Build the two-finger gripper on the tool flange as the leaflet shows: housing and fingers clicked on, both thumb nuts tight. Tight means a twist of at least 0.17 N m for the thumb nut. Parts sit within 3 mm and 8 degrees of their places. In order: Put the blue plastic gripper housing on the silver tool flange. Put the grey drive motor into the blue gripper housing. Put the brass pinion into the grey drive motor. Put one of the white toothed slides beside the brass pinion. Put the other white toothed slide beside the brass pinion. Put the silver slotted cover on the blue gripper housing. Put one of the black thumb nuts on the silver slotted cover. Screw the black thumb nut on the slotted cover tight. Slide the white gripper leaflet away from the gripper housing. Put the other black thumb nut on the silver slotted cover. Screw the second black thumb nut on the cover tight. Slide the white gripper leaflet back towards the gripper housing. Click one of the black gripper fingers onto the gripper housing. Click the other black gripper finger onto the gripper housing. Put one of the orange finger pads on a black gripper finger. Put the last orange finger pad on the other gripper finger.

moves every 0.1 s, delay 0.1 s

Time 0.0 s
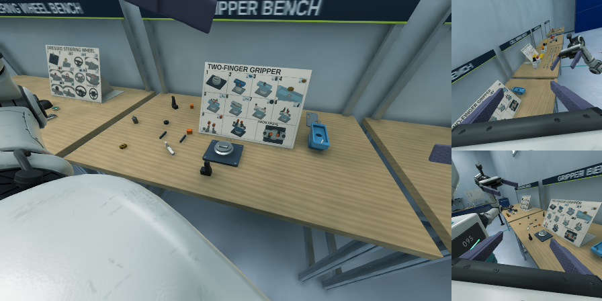C543 R562532279424527559565534568128e610577200 L495499315591535522517516403128e396537321 E540543

hold
R500501500499500500500
R498503499497500498500
R497508498493501496500
R496513496488503494500
R498518494483505491500
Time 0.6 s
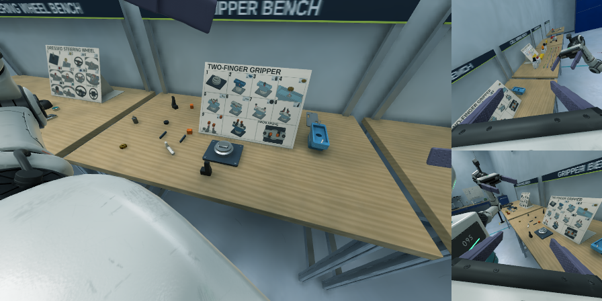C543 R562534279425532558566535566128e611575200 L495499315591535522517516403128e396537321 E540543

R503523491479508489500e515468493
R509526488476512488500e516463487
R517528484475516486500e515460484
R526528481474521485500e513458481
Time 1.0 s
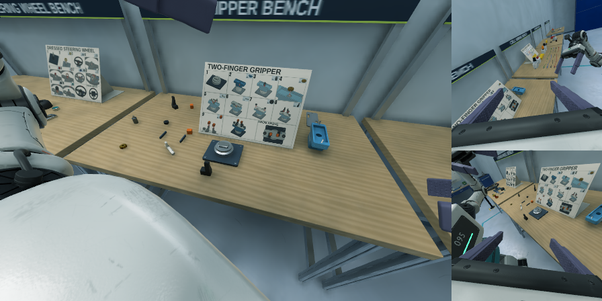C543 R563543275439560552579542545128e617563197 L495499315591535522517516403128e396537321 E540543

R534525476475527486500e509458479
R541521472477531486500e506461476
R545517468480533487500e503465472
R545512465483534488500e500467471 Le500501500
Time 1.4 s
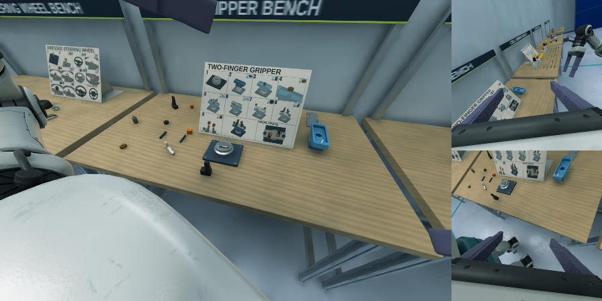C543 R577554265473587541595531496128e621545187 L495499315591535522517516403128e396537321 E540543

R543507463486534489500e497472473
R539503463489533491500e495477475
R533501466492530492500e495483476
R526500470494525494500e495488481
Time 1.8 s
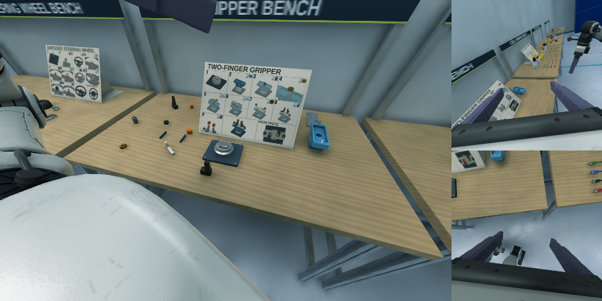C543 R596558249506596526582510444128e620533175 L495499315591535522517516403128e396537321 E540543

R520500476496520495500e496492483
R513500483498514496500e497496489
R507500491499507498500e498498494
R503500496
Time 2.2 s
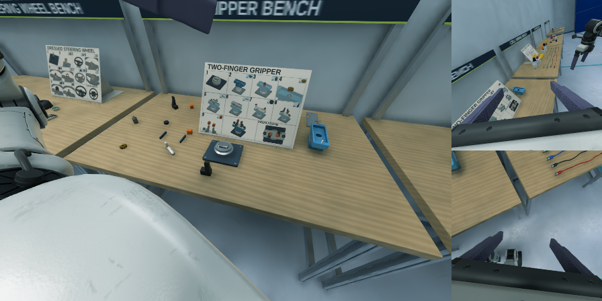C543 R605558239520597517561501421128e618529167 L495499315591535522517516403128e396537321 E540543

hold
hold
hold
B502500504
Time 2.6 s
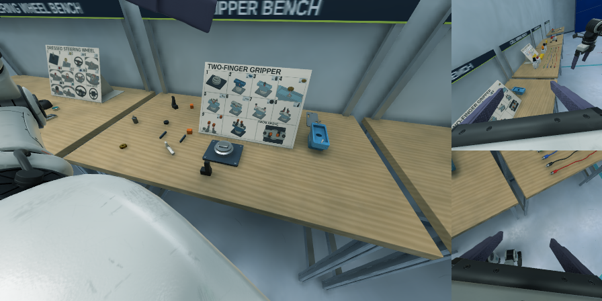C543 R605558238521597516560500420128e618529166 L495499315591535522517516403128e396537321 E540543

B508500515
B517500530
R500501502 B525501544
R500501503 L500501502 B532502556
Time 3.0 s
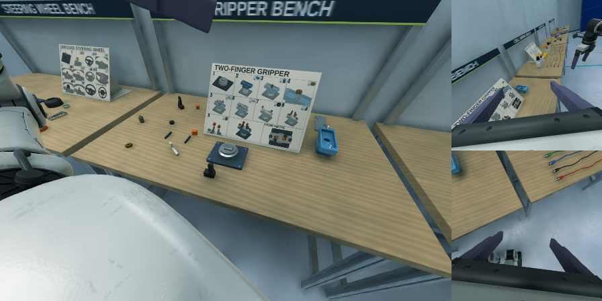C543 R605558238521597516560500420128e616529164 L495499315591535522517516403128e397537321 E540543

B536502564
B539502570
L500500500 B540503572
B539503570
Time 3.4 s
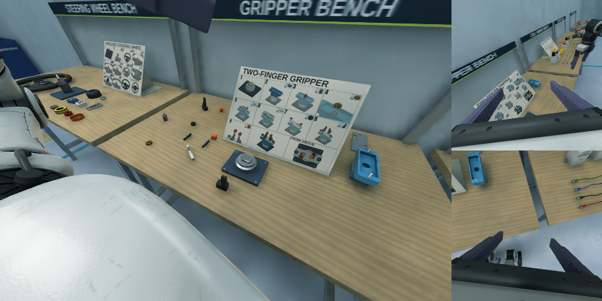C543 R605558238521597516560500420128e615529162 L495499315591535522517516403128e398537322 E540543

B536502565
B531502557
B525501546
B518501533
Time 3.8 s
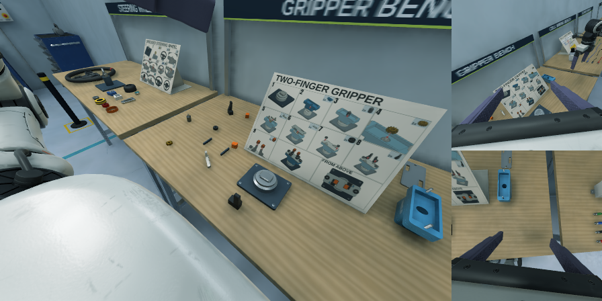C543 R605558238520597515560500420128e616529164 L495499315591535522517516403128e397537321 E540543

B510500519
R500499498 B503500509
L501499499 B500500513
B501500528
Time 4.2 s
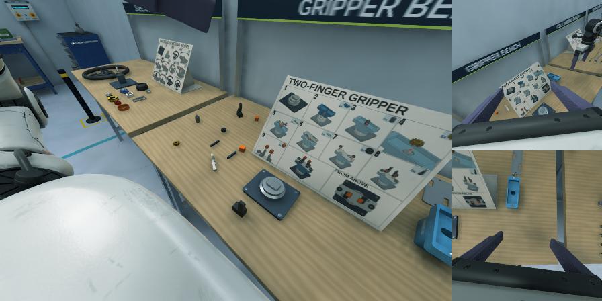C543 R605558238521597516560500420128e617529167 L495499315591535522517516403128e397537321 E540543

L499501501 B502500544
R500500502 L499501501 B503500556
B503500565
B504500569
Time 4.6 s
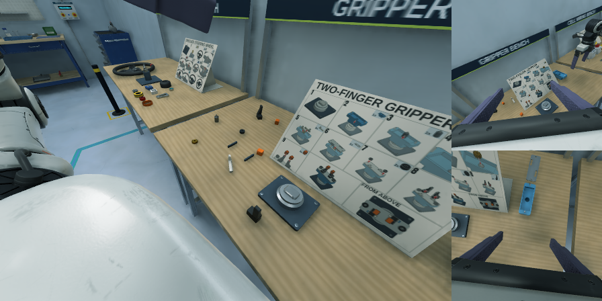C543 R605558238521597516560500420128e616529164 L495499315591535522517516403128e399537323 E540543

L499500500 B504500569
B503500565
B502500557
B502500545
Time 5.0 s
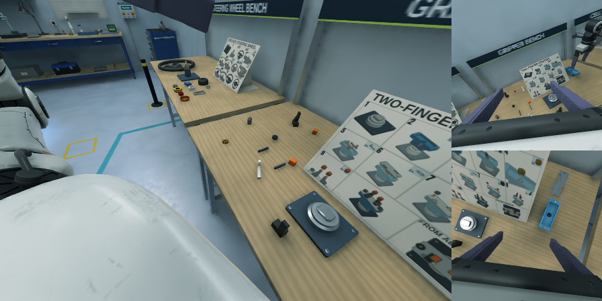C543 R605558238521597516560500420128e616529164 L495499315591535522517516403128e399537323 E540543

L501500500 B502500531
L502500500 B501500515
R500500499
hold
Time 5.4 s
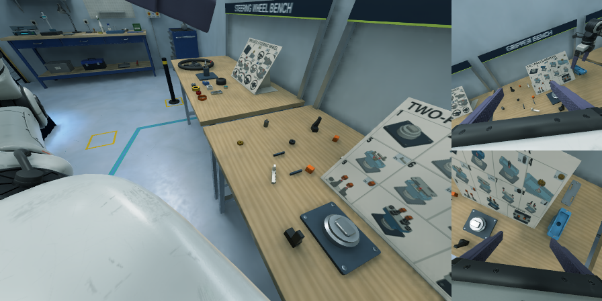C543 R605558238521597516560500420128e618529167 L495499315591535522517516403128e396537321 E540543

hold
hold
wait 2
E496500
E478501
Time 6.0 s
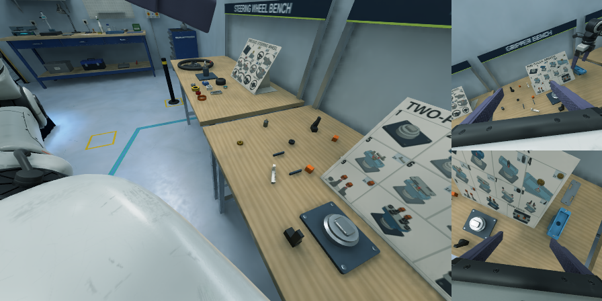C543 R605558238521597516560500420128e618529167 L495499315591535522517516403128e396537321 E540543

E447503
E413506
E385508
E370508
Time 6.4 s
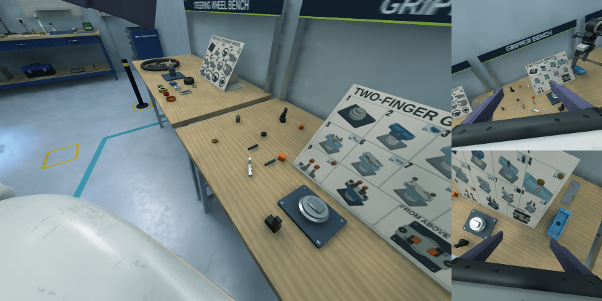C544 R601557263516597520578500437128e630528197 L475499311583535543540516410128e378536293 E526543

E370508
E385507
E415505
E451503
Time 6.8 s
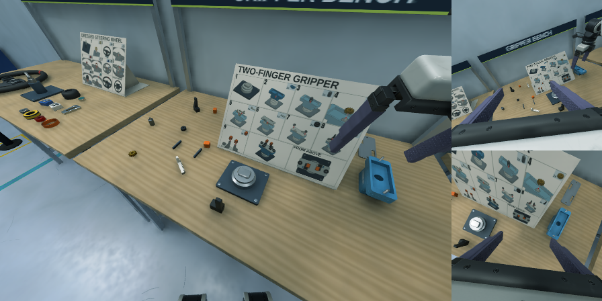C546 R570557310503597526599500486128e629528269 L438498287549535580581516443128e364536221 E495545

hold
hold
hold
hold
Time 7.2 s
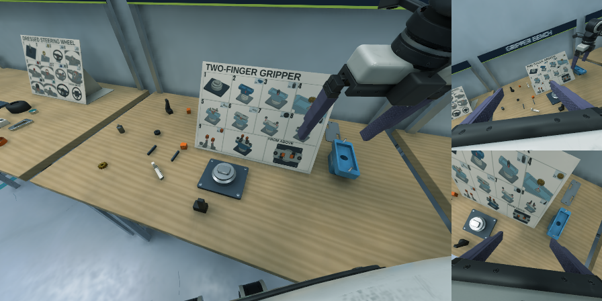C546 R560557318500597526600500498128e624528283 L432498279539535585587516453128e366536205 E489546

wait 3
L498498502500500499500
L493494506500500496500
L487490511500499493500
L481487516500498490500e498509512
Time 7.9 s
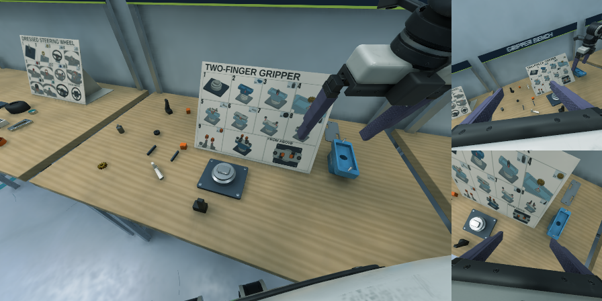C546 R560557318500597526600500498128e624528284 L430496281540534585588513453128e366536205 E489546

L475486522500498487500e498511519
L468487530499498485500e499512523
L463490539498497484500e500512526
L459495547496496482500e501513530
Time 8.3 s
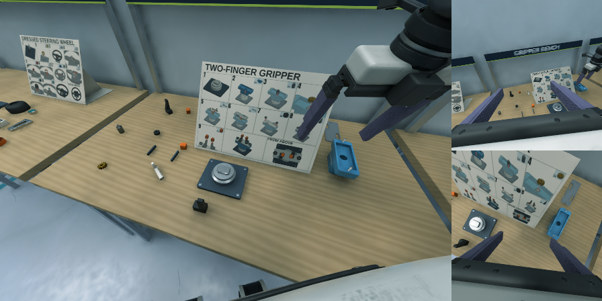C546 R560557318500597526600500498128e624528283 L418490292544527586589494456128e365541212 E489546

L458504556494495482500e503514534
L459516565491494483500e505513537
L463528572489493484500e507510538
L470540577486493486500e510509540
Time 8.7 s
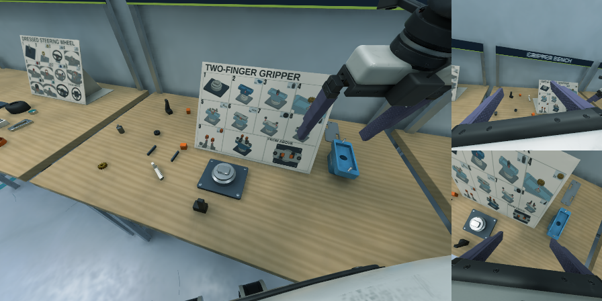C546 R560557318500597526600500498128e624528283 L400494317545525586587466464128e367546227 E489546

L478552580484493489500
L486563579482492494500
L494570575481492498500
L501573567481492502500
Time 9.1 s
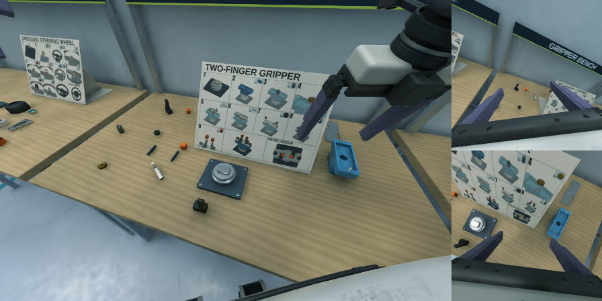C546 R560557318500597526600500498128e624528283 L392518351542541581583447484128e372548246 E489546

L504575558481492506500e521493537
L504572548481492510500e522489534
L502565538483493513500e524488534
L499557529484493515500e525487530
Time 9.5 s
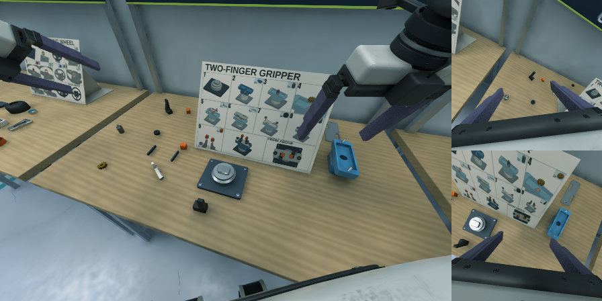C546 R560556318501597526600500498128e624527284 L394550375529566569589455507128e382545263 E489546

L494547521486493516500e524486525
L489536514489494517500
L487527509491494516500
L486519506492495515500
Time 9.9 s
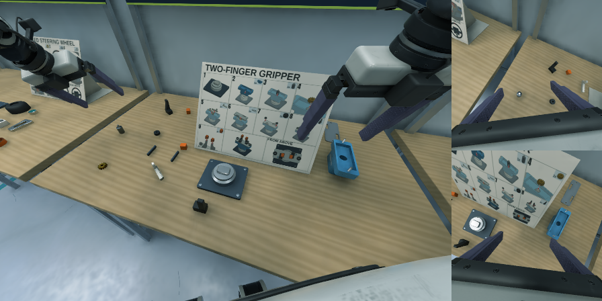C546 R560557318500597526600500498128e624528283 L391569384505583556595479522128e393540275 E489546

L487511504494496513500
L489506503496497510500
L492503502498498507500
L496501501
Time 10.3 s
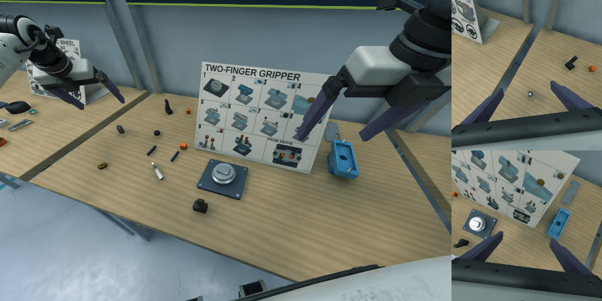C546 R560557318500597526600500498128e624528283 L386574385488587549596498528128e400536280 E489546

L498500500500499501500
hold
hold
R501491501500501500460
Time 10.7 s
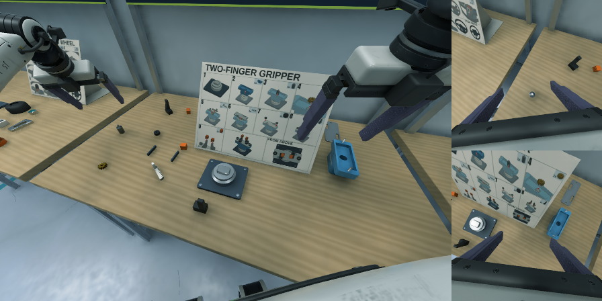C546 R560557318500597526600500498128e624528283 L385574385486586548596500529128e401536281 E489546

R505484502501503500460e499489498
R515492508501506500460e507491487
R528506514502508500500e514503479 Le500496500
R537516519502509500470e518514475
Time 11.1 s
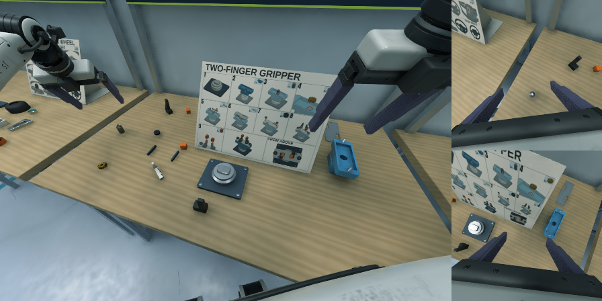C546 R565553320502596527600500491097e625524282 L385574385486586548596500529128e401536281 E489546

R541520520502510500500e516514474
R541523520502510499500
R540526520503509499500
R537529518502508499500
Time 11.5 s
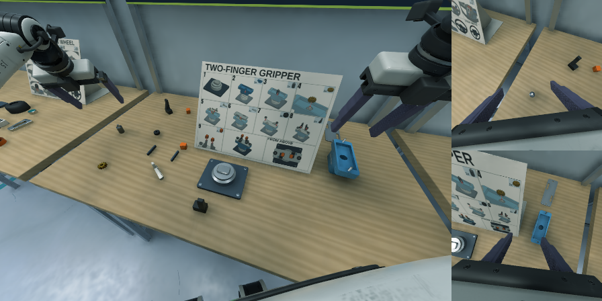C546 R583562329507596529597500477077e632530271 L385574385486586548596500529128e401535281 E489546

R532531516502508499500
R524531513502507499500
R517530509502505499500
R511526505502504499500
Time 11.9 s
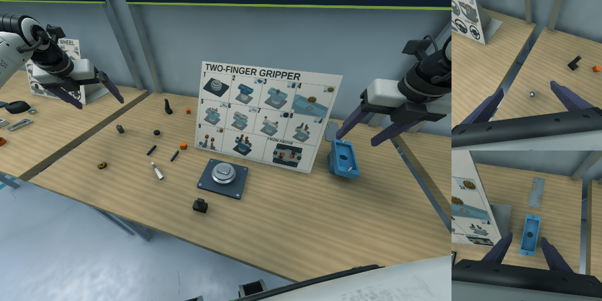C546 R595576335511595530594500467077e635535262 L385574385486586548596500529128e401535281 E489546

R505521502501503500500
R501512501
R500504500
hold
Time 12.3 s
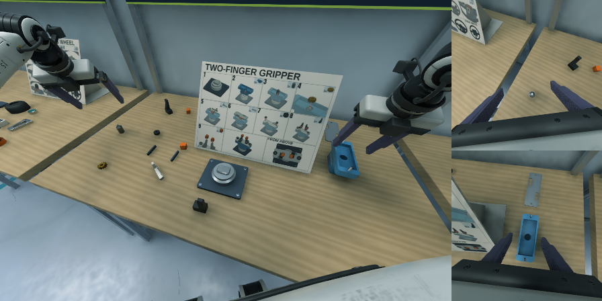C546 R597583336512595530593500464077e636536259 L385574385486586548596500529128e401535281 E489546

hold
R504506504
R507513506
R506519504
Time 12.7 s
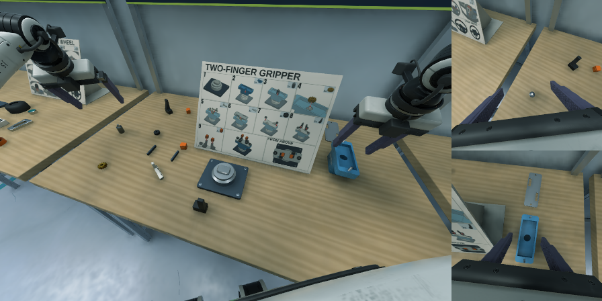C546 R598585337512595530593500463077e636536259 L385574385486586548596500529128e401535281 E489546

R502521501
R500520501501500499500
R500518500
R500515500
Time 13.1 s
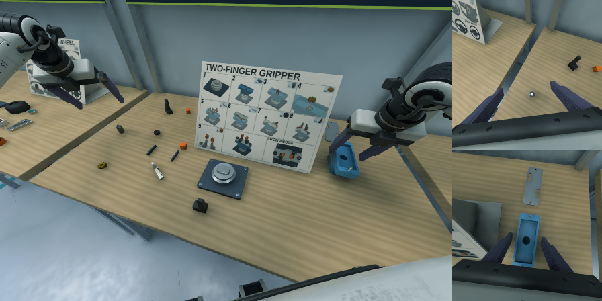C546 R599594338513594531593500464077e637537258 L385574385486586548596500529128e401535281 E489546

R500511500
R500506500
hold
R500500500
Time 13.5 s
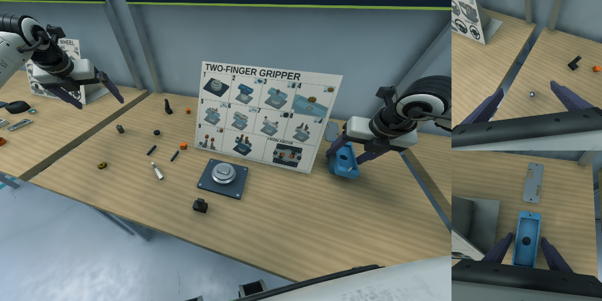C546 R599598338513594531593500464077e637537257 L385574385486586548596500529128e401535281 E489546

hold
R500500500500500501460
R500500500500500500460
R500500500500500500460
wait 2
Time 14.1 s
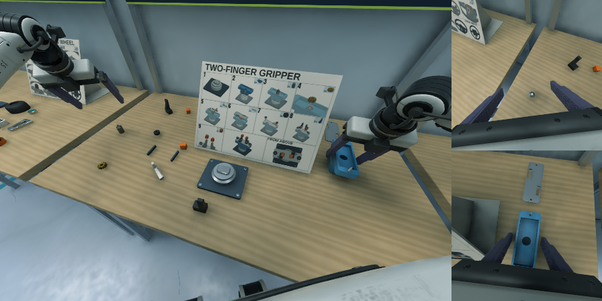C546 R599598338512594531593500464076e637537257 L385574385486586548596500529128e401535281 E489546

R500500500500500500460
R500497500500500500490
R500484500500500500490
R500467501500500500490
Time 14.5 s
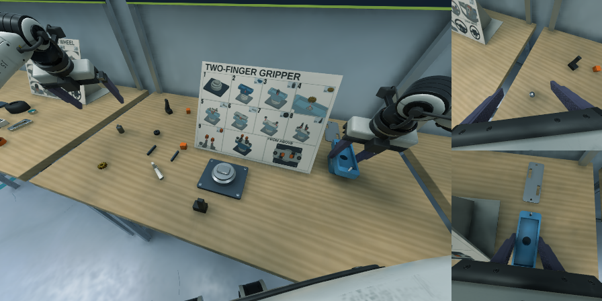C546 R599598337512594531593500464057e637537257 L385574385486586548596500529128e401535280 E489546

R500453500
R500447500
R500447500
R499452499
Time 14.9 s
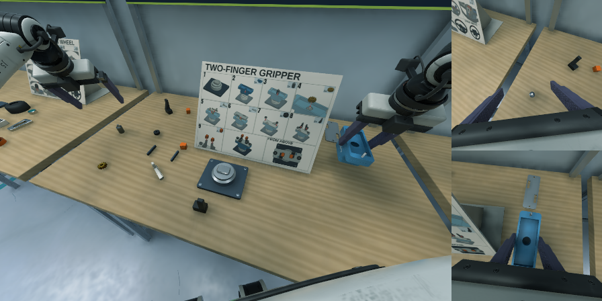C546 R599580337512595530593500464057e636536260 L385574385486586548596500529128e401535281 E489546

R497463493501496500500
R493475487501490500500
R484484482500486499500
R475490481500483500500
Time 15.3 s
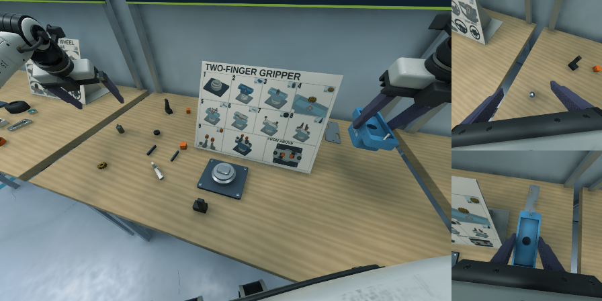C546 R598564334510594532596500470057e635534262 L385574385486586548596500529128e401535280 E489546

R467495482500482500500
R462498484500482500500
R457501486500481500500
R454504487499481500500
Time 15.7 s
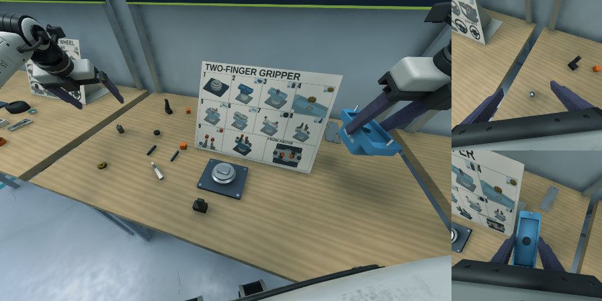C546 R585561327502594534600500496057e635534263 L385573385486586548596500529128e401535281 E489546

R453506488499481500500e493494518
R452507489500482501500e491493520
R451507491500482501500e488492524
R451509491499481501500
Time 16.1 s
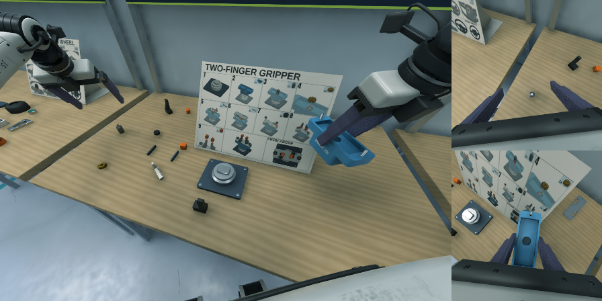C546 R564564322492594532597499524057e631531271 L385574385486586548596500529128e401535281 E489546

R450509493500481500500
R450510494500482500500
R450511495500482501500
R451511496500481501500
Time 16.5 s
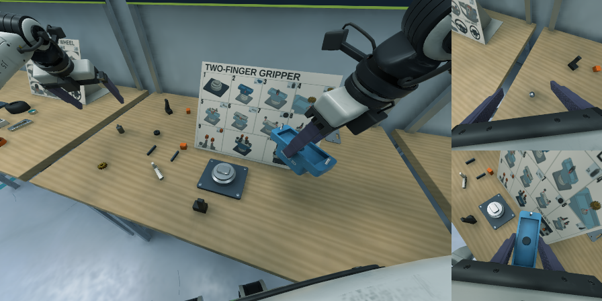C546 R542569319484595528586499550057e623529285 L385574385486586548596500529128e401535281 E489546

R452511498500481501500
R452512499500482501500e468500528
R454512501501482501500e468502525
R457512503501482501500e468505522
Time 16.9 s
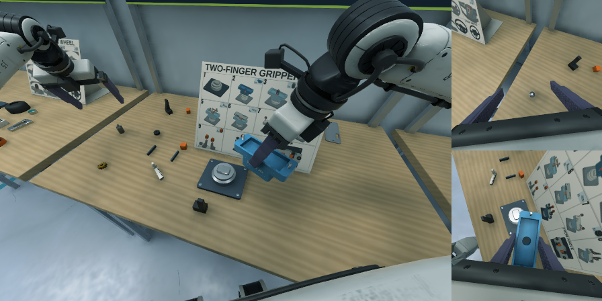C546 R521574317477595522569500573057e610529299 L385574385486586548596500529128e401535280 E489546

R461512505500482501500e472506518
R466511508500483500500
R473509510501485500500
R481508511501487501500
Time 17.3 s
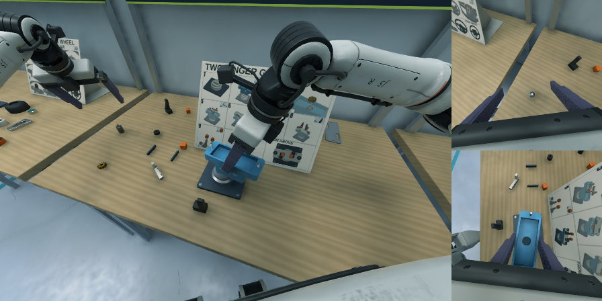C546 R504580319472595515547500588057e597531308 L385573385486586548596500529128e401535281 E489546

R489506511500490501500
R494503510500493501500
R497501507
hold
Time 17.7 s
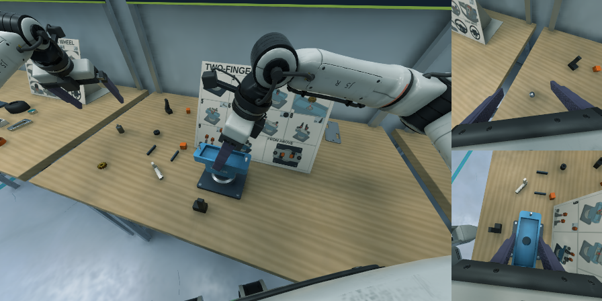C546 R498583324469594510532500595057e592534310 L385573385486586548596500529128e401535280 E489546

hold
hold
R502499500500499500500
R503500500
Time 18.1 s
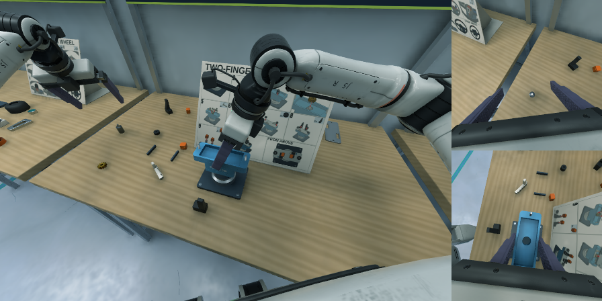C546 R497583324469594510531500595057e592534310 L385573385486586548596500529128e401535281 E489546

R503502499500499500500
R503503499
R502504500
R500504500
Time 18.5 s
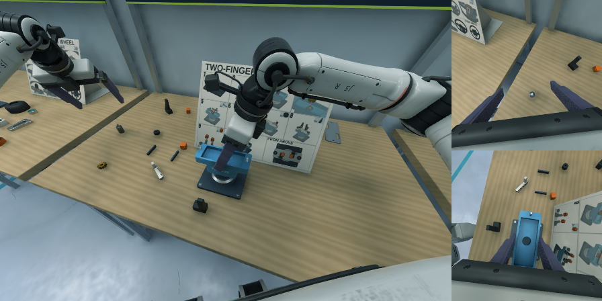C546 R499585324468594510530500595057e593535309 L385573385486586548596500529128e401535281 E489546

R500504500
R500505500
R500504500
R500501499
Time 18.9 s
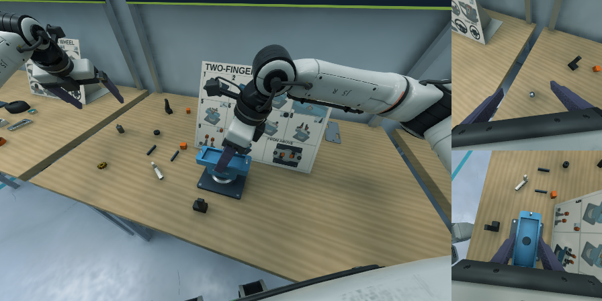C546 R499587324468594510530500595057e594536309 L385573385486586548596500529128e401535281 E489546

hold
hold
hold
R500503500
R500507500
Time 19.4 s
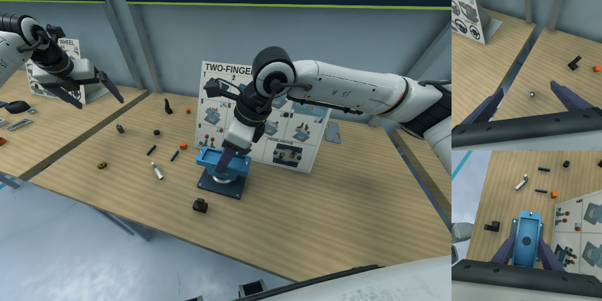C546 R499587324468594510530500595057e594536309 L385573385486586548596500529128e401535281 E489546

R501509500
R501511500
R501512500
R501511500
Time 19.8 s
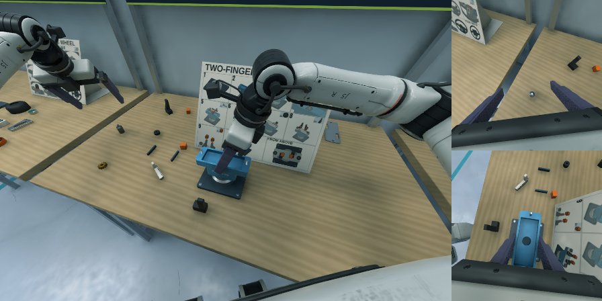C546 R499588325468594510530500595057e594537310 L385573385486586548596500529128e401535281 E489546

R500507500 L500501501
R500502499
R500498500
R500496500
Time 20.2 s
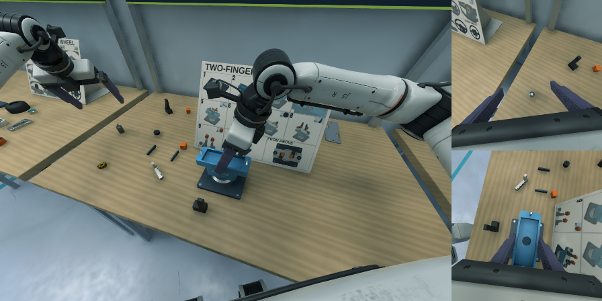C546 R499588324468594510530500595057e594537309 L385573385486586548596500529128e401535280 E489546

hold
R500495500
hold
hold
R500499499500500500500
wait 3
R500500500500500500510
R500500500500500500509
hold
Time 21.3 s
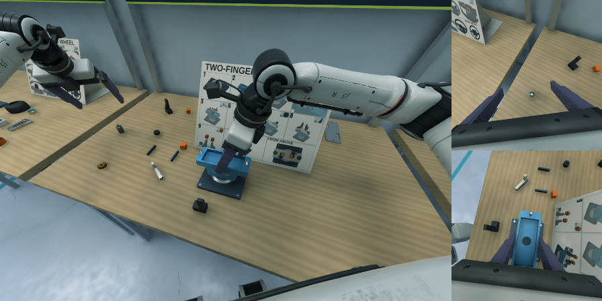C546 R499588324468594510530500595057e594537309 L385573385486586548596500529128e401535281 E489546

hold
hold
hold
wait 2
R500484499
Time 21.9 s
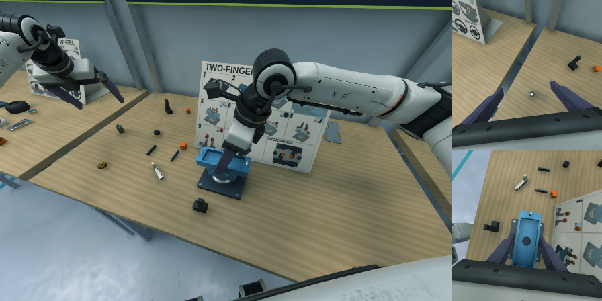C546 R499588324468594510530500595066e594537309 L385573385486586548596500529128e401535281 E489546

R501468500500501499500
R502467500500504499500
R505476501500507500494
R512482502500512500500
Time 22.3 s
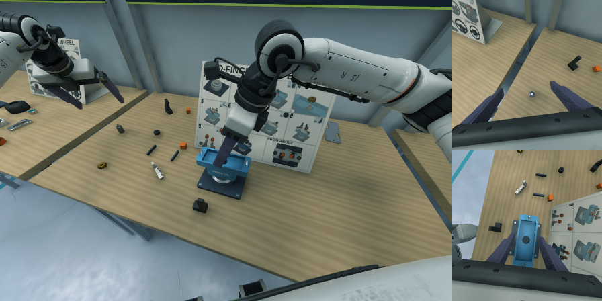C546 R499578324469594511533500595066e593532310 L385573385486586548596500529128e401535281 E489546

R520485502499516500500
R526487502499517500500
R530490502500518500500
R533492502500518500500
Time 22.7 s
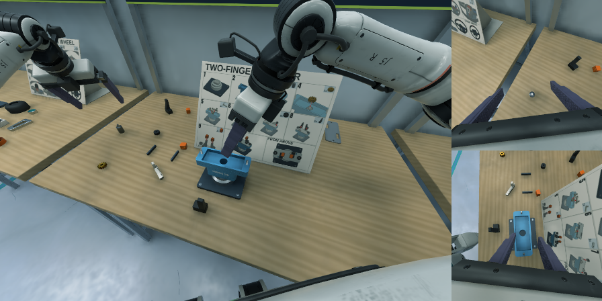C546 R507571325472594517552500585060e598528307 L385573385486586548596500529128e401535281 E489546

R535493502500518499500
R536494503500518499500
R536496502499517500500
R536497502499517500500
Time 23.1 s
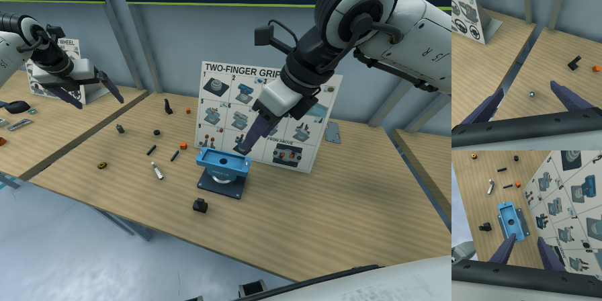C546 R522567326478594525574500568060e608527300 L385573385486586548596500529128e401535281 E489546

R537498502500518499500e522498480 L501501500500500500460
R537499502500518499500 L502509500499500500460
R537499502500518499500 L504518500499500500460
R535500502500518499500 L506525501
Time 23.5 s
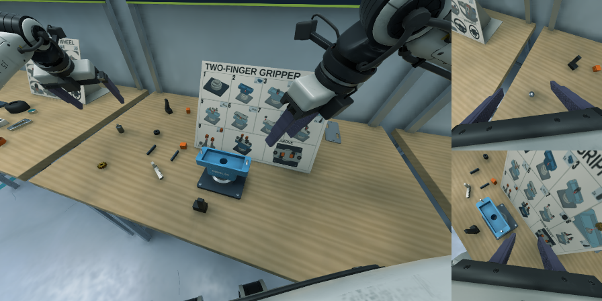C546 R538566327484594529589500546060e618527291 L386575385486587548596500529128e401536281 E489546

R534501502500518500500 L505529500500500500460
R531502501499517500500 L505529500500500500460
R528503501499516500500 L504527500500500500460
R522504501500515499500 L502524500500500500460
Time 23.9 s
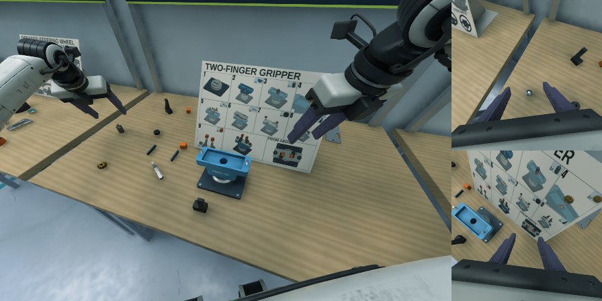C546 R553567328493594532598501521060e624529283 L388586385486587547596500529088e400542280 E489546

R516505501500513499500 L501521499500500500460
R511505501500510499500 L500516500500500500471
R506504500500508500500 L500513500
R502503500
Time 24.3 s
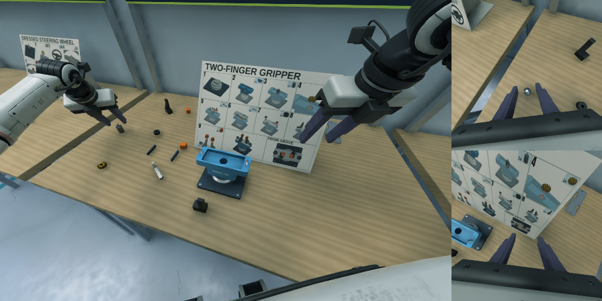C546 R561568328500594533600500501060e627530280 L389596385485587547596500529048e399547279 E489546

L500502500
R500500500
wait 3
L500500500500500500466
hold
hold
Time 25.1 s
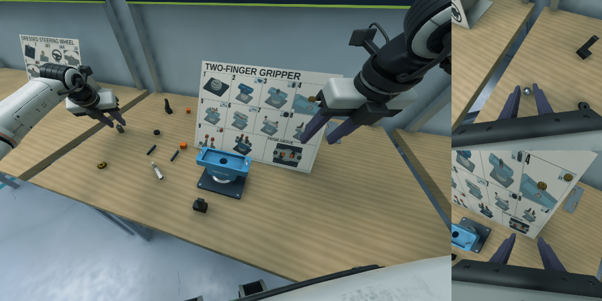C546 R561569328501594533600500497060e627530280 L389597385486587547596500529034e399547279 E489546

hold
hold
hold
L502492499500501500500
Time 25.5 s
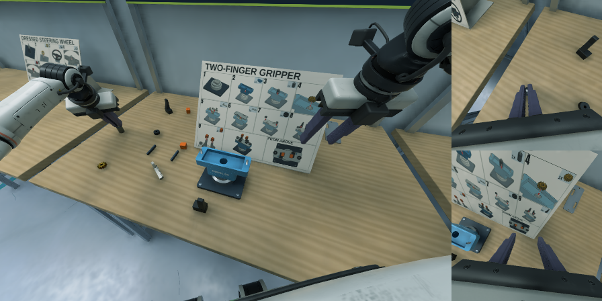C546 R561569328501594533600500498060e627530280 L389597385486587547596500529007e399547279 E489546

L505478497500503500500
L513467494501504500500
L525464487500506500500
L535468481499507500500
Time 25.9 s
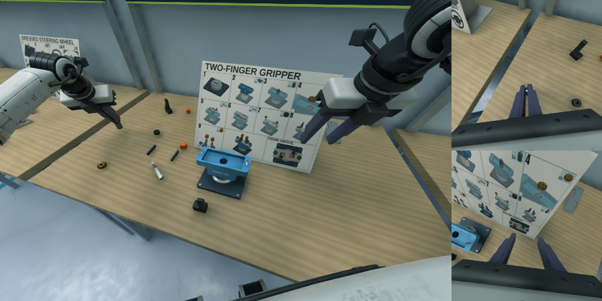C546 R561569328501594533600500498060e627530280 L392589384487587548597500525007e397545278 E489546

L541472479500507500500
L545477477500507499500
L546481475499507499500
L547483475499507500500
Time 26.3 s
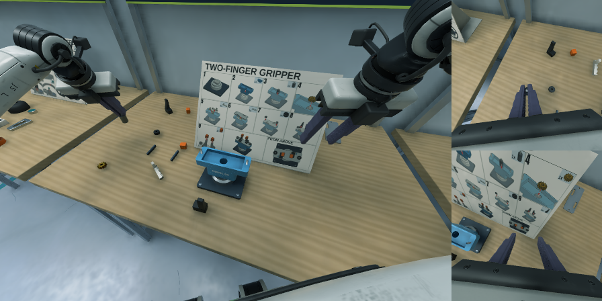C546 R561569328500595533600500498060e627530280 L408577375492586550599500515007e392543274 E489546

L548485475499506500500
L549487475499506499500
L549489475499506499500
L549490474500506499500
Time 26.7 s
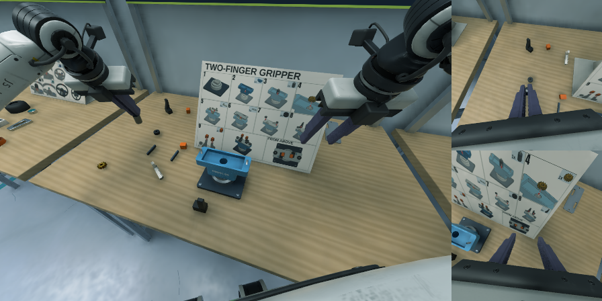C546 R561569328501595533600500498060e627530280 L429570364496587550600501506007e392542274 E489546

L550491474500506500500
L549492474499506500500
L550494475499507500500
L549495474499507499500
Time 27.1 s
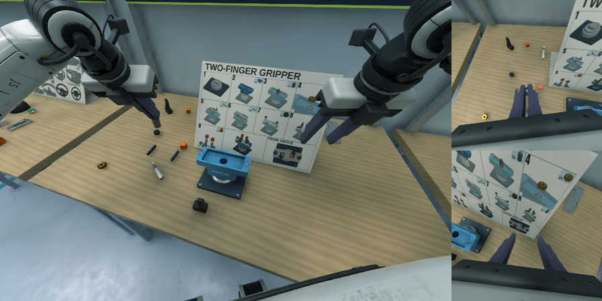C546 R561569328501594533600500498060e627530280 L450566353501586550600501497007e396541277 E489546

L549496474500506499500
L549497474500506500500e520489513
L550499474500507500500e521486512
L548501474499507500500
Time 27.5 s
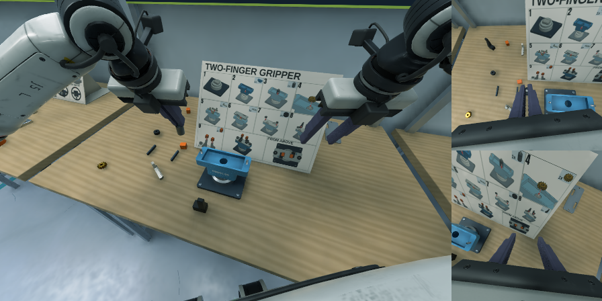C546 R561569328501594533600500498060e627530280 L471564341506586550599500488007e404538283 E489546

L546504475499507499500e524491511
L542507477500507499500e520487508
L536509480500507500500
L528512485500506500500
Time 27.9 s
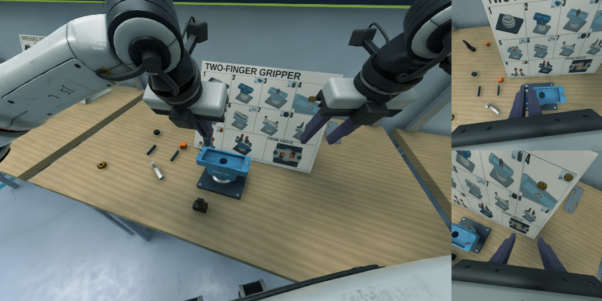C546 R561569328501594533600500498060e627530280 L491566330511587549597500478007e414533287 E489546

L519516491499506499500
L510512495500504499500
L503505498500502500500
hold
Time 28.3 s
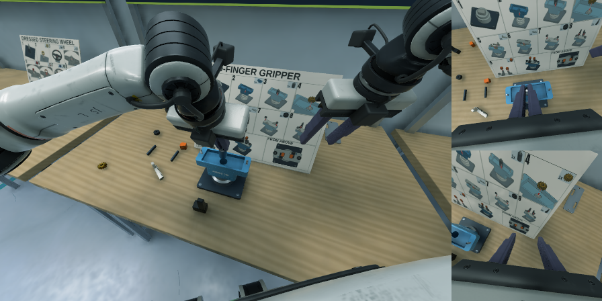C546 R561569328501595533600500498060e627530280 L500572326515587548595500470007e418535289 E489546

L500500500
hold
L500501500
L500504500
L500506500
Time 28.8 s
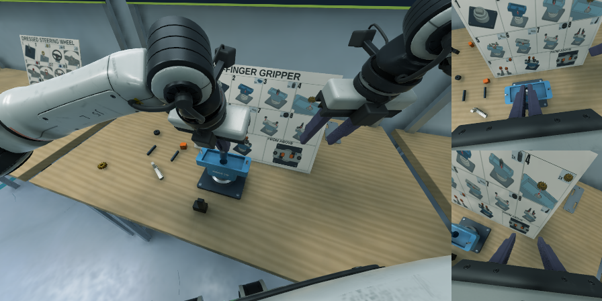C546 R561569328501594533600500498060e627530280 L501572326515587547595500469007e419535289 E489546

L499505500
L499505501
L500505501
L500505500
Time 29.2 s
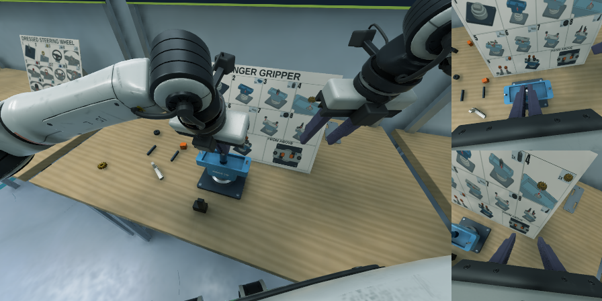C546 R561569328501594533600500498060e627530280 L500575326515587547595500469007e418537289 E489546

L500506499
L500506500
L500506500
L500505500
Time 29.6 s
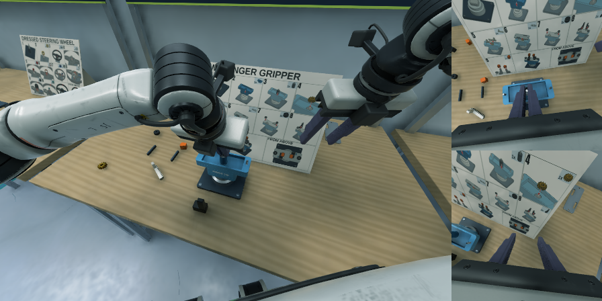C546 R561569328501594533600500498060e627530280 L500577326515587547595500469007e418538289 E489546

L500505500
L500505500
L500506500
L500506500
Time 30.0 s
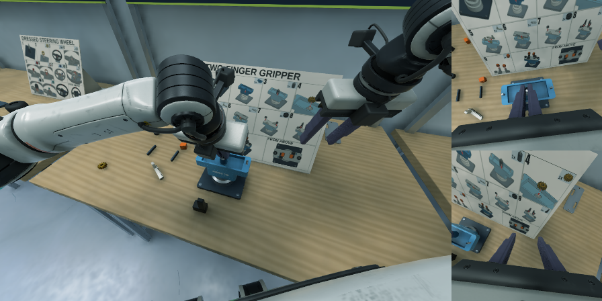C546 R561569328501594533600500498060e627530280 L500580326515587547595500469007e418540289 E489546

L499506500
L499505500
L500505500
L500506500
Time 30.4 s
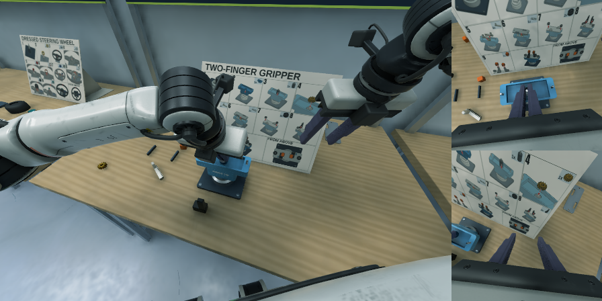C546 R561569328501594533600500498060e627530280 L500582326515587547595500469007e417541288 E489546

L500505500
hold
hold
L500500500500500500510
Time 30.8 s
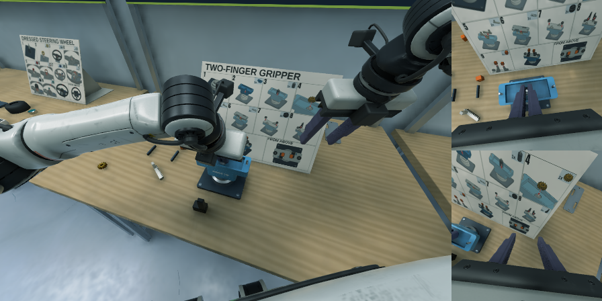C546 R561569328501594533600500498060e627530280 L500584326515587547595500469007e417542288 E489546

hold
hold
hold
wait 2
L500486500
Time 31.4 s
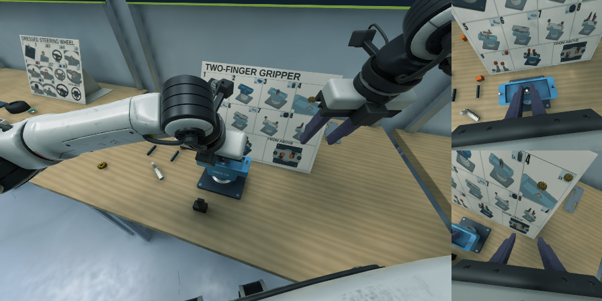C546 R561569328501594533600500498060e627530280 L500584326515587547595500469017e417542288 E489546

L499473500500499500500
L491473501500495500500
L480482502499491500530
L465490504498488500500
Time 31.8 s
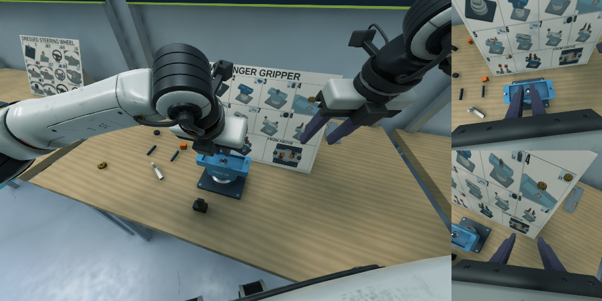C546 R561569328500594533600500498060e627530280 L499576326514587548596500472017e417537289 E489546

L454495505497487501500
L447499506498488501500
L446501506498488500500
L446503506498488500500
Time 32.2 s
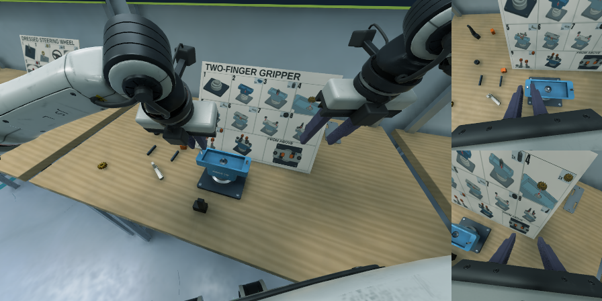C546 R561569328500594533600500498060e627530280 L480573328505588547600500490031e407536284 E489546

L446505506498489501500
L446506506498489501500
L446507506498489500500
L446508506498489500500
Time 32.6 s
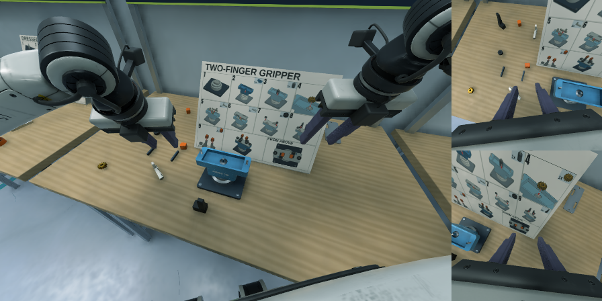C546 R561569328500594533600500498060e627530280 L457575331497589545600500507047e393539274 E489546

L446509506498490500500
L447510506498490500500
L447511505498489500500
L447512505498489500500
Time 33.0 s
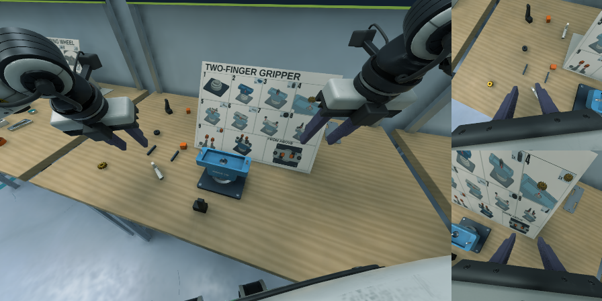C546 R561569328500594533600500498060e627530280 L433579333491591541597499523047e382541263 E489546

L448513506499489500500
L450516506499488500500
L453517505499489500500
L459518503498489500500
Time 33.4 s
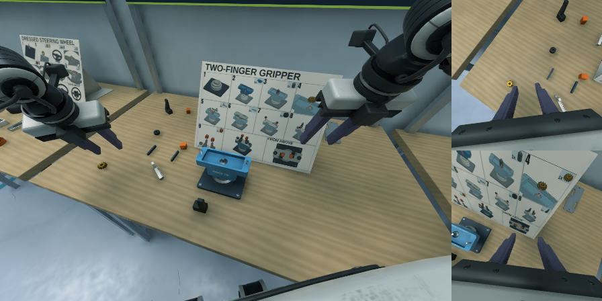C546 R561569328500594533600500498060e627530280 L410585336485592536592499539047e376543255 E489546

L466518503499490500500
L476519502499491500500
L486518501499493500500
L494511500500496500500
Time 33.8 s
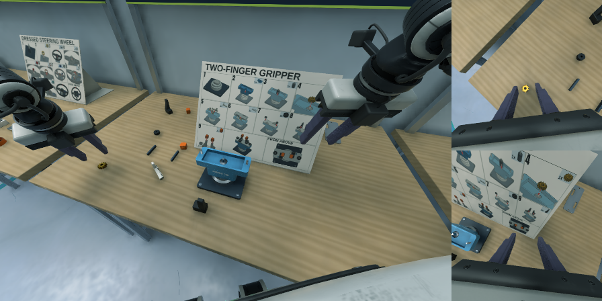C546 R561569328500594533600500498060e627530280 L395593337481593531585500552047e374546251 E489546

L499504500500498500500
hold
hold
L500507500
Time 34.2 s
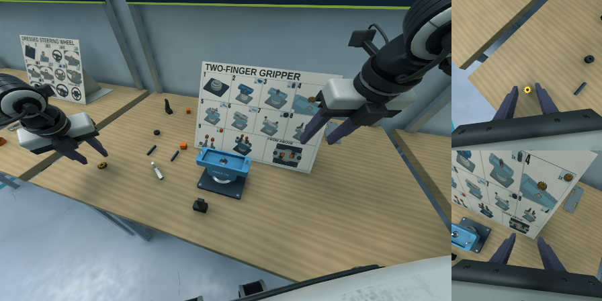C546 R561569328501594533600500498060e627530280 L394596337480593530583500556047e375547251 E489546

L500514500
L500518500
L500517500e499502498
L500514500
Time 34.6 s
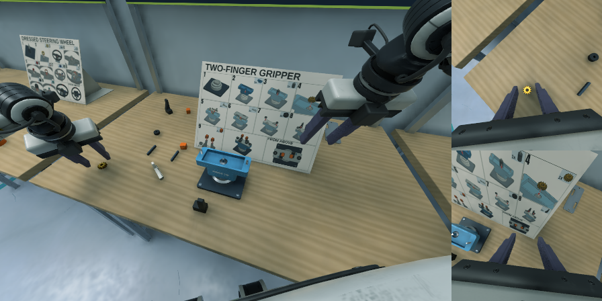C546 R561569328501594533600500498060e627530280 L394601337480593530583500556047e375549250 E489546

L500510500
L500506500
hold
hold
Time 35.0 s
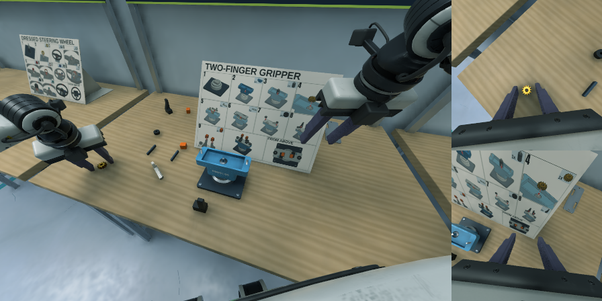C546 R561569328501594533600500498060e627530280 L394605337480593530583500556047e374549250 E489546

hold
L500500500500501500460
L500500500500501500460
L500500500500500500460
L500500500500500500463
hold
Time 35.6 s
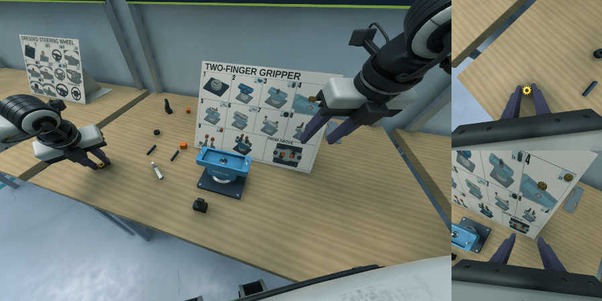C546 R561569328501594533600500498060e627530280 L394605337480593530583500555027e374549250 E489546

hold
L501493500500501500500
L504480500500503500500
L514470499500506500500
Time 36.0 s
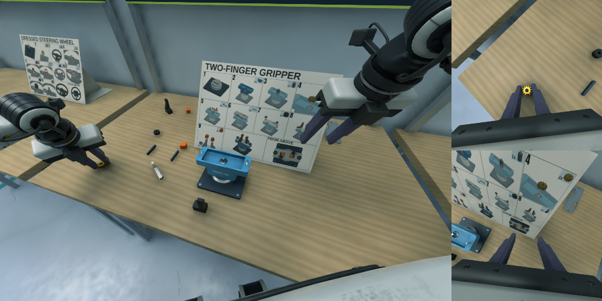C546 R561569328501594533600500498060e627530280 L394603337480593531584500554027e374549250 E489546

L526467497500509500500
L537469496500511500500
L543473496500511500500
L547477496499511500500
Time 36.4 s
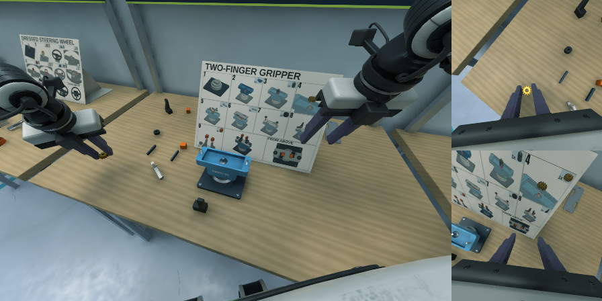C546 R561569328501594533600500498060e627530280 L407589336484593534591500542027e375545253 E489546

L549480495499511500500
L549483495500511500500
L550484495500510499500
L550486494500510499500
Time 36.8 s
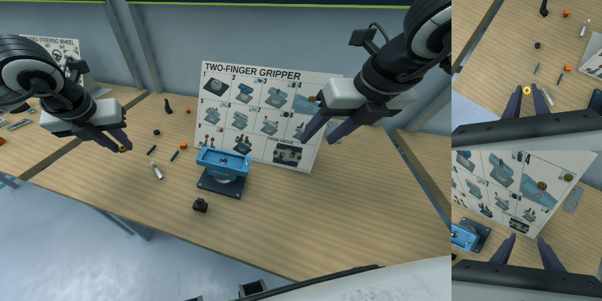C546 R561569328501594533600500498060e627530280 L428581334490593535596501526027e380542261 E489546

L551487494500510500500
L551489494500510500500e524490525
L552490495500510500500e523484522
L552492495499510499500e524480520
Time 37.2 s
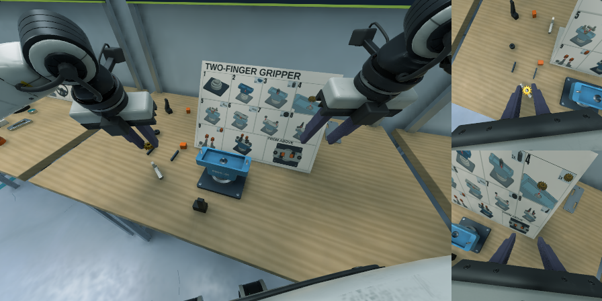C546 R561569328501594533600500498060e627530280 L450575331495593537599501512027e390538272 E489546

Re500498499 L552493494500511499500
L552495494500511499500
R500499500 L552496494500511499500
L551499494500511500500
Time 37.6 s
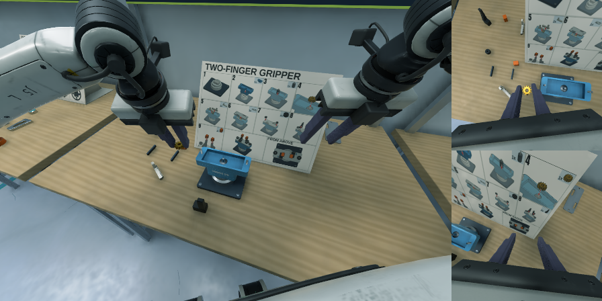C546 R561569328501594533600500498060e627530280 L473573329501593536600500496027e402532281 E489546

L549501495500511500500
L544505495500511499500
L537508496500511499500
L528511497500509499500
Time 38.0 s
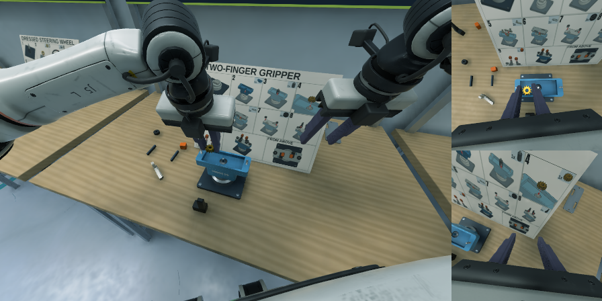C546 R561569328501594533600500498060e627530279 L493574326507593535598500479027e416531288 E489546

L518514498501508500500
L509512498501506500500
L503506499
hold
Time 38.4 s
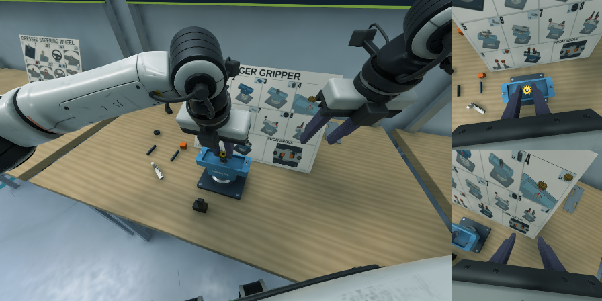C546 R561569328501594533600500498060e627530279 L500579325511593535595501469027e421534290 E489546

hold
hold
L500501500
L500503500
L500505500500501500500
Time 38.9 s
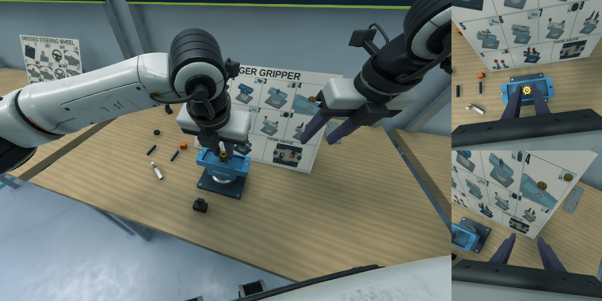C546 R561569328501594533600500498060e627530279 L500579325511593535595500470027e421534290 E489546

L499506500
L499506500
L500506500
L500506499
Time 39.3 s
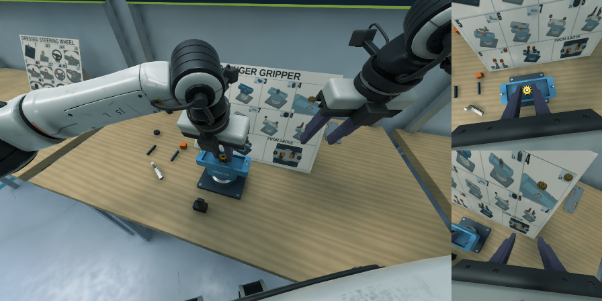C546 R561569328501594533600500498060e627530279 L500582325511593535595500469027e420535290 E489546

L500506499
L500505500
hold
hold
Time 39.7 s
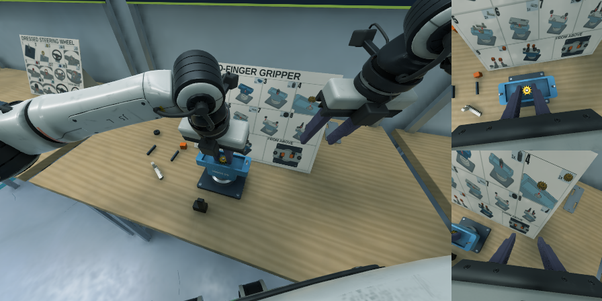C546 R561569328501594533600500498060e627530279 L500584325511593535595500469027e420537290 E489546

L500500500500500500510
hold
hold
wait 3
L500487500
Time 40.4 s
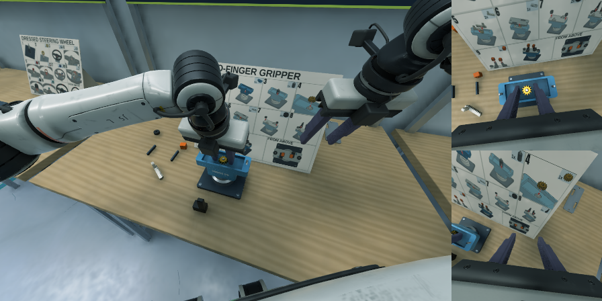C546 R561569328501594533600500498060e627530279 L500584325511593535595500469037e420537290 E489546

L499475500
L494476501500504500500
L485484503499508500497
L472491505499510500500
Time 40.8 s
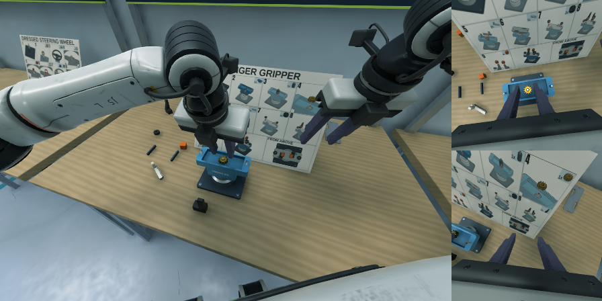C546 R561569328500594533600500498060e627530279 L499577325512593535594500467037e419533289 E489546

L462495506499512500500
L456499506499512500500
L453502507500511500500
L453505507500511500500
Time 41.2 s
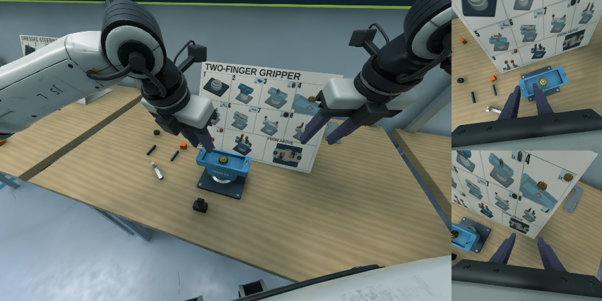C546 R561569328500594533600500498060e627530279 L484574328518593531587500451034e405535283 E489546

L453507507499511501500
L453509507499511501500
L454512507500511501500
L457515506500511501500
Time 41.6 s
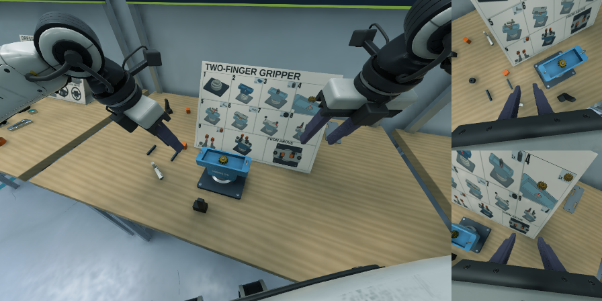C546 R561569328500594533600500498060e627530279 L463577331522594527578500437034e390539272 E489546

L461518505499511500500
L468521505500510500500
L476522504500508501500
L486521502500506501500
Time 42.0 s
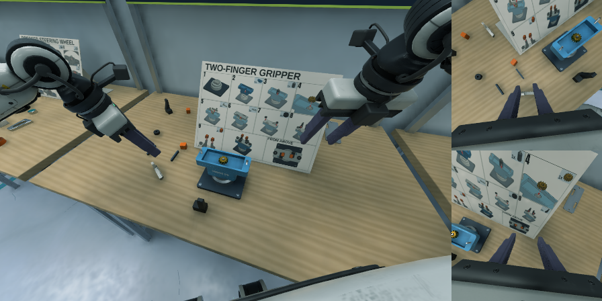C546 R561569328500594533600500498060e627530279 L446584333527594523567499425034e382544263 E489546

L492519501500504501500
L497512500500503500500
L499504500500501500500
L500500500
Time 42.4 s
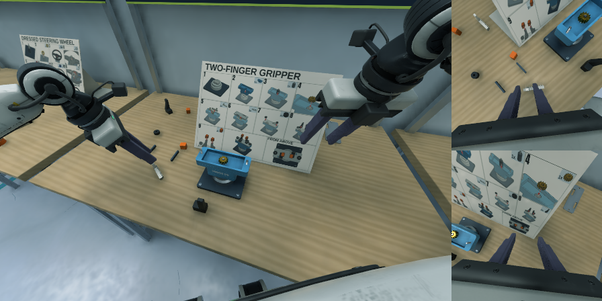C546 R561569328501594533600500498060e627530279 L442592334528594521561500421034e381547261 E489546

hold
L501501500
L500507500
L500515500
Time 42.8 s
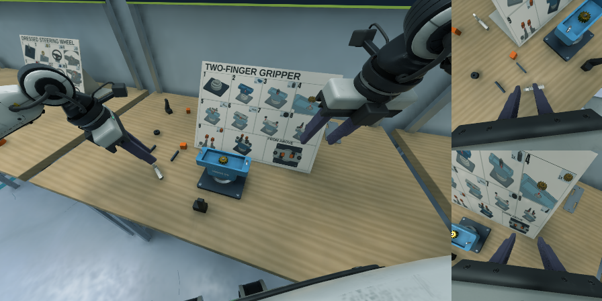C546 R561569328501594533600500498060e627530279 L442592334527594521561500421034e381547261 E489546

L499518500500499500500
L500517500
L500515500
L500512500
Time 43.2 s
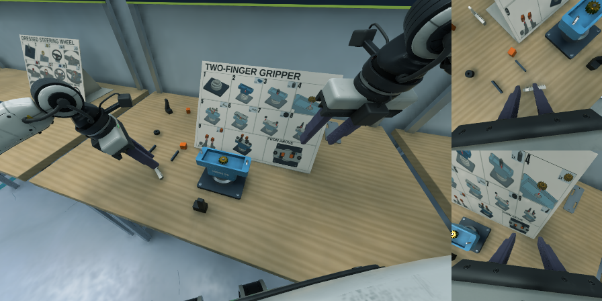C546 R561569328501594533600500498060e627530279 L442599334527594521562500421034e381550260 E489546

L499506500
hold
hold
hold
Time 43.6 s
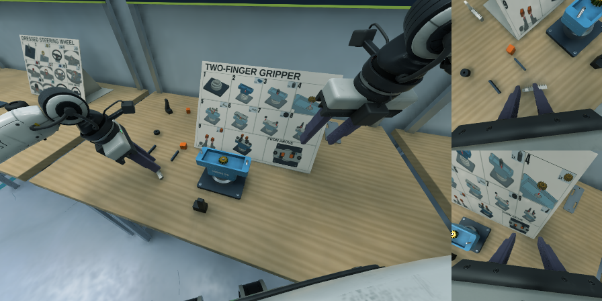C546 R561569328501594533600500498060e627530279 L442602334527594521562500421034e380551259 E489546

L500500500500500500467
hold
hold
hold
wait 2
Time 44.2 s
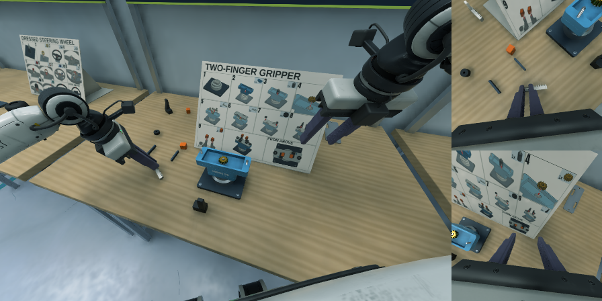C546 R561569328501594533600500498060e627530279 L442602334527594521562500421011e380551259 E489546

L501492500500499500500
L503479500500498500500
L509467499500495500500
L517461497500492500500
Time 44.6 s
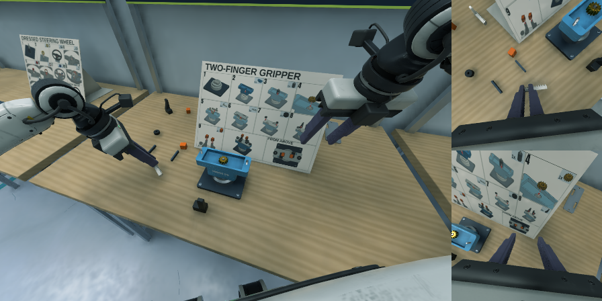C546 R561569328501594533600500498060e627530279 L443596334527594522564500423011e381550260 E489546

L526461494500490500500
L533464493500489500500
L538469492500489500500
L540473492499489500500
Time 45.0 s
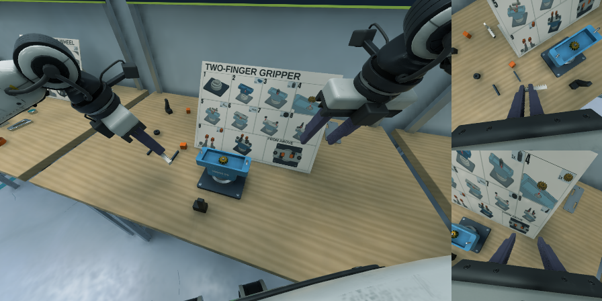C546 R561569328501594533600500498060e627530279 L455580331523594526575500434011e385543266 E489546

L542477491499488500500
L544482490500487500500
L545487490501487500500
L544492491500488499500
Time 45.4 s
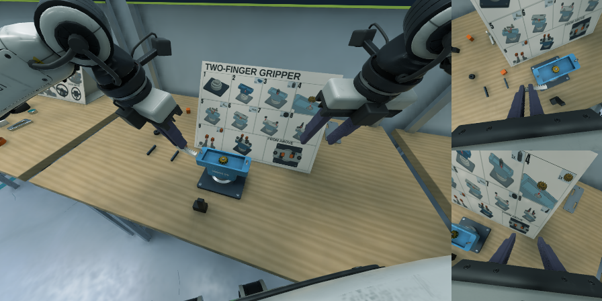C546 R561569328501594533600500498060e627530279 L474571327517594530586501449011e396536277 E489546

L539499491500488499500
L532506493500489499500
L523512495500491500500
L513515497500493500500
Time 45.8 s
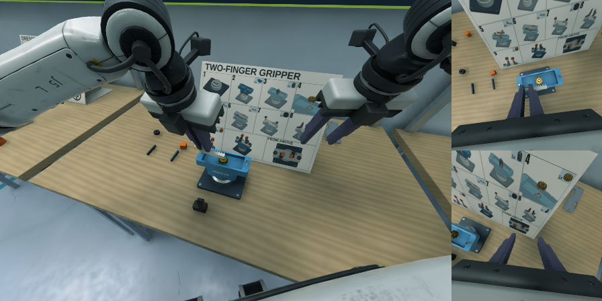C546 R561569328501594533600500498060e627530280 L489571324512594532593500464011e410532286 E489546

L505513498500496499500
L501507499500498499500
L500502500
hold
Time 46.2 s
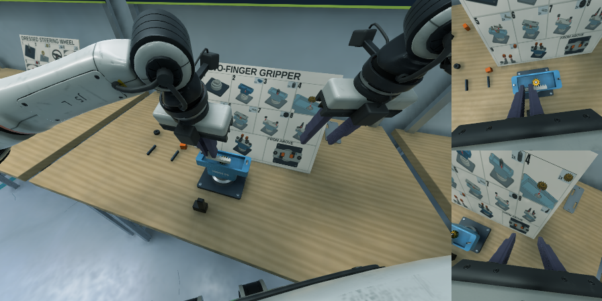C546 R561569328501594533600500498060e627530279 L492576323511594533595500470011e413533287 E489546

hold
L500501500
L500503500
L500505499
L500506499
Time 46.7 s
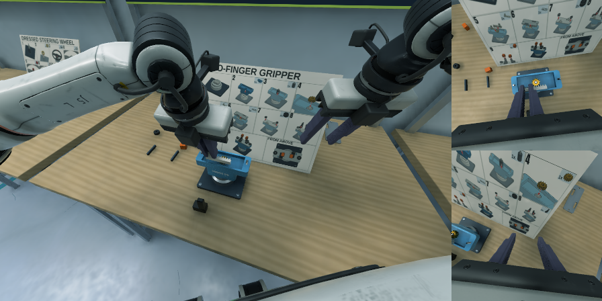C546 R561569328501594533600500498060e627530279 L492577323511594533595500470011e413534287 E489546

L500506500
L500506500
L500505500
L500505500
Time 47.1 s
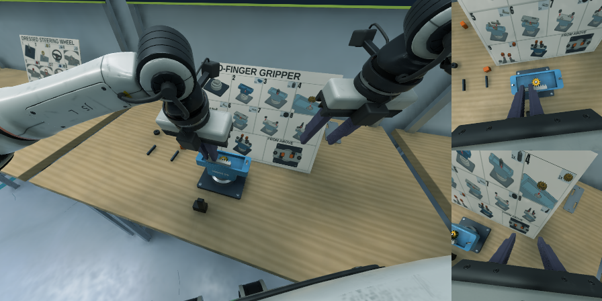C546 R561569328501594533600500498060e627530279 L492579323511594533595500470011e413535287 E489546

L500506500
L499505500
hold
hold
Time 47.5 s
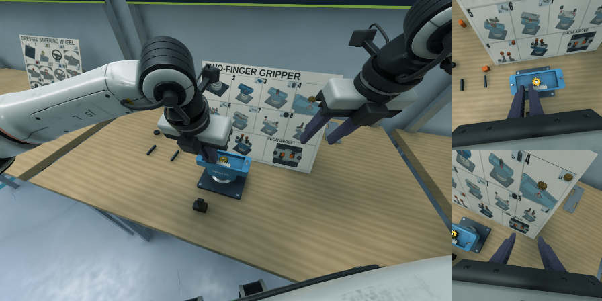C546 R561569328501594533600500498060e627530279 L492581323511594533595500470011e413536287 E489546

hold
L500500500500499501510
hold
L501500500500500500500
hold
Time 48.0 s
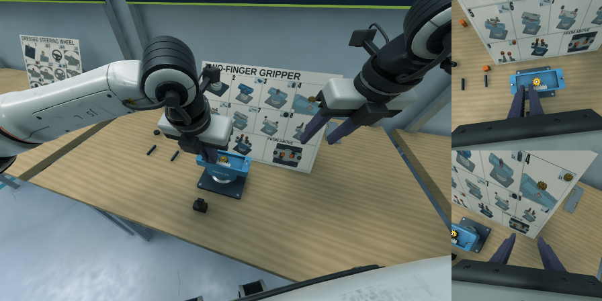C546 R561569328501594533600500498060e627530279 L491581323510594533596500470011e413536287 E489546

hold
hold
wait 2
L500487500
L500473500
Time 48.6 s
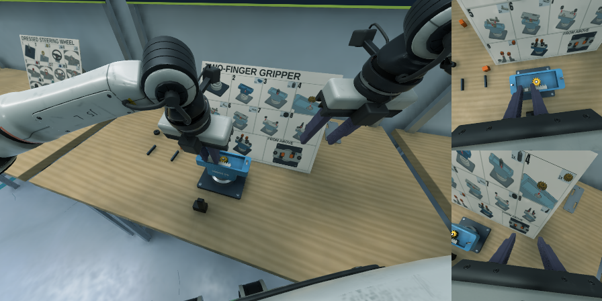C546 R561569328501594533600500498060e627530279 L492581323510594533595500470021e413536287 E489546

L500467500
L500468500
L500472500
L500478500
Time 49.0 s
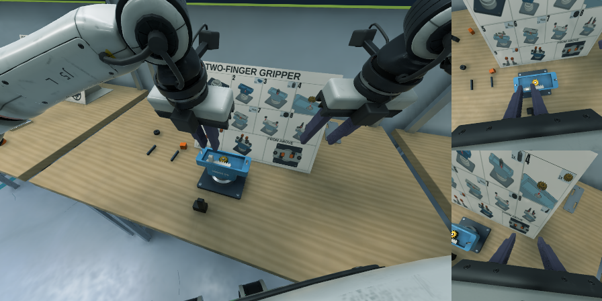C546 R561569328501594533600500498060e627530279 L492567323510594533595500470021e415529287 E489546

L500488500
hold
hold
hold
B500500497
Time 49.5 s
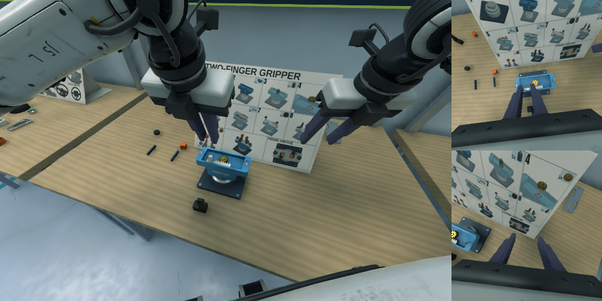C546 R561569328501594533600500498060e627530279 L492562323510594533595500470021e416526287 E489546

B501500490
B502500478
B503500466
R501500500500501500500 L501500500 B504500456
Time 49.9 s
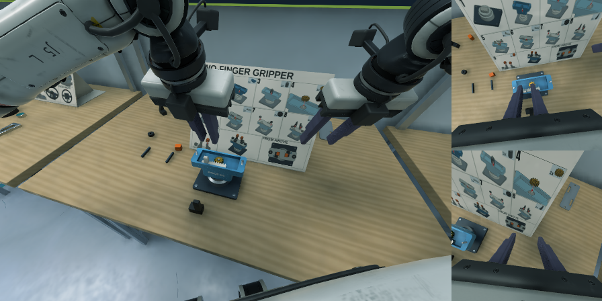C546 R561569328501594533600500498060e626530281 L492563323510594533595500470021e415526286 E489546

L501500500 B505500447
R501500500 B506500438
L501500500 B506499432
L501500500 B506499427
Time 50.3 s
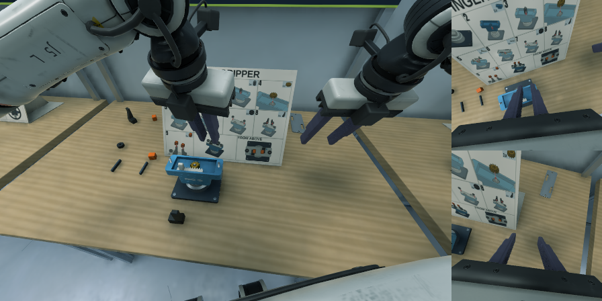C546 R562569328501594533600500497060e625530282 L492563323510594533595500470021e414526284 E489546

B507499424
R500500499 B507500422
B507500423
B507500426
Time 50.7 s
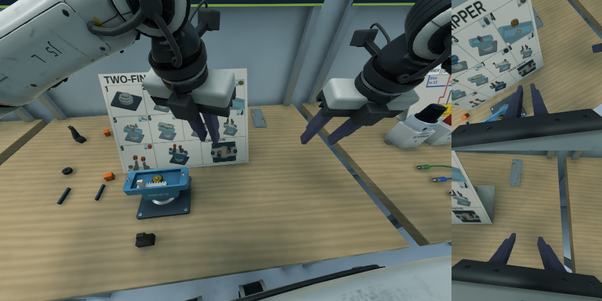C546 R561569328501594533600500497060e625530282 L492563323510594533595500470021e414526284 E489546

B507499430
B506499435
B505500442
R500500500 B504500451
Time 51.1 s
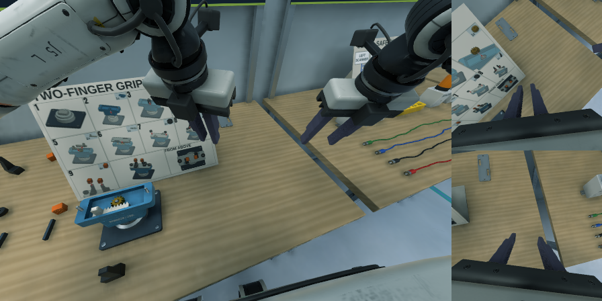C546 R561569328501594533600500497060e626530281 L492563323510594533595500470021e414526285 E489546

B503500461
L499500500 B502500472
R499500500 B502500484
R498500500
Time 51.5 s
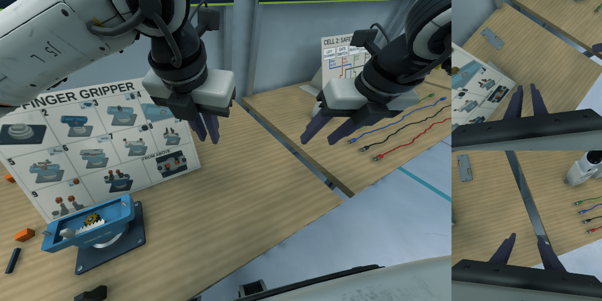C546 R561569328501594533600500497060e627530280 L492563323510594533595500470021e415526287 E489546

L499500500
hold
hold
hold
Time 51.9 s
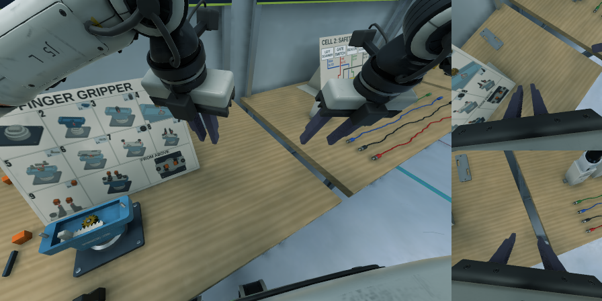C546 R561569328501594533600500497060e627530280 L492563323510594533595500470021e416526287 E489546

hold
E512502
E538506
E572511
E600516
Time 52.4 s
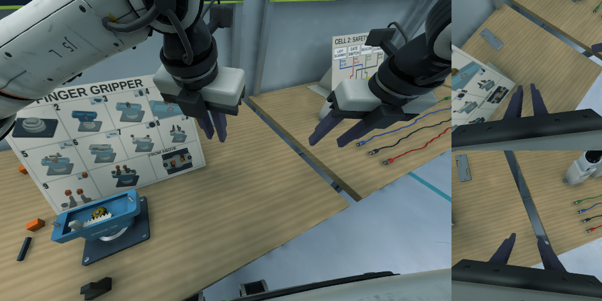C547 R569569322504594533599500488060e630529269 L499562323513594532593500462021e421526294 E494547

E613518
E605516
E578512
hold
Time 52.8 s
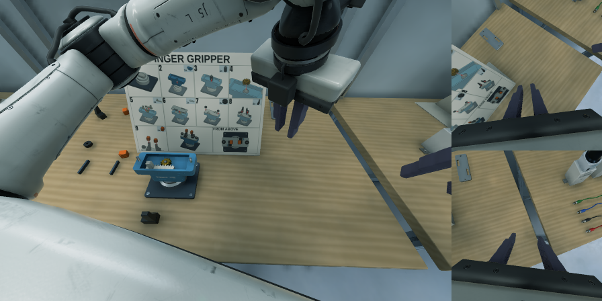C551 R602568284518594528584500446060e633528209 L540561316526594523566500425021e457524324 E520551

hold
hold
hold
hold
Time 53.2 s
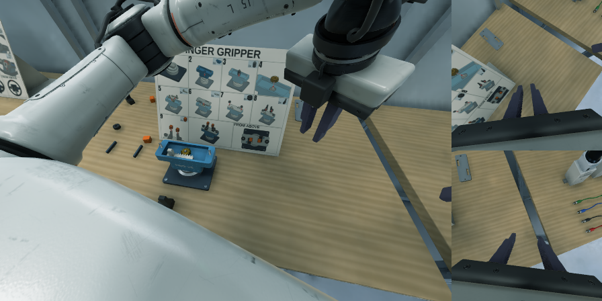C552 R607568273520594526578500437060e630528195 L548561311528594520558500419021e466524329 E526552

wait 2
L488500503499495499513e486495503
L476501506497489499500e474491505
L466501509496485498500e466495506
L462501510496484498500
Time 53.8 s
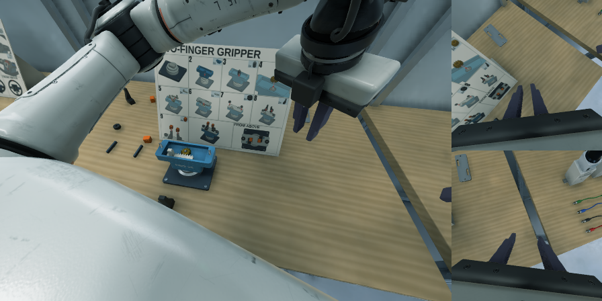C552 R607568273520594526578500437060e630528195 L543561313527594521564498424031e461522330 E526552

L460501510496483498500e461501504
L460502510495482498500e459494500
L460501510496482498500e458494498
L460501510496482498500
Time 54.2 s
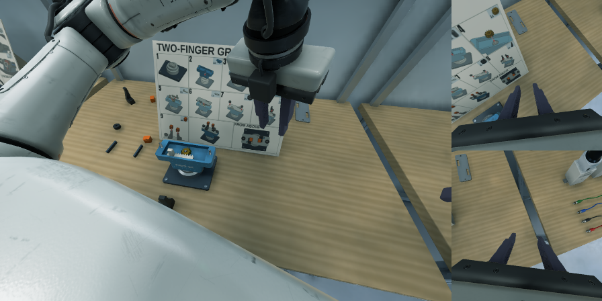C552 R607568273520594526578500437060e630528195 L526561317526594521581491443034e443521331 E526552

L460501510496482498500
L459502511496482499500
L459502511496482499500
L460501511496482498500
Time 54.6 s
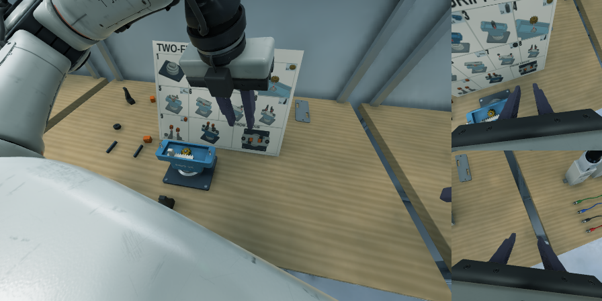C552 R607568273520594526578500437060e630528195 L509562322523594523593485468034e426523329 E526552

L459501511496482497500
L458502511496482498500
L457503511496483498500
L457503513496483498500
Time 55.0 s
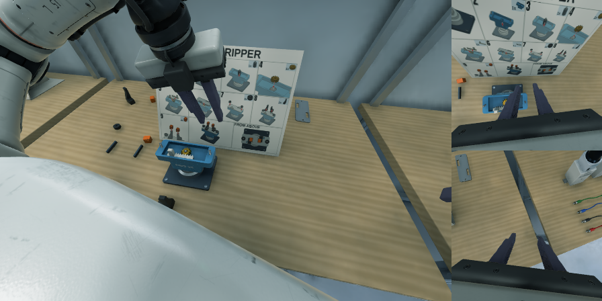C552 R607568273520594526578500437060e630528195 L491563326521595523598479495034e407526323 E526552

L455503513496482498500
L454504514496482497500
L453504515496482497500
L452504516496482497500
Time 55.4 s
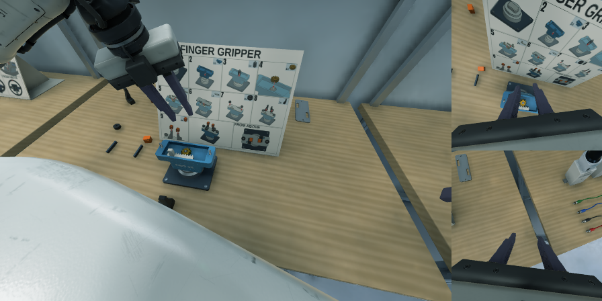C552 R607568273520594526578500437060e630528195 L471564332520595523594475522034e390530310 E526552

L451506516496483498500
L450506517496483498500
L450507519495483497500
L452507521495483497500
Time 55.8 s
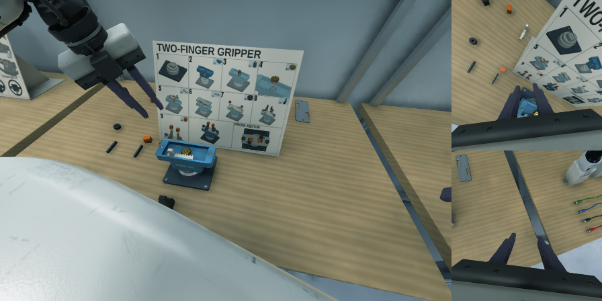C552 R607568273520594526578500437060e630528195 L450566340518596521584473548034e377533293 E526552

L456508523495483498500
L461509527494483498500
L468509531494483497500
L476510535493483497500
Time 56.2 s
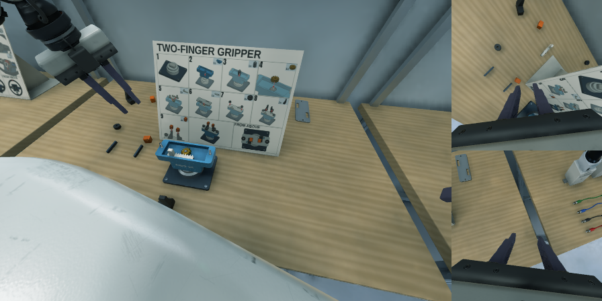C552 R607568273520594526578500437060e630528195 L430570350518597517567475570034e373533285 E526552

L485511540493483498500
L494512544492484498500
Re499500500 L503512548492484498500e527501542
L509512550492485498500
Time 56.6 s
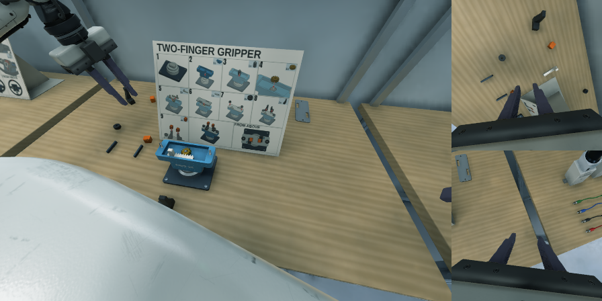C552 R607568273521594526578500437060e630528195 L423574367520598510546482587034e379534296 E526552

L512509551493485499500
L515511547493486499500
L519511539494487500500
L523510530495489501500
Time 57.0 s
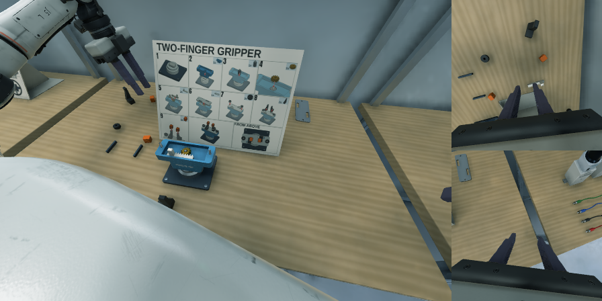C552 R607567273521594526578500437060e630528195 L427579387522598502525493597034e396533316 E526552

L523508522497492502500
L520506516498494501500
L512503509
hold
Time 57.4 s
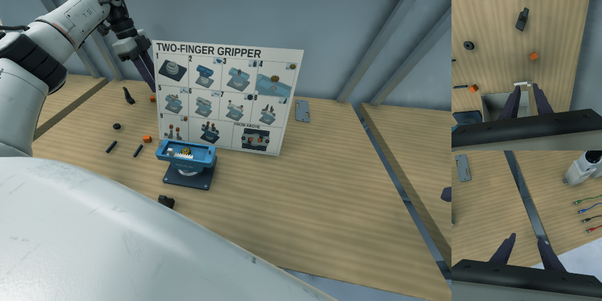C552 R607567273521594526578500437060e630528195 L435583397521598497512500599034e413532326 E526552

hold
hold
L506507500500501500500
L511516499500502500500
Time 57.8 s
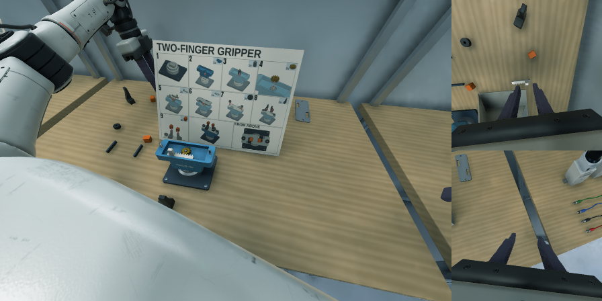C552 R607567273521594526578500437060e630528195 L437583398521598498512500599034e414532326 E526552

L513522499500503500500
L510524499
L507524499500501500500
L502522499
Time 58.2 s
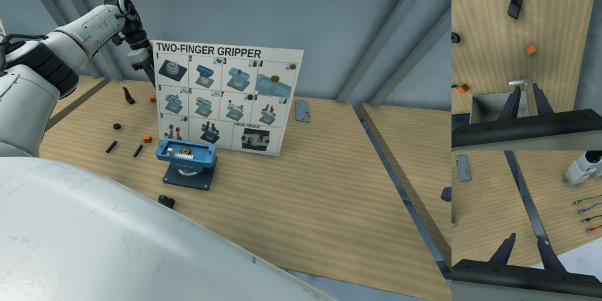C552 R607567273520594526578500437060e630528195 L441592398521598497515500599034e414536326 E526552

L500518500
L500513500
L500507500
hold
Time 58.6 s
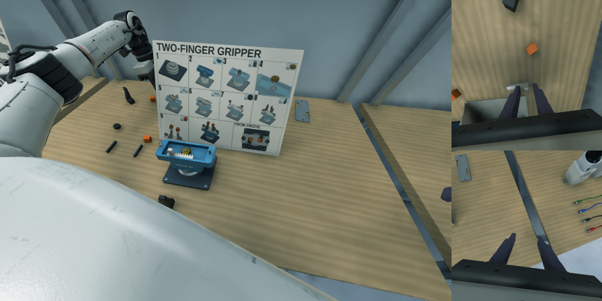C552 R607567273520594526578500437060e630528195 L442600397521598497515500599034e413539326 E526552

hold
L500500500500500500466
hold
hold
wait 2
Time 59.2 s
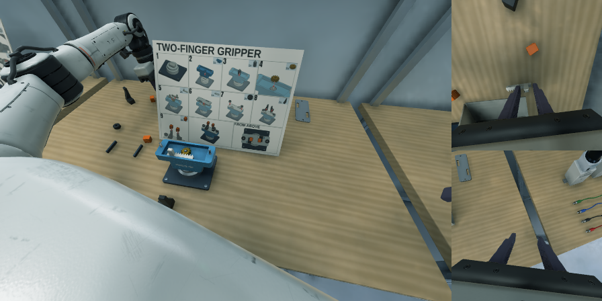C552 R607567273520594526578500437060e630528195 L442601397521598497515500599031e413539326 E526552

hold
L499498499
L495488496500502500500
L489476492500504500500
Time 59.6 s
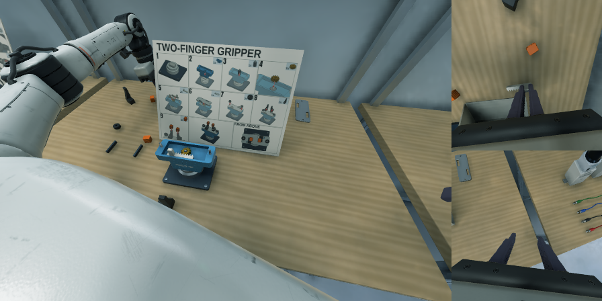C552 R607567273520594526578500437060e630528195 L442600397520598497515500599011e413539326 E526552

L483467484500508500500
L480463476500511500500
L482463469499513500500
L486463464499515500500
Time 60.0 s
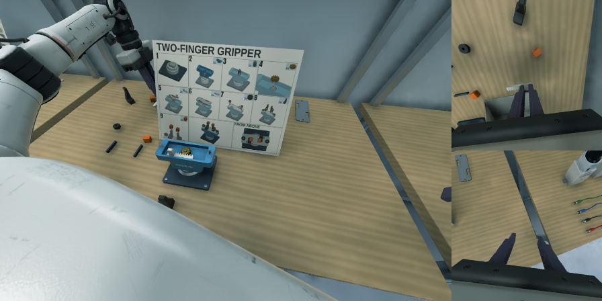C552 R607567273520594526578500437060e630528195 L435587391520598496526499597011e405535322 E526552

L491465460499517500500
L495469457499518500500
L501473455498519500500
L506476455498519500500e485493485
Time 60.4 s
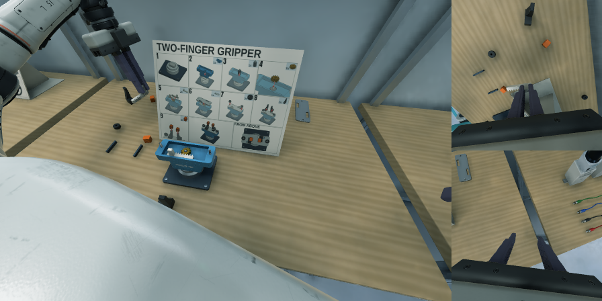C552 R607567273520594526578500437060e630528195 L431572374518598491548499588011e394532314 E526552

L510479456499519500500e486489485
L512483457499519499500e488487486
L515487457498518499500e490487487
L518489458498518499500e493489490
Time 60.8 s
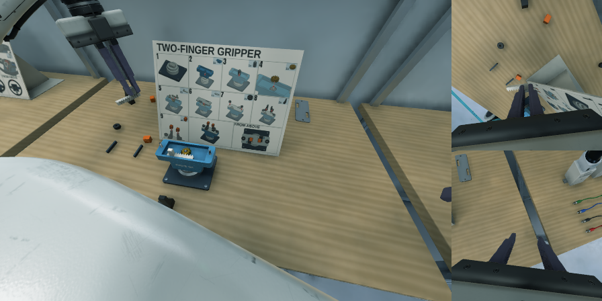C552 R607567273520594526578500437060e630528195 L434563355514598487571499570011e387528307 E526552

L521492460498519500500e497492495
L523494461499519500500e500495499
L526497463499519500500e503494502
L528499465499519499500
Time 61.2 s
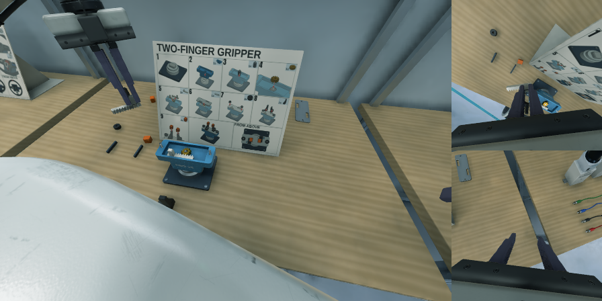C552 R607568273521594526578500437060e630528195 L443560337509598483588500548011e385525304 E526552

L530501467499519499500
L532504470499518500500
L535508474499518500500
L538512478499519499500
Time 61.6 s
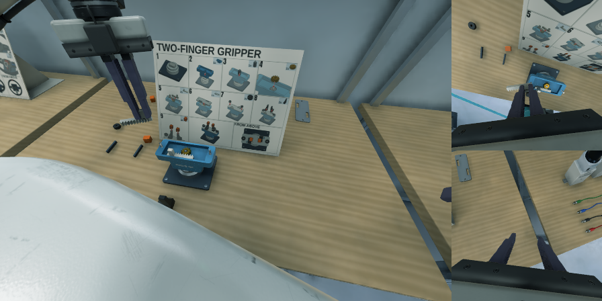C552 R607567273521594526578500437060e630528195 L455560323504598481597501522011e389522307 E526552

L540516484499518499500
L540518490499517499500
L536519497499514499500
L531519503500511499500
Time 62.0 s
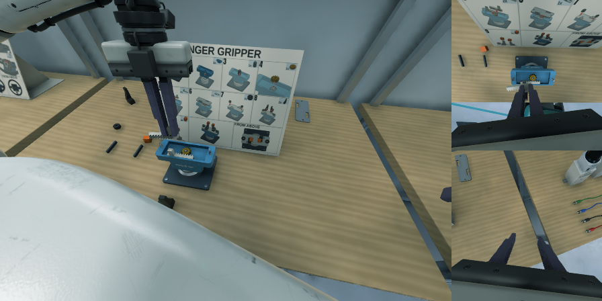C552 R607567273521594526578500437060e630528195 L471567316498598479600501495011e401518317 E526552

L524517506500508499500e522497512
L518513507500505499500
L510506505
hold
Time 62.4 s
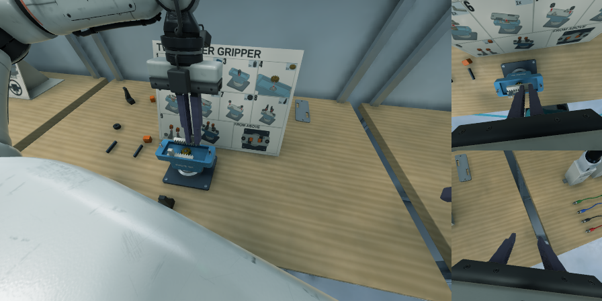C552 R607567273521594526578500437060e630528195 L482574318496598479598500482011e411517322 E526552

L500500500
hold
hold
L500502500500501501500
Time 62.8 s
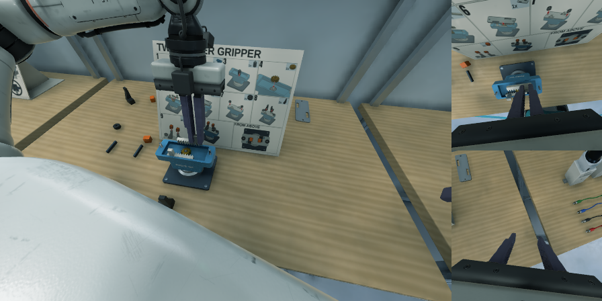C552 R607567273520594526578500437060e630528195 L483574318496598479598500482011e411517323 E526552

L500505499
L500506499
L500506500
L500506500
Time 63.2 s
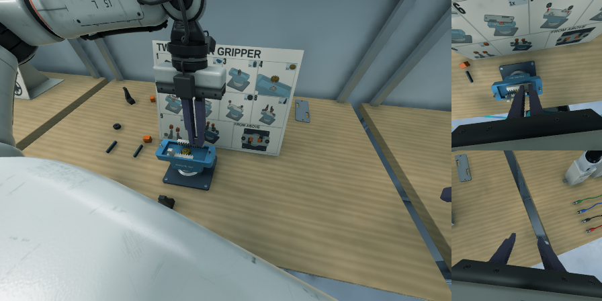C552 R607567273520594526578500437060e630528195 L483576318495598480598501481011e412517323 E526552

L500505500
L500505500
L500506500
L500506500
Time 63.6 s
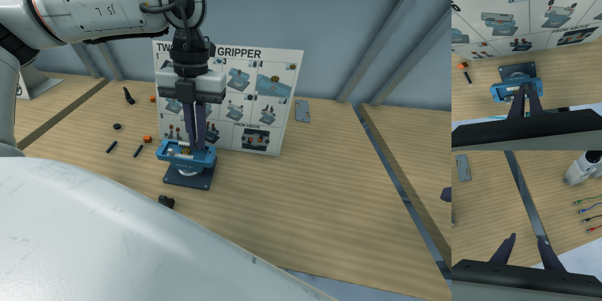C552 R607567273520594526578500437060e630528195 L483579318495598480598501481011e412518323 E526552

L500504500
hold
hold
L500501500500500500510
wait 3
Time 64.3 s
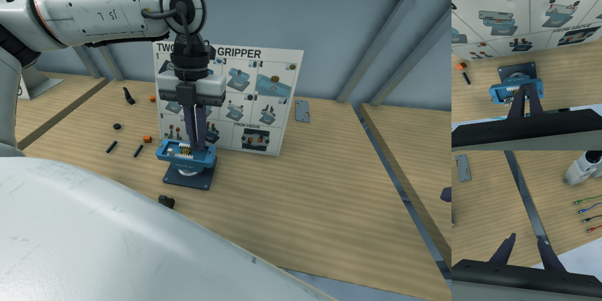C552 R607567273521594526578500437060e630528195 L483580318496598480598500481011e412519323 E526552

hold
hold
hold
hold
L500486500
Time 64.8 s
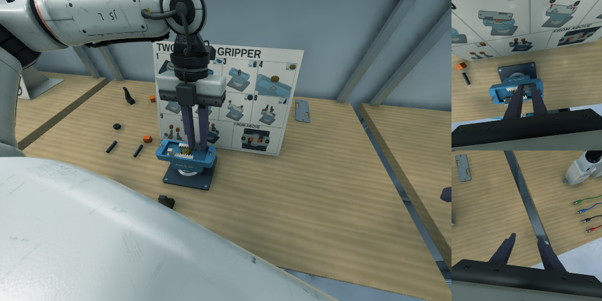C552 R607567273520594526578500437060e630528195 L483580318496598480598500481021e412519323 E526552

L500473500
L500467500
L500468500
L500472500
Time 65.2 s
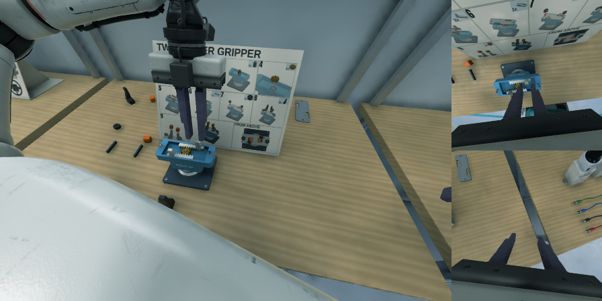C552 R607567273521594526578500437060e630528195 L483569318496598480598500481021e412516323 E526552

L500479500
L500488500
L500496500
hold
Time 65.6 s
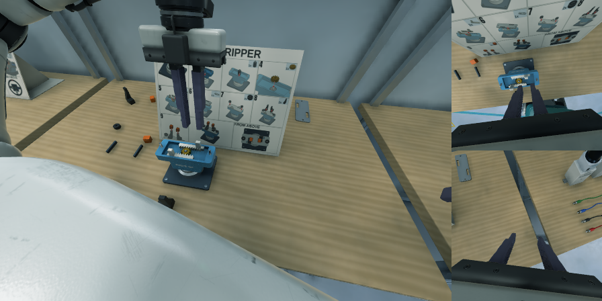C552 R607567273521594526578500437060e630528195 L483561318496598480598500481021e413512322 E526552

hold
B500500503
B499500511
B498500522
B497500534
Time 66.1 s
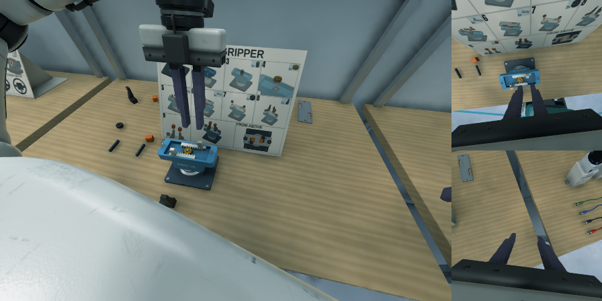C552 R607568273520594526578500437060e630528194 L483561318495598480598501481021e414512323 E526552

R499500501 L499500500 B497500545
B496500554
L499500500 B495500562
B495499569
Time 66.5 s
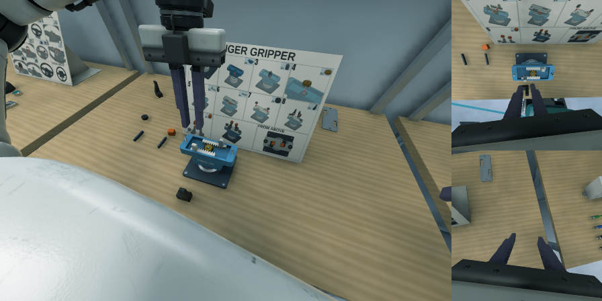C552 R607568274520595526578500437060e630528192 L483561318495598479598501481021e416512324 E526552

B495499574
R500500501 B495500576
B494500577
L499500500 B494500577
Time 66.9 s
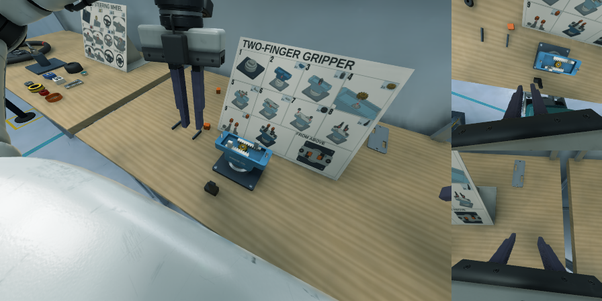C552 R607568274520595525578500437060e629528192 L483561318496598480598500481021e416512325 E526552

B494499574
B495499570
L501500500500500500500 B495500563
B496500556
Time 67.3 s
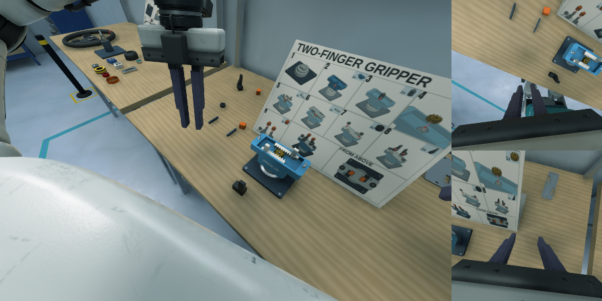C552 R607568274520595525578500437060e630528193 L483561318496598480598500481021e416513324 E526552

B497500546
R501500499 B498500536
B498500525
B499500514
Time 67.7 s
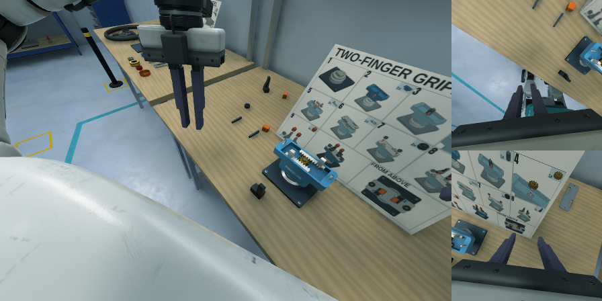C552 R607567274521595525578500437060e630528194 L483561318496598480598500481021e414513323 E526552

R500500499 L501500500
hold
hold
hold
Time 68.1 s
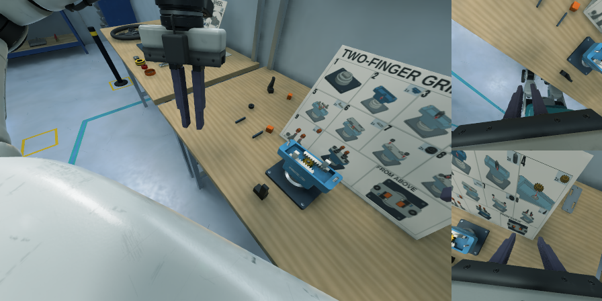C552 R607568273520594526578500437060e630528195 L483561318496598480598500481021e413512322 E526552

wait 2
E492499
E469498
E436495
E405493
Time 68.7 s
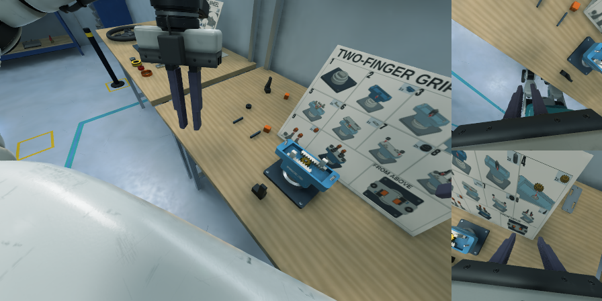C552 R605568277520594526580500440060e631528200 L480561317497598479599500485021e410513319 E523551

E387492
E386492
E404493
E436495
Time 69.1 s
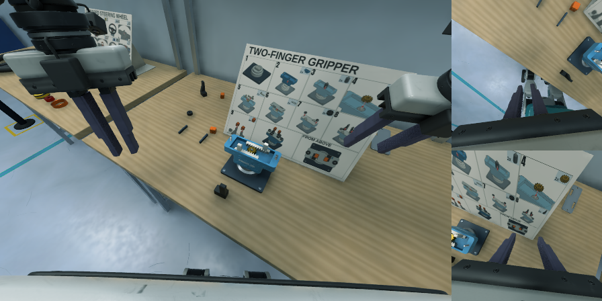C550 R576568317506594532598500480060e633528258 L446562300506598480596500528021e382513272 E498550

hold
hold
hold
hold
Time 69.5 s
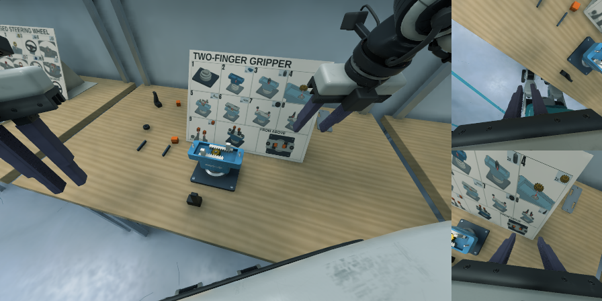C549 R556568331499594533600500501060e624529286 L433562286510598482588500548021e377513245 E486549

hold
hold
R512493497498502500517
R524486495497504500500
R535485503496505500500
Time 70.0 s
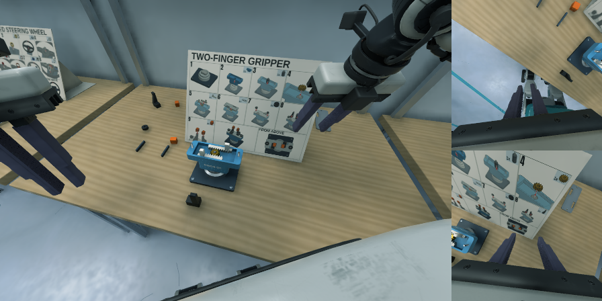C549 R558567331500595532600500501060e625529285 L433562286510598482587500549021e377513244 E486549

R541488513494505500500
R543493522493506500500
R542497528494506500500
R540501532495506500500
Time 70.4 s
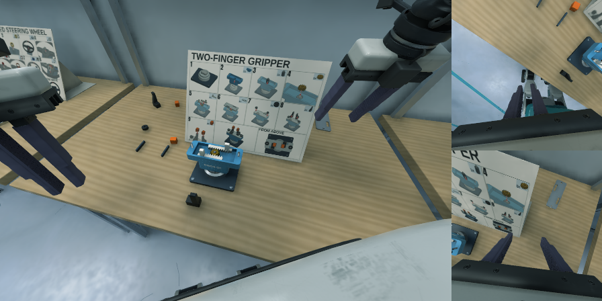C549 R574562335501597524600501493077e628530280 L433562286510598482587500549021e377513244 E486549

R538504535495506500500
R536507536495506499500
R534511538496506499500
R530516539496505500500e488496517
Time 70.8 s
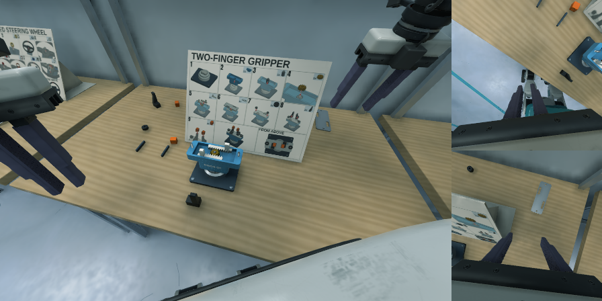C549 R591563350501599515599501484077e626530283 L433562286510598482587500549021e377513244 E486549

R527520539496505500500
R524524539496505500500
R519529538496505500500
R513534535497505500500
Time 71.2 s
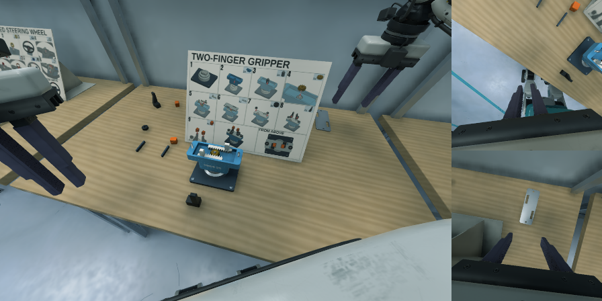C549 R603571366501600507597501476077e620529293 L433562286510598482587500549021e377513244 E486549

R507537531498505499500
R501536525499503499500
R497533519499502499500
R495528513499502500500
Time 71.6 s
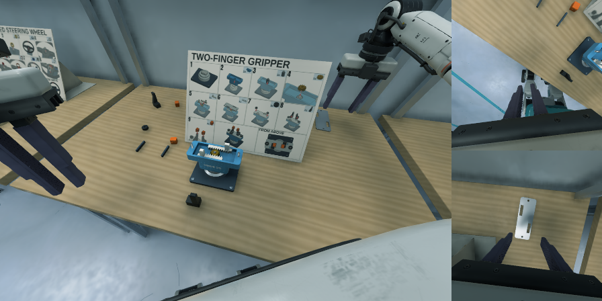C549 R607586379500600501595501470077e608532304 L433562286510598482587500549021e377513244 E486549

R495522509
R497512505
hold
hold
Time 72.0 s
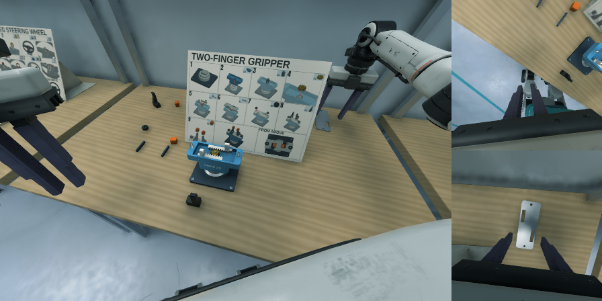C549 R605596383500600500595500468077e602535308 L433562286510598482587500549021e377513244 E486549

hold
R500508501
R500515501
R499518500
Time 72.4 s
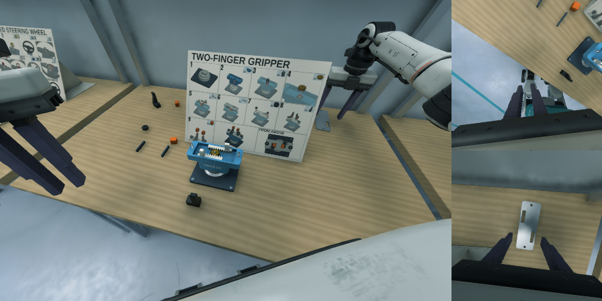C549 R605597383500600500595500468077e603535308 L433562286510598482587500549021e377513244 E486549

R499516500500501500500
R500514500
R500511501
R500506500
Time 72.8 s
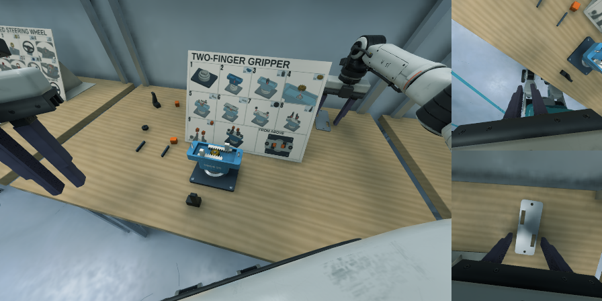C549 R605604383500600500595500468077e603538308 L433562286510598482587500549021e377513244 E486549

R500502500
hold
hold
R500500500500500500460
R500500500500500500460
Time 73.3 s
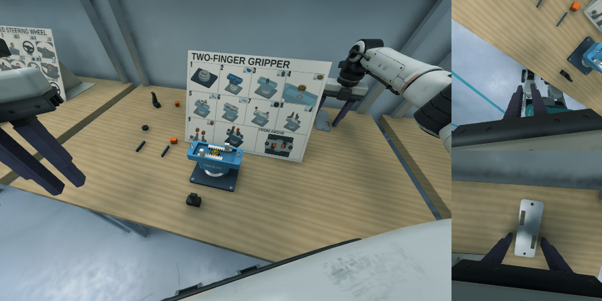C549 R605606383500600500595500468077e602539308 L433562286510598482587500549021e377513244 E486549

R500500500500500500460
R500500500500500500460
R500500500500500500490
R500500500500500500490
R500497500500500500490
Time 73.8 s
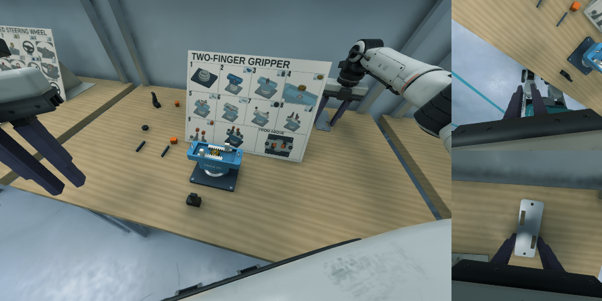C549 R605606383500600500595500468056e602539308 L433562286510598482587500549021e377513244 E486549

R500484500
R500469500
R499456500
R499450500
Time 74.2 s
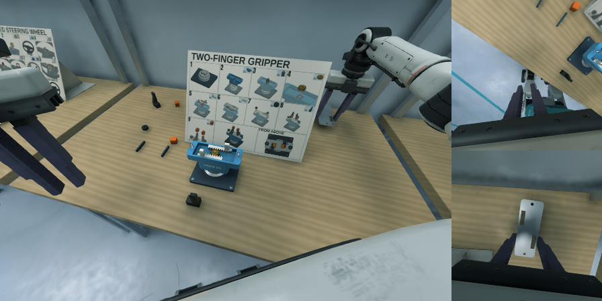C549 R605597383500600500595500467056e602536308 L433562286510598482587500549021e377513244 E486549

R500448500
R500449499500499499500
R500453494500497499500
R500456488500496500500
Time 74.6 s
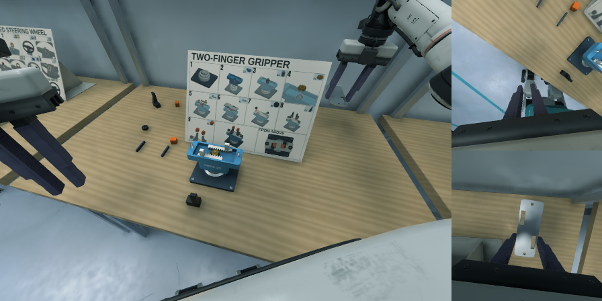C549 R605574383500600500595500469056e598526310 L433562286510598482587500549021e377513244 E486549

R498456482500494500500
R494454478499492500500
R489455475499490500500e511480485
R484459472500488500500e516474480
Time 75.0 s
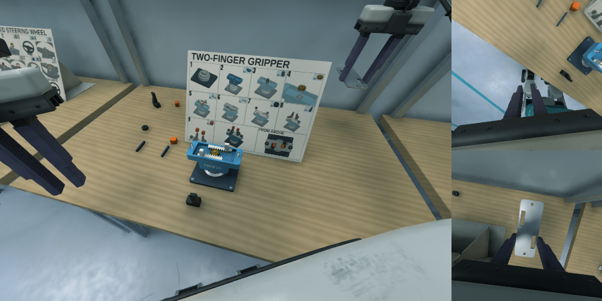C549 R603555375500600500598500479056e601518306 L433562286510598482587500549021e377513244 E486549

R479464468500488500500e518472475
R475469465499487501500e515473474
R470475464499486501500e512477476
R467481463499486501500e511482478
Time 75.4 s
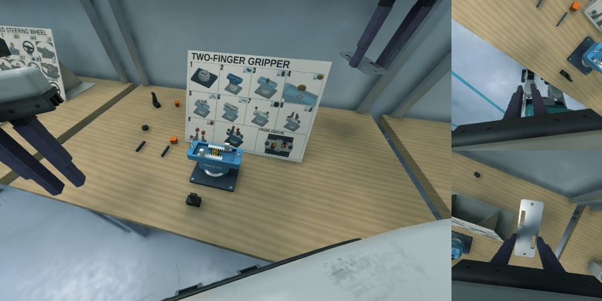C549 R594540361501600501600499498056e609506296 L433562286510598481587500549021e377513244 E486549

R464485463499486501500e508486482
R462489463499486501500e506490486
R460493464499485501500e503493491
R459497466499485501500
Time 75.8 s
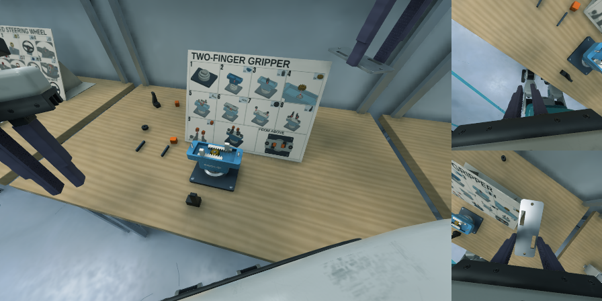C549 R578534345501600501598499519056e613500287 L433562286510598481587500549021e377513244 E486549

R457500468499485501500
R456503469499485501500
R455507470499484501500
R454510472499484501500e490491505
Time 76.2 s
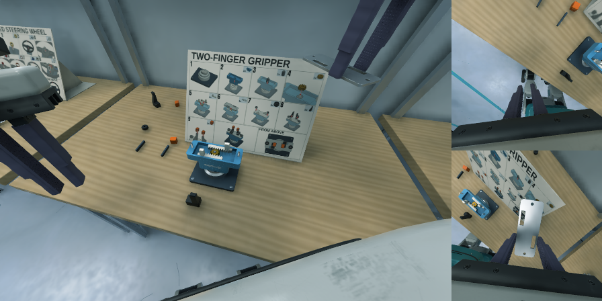C549 R560534331501600501591499541056e612498286 L433562286510598482587500549021e377513244 E486549

R453513475499484501500e486490507
R453515477499483501500e483491510
R452518480499483501500e479493513
R452521483499483501500e476493515
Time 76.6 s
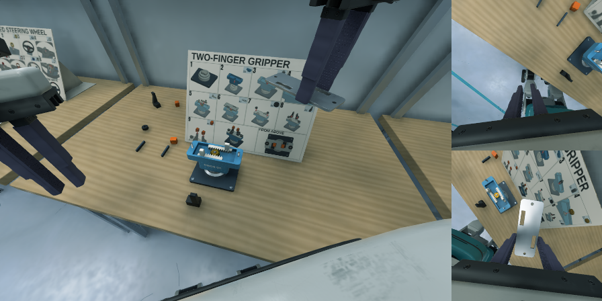C549 R541540320501600500578499562056e607495289 L433562286510598482587500549021e377513244 E486549

R453524485500483501500e474495517
R453527488500482501500e471497518
R454530493499482502500e468501519
R455532497499482502500
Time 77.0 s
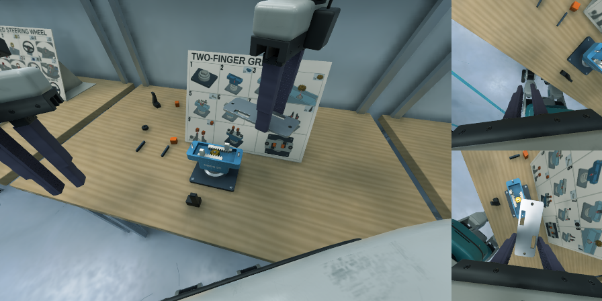C549 R521551315502600500559499581056e595492296 L433562286510598482587500549021e377513244 E486549

R459533501500483502500
R464534505500483501500
R471532509500485501500
R478528511500488501500
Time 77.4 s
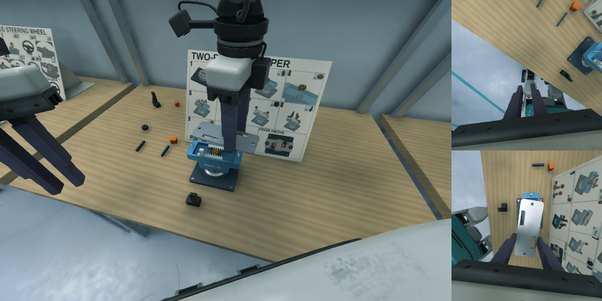C549 R505565316502600500537500593056e580495305 L433562286510598482587500549021e377513244 E486549

R485522512500491502500
R491517512500493501500
R496509507
R499503503
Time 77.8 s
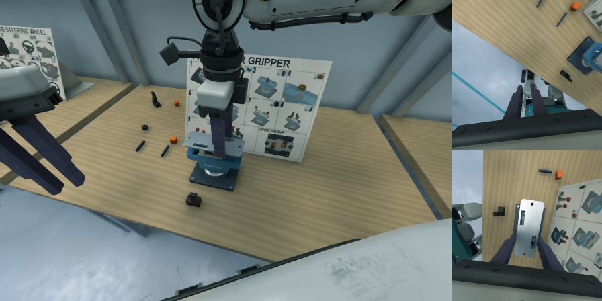C549 R500574320501600499525500597056e574500310 L433562286510598482587500549021e377513244 E486549

R500500500
hold
hold
R500502500
R501504500
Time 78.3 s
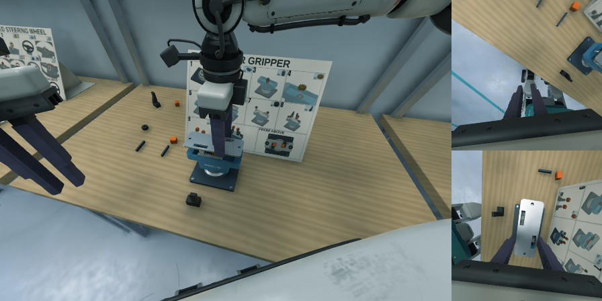C549 R500574321501600500525500597056e574501310 L433562286510598482587500549021e377513244 E486549

R501505500500500501500
R500505500
R500506500
R500506500
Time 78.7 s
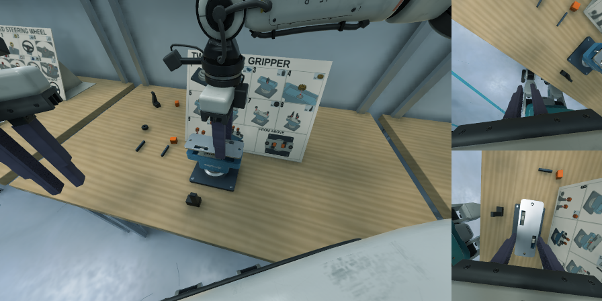C549 R500576321500600500525500597056e574502310 L433562286510598482587500549021e377513244 E486549

R500505500e499498500
R500505500
R500505500
R500506500
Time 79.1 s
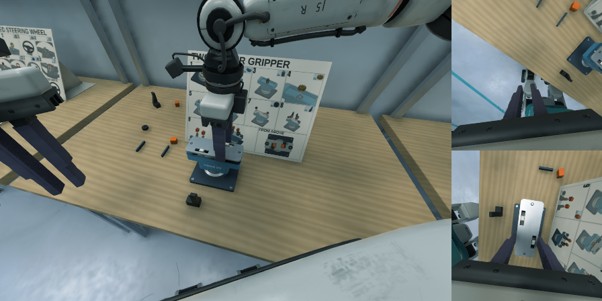C549 R500579321500600500525500597056e574502311 L433562286510598482587500549021e377513244 E486549

R500505500
R500505500
R500504500
hold
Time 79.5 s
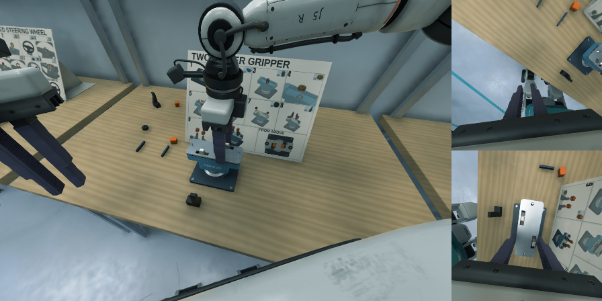C549 R500581321500600500525500597056e574503311 L433562286510598482587500549021e377513244 E486549

hold
R500501500500500500510
hold
hold
hold
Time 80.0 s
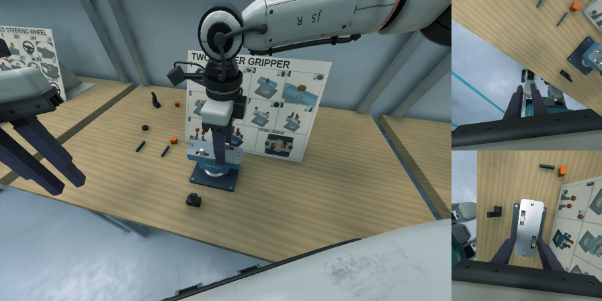C549 R500582321500600500525500597062e574503311 L433562286510598482587500549021e377513244 E486549

hold
hold
R500486500
R500472500
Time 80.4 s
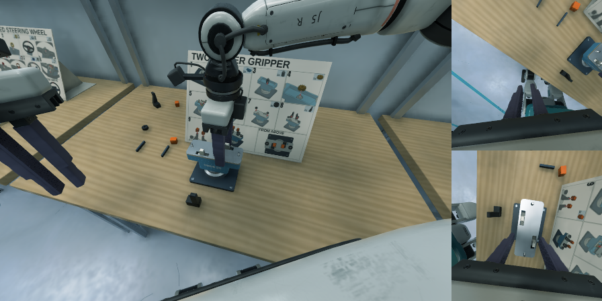C549 R500582321500600500525500597066e574503311 L433562286510598482587500549021e377513244 E486549

R500466500
R500468500
R500473500
R500479500
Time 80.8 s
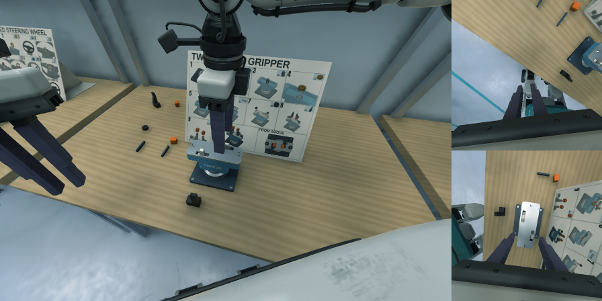C549 R500568321500600500525500597066e575499309 L433562286510598482587500549021e377513244 E486549

R499488500
R500496500
hold
hold
B500500502
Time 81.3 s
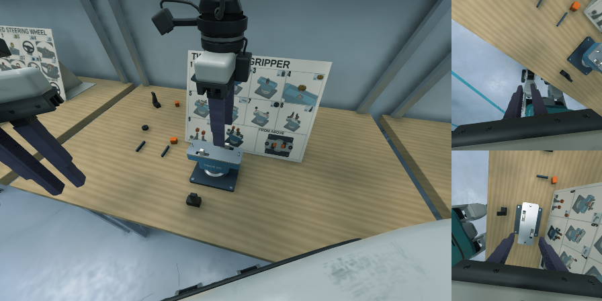C549 R500563321500600500525500597066e574497308 L433562286510598482587500549021e377513244 E486549

B498500509
B496500520
R499500499 B493500530
L499500499 B491500540
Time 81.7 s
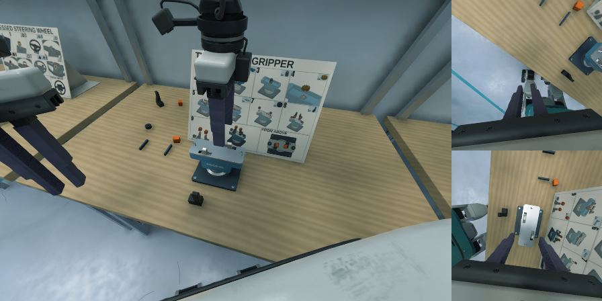C549 R500563321500600500525500597066e574497308 L433562286510598481587500549021e376513244 E486549

R499500500500499500500 B489499549
B488499557
B487499564
B485499569
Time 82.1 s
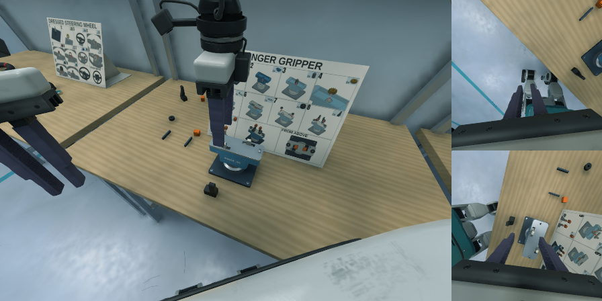C549 R500563321500600500524500597066e574497308 L433562286510598482587500549021e376513244 E486549

R499500499 L499500499 B484499574
B484499577
B483499579
B483499580
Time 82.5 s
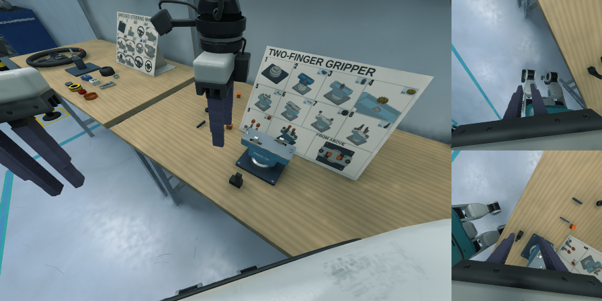C549 R500563321500600500524500597066e574497308 L432562285510598482587500549021e376514244 E486549

B483499579
B484499576
B485499572
B486499567
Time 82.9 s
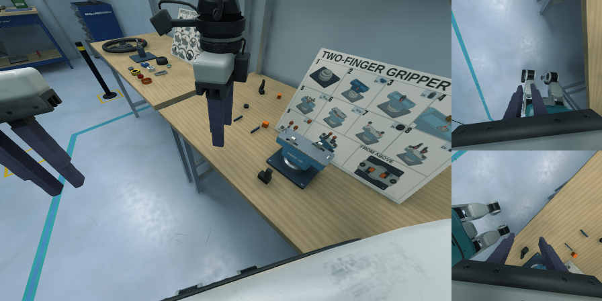C549 R500563321500600500524500597066e574497308 L432562285510598482587500549021e376514244 E486549

B487499561
B488499553
L501500501 B490499545
R501500501 B492500536
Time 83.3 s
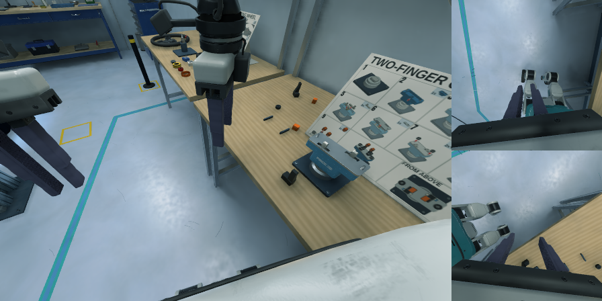C549 R500563321500600500524500597066e574497308 L432562285510598482587500549021e376514244 E486549

R501500501 B495500526
B497500516
R501500500 L501500501 B500500507
B506500501
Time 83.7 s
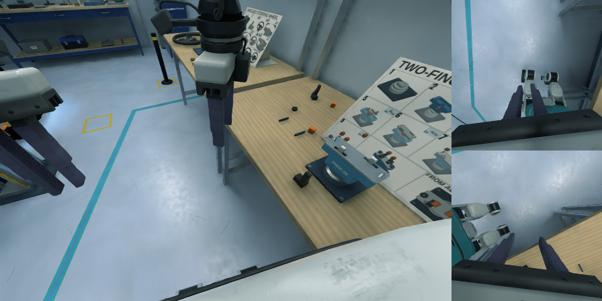C549 R500563321500600500524500597066e574497308 L433562286510598482587500549021e377514244 E486549

B515500501
B526500503
B536500504
B545500505
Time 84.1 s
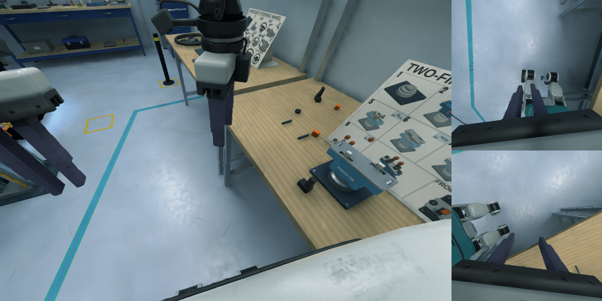C549 R500563321500600500524500597066e574497308 L433562286510598482587500549021e376514245 E486549

B552501506
B559501507
B563500508
B566500508
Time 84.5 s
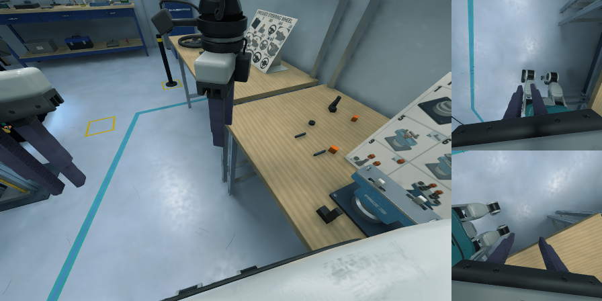C549 R500563321500600500524500597066e574497308 L433562286510598482587500549021e377513244 E486549

B567501508
R500500500 B567501508
B565500507
B562500507
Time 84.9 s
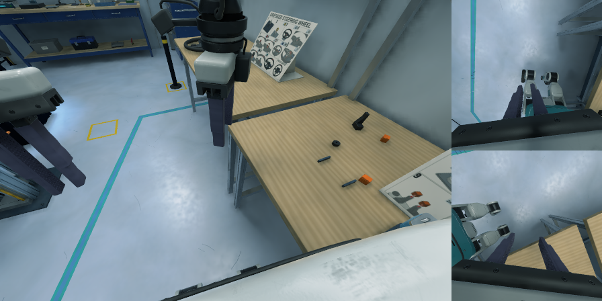C549 R500563321500600500524500597066e574497308 L433562286510598482587500549021e377513244 E486549

B557500507
B550501506
B542500505
B533500504
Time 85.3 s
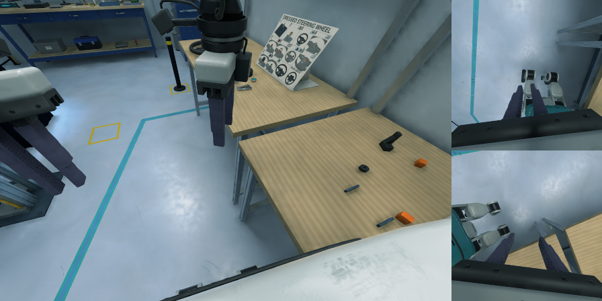C549 R500563321500600500524500597066e574497308 L433562286510598481587500549021e377513244 E486549

B524500503
B514500501
hold
B499500496
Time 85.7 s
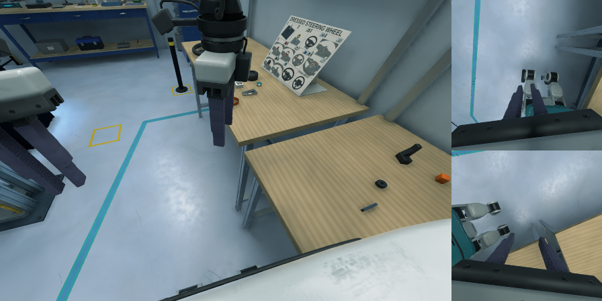C549 R500563321500600499524501597066e574497308 L433562286510598481587500549021e377513244 E486549

B498500491
B500500485
B500500479
R501500501500501500500 B500500474
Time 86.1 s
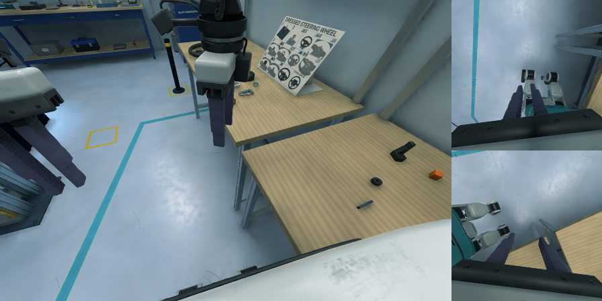C549 R500563321500600500524500597066e574497308 L433562286510598482587500549021e377513244 E486549

B500500469
B500500464
B499500459
B498500454
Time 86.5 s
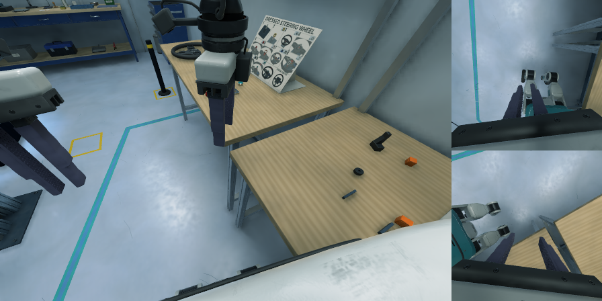C549 R500563321500600500525500597066e575497308 L433562286510598482587500549021e377513244 E486549

L501500500 B498500450
B499500445
B499500441
B498500437
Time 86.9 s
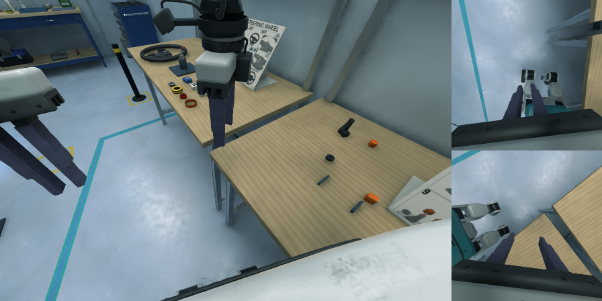C549 R500563321500600500525500597066e575497308 L433562286510598482587500549021e377513245 E486549

R501500499 B498501434
B498501430
B498500427
B498500424
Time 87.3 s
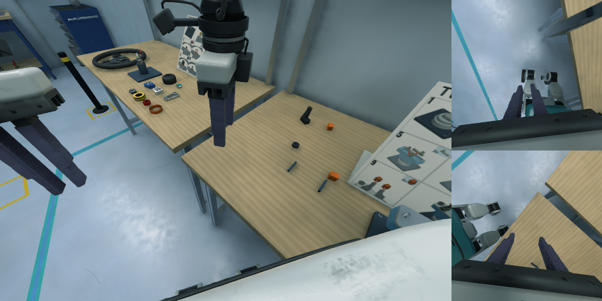C549 R501563321500600500525500597066e575497308 L433562286510598481587500549021e377513245 E486549

B498500422
R500500500 B498500420
L500500500 B498500418
B498500417
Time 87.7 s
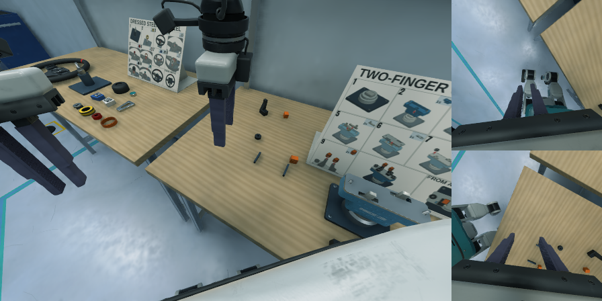C549 R501563321500600500525500597066e575497308 L433562286510598481587500549021e377513245 E486549

B498500416
B498500415
B498500414
B497500414
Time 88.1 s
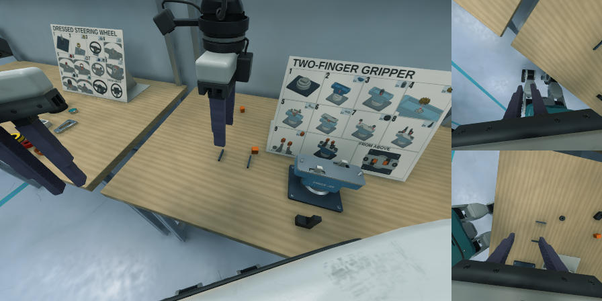C549 R501563321500600500525500597066e575497308 L433562286510598481587500549021e377513245 E486549

B497500415
B498501415
B498501416
L500500501 B498500418
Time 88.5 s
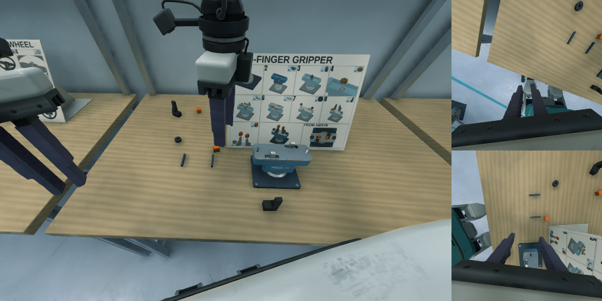C549 R501563321500600500525500597066e575497308 L433562286510598481587500549021e377513245 E486549

B498500420
B498500422
B498500424
B498500427
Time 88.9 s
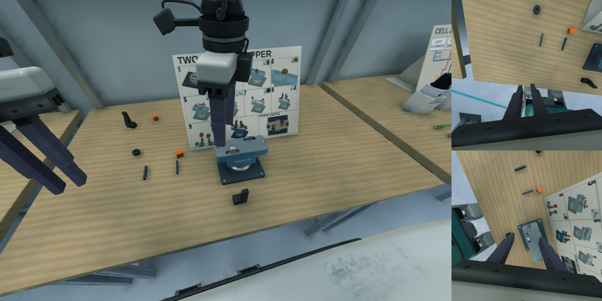C549 R501563321500600500525500597066e575497308 L433562286510598481587500549021e377513245 E486549

B498500430
B498500433
B498500437
B498500441
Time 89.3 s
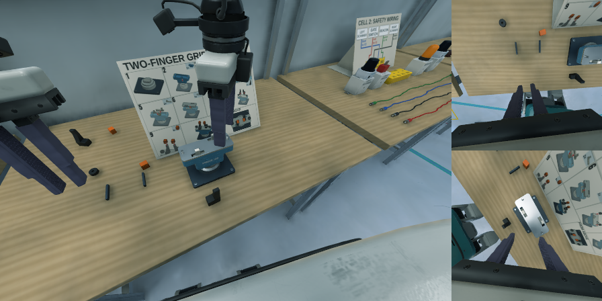C549 R501563321500600500525500597066e575497308 L433562286510598481587500549021e377513245 E486549

L499500499 B499500445
B499500449
R499500500 B499500453
B499500458
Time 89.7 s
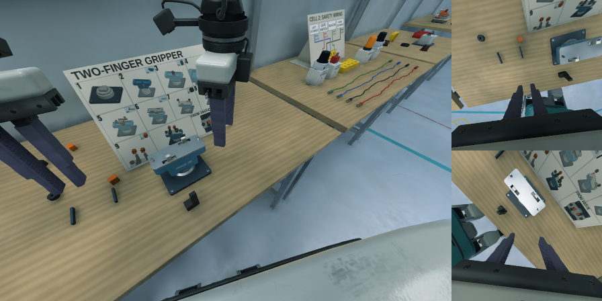C549 R501563321500600500525500597066e575497308 L433562286510598481587500549021e377513244 E486549

B499500464
B499500469
B499500474
B499500479
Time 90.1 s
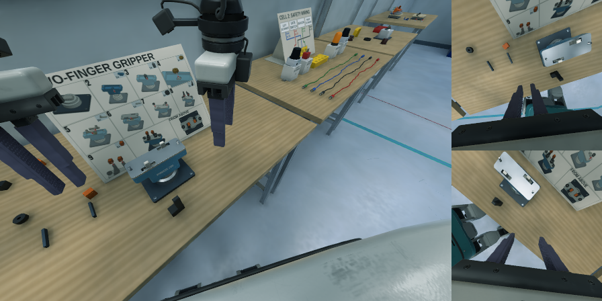C549 R500563321500600500525500597066e575497308 L433562286510598481587500549021e377513244 E486549

B500500484
R499500500 L499500499 B500500490
hold
hold
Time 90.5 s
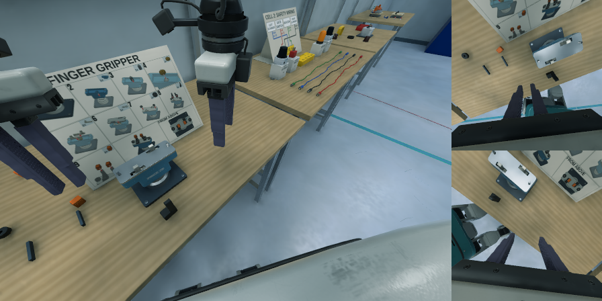C549 R500563321500600500525500597066e574497308 L433562286510598481587500549021e377513244 E486549

hold
hold
E501500
E515499
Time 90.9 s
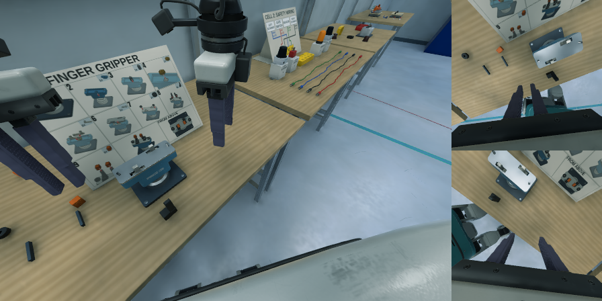C549 R500563321500600500525500597066e574497308 L433562286510598482587500549021e376513244 E486549

E542497
E575494
E600492
E607491
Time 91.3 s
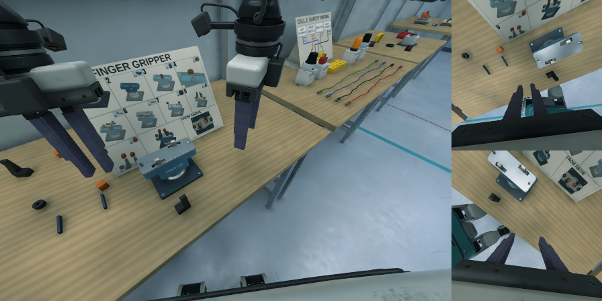C548 R518564319500600500544500590066e588497292 L445563298506598480595500530021e381514268 E497548

E594492
E563495
hold
hold
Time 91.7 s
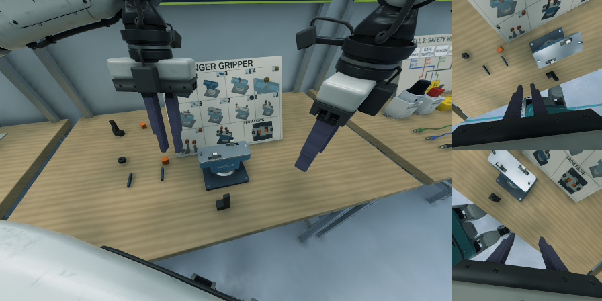C546 R548564306500600500574500568066e604498255 L473563314498598479600500493021e403514310 E519546

hold
hold
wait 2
L495501503501495500523
L488502506502490500500
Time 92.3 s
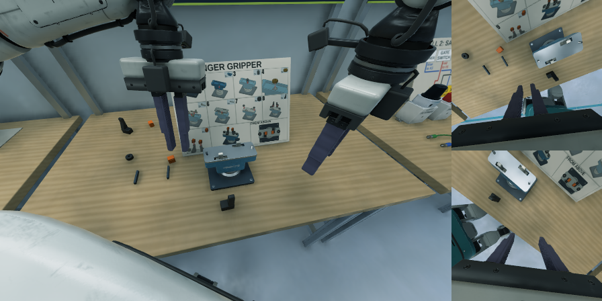C546 R550564305500600500575500566066e604498253 L475563314498598479600500491021e405514312 E520546

L477505512503487500500
L468507517504485500500
L461509520504484500500
L458510521504484501500
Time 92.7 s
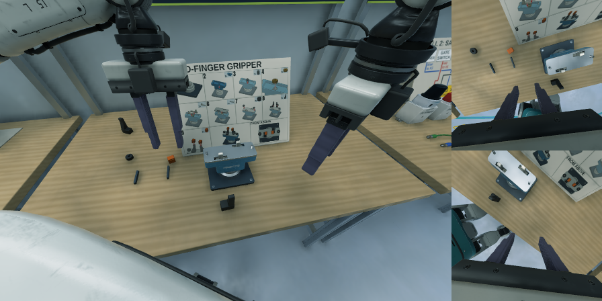C546 R550564305500600500575500566066e604498253 L466565319502599483600500509044e396518307 E520546

L457512521504484502500
L457514522504485502500
L457515522503485502500
L457517521503485502500
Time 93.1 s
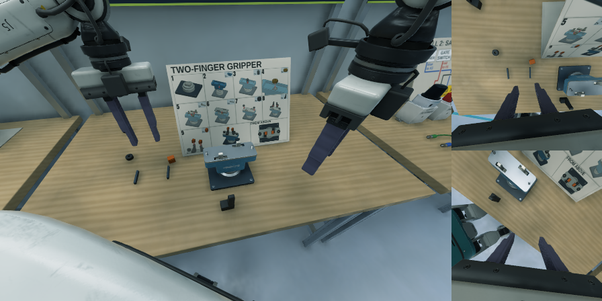C546 R550564305500600500575500566066e604498253 L447570329504599490594500533044e384525297 E520546

L458519521504486502500
L460521520504486502500
L463524519503486502500
L466526517503486503500
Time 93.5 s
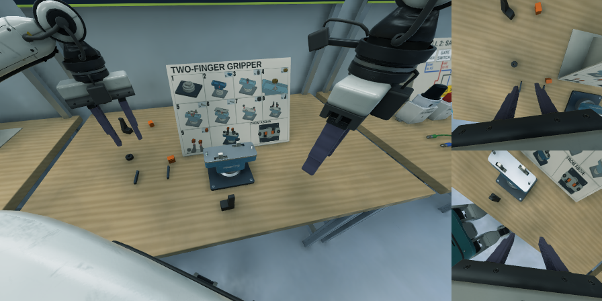C546 R550564305500600500575500566066e604498253 L429579338504600495585500553044e377531289 E520546

L473527513503488503500
L481527510503490502500
L489524506502492502500
L494520503501494501500
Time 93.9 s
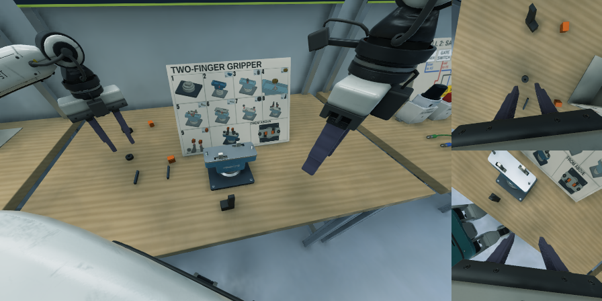C546 R550564305500600500575500566066e604498253 L417590344501600499574500568044e374535284 E520546

L498511501501497500500
L499504500
L500500500
hold
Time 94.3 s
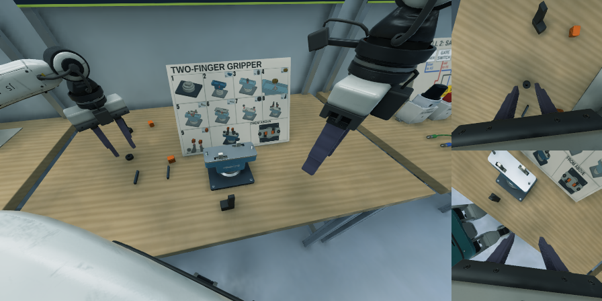C546 R550564305500600500575500566066e604498253 L415596345500600500570500572044e373536283 E520546

L500501500
L500507500
L500514500
L501517500
L500517499
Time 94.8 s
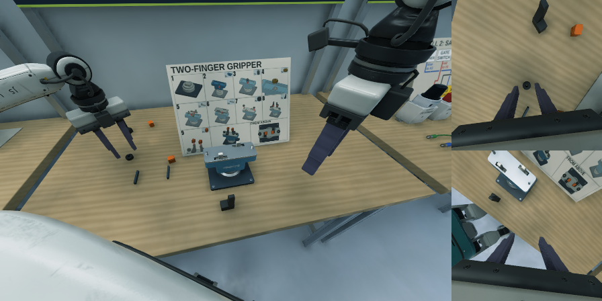C546 R550564305500600500575500566066e604498253 L415599345500600500570500572044e373536283 E520546

L500514500
L500511500
L500506500
hold
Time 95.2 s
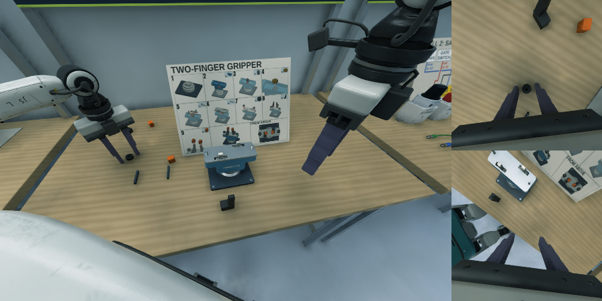C546 R550564305500600500575500566066e604498253 L415605345500600500570500572044e373537282 E520546

hold
L500500500500500501460
L500500500500500501460
L501500500500500500460
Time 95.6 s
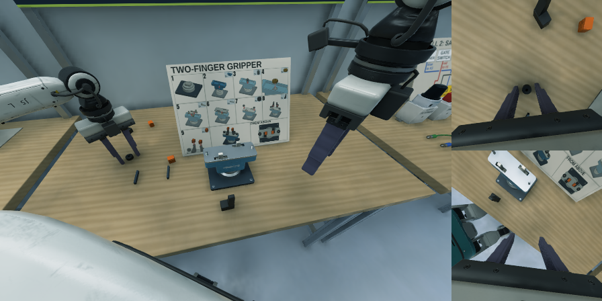C546 R550564305500600500575500566066e604498253 L415606345500600500570500572044e373537282 E520546

L500500500
hold
L500500500500500500473
L501498500500499500500
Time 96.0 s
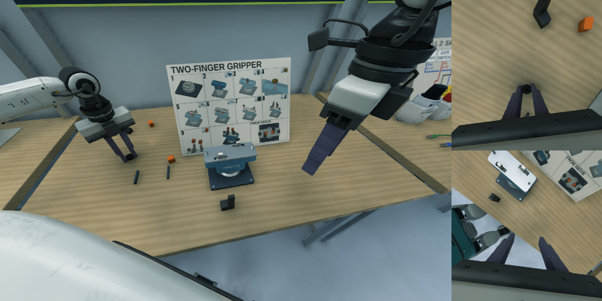C546 R550564305500600500575500566066e604498253 L415606345500600500570500572024e373537283 E520546

L503485499500498500500
L507470499500497500500
L517463496500496500500
L529463493500494500500e508490513
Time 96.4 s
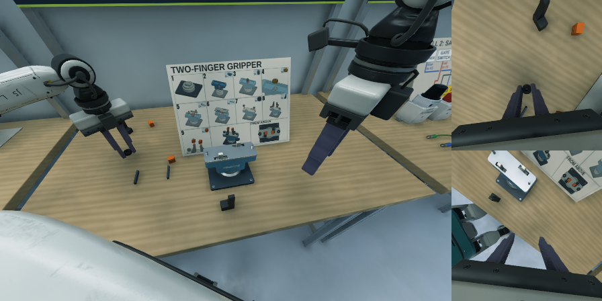C546 R550564305500600500575500566066e604498253 L418597344500600500567500574023e373536283 E520546

L538467491500493500500e512486518
L543472489499493500500e515483522
L546477488499493500500e517486524
L549480488499493500500e521484526
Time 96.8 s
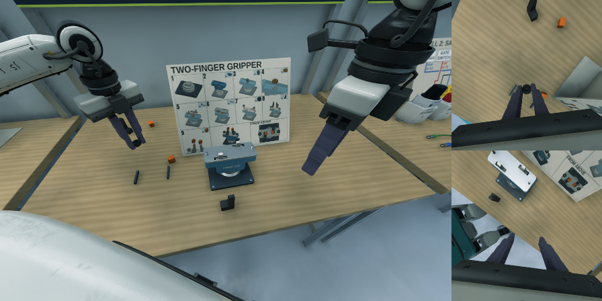C546 R550564305500600500575500566066e604498253 L434583340499600500559500581023e378531290 E520546

L550484488499493500500
L551486488500493499500
L551489488500493499500
L551491487500493499500
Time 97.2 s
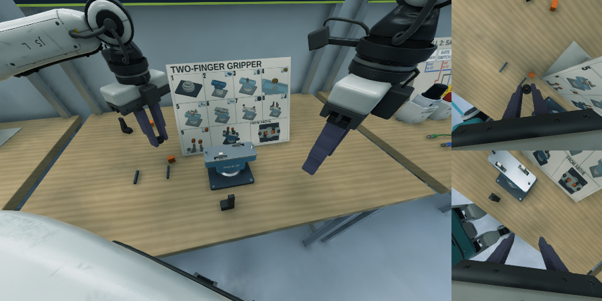C546 R550564305500600500575500566066e604498253 L456576334499600500550500586023e388523302 E520546

L550493488500493499500
L547495489500493499500e534483519
L542498490500493499500
L536500491500494499500
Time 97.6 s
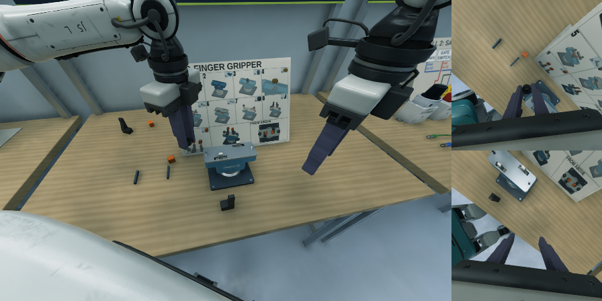C546 R550564305500600500575500566066e604498253 L477574329499600500541500591023e403517312 E520546

L527503494500494499500
L518505496500494499500
L509504498
hold
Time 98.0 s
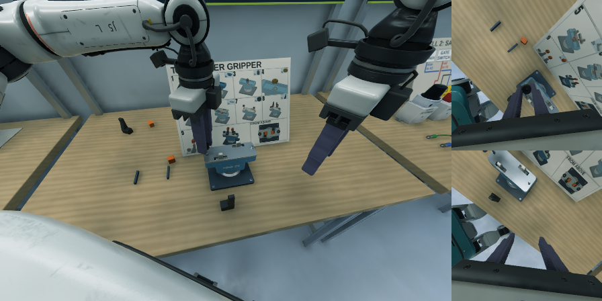C546 R550564305500600500575500566066e604498253 L488575327500600500532500595023e413514316 E520546

L500500500
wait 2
L500502500
L500505500
L499506499
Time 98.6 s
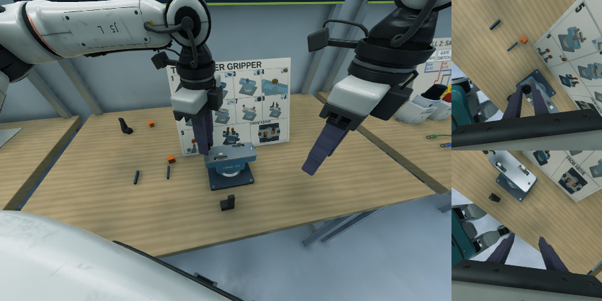C546 R550564305500600500575500566066e604498253 L488576327500600500533500595023e414514316 E520546

L499506500
L500506500
L500505500
L500505500
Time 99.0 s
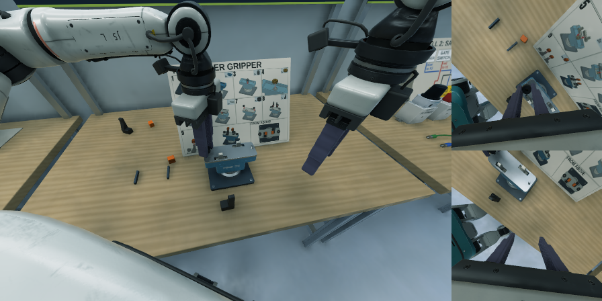C546 R550564305500600500575500566066e604498253 L488578326500600500533500595023e414515317 E520546

L500504500
hold
hold
L500501500500517500500
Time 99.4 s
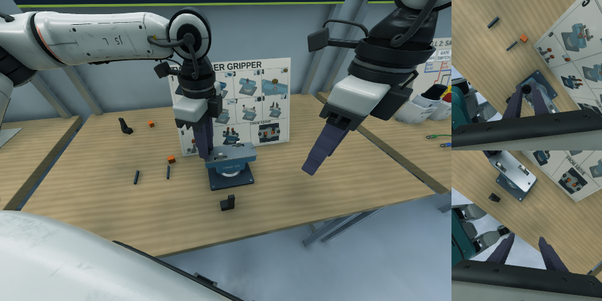C546 R550564305500600500575500566066e604498253 L488580327500600500533500595023e414516317 E520546

L500501500500536500500
L500501500500547500500
L500501500500552500500e501504501
L500501500500555500500
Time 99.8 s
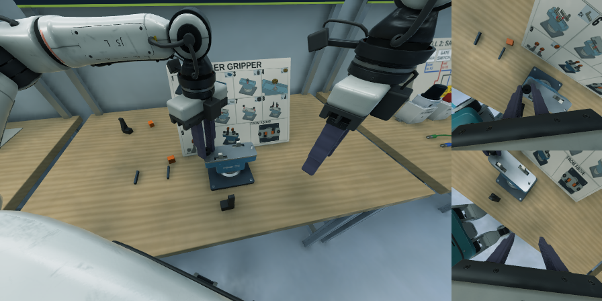C546 R550564305500600500575500566066e604498253 L488580327500600500570500571023e414518317 E520546

L500501500500555500500
L500501500500555500500
L501501500500555500500
L501501500500555500500e502505502
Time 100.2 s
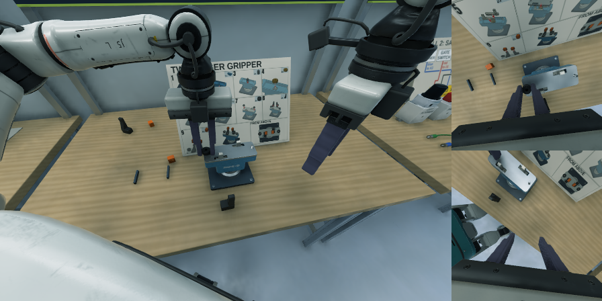C546 R550564305500600500575500566066e604498253 L488579326500600500600500497023e414520318 E520546

L501501500499555500500
L501501500499555500500
L501501500500555500500e501503501
L501501500500555500500
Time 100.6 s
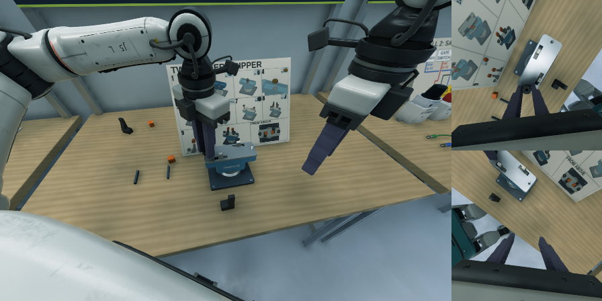C546 R550564305500600500575500566066e604498253 L488580327500600500566500425023e414522319 E520546

L501501500499555500500
L501501500499555500500
L501501500499555500500
L501501499499555500500e501503501
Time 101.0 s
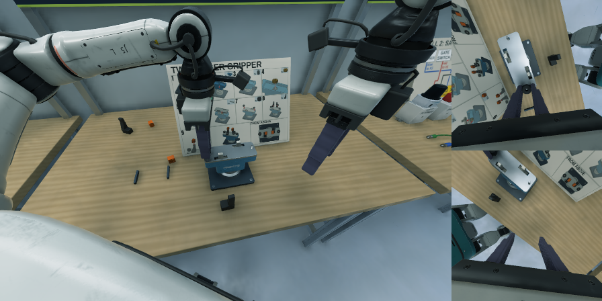C546 R550564305500600500575500566066e604498253 L488580327500600500489500401023e414524319 E520546

L501501499499555500500
L501501499499555500500
L501501499499555500500
L501501499499555500500
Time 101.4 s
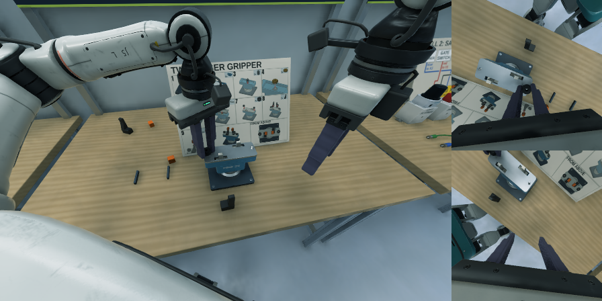C546 R550564305500600500575500566066e604498253 L488580327500600501419500441023e415527320 E520546

L501501499499556500500e502503501
L501501499499556500500
L501501499499555501500
L501501499499555501500
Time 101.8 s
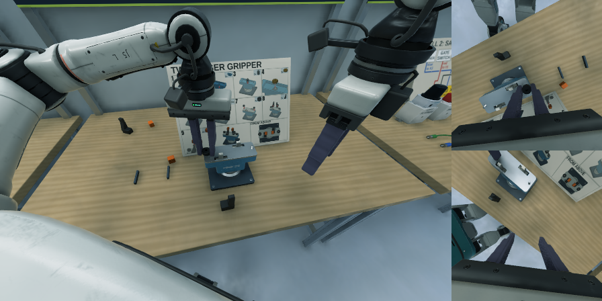C546 R550564305500600500575500566066e604498253 L488580327500600500402500520023e415529320 E520546

L501501499499554500500e502503501
L500501499500549500500
L500501499500542500510
L500501499499528500509
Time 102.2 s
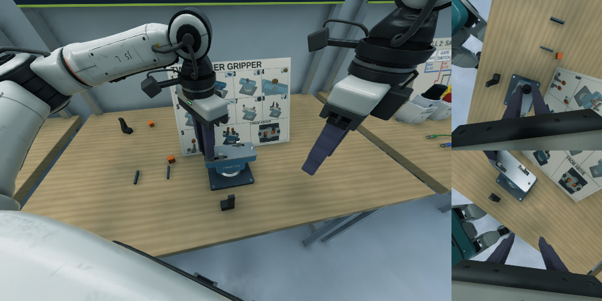C546 R550564305500600500575500566066e604498253 L488580327500600500445500584023e415530320 E520546

L500501499500513500500
L500501499500504500500
hold
L500500500500500500500
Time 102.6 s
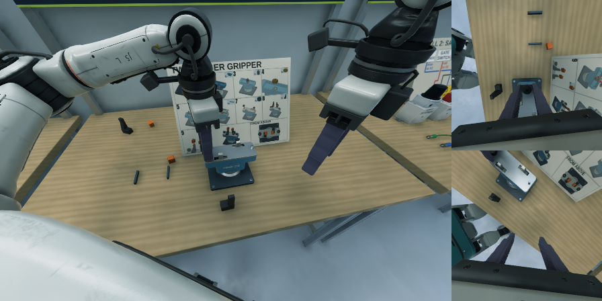C546 R550564305500600500575500566066e604498253 L488580326500600500470500595033e415531321 E520546

hold
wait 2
L500500500500480500500
L500500500500459500500
L500500500500449500500e499494499
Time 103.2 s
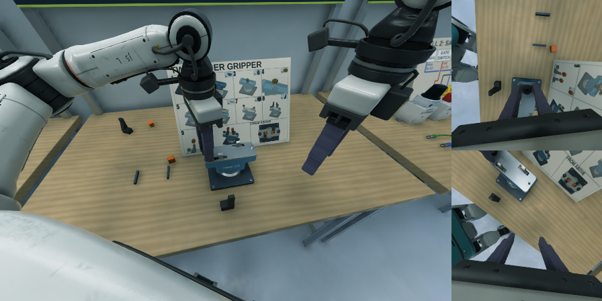C546 R550564305500600500575500566066e604498253 L488580326500600500451500587032e415531321 E520546

L500500500500447500500
L500500501500446500500
L500500501500445500500
L500500500500445500500e500494499
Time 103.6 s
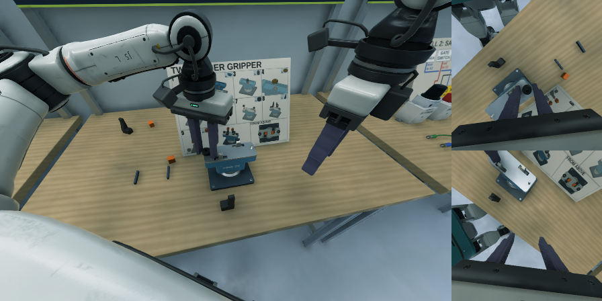C546 R550564305500600500575500566066e604498253 L488580327500600500403500525032e415529320 E520546

L500500499500445500500
L500500500500445500500
L500500500500445500500
L500500500500445500500e498493498
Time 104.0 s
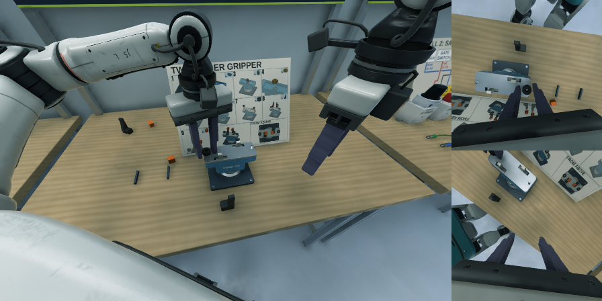C546 R550564305500600500575500566066e604498253 L488580327500600500416500446032e415527320 E520546

L500500500500445500500
L500500500501445500500
L500500500500445500500
L500500500500445500500
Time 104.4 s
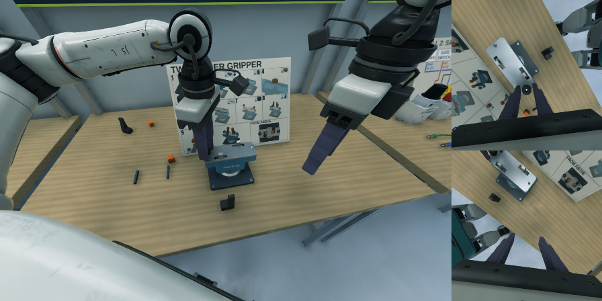C546 R550564305500600500575500566066e604498253 L488580326500600500483500401032e414525319 E520546

L500500500500445500500
L500500500501446500500e499492498
L500500500501446500500
L500500500500445500500
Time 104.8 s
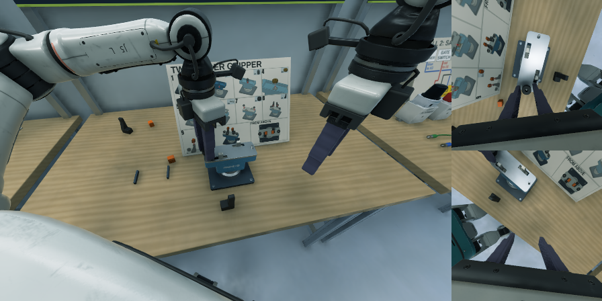C546 R550564305500600500575500566066e604498253 L488580327500600500561500421032e414523319 E520546

L500500500500445500500
L500500500500445500500
L501500499500445500500e500492498
L500500500500445500500
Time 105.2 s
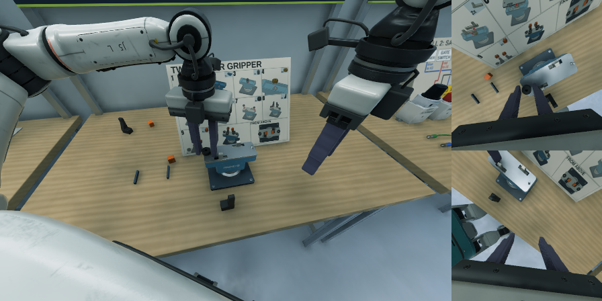C546 R550564305500600500575500566066e604498253 L488580326500600500600500492032e414521318 E520546

L500500500500445500500
L500500500500445501500
L500500500500446501500
L500500500500448500500e500490497
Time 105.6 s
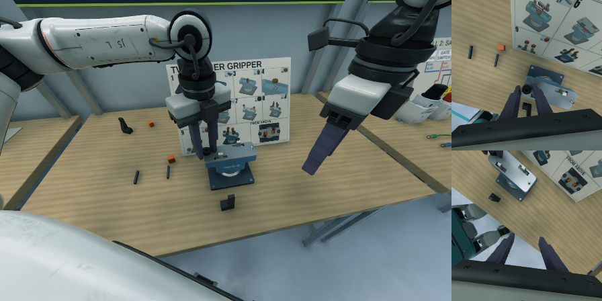C546 R550564305500600500575500566066e604498253 L488580326500600500573500568032e414518318 E520546

L500500500500453500468
L500499500500469500500
L500500500500486500500
L500500500500495500500
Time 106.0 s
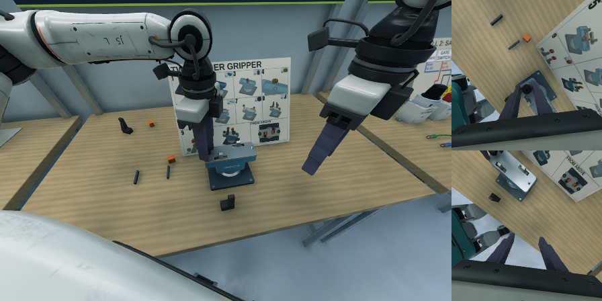C546 R550564305500600500575500566066e604498253 L488580326500600500525500597032e414515317 E520546

L500500500
hold
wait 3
L500500500500520500500
L500500500500541500500
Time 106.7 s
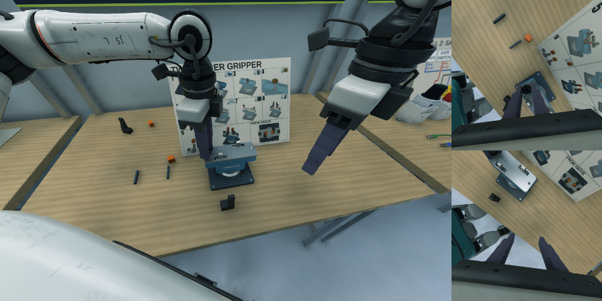C546 R550564305500600500575500566066e604498253 L488580326500600500523500597024e414515317 E520546

L500500500500551500500
L500500500500553500500
L500500500500554500500
L500500500500555500500e500504501
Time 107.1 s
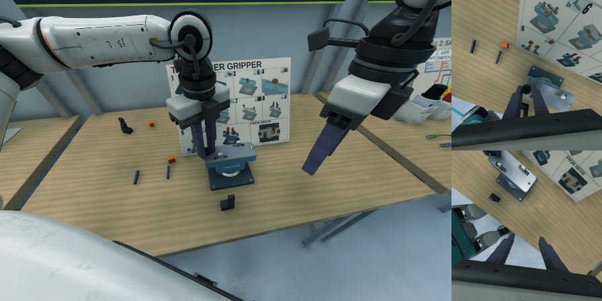C546 R550564305500600500575500566066e604498253 L488580326500600500580500560024e414518318 E520546

L500500500500555500500
L500500501500555500500
L501500501499555500500
L501500501499555500500
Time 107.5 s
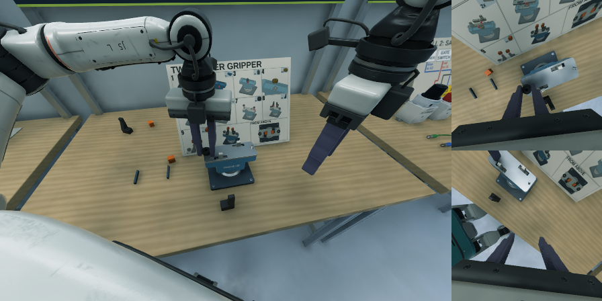C546 R550564305500600500575500566066e604498253 L488580326500600500598501482024e414520318 E520546

L501500500499555499500e500504501
L501500500500555499500
L502500500500555499500
L502500500499555499500
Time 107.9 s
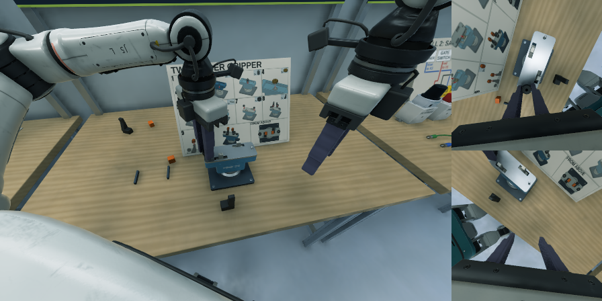C546 R550564305500600500575500566066e604498253 L488580326499600500553501415024e414523319 E520546

L502500500499555499500e502504501
L502500500499555500500
L502500499499555500500
L502500499499555500500
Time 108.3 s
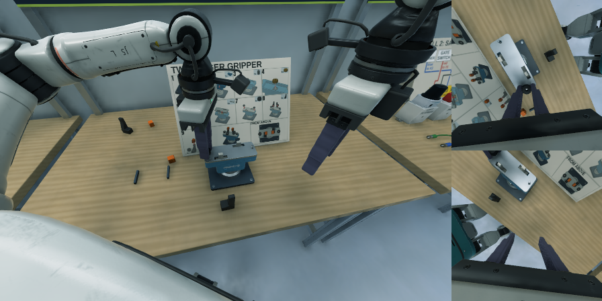C546 R550564305500600500575500566066e604498253 L488580327499600501474500404024e415525319 E520546

L502500499499555500500e501503501
L502500499499555500500
L501500499499555500500
L501500498499555500500
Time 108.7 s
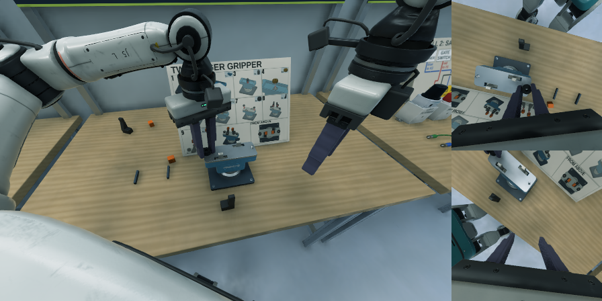C546 R550564305500600500575500566066e604498253 L488580327500600501411500454024e415527320 E520546

L501500498499555501500e501502501
L501500498499556501500
L501500498499556501500
L500500498499555501500
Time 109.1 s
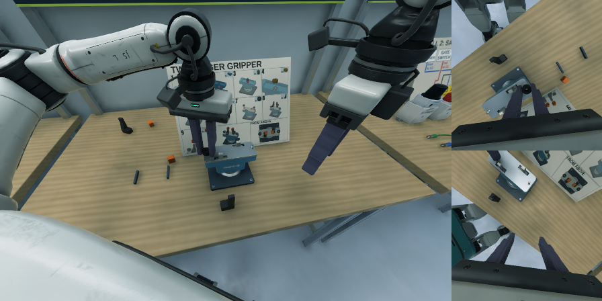C546 R550564305500600500575500566066e604498253 L488580327500600501406500535024e415529320 E520546

L500500499499552501500
L500500499499547501510
L500500499500531500509e500500500
L500500499500514500500
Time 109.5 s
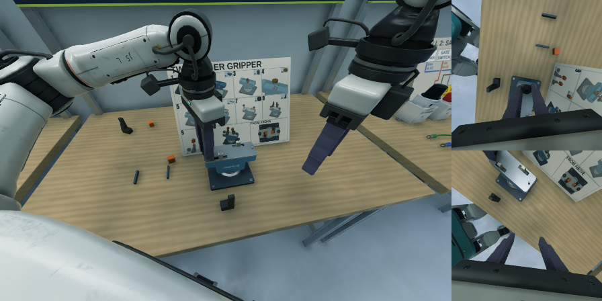C546 R550564305500600500575500566066e604498253 L488580327500600500457500590024e416531321 E520546

L500500499499505500500
hold
hold
hold
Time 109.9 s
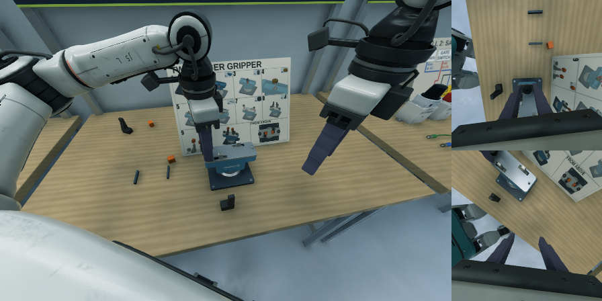C546 R550564305500600500575500566066e604498253 L488580326500600499470501595033e415531321 E520546

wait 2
L500500500501480501500
L500500500501459501500
L500500500500449500500
L500500500500447499500e497493498
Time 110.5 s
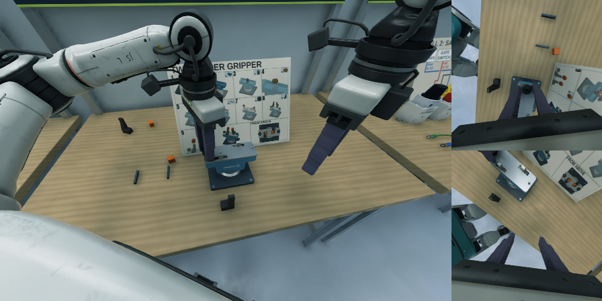C546 R550564305500600500575500566066e604498253 L488580326499600500443499582033e416530321 E520546

L500500500500445500500
L500500500500445500500
L500500500500445500500
L499500500500445500500
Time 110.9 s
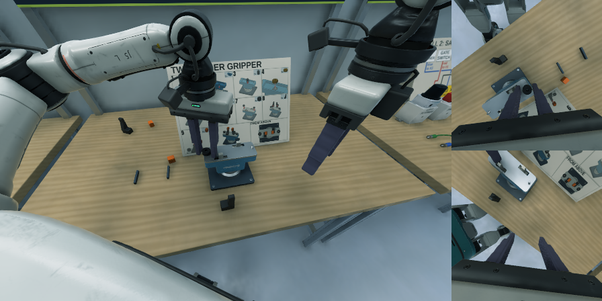C546 R550564305500600500575500566066e604498253 L488580327500600500401500515033e415528320 E520546

L500500500500445500500
L500500500500445500500e500494499
L500500500500445500500
L500500500500445500500
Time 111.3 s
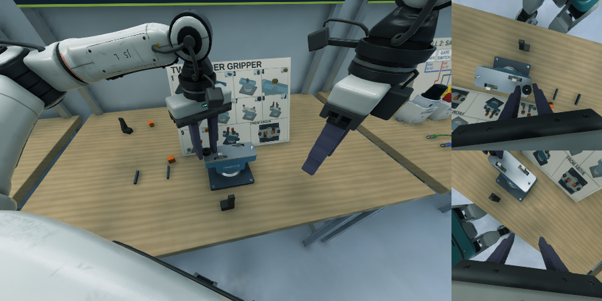C546 R550564305500600500575500566066e604498253 L488580326500600500423500437033e415527320 E520546

L500500500500446500500
L500500500501446500500e499492498
L500500500501445500500
L500499500500445500500
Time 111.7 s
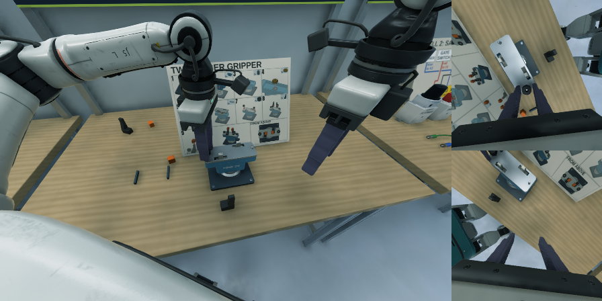C546 R550564305500600500575500566066e604498253 L488581326500600500494500400033e414524319 E520546

L500500500500445500500
L500500500500445500500
L500500500500445500500e499493498
L500500500500445500500
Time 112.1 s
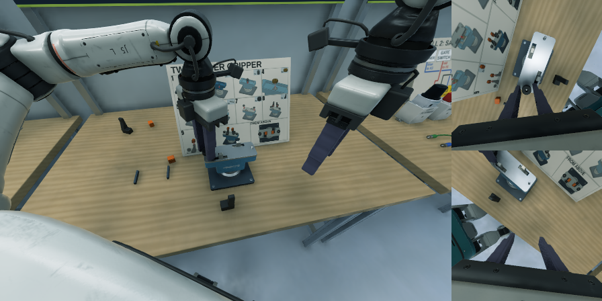C546 R550564305500600500575500566066e604498253 L488580326500600500569500428033e414523319 E520546

L500500500500445500500
L500500500500445500500
L500500500500445501500
L500500500501445501500e501491498
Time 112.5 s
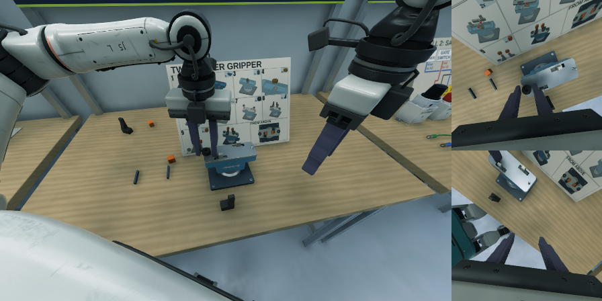C546 R550564305500600500575500566066e604498253 L488580327500600500600500503033e414520318 E520546

L501500500501446500500
L500500499500446500500
L500500500500448500500
L500500500500453500468
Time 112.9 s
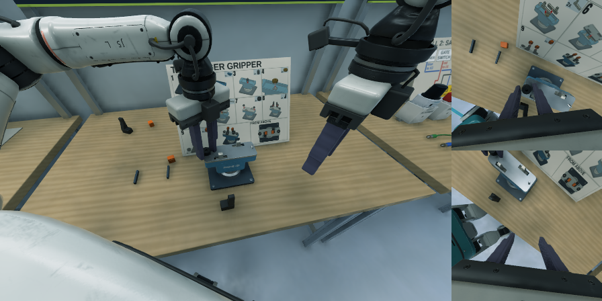C546 R550564305500600500575500566066e604498253 L488580326500600500566500575033e414517317 E520546

L500500500500469500500
L500500500500485500500
L500500500
hold
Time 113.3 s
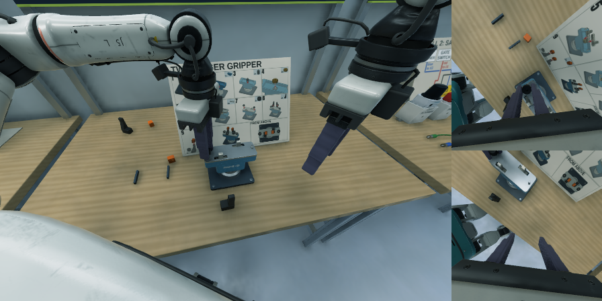C546 R550564305500600500575500566066e604498253 L488580327500600500523500597024e414516317 E520546

hold
hold
hold
L500500500500520500500e500499500
L500500500500541500500
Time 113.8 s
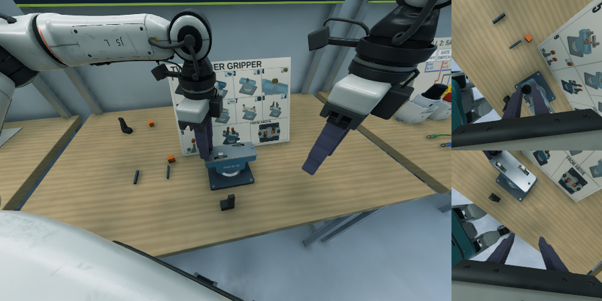C546 R550564305500600500575500566066e604498253 L488580326500600500526500597024e414516317 E520546

L500500500500551500500
L500500500500553500500
L500500500500554500500
L500500500500555500500
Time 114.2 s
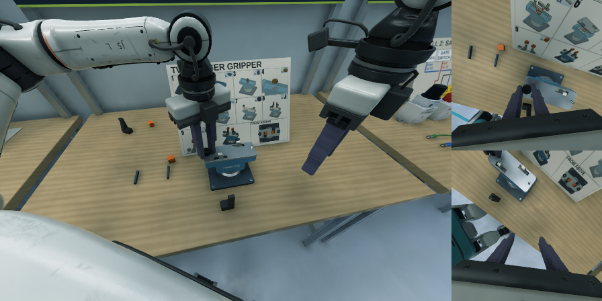C546 R550564305500600500575500566066e604498253 L488580326500600500586500552024e414518318 E520546

L500500500499555500500e501503501
L500500500499555500500
L501500500500555500500
L501500500500555500500
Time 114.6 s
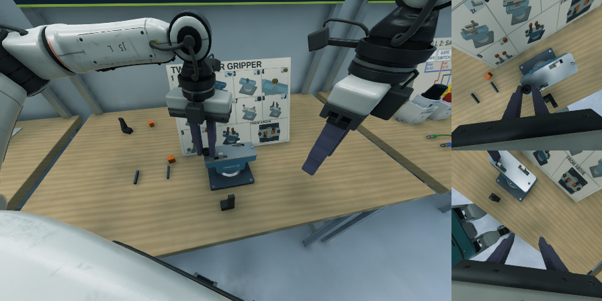C546 R550564305500600500575500566066e604498253 L488580326500600500596500472024e414520318 E520546

L501500500500555500500
L501500500500555500500e501503501
L501500500500555500500
L502500500500555500500
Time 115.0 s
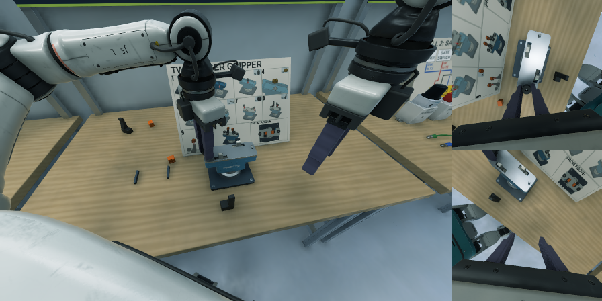C546 R550564305500600500575500566066e604498253 L488580326499600500544500410024e414523319 E520546

L502500500499555500500
L502500500499555499500
L502500499499555499500e499502500
L502500499499555500500
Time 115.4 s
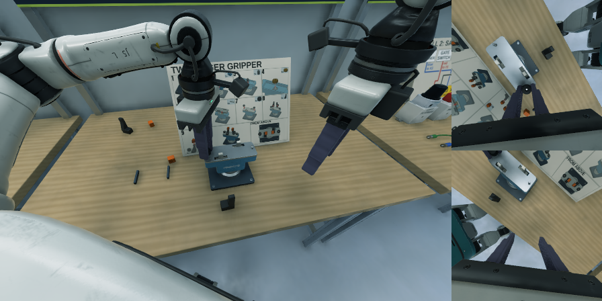C546 R550564305500600500575500566066e604498253 L488580327500600500464500407024e415526320 E520546

L502500499499555500500
L502500499499555500500
L501500499499556500500
L501500499499556500500
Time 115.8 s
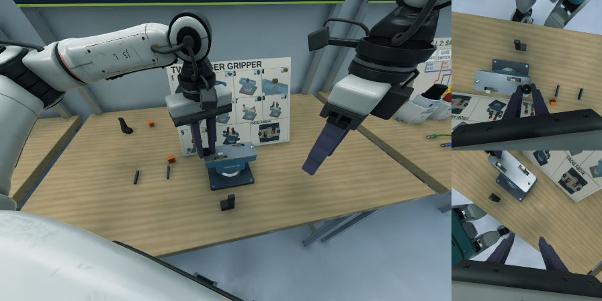C546 R550564305500600500575500566066e604498253 L488580327500600501407500463024e415527320 E520546

L501500499499555500500e502503501
L501500499499555500500
L501500499499555500500
L501500499499554500500e502502501
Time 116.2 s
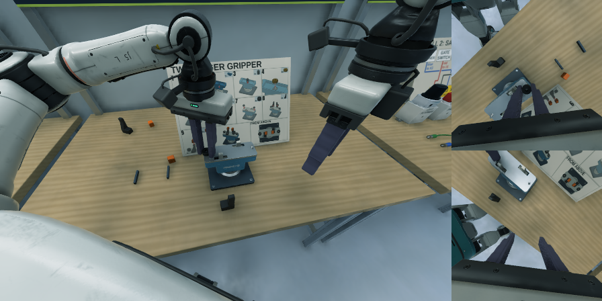C546 R550564305500600500575500566066e604498253 L488580327500600500410500544024e415529320 E520546

L500500499499552500500
L500500499500547500510
L500500499500532500509
L500500499499515500500
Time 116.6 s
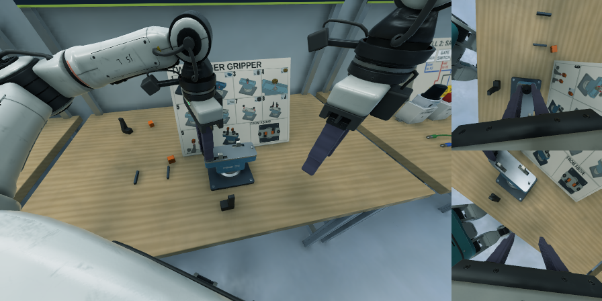C546 R550564305500600500575500566066e604498253 L488581327500600500462500593027e415531320 E520546

L500500500500505500500
L500500500
hold
hold
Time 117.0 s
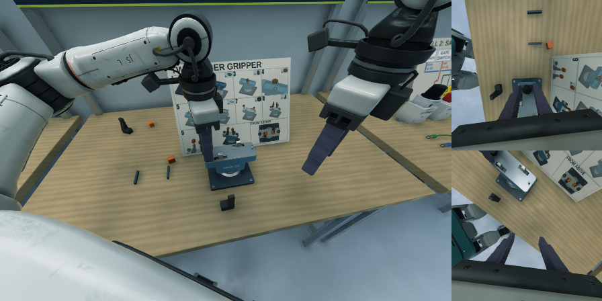C546 R550564305500600500575500566066e604498253 L488581326500600500470500595033e416531321 E520546

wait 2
L500500500500480500500
L500500500500459500500
L500500500500449500500e499494499
L500500500500447500500
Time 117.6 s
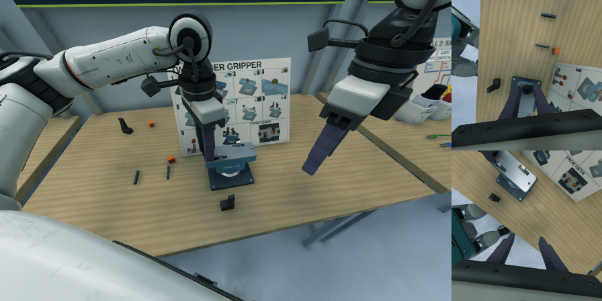C546 R550564305500600500575500566066e604498253 L488581326500600500443500582033e415531321 E520546

L500500500500445500500
L500500500500445500500
L500500501500445500500
L500500500500445500500e500494499
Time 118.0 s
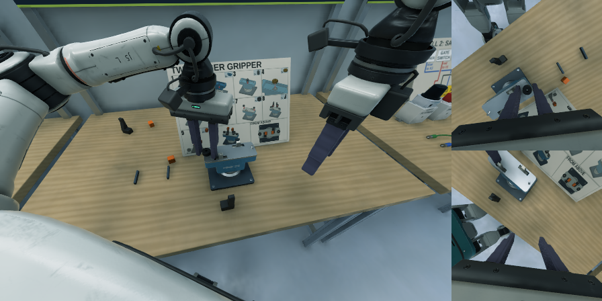C546 R550564305500600500575500566066e604498253 L488581326500600500401500515033e415529320 E520546

L500500500500445500500
L500500500500445500500
L500500500500445500500
L500500500500445500500e498492498
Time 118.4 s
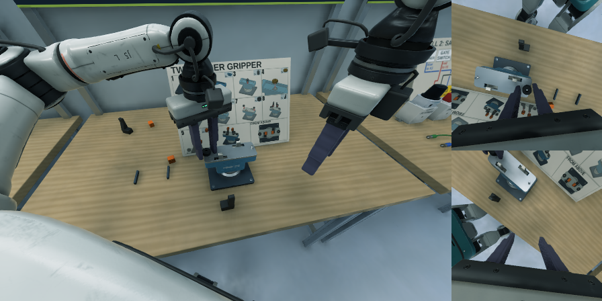C546 R550564305500600500575500566066e604498253 L488581327500600500422500437033e415527320 E520546

L500500500500445500500
L500499500501446500500
L500500500501446500500
L500500500500445500500
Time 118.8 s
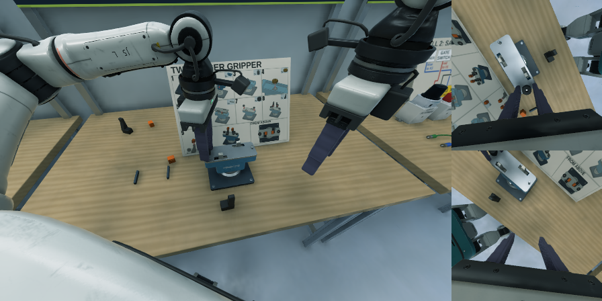C546 R550564305500600500575500566066e604498253 L488581326500600500493500400033e414525319 E520546

L500500500500445500500
L500500500500445500500e499493498
L500500500500445500500
L500499500501445500500
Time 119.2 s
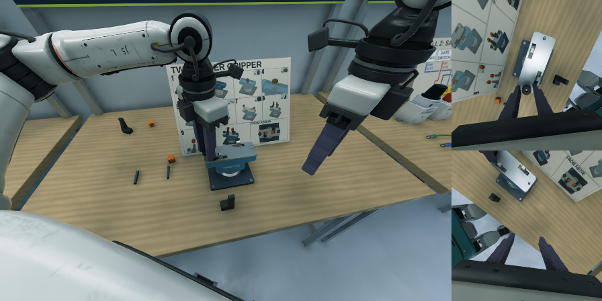C546 R550564305500600500575500566066e604498253 L488581326500600500569500428033e414523319 E520546

L500500500500445500500
L500500500500445500500
L500500500500445500500e500492498
L500500499500446501500
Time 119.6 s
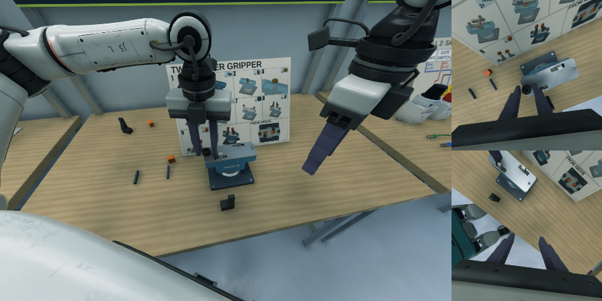C546 R550564305500600500575500566066e604498253 L488580327500600500600500502033e414521318 E520546

L500500500500446500500
L500500500500445500500
L500500500500448500500
L500500500500453501468e501492498
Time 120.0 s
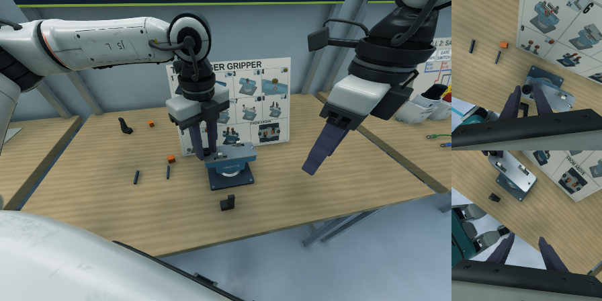C546 R550564305500600500575500566066e604498253 L488581326500600500566500575033e414518317 E520546

L500500500500469501500
L500500500500485500500
hold
L500500500500499500500
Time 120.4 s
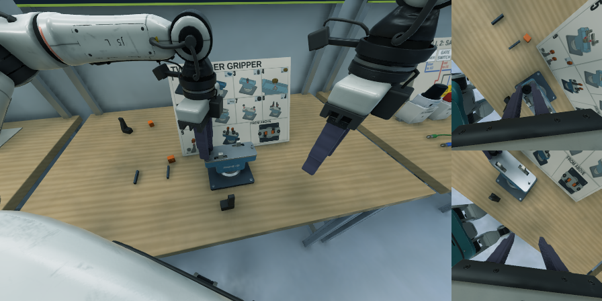C546 R550564305500600500575500566066e604498253 L488580327500600500524500597024e414516317 E520546

hold
hold
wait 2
L500500500500521500500
L500500500500541500500
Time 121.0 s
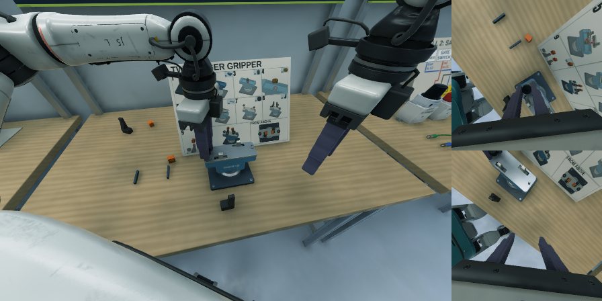C546 R550564305500600500575500566066e604498253 L488580327500600500526500597024e414516317 E520546

L500500500500550500500
L500500500500553500500
L500500500500555500500e500503501
L500500500500555500500
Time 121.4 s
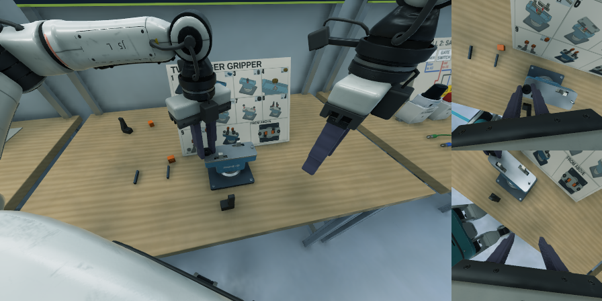C546 R550564305500600500575500566066e604498253 L488580326500600500586500551024e414519318 E520546

L500500500499555500500
L501500500499555500500
L501500500500555500500
L501500500500555500500e500504501
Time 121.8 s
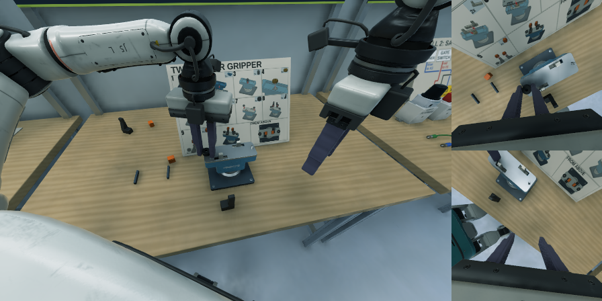C546 R550564305500600500575500566066e604498253 L488581326500600500596500472024e414521318 E520546

L501500500500555500500
L501500500499555500500
L501500500499555500500
L501500500499555500500e500503501
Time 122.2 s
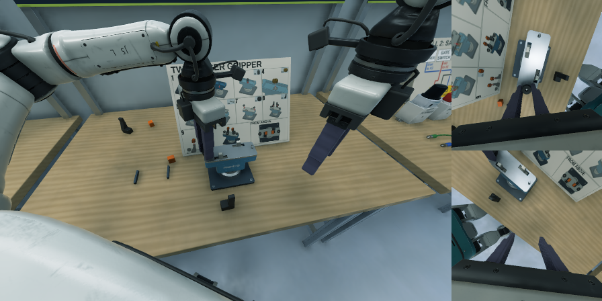C546 R550564305500600500575500566066e604498253 L488580326499600500544500410024e414523319 E520546

L502500500499555499500
L502500500499555499500
L502500499499555499500
L501500499499555500500
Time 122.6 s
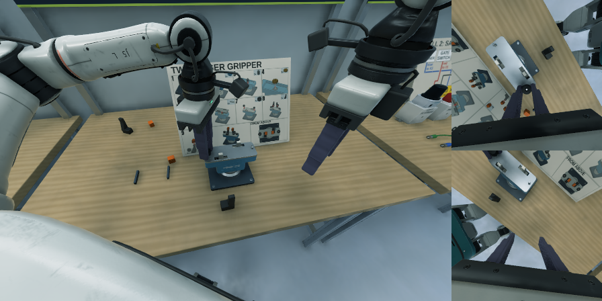C546 R550564305500600500575500566066e604498253 L488581327500600501464500407024e414525319 E520546

L501500499499555500500e502503501
L501500499499555500500
L501500499499555500500
L501500499499555500500
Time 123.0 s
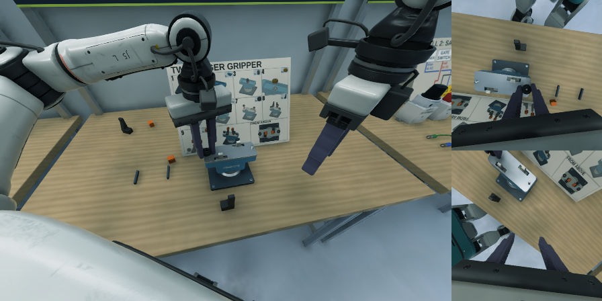C546 R550564305500600500575500566066e604498253 L488581327500600501407500464024e414528320 E520546

L501500499499556500500e502503501
L501500499499555501500
L501500499499555501500
L501500499500555500500
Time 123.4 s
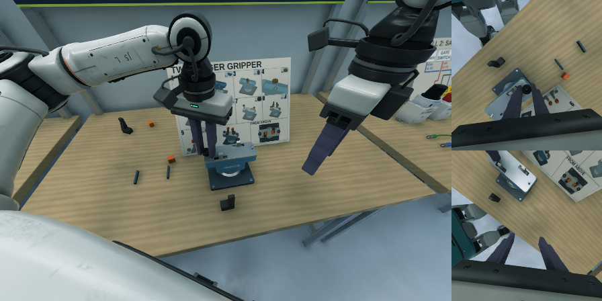C546 R550564305500600500575500566066e604498253 L488581327500600500410500544024e415529320 E520546

L500500499500552500500e500501500
L500500499500547500510
L500500499500531500508
L500500499500515500500
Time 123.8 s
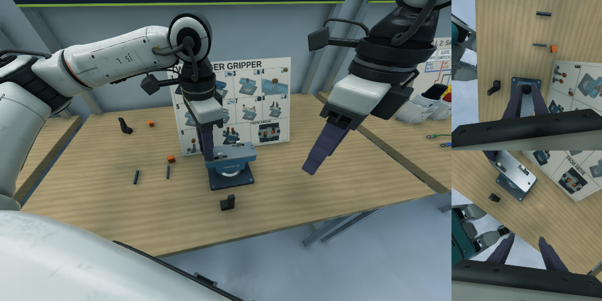C546 R550564305500600500575500566066e604498253 L488581327500600500463500593024e415531320 E520546

hold
L500500500500501500500
hold
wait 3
L500500500500480500500
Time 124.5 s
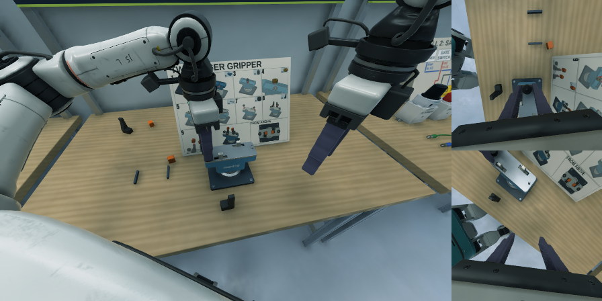C546 R550564305500600500575500566066e604498253 L488581326500600500470500595032e415531321 E520546

L500500500500459500500
L500500500500449500500
L500500500500447500500e499494499
L500500500500445500500
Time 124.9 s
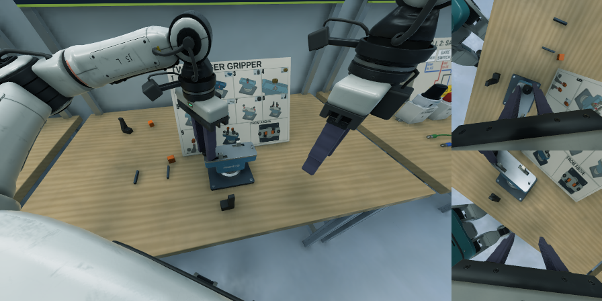C546 R550564305500600500575500566066e604498253 L488581326500600500428500570032e415531320 E520546

L500500500500445500500
L500500500500445500500
L500500500500445500500
L500500500500445500500e500494499
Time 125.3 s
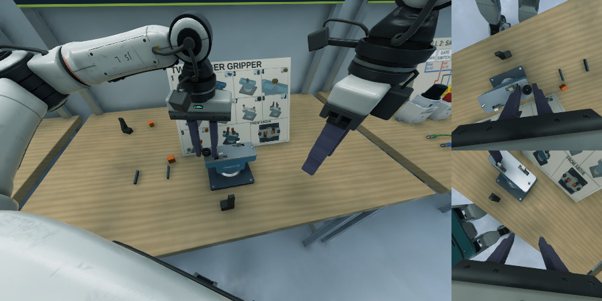C546 R550564305500600500575500566066e604498253 L488581326500600500400500494032e415529320 E520546

L500500500500445500500
L500499500500445500500
L500500500500445500500
L500500500500445500500e497493498
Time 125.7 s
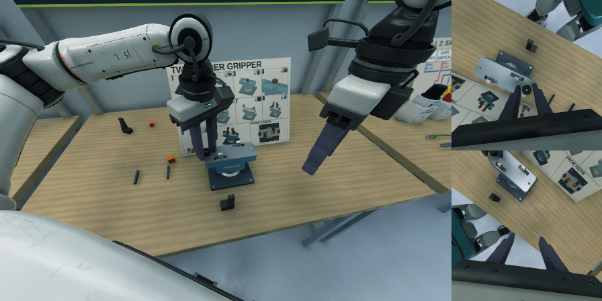C546 R550564305500600500575500566066e604498253 L488581326500600500437500422032e415527320 E520546

L500500500500446500500
L500500500501446500500
L500500500501445500500
L500500500500445500500
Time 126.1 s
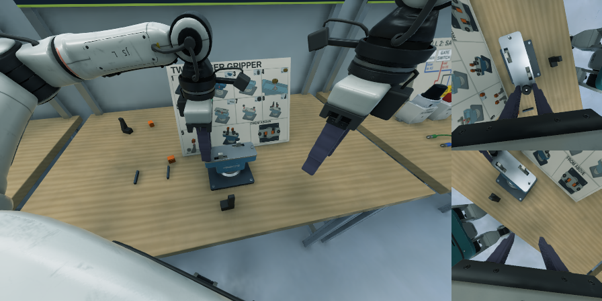C546 R550564305500600500575500566066e604498253 L488581326500600500514500401032e414524319 E520546

L500500500500445500500e499492498
L500500500500445500500
L500499500500445500500
L500500500500445500500
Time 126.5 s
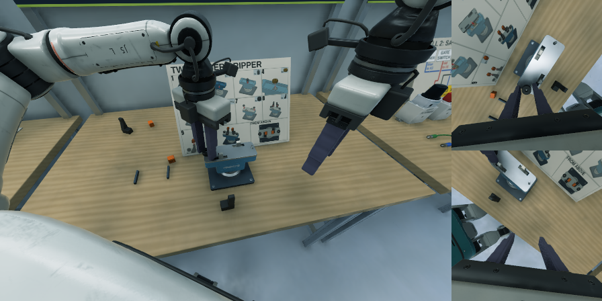C546 R550564305500600500575500566066e604498253 L488581326500600500582500443032e414522319 E520546

L500500500501445500500
L500500500500445501500
L500500500500445500500e501492498
L500500500500446500500
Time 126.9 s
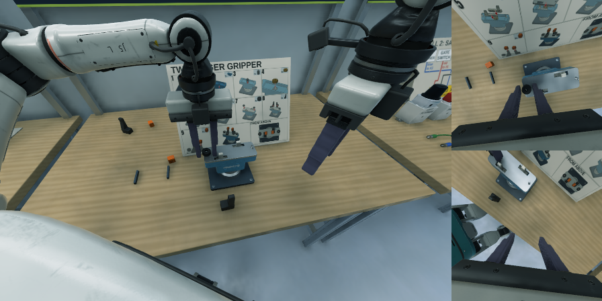C546 R550564305500600500575500566066e604498253 L488581326500600500597500523032e414520318 E520546

L500500500500446500500
L500500500500448500500
L500500500500453500468
L500500500500469500500
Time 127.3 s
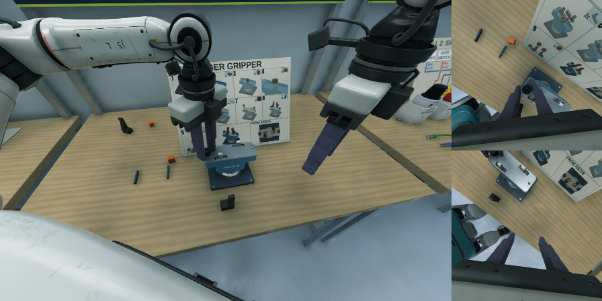C546 R550564305500600500575500566066e604498253 L488581326500600500551500586032e414517317 E520546

L500500500500485501500
hold
L500500500500499500500
hold
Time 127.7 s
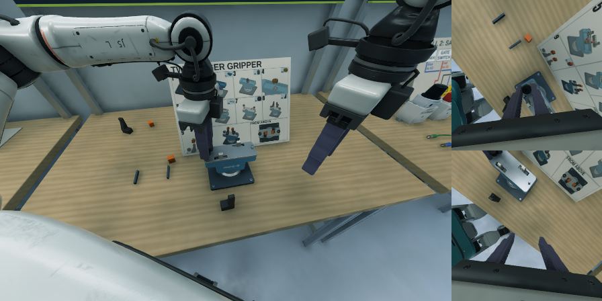C546 R550564305500600500575500566066e604498253 L488581327500600500523500597024e414517317 E520546

hold
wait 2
L500500500500519500500e500499500
L500500500500538500500
L500500500500548500500
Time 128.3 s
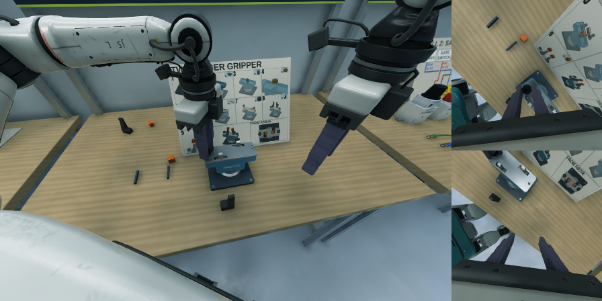C546 R550564305500600500575500566066e604498253 L488581326500600500541500591024e414517317 E520546

L500500500500552500500
L500500500499554500500
L500500500499555500500e501503501
L500500500500555500500
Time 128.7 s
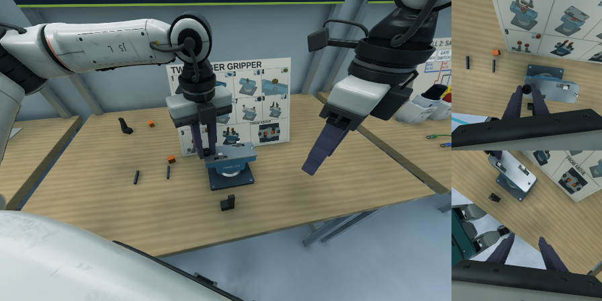C546 R550564305500600500575500566066e604498253 L488581326500600500593500536024e414520318 E520546

L500500500500555500500
L501500500500555500500
L501500500500555500500
L501500500499555500500
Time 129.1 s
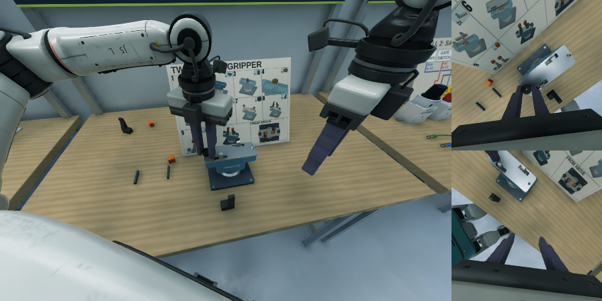C546 R550564305500600500575500566066e604498253 L488581326500600500589500455024e414522319 E520546

L501500500499555500500e501503501
L501500500500555500500
L501500500500555499500
L502500500499555499500
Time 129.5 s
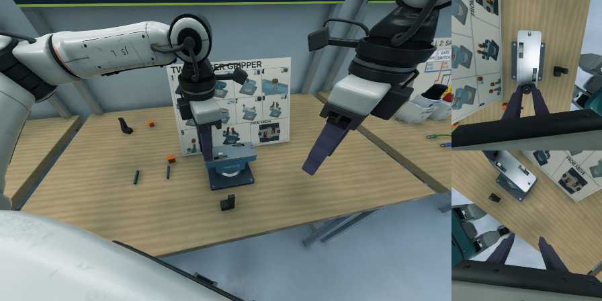C546 R550564305500600500575500566066e604498253 L488581327499600500528500404024e414524319 E520546

L501500500499555500500
L500500499500552500500e502503501
L500500500500545500500
L500500500500530500500
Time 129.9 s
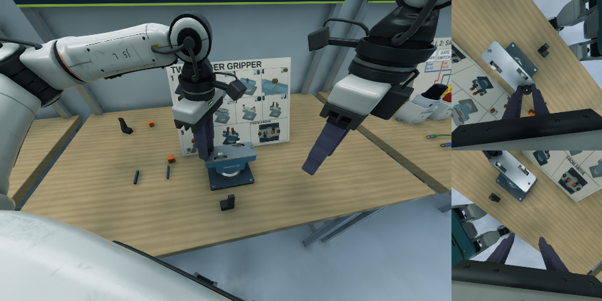C546 R550564305500600500575500566066e604498253 L488581326500600500453500412024e414526320 E520546

L500500500500515500500
L500500500500506500500
hold
hold
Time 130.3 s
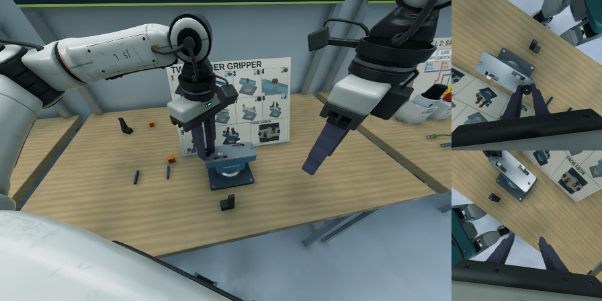C546 R550564305500600500575500566066e604498253 L488581326500600500436500423024e415527320 E520546

L500500500500501500510
L500500500500501500509
hold
hold
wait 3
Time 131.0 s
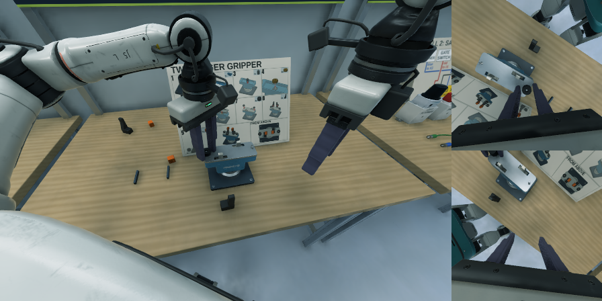C546 R550564305500600500575500566066e604498253 L488581326500600500436500423033e415527320 E520546

hold
L500492500498499499500
L500484500496496499500
L497484501493492497500
L494488503490489496511
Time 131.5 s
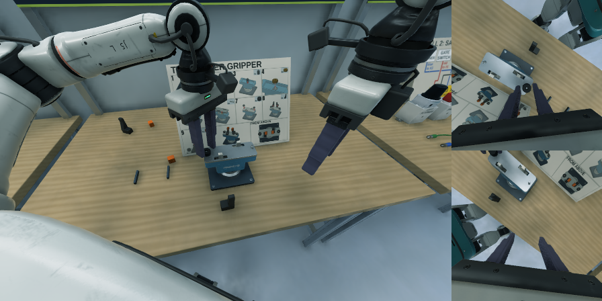C546 R550564305500600500575500566066e604498253 L488576326501600496439498421033e415526320 E520546

L490490506489488495500
L489490508489487494500
L487491510489487493500
L486491511489487492500
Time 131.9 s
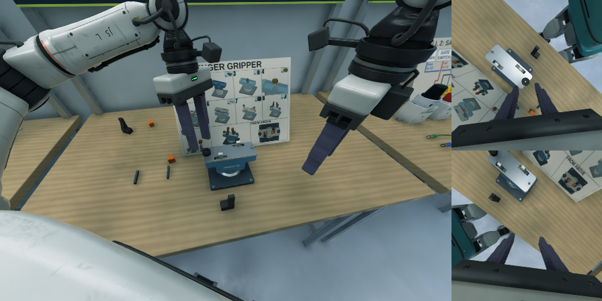C546 R550564305500600500575500566066e604498253 L484572329512597481454488412044e409527317 E520546

L485491512489487492500
L485491513490487492500e483502490
L485492514491487491500
L485491515491487491500
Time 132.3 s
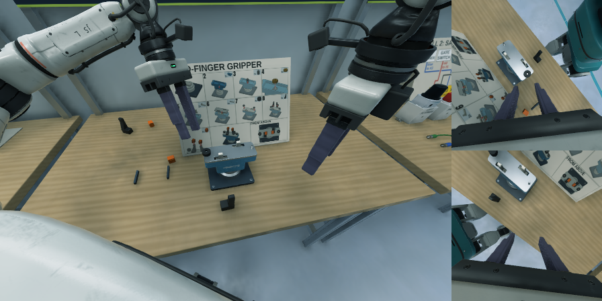C546 R550564305500600500575500566066e604498253 L477568335529591469470478407044e401530313 E520546

L484492515491487490500
L485492515492487490500
L484492516493487490500
L484493517493487489500
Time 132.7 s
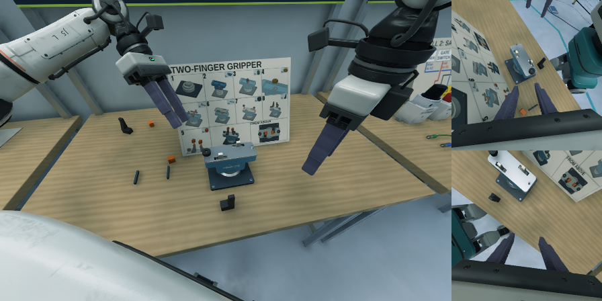C546 R550564305500600500575500566066e604498253 L471564341549580466484470406044e394532309 E520546

L485493517493487488500
L485493517494487488500
L485494517495487488500
L485495517495487488500
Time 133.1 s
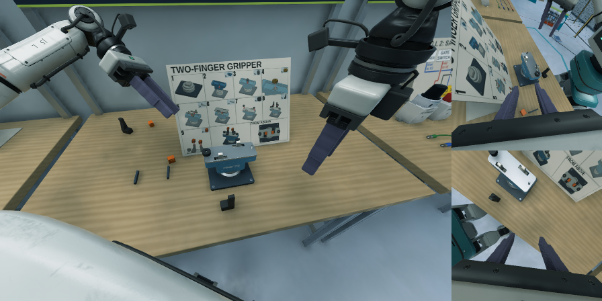C546 R550564305500600500575500566066e604498253 L464561349568567470497462408044e388535304 E520546

L485495517496487488500
L485496516497487488500
L487497515497486487500
L488499515498486487500
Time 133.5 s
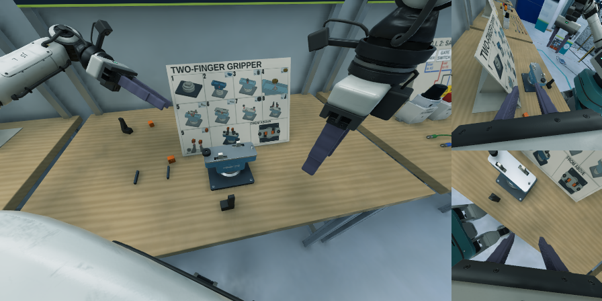C546 R550564305500600500575500566066e604498253 L457559356584551482507456410044e383538298 E520546

L490501514499487487500
L492504512499488488500
L495511507499491491500
L497520503500494494500
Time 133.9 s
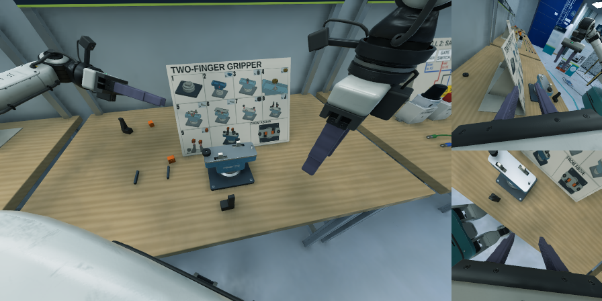C546 R550564305500600500575500566066e604498253 L453560362594534498515452414044e377540290 E520546

L499529502500497497500
L500534501500499499500
L501532500
L500525499
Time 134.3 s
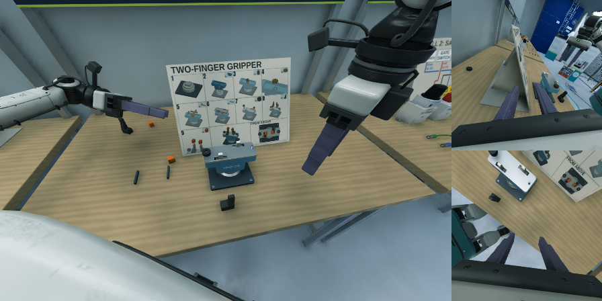C546 R550564305500600500575500566066e604498253 L453573362595530501517451414044e376541288 E520546

L500514499
L500505500
hold
hold
L509499501
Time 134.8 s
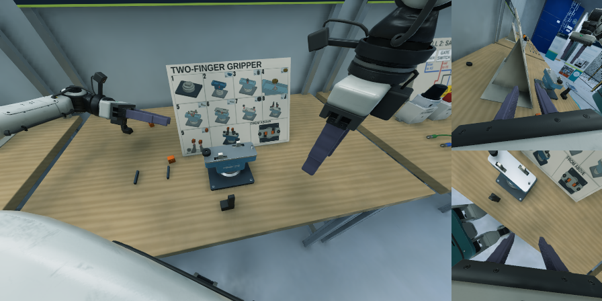C546 R550564305500600500575500566066e604498253 L453578362595530501517451414044e377543289 E520546

L519499503
L524500504
L524500504
L520500504
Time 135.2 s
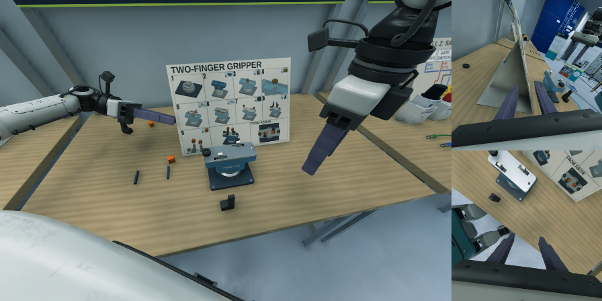C546 R550564305500600500575500566066e604498253 L459578363595530501517451414044e378544291 E520546

L516500503
L509500501
hold
hold
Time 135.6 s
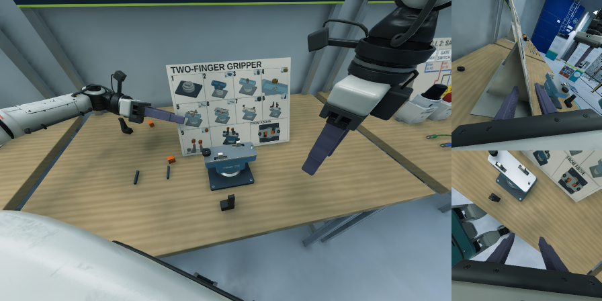C546 R550564305500600500575500566066e604498253 L466578364595530501517451414044e380545293 E520546

L499500500500500500460
L500500500500500500460
L500500501500500500460
hold
L500500500500500500473
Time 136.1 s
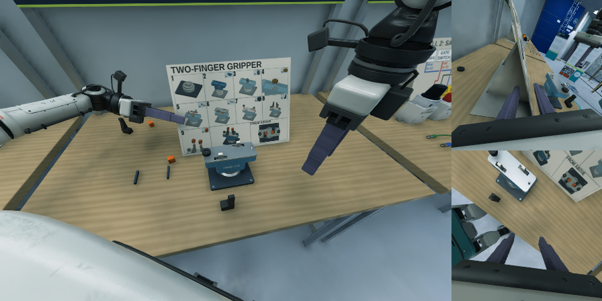C546 R550564305500600500575500566066e604498253 L466578365595530501517451414028e380545293 E520546

hold
hold
hold
hold
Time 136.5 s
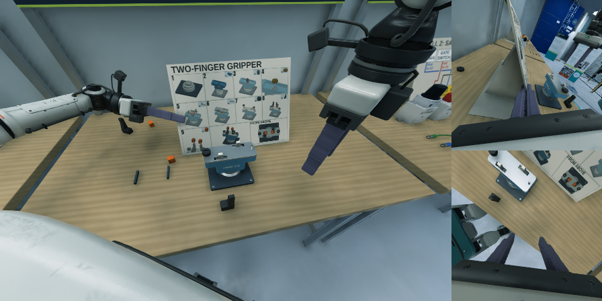C546 R550564305500600500575500566066e604498253 L466578365595530501516451415003e380545293 E520546

hold
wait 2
L506501501e501497502
L513501503e503498504
L520501504e505501506
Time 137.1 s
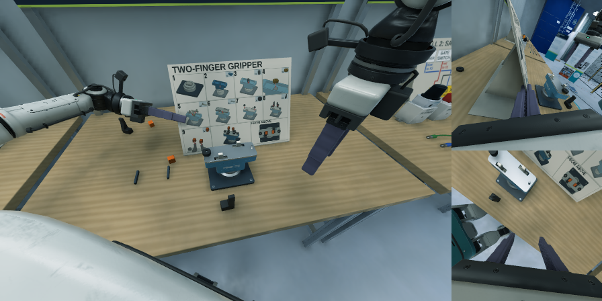C546 R550564305500600500575500566066e604498253 L468578365595530501516451415003e380544294 E520546

L524501505e508503510
L530501506e510502512
L534501507
L536501507
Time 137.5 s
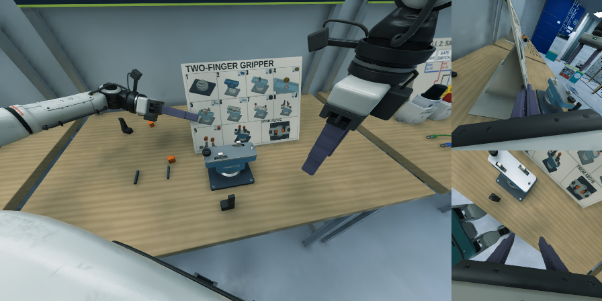C546 R550564305500600500575500566066e604498253 L479578367595530501516450415003e384545298 E520546

L537501507
L537501508
L537501509
L537501508
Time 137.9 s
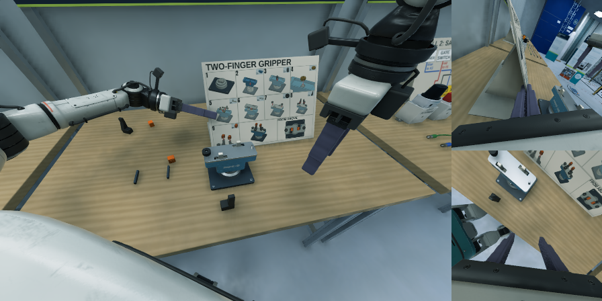C546 R550564305500600500575500566066e604498253 L495578370595530501516450415003e391547305 E520546

L536501507
L534502507
L532502507
L528502506
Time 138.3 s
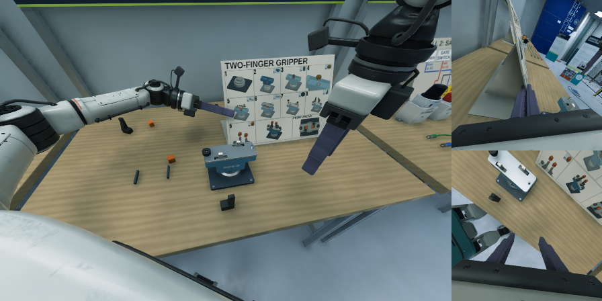C546 R550564305500600500575500566066e604498253 L510577373595530501516450415003e400549312 E520546

L525502506
L523502505
L520502504
L517502504
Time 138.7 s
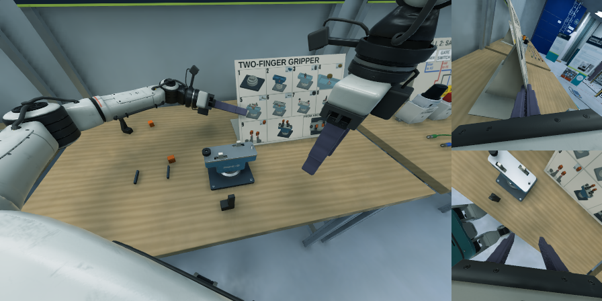C546 R550564305500600500575500566066e604498253 L521577375595530501516450415003e409550317 E520546

L513502503501500500540e510497505
L508502502501499500540e505496503
L503502501501499501540e501498501
L500501500501500500536
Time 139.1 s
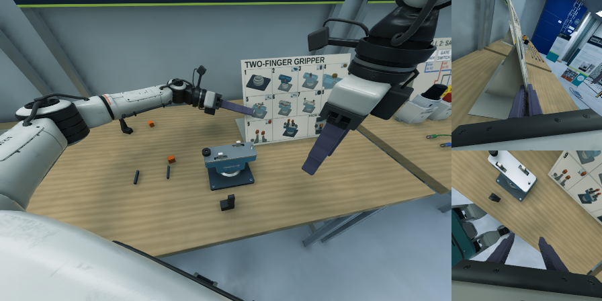C546 R550564305500600500575500566066e604498253 L526578376595530501517451415019e413549319 E520546

hold
L499499501500500500500
hold
L500500500
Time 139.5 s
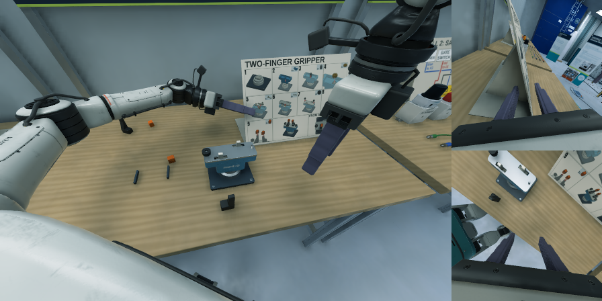C546 R550564305500600500575500566066e604498253 L526578377595530501517451414044e413549319 E520546

hold
hold
L489500498
L479500496
L475500495
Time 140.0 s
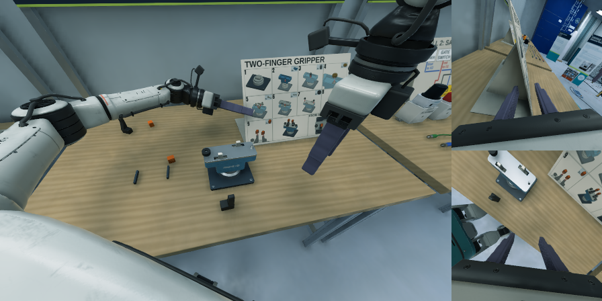C546 R550564305500600500575500566066e604498253 L523578376595530502517451414044e411549318 E520546

L476500495
L479499496
L484499496
L491500498
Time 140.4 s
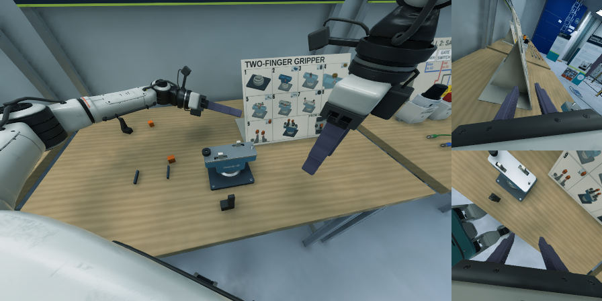C546 R550564305500600500575500566066e604498253 L513578374595530502517451414044e404548314 E520546

hold
hold
R502500499501505501494 L499501505501496503500
R506500497502510502500 L497502511502491506500
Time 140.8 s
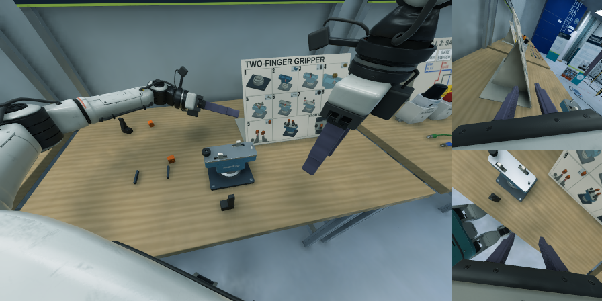C546 R550564305500600500576500565066e604498253 L512578374595531502518451414044e402548313 E520546

R512499494503514502500 L494502520503487507500
R518499492503517502500 L492503527504486509500
R522499491504518502500 L490504533503485510500
R525499489504517502500 L490503536503484510500
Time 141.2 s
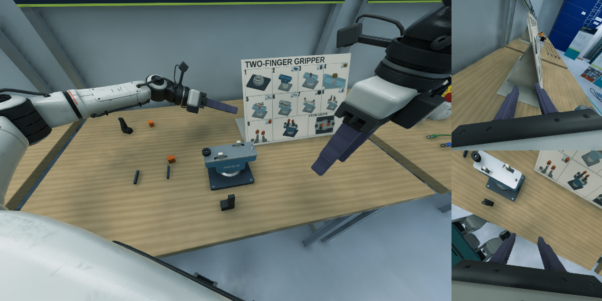C546 R556564302497600505589500546060e610498246 L509579384589541522539459418044e400543313 E520546

R527499488504517502500 L488504537503484510500
R528500488504517501500 L487504538502485510500
R529500488504517500500e516503469 L487505539502485510500e519472509
R530500487504518500500 L486506540501484510500
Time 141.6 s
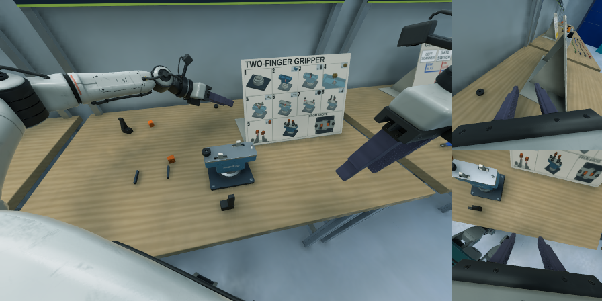C546 R568563297497599513598500522060e618500234 L504581400574552542562469428044e404535315 E520546

R530500486504518500500 L485506540501484510500
R530501486504517500500 L485507539501484510500
R531501487504517500500 L485508538500484511500e536480509
R531502487504518500500 L486509536500484511500e537491510
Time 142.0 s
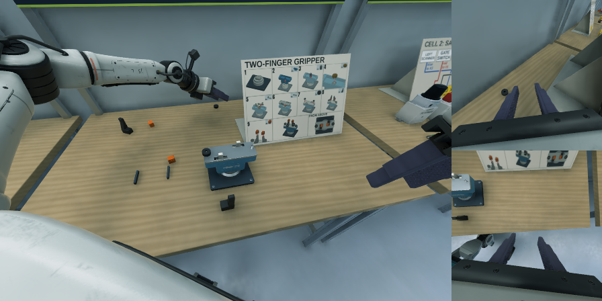C546 R581564291501598520600500495060e625504220 L498584417555561558581480444044e415524320 E520546

R529503488504517499500 L487511533500484510500e536501510
R528504488504517498500 L487513530499485510500e536508509
R526505489503517498500 L489514524499486509500e533511507
R524505490503516498500 L492515517499488507500e529513506
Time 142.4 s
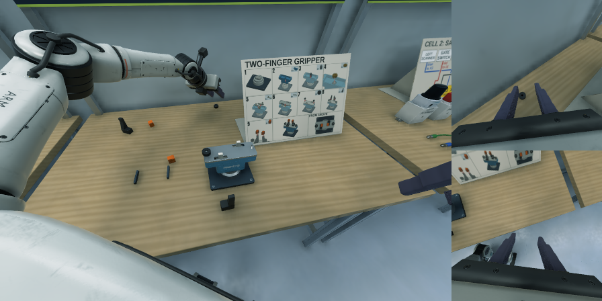C546 R594565286508596525595500469060e629511208 L492588431531568567593493464044e430523324 E520546

R519506492503515498500 L494515510499490506500e524513505
R514507494503513499500 L496513505499492505500e517511502
R509507496502510499500 L498508502e510506502
R505506498501508498500
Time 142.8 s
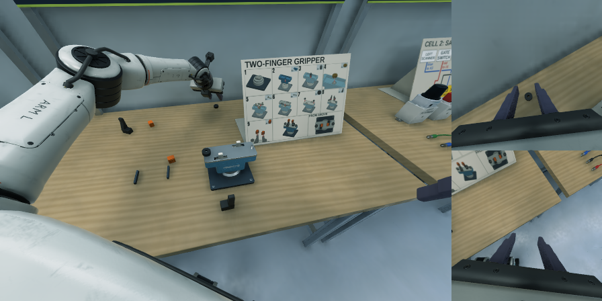C546 R602568283515595527587501450060e630516201 L490593435517571569597500477044e440529325 E520546

hold
R500501500
hold
hold
R500500500 L500508500
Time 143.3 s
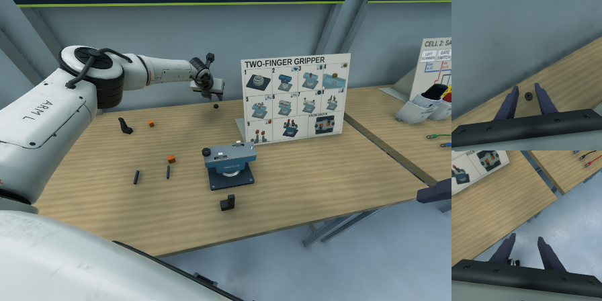C546 R602569282518595527584500445060e630516202 L490594435517570569597500477044e441529325 E520546

L501515501
L501518501
L501517500
L501514500
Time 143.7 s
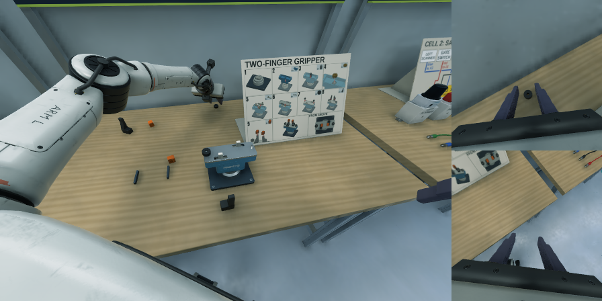C546 R602569282518595527584500446060e630516201 L490600435517571569597500477044e442532326 E520546

L500511500
L500506500
hold
hold
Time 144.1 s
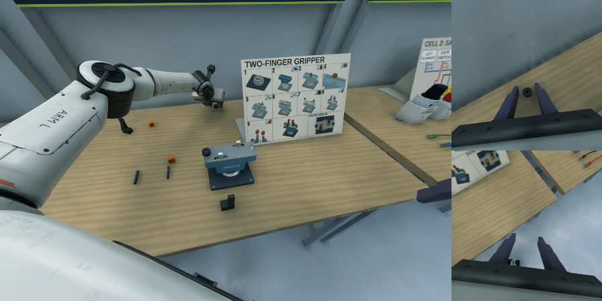C546 R602569282518595527584500446060e630516202 L490604435517570569597500477044e443535326 E520546

hold
L500500500500500500460
L500500500500500500460
L500500500500500500460
L500500500500500500468
hold
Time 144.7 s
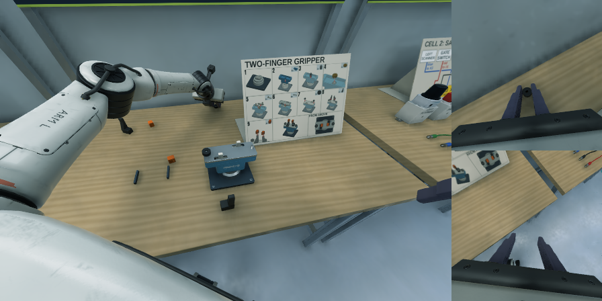C546 R602569282518595527584500446060e630516202 L490604435517570569597500477024e443535326 E520546

hold
L500491500
L500476500
L501461498
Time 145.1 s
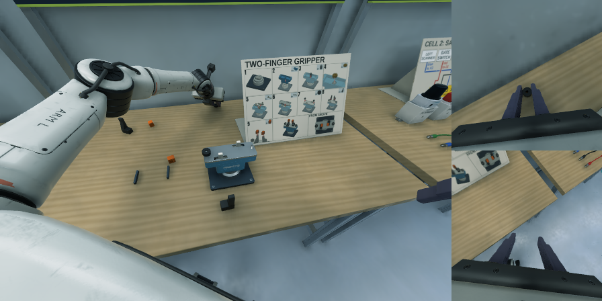C546 R602569282518595527584500446060e630516201 L490601435516570569597500477024e443534326 E520546

L502452494
L504450488
L506451481499501500500
L508455474e481471491
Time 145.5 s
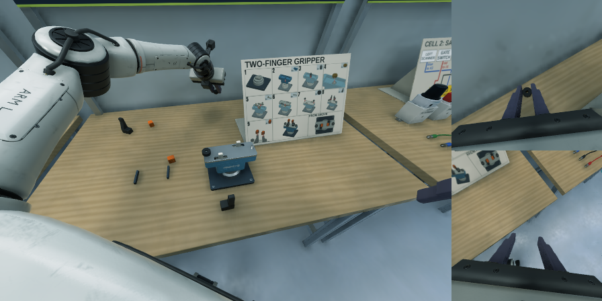C546 R602569282518595527584500446060e630516202 L491581431517570569597500476024e439522324 E520546

L510460467
L513467461500501500500
L514473456
L515479453499501501500
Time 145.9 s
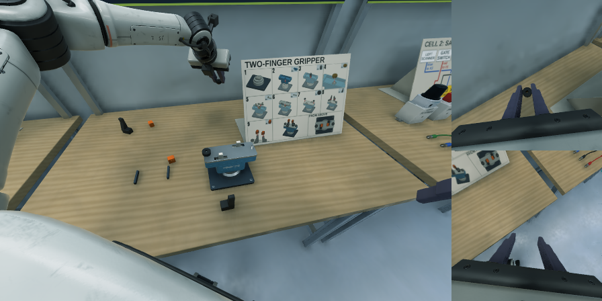C546 R602569282518595527584500446060e630516202 L496564416518570569597500475024e430509320 E520546

L516484451499501501500
L517489449499502500500
L516493448
L516497448499501500500e498483489
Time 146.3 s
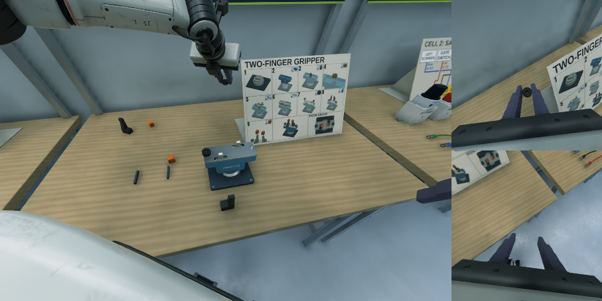C546 R602569282518595527584500446060e630516202 L503557395519570569596500473024e425500314 E520546

L517500448
L518503448499501500500
L518505448
L517508448499502500500e512488494
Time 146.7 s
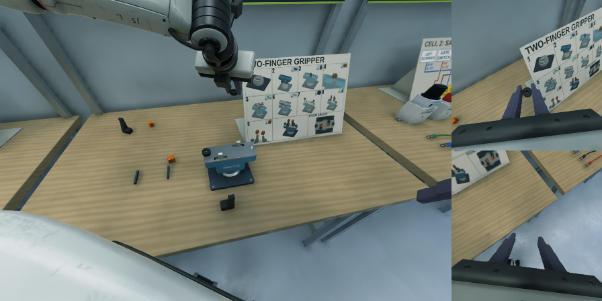C546 R602569282518595527584500445060e630516202 L510557372520570568596500472024e424494310 E520546

L517511449e516487495
L516514451e520490497
L516517453499501500500e523492498
L514519458
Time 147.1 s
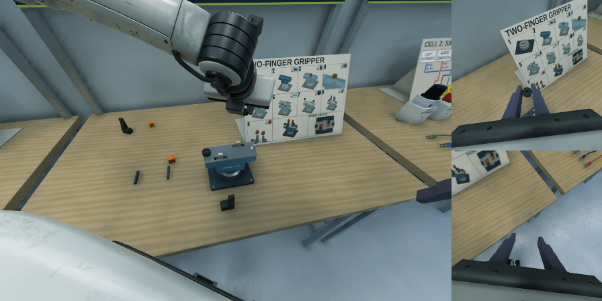C546 R602569282518595527584500445060e630516202 L517562350521570568595500470024e431489308 E520546

L511519466499501501500
L508520475499502501500
L505520485
L503515492
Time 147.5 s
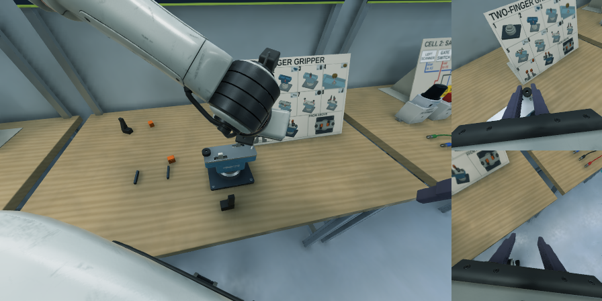C546 R602569282518595527584500445060e630516202 L521570337522571567595501468024e441488308 E520546

L501507497
hold
hold
hold
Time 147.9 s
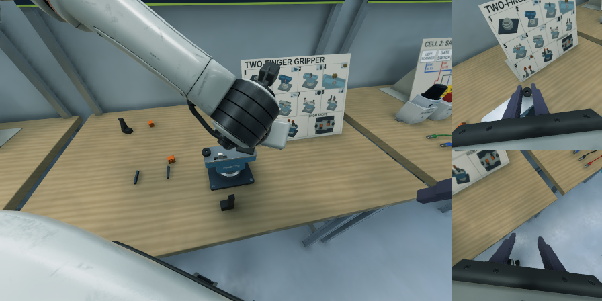C546 R602569282518595527584500446060e630516202 L522573335522571567595500468024e443489309 E520546

L500501500
L500503500
L500505500
L500506500
L500506500
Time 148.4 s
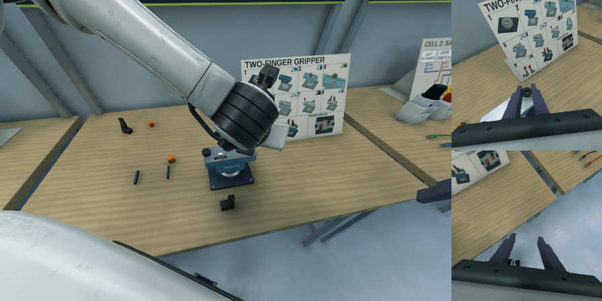C546 R602569282518595527584500446060e630516202 L522574335522571567595500468024e444490310 E520546

L500506500e503500500
L500506500
L500505500
L500503500
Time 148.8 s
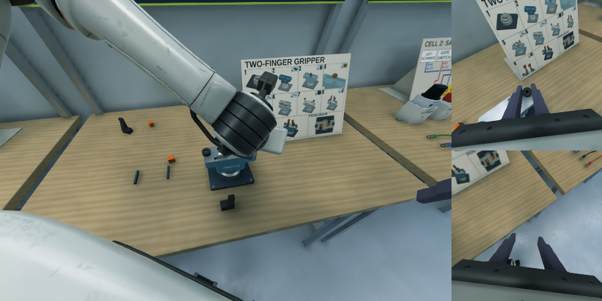C546 R602569282518595527584500445060e630516202 L522577335522571567595500468024e445490310 E520546

hold
L500501500500500500500
hold
L500501500500500500510
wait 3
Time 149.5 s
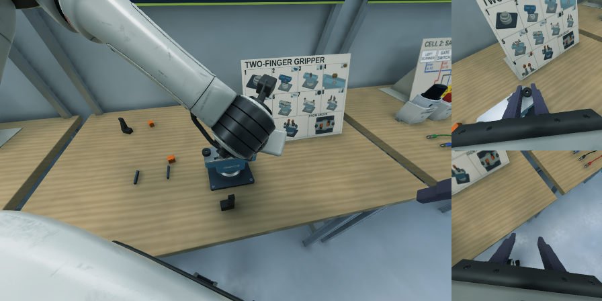C546 R602569282518595527584500446060e630516202 L522578335523571567595500468024e446491310 E520546

hold
hold
hold
L500500500498500501500
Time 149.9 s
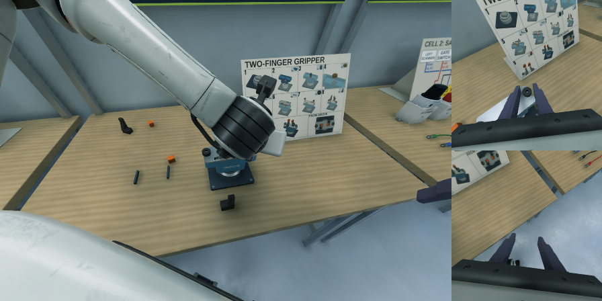C546 R602569282518595527584500446060e630516202 L522578335523571567595500468034e446491311 E520546

L499500499494500502500
L499500499490500503500
L500501499487500504500
L500502499485500505500
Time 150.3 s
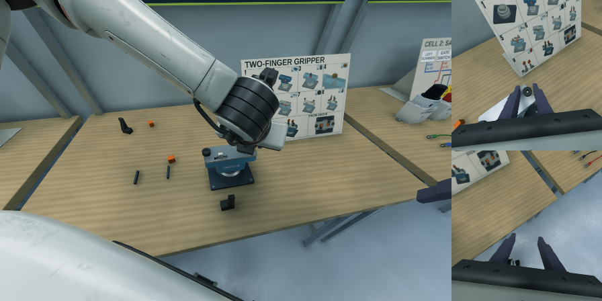C546 R602569282518595527584500446060e630516202 L521578335520578559595500468034e443491311 E520546

L500502499484500505500
L499501499484500505500e498506504
L499501499484500505500
L500501498484500506500
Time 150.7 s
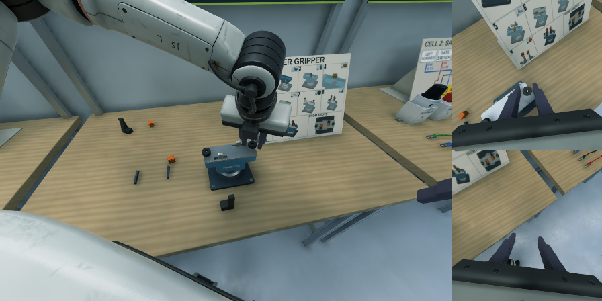C546 R602569282518595527584500446060e630516202 L521579335513591538595500468034e441494313 E520546

L500502498484500506500
L500502498485501505500
L499501498487500504500
L499501498489500503500
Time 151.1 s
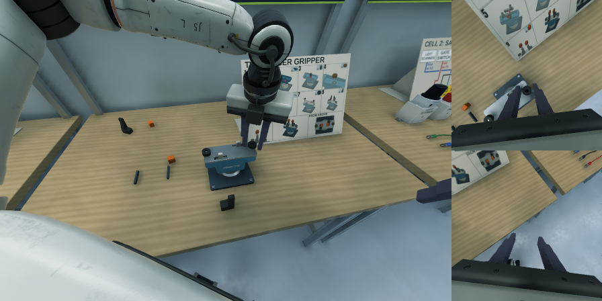C546 R602569282518595527584500445060e630516202 L521579334505599516595500467034e444499316 E520546

L500501499490500503500
L500501499492500503500
L500501499494500502500
L500501499497500501500
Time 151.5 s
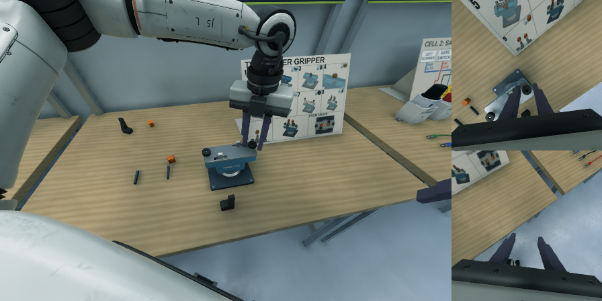C546 R602569282518595527584500445060e630516201 L521580333501600502595500468034e447503318 E520546

L500500500499500501500
hold
L500500500
L499500500500499500500
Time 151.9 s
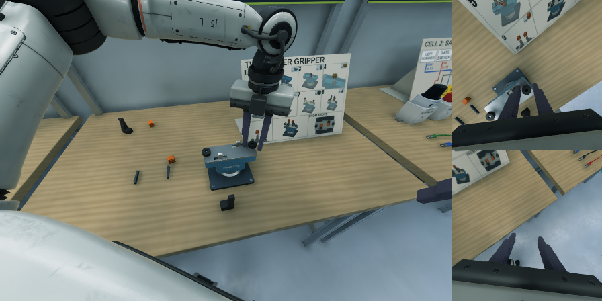C546 R602569282518595527584500446060e630516202 L521580333500600500595500467034e448504318 E520546

L499500500500488500500
L500500500500474500500
L501500500501461500500
L500500501501451500500e503487493
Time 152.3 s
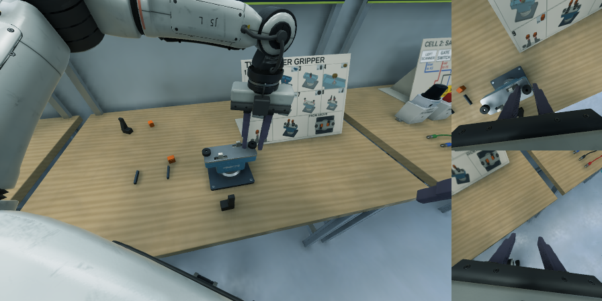C546 R602569282518595527584500446060e630516202 L521580333500600500600500494034e448503318 E520546

L500500500500446500500
L500499500500445500500
L500500500500446500500
L500500500500446500500
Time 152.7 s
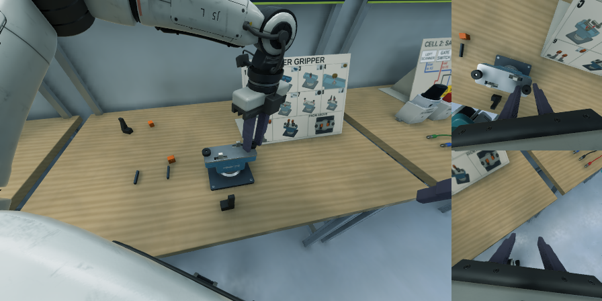C546 R602569282518595527584500445060e630516202 L521580333500600500574500567034e450498315 E520546

L500500500500452500500
L500500500500461500466e506489492
L499500500500474500500
L500500500500487500500
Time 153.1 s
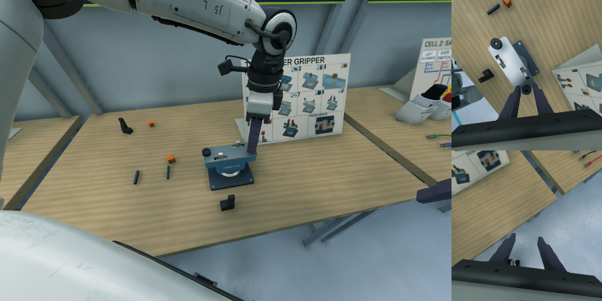C546 R602569282518595527584500446060e630516202 L521580333500600500517500599033e452493311 E520546

L500500500500495500500
hold
hold
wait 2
L500500500500518500500
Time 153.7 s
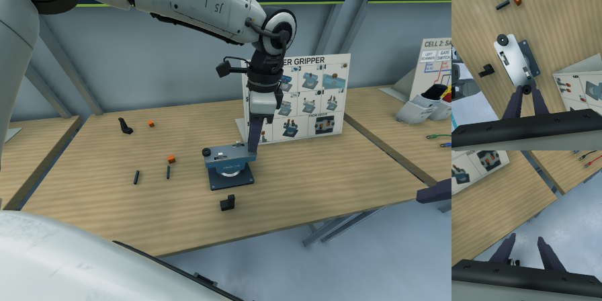C546 R602569282518595527584500446060e630516202 L521580333500600500509500600024e452492311 E520546

L500500500500538500500
L500500500500548500500
L500500500500552500500
L500500500500555500500
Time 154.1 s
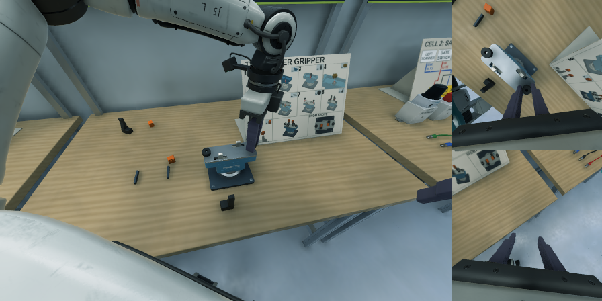C546 R602569282518595527584500446060e630516201 L521580333500600500553500585024e450495313 E520546

L500500500500555500500
L500500500500555500500
L500500500500555500500
L500500500500555500500e497509505
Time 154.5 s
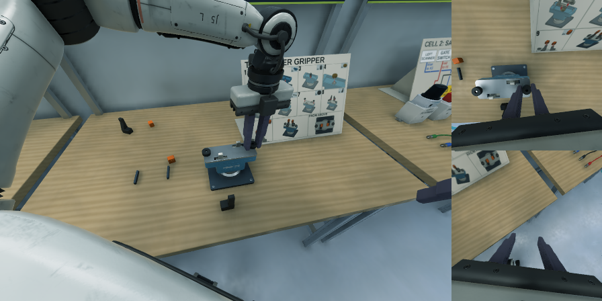C546 R602569282518595527584500446060e630516202 L521580333500600500598500518024e449501317 E520546

L500500500499555500500
L500500500499555500500
L500500500499554500500
L500500500500554500500e498508503
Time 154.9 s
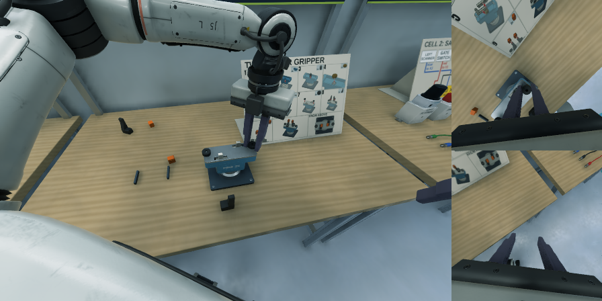C546 R602570282518595527584500446060e630516202 L521580333500600500580500440024e448506319 E520546

L500500500500555500500
L500500500499555500500
L500500500499555500500
L500500500500555500500
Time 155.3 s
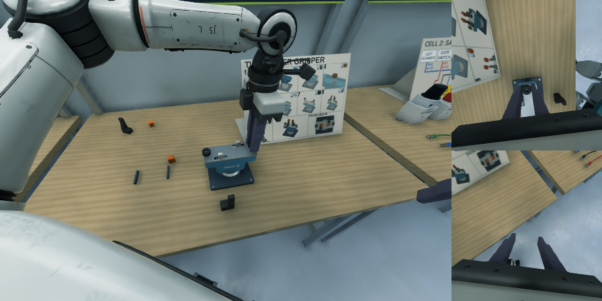C546 R602569282518595527584500446060e630516202 L521580333500600500510500401024e447510321 E520546

L500500500499555500500e499506502
L500500500499555500500
L500500500500555500500
L500500500500555500500
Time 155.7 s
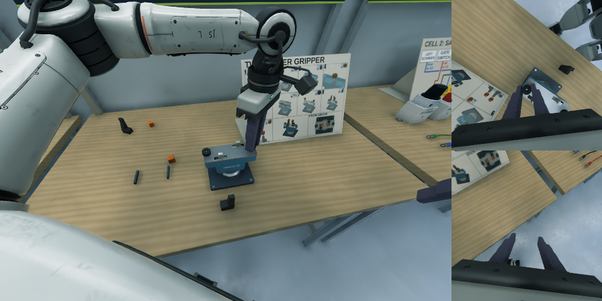C546 R602569282518595527584500446060e630516202 L521580333500600500434500425024e447513322 E520546

L500500500499555500500
L500500500499555500500e500504501
L500500501500555500500
L500500501500555500500
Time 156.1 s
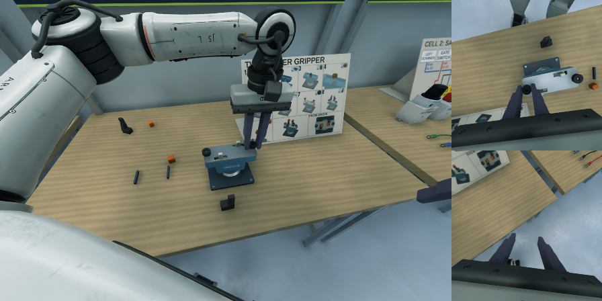C546 R602569282518595527584500446060e630516202 L521580333500600500400500498024e446516323 E520546

L500500501500554500500
L500500500500550500500
L500500500500544500510
L500500500500529500509
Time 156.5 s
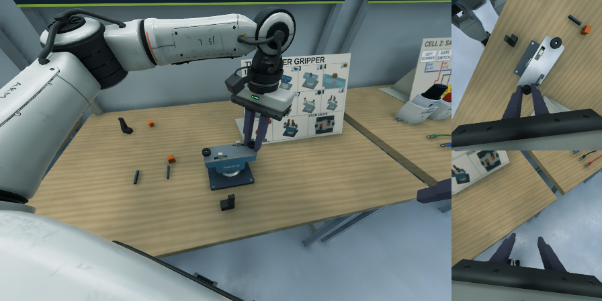C546 R602569282518595527584500446060e630516202 L521580333500600500429500570024e446519324 E520546

L500500500500514500500
hold
hold
hold
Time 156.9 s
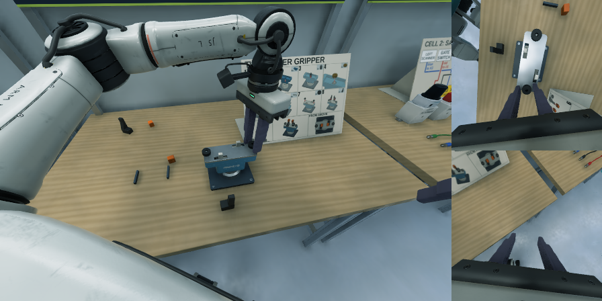C546 R602569282518595527584500446060e630516202 L521580333500600500451500587034e447520324 E520546

hold
hold
L500500500500485500500
L500500500500467500500e500494499
L500500500500455500500
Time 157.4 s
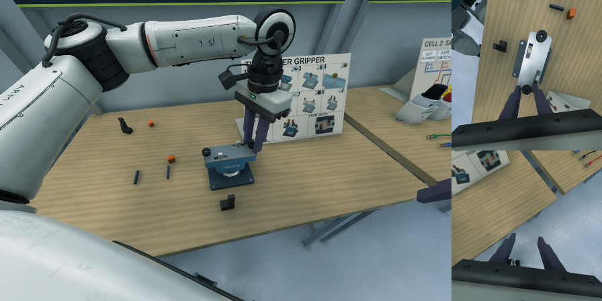C546 R602569282518595527584500446060e630516202 L521580333500600500438500579033e447520324 E520546

L500500500500449500500
L500500500500446500500
L500500500500445500500
L500500500500445500500e500490497
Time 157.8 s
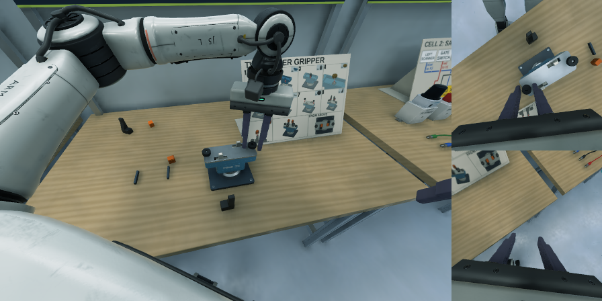C546 R602570282518595527584500446060e630516202 L521580333500600500401500513033e446518323 E520546

L500500500500445500500
L500499500500445500500
L501500500500445500500
L500500500500445500500
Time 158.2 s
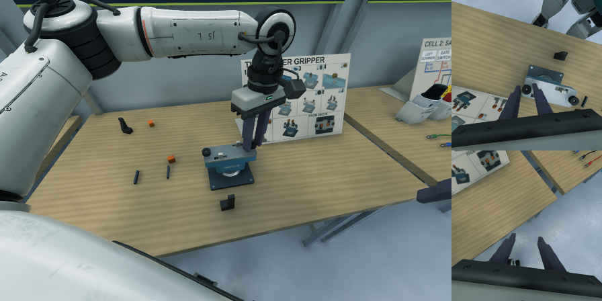C546 R602569282518595527584500446060e630516202 L521580333500600500423500436033e446514322 E520546

L500500500500446500500
L500500500500446500500e500489496
L500500500500445500500
L500499500500445500500
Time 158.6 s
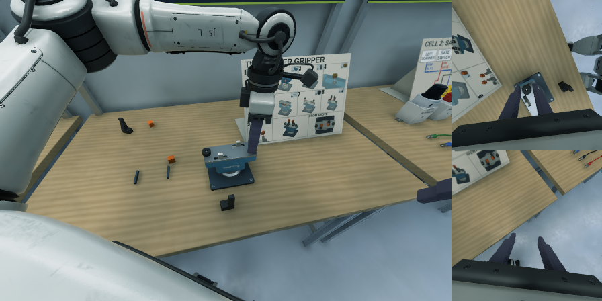C546 R602569282518595527584500446060e630516202 L521580333500600500495500400033e447511321 E520546

L500500500500445500500
L500500501501445500500
L500500500501445500500
L500500500500445500500e503488495
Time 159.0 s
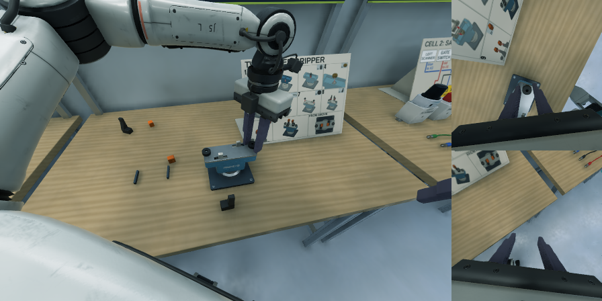C546 R602569282518595527584500446060e630516202 L521580333500600500570500429033e447507320 E520546

L500500500500445500500
L500500500500445500500
L500500499500446500500
L500499500500446500500
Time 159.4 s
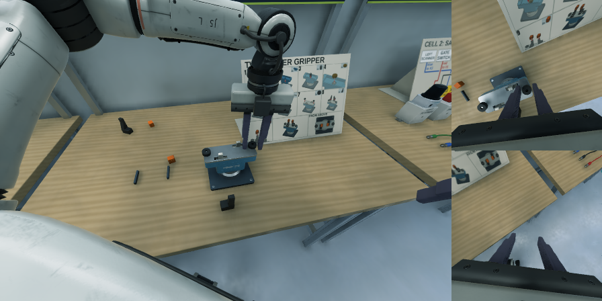C546 R602569282518595527584500446060e630516202 L521580333500600500600500504033e448503318 E520546

L500500500500445500500e505487492
L500500500500445500500
L500500500500446501500
L500500500500452500500
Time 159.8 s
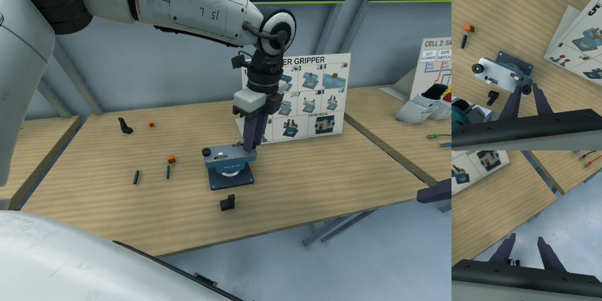C546 R602569282518595527584500445060e630516202 L521580333500600500565500576033e450497314 E520546

L500500500500461500468
L500499500500475500500
L500500500500488500500
L500500500500496500500
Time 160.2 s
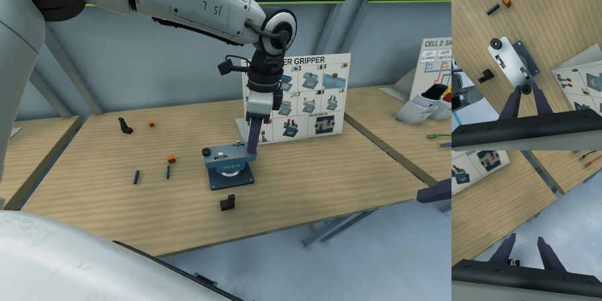C546 R602569282518595527584500446060e630516202 L521580333500600500521500598033e451494312 E520546

hold
hold
L500500500500500500500
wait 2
L500500500500516500500
L500500500500534500500
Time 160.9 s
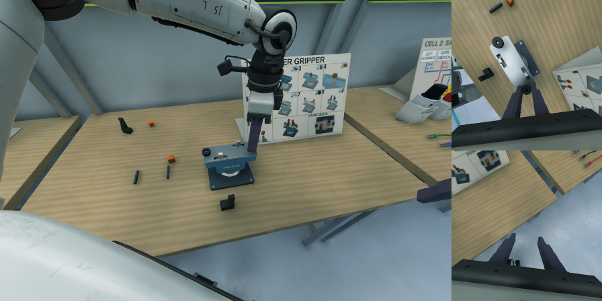C546 R602569282518595527584500446060e630516202 L521580333500600500521500598024e451493312 E520546

L500500500500546500500
L500500500500551500500
L500500500500554500500e496510507
L500500500500555500500
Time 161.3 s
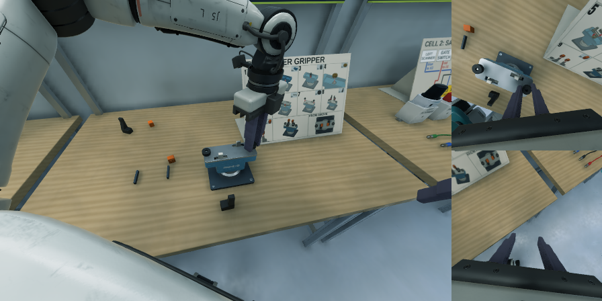C546 R602569282518595527584500446060e630516202 L521580333500600500580500561024e449498315 E520546

L500500500500555500500
L500500500499555500500
L500500500499555500500
L500500500500555500500e498509504
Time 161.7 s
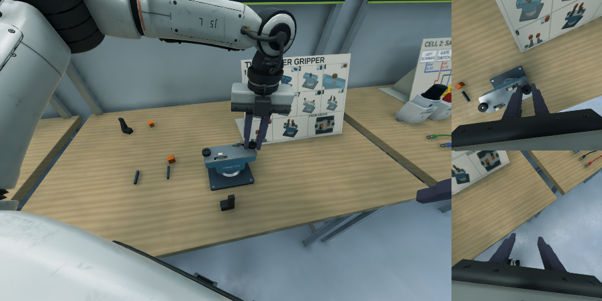C546 R602569282518595527584500446060e630516202 L521580333500600500598500482024e448503318 E520546

L500500500500555500500
L500500500500555500500
L500500500500554500500
L500500500499554500500
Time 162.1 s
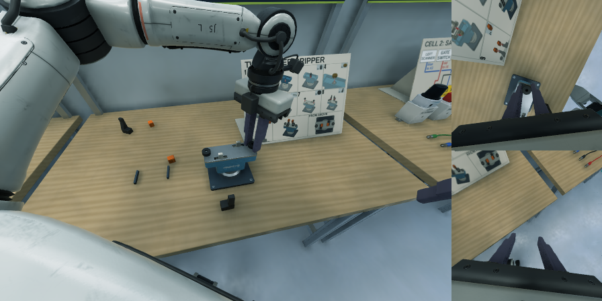C546 R602569282518595527584500446060e630516201 L521580333500600500553500415024e447507320 E520546

L500500500499555500500e499507503
L500500500500555500500
L500500500500555500500
L500500500499555500500
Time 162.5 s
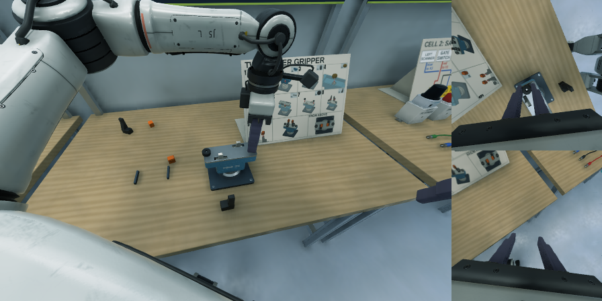C546 R602569282518595527584500446060e630516202 L521580333500600501474500403024e447511321 E520546

L500500500499555500500
L500500500499555500500e501507502
L500500500500555500500
L500500500500555500500
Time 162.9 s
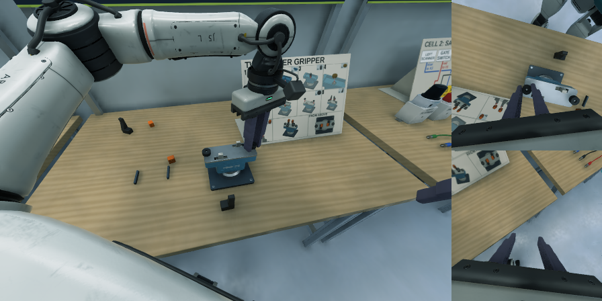C546 R602569282518595527584500446060e630516202 L521580333500600500411500454024e446515323 E520546

L500500500499555500500
L500500500500555500500e501504501
L500500500500555500500
L500500500500554500500
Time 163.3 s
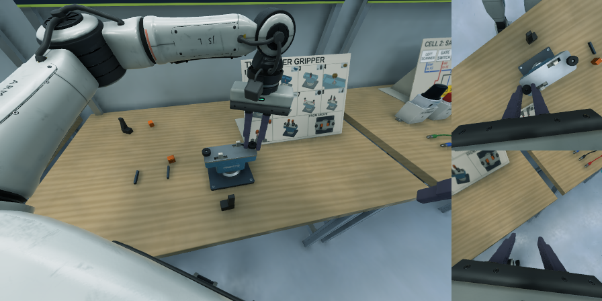C546 R602569282518595527584500446060e630516202 L521580333500600500406500534024e446518323 E520546

L500500500500548500500
L500500500500540500510
L500500500500526500508
L500500500500513500500
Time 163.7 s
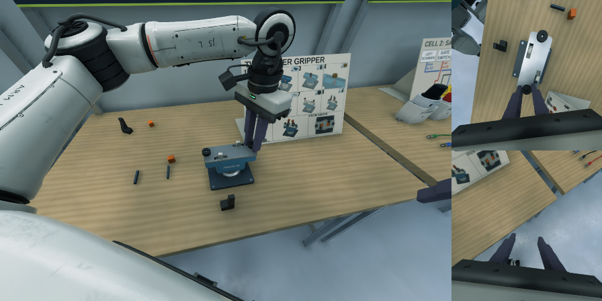C546 R602569282518595527584500446060e630516202 L521580333500600500447500585025e447520324 E520546

L500500500500505500500
hold
hold
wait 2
L500500500500483500500
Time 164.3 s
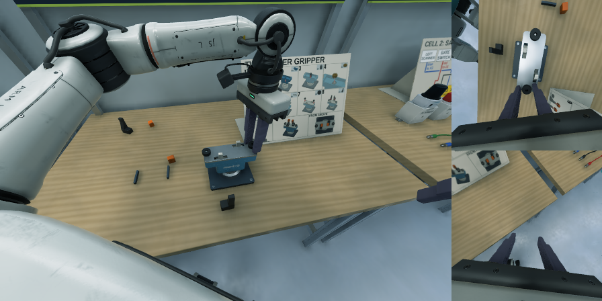C546 R602569282518595527584500446060e630516202 L521580333500600500453500588032e447521324 E520546

L500500500500466500500e500494499
L500500500500455500500
L500500500500449500500
L500500500500446500500
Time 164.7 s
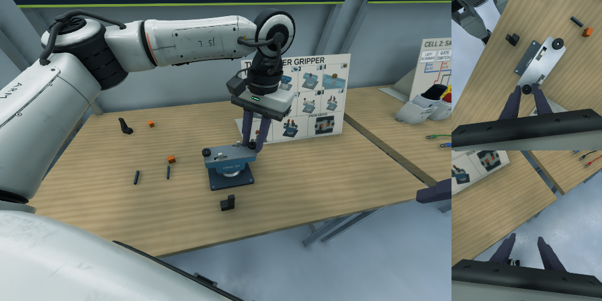C546 R602569282518595527584500446060e630516202 L521580333500600500415500553032e446519324 E520546

L500500500500445500500e500492498
L500500500500445500500
L500500500500445500500
L500500500500445500500
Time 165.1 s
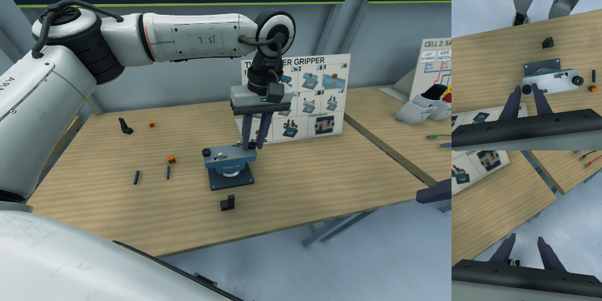C546 R602570282518595527584500446060e630516202 L521580333500600500404500473032e446516323 E520546

L500500500500445500500e500491497
L500499500500445500500
L500500500500445500500
L500500500500445500500
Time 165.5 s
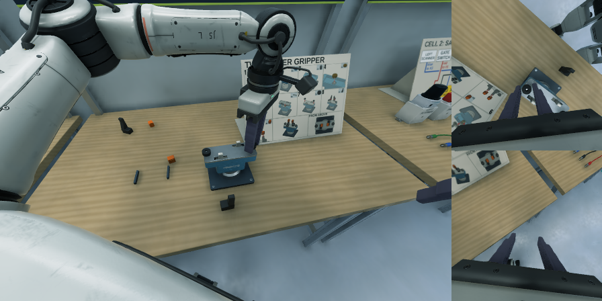C546 R602569282518595527584500445060e630516202 L521580333500600500455500411032e447513322 E520546

L500500500500445500500
L500500500501445500500e501489496
L500500500501445500500
L500500500500446500500
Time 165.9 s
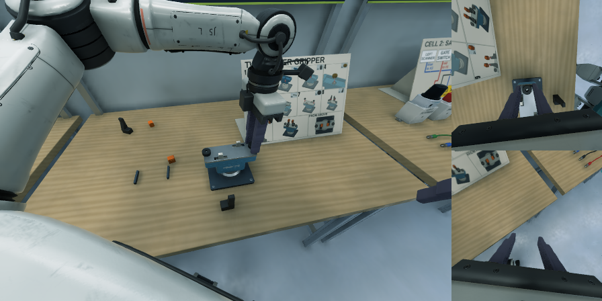C546 R602569282518595527584500446060e630516202 L521580333500600500535500406032e447510321 E520546

L500500500500446500500
L500500500500445500500
L500500500500445500500e502487494
L500500500500445500500
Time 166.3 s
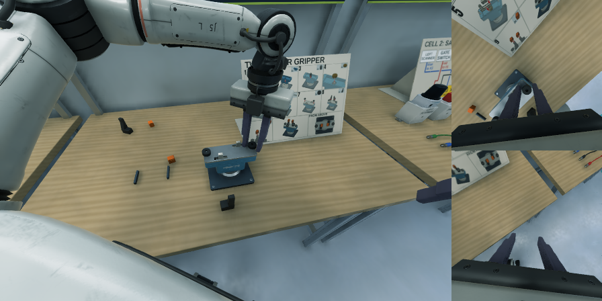C546 R602569282518595527584500446060e630516202 L521580333500600500593500462032e447506319 E520546

L500499500501445500500
L500500500501445500500
L500500500500445500500
L500500500500445500500
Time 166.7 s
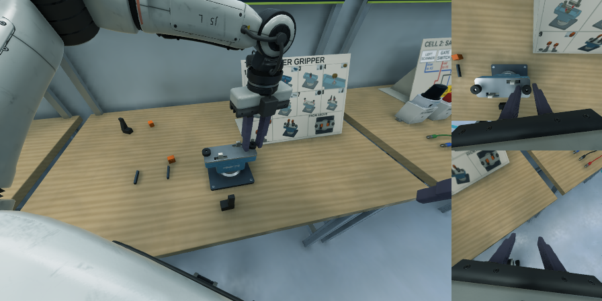C546 R602569282518595527584500446060e630516202 L521580333500600500590500543032e448501316 E520546

L500500500500447500500
L500500500500452500500e506487491
L500500500500460500468
L500499500500474500500
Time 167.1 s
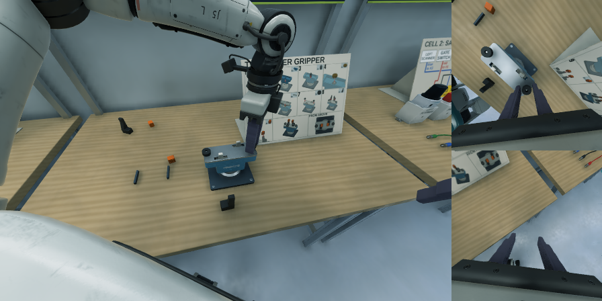C546 R602569282518595527584500445060e630516202 L521580333500600500536500593032e450495313 E520546

L500500500500487500500
L500500500500495500500
hold
hold
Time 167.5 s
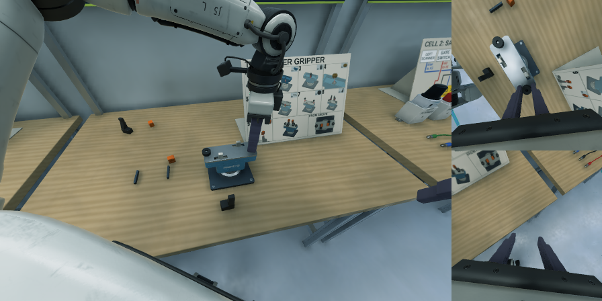C546 R602569282518595527584500446060e630516202 L521580333500600500518500598024e451493312 E520546

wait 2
L500500500500517500500
L500500500500535500500
L500500500500546500500
L500500500500552500500
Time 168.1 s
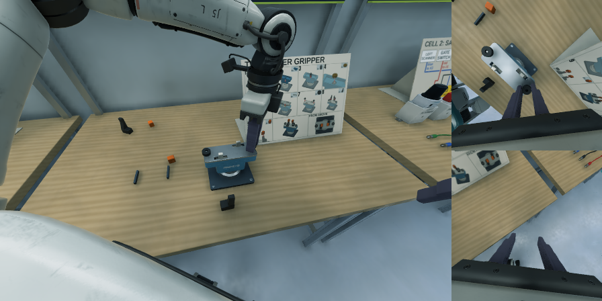C546 R602569282518595527584500446060e630516202 L521580333500600500550500587024e450495313 E520546

L500500500500554500500
L500500500500554500500
L500500500499555500500
L500500500499555500500
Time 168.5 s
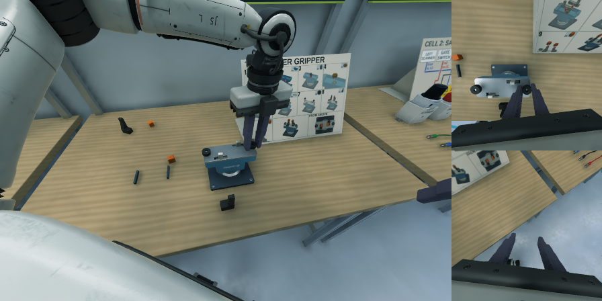C546 R602569282518595527584500446060e630516202 L521580333500600500597500523024e448501317 E520546

L500500500500555500500e499508504
L500500500500555500500
L500500500500555500500
L500500500500555500500
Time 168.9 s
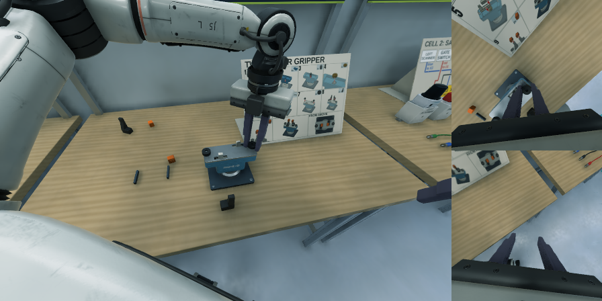C546 R602569282518595527584500446060e630516202 L521580333500600500583500444024e447505319 E520546

L500500500500555500500
L500500500500555500500
L500500500500555500500e500507503
L500500500500555500500
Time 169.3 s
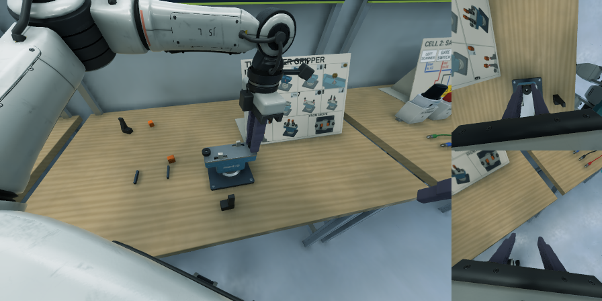C546 R602569282518595527584500446060e630516202 L521580333500600500514500401024e447510321 E520546

L500500500500555500500
L500500500500555500500
L500500500500555500500
L500500500500555500500e500506502
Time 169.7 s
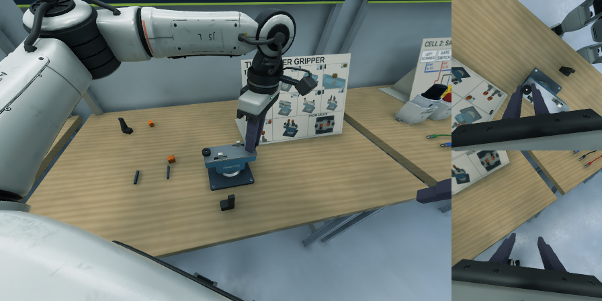C546 R602569282518595527584500446060e630516202 L521580333500600500437500423024e446514322 E520546

L500500501499554500500
L500500501499554500500
L500500501500555500500
L500500501500555500500e502504501
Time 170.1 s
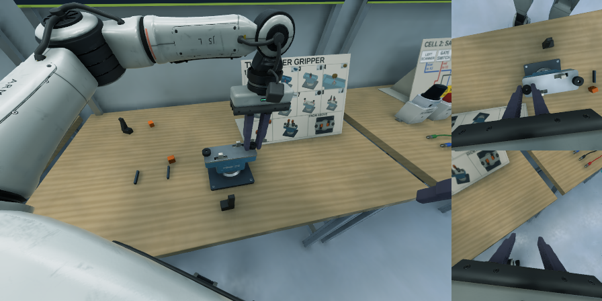C546 R602569282518595527584500446060e630516202 L521581333500600500400500494024e446517323 E520546

L500500501500555500500
L500500501500554500500
L500500501500549500500
L500500501500541500510
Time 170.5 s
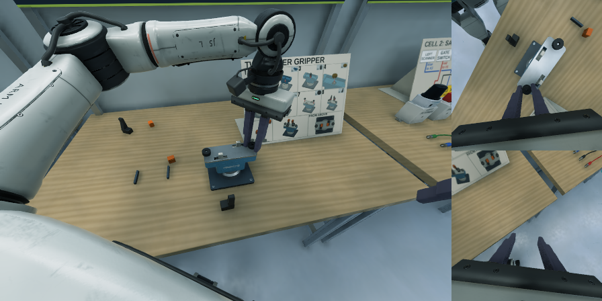C546 R602569282518595527584500446060e630516202 L521580333500600500427500568024e447520324 E520546

L500500500500526500508
L500500500500513500500
hold
hold
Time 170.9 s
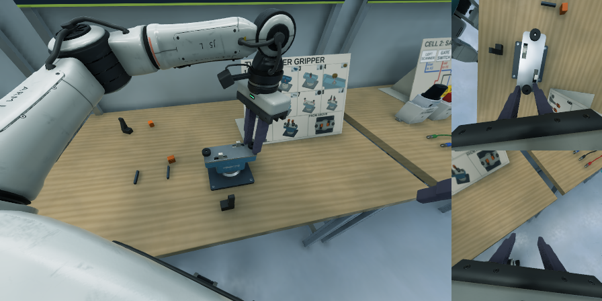C546 R602569282518595527584500446060e630516202 L521580333500600500454500589034e447521324 E520546

hold
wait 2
L500500500500484500500e499495499
L500500500500466500500
L500500500500454500500
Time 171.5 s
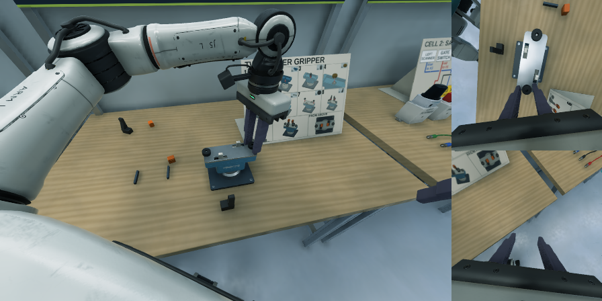C546 R602569282518595527584500446060e630516202 L521581333500600500446500584032e447520324 E520546

L500500500500448500500
L500500501500446500500
L500500500501445500500
L500500500501445500500e498490497
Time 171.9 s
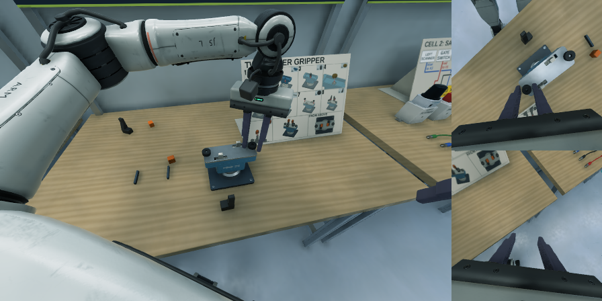C546 R602569282518595527584500446060e630516202 L521581333500600500403500525032e447519323 E520546

L500500500500445500500
L500499500500445500500
L500500500500445500500
L500500500500446500500
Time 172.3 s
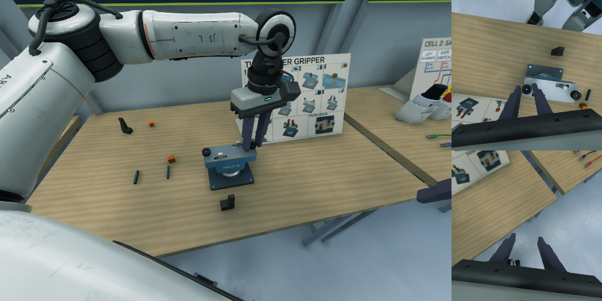C546 R602569282518595527584500446060e630516202 L521580333499600500416500445032e447515322 E520546

L500500500500446500500
L500500500500445500500e500490497
L500500500500445500500
L501500500501445500500
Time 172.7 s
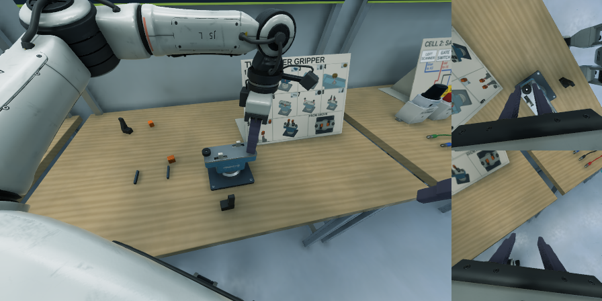C546 R602569282518595527584500446060e630516202 L521581333499600500483499401032e447512322 E520546

L501500500501445500500
L500500500500445500500
L499500500500445500500e500488495
L500500500501445500500
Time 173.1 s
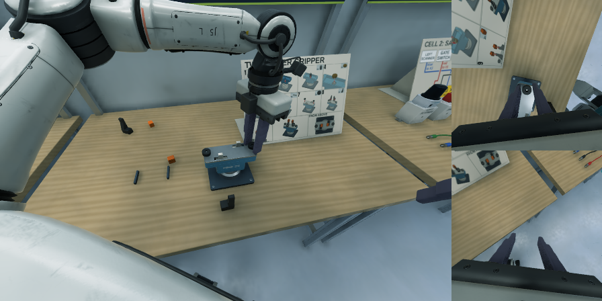C546 R602569282518595527584500446060e630516202 L521581333500600500561500421032e447509320 E520546

L500499499501445500500
L500500500500445500500
L500500500500446500500
L500500500500446500500
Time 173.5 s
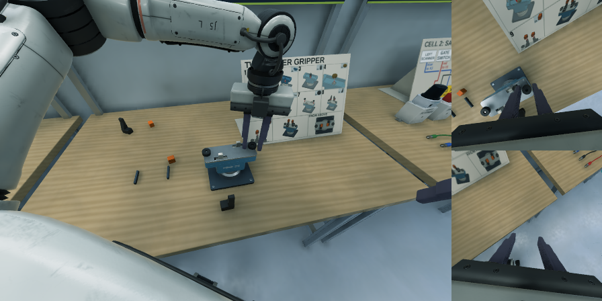C546 R602569282518595527584500446060e630516202 L521581333500600500600500492032e448504318 E520546

L500500500500445500500e504486492
L500500500500445500500
L500499500500446500500
L500500500500452500500
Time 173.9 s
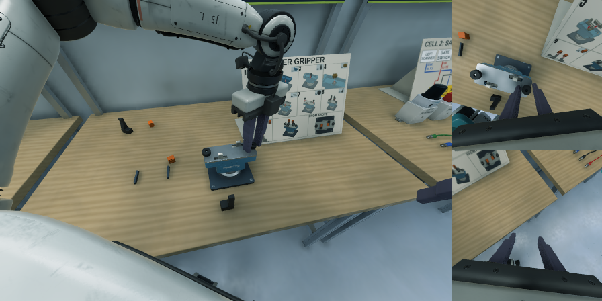C546 R602569282518595527584500445060e630516202 L521581333500600500573500568032e449498315 E520546

L500500500500460500468
L500500500500474500500
L500500500500487501500
L500500500500495501500
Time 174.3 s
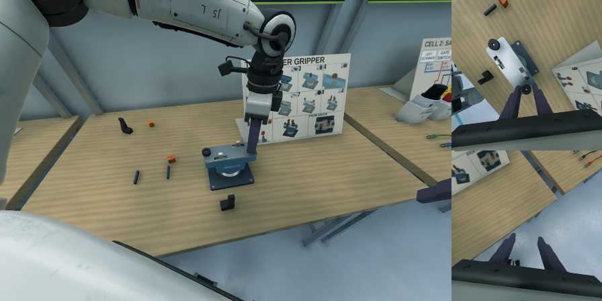C546 R602569282518595527584500446060e630516202 L521580333500600500523500597026e451495313 E520546

L500500500500499500500
hold
hold
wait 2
L500500500500517500500
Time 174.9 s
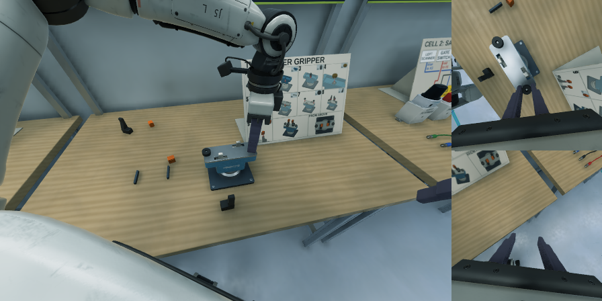C546 R602569282518595527584500446060e630516202 L521580333500600500519500598024e451495313 E520546

L500500500500535500500
L500500500500546500500
L500500500500551500500
L500500500499554500500
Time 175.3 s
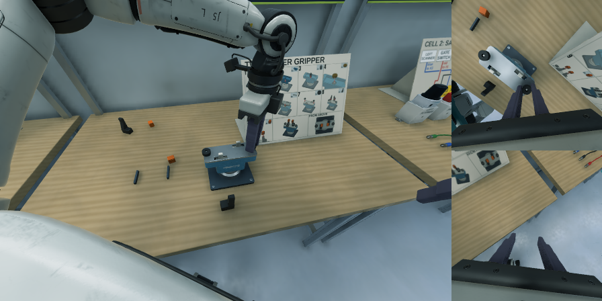C546 R602569282518595527584500446060e630516202 L521580333500600500559500581024e450498315 E520546

L500500500499555500500
L500500500500555500500
L500500500500555500500e497508504
L500500500499555500500
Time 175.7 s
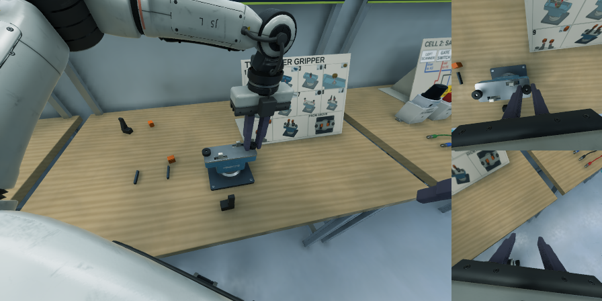C546 R602569282518595527584500446060e630516201 L521580333500600500599500512024e448503318 E520546

L500500500499555500500
L500500500500555500500
L500500500500554499500
L500500500499554500500
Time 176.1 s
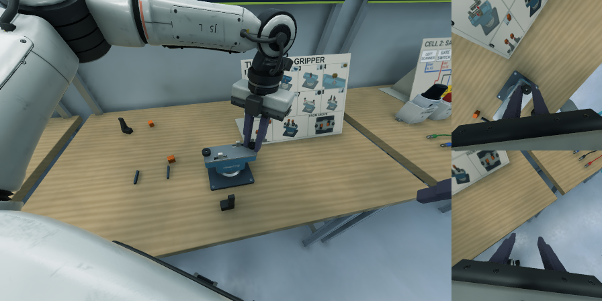C546 R602569282518595527584500446060e630516201 L521580333499600500576501435024e447507320 E520546

L500500500499555500500e499507503
L500500500499555500500
L500500500499555500500
L500500500499555500500
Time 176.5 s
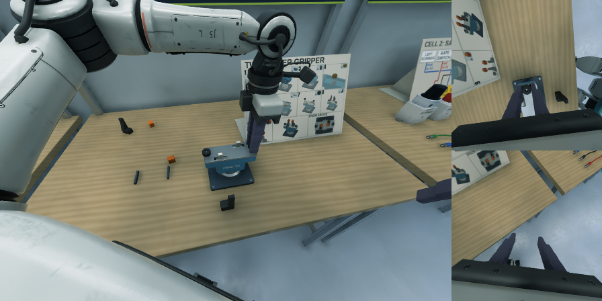C546 R602569282518595527584500446060e630516202 L521581333499600500504500400024e447511321 E520546

L500500500499555500500
L500500500499555500500e500507502
L500500500499555500500
L500500500499555500500
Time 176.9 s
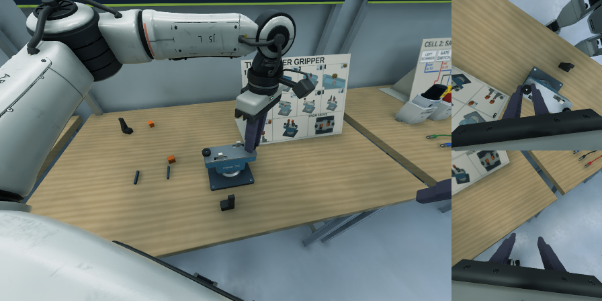C546 R602569282518595527584500446060e630516202 L521581333500600501429500430024e447515323 E520546

L500500500499555500500
L500500500500555500500e501504501
L500500500500555500500
L500500500500555500500
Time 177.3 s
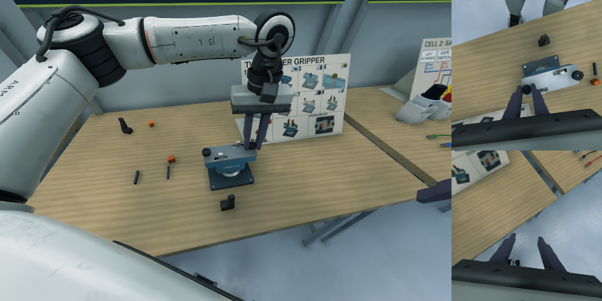C546 R602569282518595527584500446060e630516202 L521581333500600500400500505024e446518323 E520546

L500500500500554500500
L500500500500549500500
L500500500500541500510
L500500500500526500508
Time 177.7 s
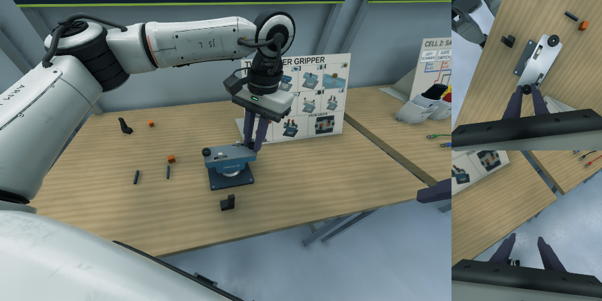C546 R602569282518595527584500446060e630516202 L521581333500600500433500574024e447521324 E520546

L500500500500513500500
hold
hold
hold
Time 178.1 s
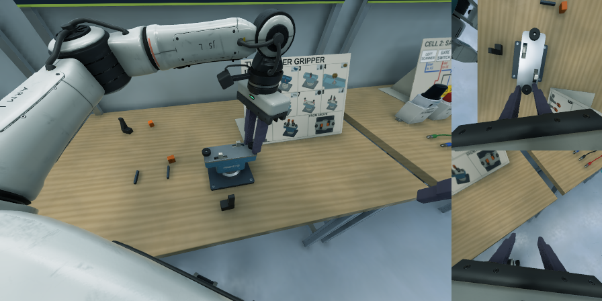C546 R602569282518595527584500446060e630516202 L521581333500600500455500589033e447521324 E520546

hold
hold
L500500500500484500500e500495499
L500500500500466500500
L500500500500454500500
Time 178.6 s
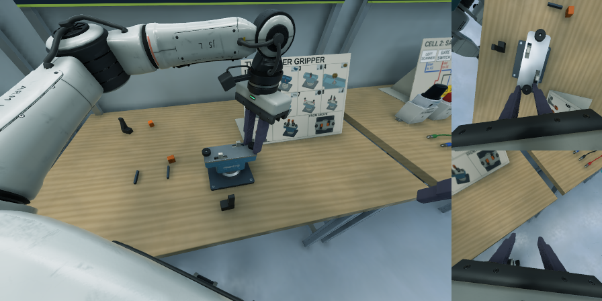C546 R602569282518595527584500446060e630516202 L521581333500600500440500580032e447521324 E520546

L500500500500448500500
L500500500500446500500
L500500500500445500500e500492498
L500500500500445500500
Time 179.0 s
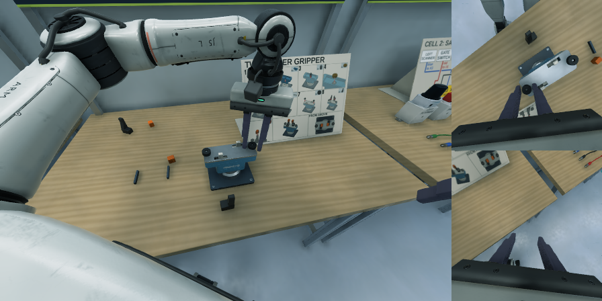C546 R602569282518595527584500446060e630516202 L521581333500600500401500515032e447519324 E520546

L500500500500445500500
L500500500500445500500
L500500500500445500500
L500500500500446500500e500490497
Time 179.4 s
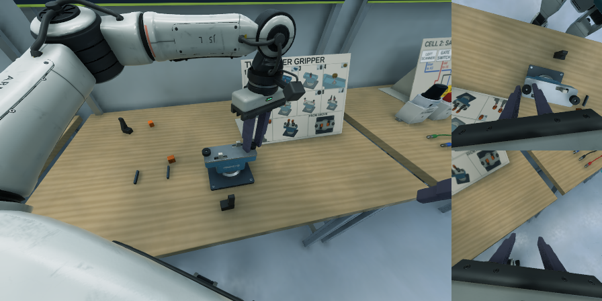C546 R602569282518595527584500446060e630516202 L521581333500600500422500437032e447516323 E520546

L500500500500446500500
L500500500500445500500
L500500500501445500500
L500500500501445500500
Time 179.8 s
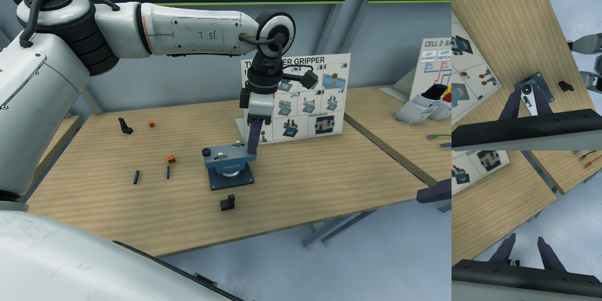C546 R602569282518595527584500446060e630516202 L521581333500600500493500400032e447512322 E520546

L500500500500445500500
L500500500500445500500e501489496
L500500500500445500500
L500499500501445500500
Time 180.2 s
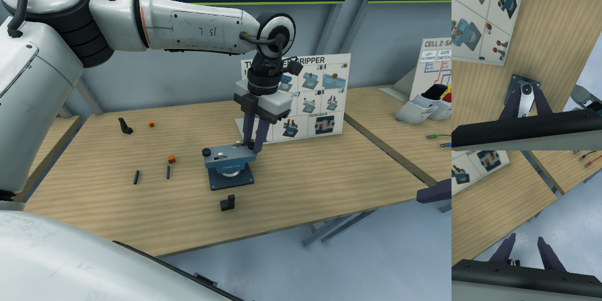C546 R602569282518595527584500446060e630516201 L521581333500600500569500428032e447509320 E520546

L500500500500445500500
L500500500500446500500
L500500500500446500500e503488494
L500499500501445500500
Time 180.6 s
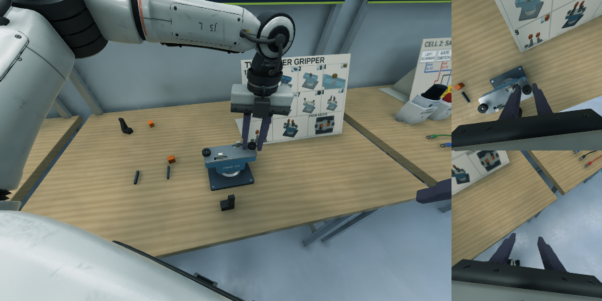C546 R602570282518595527584500446060e630516202 L521581333500600500600500501032e448505319 E520546

L500500500500445500500
L500500500500445500500
L500500500500446500500
L500500500500452501500
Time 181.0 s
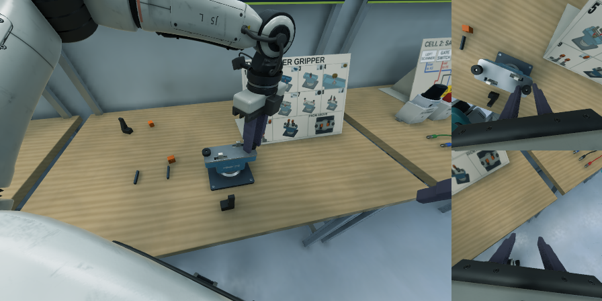C546 R602569282518595527584500446060e630516201 L521581333500600500566500575032e449500316 E520546

L500500500500460500468e506489493
L500500500500473500500
L500499500500487500500
L500500500500496500500
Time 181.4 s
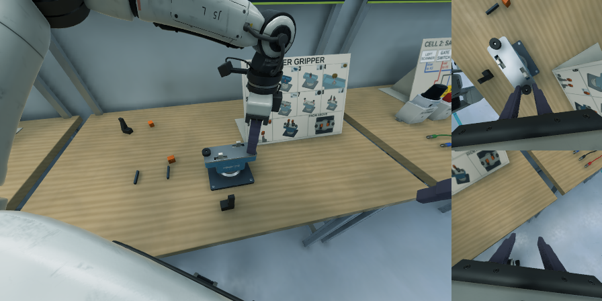C546 R602569282518595527584500446060e630516202 L521581333500600500521500598032e451495313 E520546

L500500500500499500500
hold
hold
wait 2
L500500500500517500500
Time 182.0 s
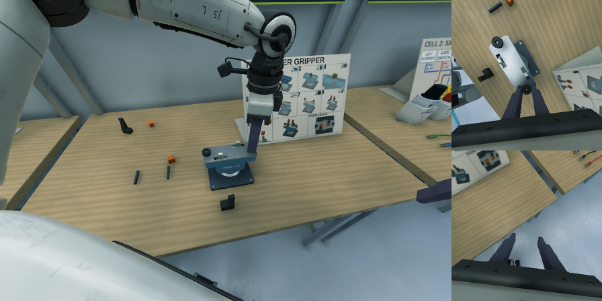C546 R602569282518595527584500446060e630516202 L521581333500600500519500598024e451495313 E520546

L500500500500535500500
L500500500500546500500
L500500500500551500500
L500500500500554500500
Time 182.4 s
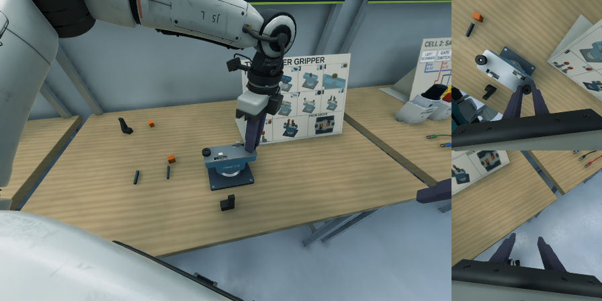C546 R602569282518595527584500446060e630516202 L521581333500600500567500575024e450498315 E520546

L500500500500555500500
L500500500499555500500
L500500500499555500500
L500500500500555500500e498508504
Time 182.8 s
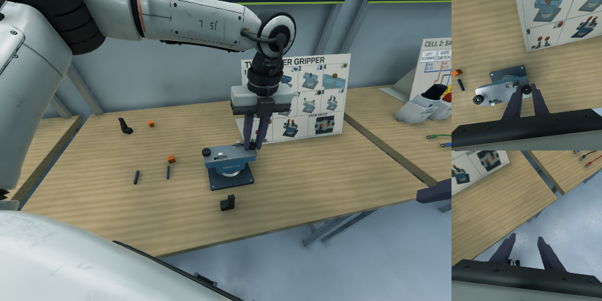C546 R602569282518595527584500446060e630516202 L521581333500600500600500502024e448504318 E520546

L500500500500555500500
L500500500500555500500
L500500500500555500500
L500500500499554500500
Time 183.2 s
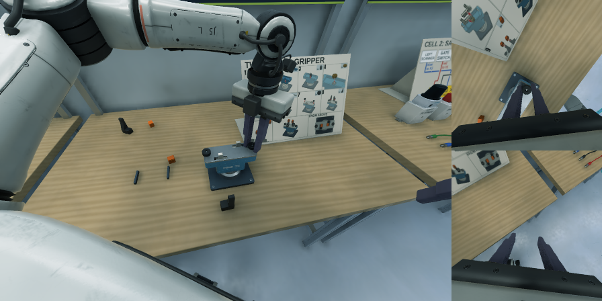C546 R602569282518595527584500446060e630516201 L521581333500600500569500427024e447508320 E520546

L500500500499554500500e499506502
L500500500500555500500
L500500500499555500500
L500500500499555500500
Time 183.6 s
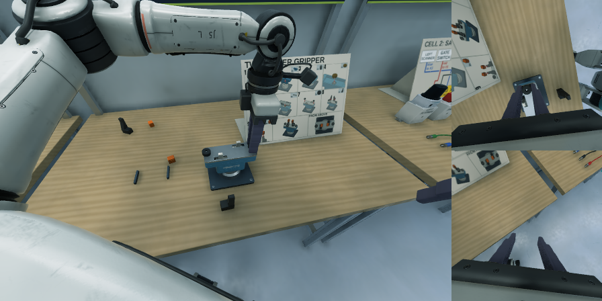C546 R602569282518595527584500446060e630516202 L521581333500600500494500400024e447511321 E520546

L500501500500555500500
L500501500500550500500
L500501500500542500500
L500501500499528500500
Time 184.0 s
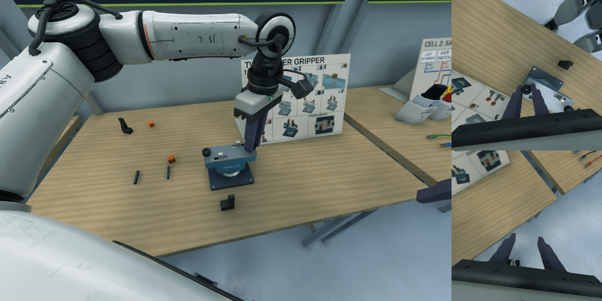C546 R602569282518595527584500446060e630516202 L521581333500600500427500431024e447515323 E520546

L500501500499515500500
L500501500500506500500
hold
hold
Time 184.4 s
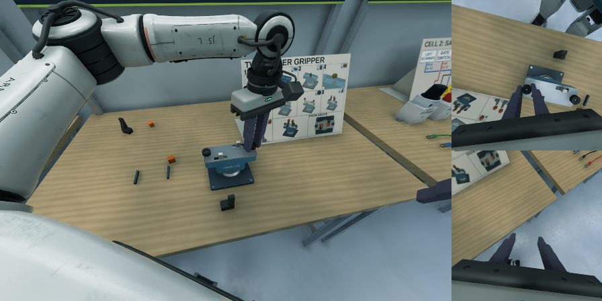C546 R602569282518595527584500446060e630516202 L521581333500600500415500447024e446517323 E520546

L500500500500501500510
L500500500500501500509
hold
hold
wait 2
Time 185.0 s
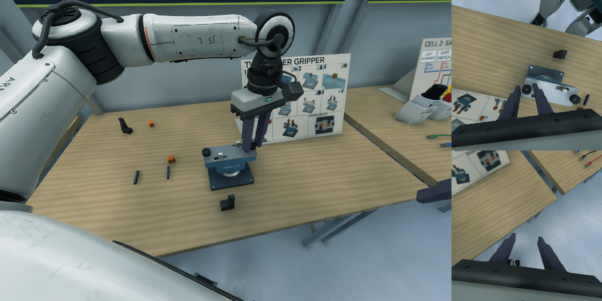C546 R602569282518595527584500446060e630516202 L521581333500600500415500447033e446517323 E520546

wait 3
L500500500500487500500
L500500500500473500500e501493498
L500500500500460500500
L501500500500452500500
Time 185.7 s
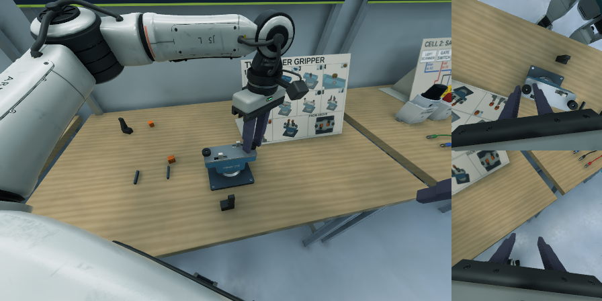C546 R602569282518595527584500446060e630516202 L521581333500600500427500432033e446515323 E520546

L500500500500456500500
L500499500500466500500
L500491500499480499500
L501484501497491496500
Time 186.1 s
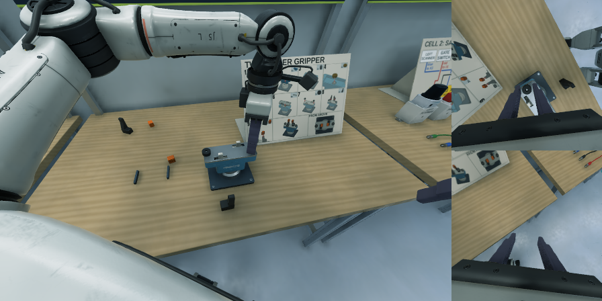C546 R602569282518595527584500446060e630516202 L521581333500600500481500402033e446513322 E520546

L500485504495495492500
L499491508493493489511
L498495511491492488500
L497496514491492487500
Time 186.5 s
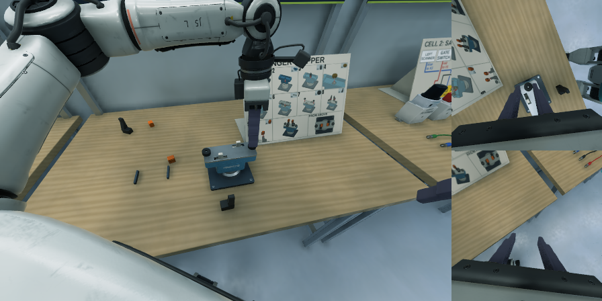C546 R602569282518595527584500446060e630516202 L521575335511599493493494400033e441514322 E520546

L496497517492492486500
L495497519492491485500
L495498520493491485500
L495499521493491485500e475514497
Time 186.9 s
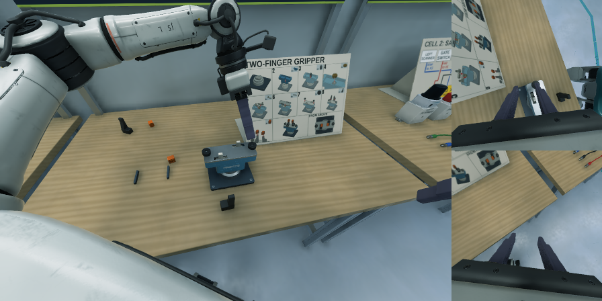C546 R602569282518595527584500446060e630516202 L519573342533593483503481402044e429521323 E520546

L495500522494491485500
L495500523495491485500
L494500523495491485500
L494500523495491485500
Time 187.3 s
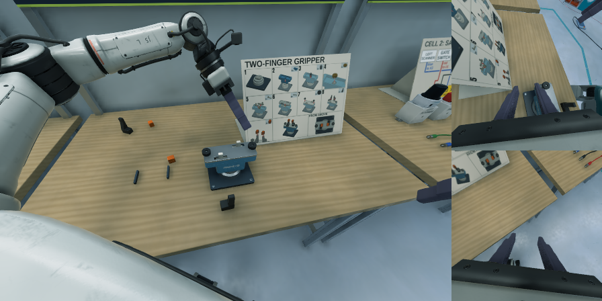C546 R602569282518595527584500446060e630516202 L517573351555581481511470405044e419527321 E520546

L495501523496491484500
L495502523497491484500
L494503523497491484500
L494503522497491484500
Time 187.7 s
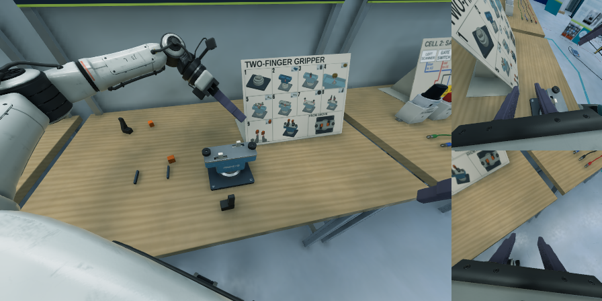C546 R602569282518595527584500446060e630516201 L515573361575565485515461409044e411536319 E520546

L495504520498492484500
L496505518499492485500
L497506515499492486500
L497506511500493488500
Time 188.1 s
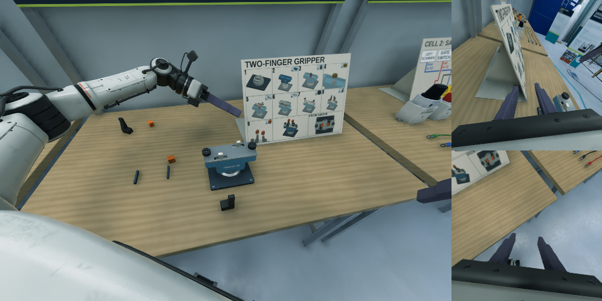C546 R602569282518595527584500446060e630516201 L512575370589545493516454413044e406545316 E520546

L498506507500495490500
L499505504500496492500
L500503502
L501501500500499499500
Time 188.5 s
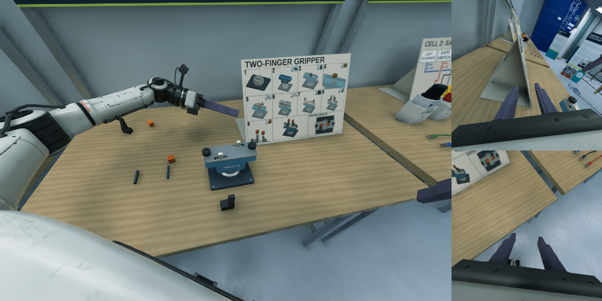C546 R602569282518595527584500446060e630516201 L511578374595531501516451414044e403553313 E520546

hold
hold
L510500502
L520500505
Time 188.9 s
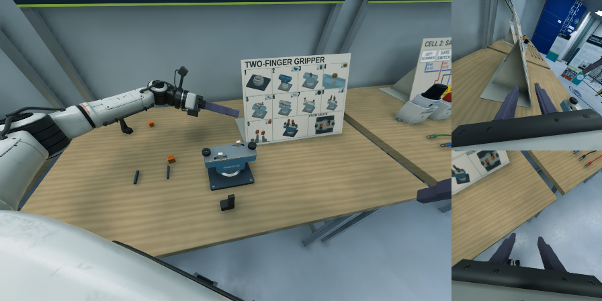C546 R602569282518595527584500446060e630516202 L511578374595530501517451414044e403553313 E520546

L526500506
L526500506
L522500505
L516500504
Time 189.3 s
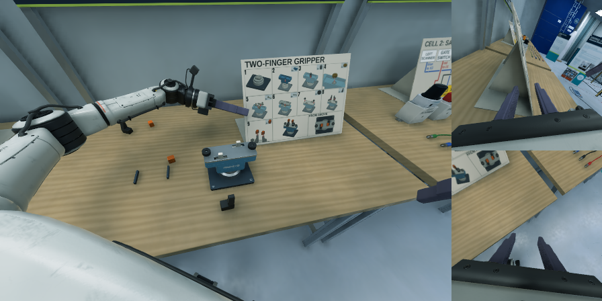C546 R602569282518595527584500445060e630516202 L521578376595530501516451414044e410554317 E520546

L509500502
hold
hold
L500500500500500500460
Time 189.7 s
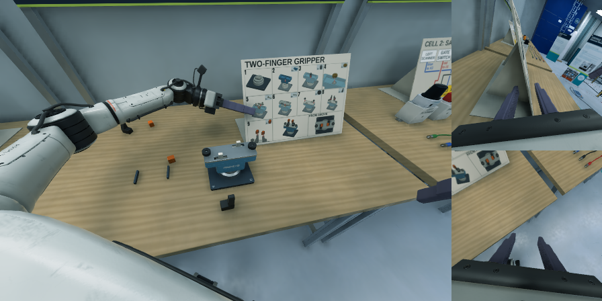C546 R602569282518595527584500446060e630516202 L526578377595530501516451414044e414554318 E520546

L500500500500500500460
L500500499500500500460
hold
L500500500500500500477
hold
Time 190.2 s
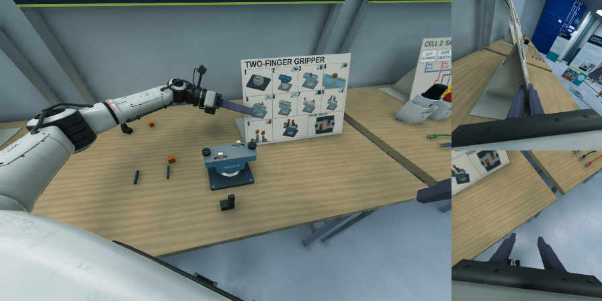C546 R602569282518595527584500446060e630516202 L526578377595530501516451414003e414554318 E520546

hold
hold
hold
hold
L493501500
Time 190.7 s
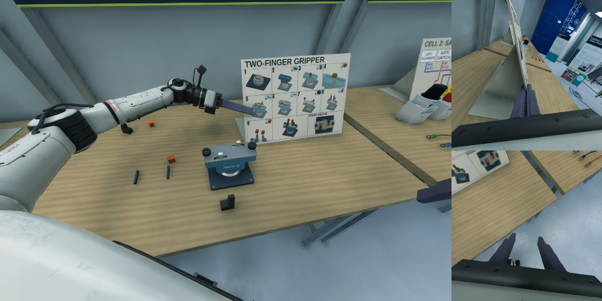C546 R602569282518595527584500446060e630516202 L526578377596530501516451415003e414554318 E520546

L486501498
L479501496
L475501495
L471501494
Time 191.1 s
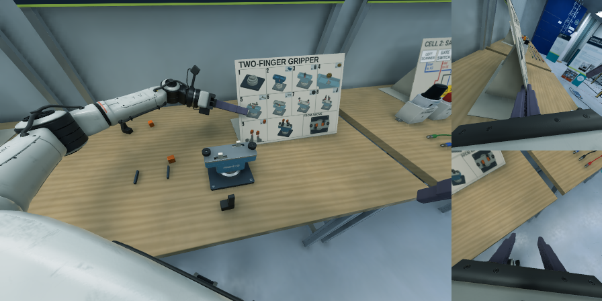C546 R602569282518595527584500446060e630516202 L520578376596529501517451415003e410554317 E520546

L467501493e476494487
L464501493
L463501492
L463501492
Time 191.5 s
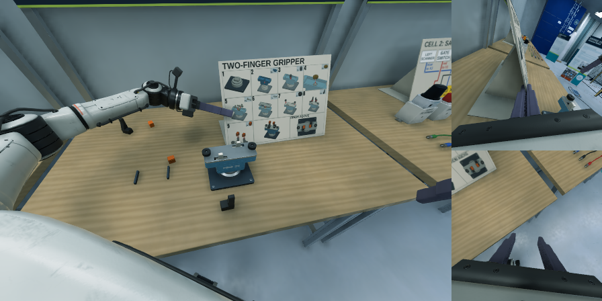C546 R602569282518595527584500446060e630516202 L505578373596529501516451415003e400553311 E520546

L462501492
L463501492
L464501493
L466501493
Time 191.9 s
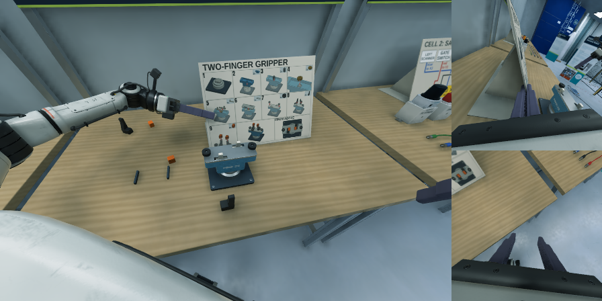C546 R602570282518595527584500446060e630516202 L489578370596529501516451415003e390551304 E520546

L468501493
L472501494
L475501495
L477501496
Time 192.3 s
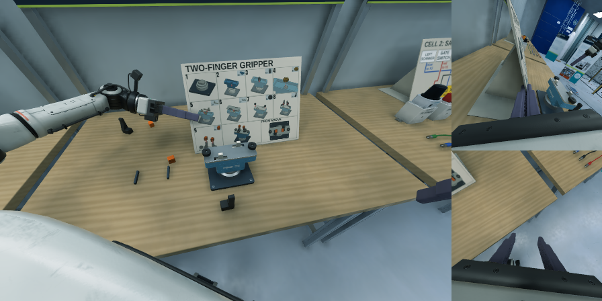C546 R602569282518595527584500446060e630516202 L476578367596529501516451415003e384549298 E520546

L480501496
L483501497
L486501498501500501540
L491501499501500501540
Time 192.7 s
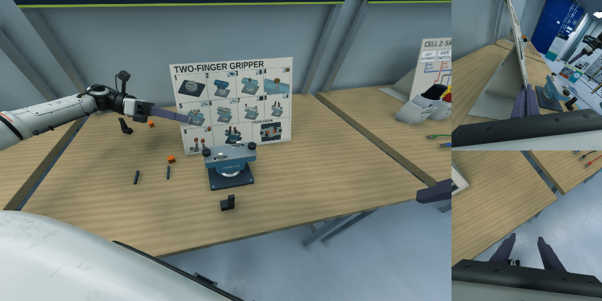C546 R602569282518595527584500446060e630516202 L468578365596529501516451415003e381547294 E520546

L497501500501500501540
L500500500500500500536
L501499500500500500500
hold
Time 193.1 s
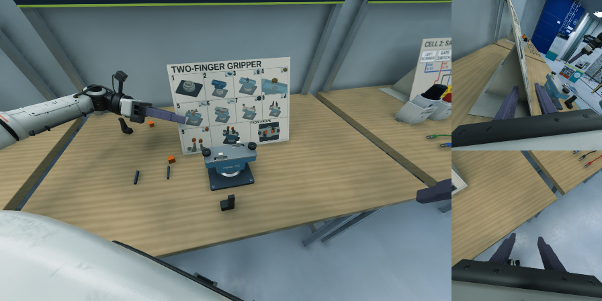C546 R602569282518595527584500446060e630516202 L467578365595530501517451415044e380547293 E520546

hold
hold
L490500498
L479500496
L474500495
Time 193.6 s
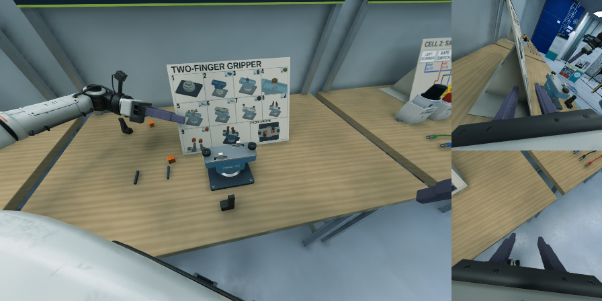C546 R602570282518595527584500446060e630516201 L465578365595530501517451414044e380547293 E520546

L476500495
L479500496
L484500497
L491500498
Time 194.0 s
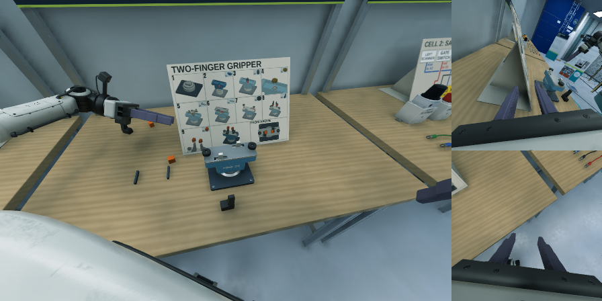C546 R602569282518595527584500446060e630516202 L455578363595530502517451414044e377545289 E520546

hold
hold
hold
L497501502501497504513
L492501505501494508500
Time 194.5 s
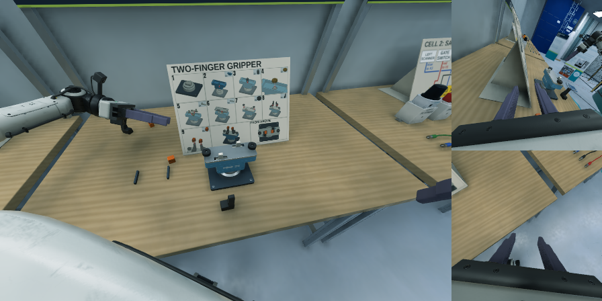C546 R602569282518595527584500445060e630516202 L453578362595530502517451414044e377544288 E520546

L484501508501491512500
L478502511501489514500
L472501513501488514500
L469500514500489514500
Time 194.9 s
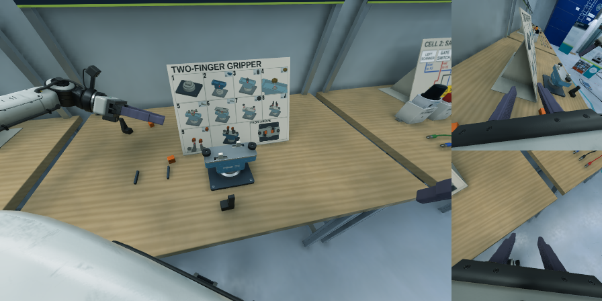C546 R602569282518595527584500445060e630516202 L446579366588545514535457417057e373540283 E520546

L467501515499489514500
L465502515499488514500
L464501514499488514500
L465501514498489515500
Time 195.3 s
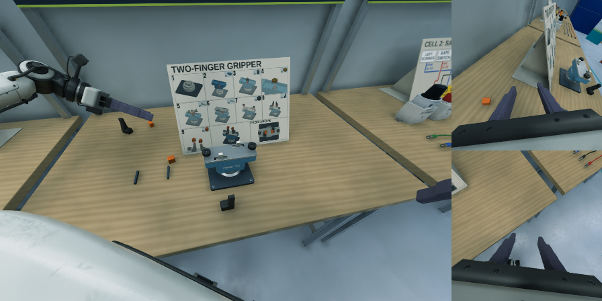C546 R602569282518595527584500446060e630516201 L432579372573562528557466425057e371537279 E520546

L464502514497489515500
L464502514497489514500
L465502513497489514500
L466503513497488514500
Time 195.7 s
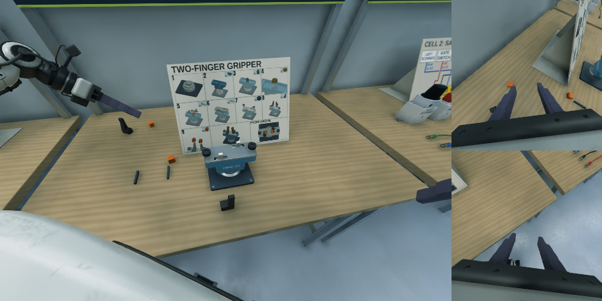C546 R602569282518595527584500446060e630516202 L416580378553577535575478437057e372537280 E520546

L469504511496488513500
L472504510495489513500
L476504508496491512500
L482505505497492510500
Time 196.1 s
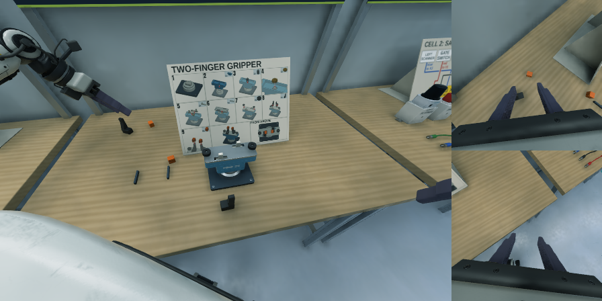C546 R602569282518595527584500446060e630516202 L403581383530588538587490453057e374538285 E520546

L488506503497493508500
L493506501497495506500
L497504500498497503500
hold
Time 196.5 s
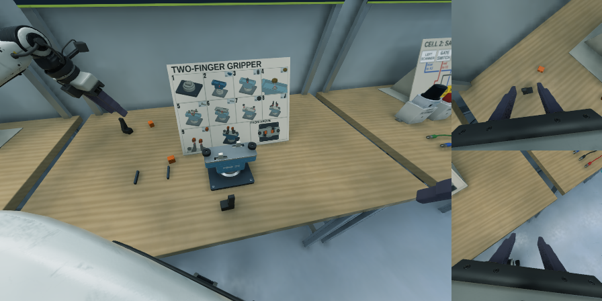C546 R602569282518595527584500446060e630516202 L397584385516592536593499462057e376539288 E520546

hold
hold
L501509500500497500500
L501519500500494500500
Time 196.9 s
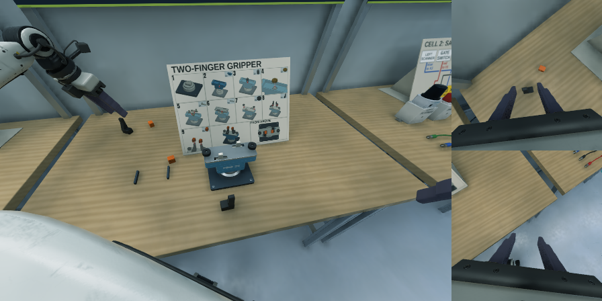C546 R602569282518595527584500446060e630516202 L396584385514592536593500464057e376540288 E520546

L500527500
L500531500
L500530499500500500500
L500526500
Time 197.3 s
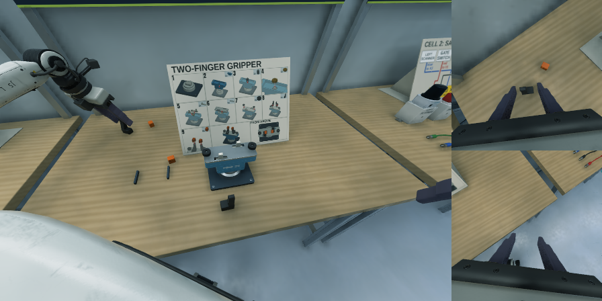C546 R602569282518595527584500446060e630516202 L397596385512593536595500468057e375540287 E520546

L500521500
L500516500
L500508500
hold
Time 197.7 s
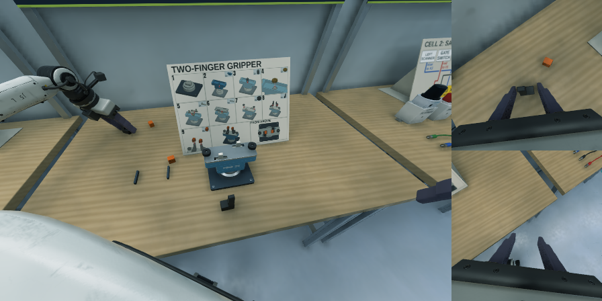C546 R602569282518595527584500446060e630516201 L397605384512593536595500468057e375541286 E520546

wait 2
L500500500500500500460
L500500500500500500460
L500500500500500500460
hold
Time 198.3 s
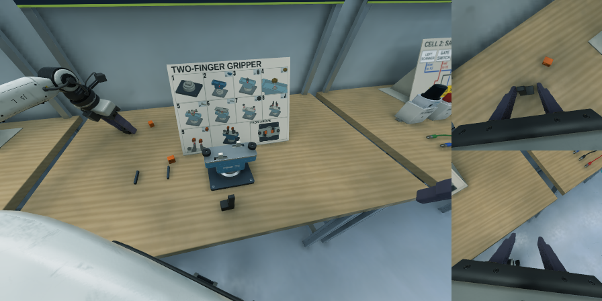C546 R602569282518595527584500446060e630516202 L397605384512592536595500468045e375541286 E520546

L500500500500500500464
hold
L501492499500501500500
L504479498500503500500
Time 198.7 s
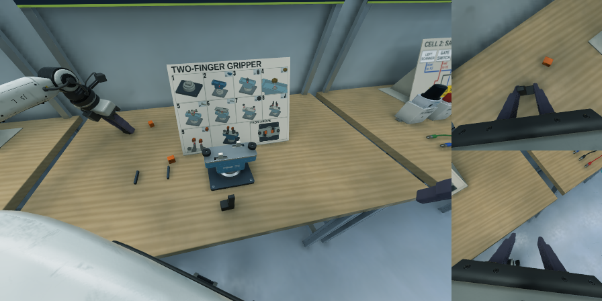C546 R602569282518595527584500446060e630516202 L397605384512593536595500468036e375541286 E520546

L511470494500507500500
L522467488500510500500
L532469483500512500500
L538473479500513500500
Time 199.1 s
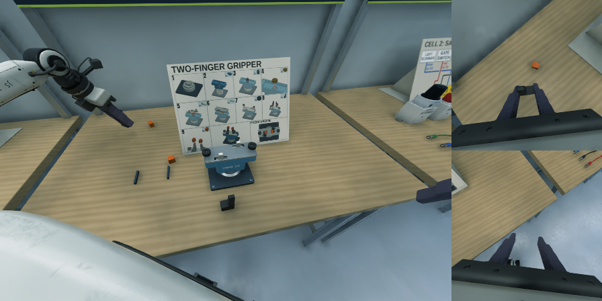C546 R602569282518595527584500445060e630516202 L404592381516592535590500457036e375540285 E520546

L542478477499512500500
L543481476499512500500
L544484476499512499500
L545487475499511499500
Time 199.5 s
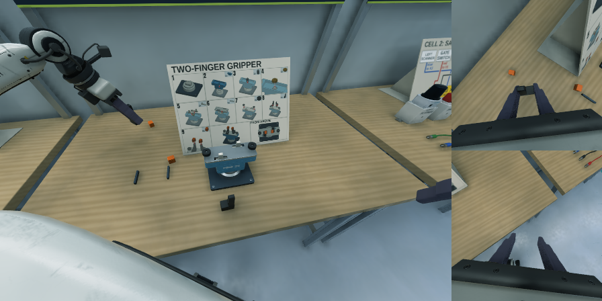C546 R602569282518595527584500445060e630516202 L422582371522592531581501441036e374538284 E520546

L545488475500511499500
L545488475500511500500
L545490475499511500500
L546491475499511499500
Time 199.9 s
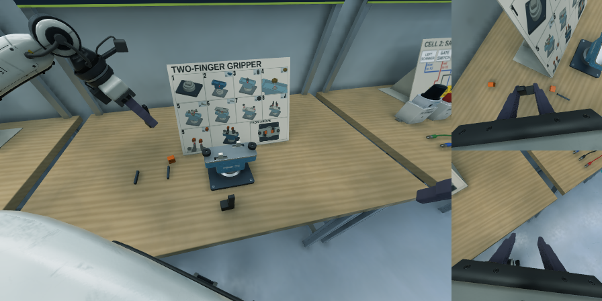C546 R602569282518595527584500445060e630516202 L441577360526592528571501429036e376539287 E520546

L546492475499511499500
L545493475500511500500e514502520
L545494475500511500500
L545494474499512499500
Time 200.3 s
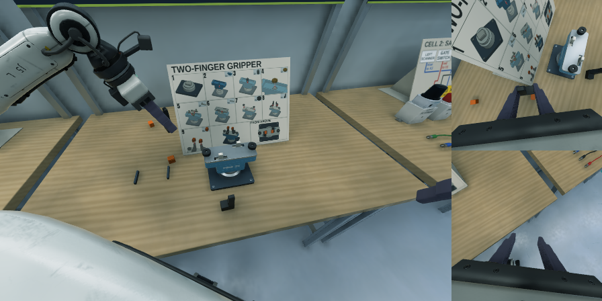C546 R602569282518595527584500445060e630516202 L461574348530593523558501419036e381541295 E520546

L546495474499512499500
L546496474500512500500
L544498474500512500500
L542499476500512499500
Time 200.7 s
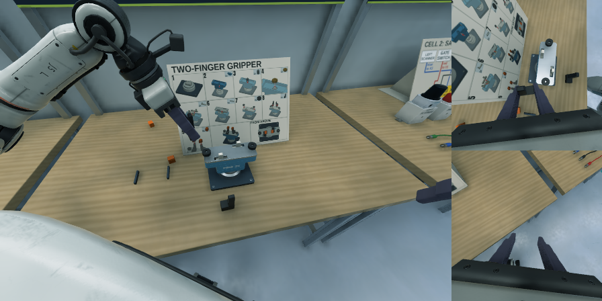C546 R602570282518595527584500445060e630516202 L481572337534593517542501409036e392543306 E520546

L538500478500512499500
L532501482499512500500
L523503487499510500500
L514504492500508499500
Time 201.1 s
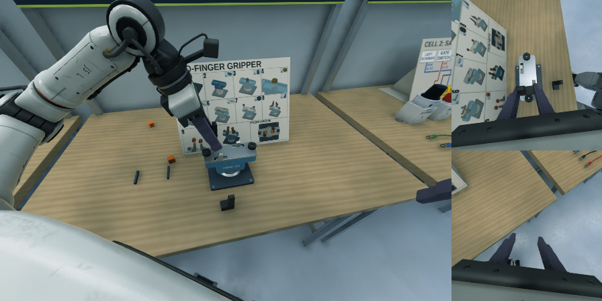C546 R602570282518595527584500445060e630516202 L496572328536593509526500403036e404544315 E520546

L506503495500506499500
L502502498
hold
L500500500
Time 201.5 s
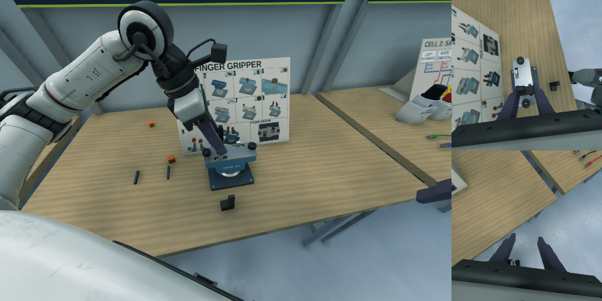C546 R602570282518595527584500446060e630516202 L499573326537593507519500402036e407545317 E520546

hold
L500501500
L500503500
L500505500
L500506500
L500506500
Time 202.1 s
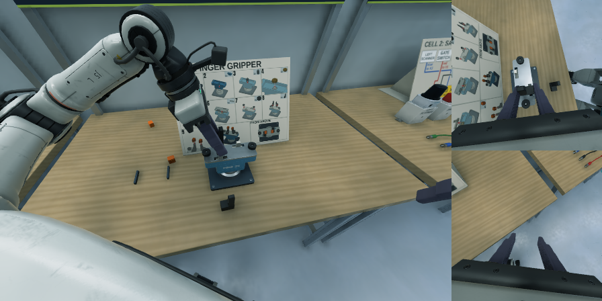C546 R602570282518595527584500446060e630516202 L499574326537593507519500402036e407546316 E520546

L500506500
L500506500
L500506500
L500505500
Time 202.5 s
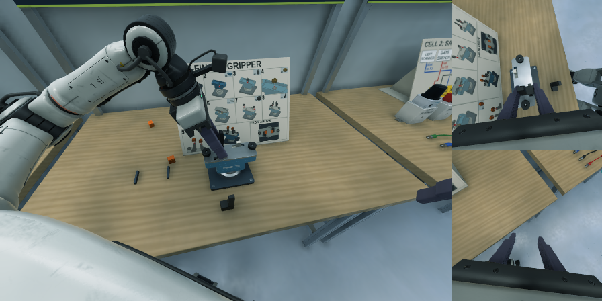C546 R602570282518595527584500446060e630516202 L499577326537592507519500402036e406547316 E520546

L500505500
hold
hold
L500500500
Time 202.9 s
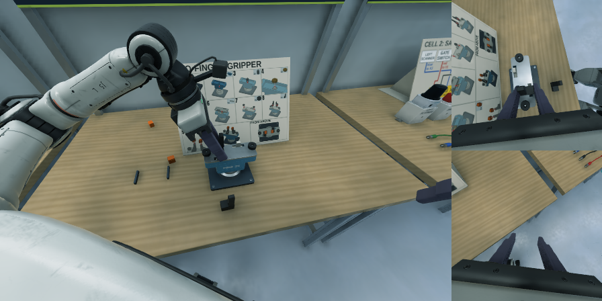C546 R602570282518595527584500446060e630516202 L499579326537593507519500402036e406548316 E520546

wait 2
L500503500
L500507500
L499509500
L499512500
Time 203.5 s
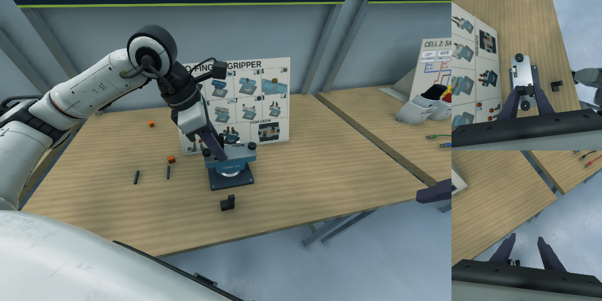C546 R602569283518595527584500446060e630516202 L499580326538592507519500402036e405548315 E520546

L499513500
L500512500
L500508500
L500503500
L500500499500500501500
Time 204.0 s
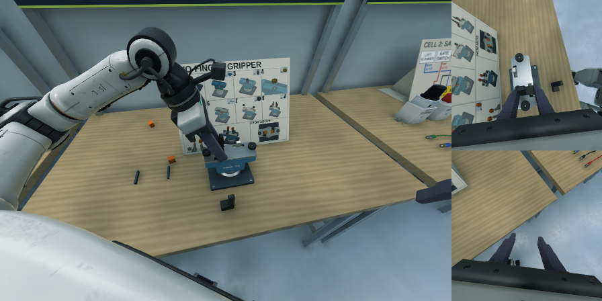C546 R602570283518595527584500446060e630516202 L499580327538592507519500402036e405549315 E520546

L500497499
hold
hold
L500497500
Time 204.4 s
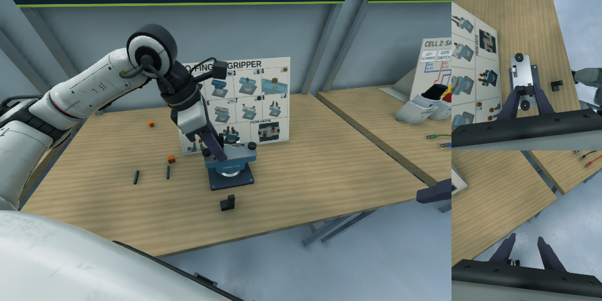C546 R602569282518595527584500446060e630516201 L499579326537593507519500402036e406548315 E520546

hold
hold
L500500500500500500500
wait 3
L500500499500500500510
hold
hold
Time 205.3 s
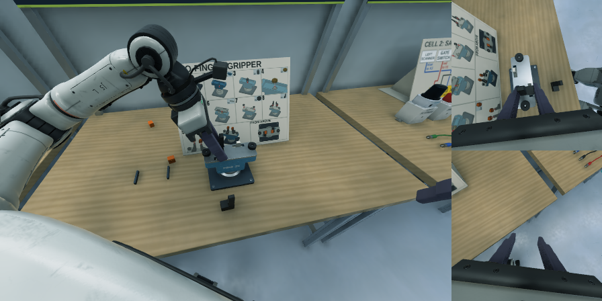C546 R602570282518595527584500446060e630516201 L499580326537593507519500402036e406548315 E520546

hold
hold
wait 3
L500484501
L500468501
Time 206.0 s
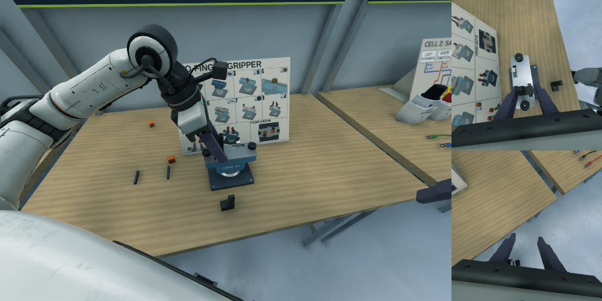C546 R602570282518595527584500446060e630516202 L499579326537593507519500402046e406548315 E520546

L500462500500499500500
L500465500500498500500
L500477500500493501500
L500490498500488501500
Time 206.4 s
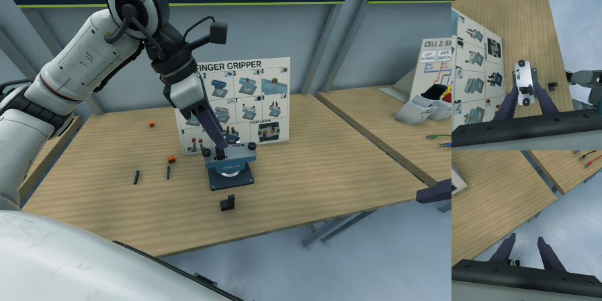C546 R602570282518595527584500445060e630516202 L499565326537592508521500402046e410542318 E520546

L501497496500485502500
L501498494499483502511e506487503
Re499498500 L502499492499482502500e506485502
L501500491499482502500e505483502
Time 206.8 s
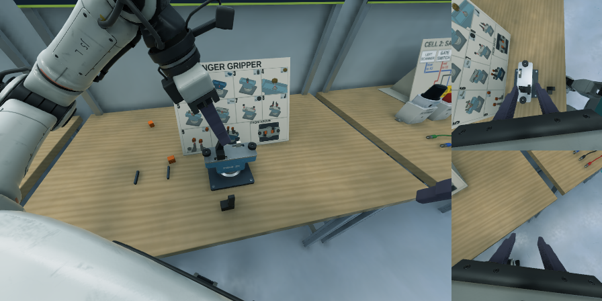C546 R602570282518595527584500446060e630516202 L499562325532593515541500409046e413538320 E520546

L501502490499483502500e507484502
L502502489499483501500e508485502
L502503488498483501500e510485502
L502503488498483501500e510479500
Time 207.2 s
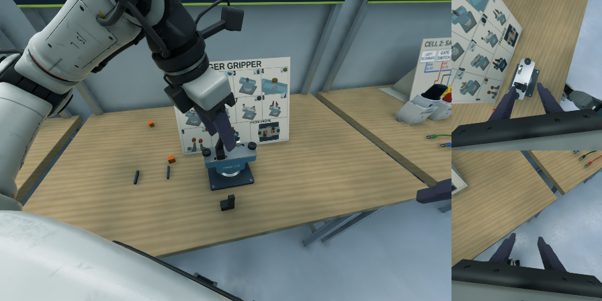C546 R602569282518595527584500446060e630515201 L500562320525594521564500423057e416530321 E520546

L502504488498483502500e510478500
L501505488498482501500e511480499
L501506488498482501500e514484500
L501507488498483501500e515488501
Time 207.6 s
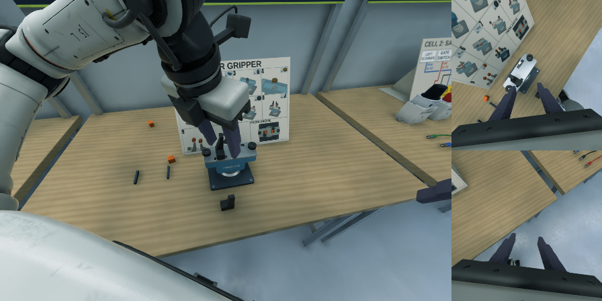C546 R602569282518595527584500445060e630515201 L500564315517595524582500442057e420521321 E520546

L502508487498483501500e515488501
L502509487498483501500e514484499
L502509488498482501500e513487500
L502510488498482500500
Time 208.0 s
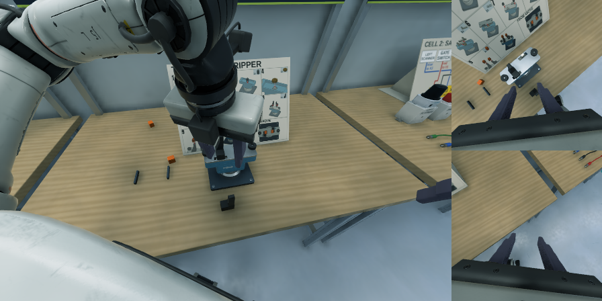C546 R602569282518595527584500445060e630515201 L501568310509596525594500466057e427515321 E520546

L502513488498483500500
L501514489498483500500
L501516490498483500500
L501517490498484500500
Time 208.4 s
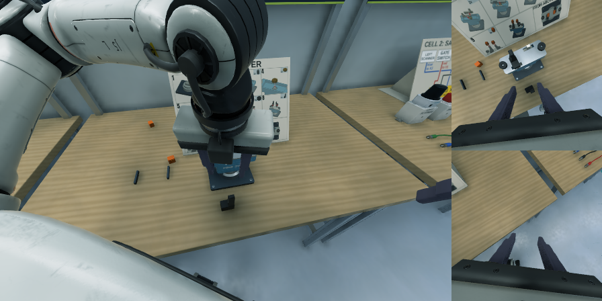C546 R602570282518595527584500445060e630515201 L502573305502597524600500492057e433514322 E520546

L501517492498486500500
L501517495498488500500
L501516497499490500500
L500514498499492500500
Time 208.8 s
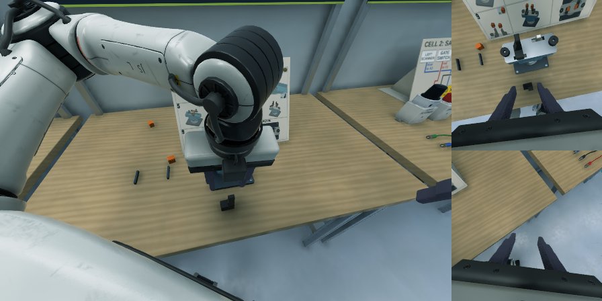C546 R602570282518595527584500446060e630515201 L502581301497598521599500514057e438516323 E520546

L499508499
L500503500500499500500
hold
hold
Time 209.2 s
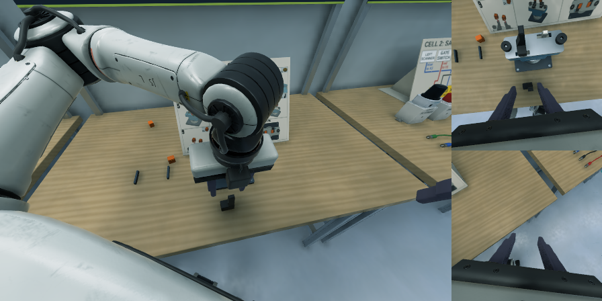C546 R602569282518595527584500446060e630515201 L502584301495598520598500521057e440517323 E520546

L500510500
L500521500500499499500
L500528499
L499530499500500500500
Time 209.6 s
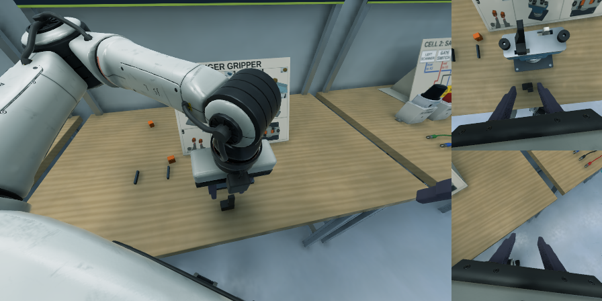C546 R602570282518595527584500446060e630515201 L502589301496598520598500522057e440520324 E520546

L500529499
L500525500
L500519500e502507501
L500515500
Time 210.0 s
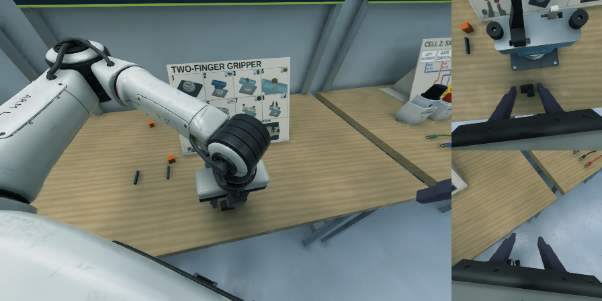C546 R602570282518595527584500446060e630515201 L502601301495598520598500522057e441527325 E520546

L500508500
L500503500
hold
hold
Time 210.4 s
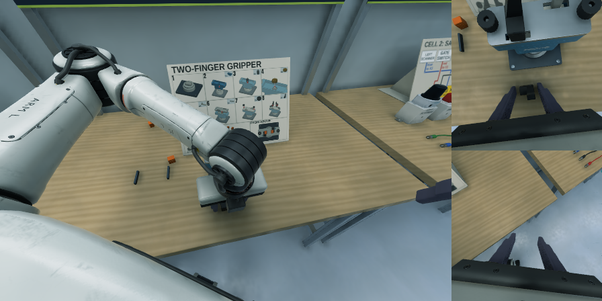C546 R602570282518595527584500446060e630515201 L502606300495598520598500522057e442528325 E520546

L500499500500500500460
L500499500500500500460
L500500500500500500460
hold
L500500500500500500461
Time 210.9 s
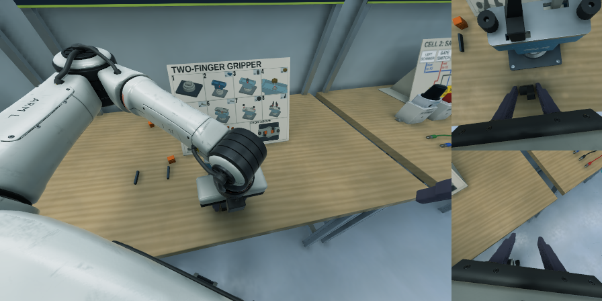C546 R602570282518595527584500446060e630515201 L502605300496598520598500522039e442528325 E520546

hold
L500498500
L500484501500503500500
L501468502500506500500
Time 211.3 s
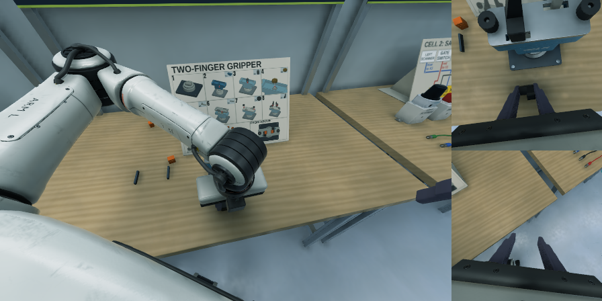C546 R602570282518595527584500446060e630515201 L502604300495598520598500521036e442528325 E520546

L502456504500510500500
L502451507500515501500
L503453510500517501500
L504458513500518500500
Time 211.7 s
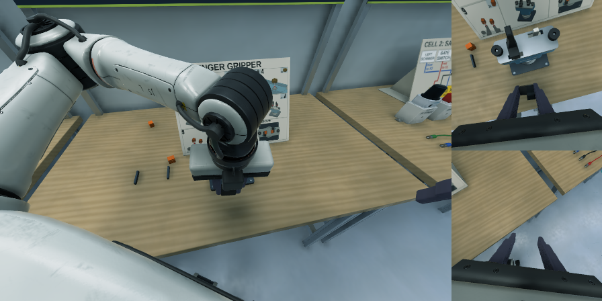C546 R602570282518595527584500446060e630515201 L503585303499598521600500503036e438519324 E520546

L504464515500519500500
L505470515500519500500
L505475516500518500500
L505478517500518500500
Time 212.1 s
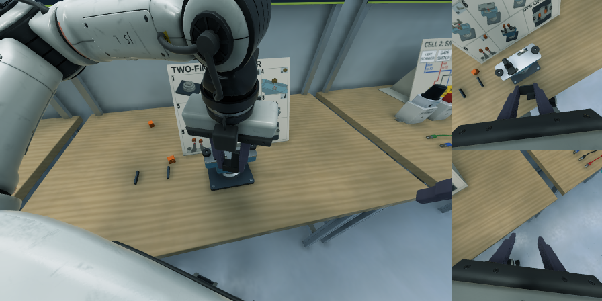C546 R602570282518595527584500446060e630515201 L505570309505598520597500475036e432515322 E520546

L505482517500519500500
L505485517500519500500
L505488517500519500500
L505490517501519500500
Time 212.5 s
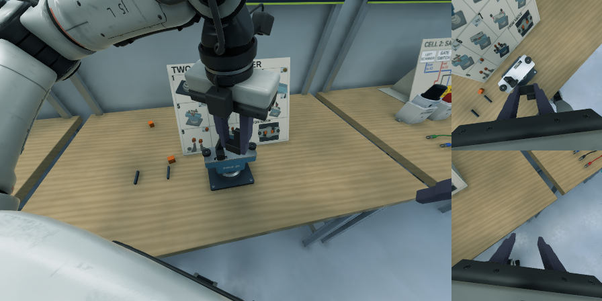C546 R602570282518595527584500446060e630515201 L507562316510598517586500449036e430515321 E520546

L504494517501519500500
L504496517500518499500
L505499517500518499500
L505502516500519500500
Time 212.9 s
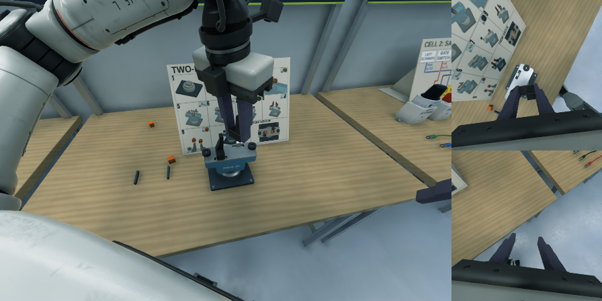C546 R602570282518595527584500446060e630515201 L509560324515598514568500427036e428517322 E520546

L504505515501519500500
L504508514501519500500
L503512513500518500500e497508501
L503515511500517500500
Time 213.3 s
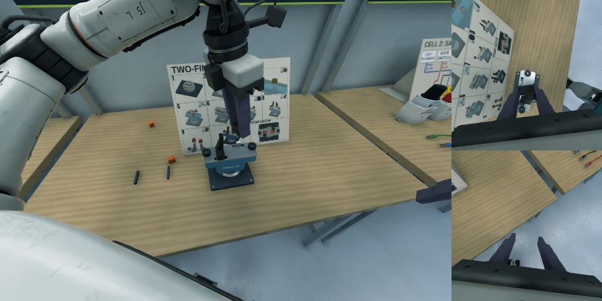C546 R602570282518595527584500446060e630515201 L511562330518598509545500411036e428521323 E520546

L503517508500515499500
L502518505500513499500
L501518503500510500500
L500517502501507500500
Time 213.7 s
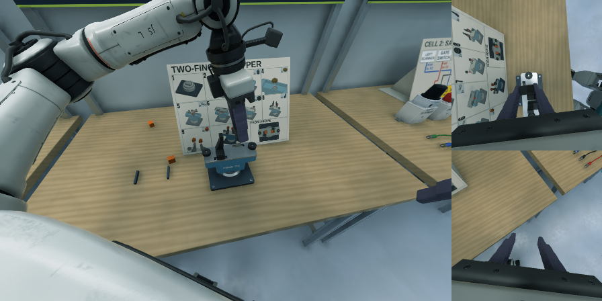C546 R602569282518595527584500446060e630515201 L512570333520598505524499403036e427526323 E520546

L500510501501504500500
hold
hold
hold
L500502500
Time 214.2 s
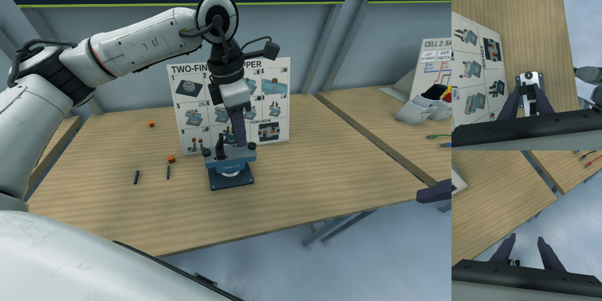C546 R602569282518595527584500446060e630515201 L512573334520598504519500402036e426528324 E520546

L500505500
L499506500500501500500
L499505500
L500506500
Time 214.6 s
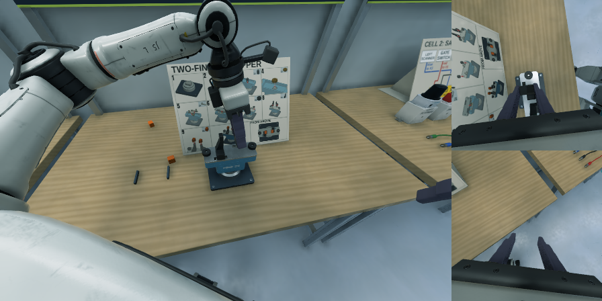C546 R602569282518595527584500446060e630515201 L512575334520598504519500402036e426529324 E520546

L500506500
L500506500
L500506500
L500506500
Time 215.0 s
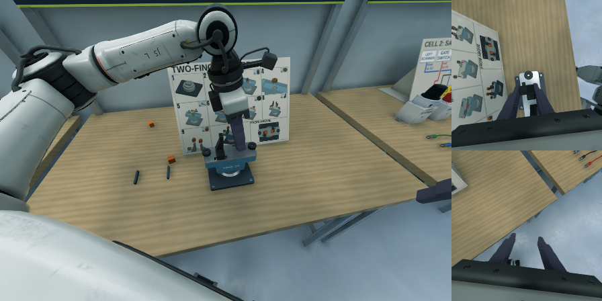C546 R602569282518595527584500446060e630515201 L512578334520598504519500402036e426530324 E520546

L500504500
L500502500
hold
hold
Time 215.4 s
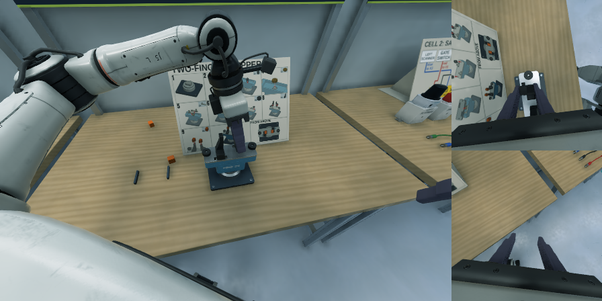C546 R602569282518595527584500446060e630515201 L512580334520598504519500402036e425531324 E520546

L500504500
L500508500
L500511500
L500513500
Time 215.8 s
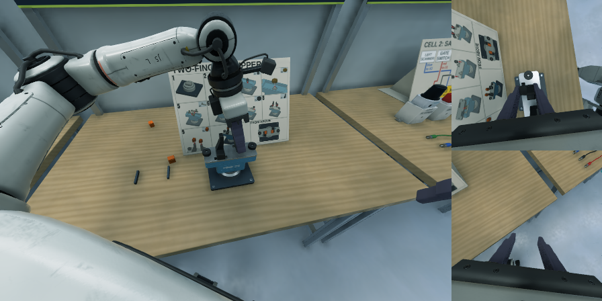C546 R602569283518595527584500446060e630515202 L512580334521598505519501402036e425532324 E520546

L500513501
hold
L500508501
L499504501
L500501501
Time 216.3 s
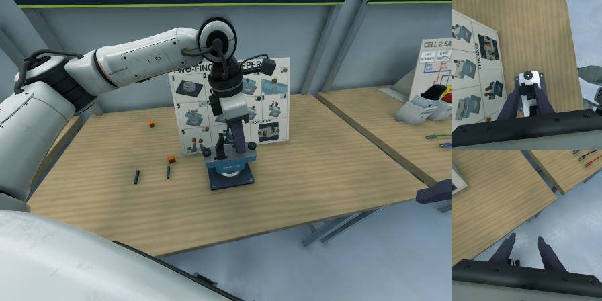C546 R602570282518595527584500446060e630515202 L512580334521598505519501402036e425532324 E520546

L500498501
hold
L500498501500500500500
hold
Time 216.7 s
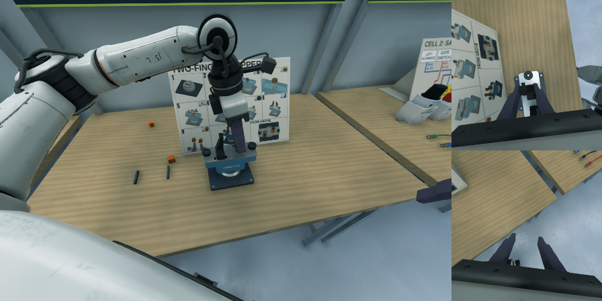C546 R602569282518595527584500446060e630515201 L512580334520598504519500402036e425531324 E520546

hold
L500500500500500500500
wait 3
L500500500500500500510
hold
hold
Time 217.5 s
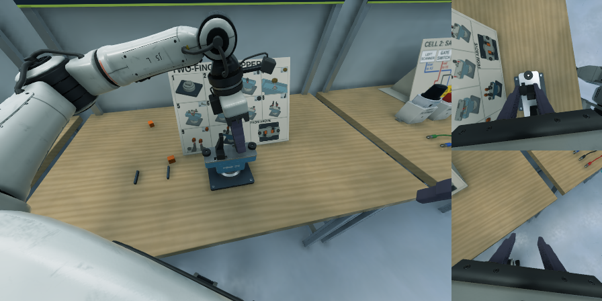C546 R602569282518595527584500446060e630515201 L512580334521598503519499402038e425532324 E520546

hold
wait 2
L500485500
L499469501501500500500
L499461501
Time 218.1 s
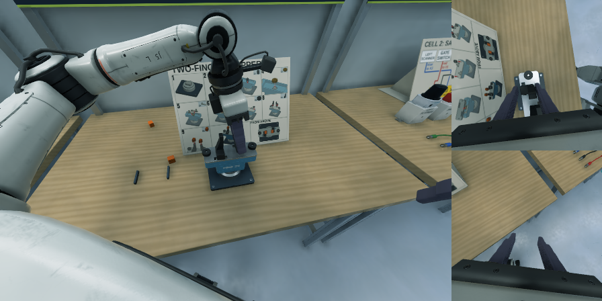C546 R602569282518595527584500446060e630515201 L512577334521598503519499402046e426530324 E520546

L498462500500499500500
L488471502500497499500
L476483504500495499491
L463495505500493498500
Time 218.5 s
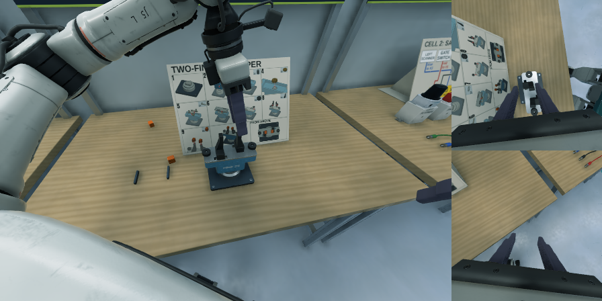C546 R602570282518595527584500445060e630515201 L509562334521598505521500402046e425524323 E520546

L456502506501493498500
L452509507501493498500
L451514507500494498500
L452518506500494498500
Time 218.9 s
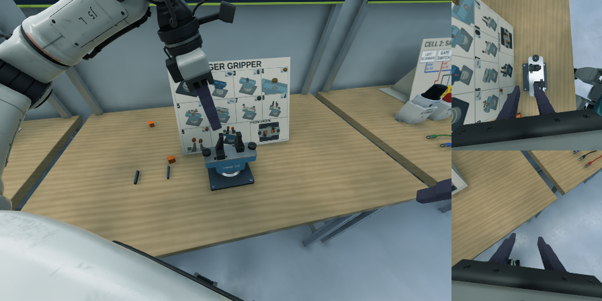C546 R602569282518595527584500446060e630515201 L491562337524597508531501405037e408527317 E520546

L454521506500494499500
L456524506500494499500
L458528506501494499500
L462532505501495499500
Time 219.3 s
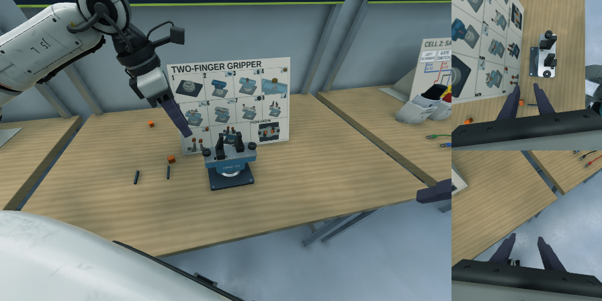C546 R602569282518595527584500446060e630515201 L471571340526596511539500408037e389534304 E520546

L467534504501495499500
L476534503500496499500
L484532503500496499500
L491527502
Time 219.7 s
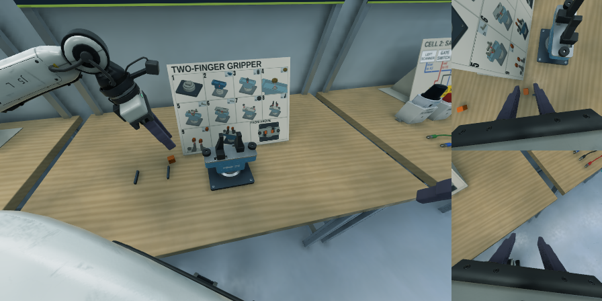C546 R602569282518595527584500446060e630515201 L457585342527595514546500411037e378537291 E520546

L495522501501498500500
L498512500
hold
L500500500
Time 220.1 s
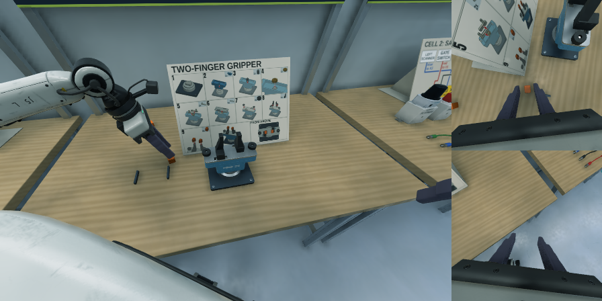C546 R602569282518595527584500446060e630515201 L454595342527595516549500413037e376538287 E520546

hold
L500501500
L500507500500503500500
L500513500500505500500
L500517500500504499500
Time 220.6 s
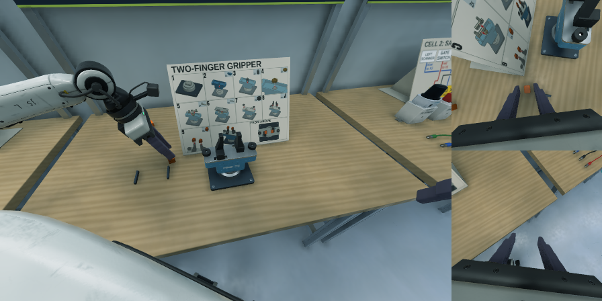C546 R602569282518595527584500446060e630515201 L454597342528595515546500411037e376538287 E520546

L500517500
L500515500500501500500
L500512500
L500507500
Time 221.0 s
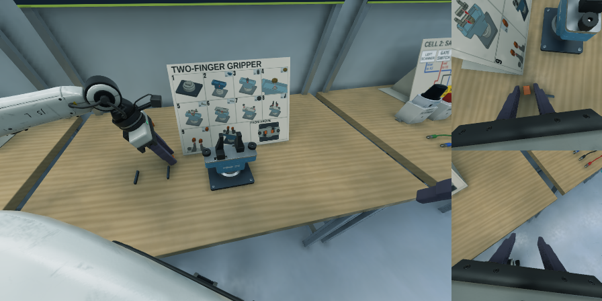C546 R602569282518595527584500446060e630515201 L454604342529595514543500410037e376539287 E520546

hold
hold
L500500500500500500463
hold
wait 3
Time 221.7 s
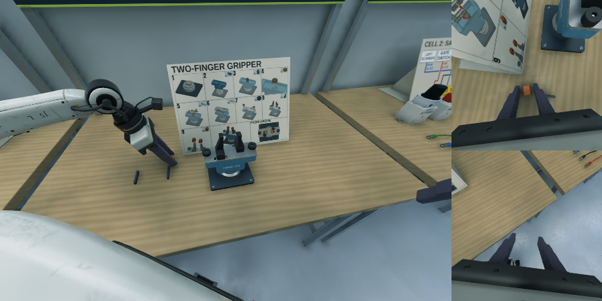C546 R602569282518595527584500446060e630515201 L454605342529595514543500410027e376540287 E520546

hold
L500497500500499500500
L501484500500497500500
L503469500500494500500
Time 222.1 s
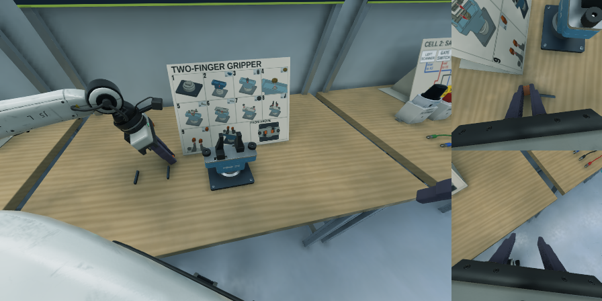C546 R602569282518595527584500446060e630515201 L454604342528595514544500410017e376540287 E520546

L507458499500489500500
Re500500500 L513454497500485500500e508492514
L518457496499482500500
L522462495499481500500
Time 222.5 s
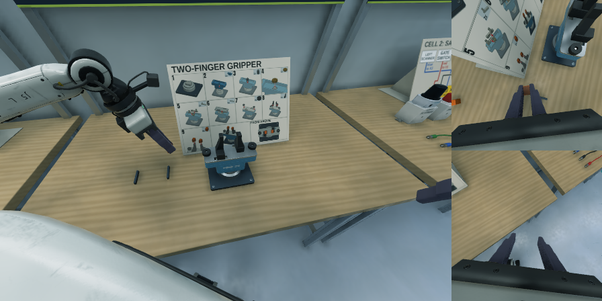C546 R602569282518595527584500445060e630515201 L458588342526595519557500418017e377537290 E520546

L524468494500482500500
L526472494500482500500
L527476493500481500500
L527479493500481500500
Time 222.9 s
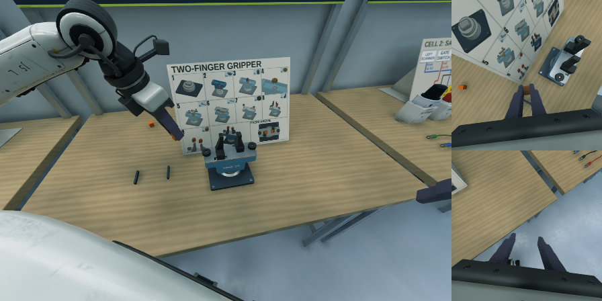C546 R602569282518595527584500445060e630515201 L468573339520595525578500437017e386534301 E520546

L527481493500481500500e532482525
L527484493500481500500
L527486492500482500500
L527488492500482500500e534474514
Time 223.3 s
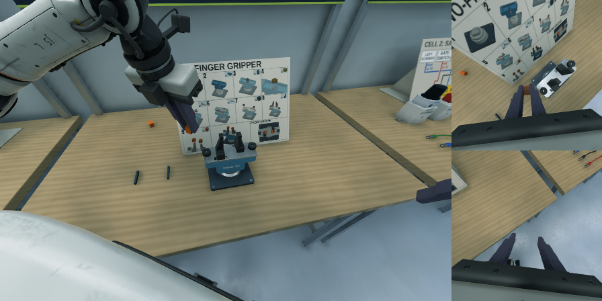C546 R602570282518595527584499445060e630515201 L479565336512595530592500462017e401527313 E520546

L526490493500481500500e532467508
L524492493500482499500e531471505
L522495493500482499500e529475503
L519498494500483499500e528477501
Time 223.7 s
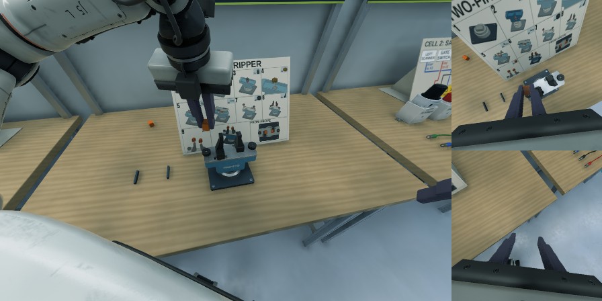C546 R602569282518595527584500445060e630515202 L491560333503595532599500489017e416514317 E520546

L515499495500485500500e523482500
L511501496500488500500e518486499
L506503498500490499500e511490498
L503503499500492499500e506492497
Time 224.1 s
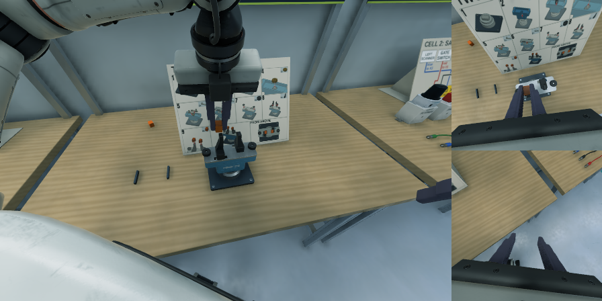C546 R602569282518595527584500445060e630515201 L497560330496595532599500512017e426506317 E520546

hold
L500500500500499500500
hold
hold
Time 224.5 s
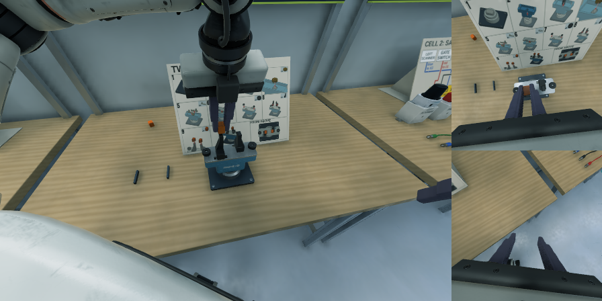C546 R602569282518595527584500446060e630515201 L498560330494595531598500519017e428504317 E520546

L500502500
L500504500
L499506500
L499506500
L500504501
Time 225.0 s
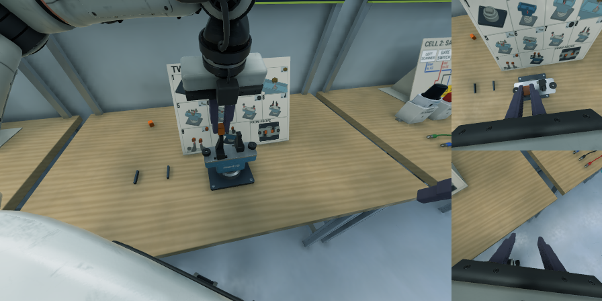C546 R602569282518595527584500446060e630515201 L498562330494595531598500519017e428505317 E520546

L500503501
L500503500
hold
L499502499
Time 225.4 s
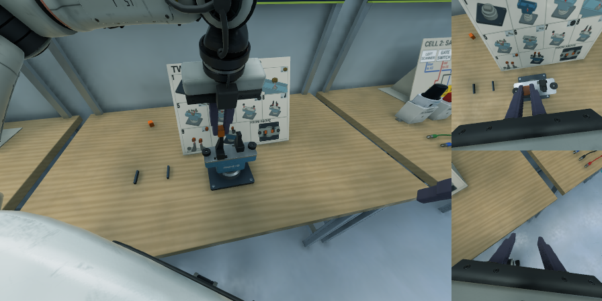C546 R602569282518595527584500446060e630515201 L498563330494595531598500519017e427505317 E520546

hold
L500503499
hold
L500504500
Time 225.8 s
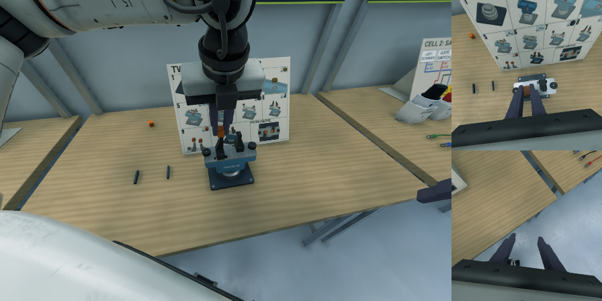C546 R602569282518595527584500446060e630515201 L498563330495595532598499519017e427505317 E520546

hold
L500505500
L500506500
L500500500500500500500
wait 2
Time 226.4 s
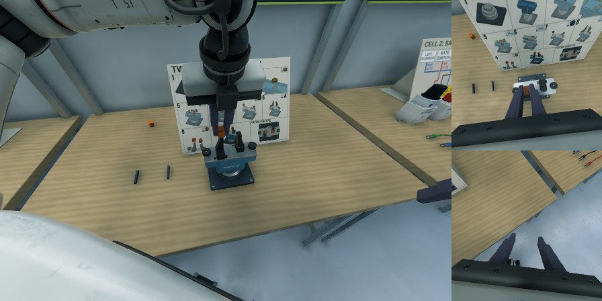C546 R602569282518595527584500446060e630515201 L498563330494595532598499519017e428505317 E520546

hold
hold
hold
L499497500499500501500
L499494500
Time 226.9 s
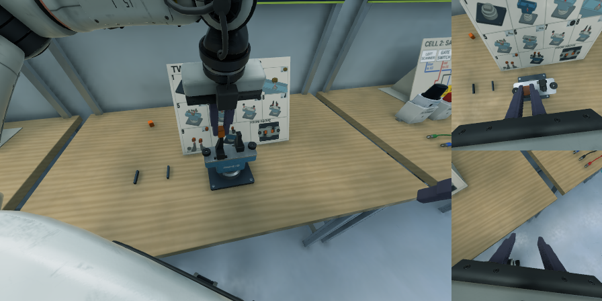C546 R602569282518595527584500446060e630515201 L498563330494595532598500519017e427505317 E520546

L500495500500500500500
hold
hold
hold
L500502500
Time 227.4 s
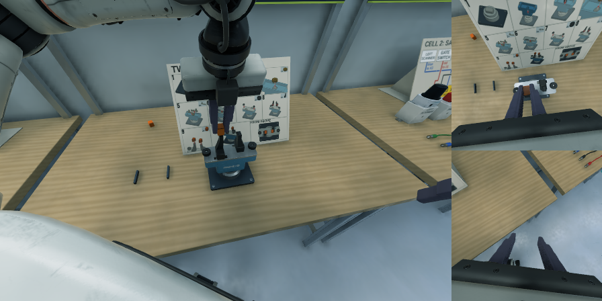C546 R602569282518595527584500446060e630515201 L498562330494595531598500519017e428505317 E520546

L500503500
L500504500499500501500
L500503501
L500502501500500500500
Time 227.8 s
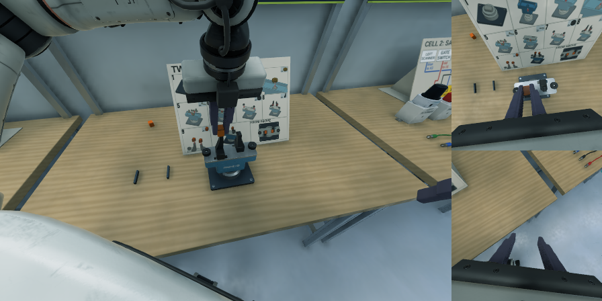C546 R602569282518595527584500446060e630515201 L498563330493595530598501519017e428505317 E520546

L499502500
L499502499
L499503498
L500503498
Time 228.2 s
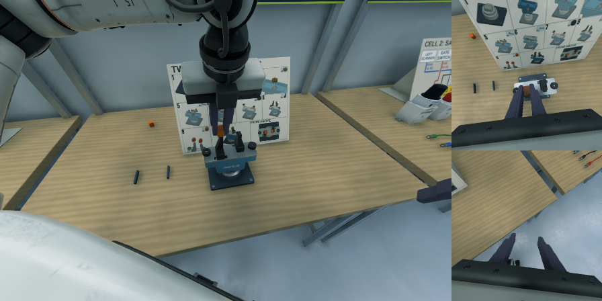C546 R602569282518595527584500446060e630515201 L498563330494595531598500519017e428505317 E520546

L500504499
L500504500
L500505501
hold
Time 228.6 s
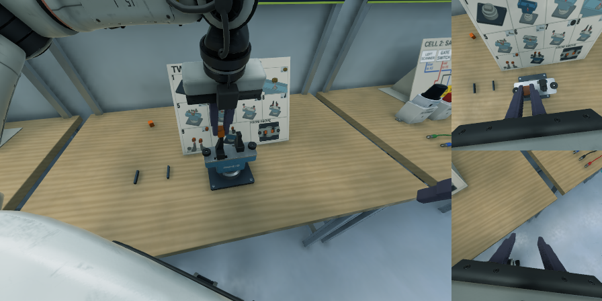C546 R602569282518595527584500446060e630515202 L498563330494595531598500519017e428505318 E520546

L500500500500500500500
L501501500
hold
hold
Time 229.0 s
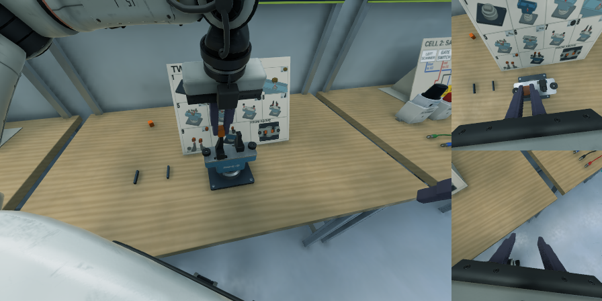C546 R602569282518595527584500446060e630515201 L498563330494595531598500519017e428505317 E520546

hold
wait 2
L501501500
L501502500499500500500
L501503500
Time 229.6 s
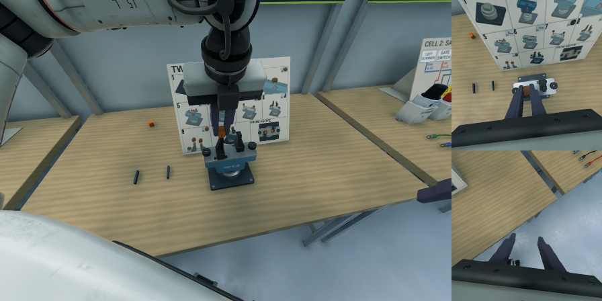C546 R602569282518595527584500446060e630515201 L498564330494595531598500519017e428506318 E520546

L500504500
L500504500
L500504500
L500504500
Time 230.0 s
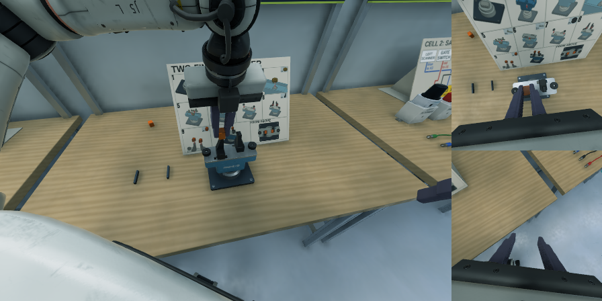C546 R602569282518595527584500446060e630515201 L498565330494595530598500519017e428506318 E520546

L500504500
L500503500
L500503500
L500504500
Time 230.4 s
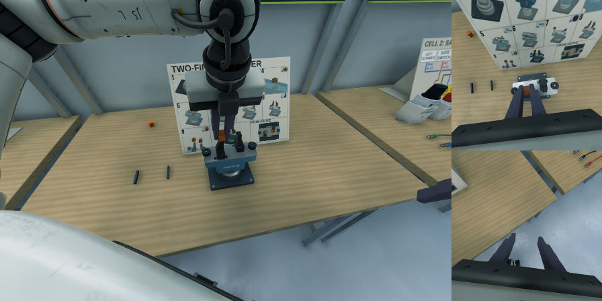C546 R602569282518595527584500446060e630515201 L498567330494595530598501519017e428507318 E520546

L500504500
L500504500
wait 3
L499504500
hold
L501504501
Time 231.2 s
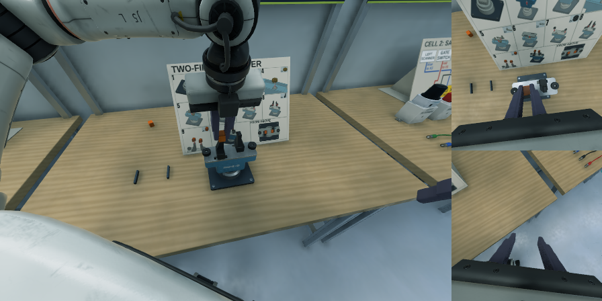C546 R602569282518595527584500446060e630515202 L498567330494595531598500519017e428507318 E520546

hold
L500504499
hold
L501503499
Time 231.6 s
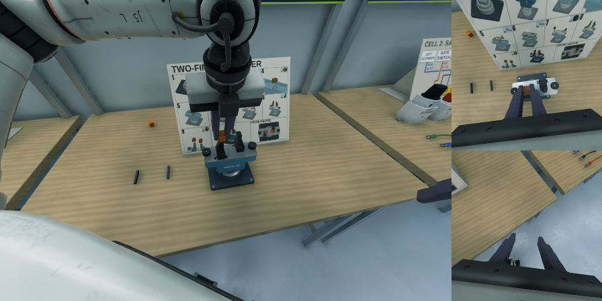C546 R602569282518595527584500445060e630515202 L499567330494595531598500519017e428507319 E520546

L500503499
L499504499
L498504500
L498503500
L498503501
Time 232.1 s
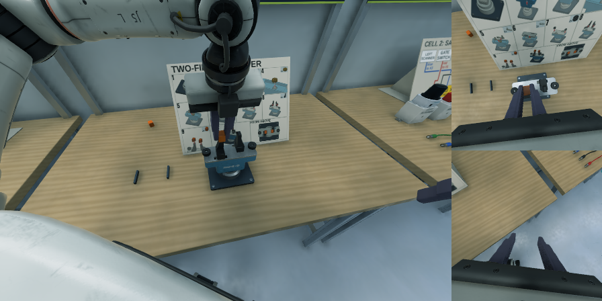C546 R602569282518595527584500446060e630515201 L498567330494595531598500519017e428507318 E520546

L498504501
L498504501
L499504502500500501500
hold
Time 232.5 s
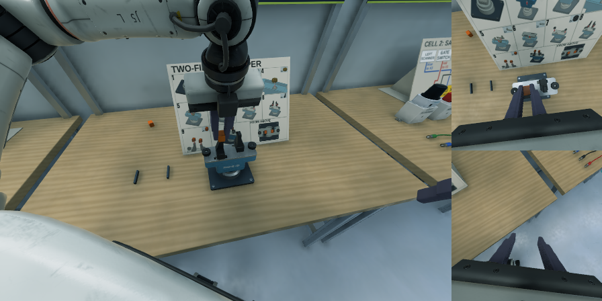C546 R602569282518595527584500446060e630515202 L498567330494595531598500519017e428507319 E520546

L499504502
L500504502
hold
L501504501
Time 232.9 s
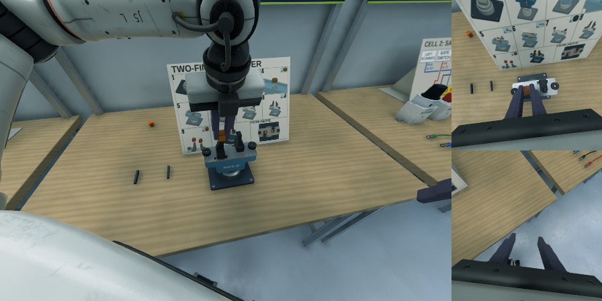C546 R602569283518595527584500446060e630515202 L499567331493595531598501519017e428507319 E520546

L502504500
hold
L502504499
L502503498
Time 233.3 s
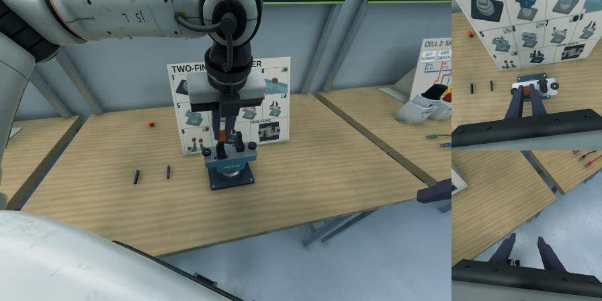C546 R602569282518595527584500446060e630515202 L499567331493595531598501519017e429507319 E520546

hold
L501504498
L500503498
L499504498
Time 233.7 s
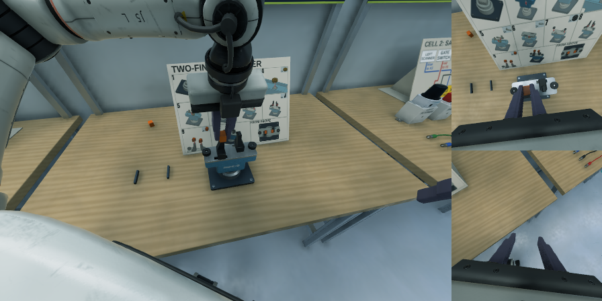C546 R602569282518595527584500446060e630515202 L499567330493595531598501519017e429507319 E520546

L498504499
L497503499
L497504499
L496504499
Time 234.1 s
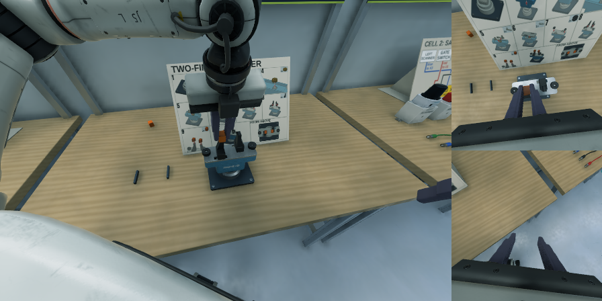C546 R602569282518595527584500446060e630515201 L498567330494595531598500519017e428507318 E520546

hold
L497504500
L496504501
hold
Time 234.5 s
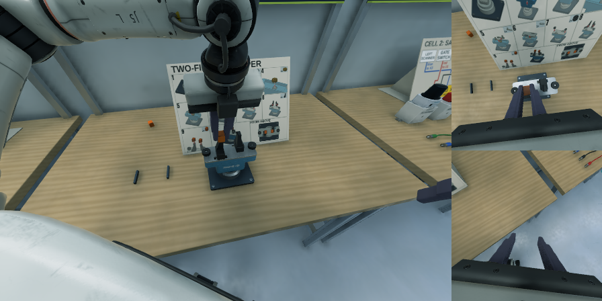C546 R602569282518595527584500446060e630515201 L498567330494595531598500519017e428507318 E520546

L496504501
L496504502
L497504502
L498504503
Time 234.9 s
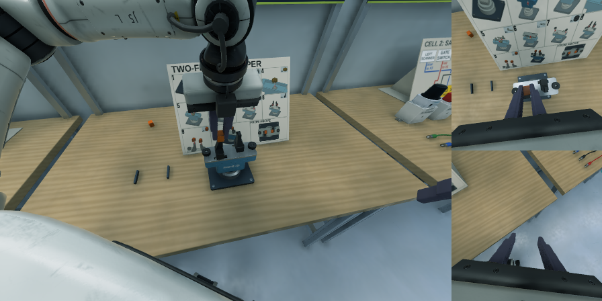C546 R602569282518595527584500446060e630515202 L498567330494595531598500519017e427508318 E520546

L499504503
L500504503
hold
L501504503
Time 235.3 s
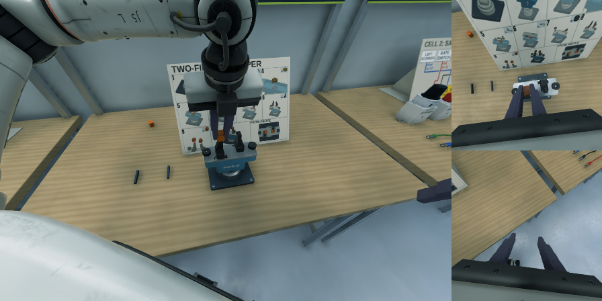C546 R602569283518595527584500446060e630515202 L498567331493595531598501519017e428508319 E520546

L502504504
L503504504
L504504504
L505504504
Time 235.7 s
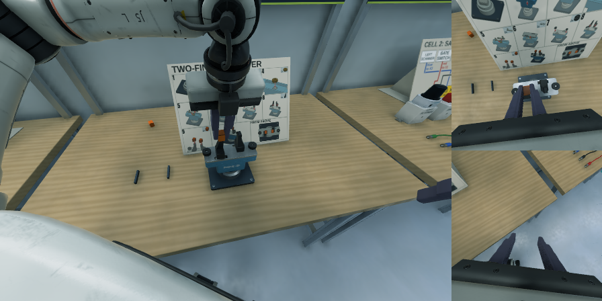C546 R602569283518595527584500446060e630515202 L498567331493595530598502519017e429508319 E520546

hold
L504504503
L502503502
L501503500
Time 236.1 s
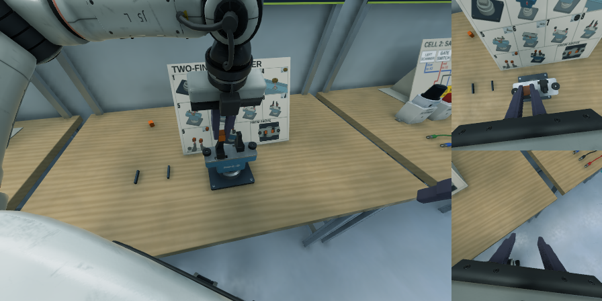C546 R602569283518595527584500446060e630515202 L498567331492595530598502519017e429508319 E520546

L499503500
L499503499
L498503499
hold
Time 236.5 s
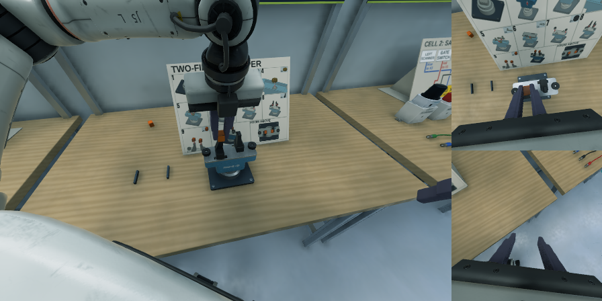C546 R602569282518595527584500446060e630515202 L498567330493595531598501519017e428508319 E520546

L498504500
hold
L500504499
hold
hold
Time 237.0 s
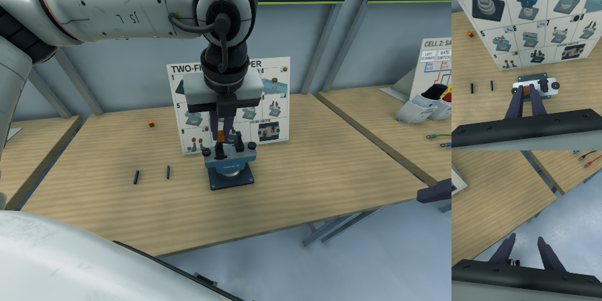C546 R602569282518595527584500446060e630515202 L498567330494595531598500519017e428508319 E520546

L500504499
L500504497
L501504497
hold
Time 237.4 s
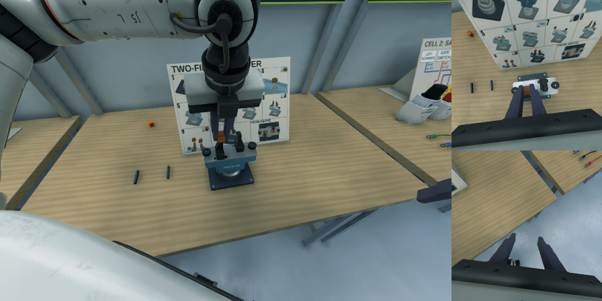C546 R602569282518595527584500446060e630515201 L498567330494595532598500519017e428507318 E520546

L500504498
L500503497
L500504497
L499504497
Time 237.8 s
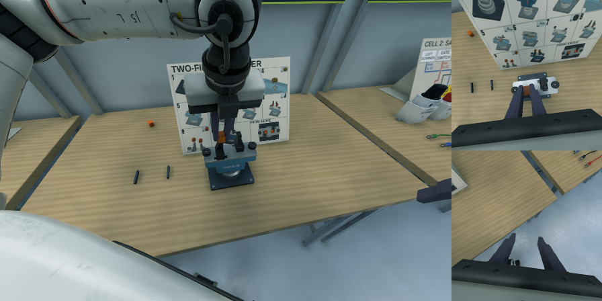C546 R602569282518595527584500446060e630515201 L498567329493595532598500519017e428507318 E520546

L499503496
L498504496
hold
L497504497
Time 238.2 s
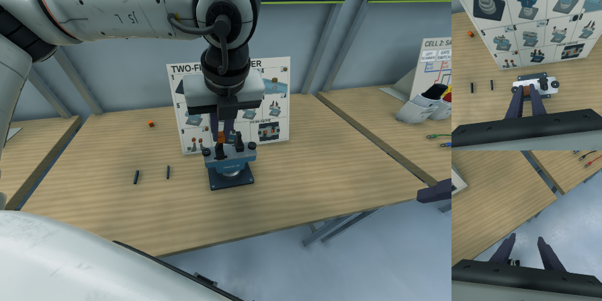C546 R602569282518595527584500446060e630515201 L498567329494594533598500519017e428507318 E520546

L496504496
L495504496
hold
L494504497
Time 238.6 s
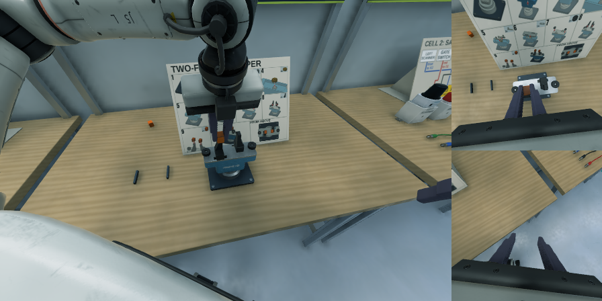C546 R602569282518595527584500446060e630515201 L498567329495594533598499519017e427507318 E520546

L493504497
L494504497
L496504498
L497504499498501502500
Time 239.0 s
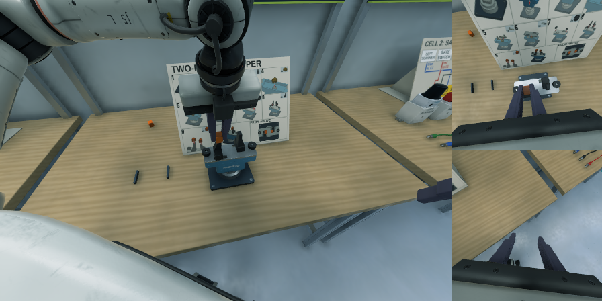C546 R602569282518595527584500446060e630515201 L497567329495594532598499519017e426507318 E520546

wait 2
L498504498
hold
L499504498
L501505500
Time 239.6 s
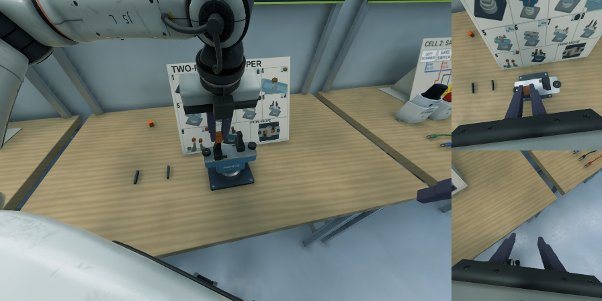C546 R602569282518595527584500446060e630515201 L497567329494595532598500519017e426508318 E520546

L504505501498500501500
hold
hold
hold
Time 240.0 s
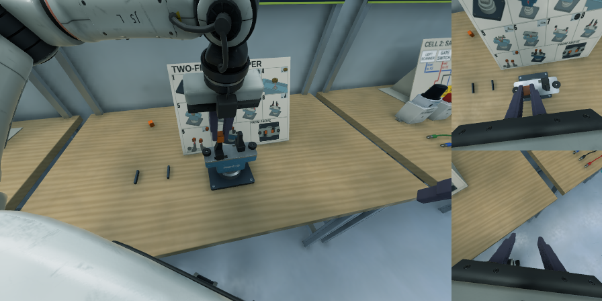C546 R602569282518595527584500445060e630515202 L498567329493595531598501519017e428508319 E520546

L500500501500500500500
hold
hold
hold
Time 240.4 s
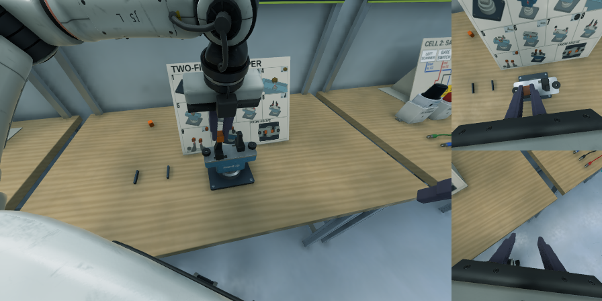C546 R602569282518595527584500446060e630515201 L497567330493595531598501519017e428508318 E520546

hold
L500500500500500500510
hold
hold
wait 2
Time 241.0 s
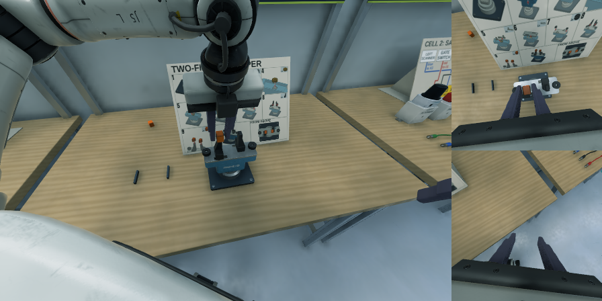C546 R602569282518595527584500446060e630515201 L497567330493595531598501519027e428508318 E520546

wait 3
L502503500
L503504499
L503503500499500500500
L503501500
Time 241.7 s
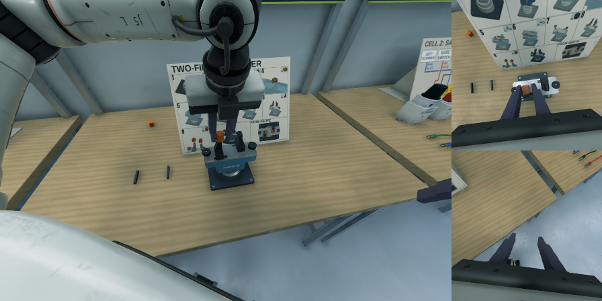C546 R602569282518595527584500446060e630515201 L498568329493595531598501519027e428508319 E520546

hold
L502500500
hold
hold
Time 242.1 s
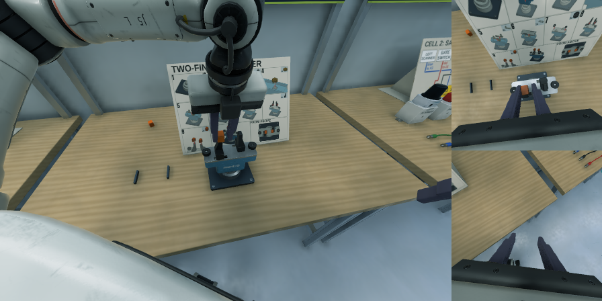C546 R602569282518595527584500446060e630515201 L499568330493595530598501519027e429508319 E520546

hold
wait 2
L501500500
hold
hold
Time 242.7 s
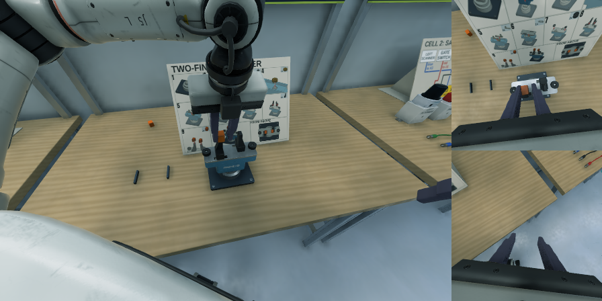C546 R602569282518595527584500446060e630515201 L499568330493595530598501519027e430508319 E520546

hold
hold
L498500500
L497499500
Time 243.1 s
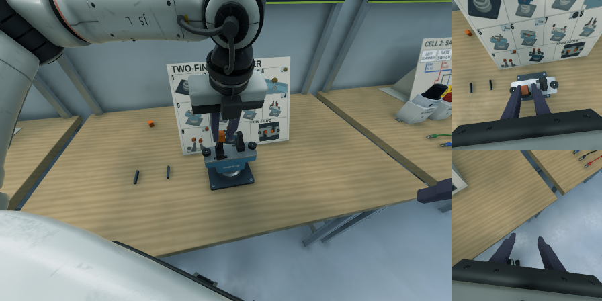C546 R602569282518595527584500446060e630515201 L499568330493595530598501519027e430508319 E520546

L497498500
hold
hold
hold
L498489498
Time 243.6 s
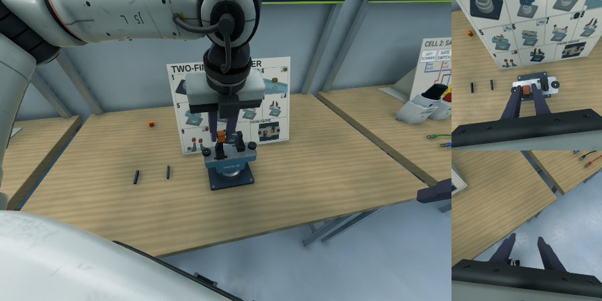C546 R602569282518595527584500446060e630515201 L498568329493595530598501519027e429508319 E520546

L494479497500499500500
L483481497501496499500
L470490500501493500511e474494490
L460495508501492500500e466498488
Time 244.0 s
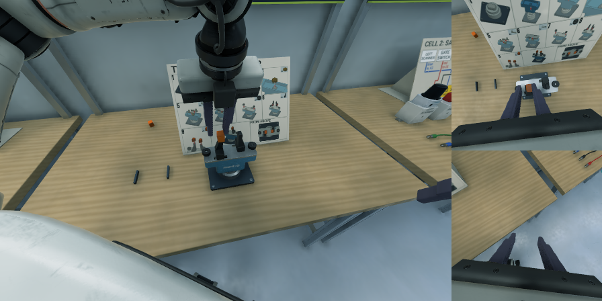C546 R602569282518595527584500446060e630515201 L495561329493595530598501521027e425506317 E520546

L455497516501492500500e461506488
L453500522501492501500
L454502525501493501500
L456503528501493501500
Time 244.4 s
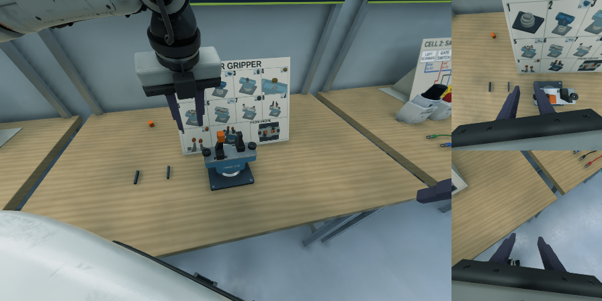C546 R602569282518595527584500446060e630515201 L476560335489595531594500533038e409508312 E520546

L456504529501493501500
L457506530501493501500
L458507531501493501500
L460508532502493501500e483510489
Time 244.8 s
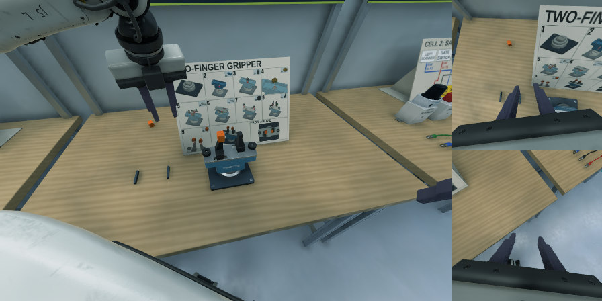C546 R602569282518595527584500446060e630515201 L457562347486594530591500542038e396515306 E520546

L461509533502493501500
L462511534502493501500
L463513534502494501500
L464515535502494501500
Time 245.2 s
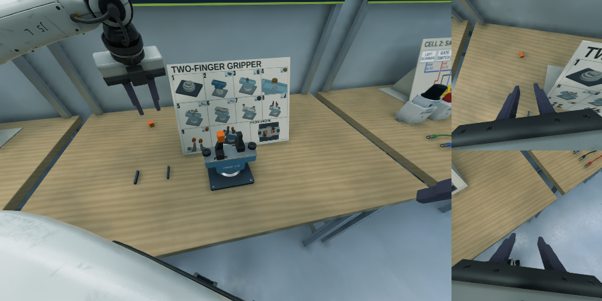C546 R602569282518595527584500446060e630515201 L440566362482594530586500552038e390520303 E520546

L466517535501493500500
L469520536501493501500
L472523536502493501500
L477527535502494501500e508503508
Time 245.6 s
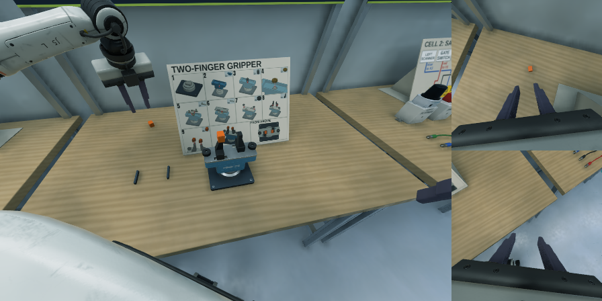C546 R602569282518595527584500446060e630515201 L424574377478593528580500560038e389524303 E520546

L482529533502494501500
L490529528502495501500
L496529522502496500500
L501525517502497500500
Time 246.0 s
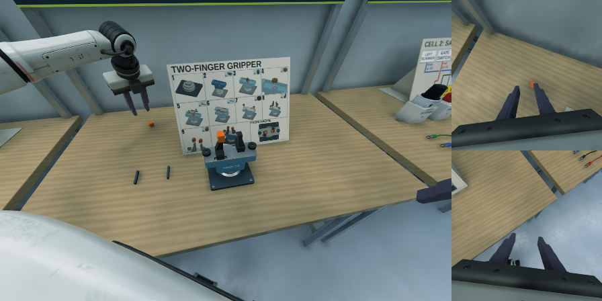C546 R602569282518595527584500446060e630515201 L416586390474593527574501567038e394526308 E520546

L505520511502498500500
L504511506501499500500
L502503502
hold
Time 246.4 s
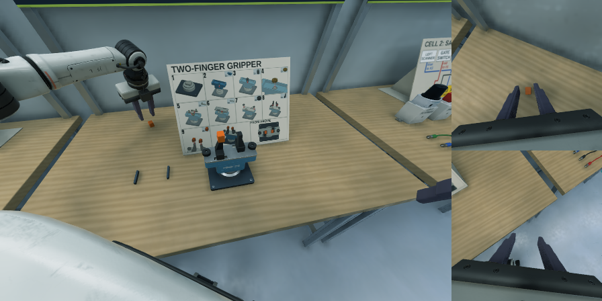C546 R602569282518595527584500446060e630515201 L416595395473592528571500570038e398529311 E520546

hold
L501502500500503500500
L501505500500506500500
L501508499500507500500
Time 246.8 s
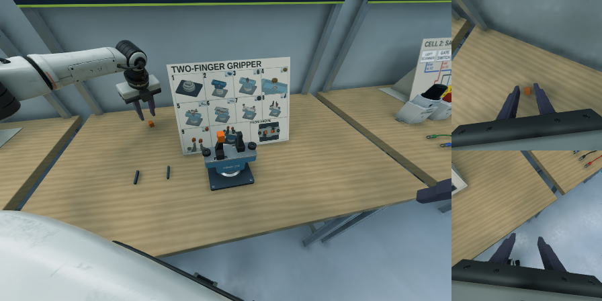C546 R602569282518595527584500446060e630515201 L417595396474592528573500569038e398529311 E520546

L501510499500508500500
L501514500500506500500
L500516500500503500500
L500515500500502500500
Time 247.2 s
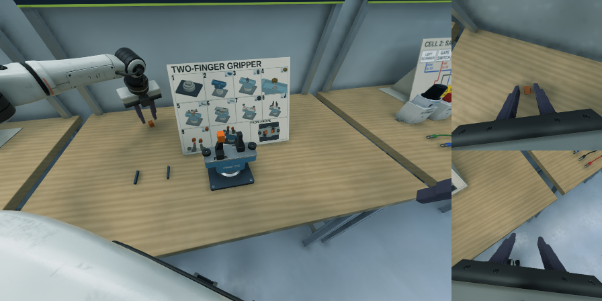C546 R602569282518595527584500446060e630515201 L417600395477592531579500561038e396531310 E520546

L500511500
L500507500
L500502500
hold
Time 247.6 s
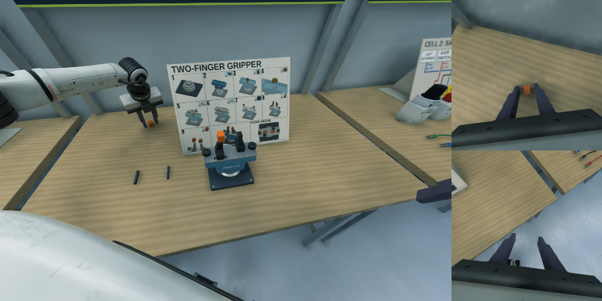C546 R602569282518595527584500446060e630515201 L417605395477592531580500559038e396532310 E520546

hold
hold
L500500500500500500462
hold
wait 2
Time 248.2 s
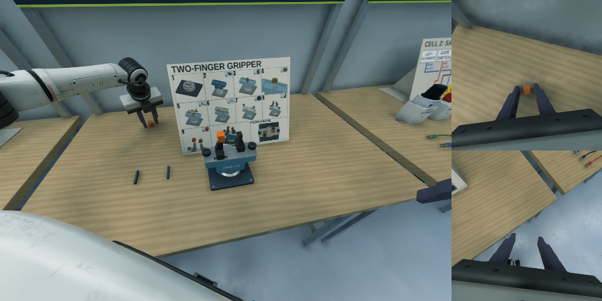C546 R602569282518595527584500446060e630515201 L417605395477592531580500559033e396532310 E520546

hold
hold
L500498499
L499486496
L499473491500501500500
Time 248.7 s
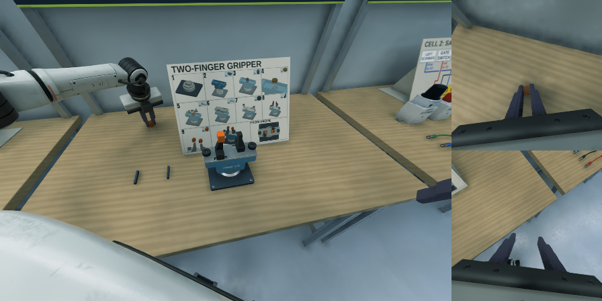C546 R602569282518595527584500446060e630515201 L417604395477592531580500559017e395532309 E520546

L503464482500503500500
L509460475500504500500
L516460470499505500500e488489487
L523464468499505500500e493488491
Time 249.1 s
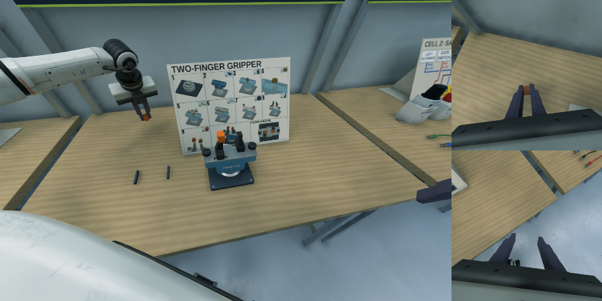C546 R602569282518595527584500446060e630515201 L419590388479592533583499556017e390529304 E520546

L529468467499504500500
L532471467499504500500
L535474468499505500500
L538476468499505500500
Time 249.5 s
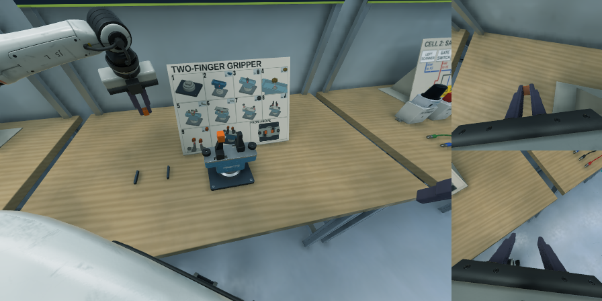C546 R602569282518595527584500446060e630515201 L430575374481592535587499550017e388525301 E520546

L540478468499505500500
L542481468499505500500e516484510
L543483469499504500500e520480511
L543484470499504500500
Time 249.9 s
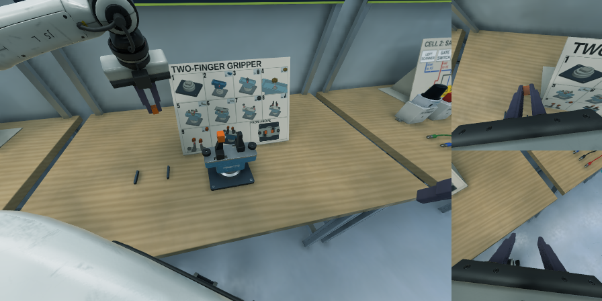C546 R602569282518595527584500445060e630515201 L447565360483592536590499543017e392519304 E520546

L544485471499505500500
L546487471499505500500
L547489471499505500500e533478512
L547490473499505500500e534471506
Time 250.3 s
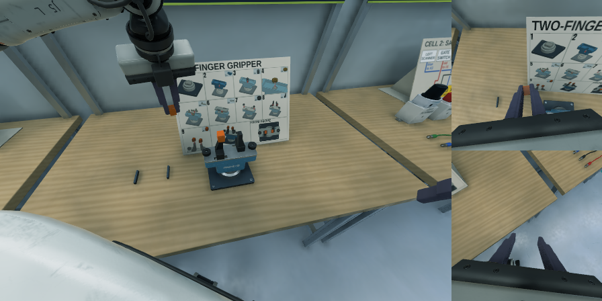C546 R602569282518595527584500445060e630515201 L466559347485592537593500537017e403511310 E520546

L548492475499505499500e537473504
L549494476500506499500e540481506
L548498479500506500500e541486506
L547501483500506499500
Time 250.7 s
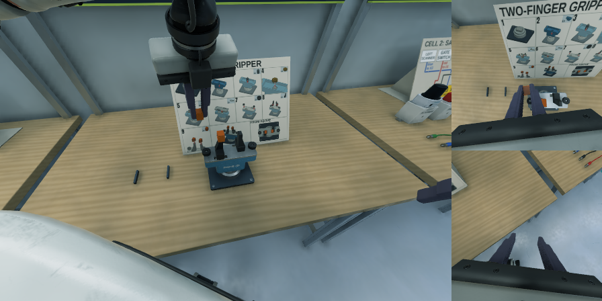C546 R602569282518595527584499445060e630515201 L487555336488592538596500530017e420500313 E520546

L542505489500505499500
L535509495500505499500
L526512502500504499500
L517512506500503500500
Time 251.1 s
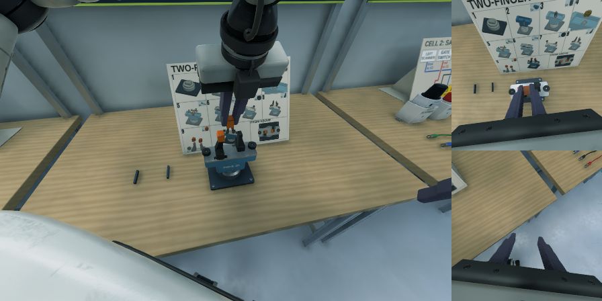C546 R602569282518595527584500445060e630515202 L505557331491592538598500522017e437497315 E520546

L508508505500502500500
L503502502
hold
hold
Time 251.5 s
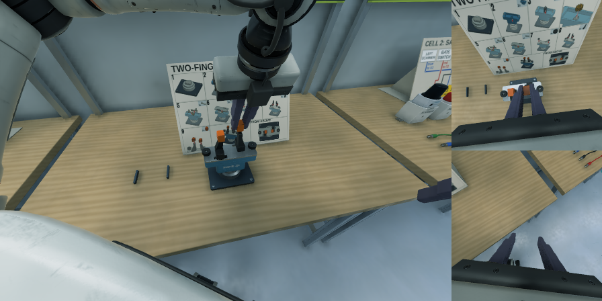C546 R602569282518595527584500446060e630515201 L510560332492592538598500519017e441499316 E520546

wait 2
L500501500
L501504499
L502506499
L502505499
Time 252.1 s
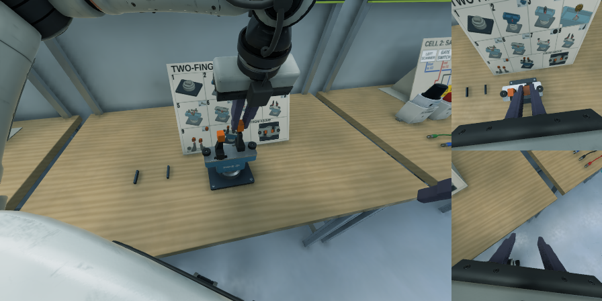C546 R602569282518595527584500446060e630515201 L510561332492592538598500519017e441499316 E520546

L501504500
L500504501
L500503500
L500502500
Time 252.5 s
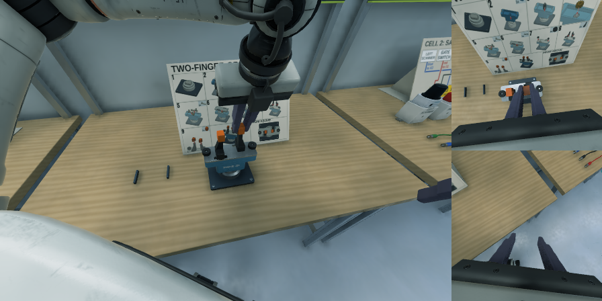C546 R602569282518595527584500446060e630515201 L511563332492592539598500519017e441500316 E520546

L500502499
hold
hold
L501501500
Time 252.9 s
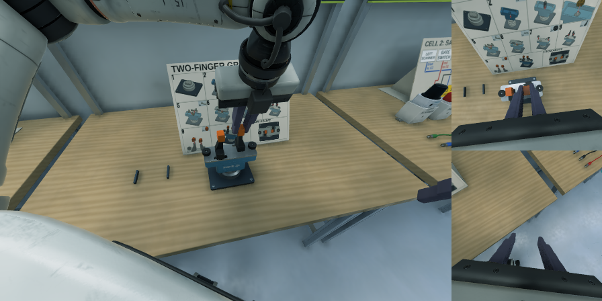C546 R602569282518595527584500446060e630515201 L511563332492592539598500519017e441500317 E520546

hold
L501501500
L500502501
L499502500
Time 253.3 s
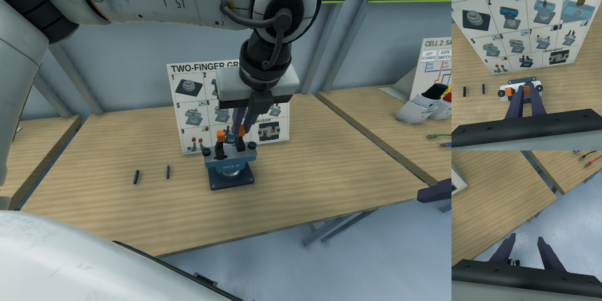C546 R602569282518595527584500446060e630515201 L511564332492592538598500519017e442500317 E520546

L499503500
L498505500
L498506500
L498505500
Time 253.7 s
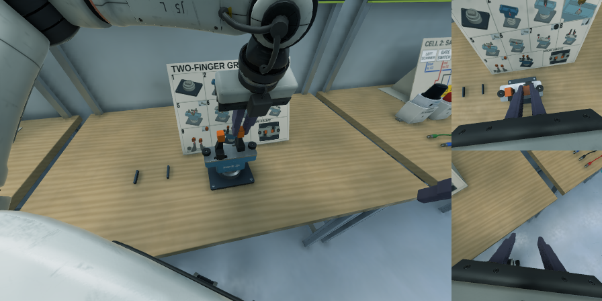C546 R602569282518595527584500446060e630515201 L510565332493592539598500519017e441501317 E520546

L499504500
hold
L500501500
hold
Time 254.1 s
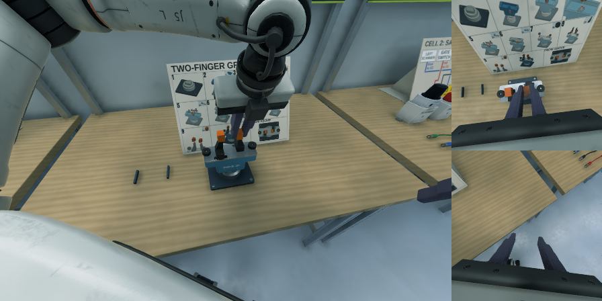C546 R602569282518595527584500446060e630515201 L510567332492592539598500519017e441502317 E520546

hold
L500501500500500500510
hold
hold
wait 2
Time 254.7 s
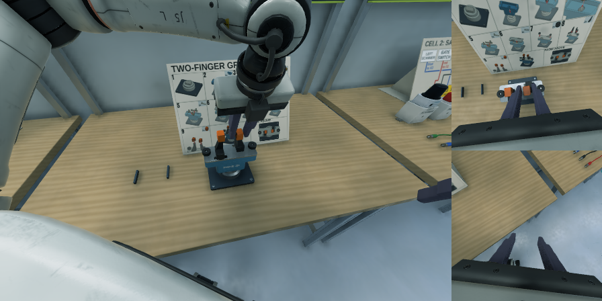C546 R602569282518595527584500446060e630515201 L510567332492592539598500519027e441502317 E520546

hold
L499487501499501500500
L497476501
L489476501500503500500
L479483501499505500533
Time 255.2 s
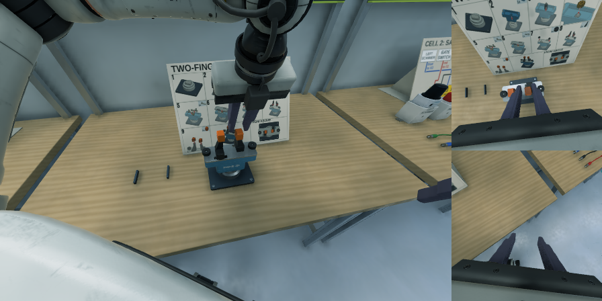C546 R602569282518595527584500446060e630515201 L509561332493592538598500518027e440500316 E520546

L466490503499506500500
L458495504499507500500
L455500503498507500500e448511491
L454504503498507500500e449514487
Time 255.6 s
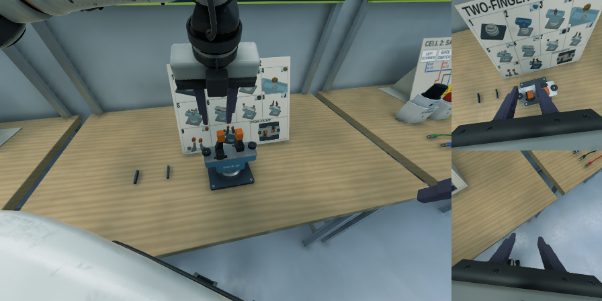C546 R602569282518595527584500446060e630515201 L494557333497593537600500508056e424502315 E520546

L454507503498506500500e450518485
L454508504498506500500
L456510504498506501500
L459512503499506501500
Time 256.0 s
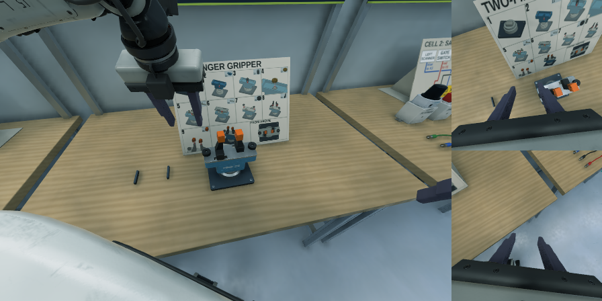C546 R602569282518595527584500446060e630515201 L474560335502594535600499498060e401510308 E520546

L465513502499505501500
L471514502499504501500
L480515502499504501500
L487515501499504501500
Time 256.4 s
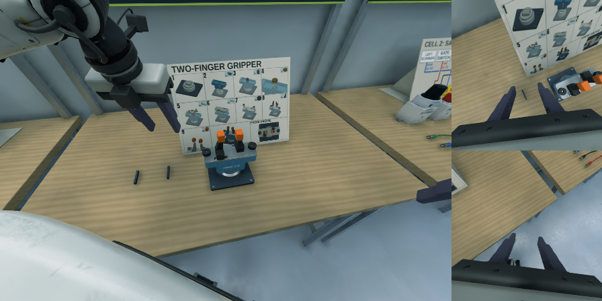C546 R602569282518595527584500446060e630515201 L459566336504594533599500490060e387520299 E520546

L494509500
hold
hold
hold
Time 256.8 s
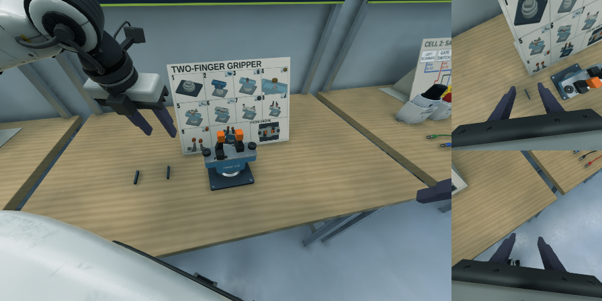C546 R602569282518595527584500445060e630515201 L457569336504594533599500487060e383524296 E520546

L500500500
hold
hold
hold
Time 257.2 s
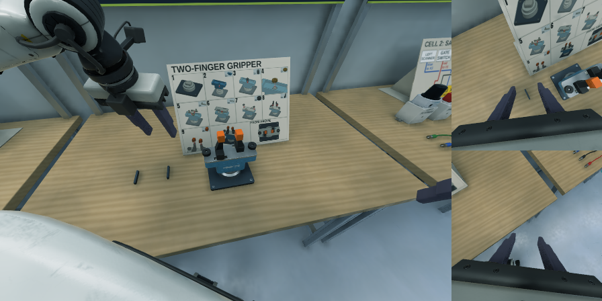C546 R602569282518595527584500446060e630515201 L457569336504594533599500487060e383524296 E520546

hold
hold
hold
hold
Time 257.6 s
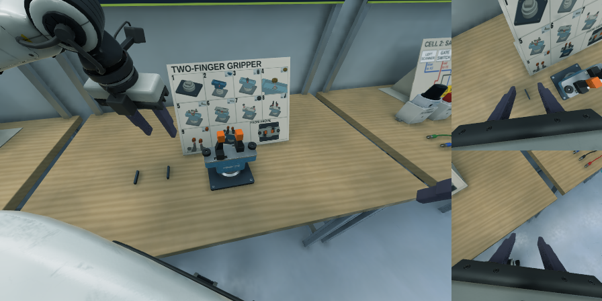C546 R602569282518595527584500446060e630515201 L457569336504594533599500487060e383524296 E520546

done
